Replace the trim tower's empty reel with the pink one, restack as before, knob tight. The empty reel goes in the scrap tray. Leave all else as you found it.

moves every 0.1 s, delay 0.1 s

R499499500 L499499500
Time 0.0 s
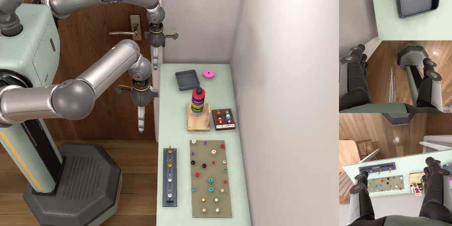C554 R478768445500600500508500600126t500425645i523574647m500574647r477574647e442672385 L489796550501600501492501400126t500576645i523426647m500426647r477426647e454675503

L499495499
L501489498
L506489492e495492500
L514495483e496493502
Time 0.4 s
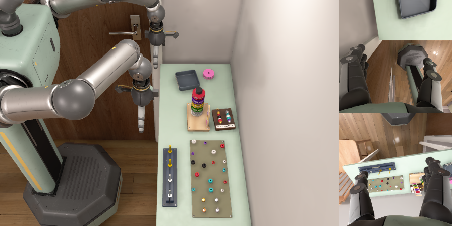C554 R479768445500600500508500600126t500425645i523574647m500574647r477574647e442672385 L490794550500600501492501400126t500576645i523426647m500426647r477426647e453674502

L522502475e499499500
L528506470e503506496
L525508473e504508496
L517506481
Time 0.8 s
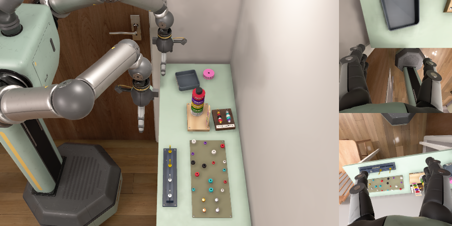C554 R479768445500600500508500600126t500425645i523574647m500574647r477574647e442672385 L499795538500600501492501400126t500576645i523426647m500426647r477426647e452673502

L508502490
hold
hold
hold
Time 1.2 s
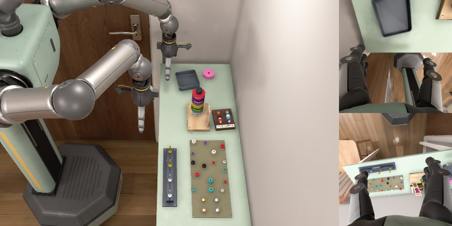C554 R478768445500600500508500600126t500425645i523574647m500574647r477574647e442672385 L503796534500600501492501400126t500576645i523426647m500426647r477426647e453674501

L499500500
hold
hold
L498499500
hold
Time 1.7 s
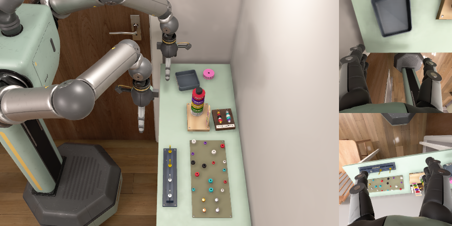C554 R479768445500600500508500600126t500425645i523574647m500574647r477574647e442672385 L503796534500600501492501400126t500576645i523426647m500426647r477426647e453674501

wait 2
Li500498499r500498499
Li500490495r500490495
Li500486493r500486493
Li500480489r500480489
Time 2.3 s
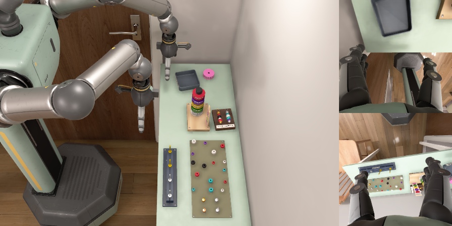C554 R479768445500600500508500600126t500425645i523574647m500574647r477574647e442672385 L503796534500600500492501400126t500576645i523421644m500426647r477421644e453674501

Li500484491r500484491
Li500487491r500487491
Li500491492r500491492
hold
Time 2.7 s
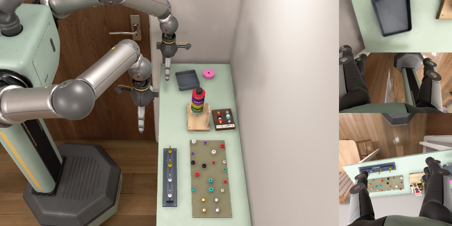C554 R479768445500600500508500600126t500425645i523574647m500574647r477574647e442672385 L503796534500600500492501400126t500576645i523404634m500426647r477404634e453674501

hold
L501497499500502500500t500496500m500504500
L504494499500505500500t500493500m500508500
L509489498500509500500t500490500i500499500m500510500r500499500
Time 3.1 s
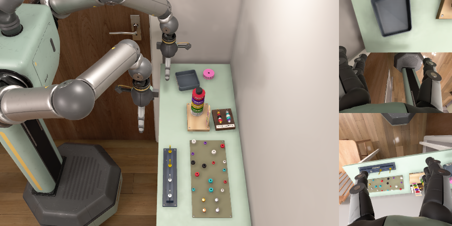C554 R479768445500600500508500600126t500425645i523574647m500574647r477574647e442672385 L503796534500600500491501400126t500575645i523398629m500427647r477398629e453674501

L514484497500513500500t500489500m500510500
L518482496500515500500t500490500m500510500
L519481496500516500500t500492500m500511500
L519481496500516500500t500494500m500511500
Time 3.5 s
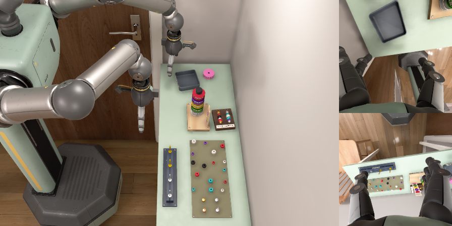C554 R479768445500600500508500600126t500425645i523574647m500574647r477574647e442672385 L509790532500600501473501404106t500563646i523397628m500439647r477397628e453674501

L519481496500517500500t500494500m500511500
L519481496500517500500t500494499m500511500
L518482496500516499500t500493499m500511500
L518481496499516499500t500492499m500511500
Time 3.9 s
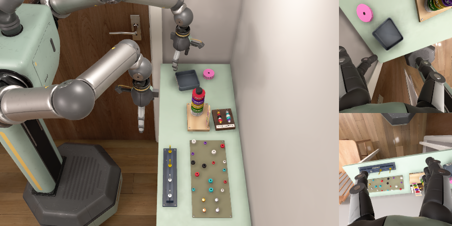C554 R479768445500600500508500600126t500425645i523574647m500574647r477574647e442672385 L517782530500600501450501414086t500556646i523397629m500452647r477397629e454674502

L518481496499516500500t500492500m500512500
L516484497500513500500t500491500m500511500e508509508
L511489498500509500500t500491500m500505500e507511504
L505494498500506500500t500491500m500504500
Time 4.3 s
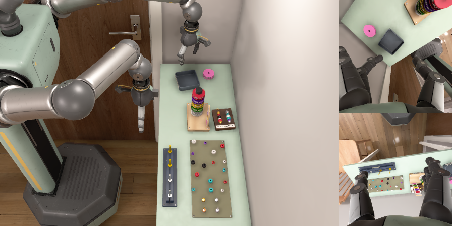C554 R478768445500600500508500600126t500425645i523574647m500574647r477574647e442672385 L525775528500600501432501427066t500548645i523397629m500465647r477397629e455675505

Lt500491500
L499498500t500490500
Lt500497500m500507499
Lt500485497i500503502m500524493r500503502
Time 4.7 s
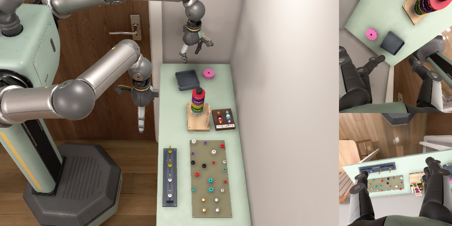C554 R478768445500600500508500600126t500425645i523574647m500574647r477574647e442672385 L527773527500600501428501431051t500537645i523397629m500469647r477397629e456676505

Lt500498500i500501500m500500499r500501500
Lt500497499i500500499m500498500r500500499 B500500499
Lt500501501i500498498m500487503r500498498 B500500493
B500500483
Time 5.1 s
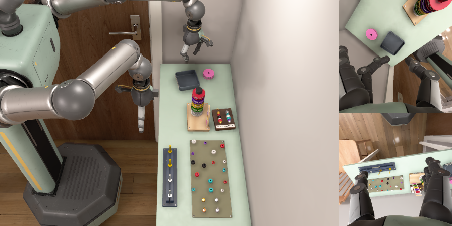C554 R478768445500600500508500600126t500425645i523574647m500574647r477574647e441672384 L527773527500600501428501431040t500532644i523399630m500475645r477399630e456676505

Li500499500r500499500 B500500471
B500500460
B500500450
B500500442
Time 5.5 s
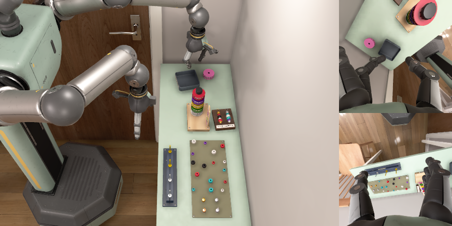C554 R476768436500600500516500599126t500425645i523574647m500574647r477574647e434672378 L531773514500600500422501437045t500532645i523397628m500470646r477397628e458676497

L498499500 B500500434
B500500428
B500500425
B500500423
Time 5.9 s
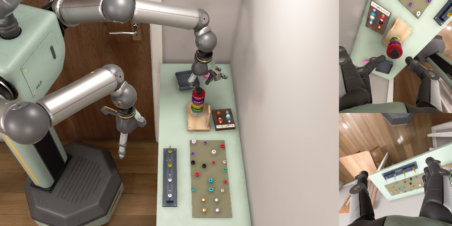C554 R466768414499600500535500594126t500425645i523574647m500574647r477574647e414672366 L535773480500600500412501453045t500532645i523397629m500470647r477397629e461676478

B500500422
B500500423
B500500427
B500500431
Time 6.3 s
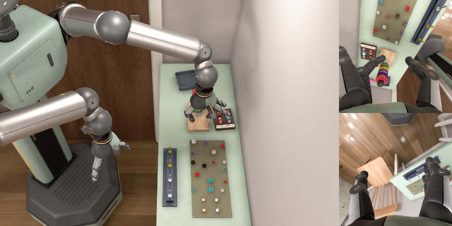C554 R449768391500600500556500583126t500425645i523574647m500574647r477574647e387672356 L532773439501600501403501475045t500532645i523397629m500470647r477397629e459676455

B500500438
B500500446
B500500456
B500500467
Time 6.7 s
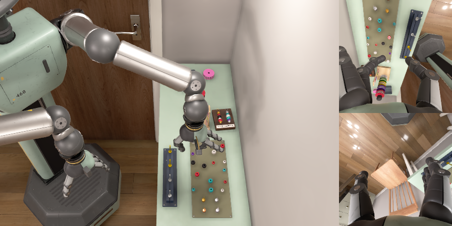C554 R431768376500600500571500571126t500425645i523574647m500574647r477574647e364672353 L522773407501600500400501494045t500532645i523397629m500470647r477397629e453676436

B500500478
B500500489
hold
hold
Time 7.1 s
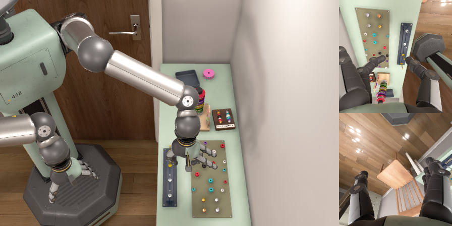C554 R424768371500600500576500566126t500425645i523574647m500574647r477574647e355672353 L516773396501600500400501501045t500532645i523397629m500470647r477397629e450676430

hold
hold
hold
L500499507500499500500
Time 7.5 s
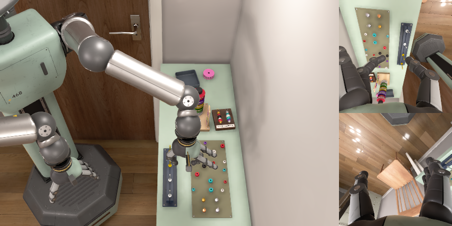C554 R424768371500600500576500566126t500425645i523574647m500574647r477574647e356672354 L516773396501600500400501501045t500532645i523397629m500470647r477397629e450676430

L501499515500497500500
L503499528500494500500
L504499539500492500500
L505500547500490500500
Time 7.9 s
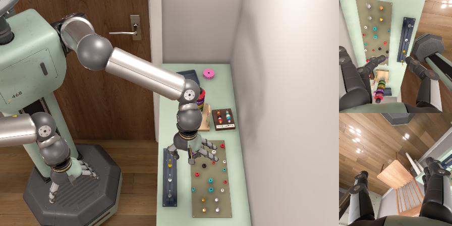C554 R424768371500600500575500566126t500425645i523574647m500574647r477574647e356672354 L518773404501600500400501495045t500532645i523397629m500470647r477397629e450675430

L506500551500489500500
L507500552500489500500e509493510
L507500551500489500500e511493511
L506500551500489500500e513495511
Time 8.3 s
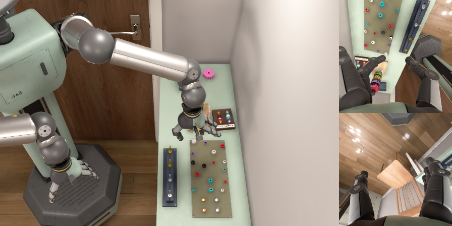C554 R424768371500600500576500566126t500425645i523574647m500574647r477574647e356672354 L522774426501600500402500479045t500532645i523397629m500470647r477397629e451672433

L506499552500489500500e514496512
L506499552501489500500e516497513
L506499552501489500500e518497515
L506500551500489500500
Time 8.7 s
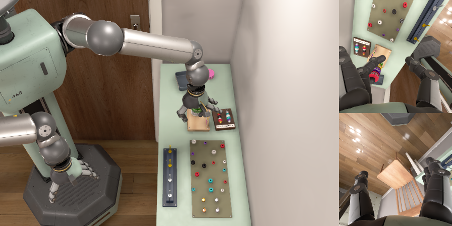C554 R424768371500600500576500566126t500425645i523574647m500574647r477574647e356672353 L526774448500600500407500463045t500532645i523397629m500470647r477397629e456669438

L507500551500489500500
L507500552501489500500
L506499551501489500500
L505499545500490500500
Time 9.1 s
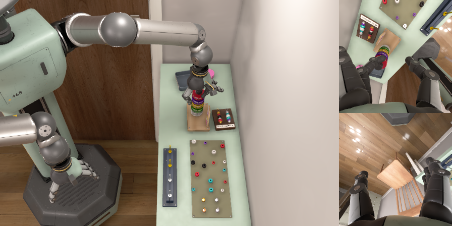C554 R424768371500600500576500566126t500425645i523574647m500574647r477574647e356672353 L531774471500600500415500448045t500532645i523397629m500470647r477397629e465668445

L504500540500491500500e518499522
L503503530500492500500
L502506520500493500500
L500510510501495500500
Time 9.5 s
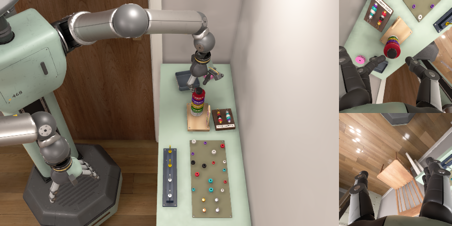C554 R424768372500600500576500566126t500425645i523574647m500574647r477574647e356672353 L534775486500600499423499437045t500532645i523397629m500470647r477397629e473668454

L499511504501497499500
L499507501
hold
L498499500500500500500
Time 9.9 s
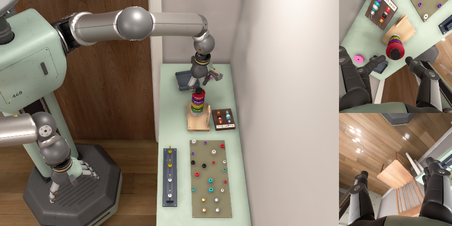C554 R424768371500600500576500566126t500425645i523574647m500574647r477574647e356672353 L534779488500600500425500434045t500532645i523397629m500470647r477397629e476670455

hold
hold
hold
L499498499
L498497499
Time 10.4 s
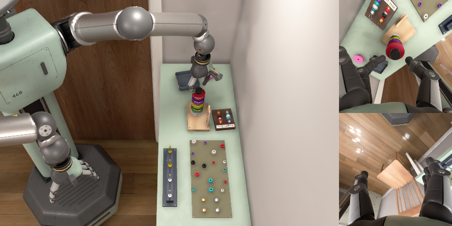C554 R424768371500600500575500566126t500425645i523574647m500574647r477574647e356672354 L534779488500600500425500434045t500532645i523397629m500470647r477397629e476670455

hold
hold
hold
L499500501500507500500
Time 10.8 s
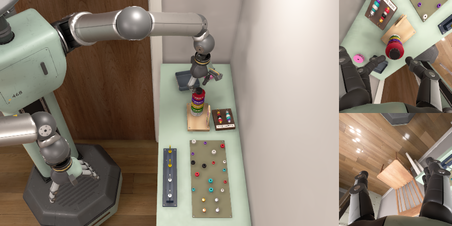C554 R424768371500600500576500566126t500425645i523574647m500574647r477574647e356672354 L534779488500600500425500434045t500532645i523397629m500470647r477397629e475670454

L499501501500516500500
L499501500500529500500e503508496
L500502500499539500500
L500503501499544499500
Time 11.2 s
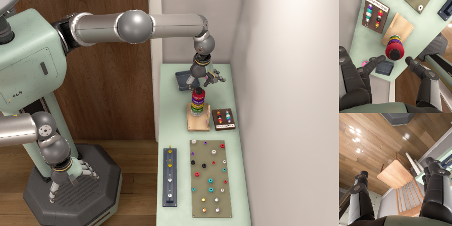C554 R424768371500600500576500566126t500425645i523574647m500574647r477574647e356672354 L534780488500600500408500461045t500532645i523397629m500470647r477397629e476672453

L500503501500543499500
L499502501500536500500e503511495
L499502501500527500500
L499505501500515500500
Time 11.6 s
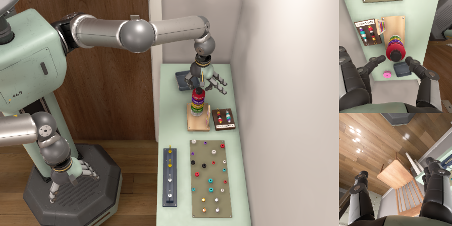C554 R424768371500600500576500566126t500425645i523574647m500574647r477574647e356672353 L535781488500600500402500522045t500532645i523397629m500470647r477397629e478679450

L498509500
L498507500
hold
hold
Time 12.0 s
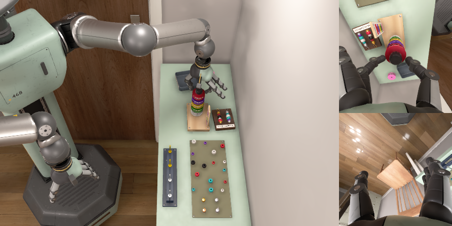C554 R424768371500600500576500566126t500425645i523574647m500574647r477574647e356672354 L535784488500600500404500526045t500532645i523397629m500470647r477397629e479681449

hold
L499498500t500496500m500503500
L499498499t500493500m500507500
Lt500490500m500510500
L499498498t500489500m500512500
Lt500491498i500501501m500512497r500501501
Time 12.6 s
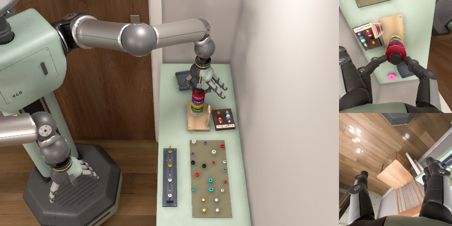C554 R424768371500600500576500566126t500425645i523574647m500574647r477574647e356672354 L535784488500600500403500526035t500527645i523397629m500475647r477397629e479681449

Lt500480492i500504503m500528487r500504503
L499499500t500469484i500506505m500541474r500506505
Lt500467482i500507506m500544471r500507506
Lt500466482i500506505m500545471r500506505
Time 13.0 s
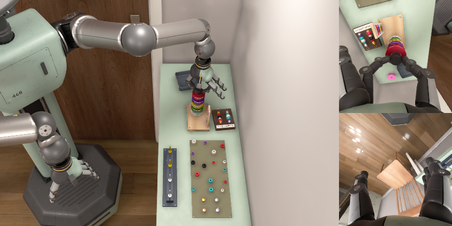C554 R424768372500600500575500566126t500425645i523574647m500574647r477574647e356672354 L535784488500600500403500526022t500522644i523402633m500482645r477402633e478681449

L499498500500499499500i500506505r500506505
L499498500500492499500i500506505r500506505
L499498500500486500500
L499498500500483500500
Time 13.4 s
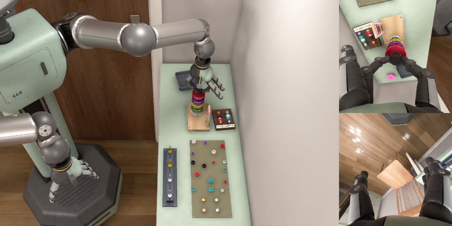C554 R424768371500600500576500566126t500425645i523574647m500574647r477574647e356672354 L534784488500600500402500522022t500521644i523408638m500482645r477408638e478681449

L499498500500481500500i500503502r500503502
L499498500500481500500e500493505
L499499500500481500500
L499499500500481499500
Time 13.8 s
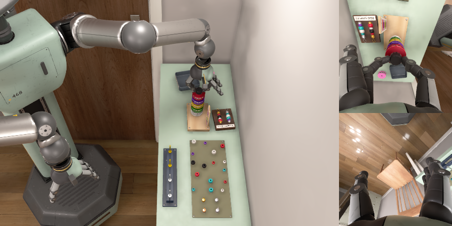C554 R424768371500600500576500566126t500425645i523574647m500574647r477574647e356672354 L535784488499600500400499496022t500521644i523412640m500482645r477412640e478678451

L499498500500479499500
L499498500500467500500e499491507
L499499501500454500500
L499498501500448500500e499486512
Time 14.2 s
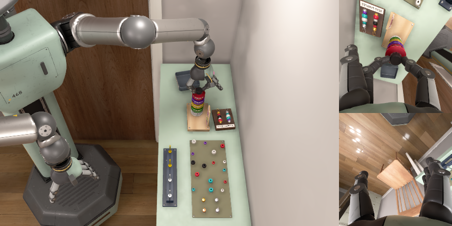C554 R424768371500600500576500566126t500425645i523574647m500574647r477574647e356672353 L535784488500600500408500460022t500521644i523412641m500482645r477412641e478676453

L498498501501446500500
L498499501501446500500e498486513
L498499500501447500500
L498498500500447500500
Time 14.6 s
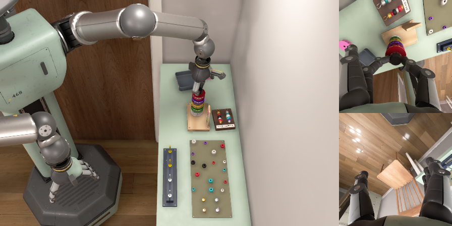C554 R424768371499600500576500566126t500425645i523574647m500574647r477574647e356672353 L534784488500600500474500404022t500521644i523412641m500482645r477412641e478668460

L497498501500447500500e499488515
L497499500501446500500
L497499500501446500500
L497498500500447500500e499490517
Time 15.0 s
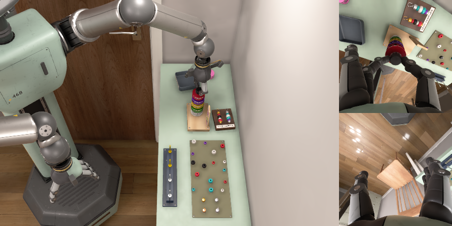C554 R424768371499600500576500566126t500425645i523574647m500574647r477574647e356672354 L534784488500600500543500410022t500521644i523412641m500481645r477412641e477664465

L497498500500446500500
L497498499500446501500e500491518
L497498499501447501500
L497498499501448500500e500493518
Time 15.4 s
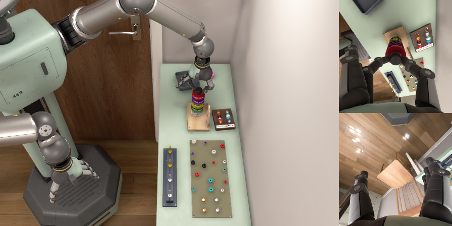C554 R424768372500600500576500566126t500425645i523574647m500574647r477574647e356672354 L534784488500600500595500468022t500521644i523412641m500482646r477412641e477659472

L497498499500446500500e501495513
L497498498500447500500e502500504
L497499498500447501500e501502499
L497498498500447501500e501503499
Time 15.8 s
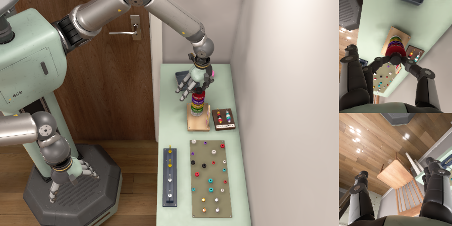C554 R424768372499600500576500566126t500425645i523574647m500574647r477574647e356672353 L534784488501600500589499546022t500521644i523412641m500482646r477412641e477657477

L497498498500447501500e502501501
L498498498500447500500e502501500
L498498498500447500500e502502497
L498498498500447500500e502502500
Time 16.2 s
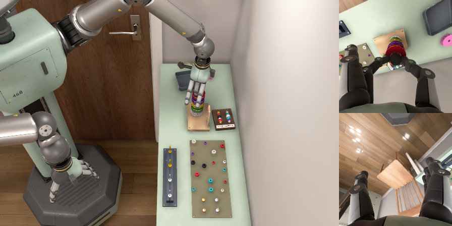C554 R424768372500600500576500566126t500425645i523574647m500574647r477574647e356672353 L534784488500600500528500596022t500521644i523412641m500482646r477412641e477657478

L499499498500447500500t500475489m500536480e502502500
L499498498500447500500t500491497m500514495
L499498498499450500500t500501500m500500501
L499499498499468500500m500499500
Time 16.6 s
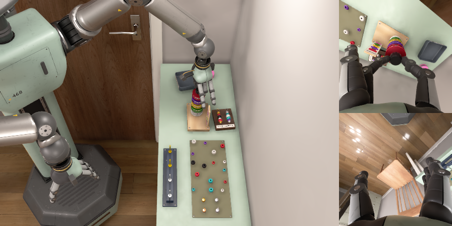C554 R424768371500600500575500566126t500425645i523574647m500574647r477574647e356672353 L534784488500600501451499587022t500521644i523412641m500481646r477412641e477657478

hold
L498499499t500500499m500499499
Lt500502500m500498500
Lt500505500i500495497m500493500r500495497
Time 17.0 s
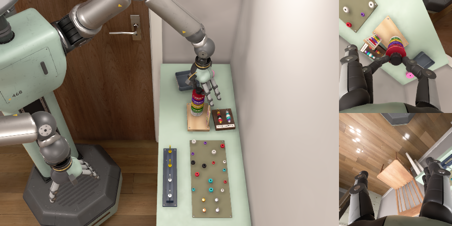C554 R424768372500600500576500566126t500425645i523574647m500574647r477574647e356672353 L534784488500600500429500570027t500524644i523412641m500479646r477412641e477656482

L499499500500502500500t500506500i500492494r500492494
L499499500500518499500t500506500
L498499500500538499500t500502500i500492494r500492494
L497499500500549500500i500491493r500491493
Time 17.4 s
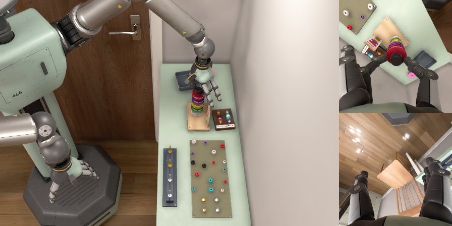C554 R424768371500600500576500566126t500425645i523574647m500574647r477574647e356672353 L535784487500600500437500577038t500529644i523407637m500473646r477407637e477656480

L498499500500552500500
L498499500499553500500i500496496r500496496
L498499501499553500500r500498498
L498499501500552499500i500498498r500498498
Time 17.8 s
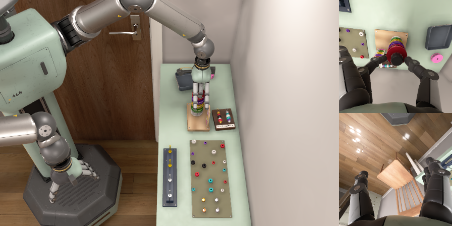C554 R424768371500600500576500566126t500425645i523574647m500574647r477574647e356672353 L534784487500600500508500600039t500530644i523399631m500473646r477399631e477659472

L498499501500552499500i500498498
L498499501500553500500
L498499501499553500500i500496496
L498499501499552500500i500496496r500497497e502512488
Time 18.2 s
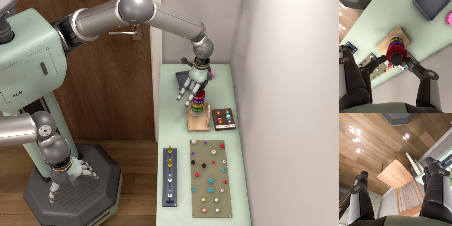C554 R424768371500600500575500566126t500425645i523574647m500574647r477574647e356672353 L534784488500600500576500565039t500530644i523401632m500473646r477399631e477664463

L499499501500551500500
L499499501500552499500
L499499501499553499500
L499499501499552500500e503512490
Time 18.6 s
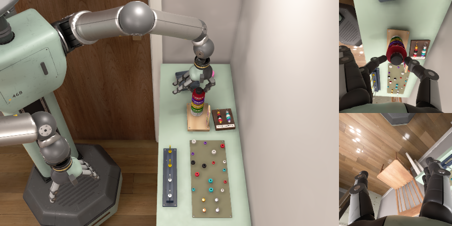C554 R424768372500600500575500566126t500425645i523574647m500574647r477574647e356672354 L534784488500600500600500491039t500530644i523401632m500473646r477399631e477670457

L499499501500551500500
L499499501500552500500
L499499500499553500500
L499498500499552499500e502513492
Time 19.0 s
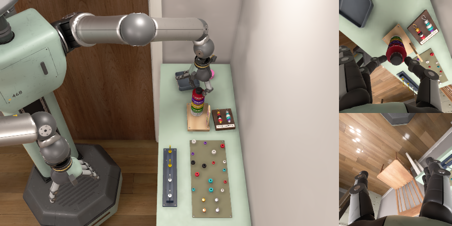C554 R424768371500600500576500566126t500425645i523574647m500574647r477574647e356672353 L534784488500600500564500423039t500530644i523401632m500473646r477400631e478676452

L499499501500552499500
L499499501500552500500
L500499500499553500500e503513495
L500499500499552500500
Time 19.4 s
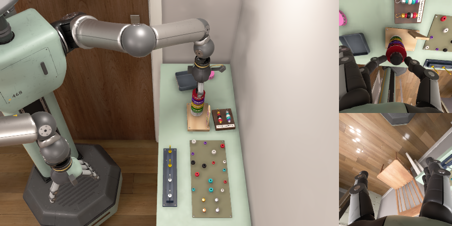C554 R424768371500600500576500566126t500425645i523574647m500574647r477574647e356672353 L534784488500600500491500400039t500530644i523401632m500473646r477400631e479682449

L499499501500552499500
L499499500500552499500e500504497
L499498499500552500500i500496497r500498498e500499501
L499498499499552500500t500496500m500504500e501501501
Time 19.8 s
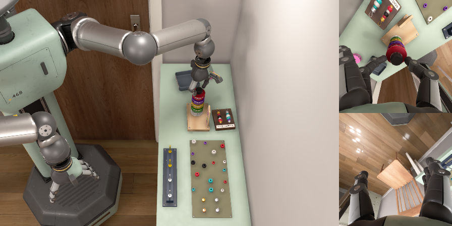C554 R424768371500600500575500566126t500425645i523574647m500574647r477574647e356672354 L535784488500600500423500436039t500530644i523401632m500473646r477400631e479686447

L498499500500551500500t500493501e500500500
L498499500500535500500t500491501
L498499500t500496500m500504500
Lt500498500m500504501
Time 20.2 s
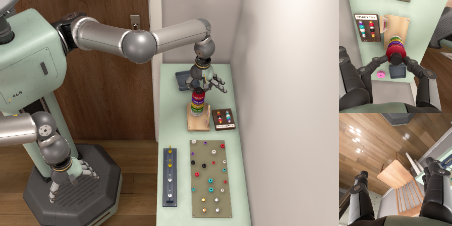C554 R424768371500600500576500566126t500425645i523574647m500574647r477574647e356672353 L535784488500600500400500499031t500525645i523398629m500476646r477400632e479686447

Lt500501500
Lt500498499m500501500
Lt500492498i500503502m500509497r500499499
L499499501t500486495i500506505m500517493r500502502
Lt500483494i500506505m500521491r500505504
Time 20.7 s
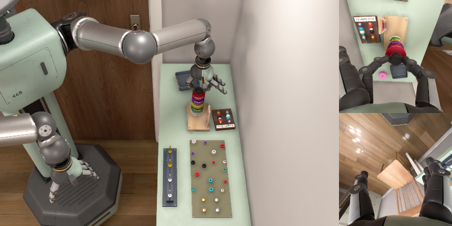C554 R424768371500600500576500566126t500425645i523574647m500574647r477574647e356672353 L534784488500600500400500501026t500523645i523399630m500480646r477401632e479686447

L499499501i500506505r500506505
Lt500484494i500506505m500520492r500507505
Li500507505r500506504
Li500507504
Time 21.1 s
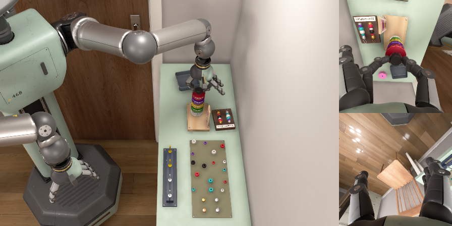C554 R424768371500600500576500566126t500425645i523574647m500574647r477574647e356672353 L534784488500600500400500501024t500522645i523406636m500481646r477408638e479686447

L499499501500493500500i500507504r500505503
L499499502500472500500i500507504r500506503
L499498502500455500500t500484495i500507504r500506503e499488507
L499498502501448500500i500507504r500505503
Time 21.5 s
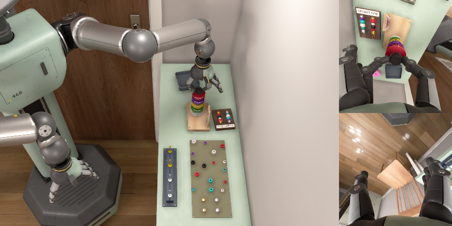C554 R424768371500600500576500566126t500425645i523574647m500574647r477574647e356672353 L534784488500600500403500474024t500522644i523414641m500481646r477414641e479685447

L499498502501447500500i500506503r500505503e498485508
L499499502500447500500
L498499502500447500500
L498498502501447500500i500502501r500501500e498486509
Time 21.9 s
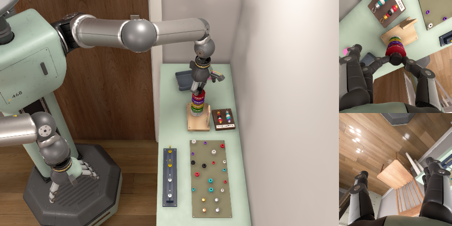C554 R424768371500600500576500566126t500425645i523574647m500574647r477574647e356672354 L534784488500600499450499414024t500522645i523420644m500481646r477419644e479678451

L498499501501447500500
L497499501501447500500
L497498501501447500500r500502500e498487512
L497499501500447500500
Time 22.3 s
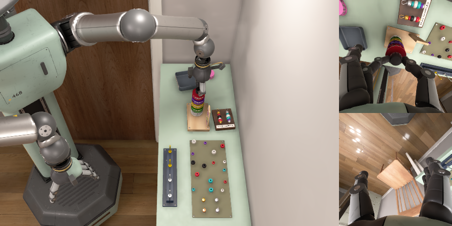C554 R424768371500600500576500566126t500425645i523574647m500574647r477574647e356672353 L534784488500600500526500403024t500522645i523422645m500481646r477420644e478673455

L497499501500447500500
L497498501501447500500
L497499500501447501500e499488514
L497499500500447501500
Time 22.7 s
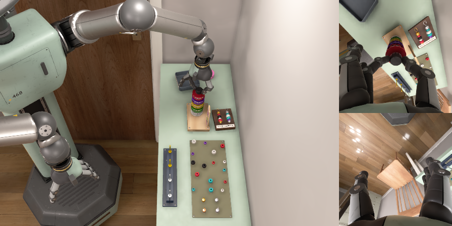C554 R424768371500600500575500566126t500425645i523574647m500574647r477574647e356672354 L534784488500600500587500450024t500522645i523422645m500481646r477423645e477667461

L497498500500447500500
L497498499501447500500
L497499499501447501500e499490517
L497499499500447501500
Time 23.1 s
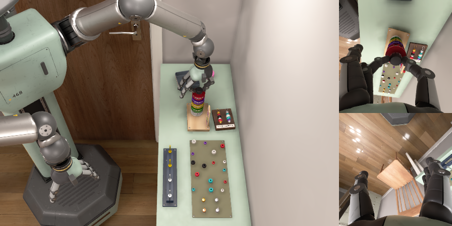C554 R424768372499600500575500566126t500425645i523574647m500574647r477574647e356672354 L534784488500600500596499527024t500522645i523422645m500481646r477422645e477662467

L497498499500448500500
L498498499500447500500
L498499499500447500500
L498499498500448501500e502498509
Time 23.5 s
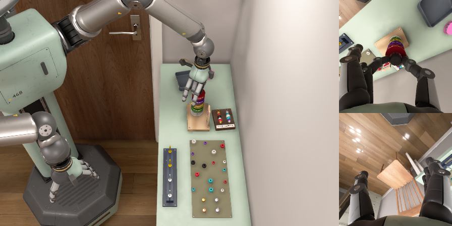C554 R424768372500600500575500566126t500425645i523574647m500574647r477574647e356672354 L534784488500600500548500588024t500522645i523422645m500481646r477422645e477658475

L498498498500448501500e502501502
L499499499500448500500e501501502
L499498499500447500500t500490497m500512496e501500505
L499498499500448500500t500498500m500502500
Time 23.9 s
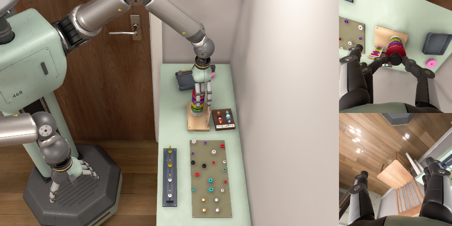C554 R424768371499600500575500566126t500425645i523574647m500574647r477574647e356672353 L534784488500600500472500596024t500522645i523422645m500481646r477422645e477657478

L499499499500456500500t500501500m500499500
L499499499500476500500
L499499499500493500500t500501499
Lm500499500
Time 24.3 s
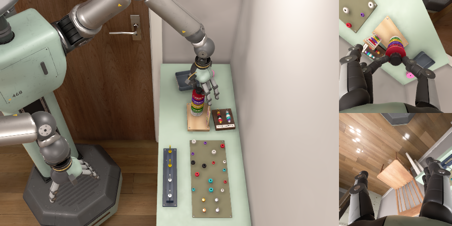C554 R424768372500600500576500566126t500425645i523574647m500574647r477574647e356672353 L534784488500600500429500570027t500524645i523422645m500479646r477422645e477656482

Lt500504500i500497499m500496500r500497499
Lt500506500i500487493m500494500r500487493
Lt500506500i500483490r500483491
L498499501500502500500t500503500i500483489
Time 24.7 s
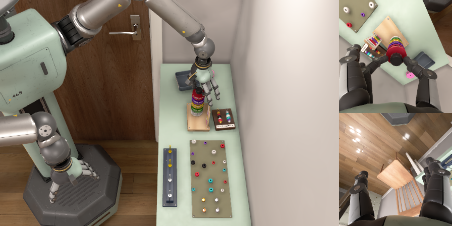C554 R424768371499600500576500566126t500425645i523574647m500574647r477574647e356672353 L535784487500600500429500570035t500528645i523416642m500475646r477416642e477656482

L498499501500518500500i500488492r500489492
L498499500500538500500t500499500i500491493r500491493
L498499500500549499500r500492494
L498499500499552499500i500497497
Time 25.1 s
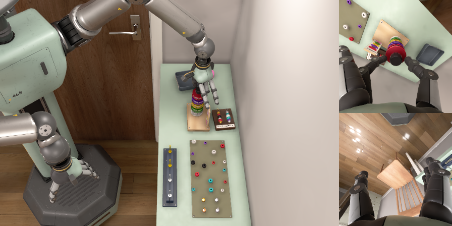C554 R424768371500600500576500566126t500425645i523574647m500574647r477574647e356672353 L534784487500600500469500595039t500530645i523400631m500473646r477400631e477657477

L498499500499552500500r500498498
L498499501500552500500
L498499501500552500500i500497497r500499499e501509483
L498499501500551500500
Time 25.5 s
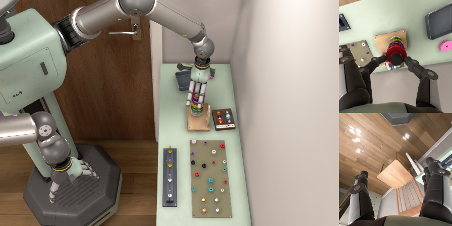C554 R424768371500600500576500566126t500425645i523574647m500574647r477574647e356672354 L534784488500600500537500593038t500529645i523401632m500473646r477400632e477660470

L498499501499552499500r500497498
L498499501499553499500r500496497
L498498501500552500500r500498498
L498498501500552500500e502512487
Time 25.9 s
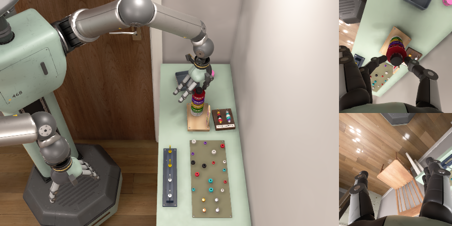C554 R424768371500600500575500566126t500425645i523574647m500574647r477574647e356672354 L534784488500600500592500540038t500529645i523400632m500473646r477398629e477665463

L499499501499552499500
L499499501499553499500r500498498
L499499501500552500500
L499499501500553500500e503514489
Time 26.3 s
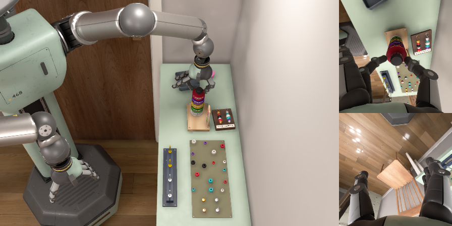C554 R424768372500600500576500566126t500425645i523574647m500574647r477574647e356672354 L534784488500600500593500463038t500529645i523400632m500473646r477400631e477670457

L499499501500552500500
L499499501499552499500
L499499501499552499500
L499499500500552500500e502513492
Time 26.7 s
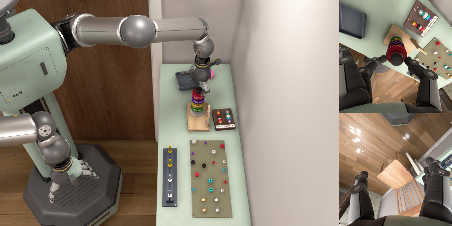C554 R424768371500600500576500566126t500425645i523574647m500574647r477574647e356672354 L534784488500600500540500408038t500529645i523400632m500473646r477400631e478676452

L499499500500552500500
L499498500499553500500
L500499500499552500500
L500499500500552499500e502513494
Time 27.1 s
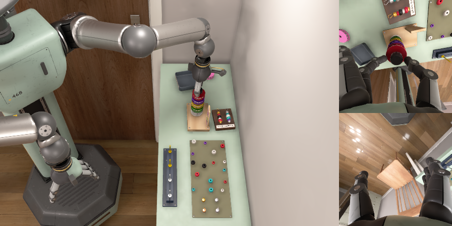C554 R424768371500600500576500566126t500425645i523574647m500574647r477574647e356672354 L534784488500600500454500411038t500529645i523400632m500473646r477400631e479684448

L499499500500552499500
L498498499499552500500t500499500i500497497r500498498e500502499
L498499500500552500500t500495500m500504501e501501501
L499499500500551500500
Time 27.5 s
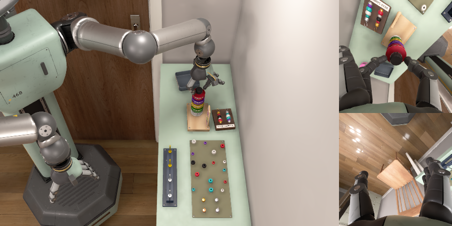C554 R424768371500600500576500566126t500425645i523574647m500574647r477574647e356672354 L535784488500600500408500461038t500529645i523400632m500473646r477400631e479686447

L499499500500534500500t500495500m500504500
L499499500499514500500t500495500m500506500
Lt500497500m500502500
Lt500496499i500497498m500506498r500498498
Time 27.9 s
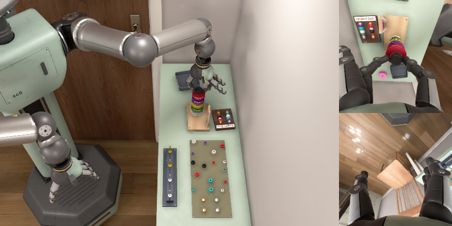C554 R424768371500600500576500566126t500425645i523574647m500574647r477574647e356672354 L535784488500600500400500501028t500524645i523401632m500478647r477400632e479688446

L499499500500498499500t500492497i500501500m500512496r500501500
L499498500501484500500t500493498i500504503m500509497r500505504
L499498501501467500500t500492497i500506505m500509497r500506505
L499497501500457500500t500492498i500506505m500510497r500505504
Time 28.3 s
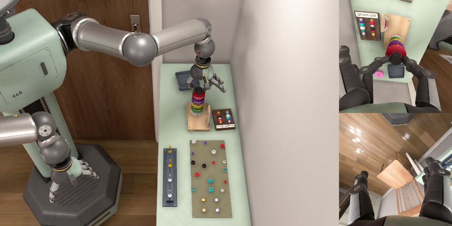C554 R424768371500600500576500566126t500425645i523574647m500574647r477574647e356672354 L535784488500600500401500484025t500524645i523403633m500480646r477405636e479688446

L498497501500454500500t500490497i500507505m500512496r500503502
L498497501500454500500t500488496i500507505m500514495r500503502
L499497501500455500500t500487496i500506504m500517494
L499497501501455500500t500485495i500506504m500519493r500503502
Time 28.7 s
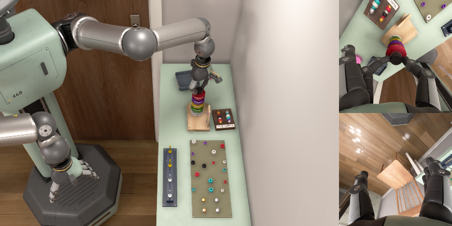C554 R424768371499600500576500566126t500425645i523574647m500574647r477574647e356672354 L534784488500600500433500426025t500523645i523410639m500481646r477410639e479684448

L498497501501455500500t500484494i500504502m500520492
L498497500501455500500
L498497501500455500500i500502501
L498498501500454500500i500503502
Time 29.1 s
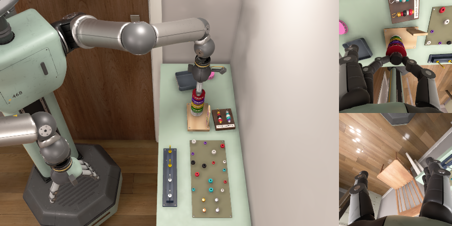C554 R424768371499600500576500566126t500425645i523574647m500574647r477574647e356672354 L534784488500600500503500400024t500523645i523415642m500482646r477412641e478679451

L498498501501454500500
L498497501501454500500
L498497501500454500500i500501500
L498497501500454500500
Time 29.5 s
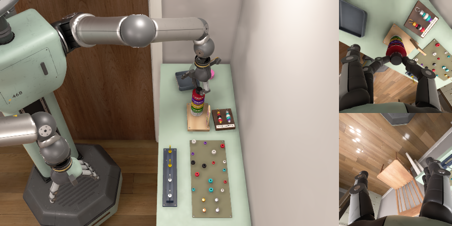C554 R424768371500600500576500566126t500425645i523574647m500574647r477574647e356672354 L534784488500600500559500419024t500523645i523417644m500482646r477413641e478675453

L498498501501455500500
L498498501501455500500i500502501
L498497501501455500500
L498498501501454500500
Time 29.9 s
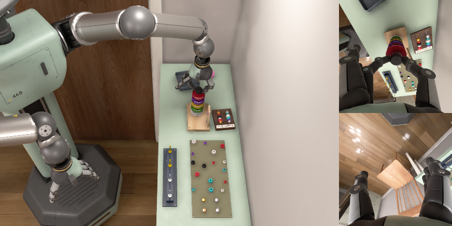C554 R424768371500600500576500566126t500425645i523574647m500574647r477574647e356672354 L534784488500600500598500483024t500523645i523419644m500482646r477413641e477670457

L498498500500454500500
L497497500500454500500
L498497501500454500500
L498498500501454500500
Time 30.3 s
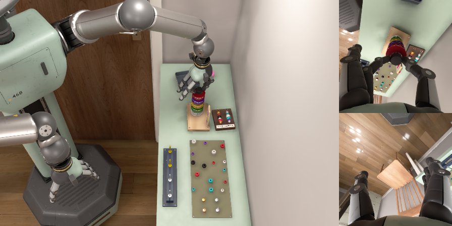C554 R424768371499600500576500566126t500425645i523574647m500574647r477574647e356672354 L534784488500600500591500542024t500523645i523420645m500481646r477413641e477667461

L497497500501454500500
L497497500500455500500
L498498500500455501500
L498498500500455501500
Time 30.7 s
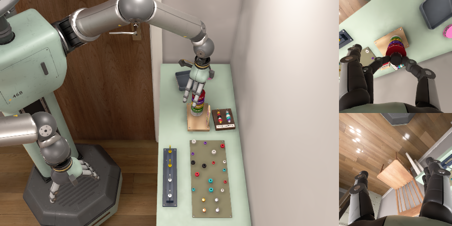C554 R424768371499600500575500566126t500425645i523574647m500574647r477574647e356672353 L534784488500600500544500590024t500523644i523420645m500481646r477413641e477663466

L498498500501455500500
L498497500501454500500
L498497500500454500500
L498498500500455500500
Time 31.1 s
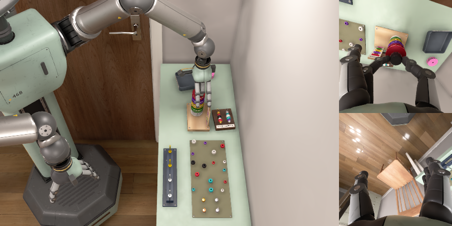C554 R424768371500600500575500566126t500425645i523574647m500574647r477574647e356672353 L535784488500600500477500597024t500523644i523420645m500481646r477413641e477659471

L498498499500455500500
L498498499500467500500
L498498499500485500500
hold
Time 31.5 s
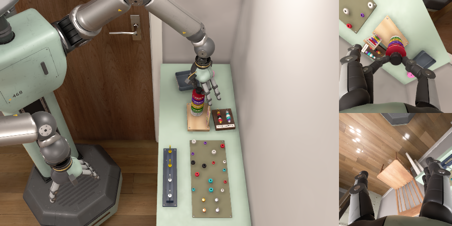C554 R424768372500600500575500566126t500425645i523574647m500574647r477574647e356672353 L535784488500600500429500571024t500523644i523420645m500481646r477413641e477657478

hold
Lt500489497m500515495
Lt500497499m500504499
Lt500501500m500499500
L498498499500504500500
L498499499500522500500t500501500
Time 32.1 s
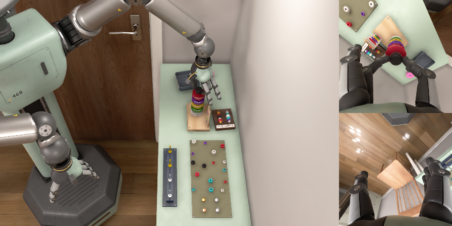C554 R424768372500600500576500566126t500425645i523574647m500574647r477574647e356672353 L535783488500600500429500570027t500524645i523420645m500480647r477413641e477657478

L498499500500542500500m500499500
L498499500500551500500t500503500m500497500
L498500500500552500500t500506500i500492495m500493500r500494496
L498500500499552499500t500507500i500487492r500492494
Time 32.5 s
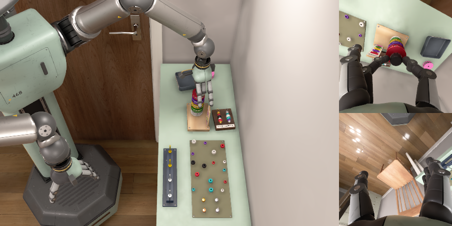C554 R424768371500600500576500566126t500425645i523574647m500574647r477574647e356672353 L534784488500600500482500598030t500526645i523420645m500478647r477412641e477659472

L498500501499552500500t500504500i500483489r500489492e502510486
L498499501500552500500t500501500i500487491r500492494
L498499501500552499500t500499500i500489492r500492494
L498499501499552499500r500494494
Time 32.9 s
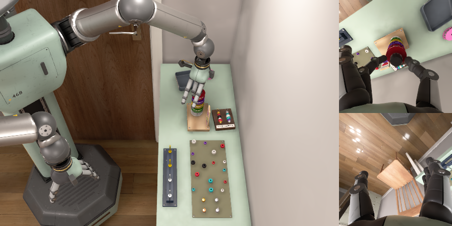C554 R424768372500600500575500566126t500425645i523574647m500574647r477574647e356672354 L534784488500600500557500582040t500531645i523404634m500472647r477403634e477663465

L497499501499552500500i500495496r500496496
L498499501500552500500t500499500r500496496
L499499501500552500500r500498498e502512488
L499499501500552499500
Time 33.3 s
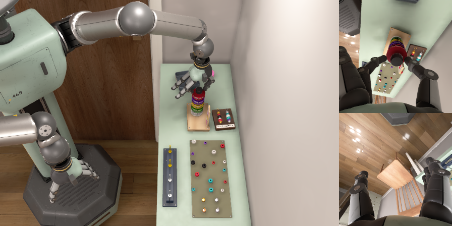C554 R424768371500600500576500566126t500425645i523574647m500574647r477574647e356672354 L534784488500600500599500517040t500530645i523398630m500472647r477401633e477669458

L499499501499552499500
L498499501500552500500
L499499501500552500500r500498498
L499499501500552500500e503513493
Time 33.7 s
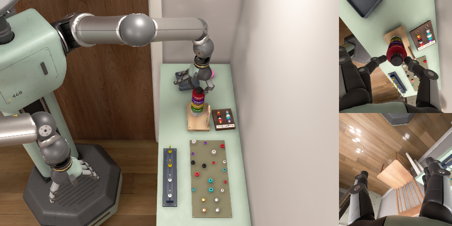C554 R424768371500600500576500566126t500425645i523574647m500574647r477574647e356672354 L534784488500600500576500434039t500529645i523398629m500472647r477403634e478677452

L500498501499552500500
L499498500499552500500
L499499501500552499500
L499499500499552499500
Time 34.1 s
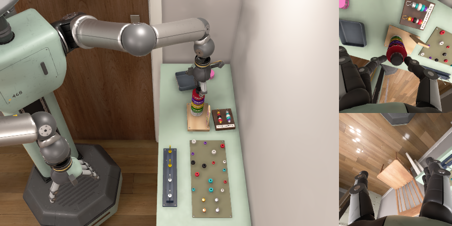C554 R424768372500600500576500566126t500425645i523574647m500574647r477574647e356672354 L534784488500600500517500401039t500529645i523398629m500472647r477405635e478681449

L499499500499552500500e503512496
L500499500500552500500e502509497
L500499500500552500500e500500500
L499499500500552500500
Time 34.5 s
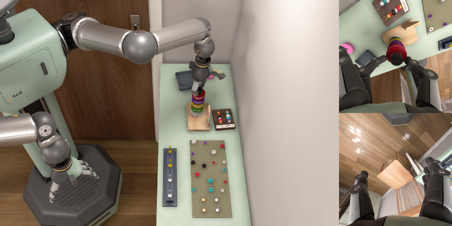C554 R424768371500600500576500566126t500425645i523574647m500574647r477574647e356672354 L535784488500600500442500418039t500529645i523398629m500472647r477405635e479686447

L498498500499552499500t500498500m500502500r500493494e500499501
L498499499499552499500t500495500m500505500e500500500
L499499499500549500500
L499499500500530500500t500495500m500505500
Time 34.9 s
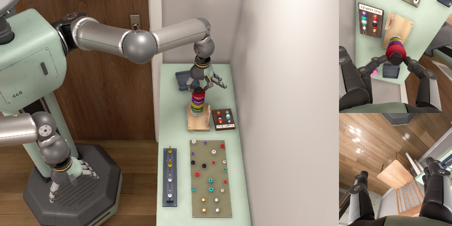C554 R424768371500600500576500566126t500425645i523574647m500574647r477574647e356672354 L534784488500600500401500483035t500527645i523398629m500475647r477401632e479686447

L499499500500511500500t500495500m500505500
Lt500498500m500505500
Lt500496499m500505499r500498498
L499498501500496500500t500491497i500503503m500511496r500501501
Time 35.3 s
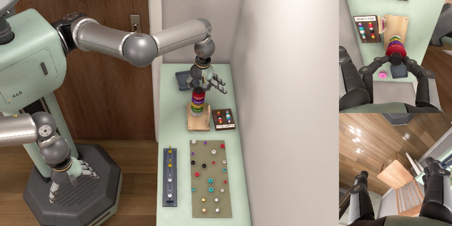C554 R424768371500600500576500566126t500425645i523574647m500574647r477574647e356672353 L535784488500600500400500501027t500524645i523398629m500480647r477400631e479688446

L499498501500481500500t500486495i500506505m500519492r500504503
L499498501500464500500t500485495i500508506m500520492r500507505
L498497501500456500500i500507505m500518493r500507506
L498496501500455500500t500484494i500506505m500519492r500507505
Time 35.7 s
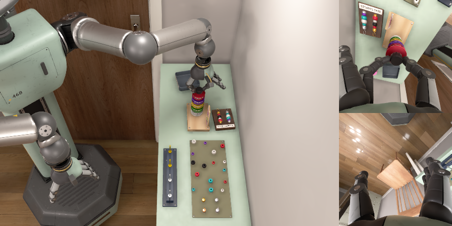C554 R424768371500600500576500566126t500425645i523574647m500574647r477574647e356672354 L535784488500600500410500457024t500523645i523405635m500482646r477406636e479685447

L498497501501455500500i500507504m500520492r500507504
L498497501501455500500i500507504r500507504
L498496501500454500500i500507504r500507504
L498497501500455500500i500507504r500507504
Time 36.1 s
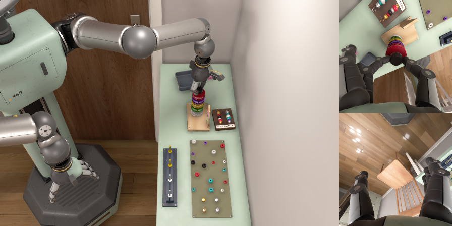C554 R424768371500600500576500566126t500425645i523574647m500574647r477574647e356672354 L534784488500600500449500414023t500523645i523412640m500482646r477413641e479682449

L498497501501454500500i500507504r500507504
L498497501501454500500i500507504
L498497501500454500500
L498497501500454500500
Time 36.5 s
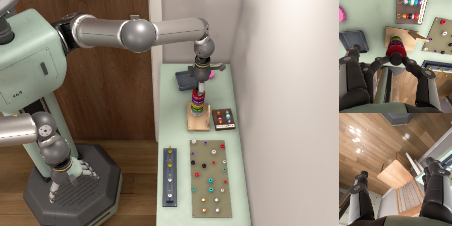C554 R424768371500600500576500566126t500425645i523574647m500574647r477574647e356672354 L534784488500600500516500401023t500523645i523419644m500482646r477420645e478678451

L498497501501455500500
L498497501501455500500
L498498501501454500500
L498497501500454500500
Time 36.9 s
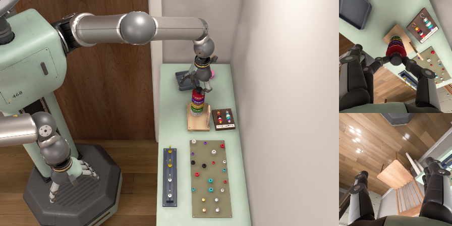C554 R424768371500600500576500566126t500425645i523574647m500574647r477574647e356672354 L534784488500600500574500433023t500523645i523421645m500482646r477421645e478674454

L498497501500454500500
L497497501501455500500
L497498500501455500500
L498497500501455500500
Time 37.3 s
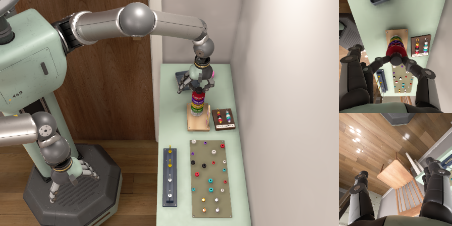C554 R424768371499600500576500566126t500425645i523574647m500574647r477574647e356672353 L534784488500600500600500495023t500523645i523421645m500482646r477421645e477669458

L497497500500455500500
L497497501500454500500
L497497500500454501500
L498497500501455501500
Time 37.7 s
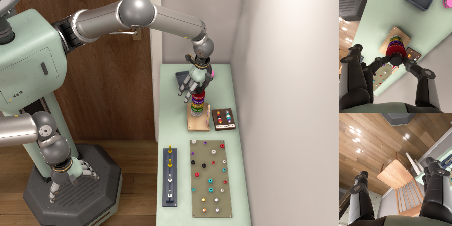C554 R424768371499600500576500566126t500425645i523574647m500574647r477574647e356672353 L534784488500600500575500566023t500523645i523421645m500482646r477421645e477664464

L498497500501454500500
L497497500500454500500
L497497500500455500500
L498498500500455500500
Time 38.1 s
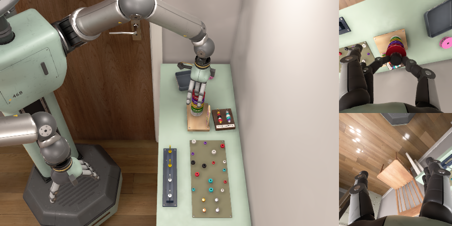C554 R424768371499600500575500566126t500425645i523574647m500574647r477574647e355672353 L534784488500600500516500599023t500522644i523421645m500481646r477421645e477661469

L498497500501455500500
L498497499501455500500
L498498499500454500500
L498497500500456500500
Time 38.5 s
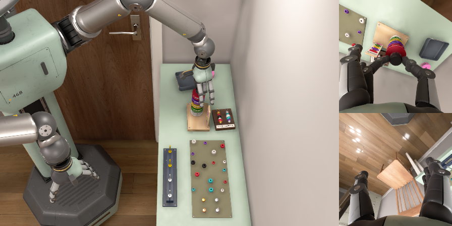C554 R424768371500600500576500566126t500425645i523574647m500574647r477574647e355672353 L535784488500600501458500591023t500522644i523421645m500481646r477421645e477658474

L498497499500470500500
L498497499500488500500
hold
hold
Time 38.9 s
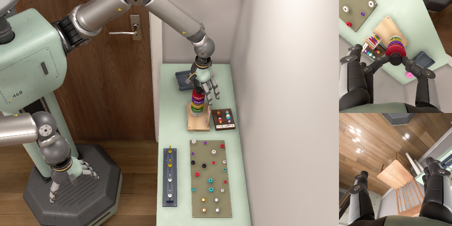C554 R424768372499600500575500566126t500425645i523574647m500574647r477574647e356672353 L535784488500600500429500570023t500522644i523421645m500481646r477421645e477657478

L498498500500500500500
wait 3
L498498499t500490497m500515494
L498497499500501500500t500497499m500505499
Lt500501500m500499500
L498498499500503500500
L498498499500521500500t500501500m500499500
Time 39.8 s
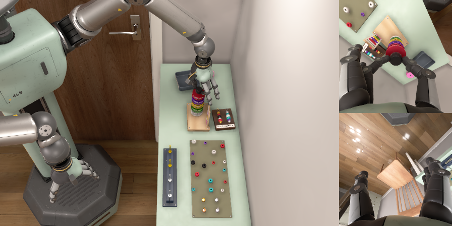C554 R424768372500600500576500566126t500425645i523574647m500574647r477574647e356672353 L535783488500600500430500571026t500524645i523421645m500480647r477421645e477657478

L498499499500541500500
L498499499500551499500t500503500m500497500
L498500500500552499500t500506500i500491495m500494500r500491495
L498500501500552500500t500506500i500486492m500494500r500486492
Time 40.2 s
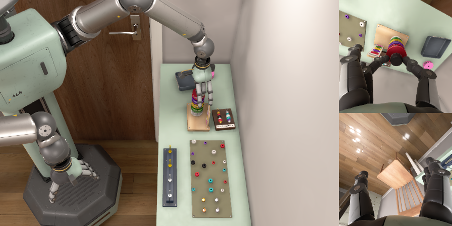C554 R424768371500600500576500566126t500425645i523574647m500574647r477574647e356672353 L534783487501600500483500598030t500526645i523421645m500478647r477421645e477659472

L498499501499552500500i500483489r500483489
L498499501499552500500t500501500i500487491r500485489
L498500501500552500500t500499500i500489492e502511486
L498499501500552500500i500493494r500493494
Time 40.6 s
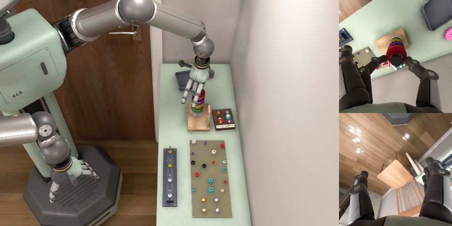C554 R424768372499600500575500566126t500425645i523574647m500574647r477574647e356672353 L534784488500600500557500582040t500531645i523404635m500473647r477403634e477664464

L498499501499552499500i500495496
L498499501499553499500
L498499501500552500500
L499499501500552500500
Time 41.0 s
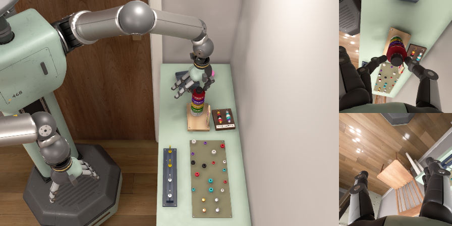C554 R424768371500600500576500566126t500425645i523574647m500574647r477574647e356672353 L534784488500600500598500518039t500530645i523397629m500473647r477398630e477669458

L499499501500553499500e502513490
L499499501499552499500
L499498501499552500500
L499498502500552500500
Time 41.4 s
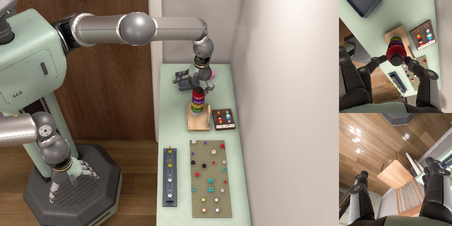C554 R424768371500600500576500566126t500425645i523574647m500574647r477574647e356672354 L534784488500600500582500442039t500530645i523398629m500473647r477398629e478674454

L499499501500552500500
L499499500500552499500e502513492
L499499500499552499500
L499499500499552500500
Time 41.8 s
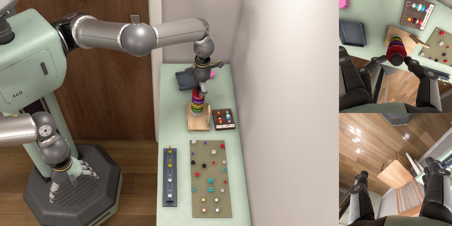C554 R424768371500600500576500566126t500425645i523574647m500574647r477574647e356672354 L534784488500600500517500401039t500530645i523398629m500473647r477398629e478680449

L499499501500552500500
L500498500500553499500e501510496
L500499499500552500500e500499501
L499499500500552500500
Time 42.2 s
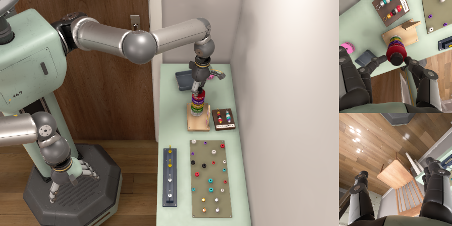C554 R424768371499600500575500566126t500425645i523574647m500574647r477574647e356672354 L535784488500600500442500418039t500530645i523398629m500473647r477398629e479686447

L499498500499552500500t500498500m500502500e501500501
L498499500499552500500t500495500m500505500e500501499
L498499500500549499500
L499499500500530499500t500495500m500505500
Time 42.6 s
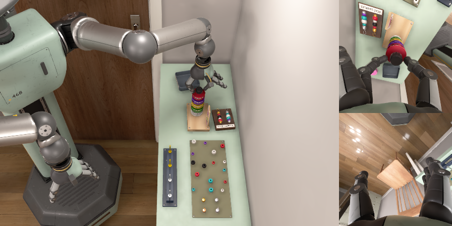C554 R424768372500600500576500566126t500425645i523574647m500574647r477574647e356672354 L535784488500600500402500483034t500527645i523398629m500475647r477398629e479686447

L499499499500511500500t500495500m500505500
Lt500498500
Lt500496499m500505498r500501501
L499499500500496500500t500492497i500503503m500512495r500504504
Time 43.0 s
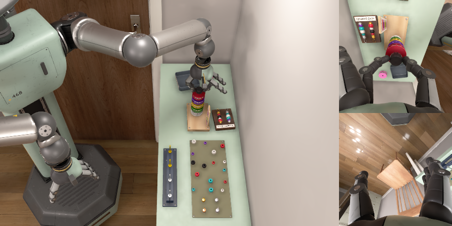C554 R424768371500600500576500566126t500425645i523574647m500574647r477574647e356672353 L535784488500600500400500501027t500524645i523398629m500479647r477398629e479688446

L499498501500481500500t500487495i500507505m500519492r500506505
L498497501500464500500t500487495i500508506r500506505
L498497501500456500500t500485495i500506505m500520492r500506505
L498497501500455500500i500507505m500521492r500506505
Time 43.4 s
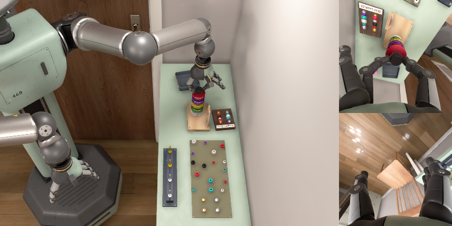C554 R424768371499600500576500566126t500425645i523574647m500574647r477574647e356672353 L535784488500600500406500465024t500523644i523405635m500481646r477403634e479686446

L499497501500454500500i500507504r500507505
L499497500501454500500i500507504
L498497500501454500500t500485495i500507504
L498497501500455500500i500507504m500520492r500504502
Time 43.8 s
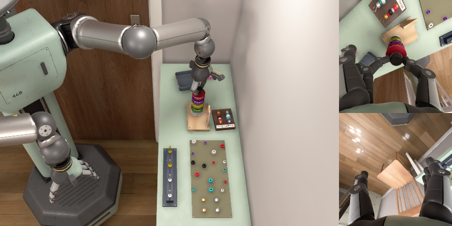C554 R424768371500600500576500566126t500425645i523574647m500574647r477574647e356672353 L534784488500600500449500414024t500523645i523412640m500482646r477411640e479682449

L498498501500455500500i500507504r500505503
L498497501501454500500i500507503r500505503
L498497501501454500500i500505502r500505503
L498498501500455500500
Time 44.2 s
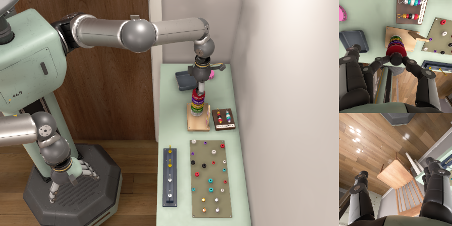C554 R424768371500600500576500566126t500425645i523574647m500574647r477574647e356672353 L534784488500600500516500401024t500523645i523420644m500482646r477415642e478678451

L498498501500455500500
L498497501501455500500
L498498500501455500500
L498498500501455500500
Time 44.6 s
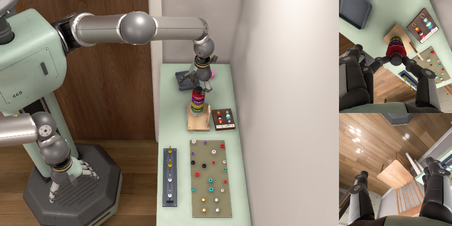C554 R424768371499600500576500566126t500425645i523574647m500574647r477574647e356672353 L534784488500600500574500433024t500523645i523422644m500482646r477418644e478674454

L498497500500454500500
L498497501500454500500
L498498501500454500500
L498498500501455500500
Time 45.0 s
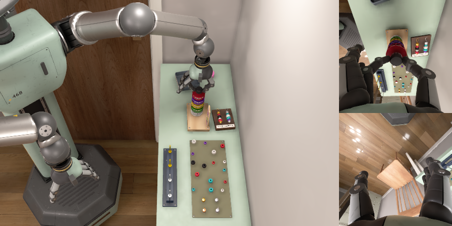C554 R424768371499600500576500566126t500425645i523574647m500574647r477574647e356672353 L534784488500600500600500495024t500523645i523422644m500482646r477418644e477669458

L497497500501454500500
L498497500500454500500
L498498500500455500500
L498497500501454500500
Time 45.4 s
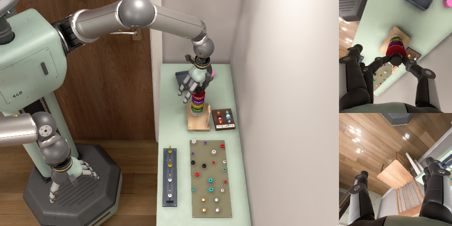C554 R424768371499600500576500566126t500425645i523574647m500574647r477574647e356672353 L534784488500600500580500560024t500523645i523422644m500481646r477418644e477665462

L497497500500455501500
L497498500500455501500
L498498500500455500500
L498498500501455500500
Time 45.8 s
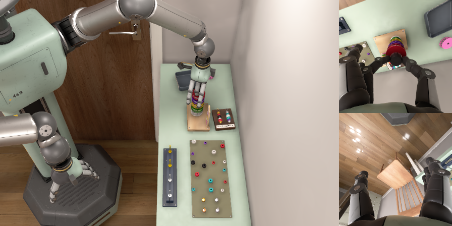C554 R424768371499600500575500566126t500425645i523574647m500574647r477574647e356672353 L534784488500600500524500597024t500523645i523422644m500481646r477418644e477662468

L498497500501455500500
L498498499500455500500
L498498499500455500500
L498497500500456500500
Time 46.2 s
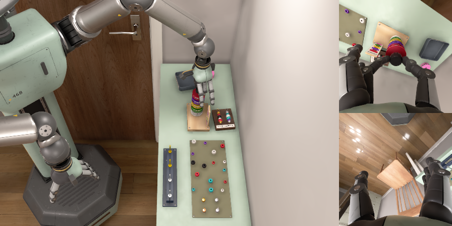C554 R424768371500600500576500566126t500425645i523574647m500574647r477574647e356672353 L535784488500600500458500591024t500523645i523422644m500481646r477418644e477658474

L498498499500470500500
L498498499500488500500
hold
hold
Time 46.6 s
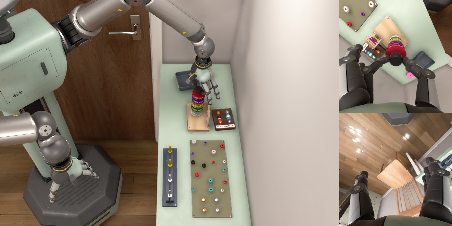C554 R424768372499600500575500566126t500425645i523574647m500574647r477574647e356672353 L535784488500600500428500570024t500523645i523422644m500481646r477418644e477657478

Lt500491497m500513495
L498498499500501500500t500498500m500502500
Lt500501500m500499500
L498498499500504500500
L497498499500522500500t500501500m500499500
L498499500500541500500
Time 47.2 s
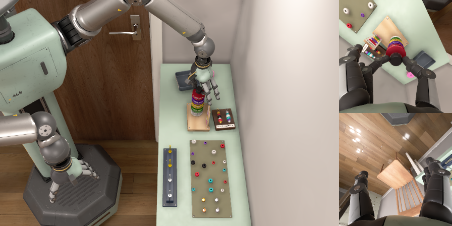C554 R424768372500600500576500566126t500425645i523574647m500574647r477574647e356672353 L534783488500600500433500574028t500525645i523422644m500479647r477418644e477657478

L498499500500551500500t500504500m500496500
L498499500499552500500t500506500i500489495m500494500r500491494
L498499500499552500500t500507500i500486492r500488493
L498500501499553499500t500503500i500483490r500488492e502510485
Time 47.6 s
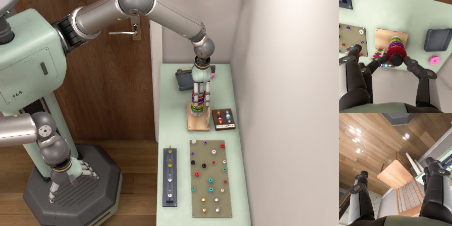C554 R424768371500600500576500566126t500425645i523574647m500574647r477574647e356672353 L534783487500600500501500600035t500528645i523417643m500475647r477415642e477660470

L498499501500553499500t500500499i500487491r500488491
L498499501500551500500t500499500i500490492r500491493
L498499501500553500500t500499500i500493494r500492494
L498499501499553500500i500495496
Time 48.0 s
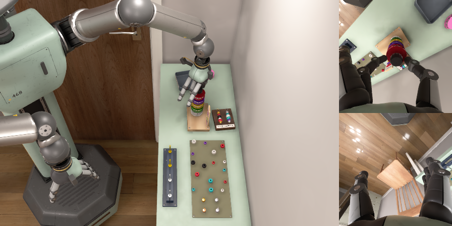C554 R424768371500600500575500566126t500425645i523574647m500574647r477574647e356672353 L534784488500600500572500570039t500530645i523402632m500473647r477401632e477664463

L498499501499552499500r500498498e502512488
L498499501500551499500
L499499501500552500500r500498498
L499498501500552500500
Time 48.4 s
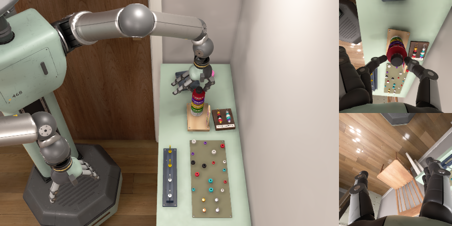C554 R424768372500600500576500566126t500425645i523574647m500574647r477574647e356672353 L534784488500600500600500498039t500529645i523397629m500473647r477400631e477670457

L499499501499552500500r500497497e502513490
L499499501499552500500
L499499501499552499500
L499499501500552499500e502513492
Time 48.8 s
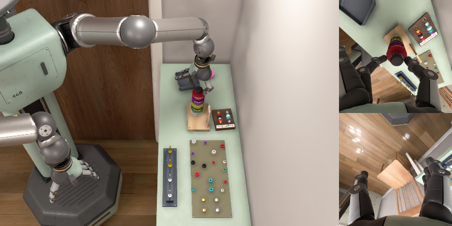C554 R424768371500600500576500566126t500425645i523574647m500574647r477574647e356672354 L534784488500600500569500427039t500529645i523397629m500473647r477400631e478676452

L499499501500552500500
L499498500500553500500
L500499500499552500500
L500499500499552500500
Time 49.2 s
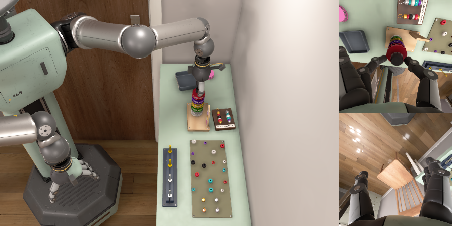C554 R424768371500600500576500566126t500425645i523574647m500574647r477574647e356672354 L534783488500600500497500400039t500529645i523397629m500473647r477400631e478682448

L499499500499552499500e501509496
L499499500500552499500e500500500
L498499500500552500500
L499498500500552500500t500498500m500502500r500498498e500498501
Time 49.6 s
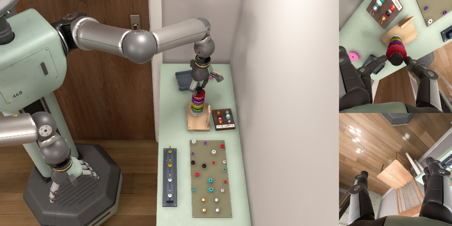C554 R424768371500600500576500566126t500425645i523574647m500574647r477574647e356672354 L534784488500600500427500431039t500529645i523397629m500473647r477400631e479685447

L499499499500552500500t500495500m500505500
L499498499499549500500t500495500e501505498
L499499500500530500500t500495500m500505500
L499499500500511500500t500495500m500505500r500497497
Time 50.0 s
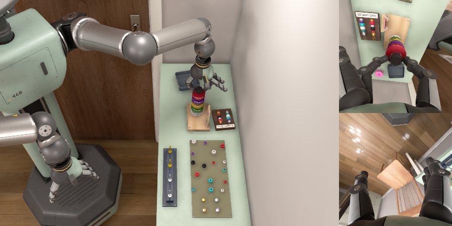C554 R424768371500600500576500566126t500425645i523574647m500574647r477574647e356672353 L535783488500600500400500497031t500526645i523397629m500477647r477401632e479687446

Lt500499500m500502500
Lt500496499i500502501m500507498r500498498
L499499501500496499500t500490496i500504504m500514494r500501500
L499498501500481499500t500485495i500506505m500522491r500503503
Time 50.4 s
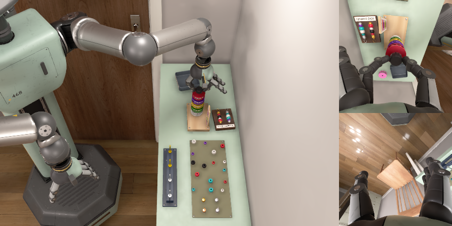C554 R424768371500600500576500566126t500425645i523574647m500574647r477574647e356672353 L535784488500600500400500500026t500524645i523399630m500480647r477401633e479687446

L498497501500464500500t500485495i500506505m500520492r500505504
L498497501500456500500t500484495i500506505m500520492r500505504
L498497501500454500500i500506505m500520492r500505504
L498497501500455500500i500507505
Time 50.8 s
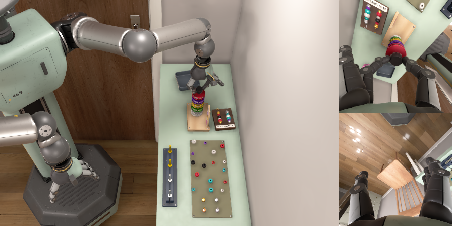C554 R424768371499600500576500566126t500425645i523574647m500574647r477574647e356672353 L534784488500600500413500450023t500523645i523405635m500482646r477407637e479685447

L498497501500455500500r500503502
L498497501501454500500
L498497501501455500500i500504502
L498498501500455500500i500504502r500502501
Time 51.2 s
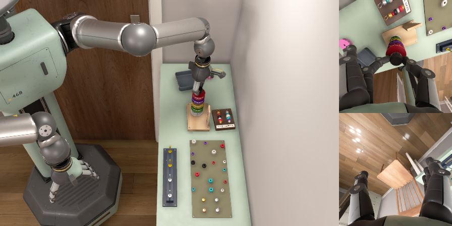C554 R424768371499600500576500566126t500425645i523574647m500574647r477574647e356672353 L534783488500600500465500406023t500523645i523411640m500482646r477411640e478680449

L498498501500455500500
L498497501501454500500i500505502r500502501
L498498501501454500500i500505502r500503502
L498498501500454500500
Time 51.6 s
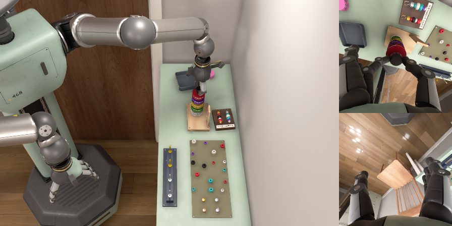C554 R424768371500600500576500566126t500425645i523574647m500574647r477574647e356672353 L534783488500600500540500408023t500523645i523418643m500482646r477413641e478675453

L498497501500455500500i500504502r500503502
L497498501500454500500r500501500
L497497501501454500500
L497498500501454501500
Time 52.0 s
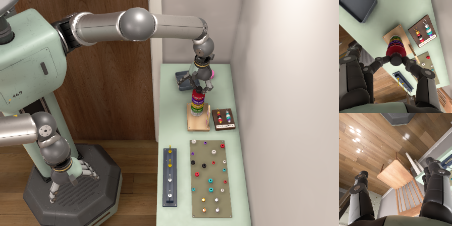C554 R424768371499600500576500566126t500425645i523574647m500574647r477574647e356672353 L534783488500600500585499447023t500523645i523421645m500482646r477416643e477672455

L498499500500454501500r500502501
L498499500500455500500i500501500r500504502
L497498500501455500500
L497497500501454500500
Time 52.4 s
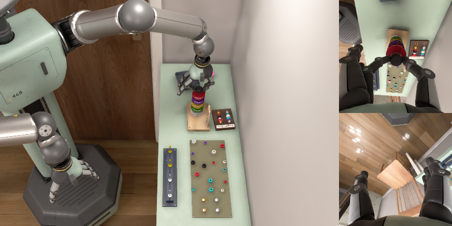C554 R424768371500600500576500566126t500425645i523574647m500574647r477574647e356672353 L534783488500600500599500512023t500523645i523422645m500482646r477418643e477667459

L498497499500455500500r500503501
L498498499500455500500
L498498499500455500500
L499498499500454500500
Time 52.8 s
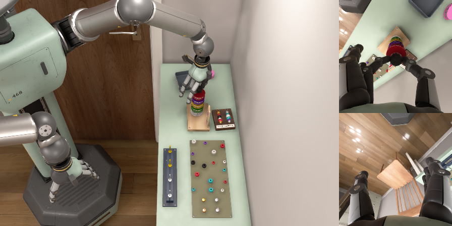C554 R424768372500600500575500566126t500425645i523574647m500574647r477574647e356672353 L534782488500600500569500572023t500523645i523423645m500482646r477421645e476663464

L499498499500455500500
L499497500500455500500
L499497500500455500500
L499497500500454501500
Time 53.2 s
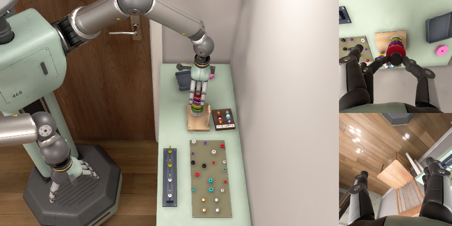C554 R424768371500600500576500566126t500425645i523574647m500574647r477574647e356672353 L534782488500600500499500600023t500523645i523423645m500482646r477422645e476658471

L500497500501454501500
L500497499501455500500
L499498500500456500500
L498498500500470500500
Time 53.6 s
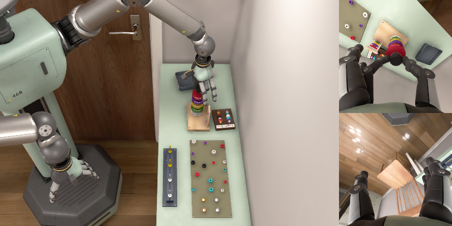C554 R424768371500600500575500566126t500425645i523574647m500574647r477574647e356672353 L534781487500600500444500583023t500523645i523423645m500482646r477422645e476656476

L499498500500488500500
hold
L499499500
L498499500
L498493500
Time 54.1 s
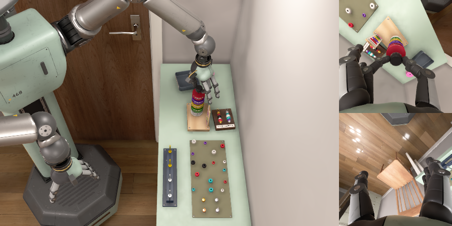C554 R424768371500600500576500566126t500425645i523574647m500574647r477574647e356672353 L534781488500600500429500570023t500523645i523423645m500482646r477422645e476655479

L498486500
L498478500
L498472500
L499474501
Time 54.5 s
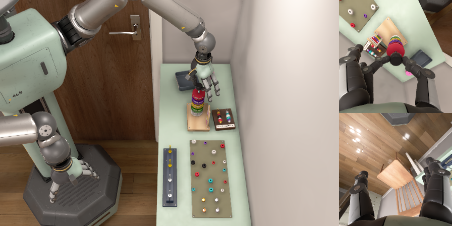C554 R424768371499600500576500566126t500425645i523574647m500574647r477574647e356672353 L534776488500600500429500570023t500523645i523423645m500482646r477422645e473653479

L500482502
L501490502500505500500
L503496503500512500500
L505502507500523500500
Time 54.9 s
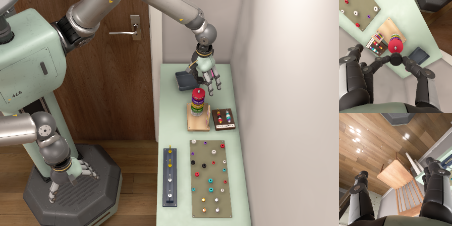C554 R424768371500600500576500566126t500425645i523574647m500574647r477574647e356672353 L535768488500600500431500573023t500523645i523423645m500482646r477422645e469649480

L508506511500533500500
L510508513500541499500
L511509515500546499500
L512509516499548499500
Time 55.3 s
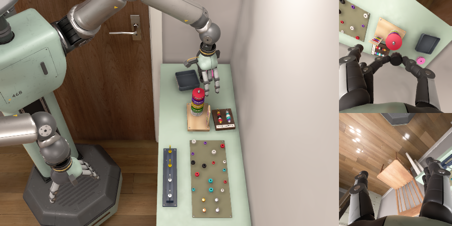C554 R424768371500600500576500566126t500425645i523574647m500574647r477574647e356672353 L539771493500600500479500598023t500523645i523423645m500482646r477422645e475656476

L512509516499549500500
L512509516500549500500
L512509515500549499500
L512509515500549499500e517522502
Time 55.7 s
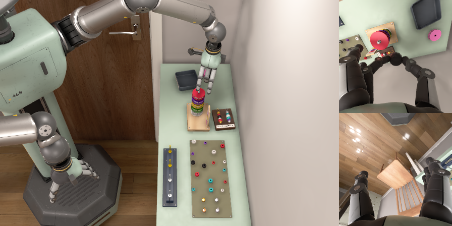C554 R424768372500600500576500566126t500425645i523574647m500574647r477574647e356672353 L545775499500600500542500591023t500523645i523423645m500482646r477422645e481663475

L512508515500548499500
L512509516499547499500
L510511514499545499500
L507512510500537499500
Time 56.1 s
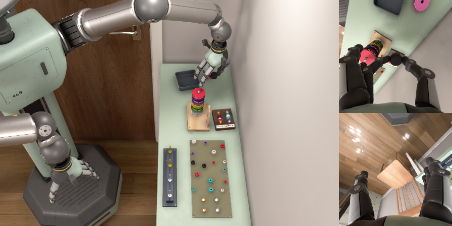C554 R424768371500600500576500566126t500425645i523574647m500574647r477574647e356672353 L551779505500600500592500539023t500523645i523423645m500482646r477422645e488672476

L504511506500528499500
L503514504500516500500
L502520504500507500500
L501532503
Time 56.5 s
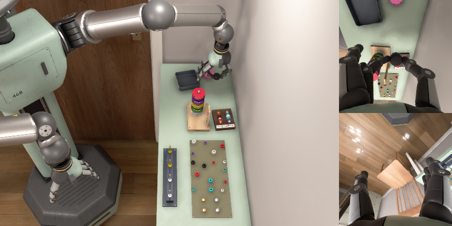C554 R424768371500600500576500566126t500425645i523574647m500574647r477574647e355672353 L554786508500600500600500497023t500523645i523423645m500482646r477422645e493680476

L499543502
L499549501
L498550500
L499544500
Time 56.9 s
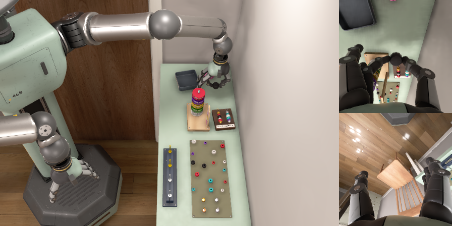C554 R424768372500600500575500566126t500425645i523574647m500574647r477574647e356672353 L555804509500600500600500495023t500523645i523423645m500482646r477422645e498692477

L498535500
L498524500
L498516500
L498509500
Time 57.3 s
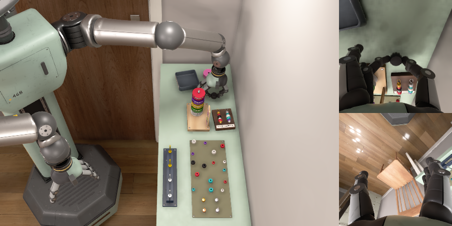C554 R424768371500600500576500566126t500425645i523574647m500574647r477574647e355672353 L555821509500600500600500495023t500523645i523423645m500482646r477422645e501705479

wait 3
L499498500
hold
L499497500t500484494m500519493r500501500
hold
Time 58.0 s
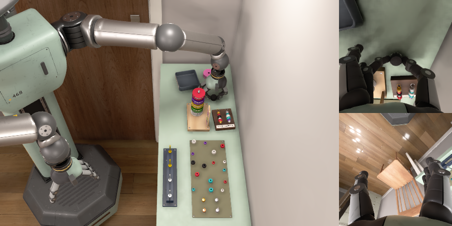C554 R424768371500600500576500566126t500425645i523574647m500574647r477574647e355672353 L555823509500600500600500495023t500523645i523423645m500482646r477422645e501706479

hold
hold
L499500500501500500500
L499501500502500500500m500521492
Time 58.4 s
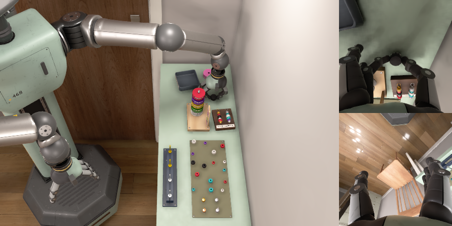C554 R424768371500600500576500566126t500425645i523574647m500574647r477574647e355672353 L555822509500600500600500495023t500522644i523423645m500481647r477423645e501705479

L499502499502500501500
L500503499503500501500
L500504500503500501500
L498499500500500500500
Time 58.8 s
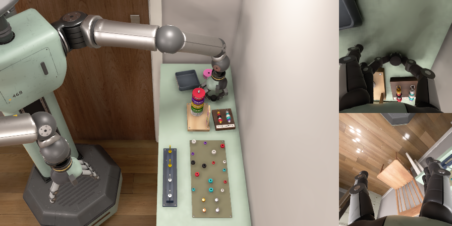C554 R424768371500600500576500566126t500425645i523574647m500574647r477574647e355672353 L555824509499600503600501495023t500521644i523423645m500480647r477423645e501707477

hold
L499499501500500500500
hold
hold
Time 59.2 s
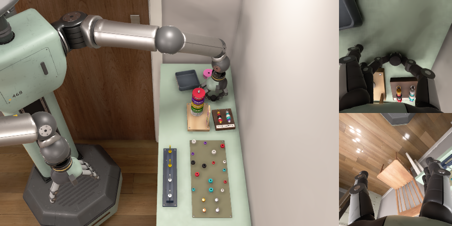C554 R424768372499600500575500566126t500425645i523574647m500574647r477574647e356672353 L555823509499600504600501495023t500521644i523423645m500480647r477423645e501707477

hold
L499499501501500500500t500489496m500519493
Lt500495499m500508498
Lt500501500m500500501
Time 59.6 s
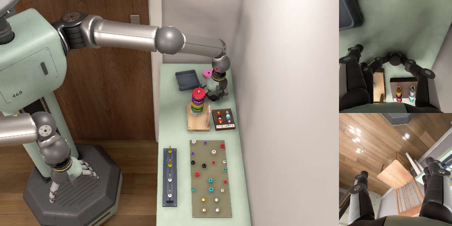C554 R424768371500600500576500566126t500425645i523574647m500574647r477574647e356672353 L555823509499600505600502495023t500521644i523423645m500480647r477423645e501707477

Lm500499500
L499498500t500501500
Lm500499500
Lt500502500i500498499m500498500r500498499
Lt500507500i500493497m500493499r500493497
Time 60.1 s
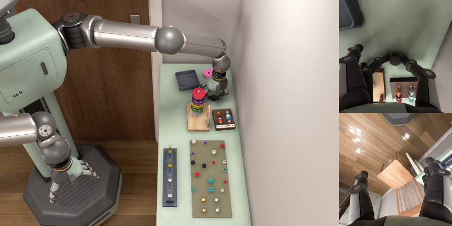C554 R424768371500600500576500566126t500425645i523574647m500574647r477574647e356672353 L555823509499600505600502495027t500523644i523423645m500478647r477423645e501707477

Lt500510500i500487493m500490499r500487493
Lt500507500i500482490m500493499r500482490
Lt500503500i500484490m500497500r500484490
L498498500t500502500i500487491m500499500r500488491
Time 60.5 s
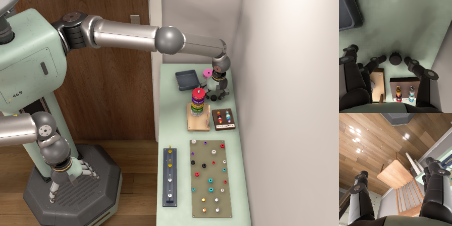C554 R424768371500600500576500566126t500425645i523574647m500574647r477574647e355672353 L555823509499600505600502495043t500531645i523408637m500470646r477407637e500707477

L498493500499498499500t500504500i500493494m500496500r500494494
L497486499498497499500t500508500m500493500
L494482499498496499500t500509500m500491500r500498498
L490479499497495498500
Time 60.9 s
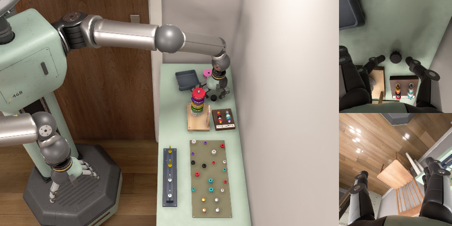C554 R424768371499600500576500566126t500425645i523574647m500574647r477574647e355672353 L555821509499600503600501498049t500534645i523399631m500467647r477403634e500704477

L483476498496492498500t500505500i500499499r500498498
L477472498495490498500
L471466497493488498500
L466462496492487497500r500496496
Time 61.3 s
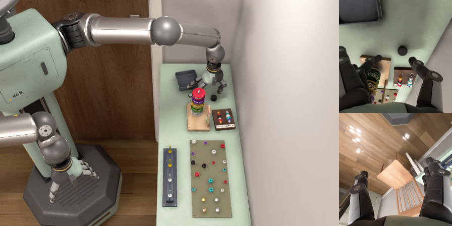C554 R424768371499600500576500566126t500425645i523574647m500574647r477574647e355672353 L549811508502600498600498509062t500540645i523398629m500461647r477405635e497694475

L463460496493487497500
L464460497493487498500
L468463496492487498500
L474469494492487498500
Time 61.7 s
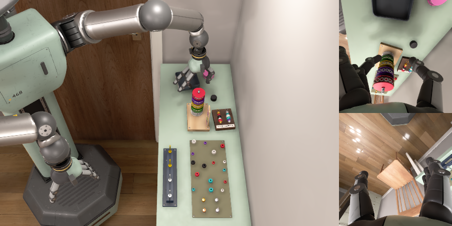C554 R424768371499600500576500566126t500425645i523574647m500574647r477574647e356672353 L534794507508599487596496529063t500541645i523397629m500461647r477405636e489676473

L483476489493488498500e484475503
L492484485494490499500
L502491479494491500500
L510496474494491500500
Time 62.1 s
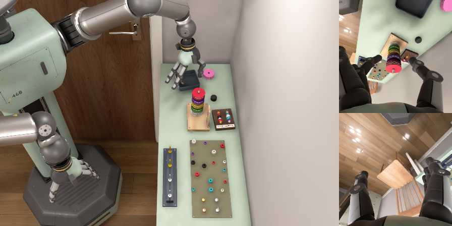C554 R424768372500600500576500566126t500425645i523574647m500574647r477574647e356672353 L527783502514596478588498548063t500541645i523397629m500461647r477405636e482664474

L515499472494492500500
L515500474494493499500
L512501480496494499500
L507500487497496499500
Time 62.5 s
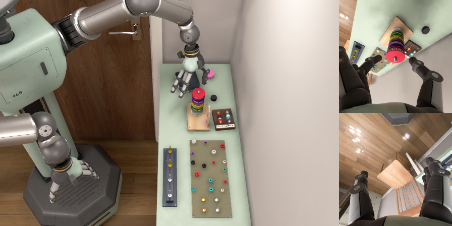C554 R424768371499600500576500566126t500425645i523574647m500574647r477574647e356672353 L532783491517594472582503557063t500541645i523397629m500461647r477405636e481663474

L503499493498498500500
hold
hold
hold
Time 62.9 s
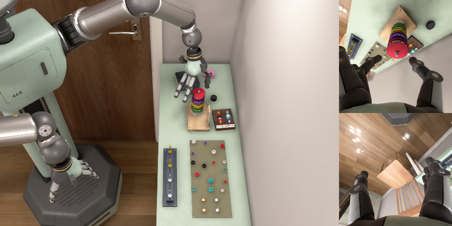C554 R424768371500600500576500566126t500425645i523574647m500574647r477574647e356672353 L534783487518594470580504560063t500541645i523397629m500461647r477405636e481664473

hold
hold
L498500500
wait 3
L498501501500499499500
L497505502499499499500
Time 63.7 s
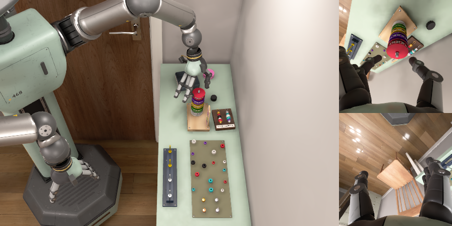C554 R424768371500600500576500566126t500425645i523574647m500574647r477574647e356672353 L534784487518594470580504560063t500541645i523397629m500461647r477405636e482664473

L496509502498500499500
L497510502
L498509502
L499507501
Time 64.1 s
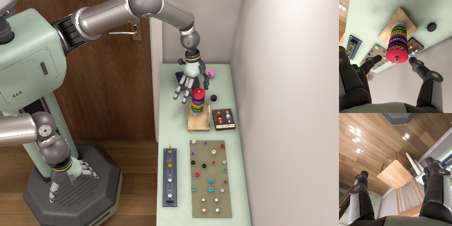C554 R424768372500600500576500566126t500425645i523574647m500574647r477574647e356672353 L534787488519593468580504560063t500541645i523397629m500461647r477405636e484666475

hold
L498500500
hold
hold
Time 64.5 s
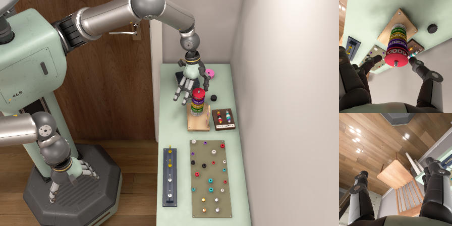C554 R424768371500600500576500566126t500425645i523574647m500574647r477574647e356672353 L534790488519593468580504560063t500541645i523397629m500461647r477405636e485667475

Lt500498500m500502500r500492494
Lt500495500m500505500
hold
Lt500495500m500505500
L498499501t500495500m500505500
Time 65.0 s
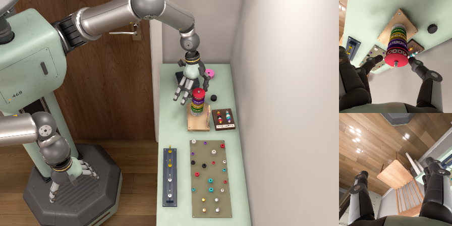C554 R424768371500600500576500566126t500425645i523574647m500574647r477574647e356672353 L534790488519593468580504560057t500538645i523397629m500464647r477400631e485668475

Lt500495500m500505500
Lt500498500
L498498500t500492498i500504503m500513497r500501501
L498492500t500484496i500506505m500524493r500504503
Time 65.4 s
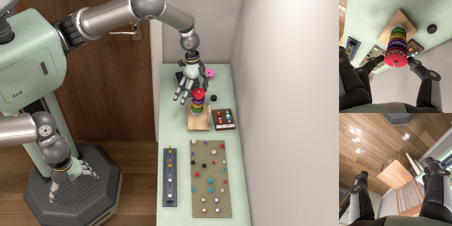C554 R424768371500600500576500566126t500425645i523574647m500574647r477574647e356672353 L534790489519593468580504560050t500536645i523397629m500467647r477399630e485668475

L499483500t500479495i500506505m500530490r500507506
L499472500i500506505m500528491r500507506e486482501
L497465501t500478494i500506505m500530490r500506505e483479501
L492471509i500507505r500506504
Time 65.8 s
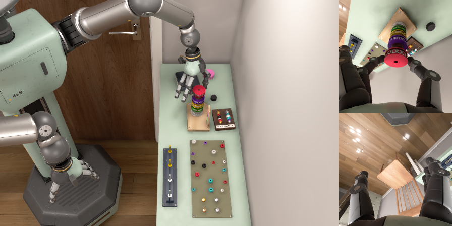C554 R424768371499600500576500566126t500425645i523574647m500574647r477574647e356672353 L534783488519593468580504560047t500534645i523404634m500470646r477404635e482663475

L487484516i500507504r500505503
L482501517i500507504
L478516514499499500500i500507504
L474530509i500507504r500497498
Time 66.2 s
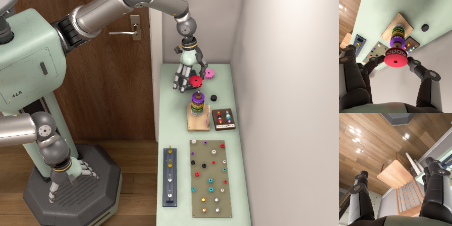C554 R424768371500600500576500566126t500425645i523574647m500574647r477574647e356672353 L529776494519593468580504560047t500534644i523412640m500470646r477414642e478658477

L471540503i500507504
L471546501
L474548501i500504502
L478549502501499500500e523534513
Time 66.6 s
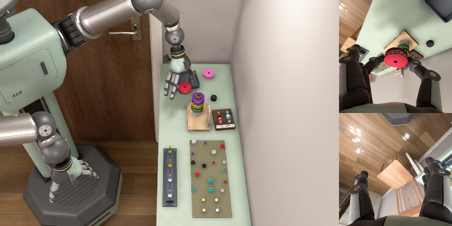C554 R424768371500600500576500566126t500425645i523574647m500574647r477574647e356672353 L518793497519593467579505561047t500534644i523419644m500470646r477415642e486667480

L482548502
L485542502
L489534501
L493524501
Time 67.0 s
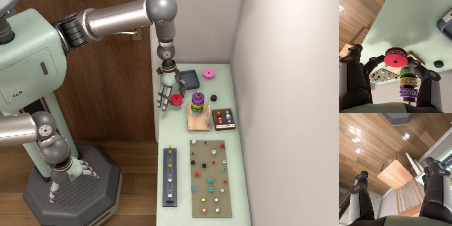C554 R424768372500600500576500566126t500425645i523574647m500574647r477574647e356672353 L510814498520593468579504561047t500534644i523421645m500470646r477414642e496682486

L496515500
L498507500
hold
hold
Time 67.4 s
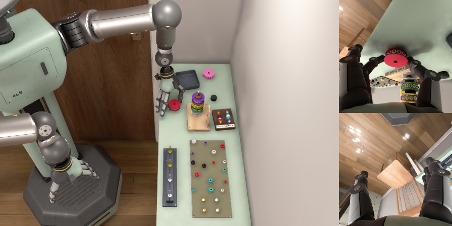C554 R424768371500600500576500566126t500425645i523574647m500574647r477574647e356672353 L509822498520593468579504561047t500534644i523421645m500470646r477414642e499689488

hold
L499500500
L499502501
L498503501
L498503501
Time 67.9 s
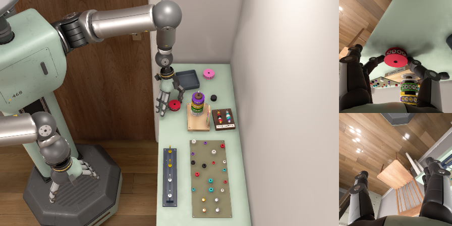C554 R424768371500600500576500566126t500425645i523574647m500574647r477574647e356672353 L509823498520593468579504561047t500534644i523421645m500469646r477414642e499690488

L499499500
hold
hold
hold
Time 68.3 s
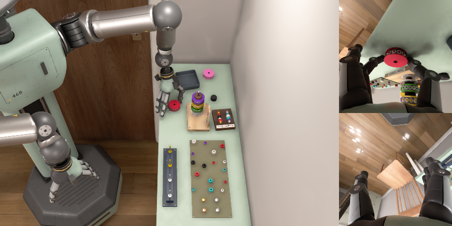C554 R424768371500600500576500566126t500425645i523574647m500574647r477574647e356672353 L509823498520593468579504561047t500534644i523421645m500469646r477414642e499690488

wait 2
Lt500480495i500501500m500530490
Lt500490498m500515497r500499499
Lt500501500i500499500m500500501r500499500
Li500499500m500499500
Lt500501500
L499499500m500500499
L499498500t500501500i500499499m500499500
Lt500506500i500496498m500495500r500498499
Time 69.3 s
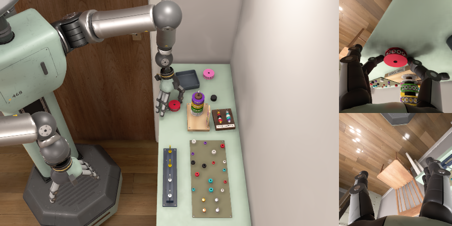C554 R424768371500600500576500566126t500425645i523574647m500574647r477574647e356672353 L509823498520593468579504561051t500535644i523421645m500467646r477414642e499690488

Lt500508500i500487492m500492500r500491494
Lt500506500i500485491m500494500r500490493
Lt500503500i500485490m500497500r500490492
L499498500i500488492r500492493
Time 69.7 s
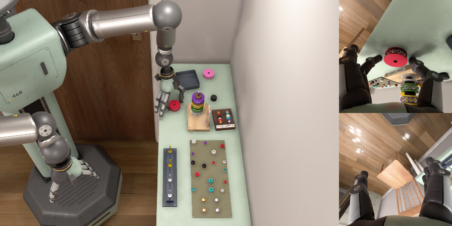C554 R424768371500600500576500566126t500425645i523574647m500574647r477574647e356672353 L509823498520593468579504561063t500541644i523412640m500461646r477407638e499690488

L499493500i500491493r500493494
L501485500
L510475500i500497497
L520466498
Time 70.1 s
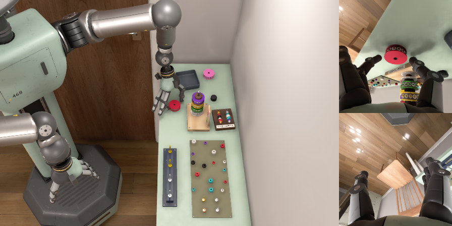C554 R424768372499600500576500566126t500425645i523574647m500574647r477574647e356672353 L509820498519593468579504561064t500542644i523399631m500460646r477402633e498687487

L528462498r500497497
L532462497500501500500
L531467496
L527473494r500497497
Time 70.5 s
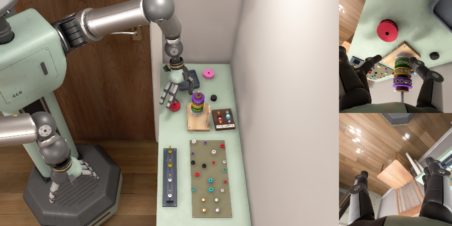C554 R424768371500600500576500566126t500425645i523574647m500574647r477574647e356672353 L521805497519593468579504561064t500542644i523398629m500460646r477400631e492676482

L522482490
L518490485499501499500
L513496485
L508499488
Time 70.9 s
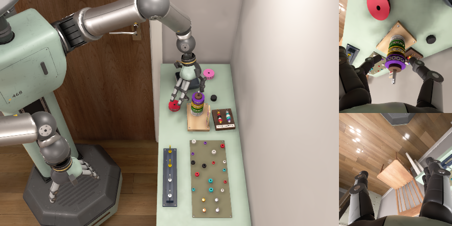C554 R424768372500600500575500566126t500425645i523574647m500574647r477574647e356672354 L531797492519593468580505560064t500542644i523398629m500460646r477400632e489671479

L503500493
hold
hold
hold
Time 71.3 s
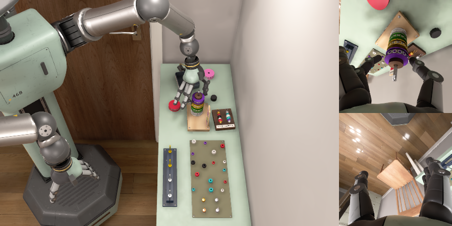C554 R424768371500600500576500566126t500425645i523574647m500574647r477574647e356672353 L534797488519593467580505560064t500542644i523398629m500460646r477400632e489672477

Lt500497500m500503500r500497497
Lt500493500m500507500
Lt500490500m500506500
Lt500495500m500505500r500497497
Lt500496500m500505500
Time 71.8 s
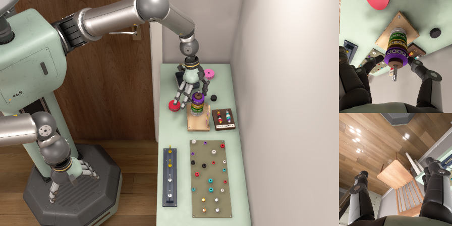C554 R424768371500600500576500566126t500425645i523574647m500574647r477574647e356672353 L534797488519592467580504560053t500536645i523398629m500465647r477400632e489672477

Lt500498500r500497497
Lt500491499i500503503m500513497r500499499
L498497500t500483496i500505504m500524493r500502501
L499492500t500479495i500506505m500529490r500505504
L499485500i500506505r500506504
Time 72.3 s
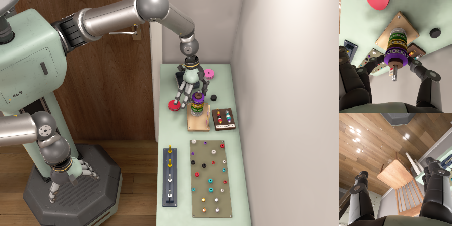C554 R424768371500600500576500566126t500425645i523574647m500574647r477574647e356672353 L534797488519592467580504560048t500535645i523400631m500469646r477402634e488672477

L498474500t500477494i500506505m500530490r500504503
L498464500t500478494i500507505r500502502e482476497
L498459500i500507505e480475497
L497460500i500507504e480477497
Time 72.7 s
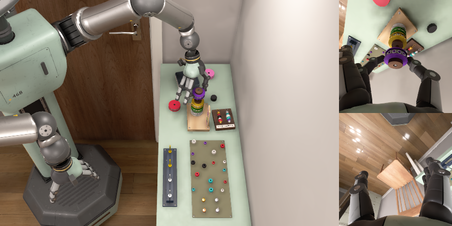C554 R424768371499600500576500566126t500425645i523574647m500574647r477574647e356672353 L534787489520592467580504560046t500534645i523407637m500469646r477411640e483665477

L492471503i500507504r500501500
L484484508i500507504r500502501
L474499514i500507504r500503502
L467511517i500506503r500505503
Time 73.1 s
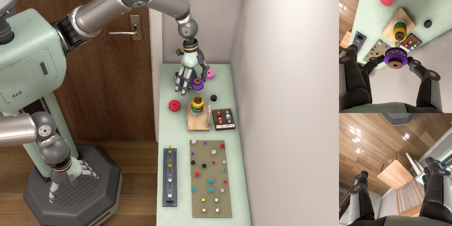C554 R424768371500600500576500566126t500425645i523574647m500574647r477574647e356672353 L530774490520592467580504560046t500534645i523415642m500469646r477412640e476657477

L468526514500499500500
L474537509i500503501r500502501
L479544505i500502501r500502501e524525510
L482547502e525529512
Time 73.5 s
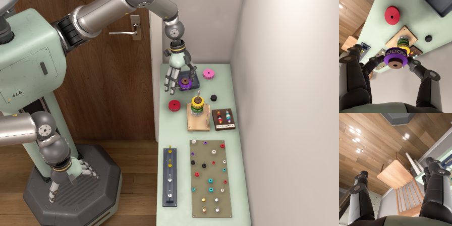C554 R424768372500600500575500566126t500425645i523574647m500574647r477574647e356672354 L518785497520592467579504561046t500534645i523421645m500469646r477416643e481661479

L483546501500499500500e525532512
L483544502e523533512
L486537502
L490529502
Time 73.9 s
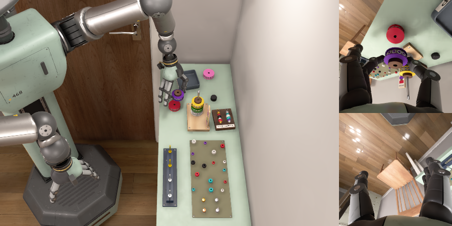C554 R424768371500600500576500566126t500425645i523574647m500574647r477574647e356672353 L511805498520593468579505561046t500534645i523422645m500469646r477417643e492674485

L494520501
L496513500
L498506499
L499501500
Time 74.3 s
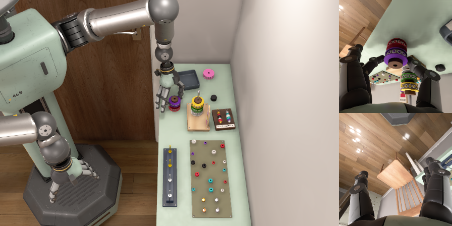C554 R424768371500600500576500566126t500425645i523574647m500574647r477574647e356672353 L509816498520593468579505561046t500534645i523422645m500469646r477417643e497683488

hold
hold
L499501500
L499504500
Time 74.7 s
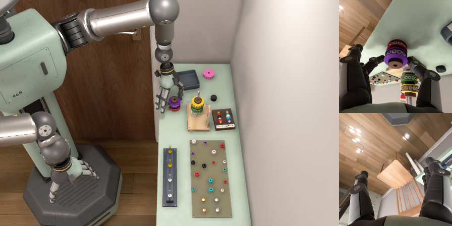C554 R424768371500600500576500566126t500425645i523574647m500574647r477574647e356672353 L509816498520593468579505561046t500534645i523422645m500469646r477417643e497684488

L499504501
L499503501t500483496m500523494r500501500
Lt500494499m500508499
Lt500501500m500500501r500499500
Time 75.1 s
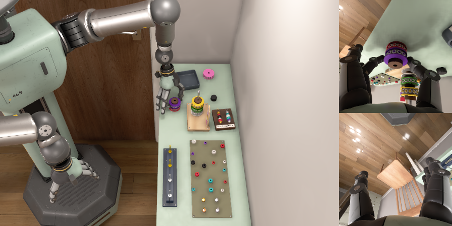C554 R424768371500600500576500566126t500425645i523574647m500574647r477574647e356672353 L509819498520592468579505561047t500534645i523422645m500469646r477418643e498685489

L498499500m500500499r500499500
Lt500501500m500500499
Lt500501500m500500499
L499498500t500503500m500498500
Lt500507500i500492496m500493500r500494496
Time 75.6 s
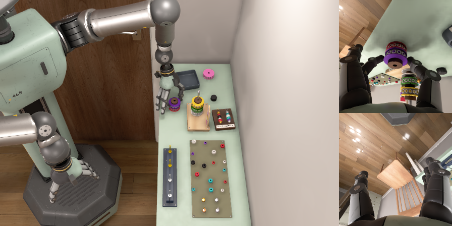C554 R424768371500600500576500566126t500425645i523574647m500574647r477574647e356672353 L509818498520593468579505561051t500535645i523422645m500467646r477417643e498685489

Lt500507500i500486492r500490494
Lt500504500i500486492r500489493
Li500487491m500498500r500490493
Li500488491r500494495
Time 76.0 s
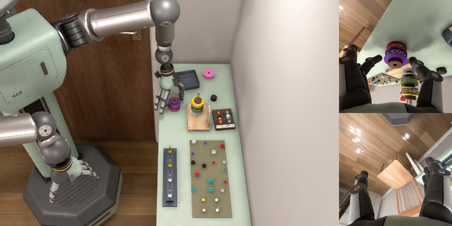C554 R424768371500600500576500566126t500425645i523574647m500574647r477574647e356672353 L509818498520593468579505561063t500541645i523409638m500460646r477407637e498685489

Li500490492r500496496
L499497500r500496496
L499493500r500495496
L501488500r500495496
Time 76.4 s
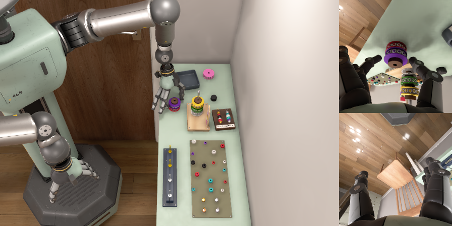C554 R424768371500600500576500566126t500425645i523574647m500574647r477574647e356672353 L509818498520593468579505561063t500541645i523399630m500460646r477406636e497684488

L509482499i500499499
L520478499r500496497
L530478498500501500500r500496497
L535480497
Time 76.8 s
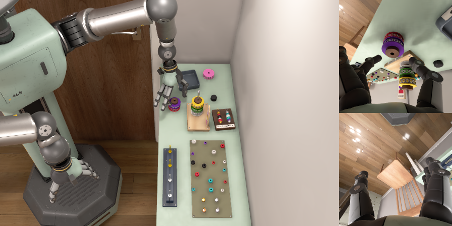C554 R424768371500600500576500566126t500425645i523574647m500574647r477574647e356672353 L514811498520593468579505562063t500541645i523398629m500460646r477403634e495679486

L533484495r500496496
L527488492
L521493488r500496496
L516497486500501499500r500497498
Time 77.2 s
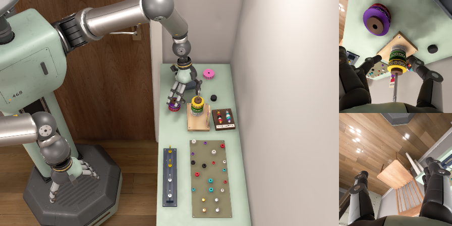C554 R424768371499600500576500566126t500425645i523574647m500574647r477574647e356672354 L528804495519593468579505561063t500541645i523398629m500460646r477401632e492676483

L511499486
L507500490r500496496
L503500494500500500500r500498498
hold
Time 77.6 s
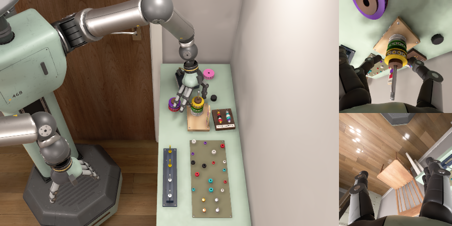C554 R424768371500600500576500566126t500425645i523574647m500574647r477574647e356672353 L533804489519593467580504560063t500541645i523398629m500460646r477399630e492676480

hold
hold
Lt500497500m500503500
Lt500495500m500507500
Lm500510500
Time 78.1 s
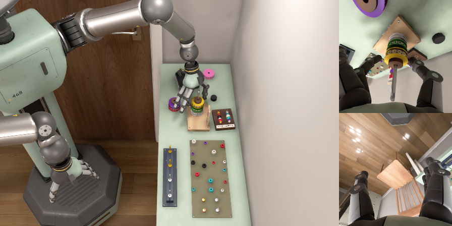C554 R424768371500600500575500566126t500425645i523574647m500574647r477574647e356672353 L534804488519593467580504560061t500540645i523398629m500461646r477397629e492676480

Lt500495500m500505500
Lt500495500m500504500
Lm500500501
Lt500494499i500502502m500511498r500502502
L498497500t500487497i500504504m500523494r500506505
L498491500t500480495i500506505m500532489e497493501
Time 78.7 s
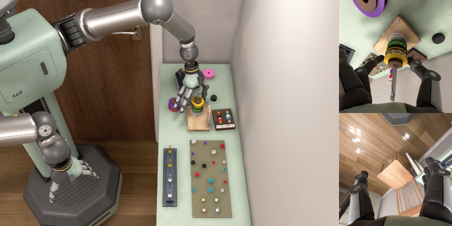C554 R424768371500600500576500566126t500425645i523574647m500574647r477574647e356672353 L534804489519593467580504560050t500535645i523398629m500468647r477397629e492676480

L499483500i500506505r500506505e493488500
L498472500t500478494i500506505m500531489r500506505e488481496
L498461500i500506505r500506505e482475494
L499455500i500507505r500507505e479472494
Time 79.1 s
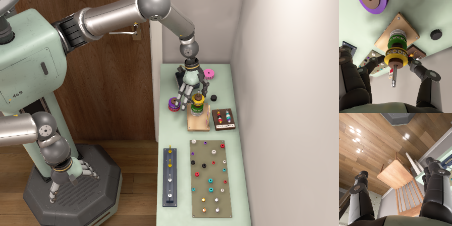C554 R424768372499600500576500566126t500425645i523574647m500574647r477574647e356672353 L534798489519593468580504560047t500535645i523404635m500470646r477404635e488671480

L498456499r500506504e478473495
L498460499
L496468497i500504503r500504502
L493482493500502500500i500505503r500504502
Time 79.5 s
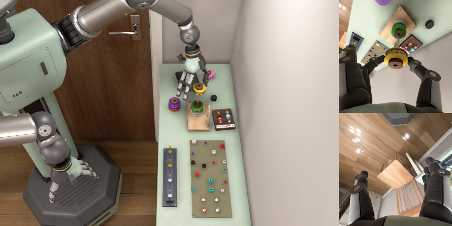C554 R424768371500600500576500566126t500425645i523574647m500574647r477574647e356672353 L533779488520593468580504560046t500534645i523411640m500470646r477411640e479659478

L490498486500505500500i500504502r500504502
L484512478500508500500i500501500r500505503
L478521470500509500500i500501500r500505502
L474525466500510500500i500503502r500504502
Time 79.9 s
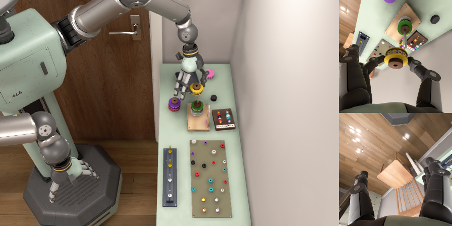C554 R424768372499600500576500566126t500425645i523574647m500574647r477574647e356672354 L529777482517593466584504555046t500534645i523415642m500470646r477416642e475657474

L472526464500511500500e501512478
L471527464500512500500i500504502r500503501
L473527465500512500500i500501500
L478530471500511500500
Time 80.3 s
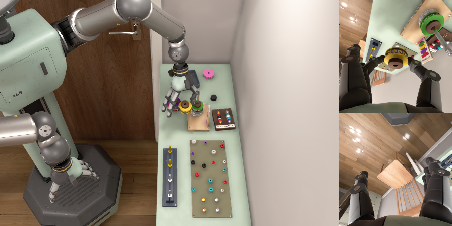C554 R424768371500600500576500566126t500425645i523574647m500574647r477574647e356672353 L517789467511593464591504540046t500534645i523418644m500470646r477420644e475662464

L484534479500511500500i500501500e510531477
L491541488500510500500e514549471
L495546494499510500500i500503501e514563467
L498542498499509500500e511562474
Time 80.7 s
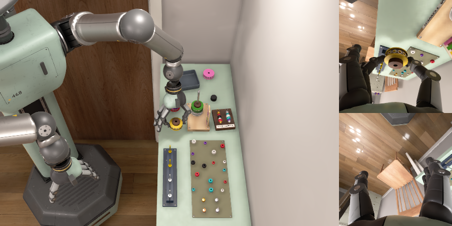C554 R424768371500600500575500566126t500425645i523574647m500574647r477574647e356672353 L510805458505593463597504525046t500534645i523420644m500470646r477422645e479677453

L499532501500507499500e505549482
L498522501500504499500e503534490
L498515501
L499506500
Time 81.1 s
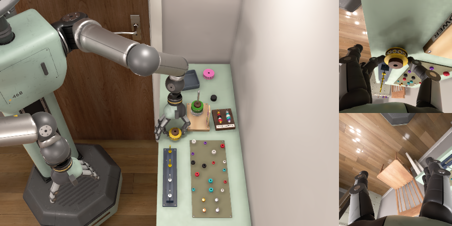C554 R424768371500600500575500566126t500425645i523574647m500574647r477574647e356672354 L509820457501593463599504514046t500534645i523422645m500470646r477422645e481698444

L499502501
hold
hold
hold
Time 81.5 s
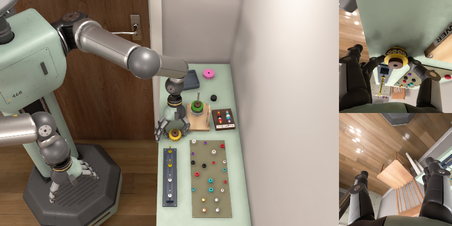C554 R424768371500600500576500566126t500425645i523574647m500574647r477574647e356672353 L509823457502593463599504514046t500534645i523422645m500470646r477422645e482700444

L499499500
L499501500
L499503500
L499504500
L499499500
hold
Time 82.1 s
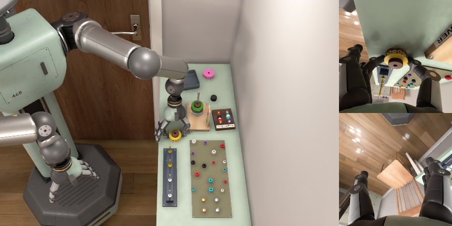C554 R424768371500600500576500566126t500425645i523574647m500574647r477574647e356672353 L509823457502593463599504514046t500534644i523422645m500470646r477422645e482701444

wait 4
Lt500481496i500501500m500528491
Lt500491498m500513497
Lt500501500i500499500m500500501
Li500499500m500499500
Lt500501500
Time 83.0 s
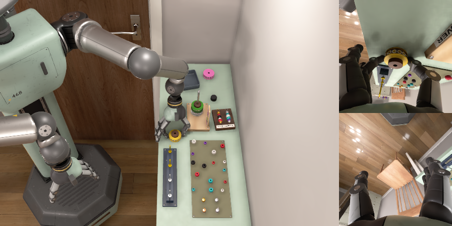C554 R424768371500600500575500566126t500425645i523574647m500574647r477574647e356672353 L509823457502593463599504514049t500535644i523422645m500468647r477422645e482701444

L499498500
Lt500502500m500499500
Lt500506500i500496498m500494500r500495498
Lt500508500i500487493m500491500r500485492
Lt500505500i500484491m500493500r500483491
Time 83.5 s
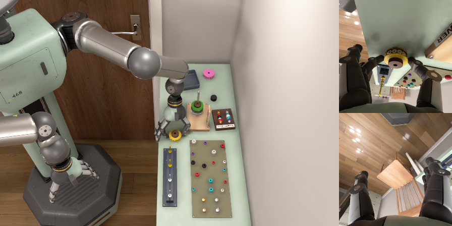C554 R424768371500600500576500566126t500425645i523574647m500574647r477574647e356672353 L509823457502593463599504514056t500539645i523420644m500465646r477420644e482701444

Lt500502500i500484490m500497500r500485490
L499498500i500488491r500489491
L501493499i500491493r500495496
L503486498r500491493
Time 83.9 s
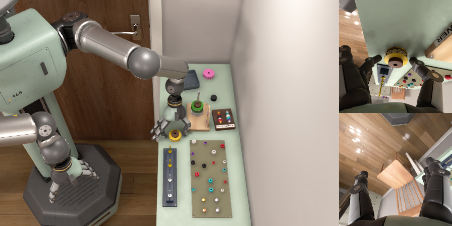C554 R424768371500600500576500566126t500425645i523574647m500574647r477574647e356672353 L509823457502593463599504514064t500542644i523402633m500460646r477405635e482700444

L505473497
L508463496i500499499r500496496
L511457497r500498498
L513459501r500498498
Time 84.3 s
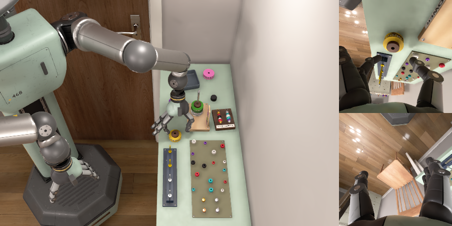C554 R424768371500600500576500566126t500425645i523574647m500574647r477574647e356672353 L513810455502593463599504514064t500542644i523398630m500460646r477399631e479692443

L513468505499498500500i500498498r500497498
L512478510499496500500r500496496
L514483518498492500500r500497498
L518484525497487499500
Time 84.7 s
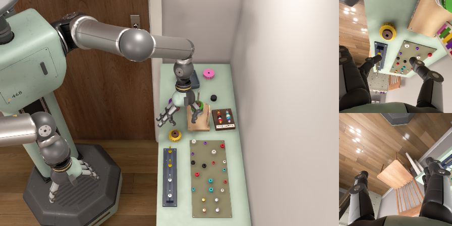C554 R424768371500600500575500566126t500425645i523574647m500574647r477574647e356672353 L520797459504592461598504521064t500542644i523399631m500460646r477398629e478682448

L521485533497484499500
L523486537497484499500
L524487538496484499500e515492533
L524487537496484499500
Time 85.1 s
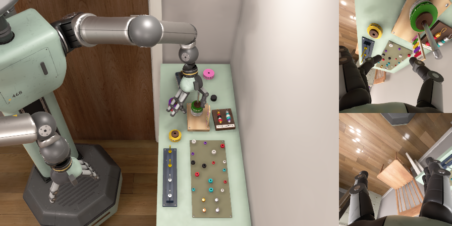C554 R424768371500600500576500566126t500425645i523574647m500574647r477574647e356672353 L530791472513590459591505541064t500542644i523399631m500460646r477398630e483679457

L518492532497485499500
L512498524498487499500
L507505517499491499500
L502510513
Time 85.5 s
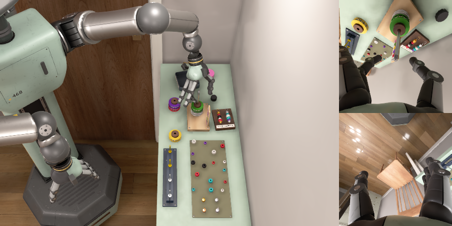C554 R424768372500600500576500566126t500425645i523574647m500574647r477574647e356672353 L538790485523588459580506559064t500542644i523399631m500460646r477398630e490678470

L498517509500499499500
L495521506
L492523504
L491523501
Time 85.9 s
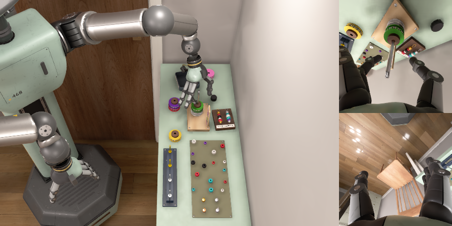C554 R424768371500600500576500566126t500425645i523574647m500574647r477574647e356672353 L538798488524588459580506560064t500542644i523399631m500460646r477398630e493683472

L491524501
L491523501
L493519501
L494514501
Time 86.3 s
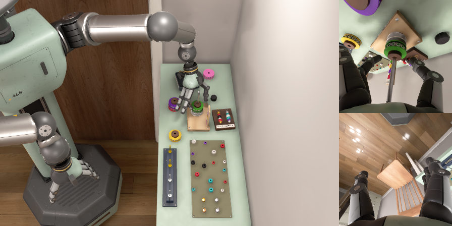C554 R424768371500600500576500566126t500425645i523574647m500574647r477574647e356672353 L535808488524588459580506560064t500542644i523399631m500460646r477398630e496690474

L496506500
hold
hold
hold
L499499500t500498500i500498498m500502500
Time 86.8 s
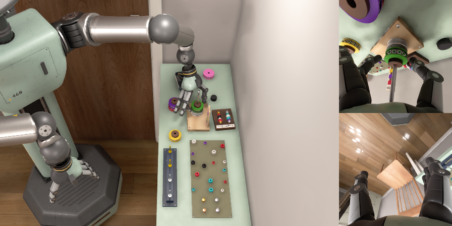C554 R424768371500600500576500566126t500425645i523574647m500574647r477574647e356672353 L534811489524588459580506560064t500542644i523399631m500460646r477398630e497692474

Lt500495500m500505500
L498499500t500491500
L498499499t500495500i500498498m500505500
Lt500495500m500505500
Lt500499500m500505500
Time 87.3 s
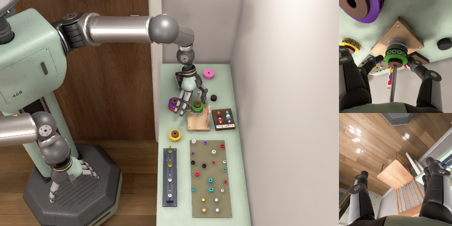C554 R424768371500600500576500566126t500425645i523574647m500574647r477574647e356672353 L534811488524588459580506560053t500536645i523400631m500466647r477398630e497693474

Lm500501500
L498498500t500494499i500499499m500509498r500501500
L498492500t500485497i500502501m500520494r500503503
L499484500t500478495i500505504m500530490r500506505
L498472500i500506505m500528491r500507505
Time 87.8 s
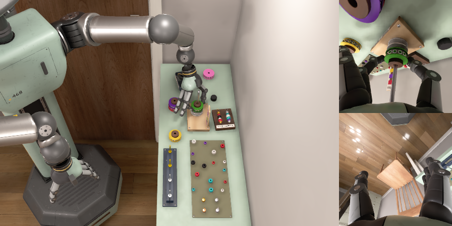C554 R424768371499600500576500566126t500425645i523574647m500574647r477574647e356672353 L534810488524588459580506560048t500535645i523401633m500469646r477401632e496692474

L498462500t500478494i500505504m500530490r500507505
L498457500t500478494i500503502r500507505
L498455500i500503502r500507504
L498454500r500507504e481463502
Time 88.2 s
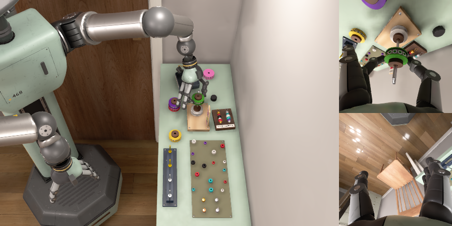C554 R424768371499600500576500566126t500425645i523574647m500574647r477574647e356672353 L534796488524588459580506560046t500534645i523409638m500470646r477408638e492682471

L498456499i500503502e479460508
L497463498r500506503
L496473494r500506503
L493490486500502500500
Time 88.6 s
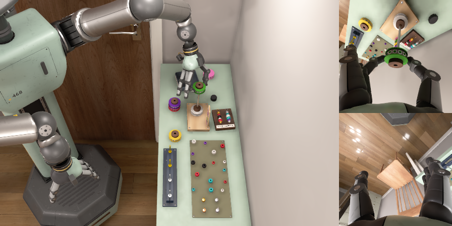C554 R424768372500600500576500566126t500425645i523574647m500574647r477574647e356672353 L533778488524588459580506560046t500534645i523412640m500470646r477415642e483666472

L489506477500504500500m500529491r500505502
L485518469500505500500
L482523463500505500500
L480525460500505500500
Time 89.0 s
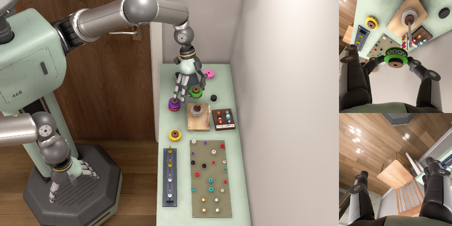C554 R424768371499600500576500566126t500425645i523574647m500574647r477574647e356672353 L529779479522588458582506556046t500534645i523413641m500470646r477422645e480666465

L479525459500505500500
L479526461500506500500e493521469
L479528465500506500500
L479533477500506500500
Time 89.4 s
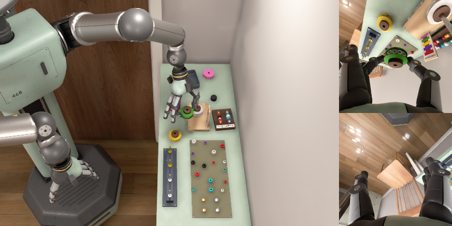C554 R424768371500600500576500566126t500425645i523574647m500574647r477574647e356672353 L520791461519588457587506549046t500534644i523413641m500469646r477422645e477673453

L479537490500505500500
L482535501499504500500
L486530506499504500500
L492522505
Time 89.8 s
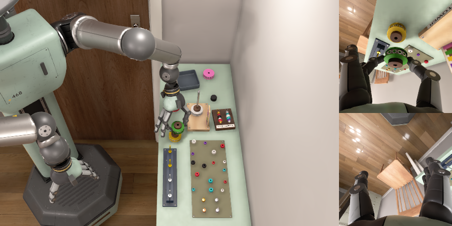C554 R424768371500600500575500566126t500425645i523574647m500574647r477574647e356672354 L511806456515588455590506543046t500533644i523413641m500469646r477422645e479685448

L496515502
L497507501
L498501500
hold
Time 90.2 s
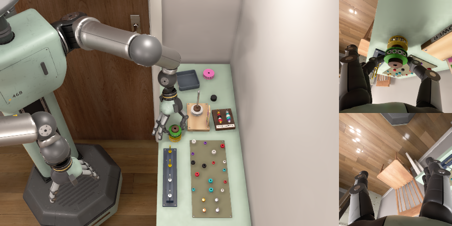C554 R424768371500600500576500566126t500425645i523574647m500574647r477574647e356672354 L509814457514588455591506541046t500533644i523413641m500469646r477422645e483692449

hold
L500501501
L500504501
L500504501
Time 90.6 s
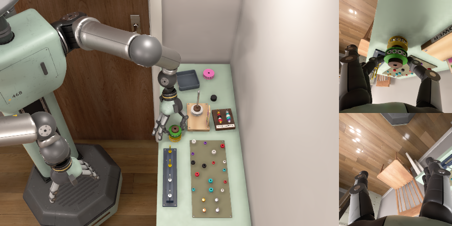C554 R424768371500600500576500566126t500425645i523574647m500574647r477574647e356672354 L509814457514588455591506541046t500533644i523413641m500469646r477422645e483692449

L499502500t500484496m500523493
L499500500t500494499m500508499
Lt500501500m500500501
Lm500499500
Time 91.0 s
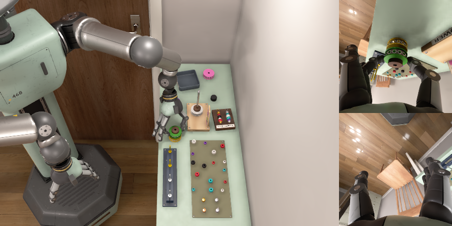C554 R424768371500600500576500566126t500425645i523574647m500574647r477574647e356672354 L509816457514588455591506541048t500534645i523413641m500468646r477422645e484693449

Lt500501500
Lt500501500m500500499
Lt500503500m500498500
L499498501t500507500i500495497m500493500r500492496
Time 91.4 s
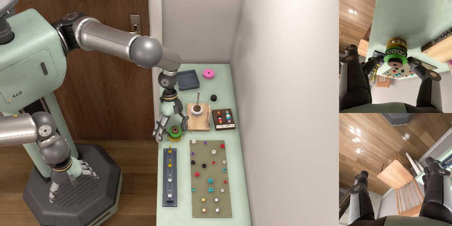C554 R424768371500600500576500566126t500425645i523574647m500574647r477574647e356672354 L509816457514588455591506541051t500536645i523413641m500467646r477422645e484693449

L499497500t500507500i500492494m500493500r500486493
Lt500504500m500495500r500482490
Li500492494r500484490
Li500491493r500489491
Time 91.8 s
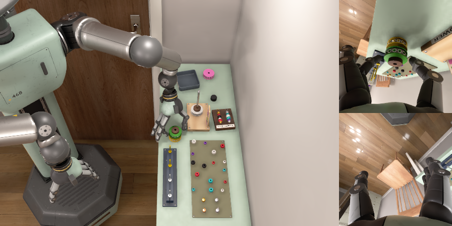C554 R424768371500600500576500566126t500425645i523574647m500574647r477574647e356672354 L509815457514588455591506541063t500541645i523406636m500460646r477408637e484693449

Li500493494r500493494
L499498501r500496496
L499492501i500498498
L501486503i500496497
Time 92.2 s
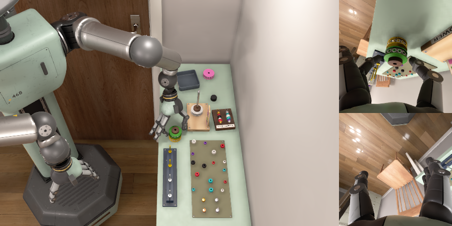C554 R424768371500600500576500566126t500425645i523574647m500574647r477574647e356672354 L509815457514588455591506541063t500541645i523401632m500460646r477402633e484693449

L509481510
L517478517i500497497
L517483516i500499499
L512490512
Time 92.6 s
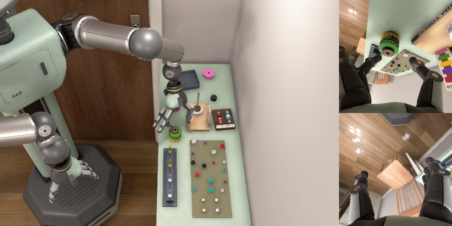C554 R424768371500600500576500566126t500425645i523574647m500574647r477574647e356672354 L515807462514588455591506541063t500541645i523397629m500460646r477402633e484688452

L506495506
hold
hold
hold
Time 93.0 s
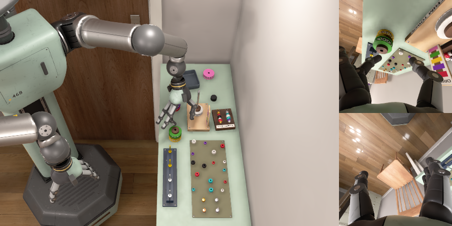C554 R424768371500600500576500566126t500425645i523574647m500574647r477574647e356672354 L517805464514588455591506541063t500541645i523397629m500460646r477402633e485686455

hold
Lt500505502m500495501
Lt500516504m500484503
Lt500526502m500473501
Lt500529499m500471499
hold
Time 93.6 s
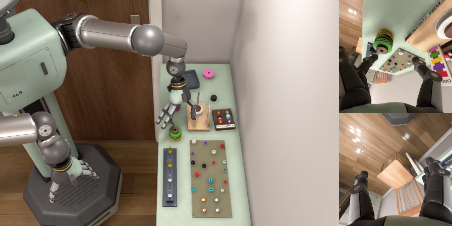C554 R424768371500600500576500566126t500425645i523574647m500574647r477574647e356672354 L517805464514588455591506541089t500553648i523397629m500447649r477402633e485687455

Lt500514497
hold
hold
L498498504t500500499m500501500
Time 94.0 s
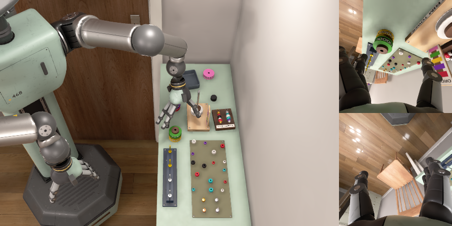C554 R424768371500600500576500566126t500425645i523574647m500574647r477574647e356672354 L517805464514588455591506541126t500574646i523397629m500427647r477402633e485687455

L497498507500499499500t500495500m500505500
L496498508t500492500m500508500
L495499509500499499500t500490500m500510500
L493499514500498499500t500489499m500510499
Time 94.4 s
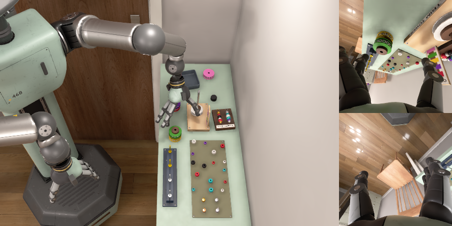C554 R424768371500600500576500566126t500425645i523574647m500574647r477574647e356672354 L517805467515588455591506542118t500569645i523397629m500433647r477402633e486686456

L492498520499497499500t500491499m500510499
L491497523499497499500t500493500m500510500e509498519
L492498523499497498500t500494500m500511500e509493524
L496500523500497498500t500494500m500511500e509492529
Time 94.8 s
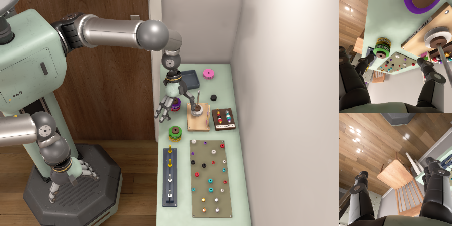C554 R424768371500600500576500566126t500425645i523574647m500574647r477574647e356672354 L515805474518587455589505545098t500560645i523397629m500444647r477402633e489686462

L501502522499496498500t500493500m500512497e510498527
L503504522499496498500t500492500m500511492e510505523
L505505522500496498500t500492500m500511488
L511506519500496498500t500491499m500511487
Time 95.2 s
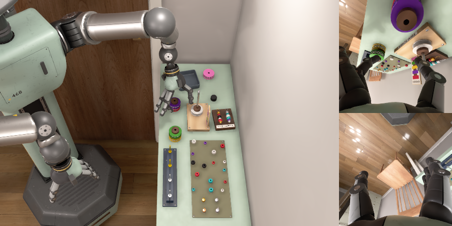C554 R424768372500600500576500566126t500425645i523574647m500574647r477574647e356672353 L515806484523586455587503550077t500553645i523397629m500458644r477402633e494685474

L516508514499496498500t500491496m500510491
L518509512499497498500t500491492m500504495
L518509511499497498500t500491489m500503498
L517507505499497498500t500491487m500502499
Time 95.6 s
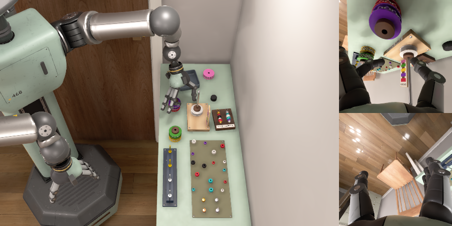C554 R424768371500600500576500566126t500425645i523574647m500574647r477574647e356672353 L522810491528585455584501554055t500543642i523397629m500470631r477402633e498690480

L515505499500497498500t500490490
L514504496500497498500t500494497m500503499
L512504495499497499500t500498504i500504503m500510497r500498498e501508493
L509502495499498499500t500504502i500501500m500500501r500496496e500507490
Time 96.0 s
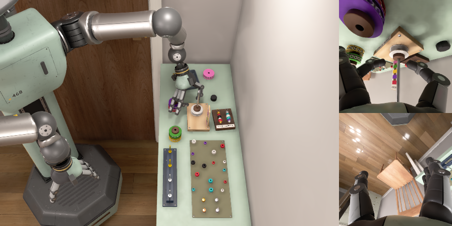C554 R424768371500600500576500566126t500425645i523574647m500574647r477574647e356672353 L530813491532584455582500558042t500532630i523397629m500472630r477402633e499692482

L506501495500499499500t500500498i500499500m500498501
L505500494500499499500t500498496
L504500495500499499500t500496497
L501500497t500500499m500503499
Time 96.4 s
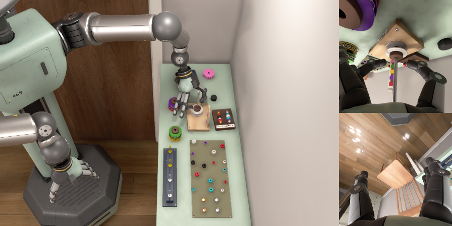C554 R424768371500600500576500566126t500425645i523574647m500574647r477574647e356672353 L534814488533583456580500560041t500532630i523398629m500473631r477402634e499694479

L499499499t500498500m500499500
Lm500499500
hold
Lm500499500
L498502500
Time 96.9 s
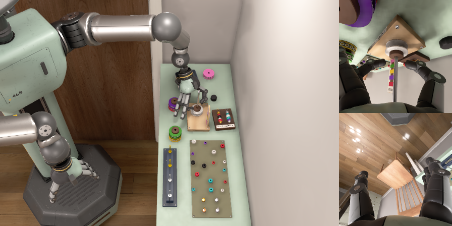C554 R424768371500600500576500566126t500425645i523574647m500574647r477574647e356672353 L534814487534583456580499560040t500530629i523397629m500472630r477402634e499694479

L498505500
L498506501
L498505501
L498504501
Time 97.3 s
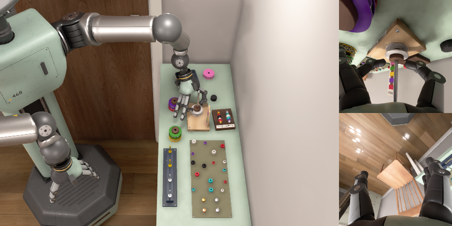C554 R424768371500600500576500566126t500425645i523574647m500574647r477574647e356672353 L534817488534583456580499560039t500529629i523397629m500472630r477402634e499697479

L499502500
L499501500
L499501500
hold
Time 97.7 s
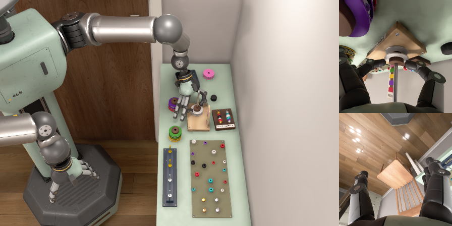C554 R424768371500600500575500566126t500425645i523574647m500574647r477574647e356672353 L534818488534583456580499560039t500529629i523397629m500472630r477402634e500697480

hold
Lt500498500m500502500
Lt500495500m500505500
Lt500491500m500508500
L499499499t500489500m500511500
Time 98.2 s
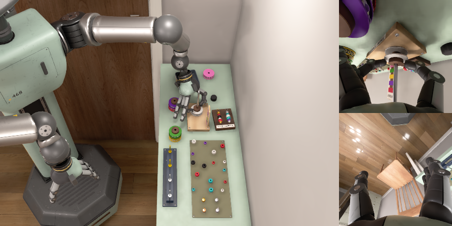C554 R424768371500600500576500566126t500425645i523574647m500574647r477574647e356672353 L534818488534583456580499560034t500527629i523397629m500475630r477402634e500698480

Lt500491500m500511500
Lt500500498i500501501m500505497r500496496
Lt500493494i500504504m500517489r500498498
Lt500486490i500506505m500526481r500501501
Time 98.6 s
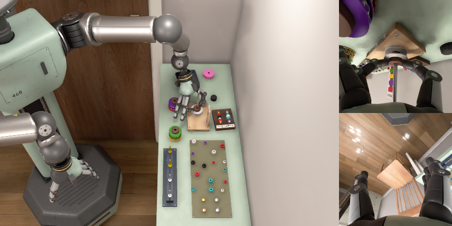C554 R424768372500600500575500566126t500425645i523574647m500574647r477574647e356672353 L534818488534583456580499560027t500524630i523398629m500479631r477402634e500698479

Lt500487492i500506505m500521487r500504503
L499499500t500490495i500506505m500515492r500506504
Lt500488494i500506505m500518490r500506504
L499498500t500492496i500507505m500513494r500507504
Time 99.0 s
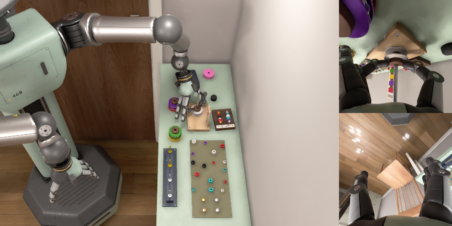C554 R424768372500600500576500566126t500425645i523574647m500574647r477574647e356672353 L534818488534583456580499560026t500524628i523404635m500480629r477408638e500698479

L499493500t500493496i500507505m500511495r500507504
L499485499r500507504
L499478499i500505503r500507504
L498473499i500503502m500512494r500506503
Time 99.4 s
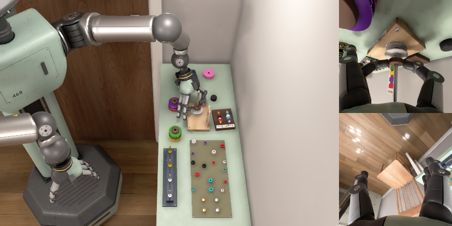C554 R424768372499600500576500566126t500425645i523574647m500574647r477574647e356672353 L534814488534583456580499560026t500524628i523411640m500480630r477415642e499695479

L498472499t500490495m500515492
L499472499t500492496i500503501m500512494r500503501
L499472500t500490495i500501500m500515492r500503501
L499471500t500488494i500501500m500518490
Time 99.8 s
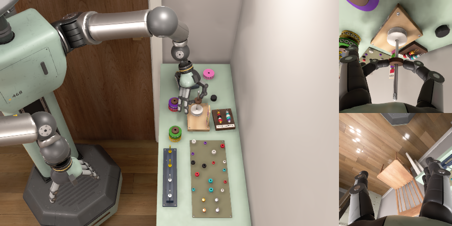C554 R424768371499600500576500566126t500425645i523574647m500574647r477574647e356672353 L534803488534583456580499560026t500525628i523415642m500480629r477421645e496687476

L499472499t500489494i500504502
L498472499t500492496i500506503m500512494r500502501
L499472499t500490495m500515492
L498472500t500488494m500518490r500501500e487475503
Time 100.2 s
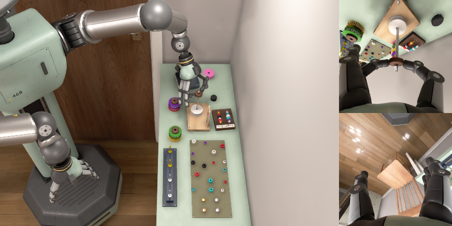C554 R424768372499600500576500566126t500425645i523574647m500574647r477574647e356672353 L534791488534583456580499560026t500525628i523419644m500480629r477423645e491679474

L496473502t500486493i500502501m500521488r500499500e486471510
L493475507t500484492m500523486e488477509
L485484518t500488494i500502501m500519490r500501500e495488512
L479493527t500491495i500503501m500513493r500504501e499490524
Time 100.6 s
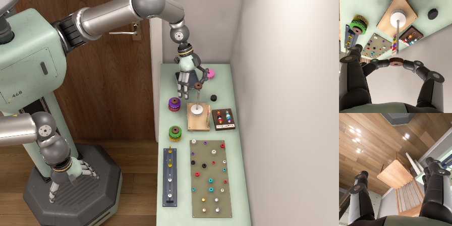C554 R424768371500600500576500566126t500425645i523574647m500574647r477574647e356672353 L532780490534583456580499560026t500524628i523421645m500480629r477422645e486668477

L483501528t500493496m500510495r500502501e501492533
L491505525499498500500r500499500e503498528
L498508521499491500500
L503511519500484500500t500490496i500499499m500514494
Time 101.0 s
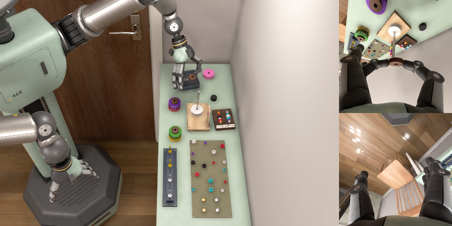C554 R424768372500600500575500566126t500425645i523574647m500574647r477574647e356672353 L527781502536583456578500563026t500524628i523424646m500480630r477424646e486665489

L509518524500478500500
L514525531499474500500
L518529537498472500500t500489496i500499500m500516493r500499499
L519530539498471501500t500487494i500499500m500519490
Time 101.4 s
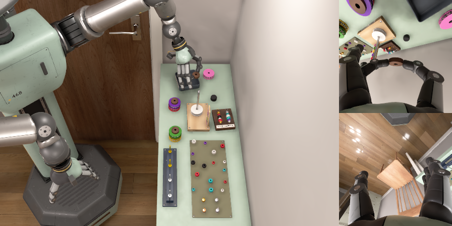C554 R424768371500600500576500566126t500425645i523574647m500574647r477574647e356672353 L533790513548582469552501585026t500524628i523423645m500480630r477424646e490670493

L519530538499471501500t500486493m500522488
L519529537499471500500t500484491m500525485
L518529537499470500500t500482490m500528483r500499500e511524503
L518529537499471500500t500480488m500530480e510523503
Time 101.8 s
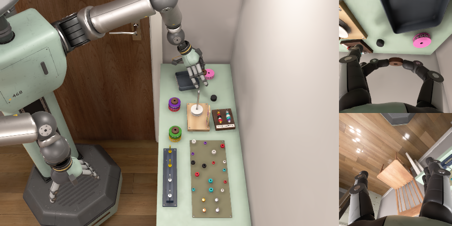C554 R424768371500600500576500566126t500425645i523574647m500574647r477574647e356672353 L544806532557582493506505600026t500523629i523422645m500480630r477423645e497682499

L517526534499474500500e508520506
L515522529500477500500e505516508
L510516521500483500500e503511507
L505511512500488500500e503510503
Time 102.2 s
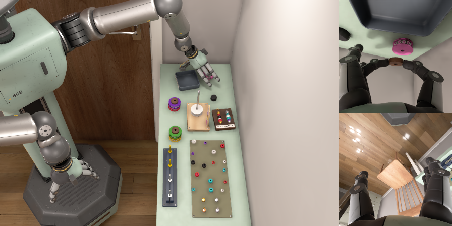C554 R424768372500600500576500566126t500425645i523574647m500574647r477574647e356672353 L551815544556582509475506597026t500524629i523422645m500480631r477422645e499688502

L502510506t500481489m500528482r500501500
L501511504t500485492i500503501m500523487r500503501
L499507502t500489494i500505502m500518491r500505502
L499501500500500500500t500491495i500503501m500515493r500502501
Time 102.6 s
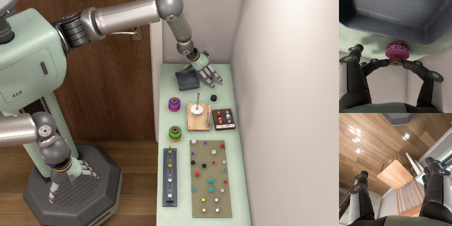C554 R424768371500600500576500566126t500425645i523574647m500574647r477574647e356672353 L553820547555582513468506594026t500524629i523424646m500480631r477424646e501692504

Li500499500
Lr500498499
L499498500
hold
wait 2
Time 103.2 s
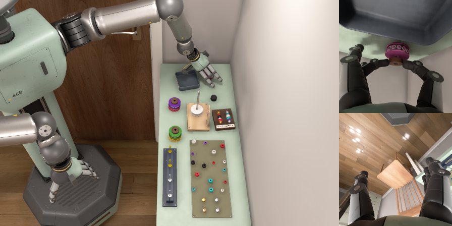C554 R424768371500600500576500566126t500425645i523574647m500574647r477574647e356672353 L553820547555582513468506594026t500524629i523423646m500480631r477424646e501693504

L499498500
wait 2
L499499500
L498500500
L496501500
L495502500
L497502500
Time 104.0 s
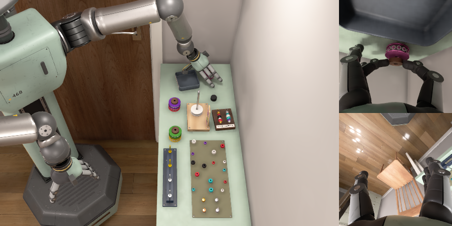C554 R424768371500600500576500566126t500425645i523574647m500574647r477574647e356672353 L552821547555582513468506594026t500524629i523423646m500480631r477424646e501693504

L498501500t500495498m500508497r500499500
Lt500500501m500501500r500499500
Lt500501500m500499500r500501500
Lt500501500r500501500
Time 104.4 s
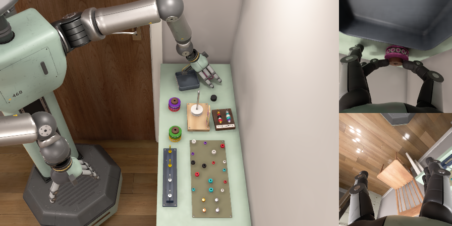C554 R424768371500600500576500566126t500425645i523574647m500574647r477574647e356672353 L552822547555582513468506594026t500524629i523423646m500480631r477423645e501694505

Lt500502500m500499500
L499498500
L499497500t500506500i500498499m500495499r500498499
L499497500t500507500i500487493m500493499r500486493
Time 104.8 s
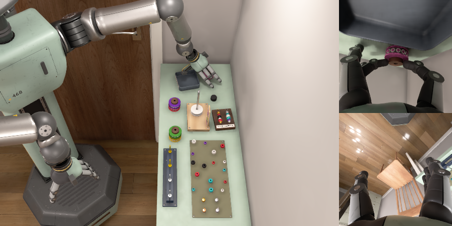C554 R424768371500600500576500566126t500425645i523574647m500574647r477574647e356672353 L552822547555582513468506594030t500525629i523423646m500478631r477424646e501693504

Lt500504500i500483490m500495499r500483491
Li500483489
Li500487491r500485490
Lt500499500i500489492r500489492
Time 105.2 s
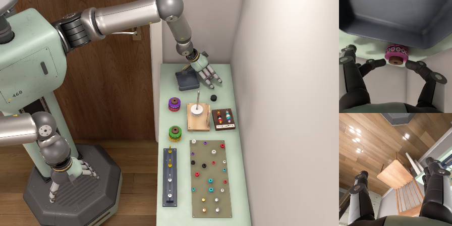C554 R424768371500600500575500566126t500425645i523574647m500574647r477574647e356672353 L552821547555582513468506594040t500530629i523409638m500473630r477409638e501693504

Lr500492493
L499497498
L498495495i500498498r500498498
L498490488i500499499r500496496
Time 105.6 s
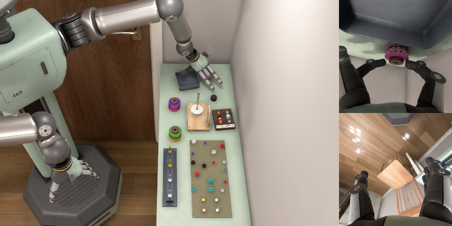C554 R424768372500600500576500566126t500425645i523574647m500574647r477574647e356672353 L552821546555582513468506594039t500529629i523398630m500473630r477401632e501693504

L498485480r500496496
L497482475r500496496
L497482474
L498484478r500496496
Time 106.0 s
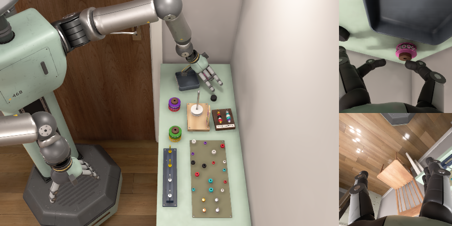C554 R424768371499600500576500566126t500425645i523574647m500574647r477574647e356672353 L551816539555582513468506594039t500529629i523398629m500473630r477401632e499687498

L498489486
L499494493
hold
Lr500496496
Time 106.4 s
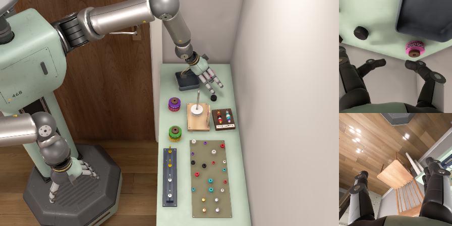C554 R424768371500600500576500566126t500425645i523574647m500574647r477574647e356672353 L551811532555582513467506594039t500529629i523397629m500473630r477401633e497682493

hold
hold
Lt500502502m500498502r500496496
Lt500510510m500488510
Lt500525517m500471517
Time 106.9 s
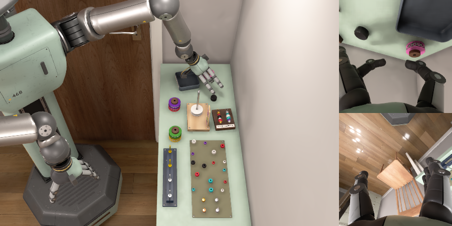C554 R424768371500600500576500566126t500425645i523574647m500574647r477574647e356672353 L551811532555582513468507594041t500530630i523397629m500472631r477402633e497682493

Lt500538515m500465514r500498498
Lt500537508m500469507
Lt500525501m500479500
Lt500513498r500495495
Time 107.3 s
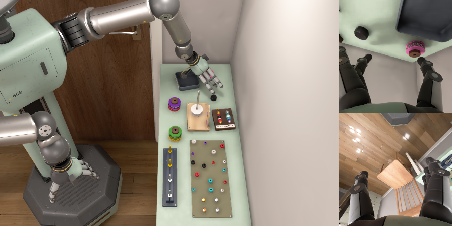C554 R424768371500600500576500566126t500425645i523574647m500574647r477574647e356672353 L551811532555582513468507594122t500571646i523397629m500431647r477403634e497682493

Lr500494495
Lm500498500
L497498498500502500500t500498499m500504500
L494497495500506500500t500494500m500509501
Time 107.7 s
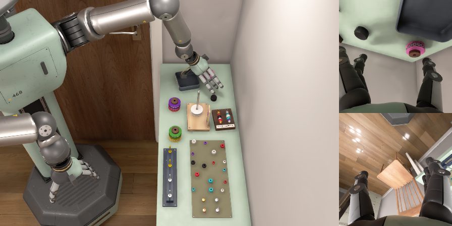C554 R424768371500600500576500566126t500425645i523574647m500574647r477574647e356672353 L551811532555582513468506594126t500575645i523397629m500426646r477399631e497682493

L488496491500514501500t500491500m500512500
L481496485501523501500t500489500m500511500
L473494479501532501500t500490500m500510500
L468493474501539501500t500492500m500510500
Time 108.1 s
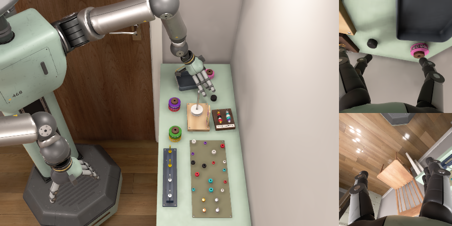C554 R424768371500600500576500566126t500425645i523574647m500574647r477574647e356672353 L544810526556583500493505600107t500565645i523397629m500440647r477398629e497682493

L466492471501544501500t500494500m500511500e502504516
L466493470501546501500t500494500m500511500
L471494472500543501500t500493499m500511499
L480497478500536501500t500492499m500510500
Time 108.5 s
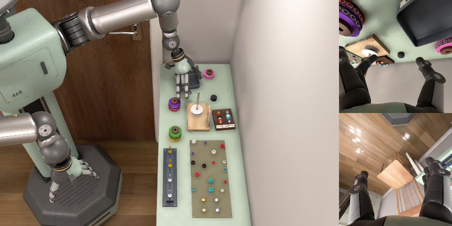C554 R424768372500600500576500566126t500425645i523574647m500574647r477574647e356672353 L529808514543585469554503584088t500557646i523397629m500452647r477397629e498683498

L488500481501527501500t500492499m500505500
L494502483500516501500t500492500m500504500
L498505482500507501500t500491500
L503508480t500501500m500504500
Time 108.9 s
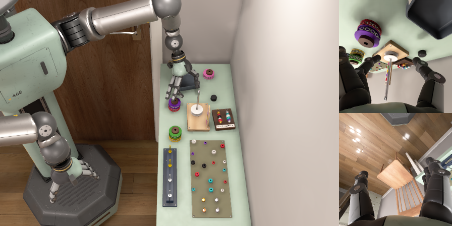C554 R424768371499600500576500566126t500425645i523574647m500574647r477574647e356672353 L525808506529586457579503561072t500549645i523397629m500459647r477397629e499685497

L507510479t500490500i500503503m500520497r500502502
L510511479t500501500i500499500m500501500r500500499
L512512481t500497500m500497500
L513512481t500498500i500499499m500494501r500499499
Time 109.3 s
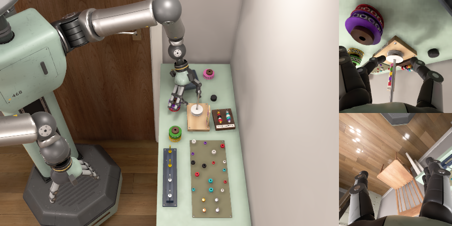C554 R424768371500600500576500566126t500425645i523574647m500574647r477574647e356672353 L528813496529586457580503560058t500544645i523398630m500468646r477399631e499687492

L512511483t500497500m500495501
L510508486m500497500r500498498
L505505491r500496497
L502501495
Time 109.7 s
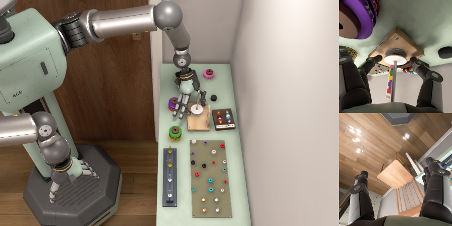C554 R424768371500600500575500566126t500425645i523574647m500574647r477574647e356672353 L533818489529586457580503560063t500542645i523399630m500461647r477400632e500691489

hold
Lr500499499
L498499501
hold
hold
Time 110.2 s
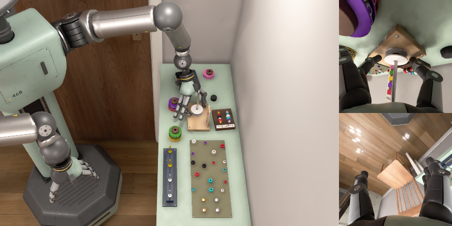C554 R424768371500600500576500566126t500425645i523574647m500574647r477574647e356672353 L534819488529586457580503560064t500542645i523399630m500460646r477398629e500691488

L498499501
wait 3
L498500500t500497500m500503500
Lt500494500m500507500
Lt500490500m500510500
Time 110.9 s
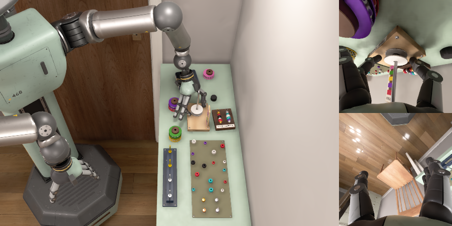C554 R424768371500600500576500566126t500425645i523574647m500574647r477574647e356672353 L533819489529586457580503560064t500542645i523399630m500460646r477398629e500691488

L498499499t500488500m500511500
Lt500497499i500499499m500504499
Lt500493498i500501501m500510498r500504503
Lt500489497i500504503m500516496r500506505
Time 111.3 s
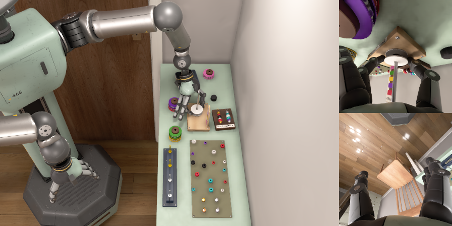C554 R424768371500600500576500566126t500425645i523574647m500574647r477574647e356672353 L533819489529586457580503560048t500535645i523399631m500469647r477398629e500691488

L499499500t500486497i500507506m500519495r500506505
Lt500485497i500507506m500517495r500506505
L498497500t500485497i500506505m500516496r500506505
L498492500i500506504r500507505
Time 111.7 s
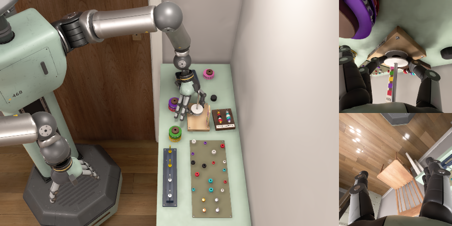C554 R424768372499600500576500566126t500425645i523574647m500574647r477574647e356672353 L533819489529586457580503560040t500532644i523405636m500474645r477404635e500691488

L498484500i500504503r500507504
L498472499i500503502m500517495r500506504
L498461499i500504502r500506504
L498456499t500487497i500502501r500507504
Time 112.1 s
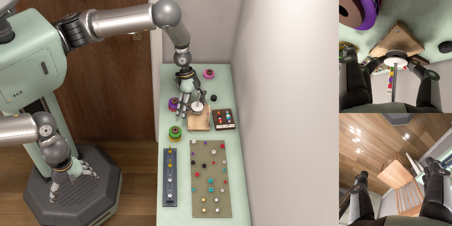C554 R424768372499600500576500566126t500425645i523574647m500574647r477574647e356672353 L533813489529586457580503560040t500532644i523410639m500474646r477412640e498686486

L498455499i500502501r500504502e482466493
L498455499i500504502
L498455499r500502501
L498456499
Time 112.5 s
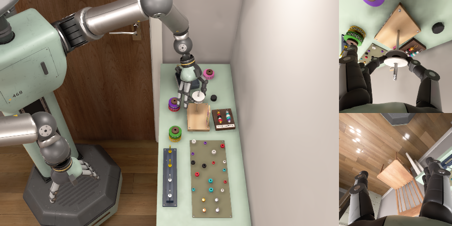C554 R424768372499600500576500566126t500425645i523574647m500574647r477574647e356672353 L533794489529586458579503561040t500532644i523413641m500474645r477417643e490671483

L497458500i500504502r500503501
L494469505500498500500
L490480512500496500500
L487492518500494501500i500503501r500502501
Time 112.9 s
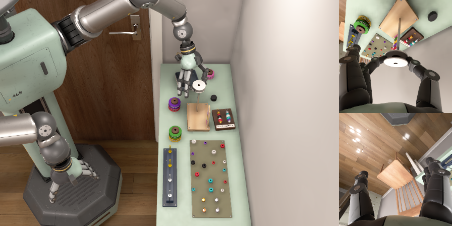C554 R424768371500600500576500566126t500425645i523574647m500574647r477574647e356672353 L532777489530586458579503562040t500532644i523418644m500474645r477420644e481660481

L487501522500493501500
L490508522500491500500
L494514520501489500500i500502501
L494522525501486500500
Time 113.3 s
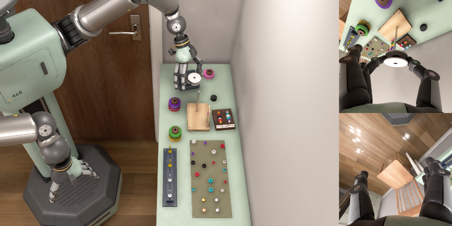C554 R424768372500600500575500566126t500425645i523574647m500574647r477574647e356672353 L528777498533586461572504570040t500532644i523421645m500474645r477422645e481659484

L493529531500485499500
L493534536500484499500e519522530
L493534538500483500500
L493533538500482500500
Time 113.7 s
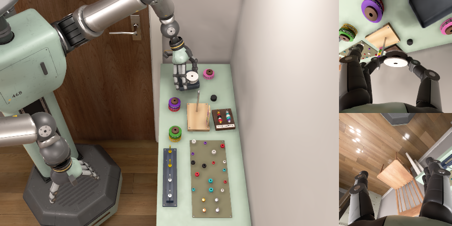C554 R424768371500600500576500566126t500425645i523574647m500574647r477574647e356672353 L527790511541586470554503584040t500532644i523423645m500474645r477422645e488667493

L493533536500483499500
L493532534500484499500
L493529531500485499500
L494523523500488500500
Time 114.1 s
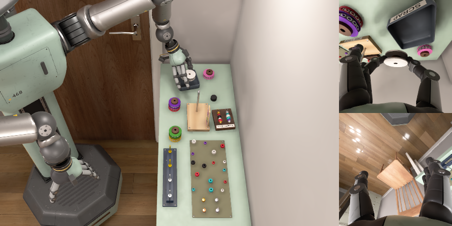C554 R424768371500600500576500566126t500425645i523574647m500574647r477574647e356672353 L525804528548586481532504595040t500532644i523423646m500474645r477422645e495678506

L496516515500492500500
L498512508501496500500
L498510504
L499506501
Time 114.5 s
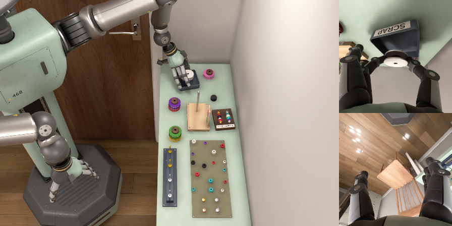C554 R424768371500600500576500566126t500425645i523574647m500574647r477574647e356672353 L524814535550586487519503598040t500532644i523423646m500474645r477422645e498686513

hold
hold
hold
hold
hold
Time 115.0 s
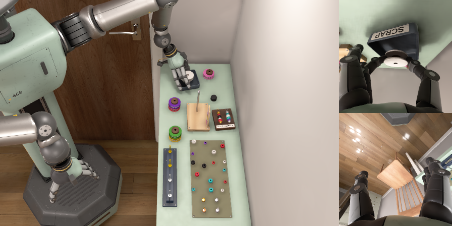C554 R424768371500600500576500566126t500425645i523574647m500574647r477574647e356672353 L524815536550586488519503598040t500532644i523423646m500474645r477422645e498686513

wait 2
L499499500
L500501500500500499500
L500502501
L500503502500500499500
L500504502500500498500
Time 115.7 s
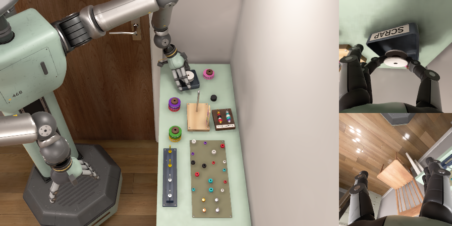C554 R424768371500600500576500566126t500425645i523574647m500574647r477574647e356672353 L525816536551585488519503598040t500532644i523423646m500474645r477422645e498687514

L500504501
L500503501
L499503501
L499503500
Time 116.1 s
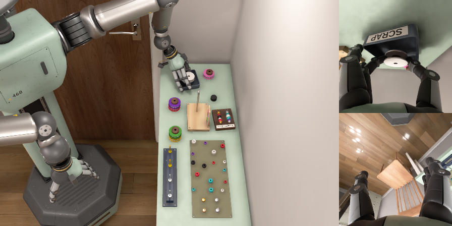C554 R424768372500600500575500566126t500425645i523574647m500574647r477574647e356672353 L525818536552584487519503598040t500532644i523423646m500474645r477422645e498689516

L499503500
L499503500
L499503500
L499503500
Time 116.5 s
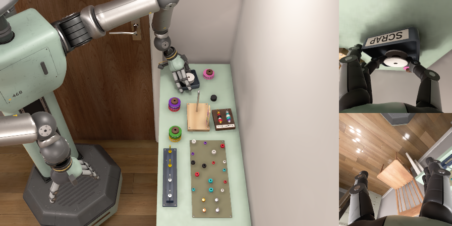C554 R424768371500600500576500566126t500425645i523574647m500574647r477574647e356672353 L526820536552584487519503598040t500532644i523422645m500474645r477422645e498690517

L498504501
L498497501
L499495500
hold
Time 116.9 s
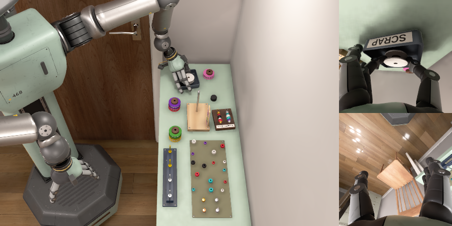C554 R424768372499600500576500566126t500425645i523574647m500574647r477574647e356672353 L525820536552585487519503598040t500532644i523422645m500474645r477422645e498691518

hold
L499499500
hold
Lt500493499m500509498
Lt500499500m500501500
Lt500501500m500499500
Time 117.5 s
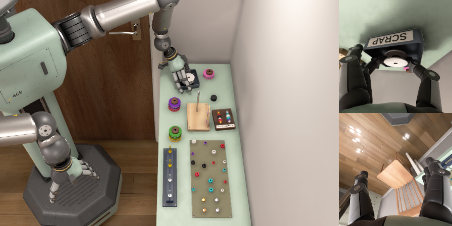C554 R424768371500600500576500566126t500425645i523574647m500574647r477574647e356672353 L526820536552584487519503598040t500532644i523422645m500474646r477422645e498690517

Lt500501500
L498498500t500501500
Lt500501500m500499500
L499498500t500505500i500498499m500495500r500498499
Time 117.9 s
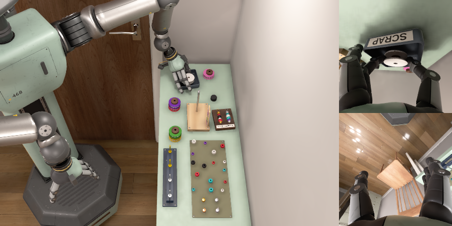C554 R424768371500600500576500566126t500425645i523574647m500574647r477574647e356672353 L525820536552584487519503598044t500534645i523422645m500472646r477422645e498690517

Lt500508500i500487493m500490500r500487493
Lt500507500i500486492m500490500r500486492
Lt500503500i500486492m500494500r500486492
Li500487491m500498501r500487491
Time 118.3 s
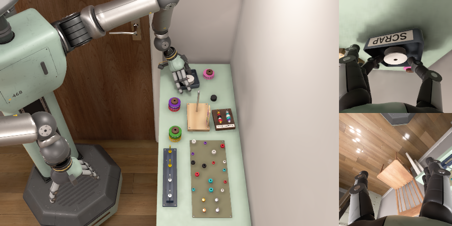C554 R424768371500600500576500566126t500425645i523574647m500574647r477574647e356672353 L525820536552584487519503598057t500539645i523414641m500464646r477413641e498690517

Lt500499500i500488491r500489492
L501498502500498500500t500501500m500498500r500493494
L505496504500495500500m500497500r500496496
L512493506500492500500m500498500r500497497
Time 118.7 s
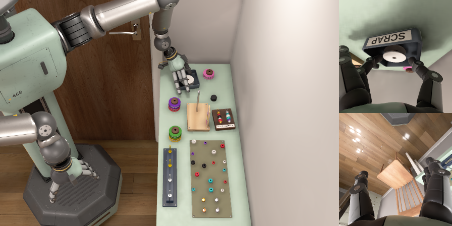C554 R424768371500600500576500566126t500425645i523574647m500574647r477574647e356672353 L526820537552584488518503598060t500540645i523400631m500462647r477400632e498690517

L518491509499487501500i500499499r500496496
L521490511498484501500i500499499r500496496
L522489512499483501500
L521490511499484501500
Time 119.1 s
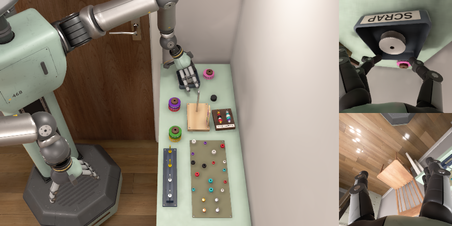C554 R424768371500600500576500566126t500425645i523574647m500574647r477574647e356672353 L534817540553585496500505600062t500540645i523398630m500460647r477401632e498686513

L519493509499485501500
L519495508499486500500
L522497508499486499500
L521499508499488499500
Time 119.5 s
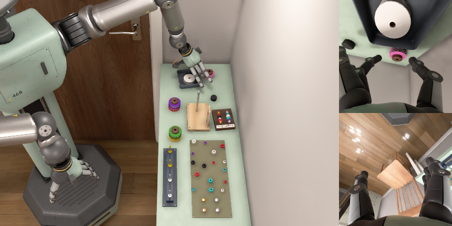C554 R424768371500600500576500566126t500425645i523574647m500574647r477574647e356672353 L543814544552585506477506597063t500541645i523398629m500460647r477401632e497683509

L516499506500491500500
L509499504500494500500
L503499501
hold
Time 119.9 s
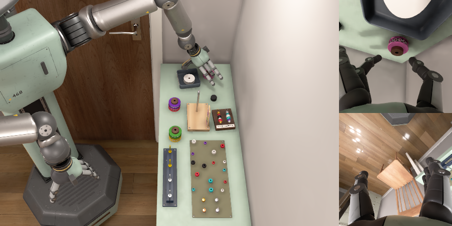C554 R424768372500600500576500566126t500425645i523574647m500574647r477574647e356672353 L551814546551585513464508593063t500541645i523398629m500460647r477401632e497683508

hold
L498504500
L498509500
L499513500
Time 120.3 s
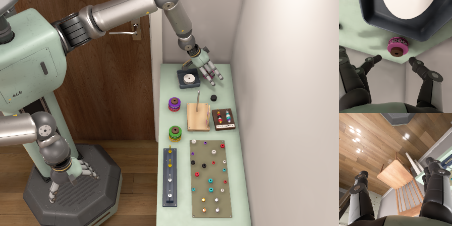C554 R424768371500600500576500566126t500425645i523574647m500574647r477574647e356672353 L551816546551585513463507593063t500541645i523398629m500460647r477401632e498685509

L499515500
L498513501
L498509501
L499504500
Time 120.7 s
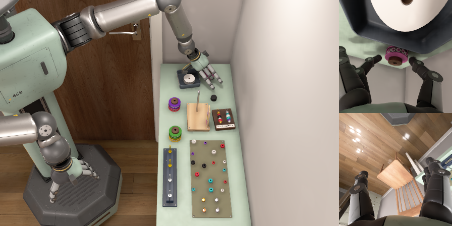C554 R424768372500600500576500566126t500425645i523574647m500574647r477574647e356672353 L551822547551585513463508593063t500541645i523398629m500460647r477401632e499689511

hold
hold
L498499499t500498500m500502500r500496497
Lt500495500m500505500
hold
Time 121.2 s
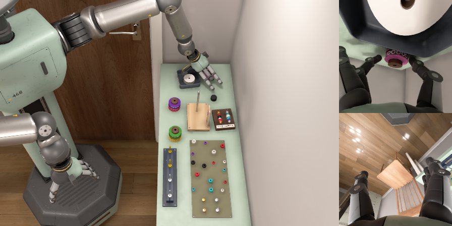C554 R424768371500600500576500566126t500425645i523574647m500574647r477574647e356672353 L551823546551585513464507593060t500540645i523398629m500462647r477399631e499690511

Lt500495500m500505500
Lt500495500m500505500
Lm500505500
Lt500495500m500505500
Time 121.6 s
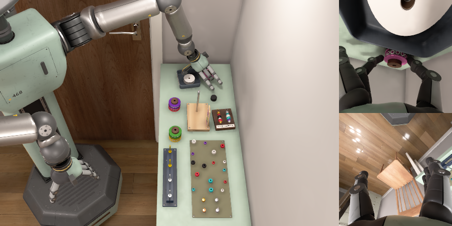C554 R424768371500600500576500566126t500425645i523574647m500574647r477574647e356672353 L551823546551585513464507593051t500536645i523398629m500466647r477398629e499690511

L499498500t500493499i500502502m500510498r500502501
L499492500t500486497i500506505m500522494r500505504
L499485500t500480494m500531489r500506505
L498475500i500506505m500530490r500506505
L498466499t500478494i500506505m500531490r500506505
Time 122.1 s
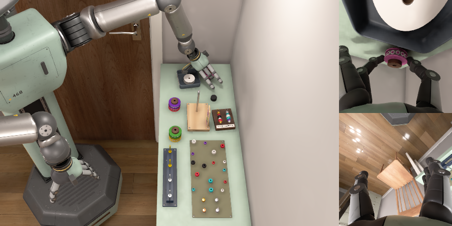C554 R424768372499600500576500566126t500425645i523574647m500574647r477574647e356672353 L551820546551585513464508593047t500534645i523402633m500469646r477401632e499688510

L498461496i500506505r500507505
L497461493i500507505r500507504
L497472491500503500500r500507504
L496483490500507500500r500507504
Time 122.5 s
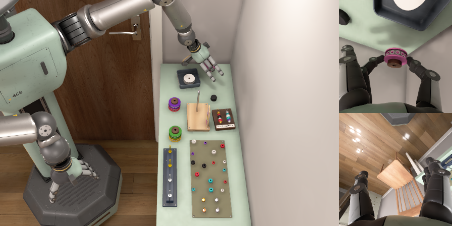C554 R424768371499600500576500566126t500425645i523574647m500574647r477574647e356672353 L550805545551585513464508593046t500533644i523408638m500469646r477409638e494676504

L495488487500511500500i500503502r500507504e495491499
L494487483500515500500i500503502r500507504
L493486478500517500500i500503502r500507504
L492486474500518500500
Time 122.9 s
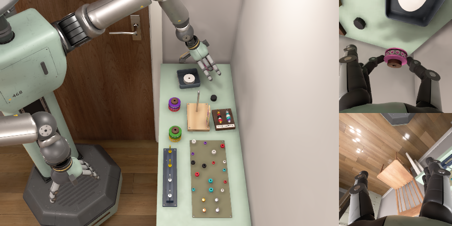C554 R424768372499600500575500566126t500425645i523574647m500574647r477574647e356672353 L549798539552585505478507597046t500533644i523412641m500469646r477417643e491671503

L492485473500518499500
L492485474500517499500
L492486474500517500500
L493486474499517500500
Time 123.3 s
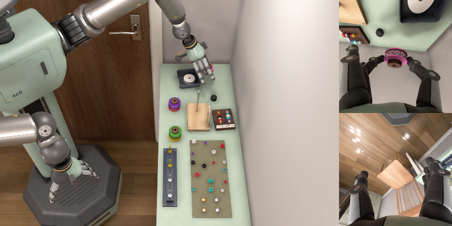C554 R424768371500600500576500566126t500425645i523574647m500574647r477574647e356672353 L545793527552585492505507600046t500533644i523414642m500469646r477421645e488666500

L493486474499517500500
L492485474500517500500
L492485474500517500500
L493485474500517500500
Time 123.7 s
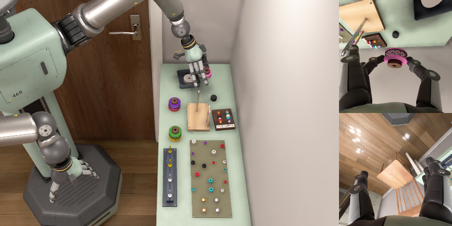C554 R424768372499600500576500566126t500425645i523574647m500574647r477574647e356672353 L541786514547585477533507594046t500533644i523414642m500469646r477422645e485661496

L492486473500517500500
L492486473499518500500
L493486474499517500500e493493496
L493485474500517500500
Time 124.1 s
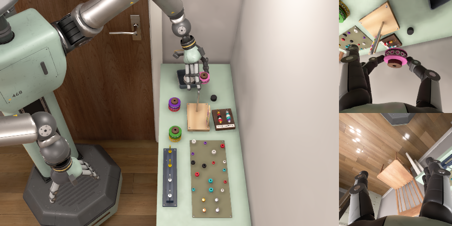C554 R424768371500600500576500566126t500425645i523574647m500574647r477574647e356672353 L538780502539585466557507582046t500533644i523414642m500469646r477422645e481658493

L492485474500517500500
L493486475500517500500
L494490481500514500500
L496494487500510500500
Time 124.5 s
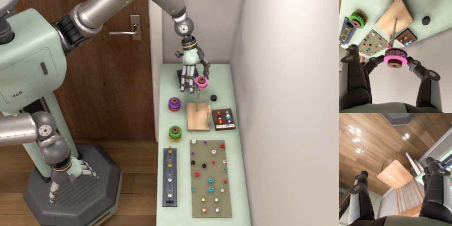C554 R424768371500600500575500566126t500425645i523574647m500574647r477574647e356672354 L535775492531586458573507568046t500533644i523414642m500469646r477422645e479656490

L497501492499505500500
L498506496499502500500
L498505498
hold
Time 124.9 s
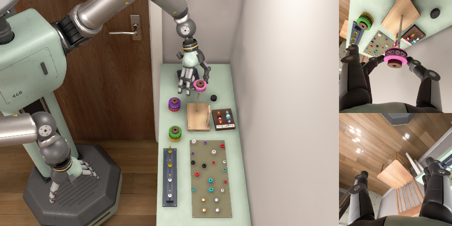C554 R424768371500600500576500566126t500425645i523574647m500574647r477574647e356672354 L534776488526585455580507560046t500533644i523414642m500469646r477422645e479656489

hold
hold
L498499501
L499501502
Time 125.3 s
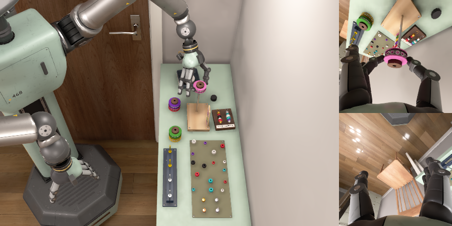C554 R424768371500600500576500566126t500425645i523574647m500574647r477574647e356672353 L534776488526585455580507560046t500533644i523414642m500469646r477422645e480657489

L499503502
L498504502
L498504502
L498504502
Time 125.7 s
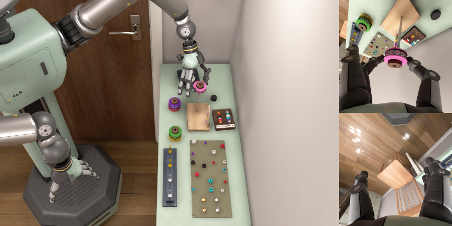C554 R424768372500600500576500566126t500425645i523574647m500574647r477574647e356672353 L534778488526585455580507560046t500533644i523414642m500469646r477422645e481658490

L498504502
L498504501
L499504500
L499504500
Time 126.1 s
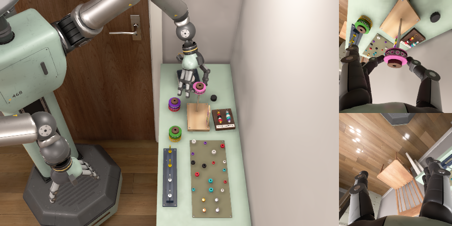C554 R424768371500600500576500566126t500425645i523574647m500574647r477574647e356672353 L534780489526585455580507560046t500533644i523414642m500469646r477422645e482659491

L499504500
L498504500
L498504501
L498504501
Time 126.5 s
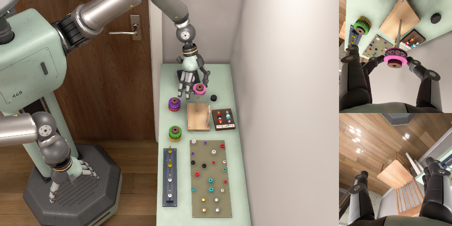C554 R424768371500600500576500566126t500425645i523574647m500574647r477574647e356672353 L534782489526585455580507560046t500533644i523414642m500469646r477422645e484661491

L499504500
L499504500
L498504501
L498504501
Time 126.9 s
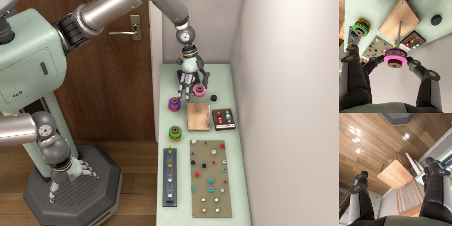C554 R424768371500600500576500566126t500425645i523574647m500574647r477574647e356672353 L534785489526585455580507560046t500533644i523414642m500469646r477422645e485662491

L498504500
L498504500
hold
L499500501
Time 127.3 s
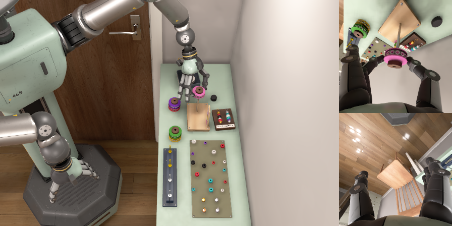C554 R424768371500600500576500566126t500425645i523574647m500574647r477574647e356672353 L534787489526585455580507560046t500533644i523414642m500469646r477422645e486664492

hold
hold
hold
hold
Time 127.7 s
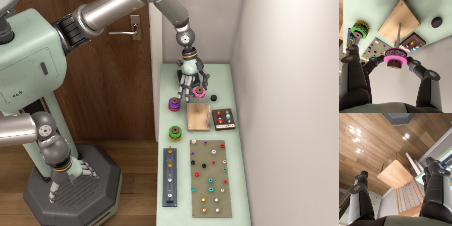C554 R424768371500600500576500566126t500425645i523574647m500574647r477574647e356672353 L534788489526585455580507560046t500533644i523414642m500469646r477422645e486664492

L498497500
L498495500
hold
L499498499
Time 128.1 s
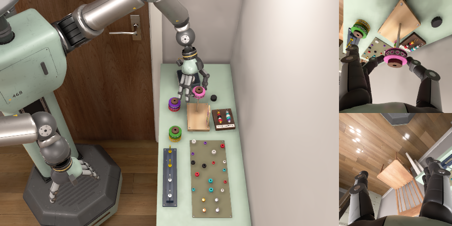C554 R424768371499600500576500566126t500425645i523574647m500574647r477574647e356672353 L534787489526585455580507560046t500533644i523414642m500469646r477422645e486664492

hold
L499498499
L499497499
L499497499
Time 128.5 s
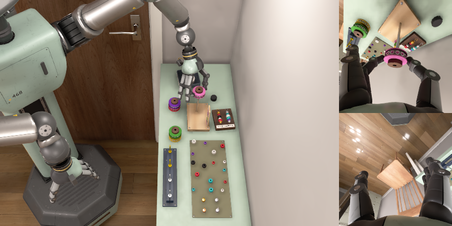C554 R424768372500600500575500566126t500425645i523574647m500574647r477574647e356672353 L534787489526585455580507560046t500533644i523414642m500469646r477422645e486664491

L499496500
L499495500
L498496500
L498498501
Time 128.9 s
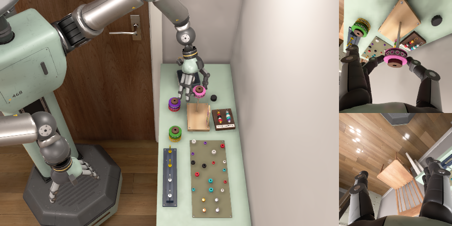C554 R424768372500600500575500566126t500425645i523574647m500574647r477574647e356672353 L534786489526585455580507560046t500533644i523414642m500469646r477422645e485663491

hold
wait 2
L498499500
hold
hold
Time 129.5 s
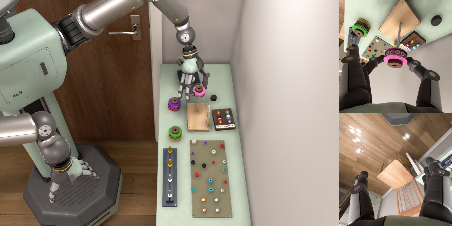C554 R424768371500600500576500566126t500425645i523574647m500574647r477574647e356672353 L534785489526585455580507560046t500533644i523414642m500469646r477422645e485663491

L499501500
L499502500
L499502500
L498502500
L498502500
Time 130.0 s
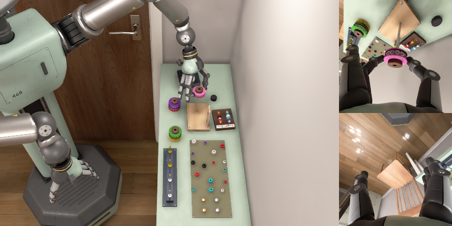C554 R424768371500600500576500566126t500425645i523574647m500574647r477574647e356672353 L534787489526585455580507560046t500533644i523414642m500469646r477422645e486664491

L498501500
hold
hold
L499508501e504505504
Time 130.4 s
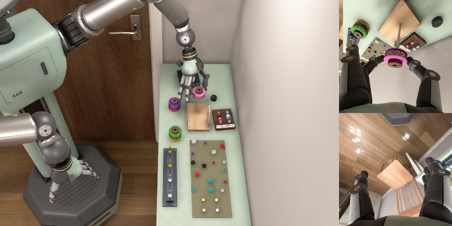C554 R424768371500600500575500566126t500425645i523574647m500574647r477574647e356672353 L534788489526585455580507560046t500533644i523414642m500469646r477422645e486664491

L499518501e510513506
L499528500e515521506
L499536500e517527507
L499539500e517530508
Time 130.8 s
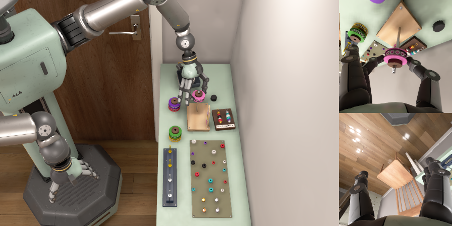C554 R424768371500600500576500566126t500425645i523574647m500574647r477574647e356672353 L534795489526585455580508560046t500533644i523414642m500469646r477422645e490669494

L498538500e516531508
L498535500e514529508
L499530500t500484496m500524493
L499520500t500495499m500509499
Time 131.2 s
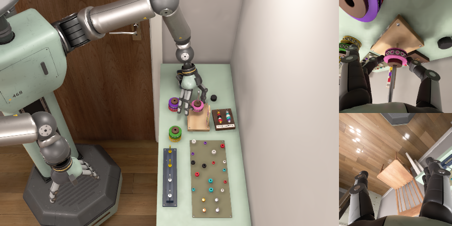C554 R424768371500600500576500566126t500425645i523574647m500574647r477574647e356672353 L534812489526585455580508560046t500533644i523414642m500469646r477422645e497683497

L499509500t500501500m500500501
L499502500m500499500
Lt500501500
Lt500501500m500500499
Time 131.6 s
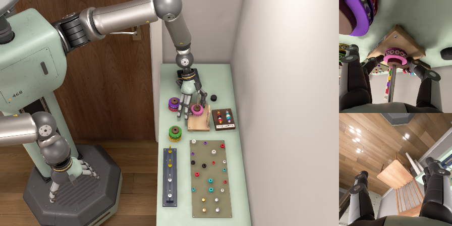C554 R424768371500600500575500566126t500425645i523574647m500574647r477574647e356672353 L534818489526585455580508560050t500534645i523414642m500467647r477422645e499688499

L499498500t500503500m500498499
L498497500t500507500i500494496m500494500r500492496
L498497500t500507500i500491494m500493500r500486492
Lt500505500m500495500r500486492
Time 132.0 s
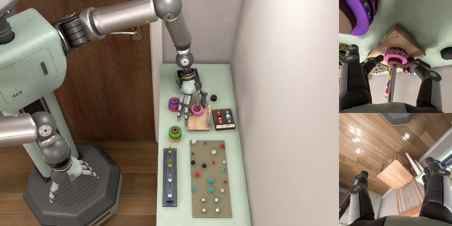C554 R424768371499600500576500566126t500425645i523574647m500574647r477574647e356672353 L534818489526585455580507560054t500537645i523414642m500465646r477421645e499687499

Li500492494m500498500r500487491
Li500494496r500489492
Lr500490492
L498498501i500496496
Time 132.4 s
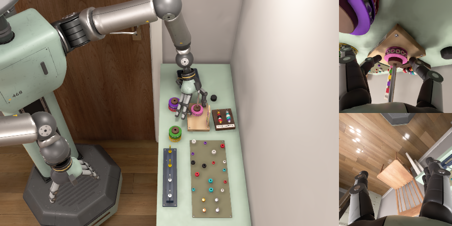C554 R424768371500600500576500566126t500425645i523574647m500574647r477574647e356672353 L534818489526585455580507560063t500541645i523404635m500460646r477402634e499687499

L495495505i500494495
L491490508501501500500
L483485509501503500500r500498498
L474481506501504500500
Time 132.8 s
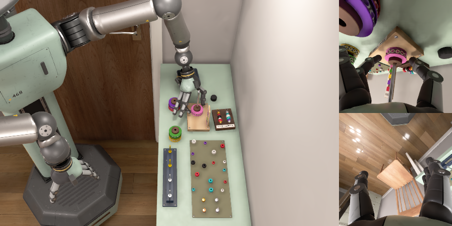C554 R424768371499600500576500566126t500425645i523574647m500574647r477574647e356672353 L532816491526586455580507559064t500541645i523398630m500460646r477399631e499686499

L466483494501505500500
L461486480501506501500
L459489472501506501500
L461491468501505500500
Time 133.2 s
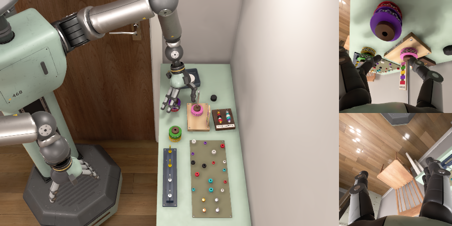C554 R424768372500600500576500566126t500425645i523574647m500574647r477574647e356672353 L517809488521587455585506553064t500541645i523397629m500460646r477399631e495677491

L470493467501505501500e491489476
L482495468501505501500e491491476
L493498467501505501500e492494474
L501500467501504501500
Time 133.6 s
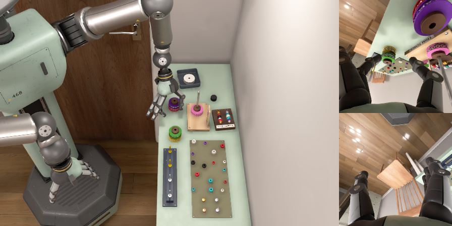C554 R424768371500600500576500566126t500425645i523574647m500574647r477574647e356672354 L506807476518587455588506547064t500541645i523397629m500460646r477399631e491674484

L507500468500503500500
L509500471500503500500
L508500476501503500500e492504472
L505500483e493507471
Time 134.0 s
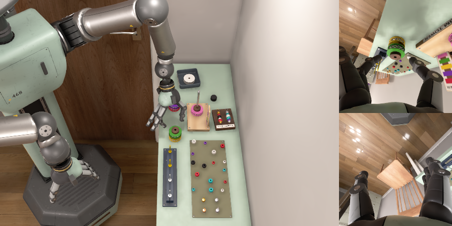C554 R424768371499600500576500566126t500425645i523574647m500574647r477574647e356672354 L508807460515588455591506542064t500541645i523397629m500460646r477399631e487673470

L501499491500501500500e496506481
hold
L499499501
hold
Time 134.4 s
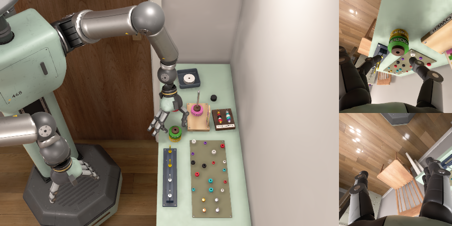C554 R424768371500600500576500566126t500425645i523574647m500574647r477574647e356672353 L509807457514588455591506541064t500541645i523397629m500460646r477399631e485674466

hold
hold
L499504500e502508496
L499509501e503514491
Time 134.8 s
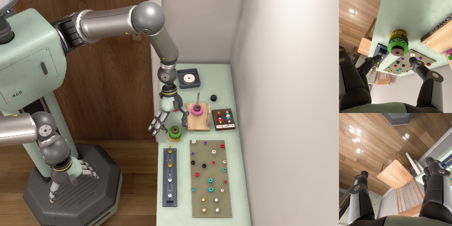C554 R424768371500600500576500566126t500425645i523574647m500574647r477574647e356672353 L509808457514588455591506541064t500541645i523397629m500460646r477399631e485674466

L499513502e504520486
L499514501e504524483
L499513501e503522485
L499510501e502517490
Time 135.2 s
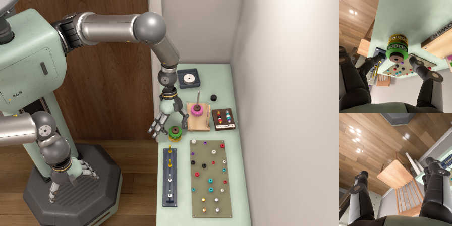C554 R424768371500600500576500566126t500425645i523574647m500574647r477574647e356672353 L509813457514588455591506541064t500541645i523397629m500460646r477399631e487682460

L499505500e500509493
hold
hold
hold
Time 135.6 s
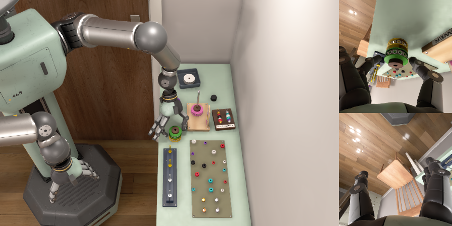C554 R424768371500600500575500566126t500425645i523574647m500574647r477574647e356672354 L509816457514588455591506541064t500541645i523397629m500460646r477399631e487687458

Lt500497500m500503500r500498498e499503496
L498498501t500493500m500507500e497505491
Lt500494500m500510500e497506491
Lm500505500e497506491
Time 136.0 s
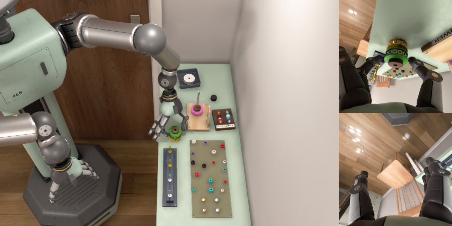C554 R424768371500600500576500566126t500425645i523574647m500574647r477574647e356672353 L509816457514588455591506541057t500538645i523397629m500464646r477400631e487687456

Lt500495500m500505500
Lt500499500m500500501
Lt500493499i500501501m500512498r500499499
L499498500t500486497i500504504m500524493r500502501
L499492500t500479495i500508506m500532489r500505504e495501492
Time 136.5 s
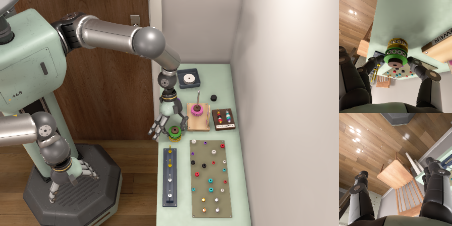C554 R424768371500600500576500566126t500425645i523574647m500574647r477574647e356672354 L509816457514588455591506541050t500535645i523397629m500468647r477400631e486689454

L500484500i500508506r500506505e489499484
L503475498500499500500t500477494i500506505m500530489r500505504e486488486
L508467496500497500500i500507505r500504502
L515460498500496500500i500507504r500503502
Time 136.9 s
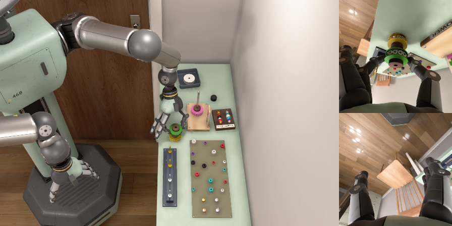C554 R424768371499600500576500566126t500425645i523574647m500574647r477574647e356672354 L510810457514588455591506541046t500535645i523405635m500471646r477407638e482686450

L519457504500495500500t500478494i500507504
L520461518500494500500i500507504r500505503
L520468532500494500500i500507504r500504503
L520472539499494500500
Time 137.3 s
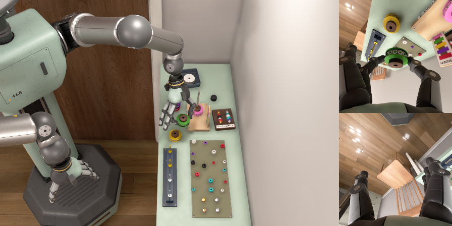C554 R424768371500600500575500566126t500425645i523574647m500574647r477574647e356672354 L518792459518588457587506548046t500534645i523413640m500470646r477411640e476674452

L520472542500494499500i500506503m500530490r500502501e507482535
L519473541500495499500r500498499e505481534
L517474540500495500500e504486530
L514479533500495500500i500502501r500500499
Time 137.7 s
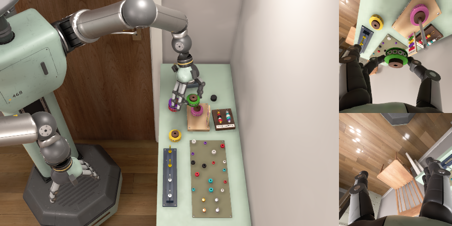C554 R424768372500600500575500566126t500425645i523574647m500574647r477574647e356672353 L528780476522588458583506555046t500534645i523420644m500470646r477415642e479666466

L511485524500496500500r500500499
L506495514
L502504507t500479495r500505502
L500505503i500501500m500529490r500507504
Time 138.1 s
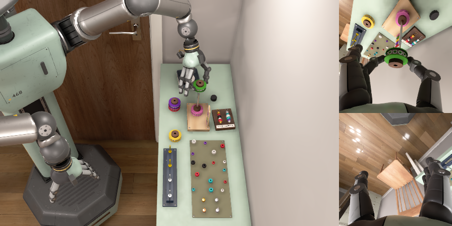C554 R424768371500600500576500566126t500425645i523574647m500574647r477574647e356672353 L534775487523588459580507560046t500534645i523422645m500470646r477414641e481664474

hold
Lr500506503
hold
hold
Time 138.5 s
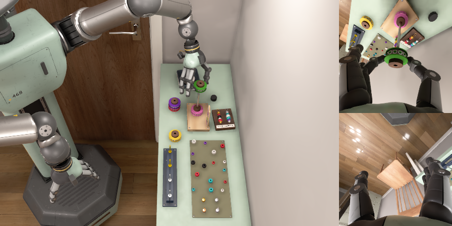C554 R424768371499600500576500566126t500425645i523574647m500574647r477574647e356672353 L534776488523588459580507560046t500534645i523423645m500470646r477420645e482665474

L498500500
L498502500
L498504501
L498504501
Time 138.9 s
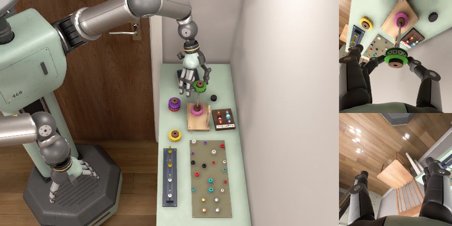C554 R424768371500600500576500566126t500425645i523574647m500574647r477574647e356672353 L534777488524588459580506560046t500534645i523423645m500470646r477423645e483665474

L498504501
L497504501
L498504501
L498504500
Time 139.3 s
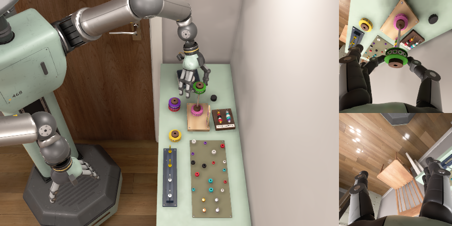C554 R424768371500600500575500566126t500425645i523574647m500574647r477574647e356672353 L533779488524588459580506560046t500534645i523423645m500470646r477423645e484666475

L498504500
L498504500
L499504500
L499504500
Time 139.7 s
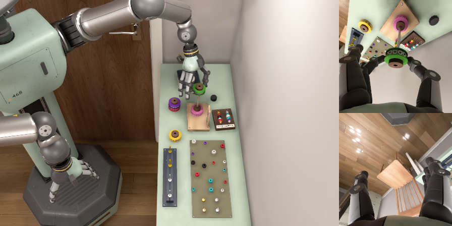C554 R424768371500600500576500566126t500425645i523574647m500574647r477574647e356672353 L533782488523588459580507560046t500534645i523423645m500470646r477423645e485668475

L498504500
L498504500
L498504500
L499504500
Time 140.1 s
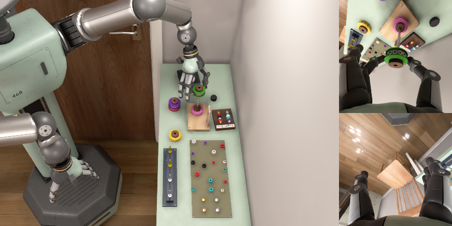C554 R424768371500600500576500566126t500425645i523574647m500574647r477574647e356672353 L533784488524588459580506560046t500534645i523423645m500470646r477423645e486670475

L499505500
L499499500
hold
hold
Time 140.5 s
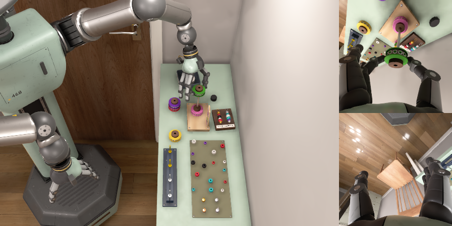C554 R424768371500600500576500566126t500425645i523574647m500574647r477574647e356672353 L533784488524588459580506560046t500534645i523423645m500470646r477423645e486670475

hold
hold
hold
hold
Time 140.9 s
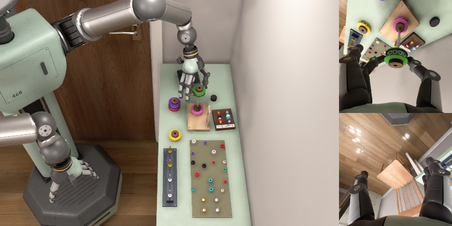C554 R424768371500600500576500566126t500425645i523574647m500574647r477574647e356672353 L534784488524588459580506560046t500534645i523423645m500470646r477423645e486670475

hold
L499501500
L499503500
L499505500
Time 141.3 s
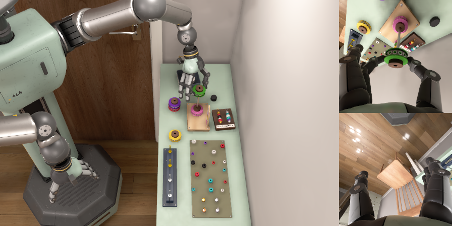C554 R424768371500600500576500566126t500425645i523574647m500574647r477574647e356672353 L534784488524588459580506560046t500534645i523423645m500470646r477423645e487670475

L499507500
L499499500
hold
hold
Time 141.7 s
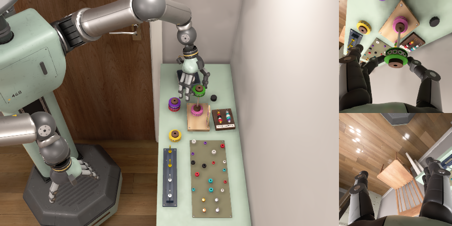C554 R424768371500600500576500566126t500425645i523574647m500574647r477574647e356672353 L534784488524588459580506560046t500534645i523423645m500470646r477423645e486670475

hold
hold
hold
hold
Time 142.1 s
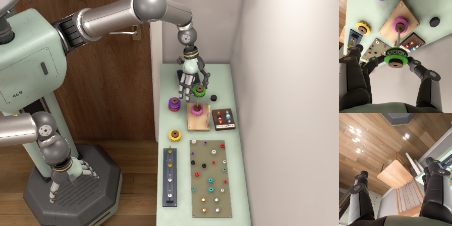C554 R424768372500600500576500566126t500425645i523574647m500574647r477574647e356672354 L534785488523588459580507560046t500534645i523423645m500470646r477423645e487670475

L499499500
hold
hold
L498499501
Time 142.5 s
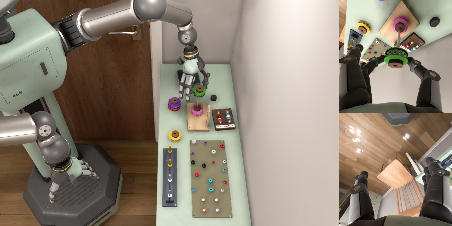C554 R424768371500600500576500566126t500425645i523574647m500574647r477574647e356672353 L534785488523588459580507560046t500534645i523423645m500470646r477423645e487670475

L497499500
L498500499
L499501499
L498502499
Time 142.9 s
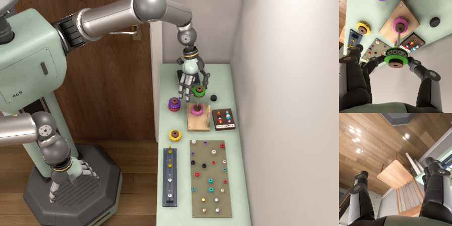C554 R424768371500600500576500566126t500425645i523574647m500574647r477574647e356672353 L534785488524588459580506560046t500534645i523423645m500470646r477423645e487670475

L498503499
L498503500
L499503500
L499502500
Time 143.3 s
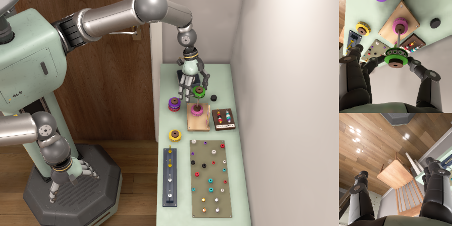C554 R424768372500600500575500566126t500425645i523574647m500574647r477574647e356672353 L534787488524588459580506560046t500534645i523423645m500470646r477423645e487671475

hold
hold
L498501500
L498509500
L499519500
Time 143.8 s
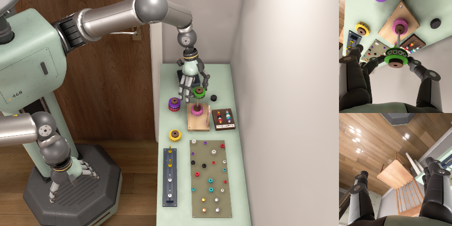C554 R424768371500600500576500566126t500425645i523574647m500574647r477574647e356672353 L534788488524588459580506560046t500534645i523423645m500470646r477423645e488672475

L499530500
L499537500
L499538500
L499533500t500484496m500523493
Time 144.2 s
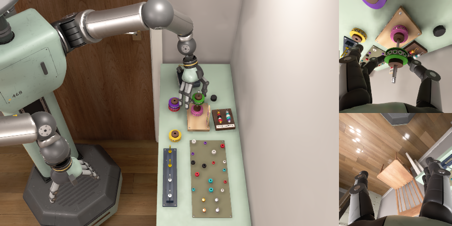C554 R424768371500600500576500566126t500425645i523574647m500574647r477574647e356672353 L534802488523588459580507560046t500534645i523423645m500470646r477423645e495684478

L499522499t500495499m500508498
L499511499t500501500m500500501
Lm500499500
Lt500501500
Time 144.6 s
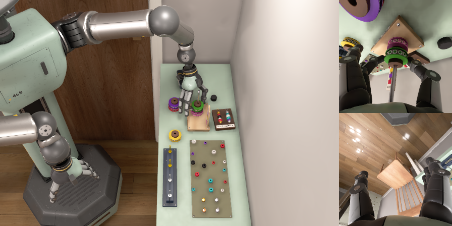C554 R424768372500600500575500566126t500425645i523574647m500574647r477574647e356672353 L534811488523588459580507560048t500535645i523423645m500469646r477423645e497688479

Lt500501500
Lt500503500m500498500
L498498501t500507500i500492496m500492500r500492496
L498497501t500508500i500486492m500491500r500485491
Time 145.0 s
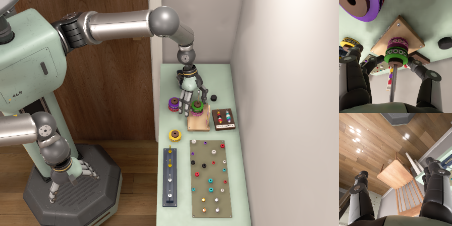C554 R424768371500600500576500566126t500425645i523574647m500574647r477574647e356672353 L534811488523588459580507560051t500537645i523423645m500468646r477423645e497689479

Lt500504500i500486492m500494500r500480488
Lt500501500i500487492r500484490
Lt500499500i500490493r500488492
Li500492494r500494495
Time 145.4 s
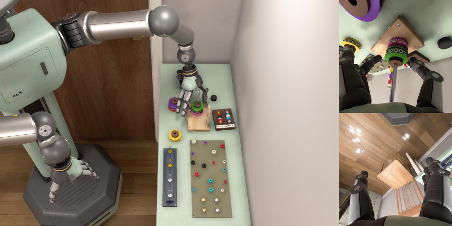C554 R424768371500600500576500566126t500425645i523574647m500574647r477574647e356672353 L534811488523588459580507560064t500543645i523409637m500460646r477404635e497688479

L498499501i500493495r500497497
L495497505501501500500r500497497
L492493510501502500500i500496497
L485488517501505500500
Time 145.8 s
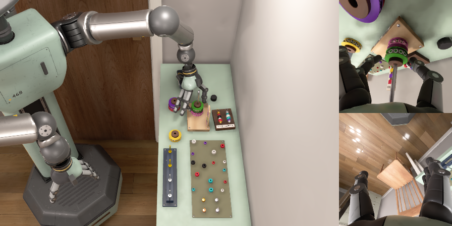C554 R424768371500600500576500566126t500425645i523574647m500574647r477574647e356672353 L533810489523588459580506559064t500542645i523399630m500460646r477401632e497688479

L478485521502508500500
L475486511502509500500
L475489496502510500500
L473492479503511501500r500496496
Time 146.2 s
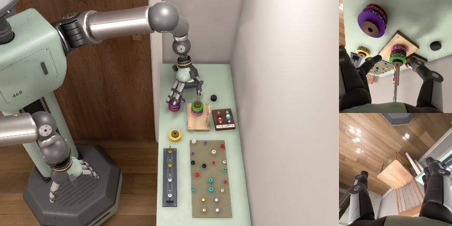C554 R424768372500600500575500566126t500425645i523574647m500574647r477574647e356672353 L525805496519589459586505551064t500542645i523397629m500460646r477400632e496686480

L471494466503511501500
L473497461503510501500
L478501462502510501500
L485506465501509501500e488500472
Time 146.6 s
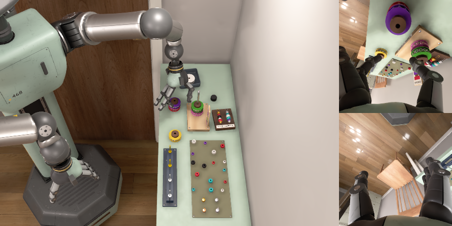C554 R424768371499600500576500566126t500425645i523574647m500574647r477574647e356672353 L512803482511591461593504535064t500542645i523397629m500460646r477400632e488682463

L492509469501508501500e490503477
L497512472501508500500
L500514472501507500500
L501514472501506500500
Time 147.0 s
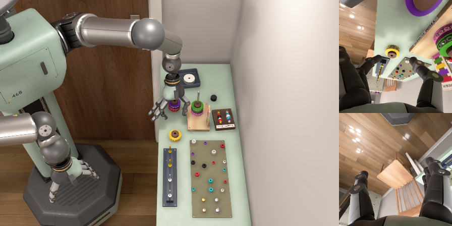C554 R424768372499600500575500566126t500425645i523574647m500574647r477574647e356672353 L509808469506592462597504524064t500542645i523397629m500460646r477400632e484685454

L501513472501506500500
L501511479501505500500e493514482
L500508486500504500500e493518481
L499503493e495513487
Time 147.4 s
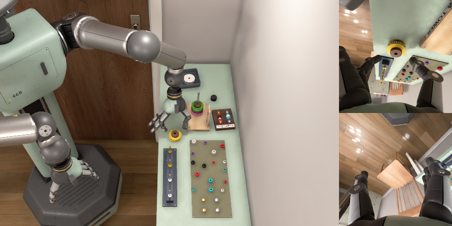C554 R424768371500600500576500566126t500425645i523574647m500574647r477574647e356672354 L509814458502593463599504515064t500542645i523397629m500460646r477400632e481691446

L499500498500501500500
hold
hold
hold
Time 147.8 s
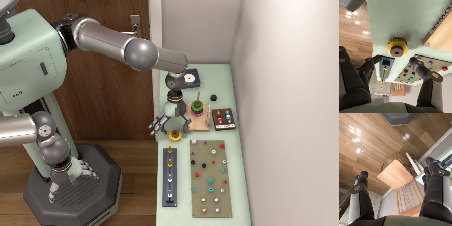C554 R424768371500600500575500566126t500425645i523574647m500574647r477574647e356672354 L509815456501593463599504514064t500542645i523397629m500460646r477400632e480692445

hold
hold
L500499501
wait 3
L498504500
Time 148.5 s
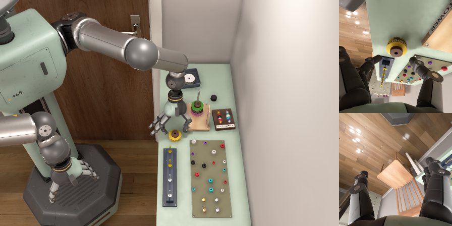C554 R424768371500600500576500566126t500425645i523574647m500574647r477574647e356672354 L510815457501593463599504514064t500542645i523397629m500460646r477400632e480692445

L498509501
L498513501e501517494
L499514501e500524491
L499513501e500520493
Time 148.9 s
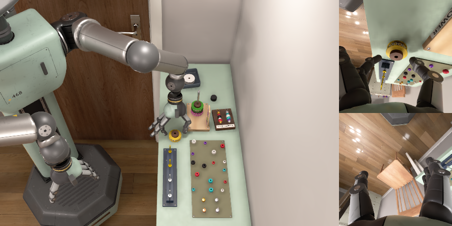C554 R424768371500600500576500566126t500425645i523574647m500574647r477574647e356672354 L509818457501593463599504514064t500542645i523397629m500460646r477400632e481696445

L499510500
L498505500
hold
hold
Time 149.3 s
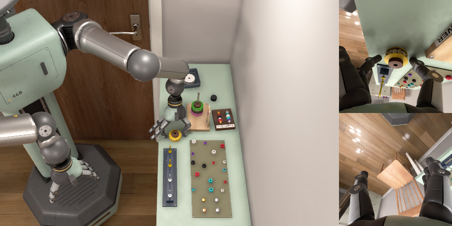C554 R424768371500600500575500566126t500425645i523574647m500574647r477574647e356672353 L509823457501593463599504514064t500542645i523397629m500460646r477400632e481702443

hold
L500499500t500498500m500502500r500497497
Lt500495500m500505500
Lt500491500
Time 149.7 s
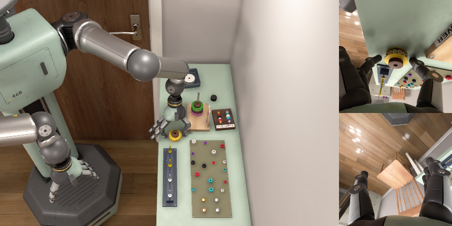C554 R424768371500600500576500566126t500425645i523574647m500574647r477574647e356672353 L509823457501593463599504514061t500541645i523397629m500462646r477400632e482702443

L499499500t500495500m500505500r500497497
Lt500495500m500505500
Lt500495500m500505500
Lt500499500m500501500
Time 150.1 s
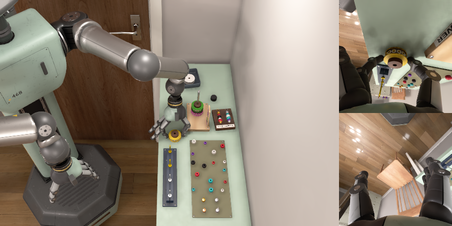C554 R424768371500600500576500566126t500425645i523574647m500574647r477574647e356672353 L509823457501593463599504514051t500535645i523397629m500467647r477401632e481702443

L499498500t500492499i500502501m500512498r500498498
L499492500t500484496i500505504m500524493r500501501
L499484500500499500500t500479494i500506505m500531489r500504503
L498476500500498500500i500506505m500529490r500506504
L498469500500496500500t500478494i500506505m500531490r500506504
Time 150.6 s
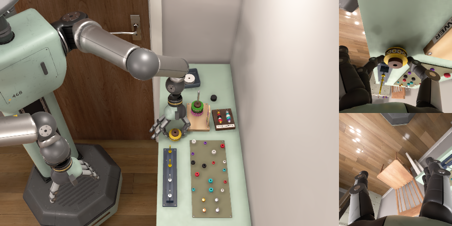C554 R424768371499600500576500566126t500425645i523574647m500574647r477574647e356672353 L509820457502593463599504515047t500534645i523401632m500469646r477403634e481699443

L499460501500493500500i500506505r500507504
L500453502500490500500i500507505r500507504
L504455507500490500500i500507504r500507504
L509461513500491500500i500504503r500507504
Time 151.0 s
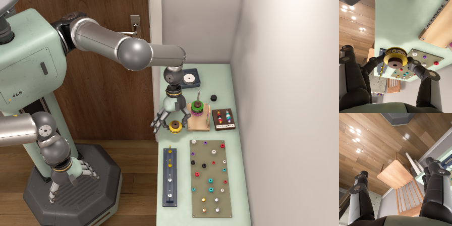C554 R424768371499600500576500566126t500425645i523574647m500574647r477574647e356672353 L510804457506593463597504525046t500533645i523408638m500469646r477411639e474686442

L516466522499490500500i500504503r500507504
L522470530499488500500i500505503r500507504
L526472535500488500500i500501500e509483525
L528473537500488500500e510485527
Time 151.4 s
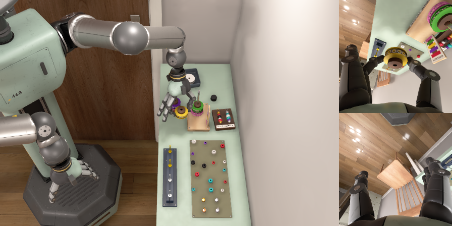C554 R424768371500600500576500566126t500425645i523574647m500574647r477574647e356672353 L517788466512593464592504540046t500533645i523413642m500469646r477419644e474676447

L528473537500489500500i500500499e510487527
L525475534500490500500i500504502
L519480526500491500500i500506503
L513488518500493500500i500506503
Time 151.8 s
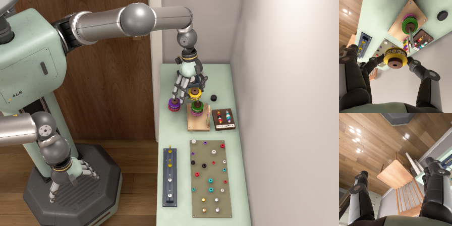C554 R424768372500600500576500566126t500425645i523574647m500574647r477574647e356672353 L530777481517593466584505555046t500533645i523415642m500469646r477422645e478669459

L508497511
L503504506
L500504502501499499500
hold
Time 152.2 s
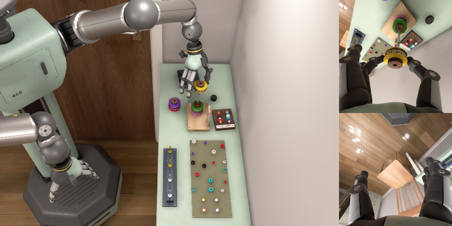C554 R424768371500600500576500566126t500425645i523574647m500574647r477574647e356672353 L535775487519593467580505560046t500533645i523421645m500469646r477422645e481669464

hold
hold
L499499500
hold
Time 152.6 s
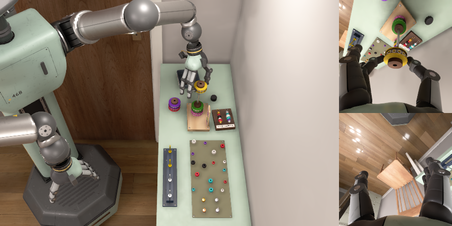C554 R424768371500600500576500566126t500425645i523574647m500574647r477574647e356672353 L535776487520593468580504561046t500533645i523421645m500469646r477422645e481669463

hold
hold
L498499499
hold
hold
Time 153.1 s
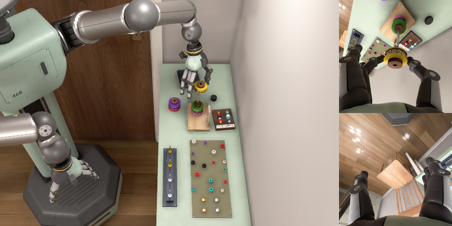C554 R424768371500600500575500566126t500425645i523574647m500574647r477574647e356672353 L535776486520593468580504561046t500533645i523421645m500469646r477422645e481670463

hold
L499500501
L498501502
L498502502
L497503502
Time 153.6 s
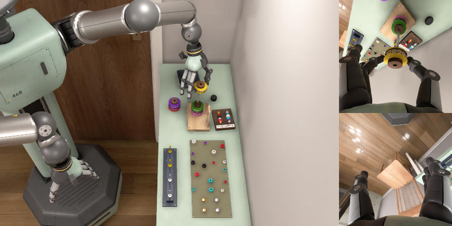C554 R424768371500600500576500566126t500425645i523574647m500574647r477574647e356672353 L535777487520593468580504561046t500533645i523421645m500469646r477422645e481670463

L497503503
L497503503
L497503502
L498504502
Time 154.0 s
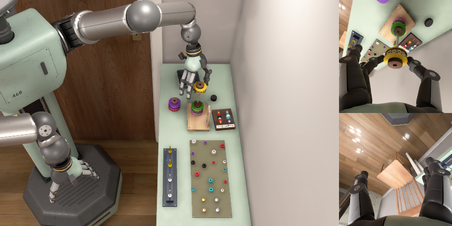C554 R424768371500600500576500566126t500425645i523574647m500574647r477574647e356672353 L534779488520593468580504560046t500533645i523421645m500469646r477422645e482671463

L498504502
L498504501
L498503500
L498503500
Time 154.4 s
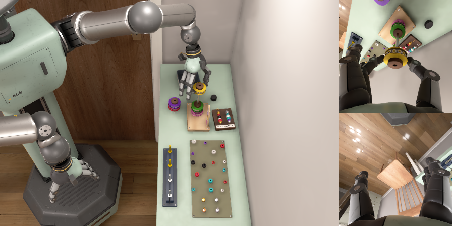C554 R424768371500600500576500566126t500425645i523574647m500574647r477574647e356672353 L534781488520593468580504561046t500533645i523421645m500469646r477422645e483672464

L498504500
L499504500
L499504500
L498504500
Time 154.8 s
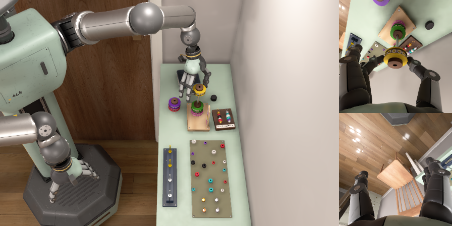C554 R424768371500600500576500566126t500425645i523574647m500574647r477574647e356672353 L534783488520593468580504560046t500533645i523421645m500469646r477422645e484674464

L498504500
L499503501
L499503500
L498504500
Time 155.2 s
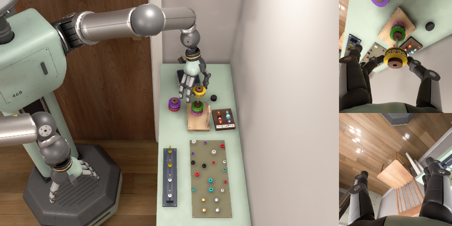C554 R424768371500600500576500566126t500425645i523574647m500574647r477574647e356672353 L534785488520593468580504561046t500533645i523421645m500469646r477422645e485675464

L498504500
L499503500
L499502500
hold
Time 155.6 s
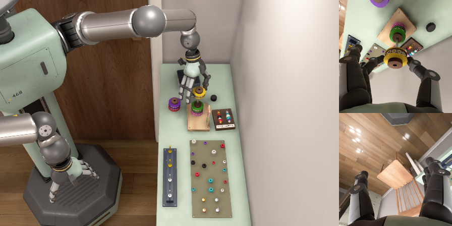C554 R424768371500600500576500566126t500425645i523574647m500574647r477574647e356672353 L534788488520593468580504560046t500533645i523421645m500469646r477422645e486677464

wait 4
L498498500
hold
hold
hold
L499509500
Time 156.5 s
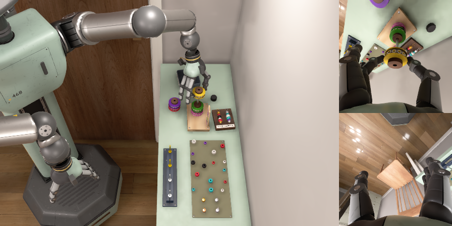C554 R424768371500600500576500566126t500425645i523574647m500574647r477574647e356672353 L534788488520593468580504560046t500533645i523421645m500469646r477422645e486677464

L499521500
L499532501
L499535501t500484496i500501500m500524493
L498525500t500494499m500508499
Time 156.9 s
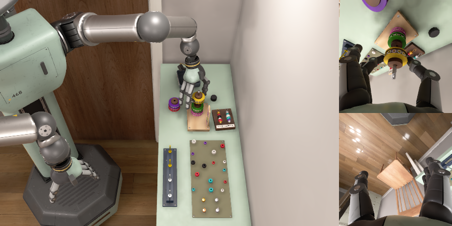C554 R424768371500600500576500566126t500425645i523574647m500574647r477574647e356672353 L534800488520593468580504560046t500533645i523421645m500469646r477422645e491685465

L498513500500501500500t500501500i500499500m500500501
Li500499500m500499500
L498499500500500500500t500501500
Lt500501500m500500499
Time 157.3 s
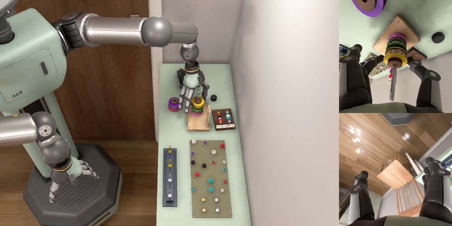C554 R424768371500600500576500566126t500425645i523574647m500574647r477574647e356672353 L534804488519593468580504560050t500535645i523421645m500467647r477422645e492688466

Lt500503500m500498500
L499498500t500507500i500492496m500494500r500492496
L499497500t500507500i500486492m500494500r500486492
Lt500505500i500486492r500483489
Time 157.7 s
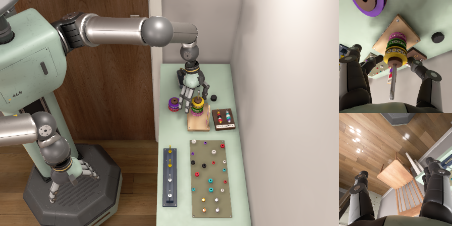C554 R424768371500600500576500566126t500425645i523574647m500574647r477574647e356672353 L534804488519593468580504560057t500538645i523417643m500464647r477419644e492688466

Lt500502500i500487491r500484489
Li500490492r500488491
Li500492493r500492494
L498499501i500494495r500496496
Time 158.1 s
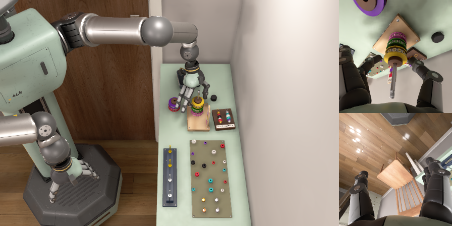C554 R424768371500600500576500566126t500425645i523574647m500574647r477574647e356672353 L534803488519593468580504560063t500541645i523402633m500460646r477401632e492687466

L496498504
L492498508
L484499514500499500500r500498498
L475500518r500498498
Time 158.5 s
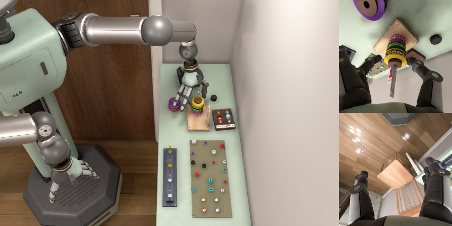C554 R424768371500600500576500566126t500425645i523574647m500574647r477574647e356672353 L532803491519593468580504560063t500541645i523398629m500460646r477402633e492687466

L466505515e503500509
L460510509500499499500e503503506
L460511504r500495496
L465510502
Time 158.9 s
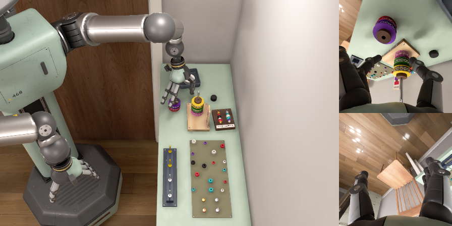C554 R424768372500600500575500566126t500425645i523574647m500574647r477574647e356672353 L518807497520593468579504561063t500541645i523398629m500460646r477403634e494687470

L476507501
L485504500
Lr500498498
hold
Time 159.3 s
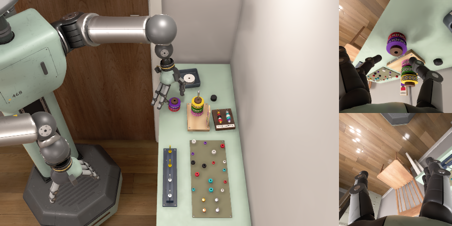C554 R424768371500600500576500566126t500425645i523574647m500574647r477574647e356672353 L509810498520593468579504561063t500541645i523398629m500460646r477399630e495690471

hold
L498503501r500498498
L498509501r500497497
L498513501
L499515500
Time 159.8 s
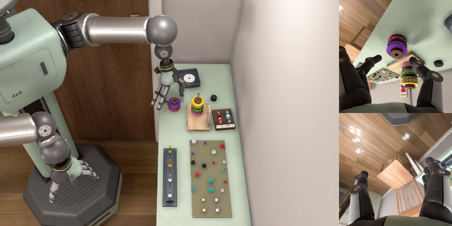C554 R424768371500600500576500566126t500425645i523574647m500574647r477574647e356672353 L509812498520593468579504561063t500541645i523398629m500460646r477400631e496692472

L499513500500499500500
L498510500
hold
hold
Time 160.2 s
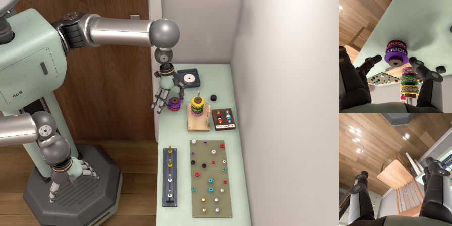C554 R424768371500600500576500566126t500425645i523574647m500574647r477574647e356672353 L509818498520593468578504562063t500541645i523398629m500460646r477399631e497696473

L499499500
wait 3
Lt500497500m500503500r500498498
L499499500500501500500t500493500m500507500
Lt500495500m500505500
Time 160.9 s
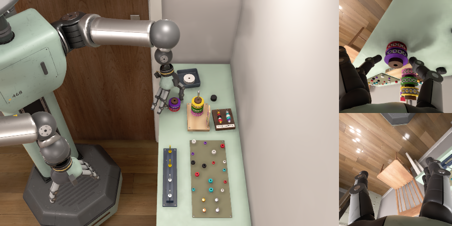C554 R424768371500600500576500566126t500425645i523574647m500574647r477574647e356672353 L509818498520593468578504562063t500541645i523398629m500461646r477400631e498697473

L499499500500500500500t500495500m500505500
Lt500495500m500505500
hold
Lm500505499
L499498499t500490498i500503503m500517496r500500499
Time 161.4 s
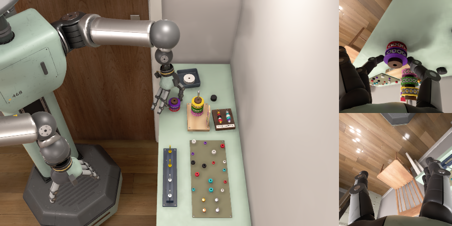C554 R424768371500600500576500566126t500425645i523574647m500574647r477574647e356672353 L509818498520593468579504562050t500535645i523398629m500467647r477400632e498697473

L499493500t500482495i500506505m500528491r500503502
L499486500t500479494i500506505m500530490r500506504
L501478500t500478494i500506505m500530490r500505504
L504470499i500506505r500503502
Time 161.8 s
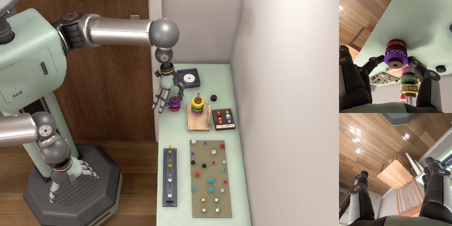C554 R424768371499600500576500566126t500425645i523574647m500574647r477574647e356672353 L509814498520593468579504561046t500534645i523403634m500469646r477408638e496693471

L508462499i500506505m500531490r500501501
L512456499i500506504r500501501
L513453498r500503502e480461495
L514453498500501500500i500502501r500502501e477456501
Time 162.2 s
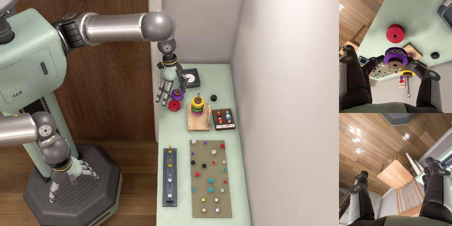C554 R424768371499600500576500566126t500425645i523574647m500574647r477574647e356672353 L513800497520593468579504562046t500533645i523409639m500469646r477409639e491683468

L516453498e477463499
L518456496500501500500
L526465488
L532476482
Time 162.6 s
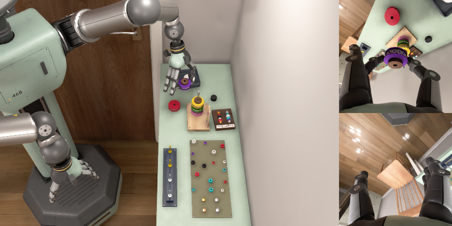C554 R424768372500600500576500566126t500425645i523574647m500574647r477574647e356672353 L520780496520593468579504561046t500533645i523416643m500469646r477415643e481667468

L531487481
L525495484
L515502491
L505507497
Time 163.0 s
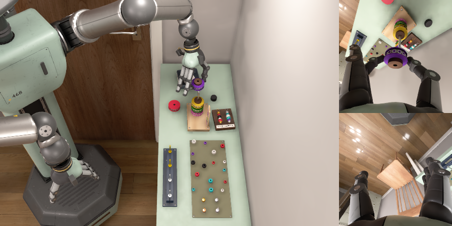C554 R424768371499600500576500566126t500425645i523574647m500574647r477574647e356672353 L533774487519593468579504561046t500533645i523416643m500469646r477416643e479666465

L500505500
L499501500
hold
hold
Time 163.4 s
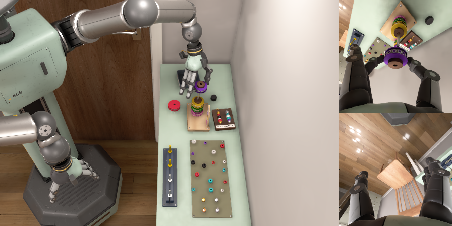C554 R424768371500600500575500566126t500425645i523574647m500574647r477574647e356672353 L535776486519593468579504561046t500533645i523416643m500469646r477416643e480667465

hold
L498500501
L498502501
L497503502
L497503502
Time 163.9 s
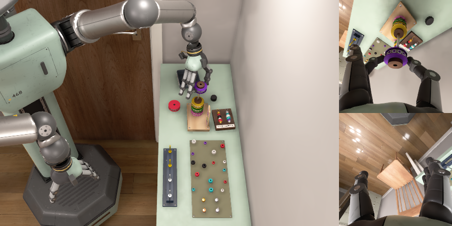C554 R424768371500600500576500566126t500425645i523574647m500574647r477574647e356672353 L535777487520593468579504561046t500533645i523416643m500469646r477416643e481668465

L497503503
L497503503
L498503502
L498504501
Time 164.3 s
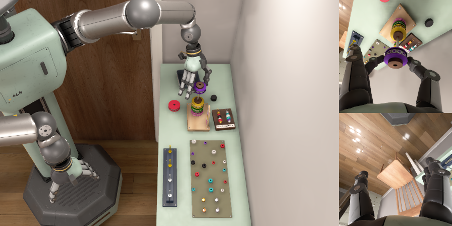C554 R424768371500600500576500566126t500425645i523574647m500574647r477574647e356672353 L534779488519593468579504561046t500533645i523416643m500469646r477416643e482669465

L498504501
L498504501
L498504501
L498504500
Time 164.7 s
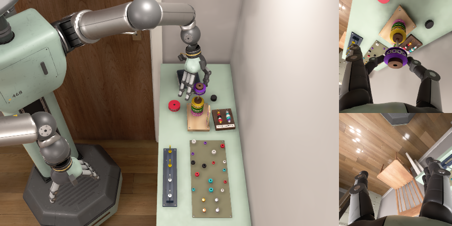C554 R424768371500600500576500566126t500425645i523574647m500574647r477574647e356672353 L534781488520593468579504561046t500533645i523416643m500469646r477416643e483670466

L499504500
L499504500
L498504500
L498503500
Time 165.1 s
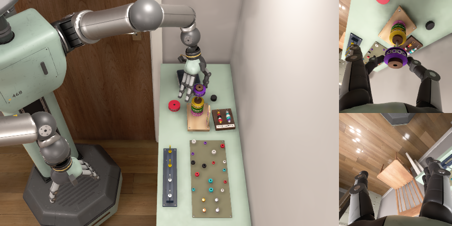C554 R424768371500600500576500566126t500425645i523574647m500574647r477574647e356672353 L534784488519593468579504561046t500533645i523416643m500469646r477416643e484672466

L499503500
L499504500
L498506500
L499499500
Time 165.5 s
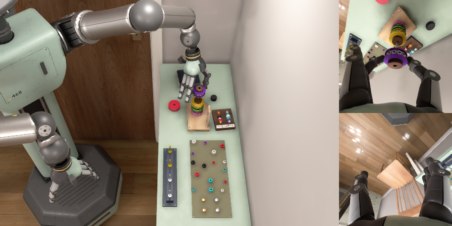C554 R424768371500600500576500566126t500425645i523574647m500574647r477574647e356672353 L534785488520593468580504560046t500533644i523416643m500469646r477416643e484673466

hold
hold
hold
hold
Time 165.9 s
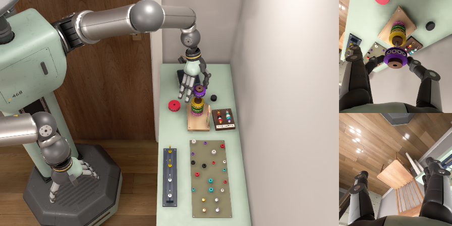C554 R424768371499600500575500566126t500425645i523574647m500574647r477574647e356672353 L534785488519593468579504561046t500533644i523416643m500469646r477416643e484673466

hold
hold
hold
L499500499
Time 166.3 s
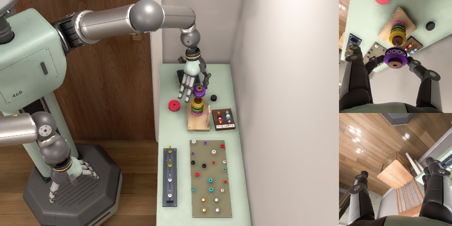C554 R424768371500600500576500566126t500425645i523574647m500574647r477574647e356672353 L534785488519593468579504561046t500533644i523416643m500469646r477416643e484673466

L499502499
L499504499
L499504499
L499504499
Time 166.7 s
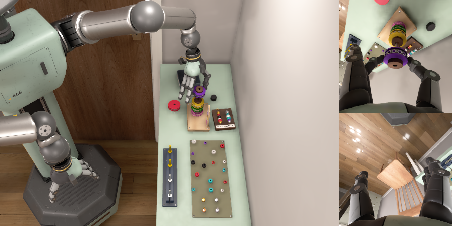C554 R424768372500600500575500566126t500425645i523574647m500574647r477574647e356672353 L534786488519593468579504561046t500533644i523416643m500469646r477416643e485673466

L499504499
L499503499
hold
L499500499
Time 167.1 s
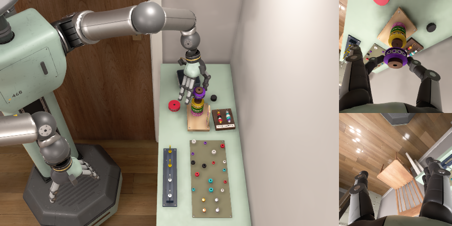C554 R424768372500600500575500566126t500425645i523574647m500574647r477574647e356672353 L534788488519593468579504561046t500533644i523416643m500469646r477416643e486675466

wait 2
L499506499
L499513499
L499518499
L499519499t500484496i500496498m500524493r500496498
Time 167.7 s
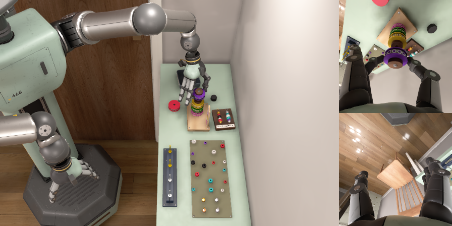C554 R424768372500600500576500566126t500425645i523574647m500574647r477574647e356672353 L534791488519593468580504560046t500533644i523416643m500469646r477416643e487677466

L499514499t500495499i500499499m500508499r500499499
L499507499500501499500t500501500i500501500m500500501r500501500
L499502499i500501501m500499500r500501501
L499500499500500500500t500501500
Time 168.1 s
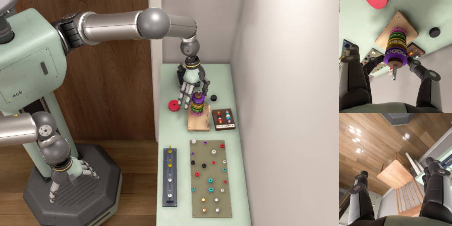C554 R424768372500600500575500566126t500425645i523574647m500574647r477574647e356672353 L534797488520593468580504560048t500534644i523415643m500468646r477415643e489681466

Lm500500499
Lt500503500i500498499m500497500r500498499
L498498500t500507500i500492495m500493500r500492495
Lt500508500i500491494m500493500r500491494
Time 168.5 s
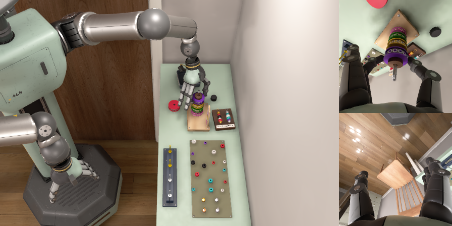C554 R424768371500600500576500566126t500425645i523574647m500574647r477574647e356672353 L534797488519593468580504560053t500536644i523414642m500466646r477414642e489681466

L499498501t500505500i500488491m500495500r500488491
L499498501t500502500m500498500
Li500495496r500495496
Li500496497r500496497
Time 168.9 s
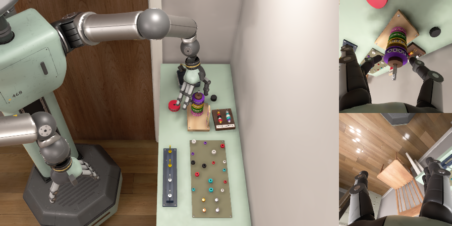C554 R424768371500600500576500566126t500425645i523574647m500574647r477574647e356672353 L534797488519593468580504560064t500542645i523405635m500460646r477405636e489681466

L498499501i500496497r500496497
L495498505
L490498511i500496496r500496496
L480504516499499500500
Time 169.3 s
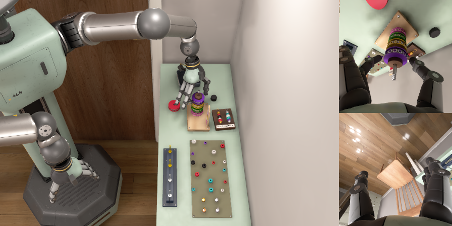C554 R424768371500600500576500566126t500425645i523574647m500574647r477574647e356672353 L534797489519593468580504560063t500542645i523401633m500460646r477402633e489681467

L471512518i500496496r500496496
L466522514r500496496
L463530507i500496496r500496496
L464533503501499500500
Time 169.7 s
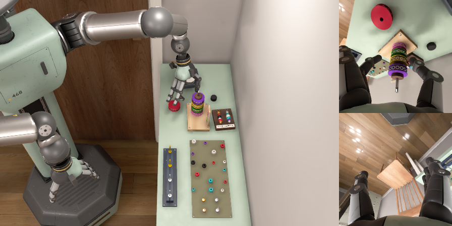C554 R424768372500600500575500566126t500425645i523574647m500574647r477574647e356672353 L523802496520592467579505561063t500542645i523401633m500460646r477402633e492684471

L467530502
L475521501r500494494
L485512501
L492505501i500496496
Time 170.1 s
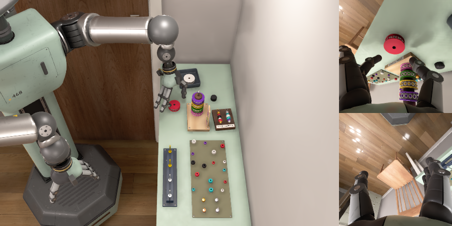C554 R424768371500600500576500566126t500425645i523574647m500574647r477574647e356672353 L510815497520593468579504561063t500542645i523402633m500460646r477402633e496693473

Lr500496496
hold
hold
L499503500i500496496
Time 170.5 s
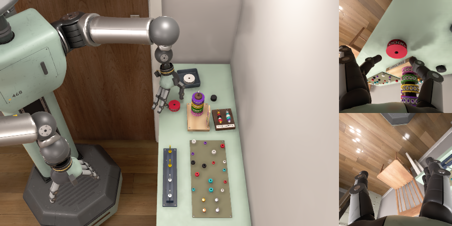C554 R424768371500600500576500566126t500425645i523574647m500574647r477574647e356672353 L509816498520593468579504561064t500542645i523402633m500460646r477401633e497694473

L498507500i500494494
L498509500r500496496
L499511500
L499510500i500496496
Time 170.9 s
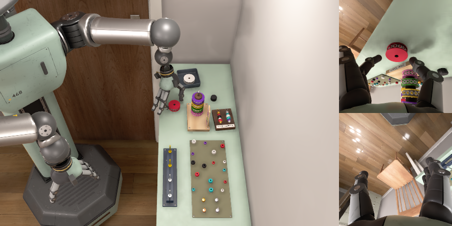C554 R424768371500600500576500566126t500425645i523574647m500574647r477574647e356672353 L509820498520593468579504561063t500542645i523401632m500460646r477402633e498696474

L498507500
L498503500r500496496
L499501500
hold
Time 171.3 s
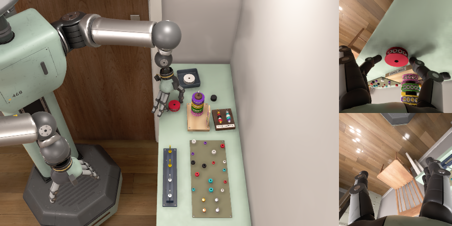C554 R424768371500600500576500566126t500425645i523574647m500574647r477574647e356672353 L508823498520593468579504561064t500542645i523402633m500460646r477402633e499699475

Li500496496
Lt500498500m500502500r500495496
Lt500495500m500505500
Lt500491500
Lt500495500m500505500
L498498501t500495500m500505500
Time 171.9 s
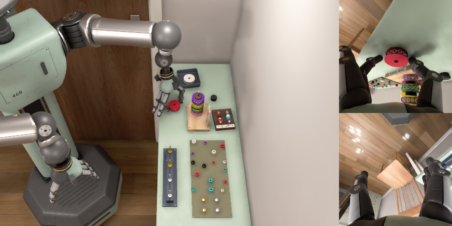C554 R424768371500600500576500566126t500425645i523574647m500574647r477574647e356672353 L508823498520593468579504561057t500538645i523402633m500464646r477399631e499700475

Lt500496500m500505500
Lt500499500m500501500
Lt500492499i500497497m500511498r500501500
L499498500t500485497i500500499m500523494r500503503
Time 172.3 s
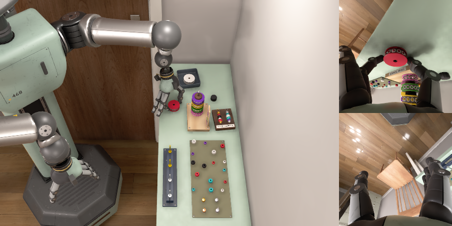C554 R424768371500600500576500566126t500425645i523574647m500574647r477574647e356672353 L508823498520593468579504561050t500535645i523402633m500467647r477398630e499699475

L499493500t500479495i500503503m500531490r500506505
L499486500i500505503r500507505
L501477499t500478494i500504503m500531490r500507505
L504469499i500505503r500507505
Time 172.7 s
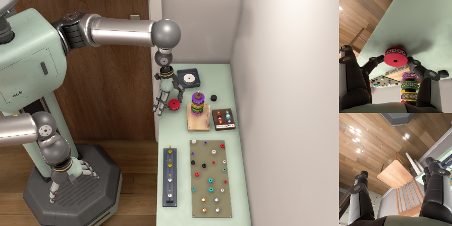C554 R424768371499600500576500566126t500425645i523574647m500574647r477574647e356672353 L509819498520593468579504561047t500533645i523407637m500469646r477406636e497695473

L509460499i500507504r500507504
L513455499i500506504r500507504e484464491
L515451498i500506504r500505503e481463491
L515451498499501500500i500506503r500506503
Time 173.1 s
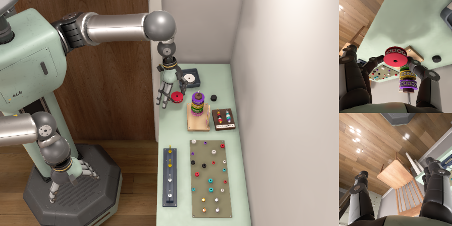C554 R424768371499600500576500566126t500425645i523574647m500574647r477574647e356672353 L513802497520593468579504561046t500533645i523413641m500469646r477414641e491680470

L517451496i500503501
L521454494
L527462488i500502501r500504502
L531470483500501500500i500504502r500504502
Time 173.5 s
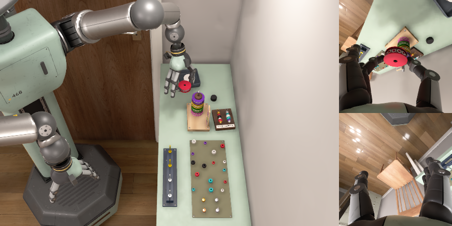C554 R424768372499600500576500566126t500425645i523574647m500574647r477574647e356672353 L521783495520593468579505561046t500533645i523418643m500469646r477419644e484671467

L529479483
L524488485
L514498491
L505505496
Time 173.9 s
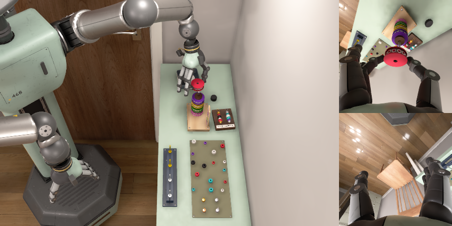C554 R424768371499600500575500566126t500425645i523574647m500574647r477574647e356672353 L534774487519593468580505560046t500533645i523421645m500469646r477422645e480668464

L500505499
hold
hold
hold
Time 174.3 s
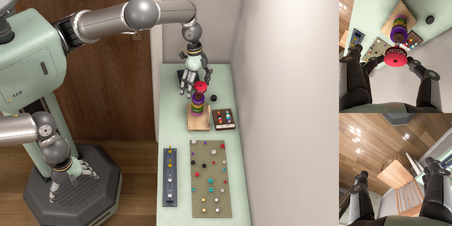C554 R424768372500600500575500566126t500425645i523574647m500574647r477574647e356672353 L535776486519593467580505560046t500533645i523421645m500469646r477422645e481669464

L499499501
L498501502501500500500
L498503502
L498503502501500499500
L497503503
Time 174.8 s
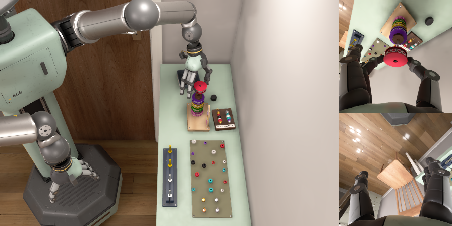C554 R424768371500600500576500566126t500425645i523574647m500574647r477574647e356672353 L535777487519593468580504560046t500533645i523421645m500469646r477422645e481669463

L497503503501500500500
L497504502501500500500
L498504502
L498504501
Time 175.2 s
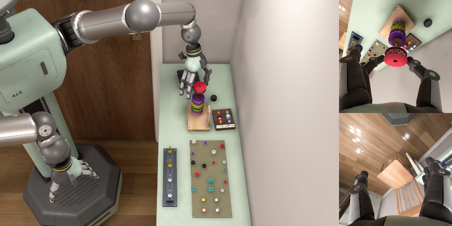C554 R424768371500600500576500566126t500425645i523574647m500574647r477574647e356672353 L534779488520593469580503560046t500533645i523421645m500469646r477422645e482671463

L498505501
L498505500
L499504500
L499504500
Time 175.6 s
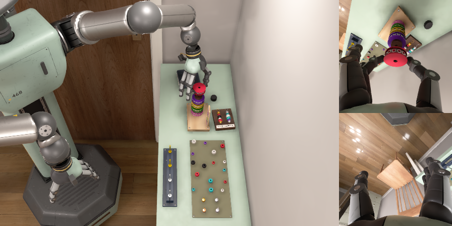C554 R424768371500600500576500566126t500425645i523574647m500574647r477574647e356672353 L534782488520593470580503560046t500533645i523421645m500469646r477422645e483672463

L498504501
L498504501
L499503500
L499502500
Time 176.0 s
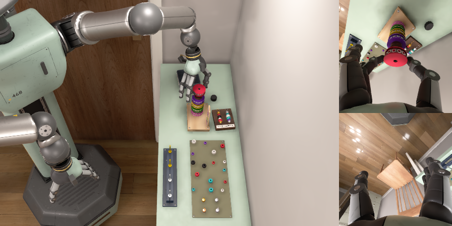C554 R424768371500600500576500566126t500425645i523574647m500574647r477574647e356672353 L534784488520593470580503560046t500533645i523421645m500469646r477422645e484674463

hold
hold
hold
L499504499
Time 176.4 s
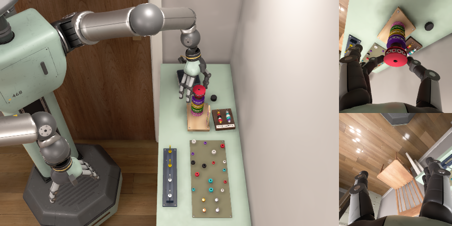C554 R424768371500600500576500566126t500425645i523574647m500574647r477574647e356672353 L534785488520593470580503560046t500533645i523421645m500469646r477422645e484674463

L499510499t500483496i500501500m500524494
L499510500t500494499m500508499
L498506500t500501500i500499500m500500501
L498503500i500499500m500500499
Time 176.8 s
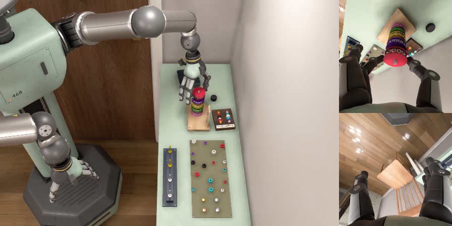C554 R424768371500600500576500566126t500425645i523574647m500574647r477574647e356672353 L534789488520593470580503560048t500533645i523422645m500468647r477422645e486676463

Lt500501500m500500499
L499498500t500501500m500500499
L499497500t500503500m500498500
Lt500507500i500492496m500494500r500492496
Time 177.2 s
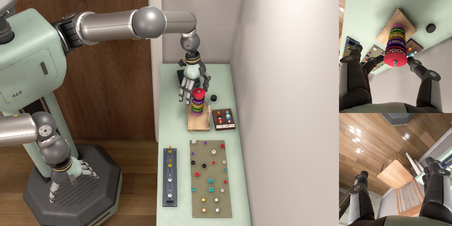C554 R424768371500600500576500566126t500425645i523574647m500574647r477574647e356672353 L534789488520593470580503560052t500536645i523421645m500466646r477422645e486677463

Lt500507500i500487492m500493500r500486492
L498498500t500505500i500486492m500495500r500483489
Lt500502500i500487491r500484489
Li500488491r500489492
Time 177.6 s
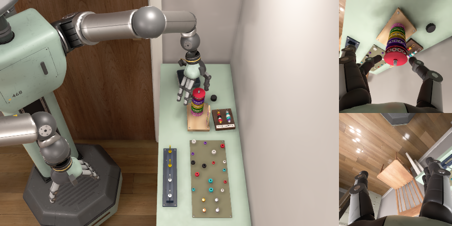C554 R424768371500600500576500566126t500425645i523574647m500574647r477574647e356672353 L534789488520593470580503560063t500541645i523408638m500460646r477409638e486677463

Li500494495r500491494
L498499501t500498500i500493494m500502500r500495496
L496498505502502500500t500495500m500505500
L492498511503505500500t500491500m500509500
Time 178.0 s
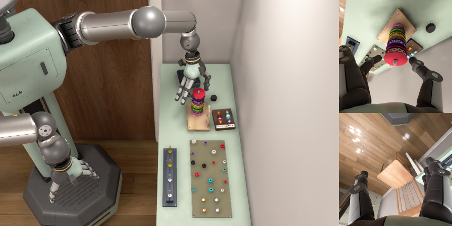C554 R424768371500600500576500566126t500425645i523574647m500574647r477574647e356672353 L534789488520593470580503560062t500541645i523401633m500461646r477399630e486677463

L488499520505509500500t500498500m500503500
L486501526507511500500t500491499i500500499m500513498r500503502
L491504524507511501500t500498500i500498498m500501500r500499500
L499508518507510501500t500495500m500503501
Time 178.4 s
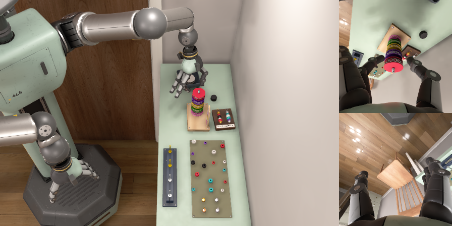C554 R424768372500600500576500566126t500425645i523574647m500574647r477574647e356672353 L530789498516596475587498548047t500534645i523400632m500470646r477399631e487678464

L508513512507512501500t500493499i500497498m500508499r500499500
L514517510507514502500t500499500i500497497m500500501r500499499
L520521510507515503500t500495499m500506499r500501501
L525526510508515503500t500501501i500498498m500496501r500499500
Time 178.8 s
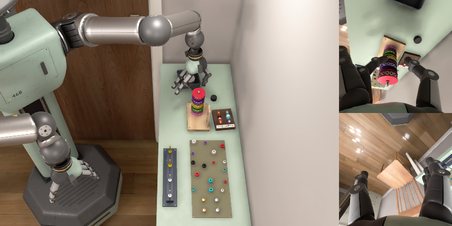C554 R424768371500600500576500566126t500425645i523574647m500574647r477574647e356672353 L535796503509598483595496530039t500530644i523399631m500474646r477398630e490685465

L528528509508515502500
L529528509508516502500
L527527508507515502500t500501500
L525525508507514502500
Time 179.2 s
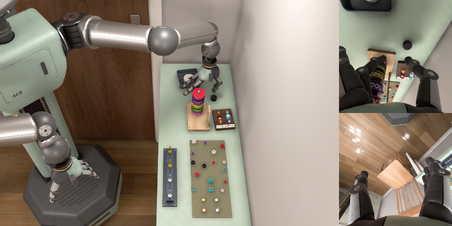C554 R424768371500600500576500566126t500425645i523574647m500574647r477574647e356672353 L548809507502600494600498506042t500531645i523398629m500471647r477398630e496699468

L518518507505510501500
L511510504503506500500
L504504501
L500500500501501499500
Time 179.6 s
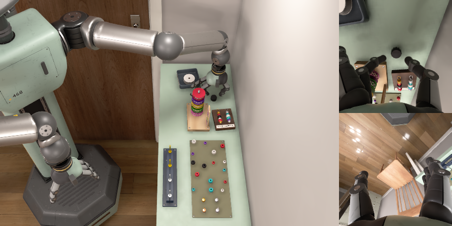C554 R424768372500600500575500566126t500425645i523574647m500574647r477574647e355672353 L555816508500600500600500493042t500531645i523397629m500471647r477398630e499709473

hold
L498498501500500500500
hold
L499499501
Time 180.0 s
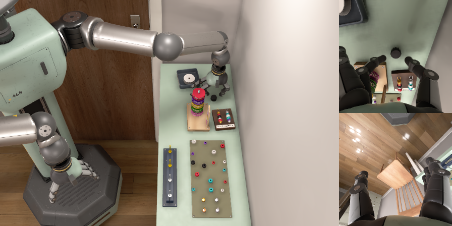C554 R424768371500600500576500566126t500425645i523574647m500574647r477574647e356672353 L555816509500600500600500493042t500531645i523397629m500471647r477398630e499709473

L499502500
L498506500
L498510500
L498511500
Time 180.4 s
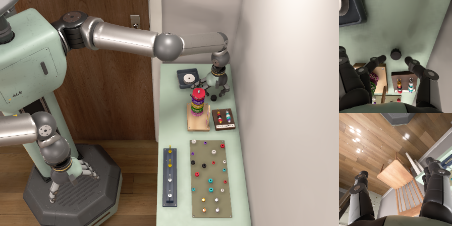C554 R424768371500600500575500566126t500425645i523574647m500574647r477574647e356672353 L555819509500600500600500493042t500531645i523397629m500471647r477398630e500710473

L498510500
L498508501
hold
hold
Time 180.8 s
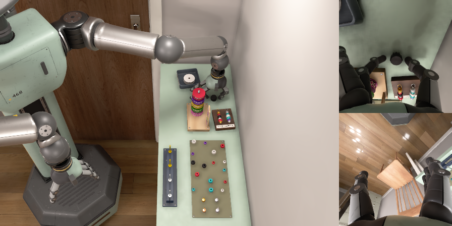C554 R424768371500600500576500566126t500425645i523574647m500574647r477574647e356672353 L555823509500600500600500493042t500531645i523397629m500471647r477398630e500714474

hold
L499499499t500496500m500504500
L499499499t500493500m500507500
Lt500490500m500510500
Lt500497499m500504499
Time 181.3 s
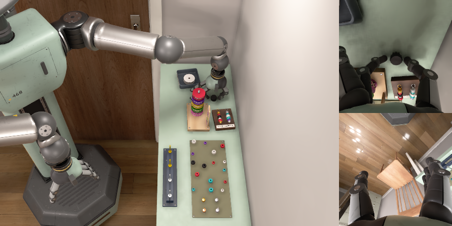C554 R424768371500600500576500566126t500425645i523574647m500574647r477574647e356672353 L555823509500600500600500493032t500526645i523397629m500476647r477398630e500714474

L498498499t500492498i500504503m500511497r500501501
Lt500498500i500499500m500502500r500499499
Lt500499500m500501500
Lt500494498i500501501m500509497r500501500
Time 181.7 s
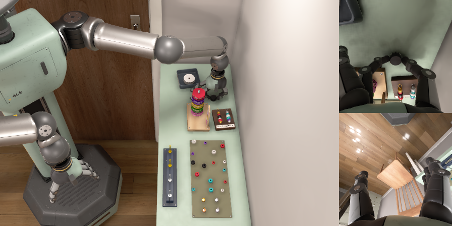C554 R424768371500600500576500566126t500425645i523574647m500574647r477574647e356672353 L555823509500600500600500493027t500523645i523398630m500479647r477399630e500714473

Lt500489496i500506505m500518493r500504503
L499498500t500486495m500522491r500507505
L499492500i500506505m500520492r500506505
L499483500t500486495i500506505m500520492r500504503
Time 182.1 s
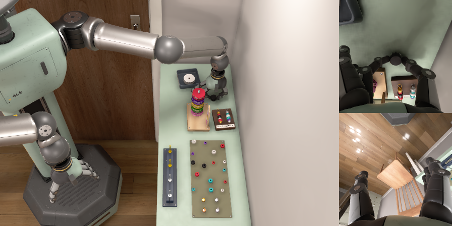C554 R424768371500600500576500566126t500425645i523574647m500574647r477574647e356672353 L555823509500600500600500493024t500522644i523403634m500481646r477407637e500714473

L498473500i500507505r500502501
L498464500i500507504e497475497
L498454500i500507504r500501500
L498448499i500507504
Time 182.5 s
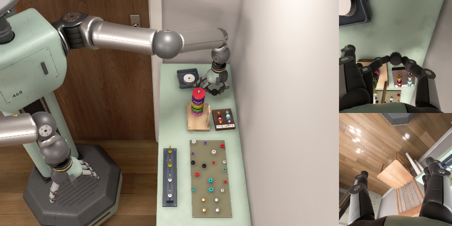C554 R424768371499600500576500566126t500425645i523574647m500574647r477574647e356672353 L555810508501600500600499493023t500522644i523411639m500481646r477414642e499706472

L495446495i500507504
L489449489i500507504
L481456479
L474464470i500504502
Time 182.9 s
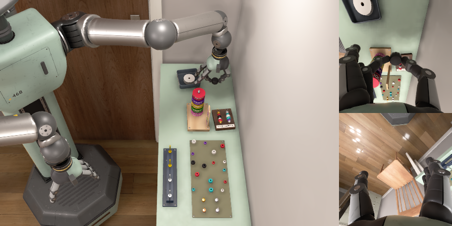C554 R424768372499600500576500566126t500425645i523574647m500574647r477574647e356672353 L552788505501600500600499493023t500522644i523418643m500481646r477416643e494692467

L469470464
L468474463e468472469
L472479469e471473478
L478484476
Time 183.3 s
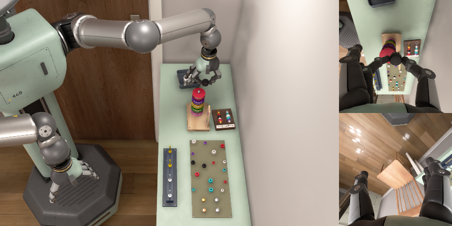C554 R424769371499600500576500566126t500425645i523574647m500574647r477574647e356672353 L539776491501600500600499493023t500522644i523421645m500481646r477416643e481681453

L486496486
L493505493
L498506498
hold
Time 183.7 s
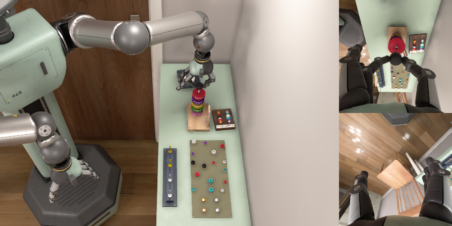C554 R424768371499600500575500566126t500425645i523574647m500574647r477574647e356672353 L534775485501600500600499493023t500522644i523421645m500481646r477416643e474677447

hold
hold
hold
L498500501
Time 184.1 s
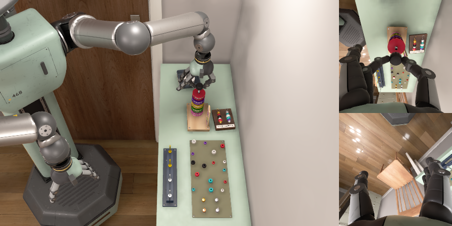C554 R424768372500600500576500566126t500425645i523574647m500574647r477574647e356672353 L534775485501600500600499493023t500522644i523421645m500481646r477416643e474677447

L499502501
L499504502
L499504503
L498504503
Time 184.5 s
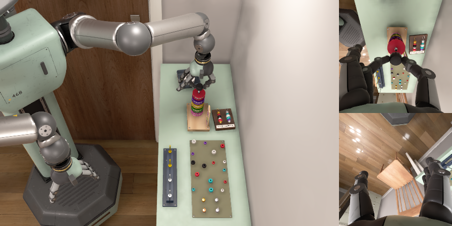C554 R424768371500600500576500566126t500425645i523574647m500574647r477574647e356672353 L534776486500600500600500493023t500522644i523421645m500481646r477416643e475678447

L498503502
L499503502
L499504502
L499504502
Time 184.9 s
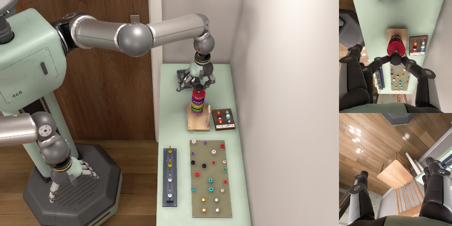C554 R424768371500600500576500566126t500425645i523574647m500574647r477574647e356672353 L534779487501600500600500493023t500522644i523421645m500481646r477416643e476680448

L499504502
L498504501
L498504501
L498504501
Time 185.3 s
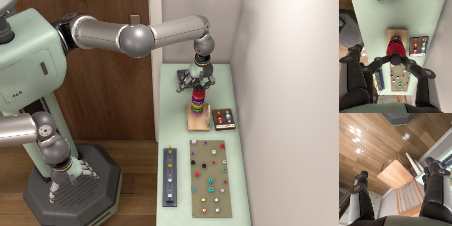C554 R424768371500600500576500566126t500425645i523574647m500574647r477574647e356672353 L534781488500600500600500493023t500522644i523421645m500481646r477416643e477681448

L499504500
L499504500
L499504500
L498503501
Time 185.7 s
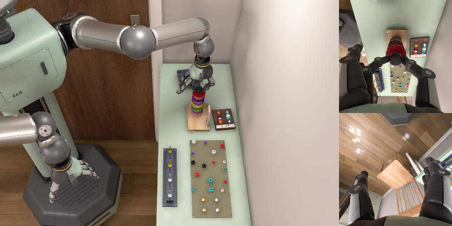C554 R424768371500600500576500566126t500425645i523574647m500574647r477574647e356672353 L534783488500600500600500493023t500522644i523421645m500481646r477416643e478682448

L498499500
hold
hold
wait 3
L498499501500521500500
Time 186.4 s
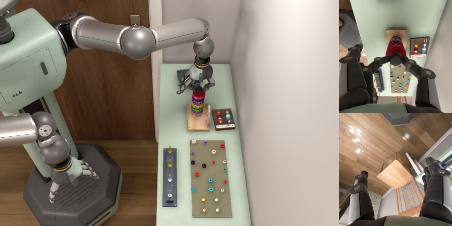C554 R424768371500600500576500566126t500425645i523574647m500574647r477574647e356672353 L534783488501600500600500493023t500522644i523421645m500481645r477416643e478682448

L498499501500543500500
L499499501500550500500e502511496
L499499500500551500500e501502500
L499499500500551499500
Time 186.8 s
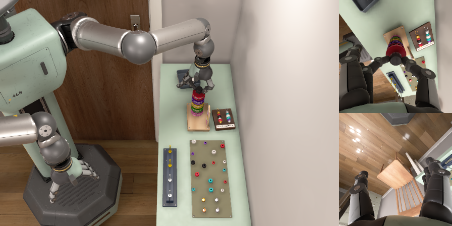C554 R424768371500600500576500566126t500425645i523574647m500574647r477574647e356672353 L534783488500600500584500446023t500522644i523421645m500481645r477416643e478686446

L499499500499551499500e500499501
L499499500500552500500e501499502
L499499500500551500500e500498501
L499499500500550500500e500500500
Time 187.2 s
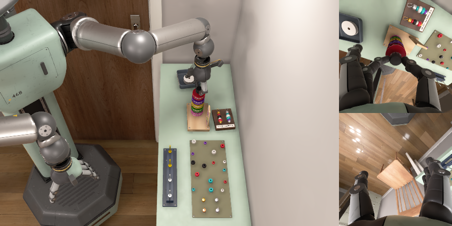C554 R424768371500600500575500566126t500425645i523574647m500574647r477574647e356672353 L534783488500600500523500403023t500522644i523421645m500481645r477416643e478685446

L499499500500551500500e501502500
L499499500500551500500e500500500
L499499500500551500500
L498499500499551500500e501502500
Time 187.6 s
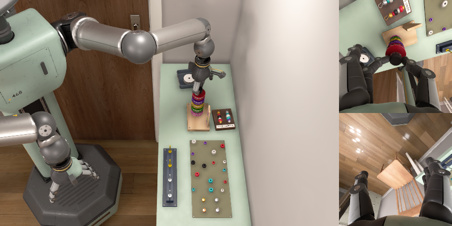C554 R424768371500600500576500566126t500425645i523574647m500574647r477574647e356672353 L534783488500600501449501414023t500522644i523421645m500481645r477416643e478685446

L498499499499551500500e501500501
L498499499499551500500e500501499
L498499499500552500500t500490497i500501500m500516495r500496498e499498500
L498499499500551500500t500497499m500505499r500499499
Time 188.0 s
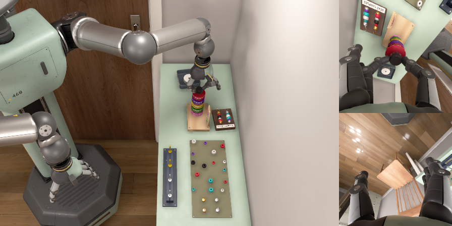C554 R424768372499600500575500566126t500425645i523574647m500574647r477574647e356672353 L534783488500600500404500473023t500522644i523421645m500481646r477416643e478686446

L498499500500548500500t500501500i500499500m500499500r500500501
L498500500500529500500i500499500r500501501
L498500500500510500500t500501500r500502502
L498499500t500501500m500500499r500501500e500498501
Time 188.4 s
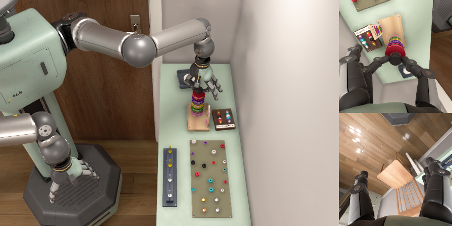C554 R424768371500600500576500566126t500425645i523574647m500574647r477574647e356672353 L534783488500600501406500535027t500523644i523421645m500479646r477415643e479688445

Lt500504500i500496498m500497500r500497498
Lt500506500m500495500
Lt500504500m500495500
L499499500500496499500i500493496m500497500r500493496
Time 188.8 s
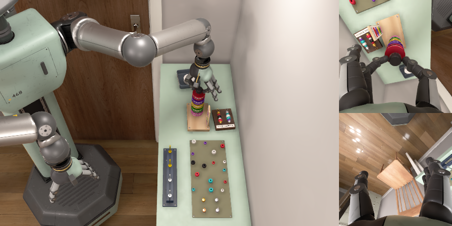C554 R424768372500600500576500566126t500425645i523574647m500574647r477574647e356672353 L534783488500600500407500537032t500526644i523419644m500476646r477418644e478688445

L500499500500478499500i500488492r500489492
L500499500500459500500t500501501i500487491m500499501r500485489
L499498501500451500500i500487491r500488491e500487508
L499498501500449500500i500491493
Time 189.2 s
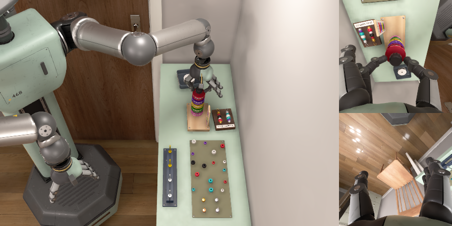C554 R424768371500600500576500566126t500425645i523574647m500574647r477574647e356672353 L534784487500600500400500506037t500528644i523408637m500473646r477411640e478686446

L499499501500448500500i500493495r500495496
L499499500500448500500e499487508
L498499500500449500500r500496497
L498499501500448500500i500499499
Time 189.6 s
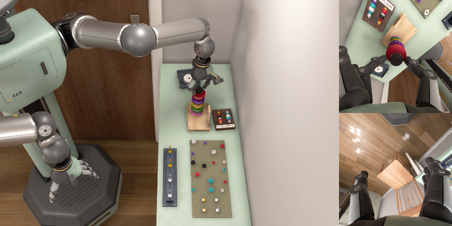C554 R424768371500600500575500566126t500425645i523574647m500574647r477574647e356672353 L535784488500600500425500434039t500529645i523398630m500472647r477405636e478680450

L498499501500448500500r500496497e499487510
L498498501500448500500r500496496
L497498500501448500500r500496496
L498499500501449500500e498487510
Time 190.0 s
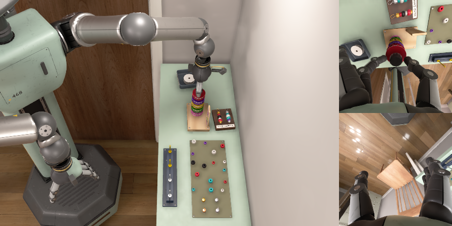C554 R424768371500600500576500566126t500425645i523574647m500574647r477574647e356672353 L535784488500600500493500400039t500529645i523398629m500472647r477402633e478674454

L498499499500449500500
L498499500500448500500
L498499500500448500500
L498499499500449500500e498488513
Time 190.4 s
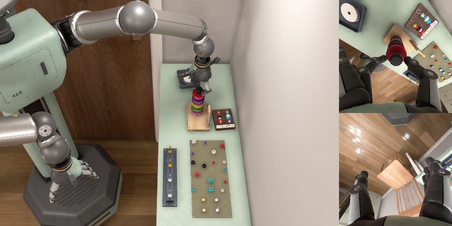C554 R424768371500600500576500566126t500425645i523574647m500574647r477574647e356672353 L534784488500600500572500431039t500529645i523397629m500472647r477402634e477667460

L498498499501449500500
L498498499501449500500
L498499499500449500500e499489515
L498499499500449500500
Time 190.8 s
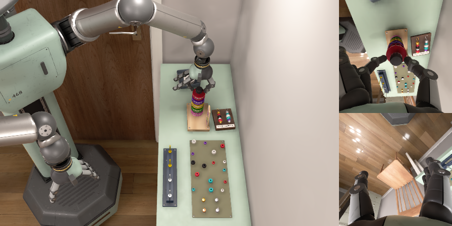C554 R424768371500600500575500566126t500425645i523574647m500574647r477574647e356672353 L534784488500600500600500500039t500529645i523397629m500472647r477402634e477662467

L499498500500448500500
L499499500501448500500e500492517
L499499499501449500500
L499498499500449500500
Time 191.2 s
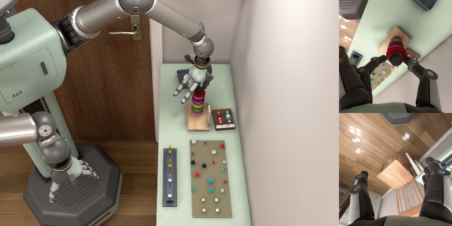C554 R424768371500600500576500566126t500425645i523574647m500574647r477574647e356672353 L534784488500600500577500563039t500529645i523397629m500472647r477402634e477659472

L499498499500449500500e501498509
L499499500500448500500e501500503
L500499500500448500500e501501500
L500499500500449500500t500498500m500502500r500495495e501501502
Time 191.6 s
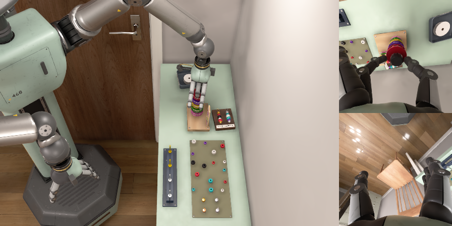C554 R424768372500600500576500566126t500425645i523574647m500574647r477574647e356672353 L534784487500600500511500599039t500529645i523397629m500472647r477402634e477657477

L499499500501448500500t500494500m500505500
L499498500500452500500m500505500
L498498501500470500500t500494500m500505500
L499499500500490500500t500501500m500505500
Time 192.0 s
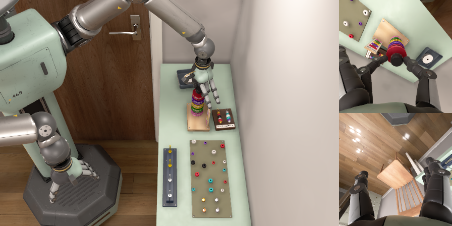C554 R424768371500600500576500566126t500425645i523574647m500574647r477574647e356672353 L535783487500600500435500576031t500526645i523397629m500476647r477402633e477656482

Lt500497499m500503499r500496496
L499499499t500493498i500504503m500509497r500497498
Lt500487496i500506505m500516494r500501500
L498499500500500499500t500484494i500506505m500519492r500504503
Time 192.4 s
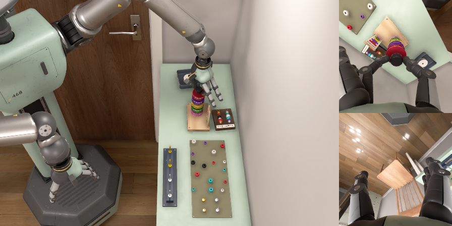C554 R424768371500600500575500566126t500425645i523574647m500574647r477574647e356672353 L535784487500600500432500574027t500525645i523398630m500481646r477402633e477656482

L498499500500511499500i500506505r500506505
L498498499500532500500t500484494i500506505m500520492r500507505
L498498499500547500500t500484495i500507505r500507505
L498498499500552500500i500507504r500506504
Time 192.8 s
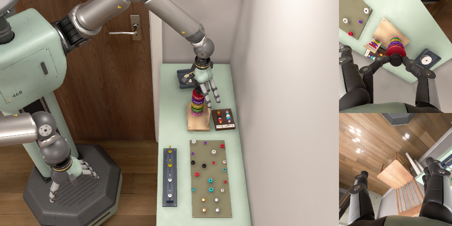C554 R424768372500600500576500566126t500425645i523574647m500574647r477574647e356672353 L534784488500600500450500587023t500523644i523405636m500482645r477406637e477656479

L498498499500552500500i500507504r500506504
L498499500500551500500i500507504r500505503
L498499500499552500500i500507504m500519492
L498499500499552500500i500507504
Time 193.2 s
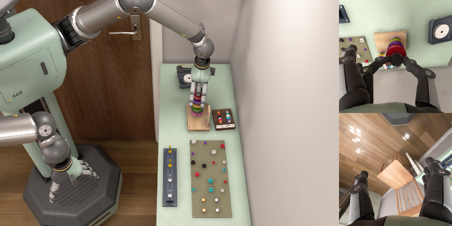C554 R424768371500600500576500566126t500425645i523574647m500574647r477574647e356672353 L534784488500600501525499597023t500523645i523413641m500482645r477414641e476660470

L499499500500552499500i500506503r500502501e502510485
L499499500500552499500
L498499500500551500500
L499499500500552500500i500502501r500502501
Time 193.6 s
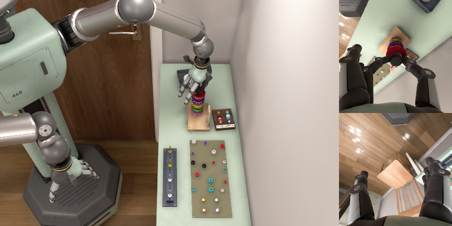C554 R424768372500600500576500566126t500425645i523574647m500574647r477574647e356672353 L534784488501600500590499543023t500523645i523421645m500482645r477416643e477665462

L499499500500552500500
L499499500500552500500e502512488
L499499500499552500500
L499499500499552500500
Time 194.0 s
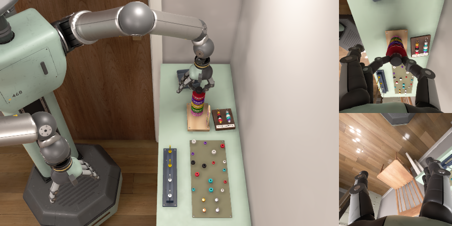C554 R424768371499600500576500566126t500425645i523574647m500574647r477574647e356672353 L534784488500600501597500476023t500523645i523422645m500482645r477418644e477669457

L498499500500552500500
L498498500500552500500
L499498500500552500500e502513492
L499499500499552499500
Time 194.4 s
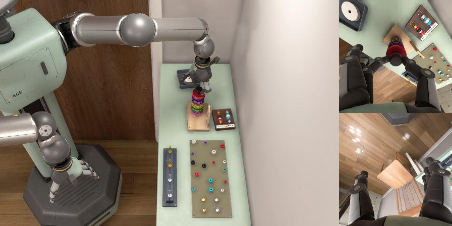C554 R424768371499600500576500566126t500425645i523574647m500574647r477574647e356672353 L534784488500600501552500414023t500522645i523422645m500481646r477418644e478676452

L499499501499552499500
L499499501500551500500
L499499500500552500500e502513493
L499499500500552500500
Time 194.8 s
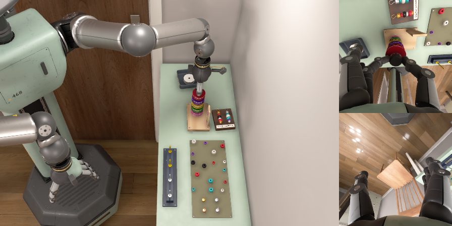C554 R424768371500600500576500566126t500425645i523574647m500574647r477574647e356672353 L535784488500600500477500403023t500522645i523422645m500481646r477418644e478682448

L499499501500552500500
L499499501500552500500e501507497
L499499500500552500500t500493498m500511497e500500500
L499499500499551500500t500499500m500500501
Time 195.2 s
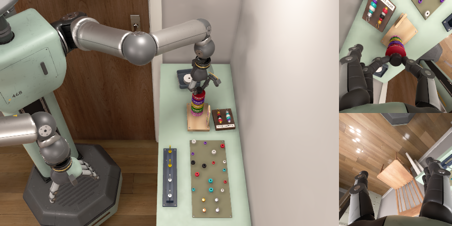C554 R424768371500600500576500566126t500425645i523574647m500574647r477574647e356672353 L535784488500600501415501448023t500522645i523422645m500481646r477418644e479686446

L499499501499541500500t500501500m500499500
L499499501500519500500
Lt500501499m500499499
L499499500500500499500
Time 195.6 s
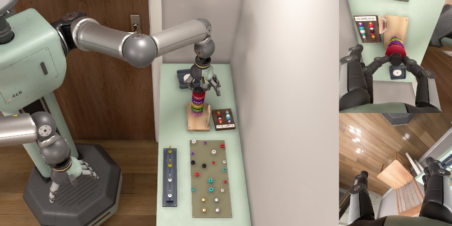C554 R424768371500600500576500566126t500425645i523574647m500574647r477574647e356672353 L535784488500600500400500501027t500524645i523422645m500479646r477418644e479688445

Lt500504500i500498499m500495500r500499499
L499499500500500500500t500505500i500487493m500494501r500489493
Lt500506500i500484491r500487492
L498499500t500503500i500484491r500487491
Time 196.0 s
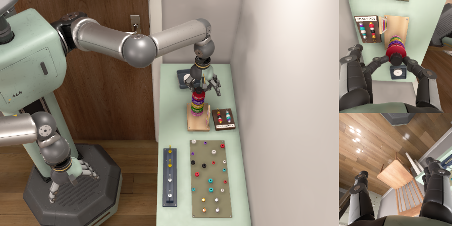C554 R424768371500600500575500566126t500425645i523574647m500574647r477574647e356672353 L535784488501600500400501501033t500527645i523420644m500476646r477416642e479688445

Lt500501500i500487491r500488491
Li500491493m500499500
Li500496496r500494495
Li500496496r500497497
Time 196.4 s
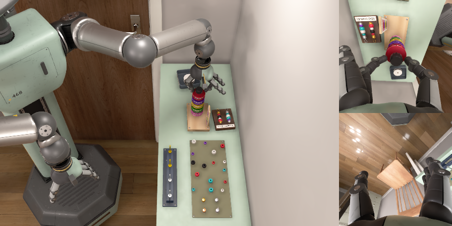C554 R424768371500600500576500566126t500425645i523574647m500574647r477574647e356672353 L535784488500600500400500501039t500530645i523402633m500473647r477401632e479688445

L498499500i500497497
hold
hold
L498499501500479500500e500492504
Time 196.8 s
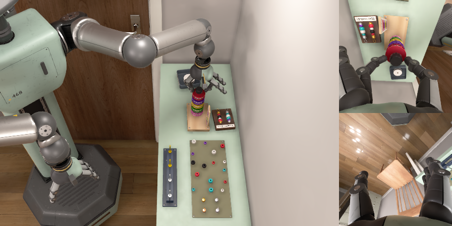C554 R424768371500600500576500566126t500425645i523574647m500574647r477574647e356672353 L535784488500600500400500501039t500530645i523398630m500473647r477398629e479688445

L498499501500457500500
L499498501500448500500
L499499501500448500500
L498499501500448500500e498486507
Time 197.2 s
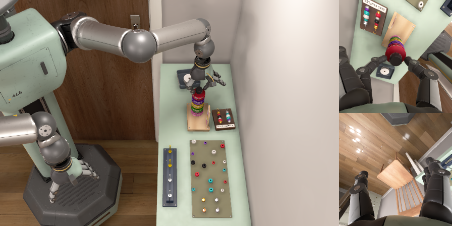C554 R424768371500600500576500566126t500425645i523574647m500574647r477574647e356672353 L534784488500600500412500452039t500530645i523398629m500473647r477398629e479684447

L498499500500448500500
L498498500500448500500
L498498500501449500500e498486508
L497499500501449500500
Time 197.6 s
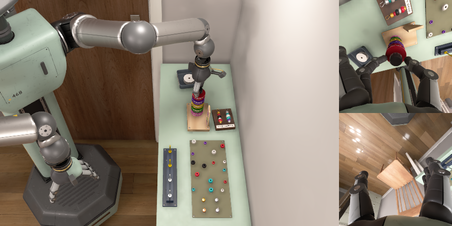C554 R424768371500600500576500566126t500425645i523574647m500574647r477574647e356672353 L534784488500600500472500404039t500530645i523398629m500473647r477398629e478679451

L497499500500449500500
L498499500500449500500
L498498500500448500500e498487511
L498499499500448500500
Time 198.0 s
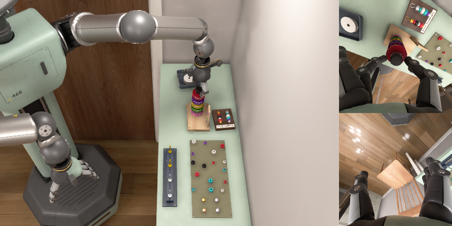C554 R424768371500600500576500566126t500425645i523574647m500574647r477574647e356672353 L534784488500600500547500412039t500530645i523398629m500473647r477398629e478673455

L498499499501448500500e498487513
L498498500501448500500
L498498499500449500500
L498499499500449500500
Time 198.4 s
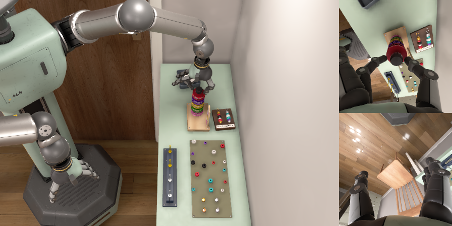C554 R424768371500600500575500566126t500425645i523574647m500574647r477574647e356672353 L534784488500600500596500471039t500530645i523398629m500473647r477398629e477666461

L499499499501449500500
L499499500501449500500e500490516
L499499499500449500500
L498498499500449500500
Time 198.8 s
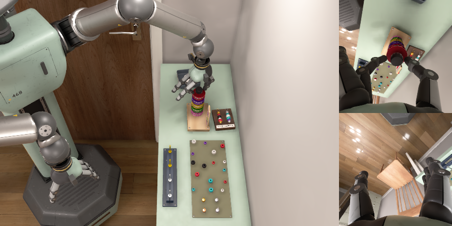C554 R424768371500600500576500566126t500425645i523574647m500574647r477574647e356672353 L534784488500600501589500546039t500530645i523398629m500473647r477398629e477662467

L499498499500448500500
L499499500500448500500
L499499500501448500500
L499499499501448500500e501497509
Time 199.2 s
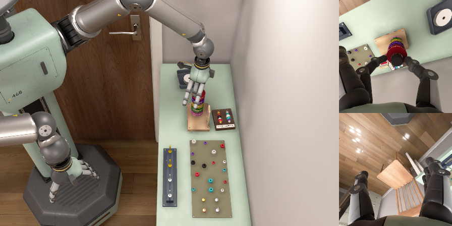C554 R424768371500600500576500566126t500425645i523574647m500574647r477574647e356672353 L534784487500600500531500595039t500530645i523398629m500473647r477398629e477658474

L500498500500448499500t500498500m500502500e501499506
L500498500500448499500t500495500m500505500e501501502
L499499500500451500500
L499499500500470500500t500495500m500505500
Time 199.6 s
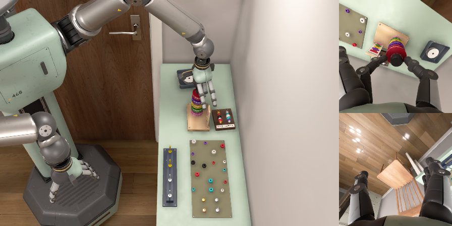C554 R424768371499600500576500566126t500425645i523574647m500574647r477574647e356672353 L534784487501600500455500589036t500528645i523398629m500474647r477398629e477657478

L499499501500490500500t500495500m500505500
Lt500499500m500501500
Lt500497499i500501501m500505498r500501501
Lt500491497i500505504m500513495r500503503
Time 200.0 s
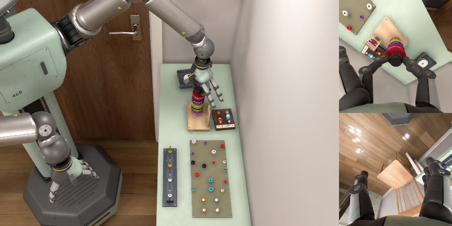C554 R424768372500600500576500566126t500425645i523574647m500574647r477574647e356672353 L534784488500600500433500574027t500524645i523398629m500479647r477398629e477656480

Lt500486495i500506505m500521492r500506505
Lt500486495i500506505r500506505
L499498499t500484495i500506505m500520493r500506505
Li500507505r500506505
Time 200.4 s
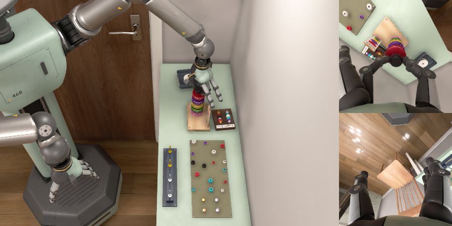C554 R424768371500600500576500566126t500425645i523574647m500574647r477574647e356672353 L534784487500600500433500574024t500524644i523403634m500482645r477403634e477656480

Li500507505r500507505
Li500507504m500519492r500507504
L500499500i500507504r500507504
L499499500500511500500i500507504r500507504
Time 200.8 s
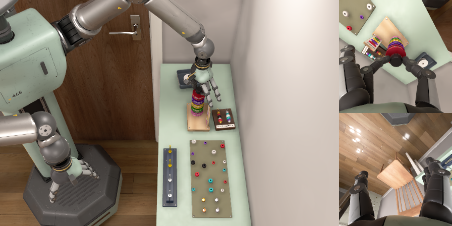C554 R424768372500600500575500566126t500425645i523574647m500574647r477574647e356672353 L534784487500600500433500574024t500523645i523410639m500482646r477410639e477656479

L499499500500532500500t500485495i500507504r500507504
L499499499500547500500i500507504r500507504
L499499499500552499500r500506503
L499499500499553499500
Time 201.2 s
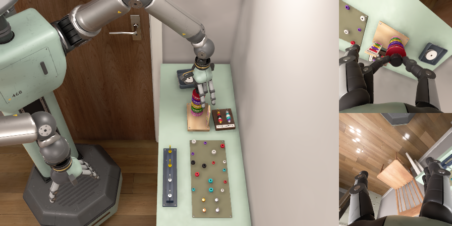C554 R424768372500600500576500566126t500425645i523574647m500574647r477574647e356672353 L534784487500600501468499595023t500524645i523418643m500482646r477417643e477658475

L499499500499552500500
L499499499500552500500
L499499499500552500500
L499499500500552500500
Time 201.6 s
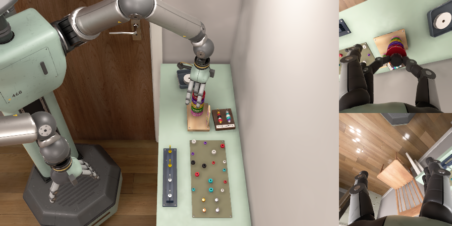C554 R424768372500600500575500566126t500425645i523574647m500574647r477574647e356672353 L534784488500600500544499590023t500524645i523421645m500482646r477421645e477662467

L499499500500553499500e501511486
L499499499499553499500
L499499499499553500500
L499499499500552500500
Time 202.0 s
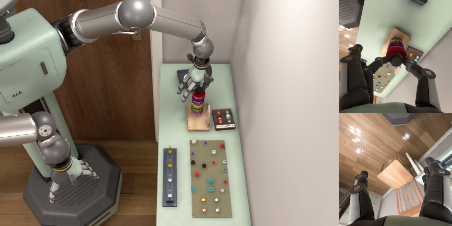C554 R424768372500600500575500566126t500425645i523574647m500574647r477574647e356672353 L534784488501600500595499532023t500523645i523421645m500482646r477421645e477667460

L499499499500553500500
L499499499500553500500
L499499499499553500500e503513491
L499499499499553500500
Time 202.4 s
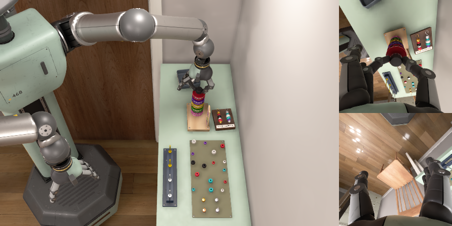C554 R424768371500600500576500566126t500425645i523574647m500574647r477574647e356672353 L534784488500600501590500457023t500523645i523421645m500482646r477421645e477673454

L498499500500552500500
L498499499500552500500
L498499499500552500500e502513493
L498499500499552500500
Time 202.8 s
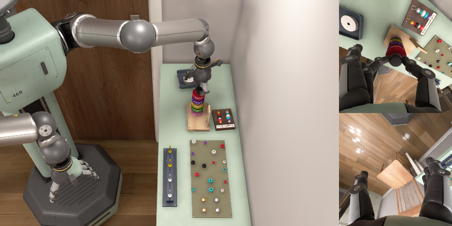C554 R424768371500600500576500566126t500425645i523574647m500574647r477574647e356672353 L535784488500600501533501405023t500522645i523421645m500481646r477421645e478679450

L498499500499552500500
L499499500500552500500
L499499500500551500500
L498499500500552500500e501503499
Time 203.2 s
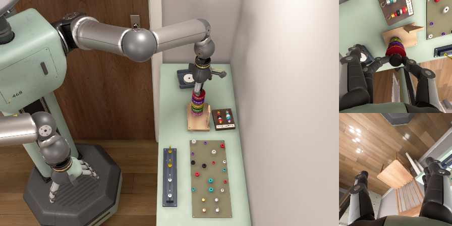C554 R424768371500600500576500566126t500425645i523574647m500574647r477574647e356672353 L535784488500600501456501410023t500522645i523421645m500481646r477421645e479685447

L499499500500552500500e500498501
L499499501499552500500t500493498m500511497e501500501
L499499501499552500500t500499500m500501500e501500501
L499499500500540500500t500501500m500499500
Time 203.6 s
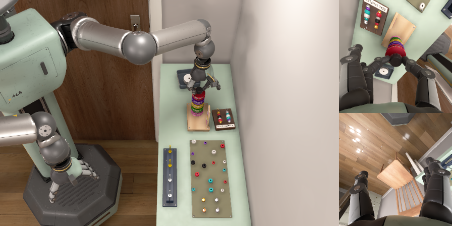C554 R424768371500600500576500566126t500425645i523574647m500574647r477574647e356672353 L535784487500600500406500467024t500523645i523421645m500481646r477421645e479686446

L499499501500519500500
L499499501500505500500t500500499m500499500
Lt500501500m500499500
Lt500504500i500498499m500495500r500498499
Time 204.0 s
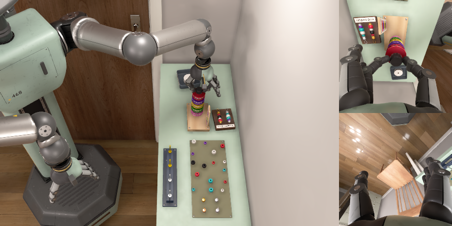C554 R424768371500600500576500566126t500425645i523574647m500574647r477574647e356672353 L535784487500600500400500503027t500525645i523421645m500480646r477421645e479687446

Lt500505500i500488493m500494500r500488493
Lt500505500i500483490m500494500r500486492
L499499500500499499500t500502500i500483489r500486492
L498499500500484499500i500488491r500488492
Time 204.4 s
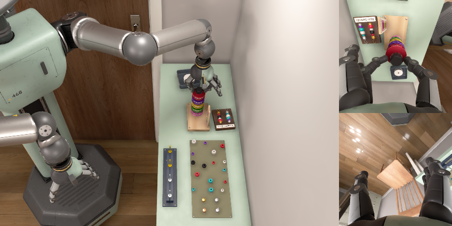C554 R424768371500600500575500566126t500425645i523574647m500574647r477574647e356672353 L535784488500600500400500503037t500529645i523412640m500475646r477413640e479687446

L498499500500464500500i500492493r500490492e499490505
L498499500500452500500i500494495r500493494
L498498501500449500500
L498498501500448500500e499486509
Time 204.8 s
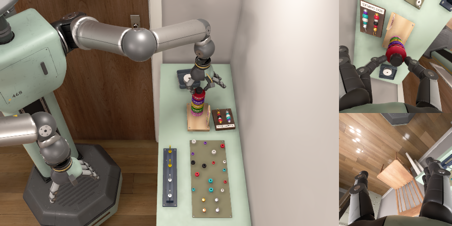C554 R424768371500600500576500566126t500425645i523574647m500574647r477574647e356672353 L535784488500600500409501459039t500530645i523400631m500473646r477400631e479683448

L498499500500448500500
L498499500500448500500
L498499501500448500500e499487510
L498499500500448500500
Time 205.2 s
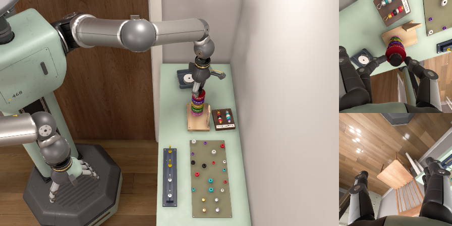C554 R424768371500600500576500566126t500425645i523574647m500574647r477574647e356672353 L535784488500600500465500406039t500530645i523398629m500473646r477398630e478678451

L498498500500448500500
L497498500501448500500e499487511
L498499499501449500500
L498499499500448500500
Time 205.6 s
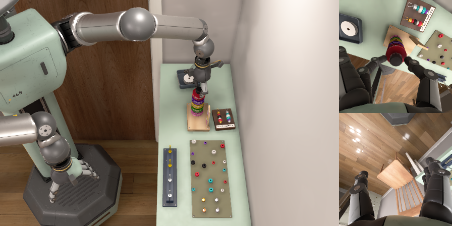C554 R424768371500600500576500566126t500425645i523574647m500574647r477574647e356672353 L534784488500600500541500409039t500530645i523398629m500473646r477398630e478671456

L498499500500448500500
L498499500500448500500e499488514
L498499499500449500500
L498498499501448500500
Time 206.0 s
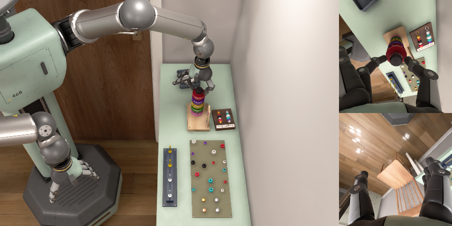C554 R424768371499600500576500566126t500425645i523574647m500574647r477574647e356672353 L534784488500600500593500464039t500530645i523398629m500473646r477398630e477666462

L498498499501448500500e499489516
L499498499500448500500
L499499499500449500500
L499499499500448500500
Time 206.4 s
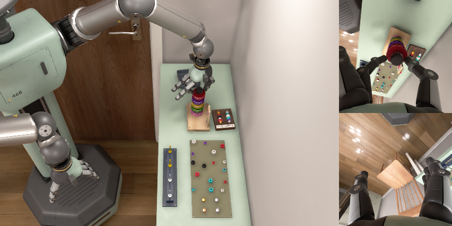C554 R424768371500600500575500566126t500425645i523574647m500574647r477574647e356672353 L534784488500600500591500541039t500530645i523398629m500473646r477398630e477661469

L499499499500448500500
L499498500501448500500
L499499500501448500500e501498508
L499499500500448500500e501501501
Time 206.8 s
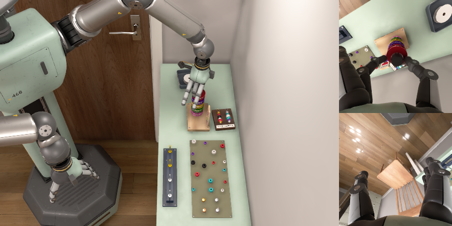C554 R424768371500600500576500566126t500425645i523574647m500574647r477574647e356672353 L534784487500600500536500593039t500530645i523398629m500473646r477398630e477657476

L499499500500448499500t500499500e501502499
L500499500500448500500t500496500m500503500
L499498500500449500500t500495500m500504500
L499498500500463500500t500495500
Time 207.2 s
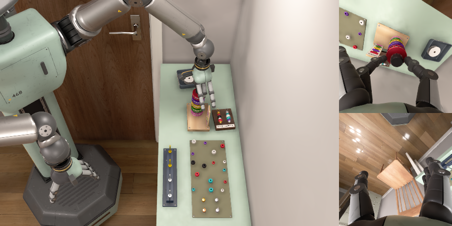C554 R424768371500600500576500566126t500425645i523574647m500574647r477574647e356672353 L534784487500600500460500592038t500529645i523398629m500473646r477398630e477657478

L498499500500484500500t500495500m500504500
L499499500t500499500m500504500
Lm500504501
Lt500499499m500500501
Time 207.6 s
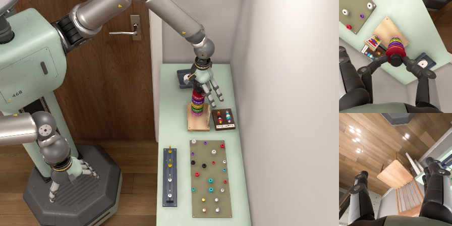C554 R424768372500600500575500566126t500425645i523574647m500574647r477574647e356672353 L534784487500600500432500573029t500525645i523398629m500478646r477398630e478656482

Lt500494498i500501501m500506498r500501501
L498499500500512500500t500488497i500504504m500513495r500505504
L498499500500533499500t500483495i500506505m500520491r500506505
L499498499500547499500i500507505r500506505
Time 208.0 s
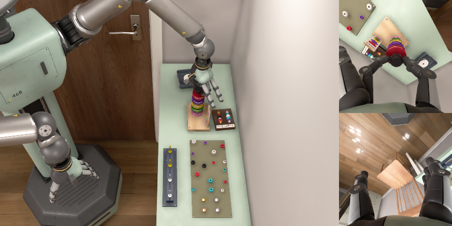C554 R424768372500600500576500566126t500425645i523574647m500574647r477574647e356672353 L534784487500600500437500578026t500524645i523398630m500481646r477399631e478656481

L499498499500552500500t500484495i500506505m500520492r500506505
L499498499500552500500i500506505r500506505
L499498499499552500500i500507504r500507505
L499498499499552500500i500506504
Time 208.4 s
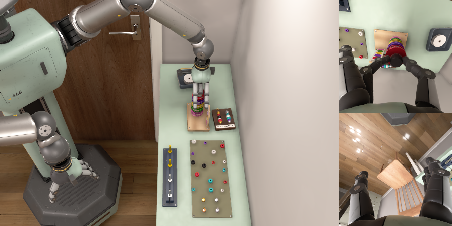C554 R424768372500600500575500566126t500425645i523574647m500574647r477574647e356672353 L534784488500600501506499600024t500523645i523405636m500482645r477406636e477659472

L499499499499553499500
L499499499500553499500i500507504r500503502
L499498499500552500500i500506504r500504502
L499498499500552500500
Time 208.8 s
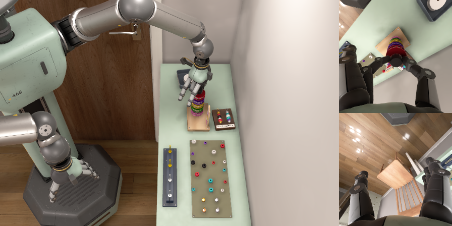C554 R424768372500600500575500566126t500425645i523574647m500574647r477574647e356672353 L534785488501600501574499567024t500523645i523412640m500482646r477411640e477664464

L499499499499553500500i500503502e502512488
L499499498499553500500i500501500r500503502
L499498498499553500500i500499499r500504502
L499499498500552500500i500499499
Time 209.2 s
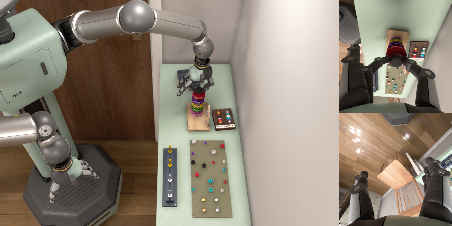C554 R424768372500600500576500566126t500425645i523574647m500574647r477574647e356672353 L534785488500600501600500495024t500523645i523417644m500481646r477415642e477669458

L498499498500552500500i500502501r500501500
L498498499499552500500r500502500e502512491
L498499499499552500500
L498499499499552500500r500504501
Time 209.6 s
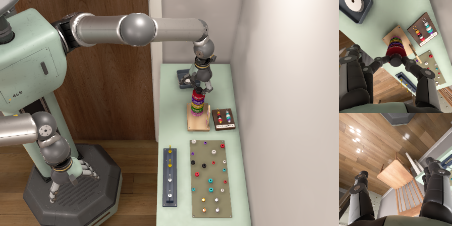C554 R424768371499600500576500566126t500425645i523574647m500574647r477574647e356672353 L535785488501600501567500426024t500522645i523418644m500481646r477419644e478675453

L498498499500552500500
L498499499500552500500e502513492
L498499500500553500500
L498498500499552500500
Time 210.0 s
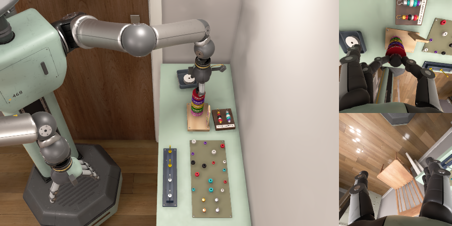C554 R424768371500600500576500566126t500425645i523574647m500574647r477574647e356672353 L535785488501600501495501400023t500522645i523419644m500481646r477423645e478681449

L498499500500552500500
L498499500500552500500e501511495
L498498501500552500500e501501501
L498499501500552500500t500493498m500511497e501501501
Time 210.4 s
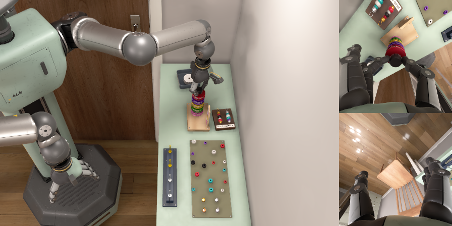C554 R424768371500600500576500566126t500425645i523574647m500574647r477574647e356672353 L535785487501600501426501433023t500522645i523419644m500481646r477423645e479687446

L499499501500553500500t500499500m500501500e501504499
L499498501500541500500t500501500m500499500e501499502
L499499501500519500500
Lt500500499m500499499
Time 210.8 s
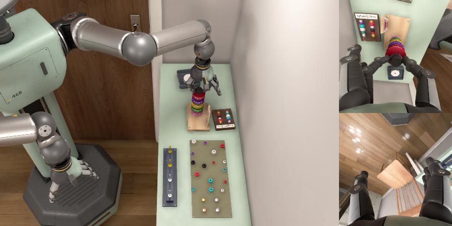C554 R424768371500600500576500566126t500425645i523574647m500574647r477574647e356672353 L535785487500600500400500498026t500524645i523419644m500480646r477423645e479686446

Lt500501500i500499499m500499500r500498499
Lt500504500i500496498m500495500r500495498
Lt500506500i500487492m500494501r500485493
L499499501500493500500i500486492r500485492
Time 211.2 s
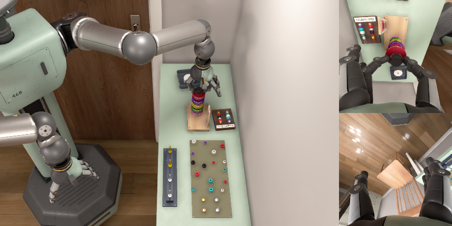C554 R424768371500600500575500566126t500425645i523574647m500574647r477574647e356672353 L535785487500600501400500502032t500526645i523417643m500477646r477420644e479686446

L498499500500474500500t500503499i500485489r500484490
L498499500500457500500t500501500i500489492r500489492e499487507
L498499501500449500500t500499500i500492494r500491493
L498498501500448499500r500495495
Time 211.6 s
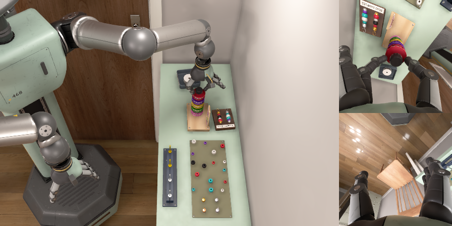C554 R424768371500600500575500566126t500425645i523574647m500574647r477574647e356672353 L535785488500600500414500449039t500530645i523399631m500473647r477400632e479682449

L498498500500448499500i500498498e498487507
L498499499500448500500r500497497
L498499500500448500500i500498498r500498498e499486511
L498499501500448500500i500497497
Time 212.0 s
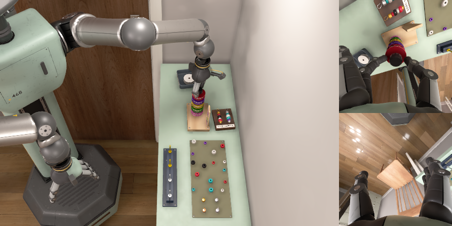C554 R424768371500600500576500566126t500425645i523574647m500574647r477574647e356672353 L534785488500600500465500406038t500529645i523400632m500473647r477401632e478677452

L498498500500448500500
L497498500500449500500
L498499500501448500500r500497498e499487512
L498499499501448500500i500496496
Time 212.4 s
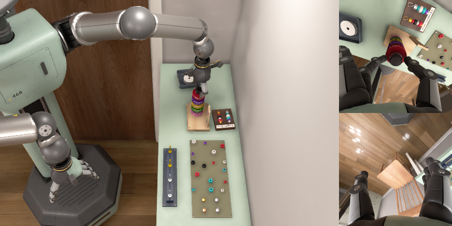C554 R424768371500600500576500566126t500425645i523574647m500574647r477574647e356672353 L534785488500600500550500414038t500529645i523400632m500473647r477402633e478670458

L498499499500448500500r500496496
L498499500500449500500r500497497
L498498500500449500500e499488515
L498498499500448500500
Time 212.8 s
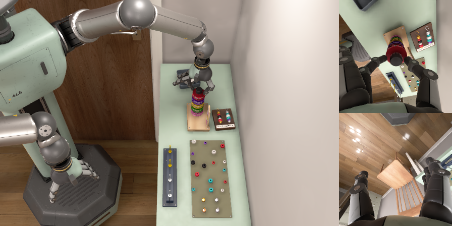C554 R424768371500600500576500566126t500425645i523574647m500574647r477574647e356672353 L534785488500600500594500465038t500529645i523400631m500473647r477399630e477666462

L498499499500448500500
L498499499501448500500e499491516
L499499499501449500500
L499498499500449500500
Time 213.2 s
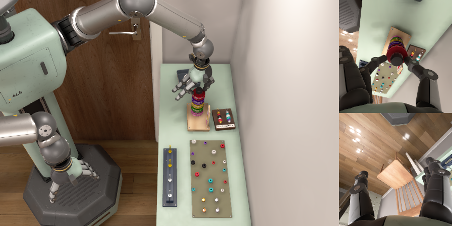C554 R424768371499600500575500566126t500425645i523574647m500574647r477574647e356672353 L534785487500600500591500542038t500529645i523400631m500473647r477398629e477661469

L499499499500448500500
L499499500500448500500
L499499500500448500500e501499506
L499498499500449500500e501502496
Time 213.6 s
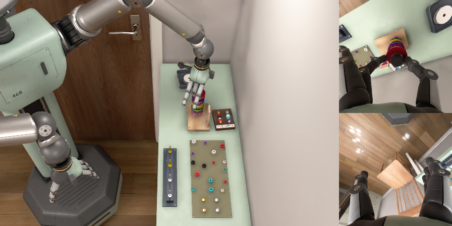C554 R424768372500600500576500566126t500425645i523574647m500574647r477574647e356672353 L534785487500600500535500594038t500529645i523400631m500473647r477398629e477658477

L500498500501448500500e501502496
L500499500500448500500t500498500i500498498m500503500e502501501
L499499500500448500500t500495500m500506500
L499499501500454500500
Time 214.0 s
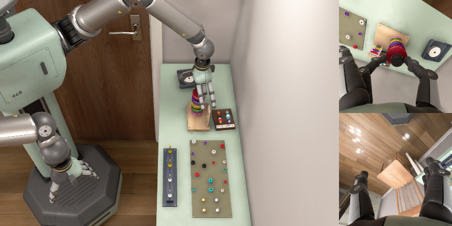C554 R424768371500600500576500566126t500425645i523574647m500574647r477574647e356672353 L534785487500600500459500591037t500528645i523400632m500474647r477398629e477658476

L499499501500474500500t500495500i500497497m500506500
Lt500499500i500497497m500502499
Lt500495498i500498498m500508497r500502502
Lt500490496i500501501m500514494r500506505
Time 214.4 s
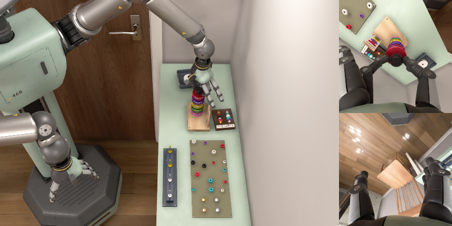C554 R424768372500600500575500566126t500425645i523574647m500574647r477574647e356672353 L535785487500600500432500573028t500525645i523401632m500480646r477398629e478657480

L498499499500506500500t500486495i500504503m500520492
L498498500500526500500i500506504m500518493r500506505
L498498500500544499500t500485495i500506505m500519493r500506505
L498498499500551499500i500507505r500507505
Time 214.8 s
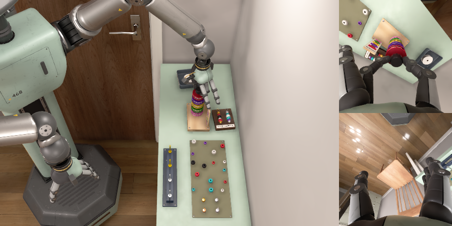C554 R424768372499600500576500566126t500425645i523574647m500574647r477574647e356672353 L534785487500600500453500588024t500524644i523406636m500483645r477404634e478657478

L498498499500552500500i500507504r500507505
L498498500500552500500r500507504
L498498500499552500500i500504502r500507504e501509485
L498499500500552500500i500506503
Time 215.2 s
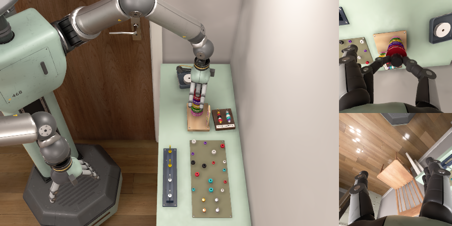C554 R424768372500600500575500566126t500425645i523574647m500574647r477574647e356672353 L534785487501600501528499596023t500524644i523414641m500483645r477412640e477661469

L499499500500553500500i500507503r500506503
L499498500500553500500
L499498500500553500500i500505502r500505502e502511487
L499499500499552500500i500502501r500504502
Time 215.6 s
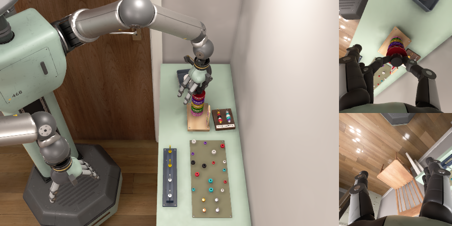C554 R424768372500600500575500566126t500425645i523574647m500574647r477574647e356672353 L534785488500600501588499548023t500524644i523421644m500483645r477418643e477665462

L499499499499552500500
L499498499500552499500
L499499499500552499500
L499499499500552500500
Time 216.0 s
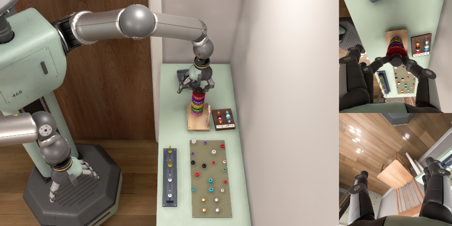C554 R424768372499600500575500566126t500425645i523574647m500574647r477574647e356672353 L534785488501600501596500472023t500523644i523422645m500482646r477421645e477671456

L499499500499552500500e502513491
L499499500499552500500
L498498499500552500500
L498499499500552500500e502513492
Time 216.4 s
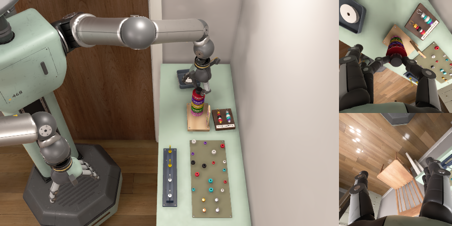C554 R424768372500600500576500566126t500425645i523574647m500574647r477574647e356672353 L534785488500600501548500412023t500523644i523422645m500482646r477422645e478677452

L499499499499552500500
L498498500499552500500
L498499500500552500500
L499499500500552500500
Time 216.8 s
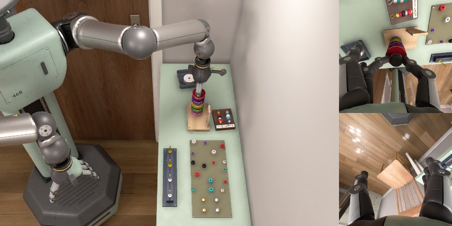C554 R424768371500600500576500566126t500425645i523574647m500574647r477574647e356672353 L535785488500600500472501404023t500523644i523422645m500482646r477422645e479683448

L498498500499552500500e502511496
L498499500499551500500e501501500
L498499500500552500500t500491498m500514495e500500500
L498498500500553500500t500498499m500503499e500501500
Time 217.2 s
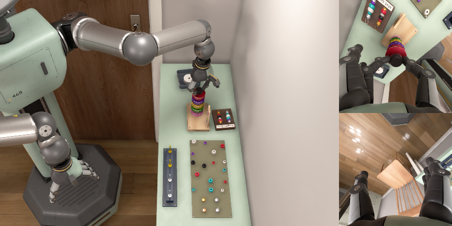C554 R424768371500600500576500566126t500425645i523574647m500574647r477574647e356672353 L535785488500600500408501461023t500523644i523422645m500482646r477422645e479687446

L499499500500546500500t500501500m500499500e500499501
L499499500500526500500
L499499501500508500500t500501500m500499500
L499499501
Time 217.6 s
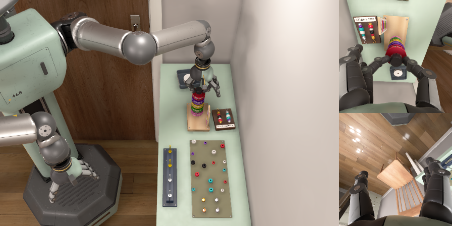C554 R424768371500600500576500566126t500425645i523574647m500574647r477574647e356672353 L535785487500600501400500503027t500525645i523422645m500480646r477422645e479686446

Lt500504500m500497500
Lt500506500i500490495m500493500r500490495
Lt500506500i500486492r500486492
Lt500503500i500486492r500483489
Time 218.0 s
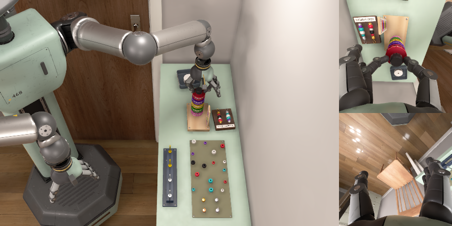C554 R424768371500600500576500566126t500425645i523574647m500574647r477574647e356672353 L535785488500600501400500503035t500528645i523418643m500476646r477417643e479687446

L498498500500485500500t500500501i500487491r500485489
L498498500500464500500t500499500i500490493r500489491
L498498501500451500500i500492494r500493494e499486507
L498498501500449500500i500494496r500496497
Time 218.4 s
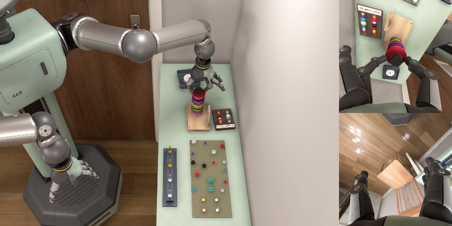C554 R424768371500600500575500566126t500425645i523574647m500574647r477574647e356672353 L535785488500600501405500468039t500530645i523403633m500473646r477401632e479685447

L498497500500449499500i500495497
L498498500500449499500e498486508
L498498500500448500500
L498497501500448500500
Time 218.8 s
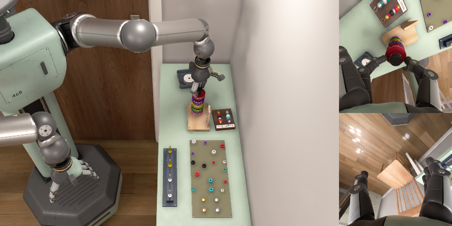C554 R424768371499600500576500566126t500425645i523574647m500574647r477574647e356672353 L535784488501600500455500411039t500529645i523398630m500473646r477398629e478678451

L498498500500449500500i500499499e498487510
L498499499500449500500
L497499500501449500500
L497498500501449500500e499487512
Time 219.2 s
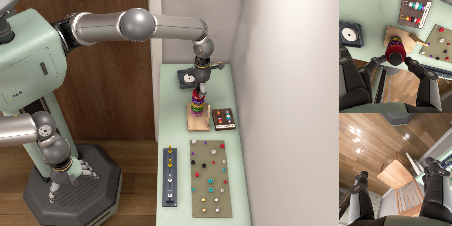C554 R424768372500600500575500566126t500425645i523574647m500574647r477574647e356672353 L534784488501600500539500408039t500529645i523399630m500473646r477398629e477671456

L498498499500449500500
L498499500500448500500
L498499500500449500500
L498499499500449500500e499489515
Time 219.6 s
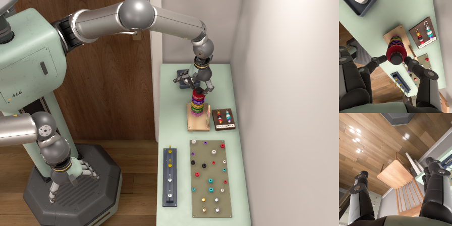C554 R424768371500600500576500566126t500425645i523574647m500574647r477574647e356672353 L534784488500600500588500453039t500529645i523399630m500473646r477398629e477667461

L498499499500449500500
L498498499500449500500
L499498499501449500500t500496500m500503500e499491516
L499499499501449500500t500495500m500504500
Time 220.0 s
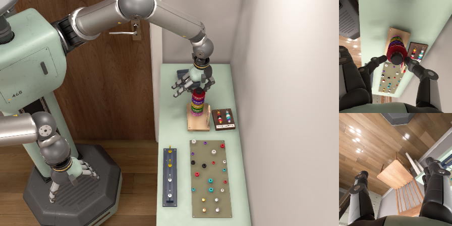C554 R424768372500600500575500566126t500425645i523574647m500574647r477574647e356672353 L534784487501600500596500527039t500529645i523399630m500473646r477398629e477662467

L499499500500464500500
L499499500500485500500t500495500m500504500
Lt500501500m500504500
Lm500504500
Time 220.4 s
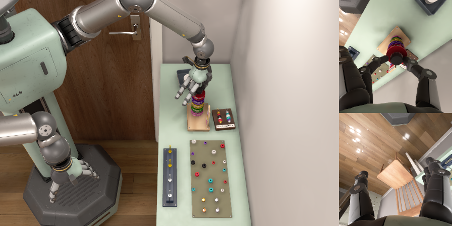C554 R424768372500600500576500566126t500425645i523574647m500574647r477574647e356672353 L534784487500600500576499565031t500525645i523399630m500477646r477398629e477659473

Lt500499500m500500501
Lt500494498i500500499m500505498r500501501
L498499500500511500500t500485495i500502502m500517493r500505504
L498499501500529500500t500474490i500504503m500533483r500506505
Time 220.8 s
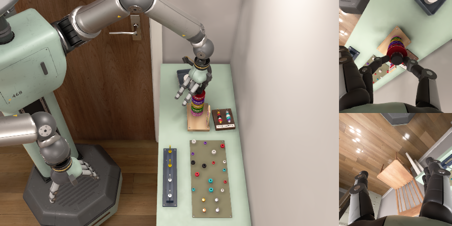C554 R424768371500600500576500566126t500425645i523574647m500574647r477574647e356672353 L534784487500600501577499563027t500526645i523400631m500481646r477398630e477659472

L498498500500541500500t500465483i500505504m500543472r500506505
L498498500499546500500i500506505r500506505
L498498500499546500500t500466483i500507505m500543472r500506505e502509488
L498498501500545499500i500507505r500507505
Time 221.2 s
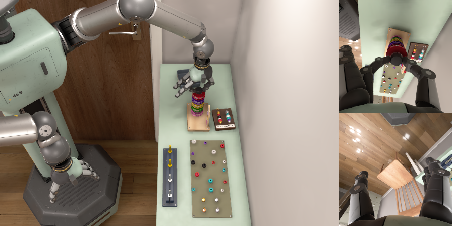C554 R424768371499600500575500566126t500425645i523574647m500574647r477574647e356672353 L534784488500600500600500507022t500523644i523405636m500483645r477405636e477662467

L498498500500539499500i500504503r500506504
L498498500500527500500t500467483
L498498500500519500500i500498499r500504502
L498498500500515500500r500504502
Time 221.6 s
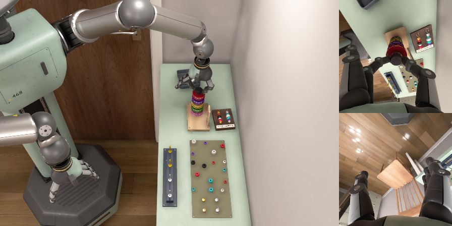C554 R424768371500600500576500566126t500425645i523574647m500574647r477574647e356672353 L534784488500600501591500458022t500522644i523412640m500483645r477412640e477666462

L498498500500515500500
L498498500500515500500r500505502
L498498500500515500500e501502499
L498498500499515500500r500505502
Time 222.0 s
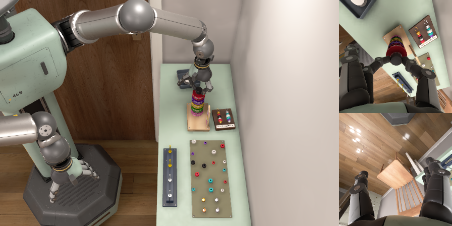C554 R424768371499600500576500566126t500425645i523574647m500574647r477574647e356672353 L534784488500600501579500438022t500522644i523411640m500483645r477417643e477668459

L499498500499514500500r500504502
L499498500500515499500
L498498500500515499500
L498498500500515500500
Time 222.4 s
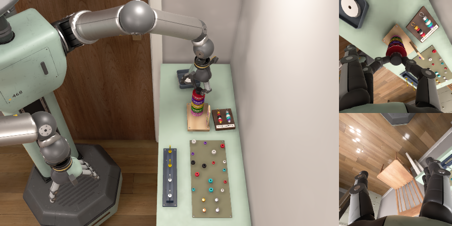C554 R424768372500600500576500566126t500425645i523574647m500574647r477574647e356672353 L534784488501600500563500422022t500522644i523411640m500482645r477421645e477668459

L499498500500515500500
L499498500500515500500
L498498500500515500500
L499498500500515500500
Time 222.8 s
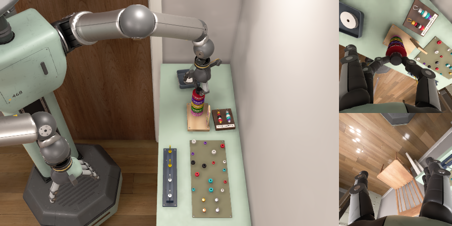C554 R424768372500600500576500566126t500425645i523574647m500574647r477574647e356672353 L534784488500600501543501410022t500522644i523411640m500482645r477422645e477670457

L499498500499515499500
L498498500499515499500
L499498500500515500500
L499498500500515500500
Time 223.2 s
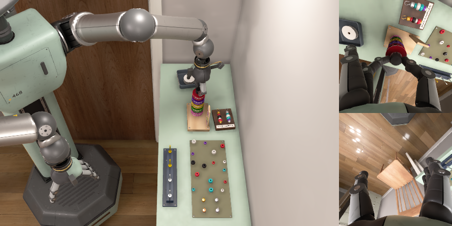C554 R424768372500600500576500566126t500425645i523574647m500574647r477574647e356672353 L534784488501600500521500402022t500522644i523411640m500482645r477422645e478672455

L499498500500515500500e501502499
L499498500500515500500
L499498500499515499500
L499498500499515499500
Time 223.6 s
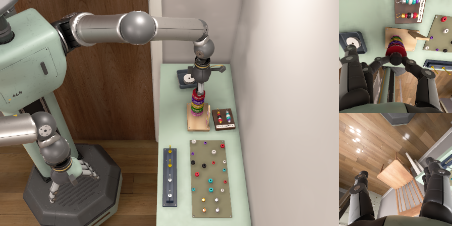C554 R424768371500600500576500566126t500425645i523574647m500574647r477574647e356672353 L534784488500600501499501400022t500522644i523411640m500482645r477422645e478674454

L499498500500515500500
L499498500500515500500
L499498500500515500500
L499498500500515500500
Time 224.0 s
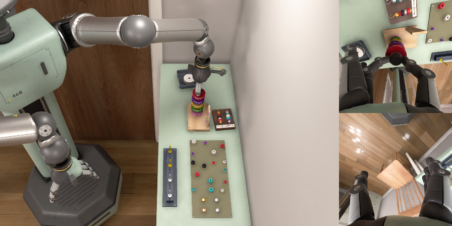C554 R424768371500600500576500566126t500425645i523574647m500574647r477574647e356672353 L534784488500600500476501403022t500522644i523411640m500482645r477422645e478676452

L499498500500515500500
L499498500499515500500
L499498500499515500500
L499498500500515499500e500501499
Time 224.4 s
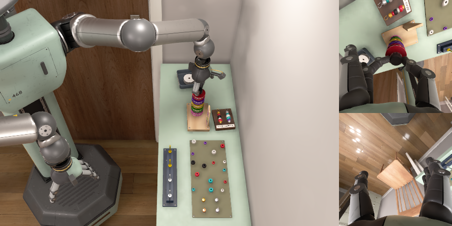C554 R424768371500600500575500566126t500425645i523574647m500574647r477574647e356672353 L534784488500600500454500411022t500522644i523411640m500482645r477422645e478678451

L499498500500515499500
L499497500500514500500
L499498500500515500500
L499498500500515500500
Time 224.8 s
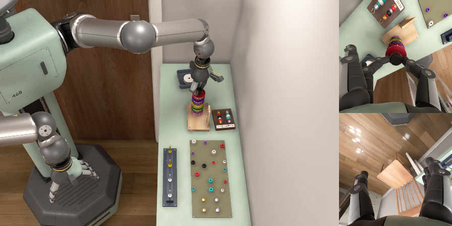C554 R424768371500600500576500566126t500425645i523574647m500574647r477574647e356672353 L534784488500600501435501424022t500522644i523411640m500482645r477422645e478679450

L499497500500515500500
L499498500499515500500
L499498500499515500500
L499497500500515500500
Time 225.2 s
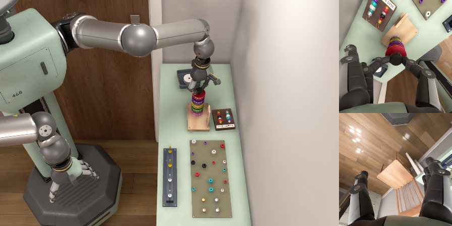C554 R424768371500600500576500566126t500425645i523574647m500574647r477574647e356672353 L534785488501600500420500440022t500522644i523411640m500482645r477422645e478681449

L499497500500515500500
L499498499500515500500
L499498500500511500500
L499497500500506500500
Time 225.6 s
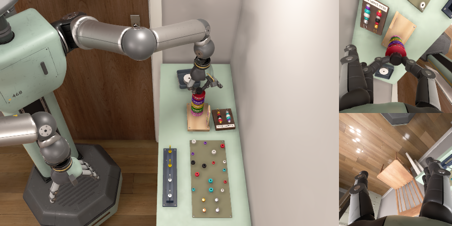C554 R424768371500600500575500566126t500425645i523574647m500574647r477574647e356672353 L535785488500600501408501460022t500522644i523411640m500482645r477422645e479683448

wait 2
Lt500475489m500535481
Lt500491497m500513495
Lt500501500m500500501
Lm500499500
hold
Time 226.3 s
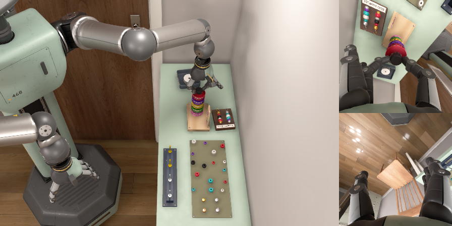C554 R424768371500600500576500566126t500425645i523574647m500574647r477574647e356672353 L535784488500600501407501463024t500523644i523411640m500481645r477422645e478684447

L498499500500496500500t500500499m500500499
L498499500500477500500t500502499m500498499e500492505
L498499500500457500500t500505500i500496497m500494500r500492496
L497498500500448500500t500506501i500493495m500492501r500485491
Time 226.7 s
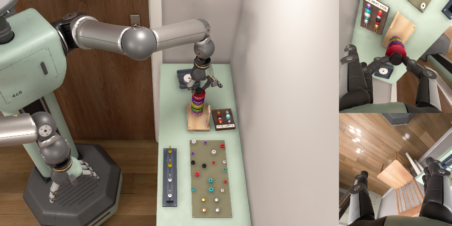C554 R424768371500600500576500566126t500425645i523574647m500574647r477574647e356672353 L535784488500600501414501449028t500525644i523411640m500479645r477422645e478682448

L497499501500446500500t500504501i500490492m500494501r500481488e498486510
L498499500500446500500t500501501m500497501r500485490
L497498500500446500500r500489492
L498498500500446500500i500493494r500493495e498486510
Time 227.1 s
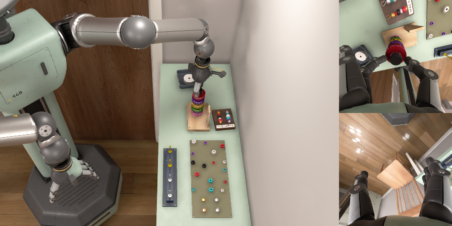C554 R424768371499600500575500566126t500425645i523574647m500574647r477574647e356672353 L534784488500600500476500403039t500530645i523404635m500473646r477405635e478676453

L498499499500446500500i500493494
L498499499500446500500i500493494r500498498e498486512
L497499500501446500500t500498500i500497497m500501500r500499499
L497498500501446500500t500494500m500505500
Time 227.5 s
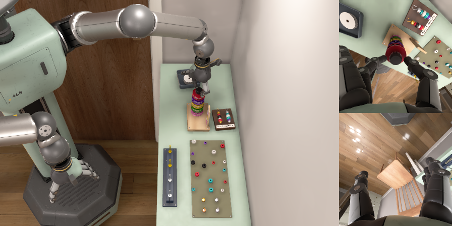C554 R424768371500600500576500566126t500425645i523574647m500574647r477574647e356672353 L534784488500600500554500416039t500529645i523399631m500472646r477398629e477669458

L498498499500450500500r500498498e499488513
L499499499500469500500t500494500m500505500
L499499500500489500500t500499500m500505500
Lm500505500
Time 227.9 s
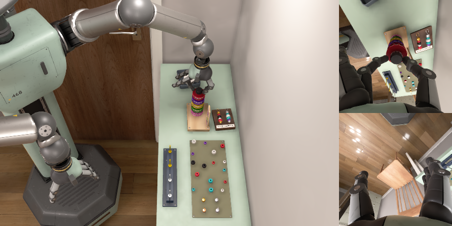C554 R424768371500600500576500566126t500425645i523574647m500574647r477574647e356672353 L534784487500600500595500469030t500525645i523398629m500477646r477400632e477665463

Lt500495499i500501501m500505499r500498498
Lt500490497i500505504m500511496r500501500
Li500506505m500510496r500504504
L498499502t500490497i500506505m500510496r500506505
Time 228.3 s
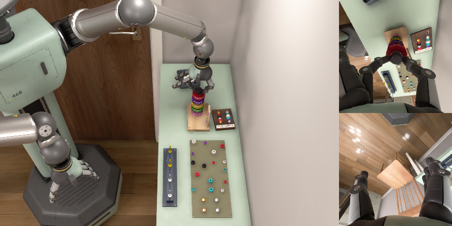C554 R424768371499600500576500566126t500425645i523574647m500574647r477574647e356672353 L534784487500600500595500469026t500524645i523399630m500481646r477401633e477665463

Lt500489496i500506505m500512495r500506504
Lt500488496i500506505m500514495r500505504
Lt500486495i500507505m500516494r500504503
Lt500485495i500507504m500518493r500505503
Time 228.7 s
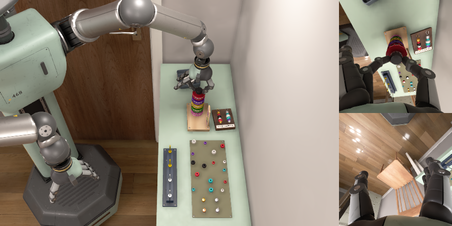C554 R424768371499600500576500566126t500425645i523574647m500574647r477574647e356672353 L534784488500600500595500469024t500523645i523406636m500481646r477409638e477665463

Li500506504r500503502
Lt500476490i500505503m500530485r500501500
Lt500467483i500506503m500542473r500501500
Lt500466482i500504502m500543472r500502501
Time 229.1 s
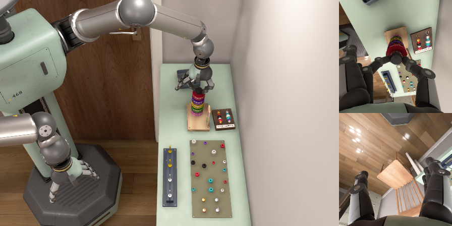C554 R424768371500600500576500566126t500425645i523574647m500574647r477574647e356672353 L534784487500600500595500469023t500523645i523413641m500482645r477412641e477665463

Lt500465482i500504502m500544471r500505503
Li500504502r500506503
Lr500504502
L498498503501503500500r500503501
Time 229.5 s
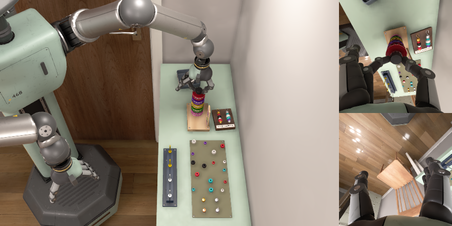C554 R424768371499600500576500566126t500425645i523574647m500574647r477574647e356672353 L534784487500600500595500469022t500522644i523418643m500482645r477416643e477665463

L498498503501509500500i500502501r500503501
L498498503500514500500
L498498503500515499500i500502500r500503501
L498498503500515499500
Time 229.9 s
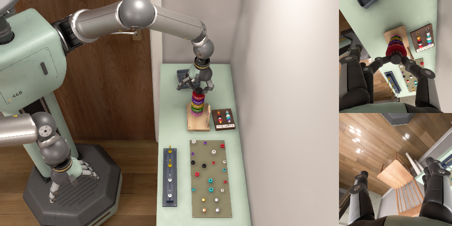C554 R424768371500600500576500566126t500425645i523574647m500574647r477574647e356672353 L534784487500600500591500458022t500522644i523421645m500482645r477420644e477666462

L498498503500516500500
L499498503500515500500
L499498503500515500500
L499498503500516500500e501503498
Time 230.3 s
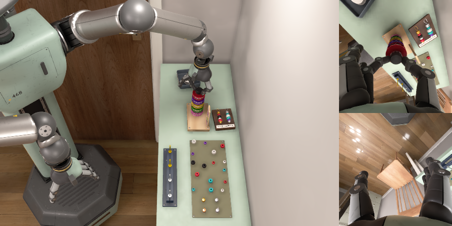C554 R424768371500600500576500566126t500425645i523574647m500574647r477574647e356672353 L534784487500600500579500439022t500522644i523423645m500482645r477422645e477667460

L499498503501516499500
L499498503500515499500
L499498503500515500500
L500498503500515500500
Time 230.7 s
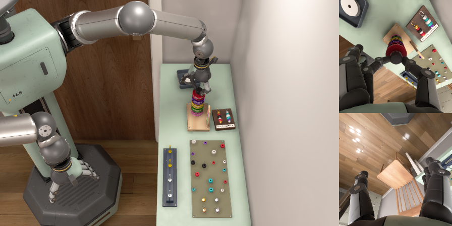C554 R424768371500600500576500566126t500425645i523574647m500574647r477574647e356672353 L534784488500600500563500422021t500522644i523423645m500482645r477422645e477669458

L500498503500515499500
L500498503500516499500
L500498503501516500500
L500498503501515500500
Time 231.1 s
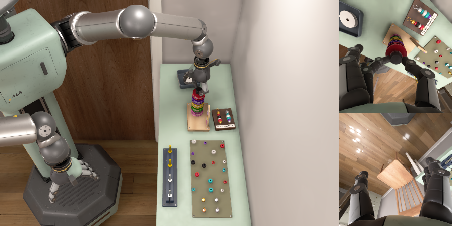C554 R424768371500600500576500566126t500425645i523574647m500574647r477574647e356672353 L534784488500600500540500409021t500522644i523423645m500482645r477422645e477671456

L500498502500515499500
L500498502500515499500e501502499
L500498502500516500500
L501498502500516500500
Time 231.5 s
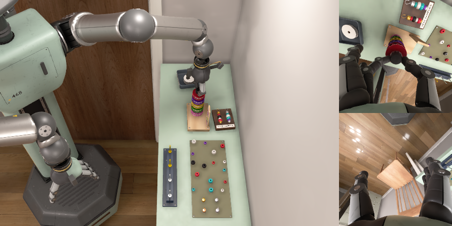C554 R424768371500600500576500566126t500425645i523574647m500574647r477574647e356672353 L533784488500600500522500402021t500522644i523423645m500482645r477422645e477672455

L501498502500515499500
L501497502500515499500
L501497502500516499500
L501498502500516500500
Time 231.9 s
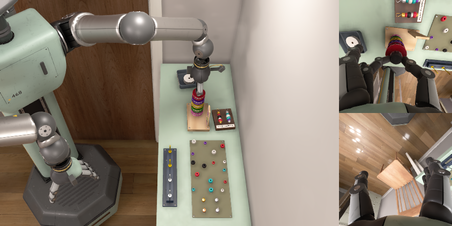C554 R424768371500600500575500566126t500425645i523574647m500574647r477574647e356672353 L534784488500600500499500400021t500521644i523423645m500482645r477422645e478674453

L501498501500516500500
L501498501500515499500
L501497501500515499500
L501497501500514499500
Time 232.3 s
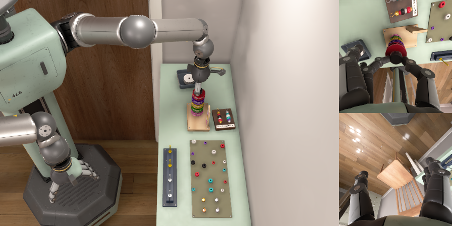C554 R424768371500600500575500566126t500425645i523574647m500574647r477574647e356672353 L534784488500600501476501403021t500521644i523423645m500482645r477422645e478676452

L501498501500510500500
L501498501500507500500
L501498500500506499500
L501497500500506499500
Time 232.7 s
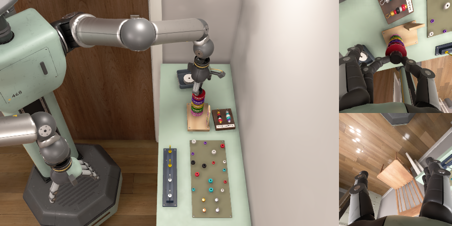C554 R424768371500600500576500566126t500425645i523574647m500574647r477574647e356672353 L534784488500600501462501407021t500521644i523423645m500482645r477422645e478677451

L501497500499506499500
L501498500499506500500
L499499500500499500500
hold
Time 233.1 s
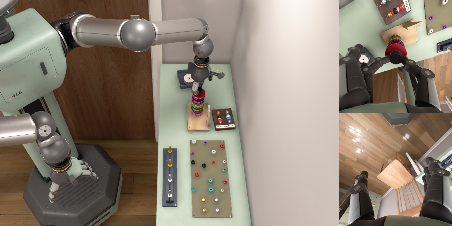C554 R424768371500600500575500566126t500425645i523574647m500574647r477574647e356672353 L534784488500600500455500411021t500521644i523423645m500482645r477422645e478678451

hold
hold
hold
L500499500500504500500
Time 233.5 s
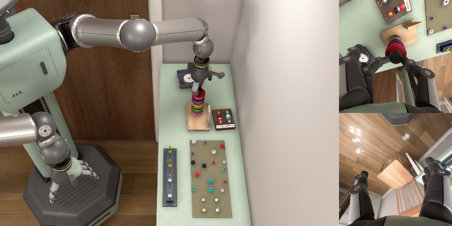C554 R424768371500600500576500566126t500425645i523574647m500574647r477574647e356672353 L533784488500600500458500409021t500521644i523423645m500482645r477422645e478678451

L501499500500508500500
L501499500500510500500
L500499500500510499500
L501499499500507499500
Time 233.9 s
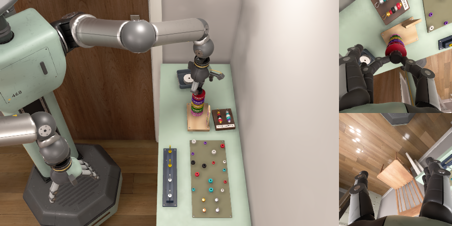C554 R424768371500600500575500566126t500425645i523574647m500574647r477574647e356672353 L533784489500600501449500414021t500521644i523423645m500482645r477422645e478679450

L501499499
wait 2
Lt500482493m500525489
L500499499t500501500m500501500
Lm500500501
L499499500500502500500t500501500m500500499
hold
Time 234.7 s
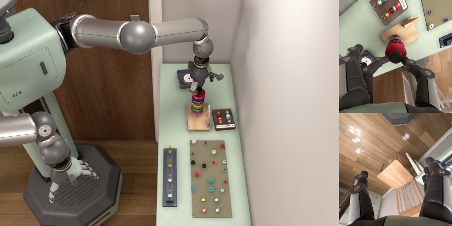C554 R424768371500600500576500566126t500425645i523574647m500574647r477574647e356672353 L533784489500600501446501416024t500522644i523423645m500480646r477422645e478679450

Lt500501500i500498499m500499500r500498499
L499494499t500505500i500495498m500495500r500495498
L499488499t500510500i500486493m500490500r500486492
L498480500t500513500i500485492m500486500r500483490
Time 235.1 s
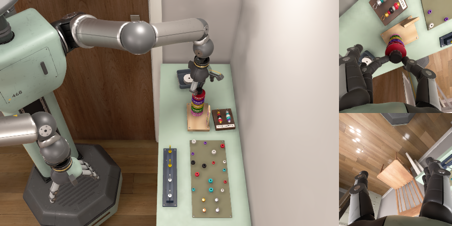C554 R424768371499600500576500566126t500425645i523574647m500574647r477574647e356672353 L534783488500600501445500416030t500525645i523420644m500477646r477419644e477678450

L498474500t500513500i500483490m500487500r500484490
L498471500t500513500i500488492m500488500r500487491
L498472500t500512500i500491493m500489500r500492494e491483504
L499477500t500513500m500488500
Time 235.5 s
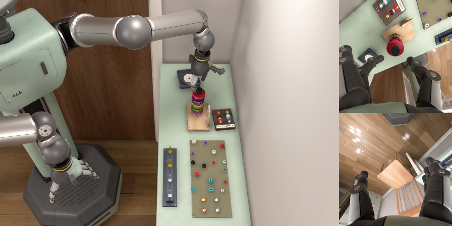C554 R424768371500600500576500566126t500425645i523574647m500574647r477574647e356672353 L533774488500600501445501416055t500537645i523403634m500464646r477402633e475674450

L499485500t500513500i500497498m500488500r500498498
L499492500t500511500i500497497m500489500
hold
Lr500497497
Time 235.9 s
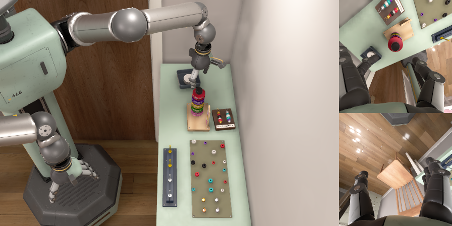C554 R424768371500600500576500566126t500425645i523574647m500574647r477574647e356672353 L533767488500600501445501416082t500550645i523399631m500451646r477399631e472669451

hold
hold
hold
hold
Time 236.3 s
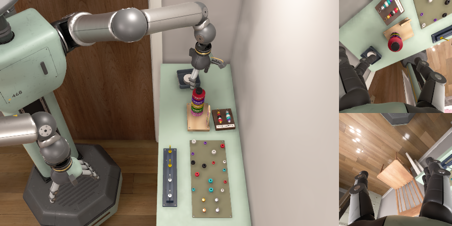C554 R424768371500600500575500566126t500425645i523574647m500574647r477574647e356672353 L533767488500600501445500416089t500554645i523397629m500447646r477400631e472669452

hold
hold
hold
hold
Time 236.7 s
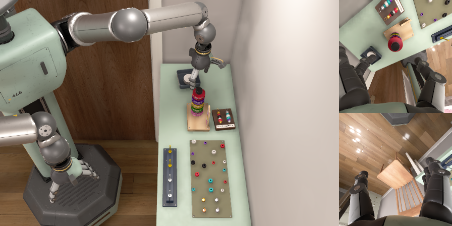C554 R424768371500600500575500566126t500425645i523574647m500574647r477574647e356672353 L533767488500600501445500416089t500554645i523397629m500447646r477399631e472669452

done
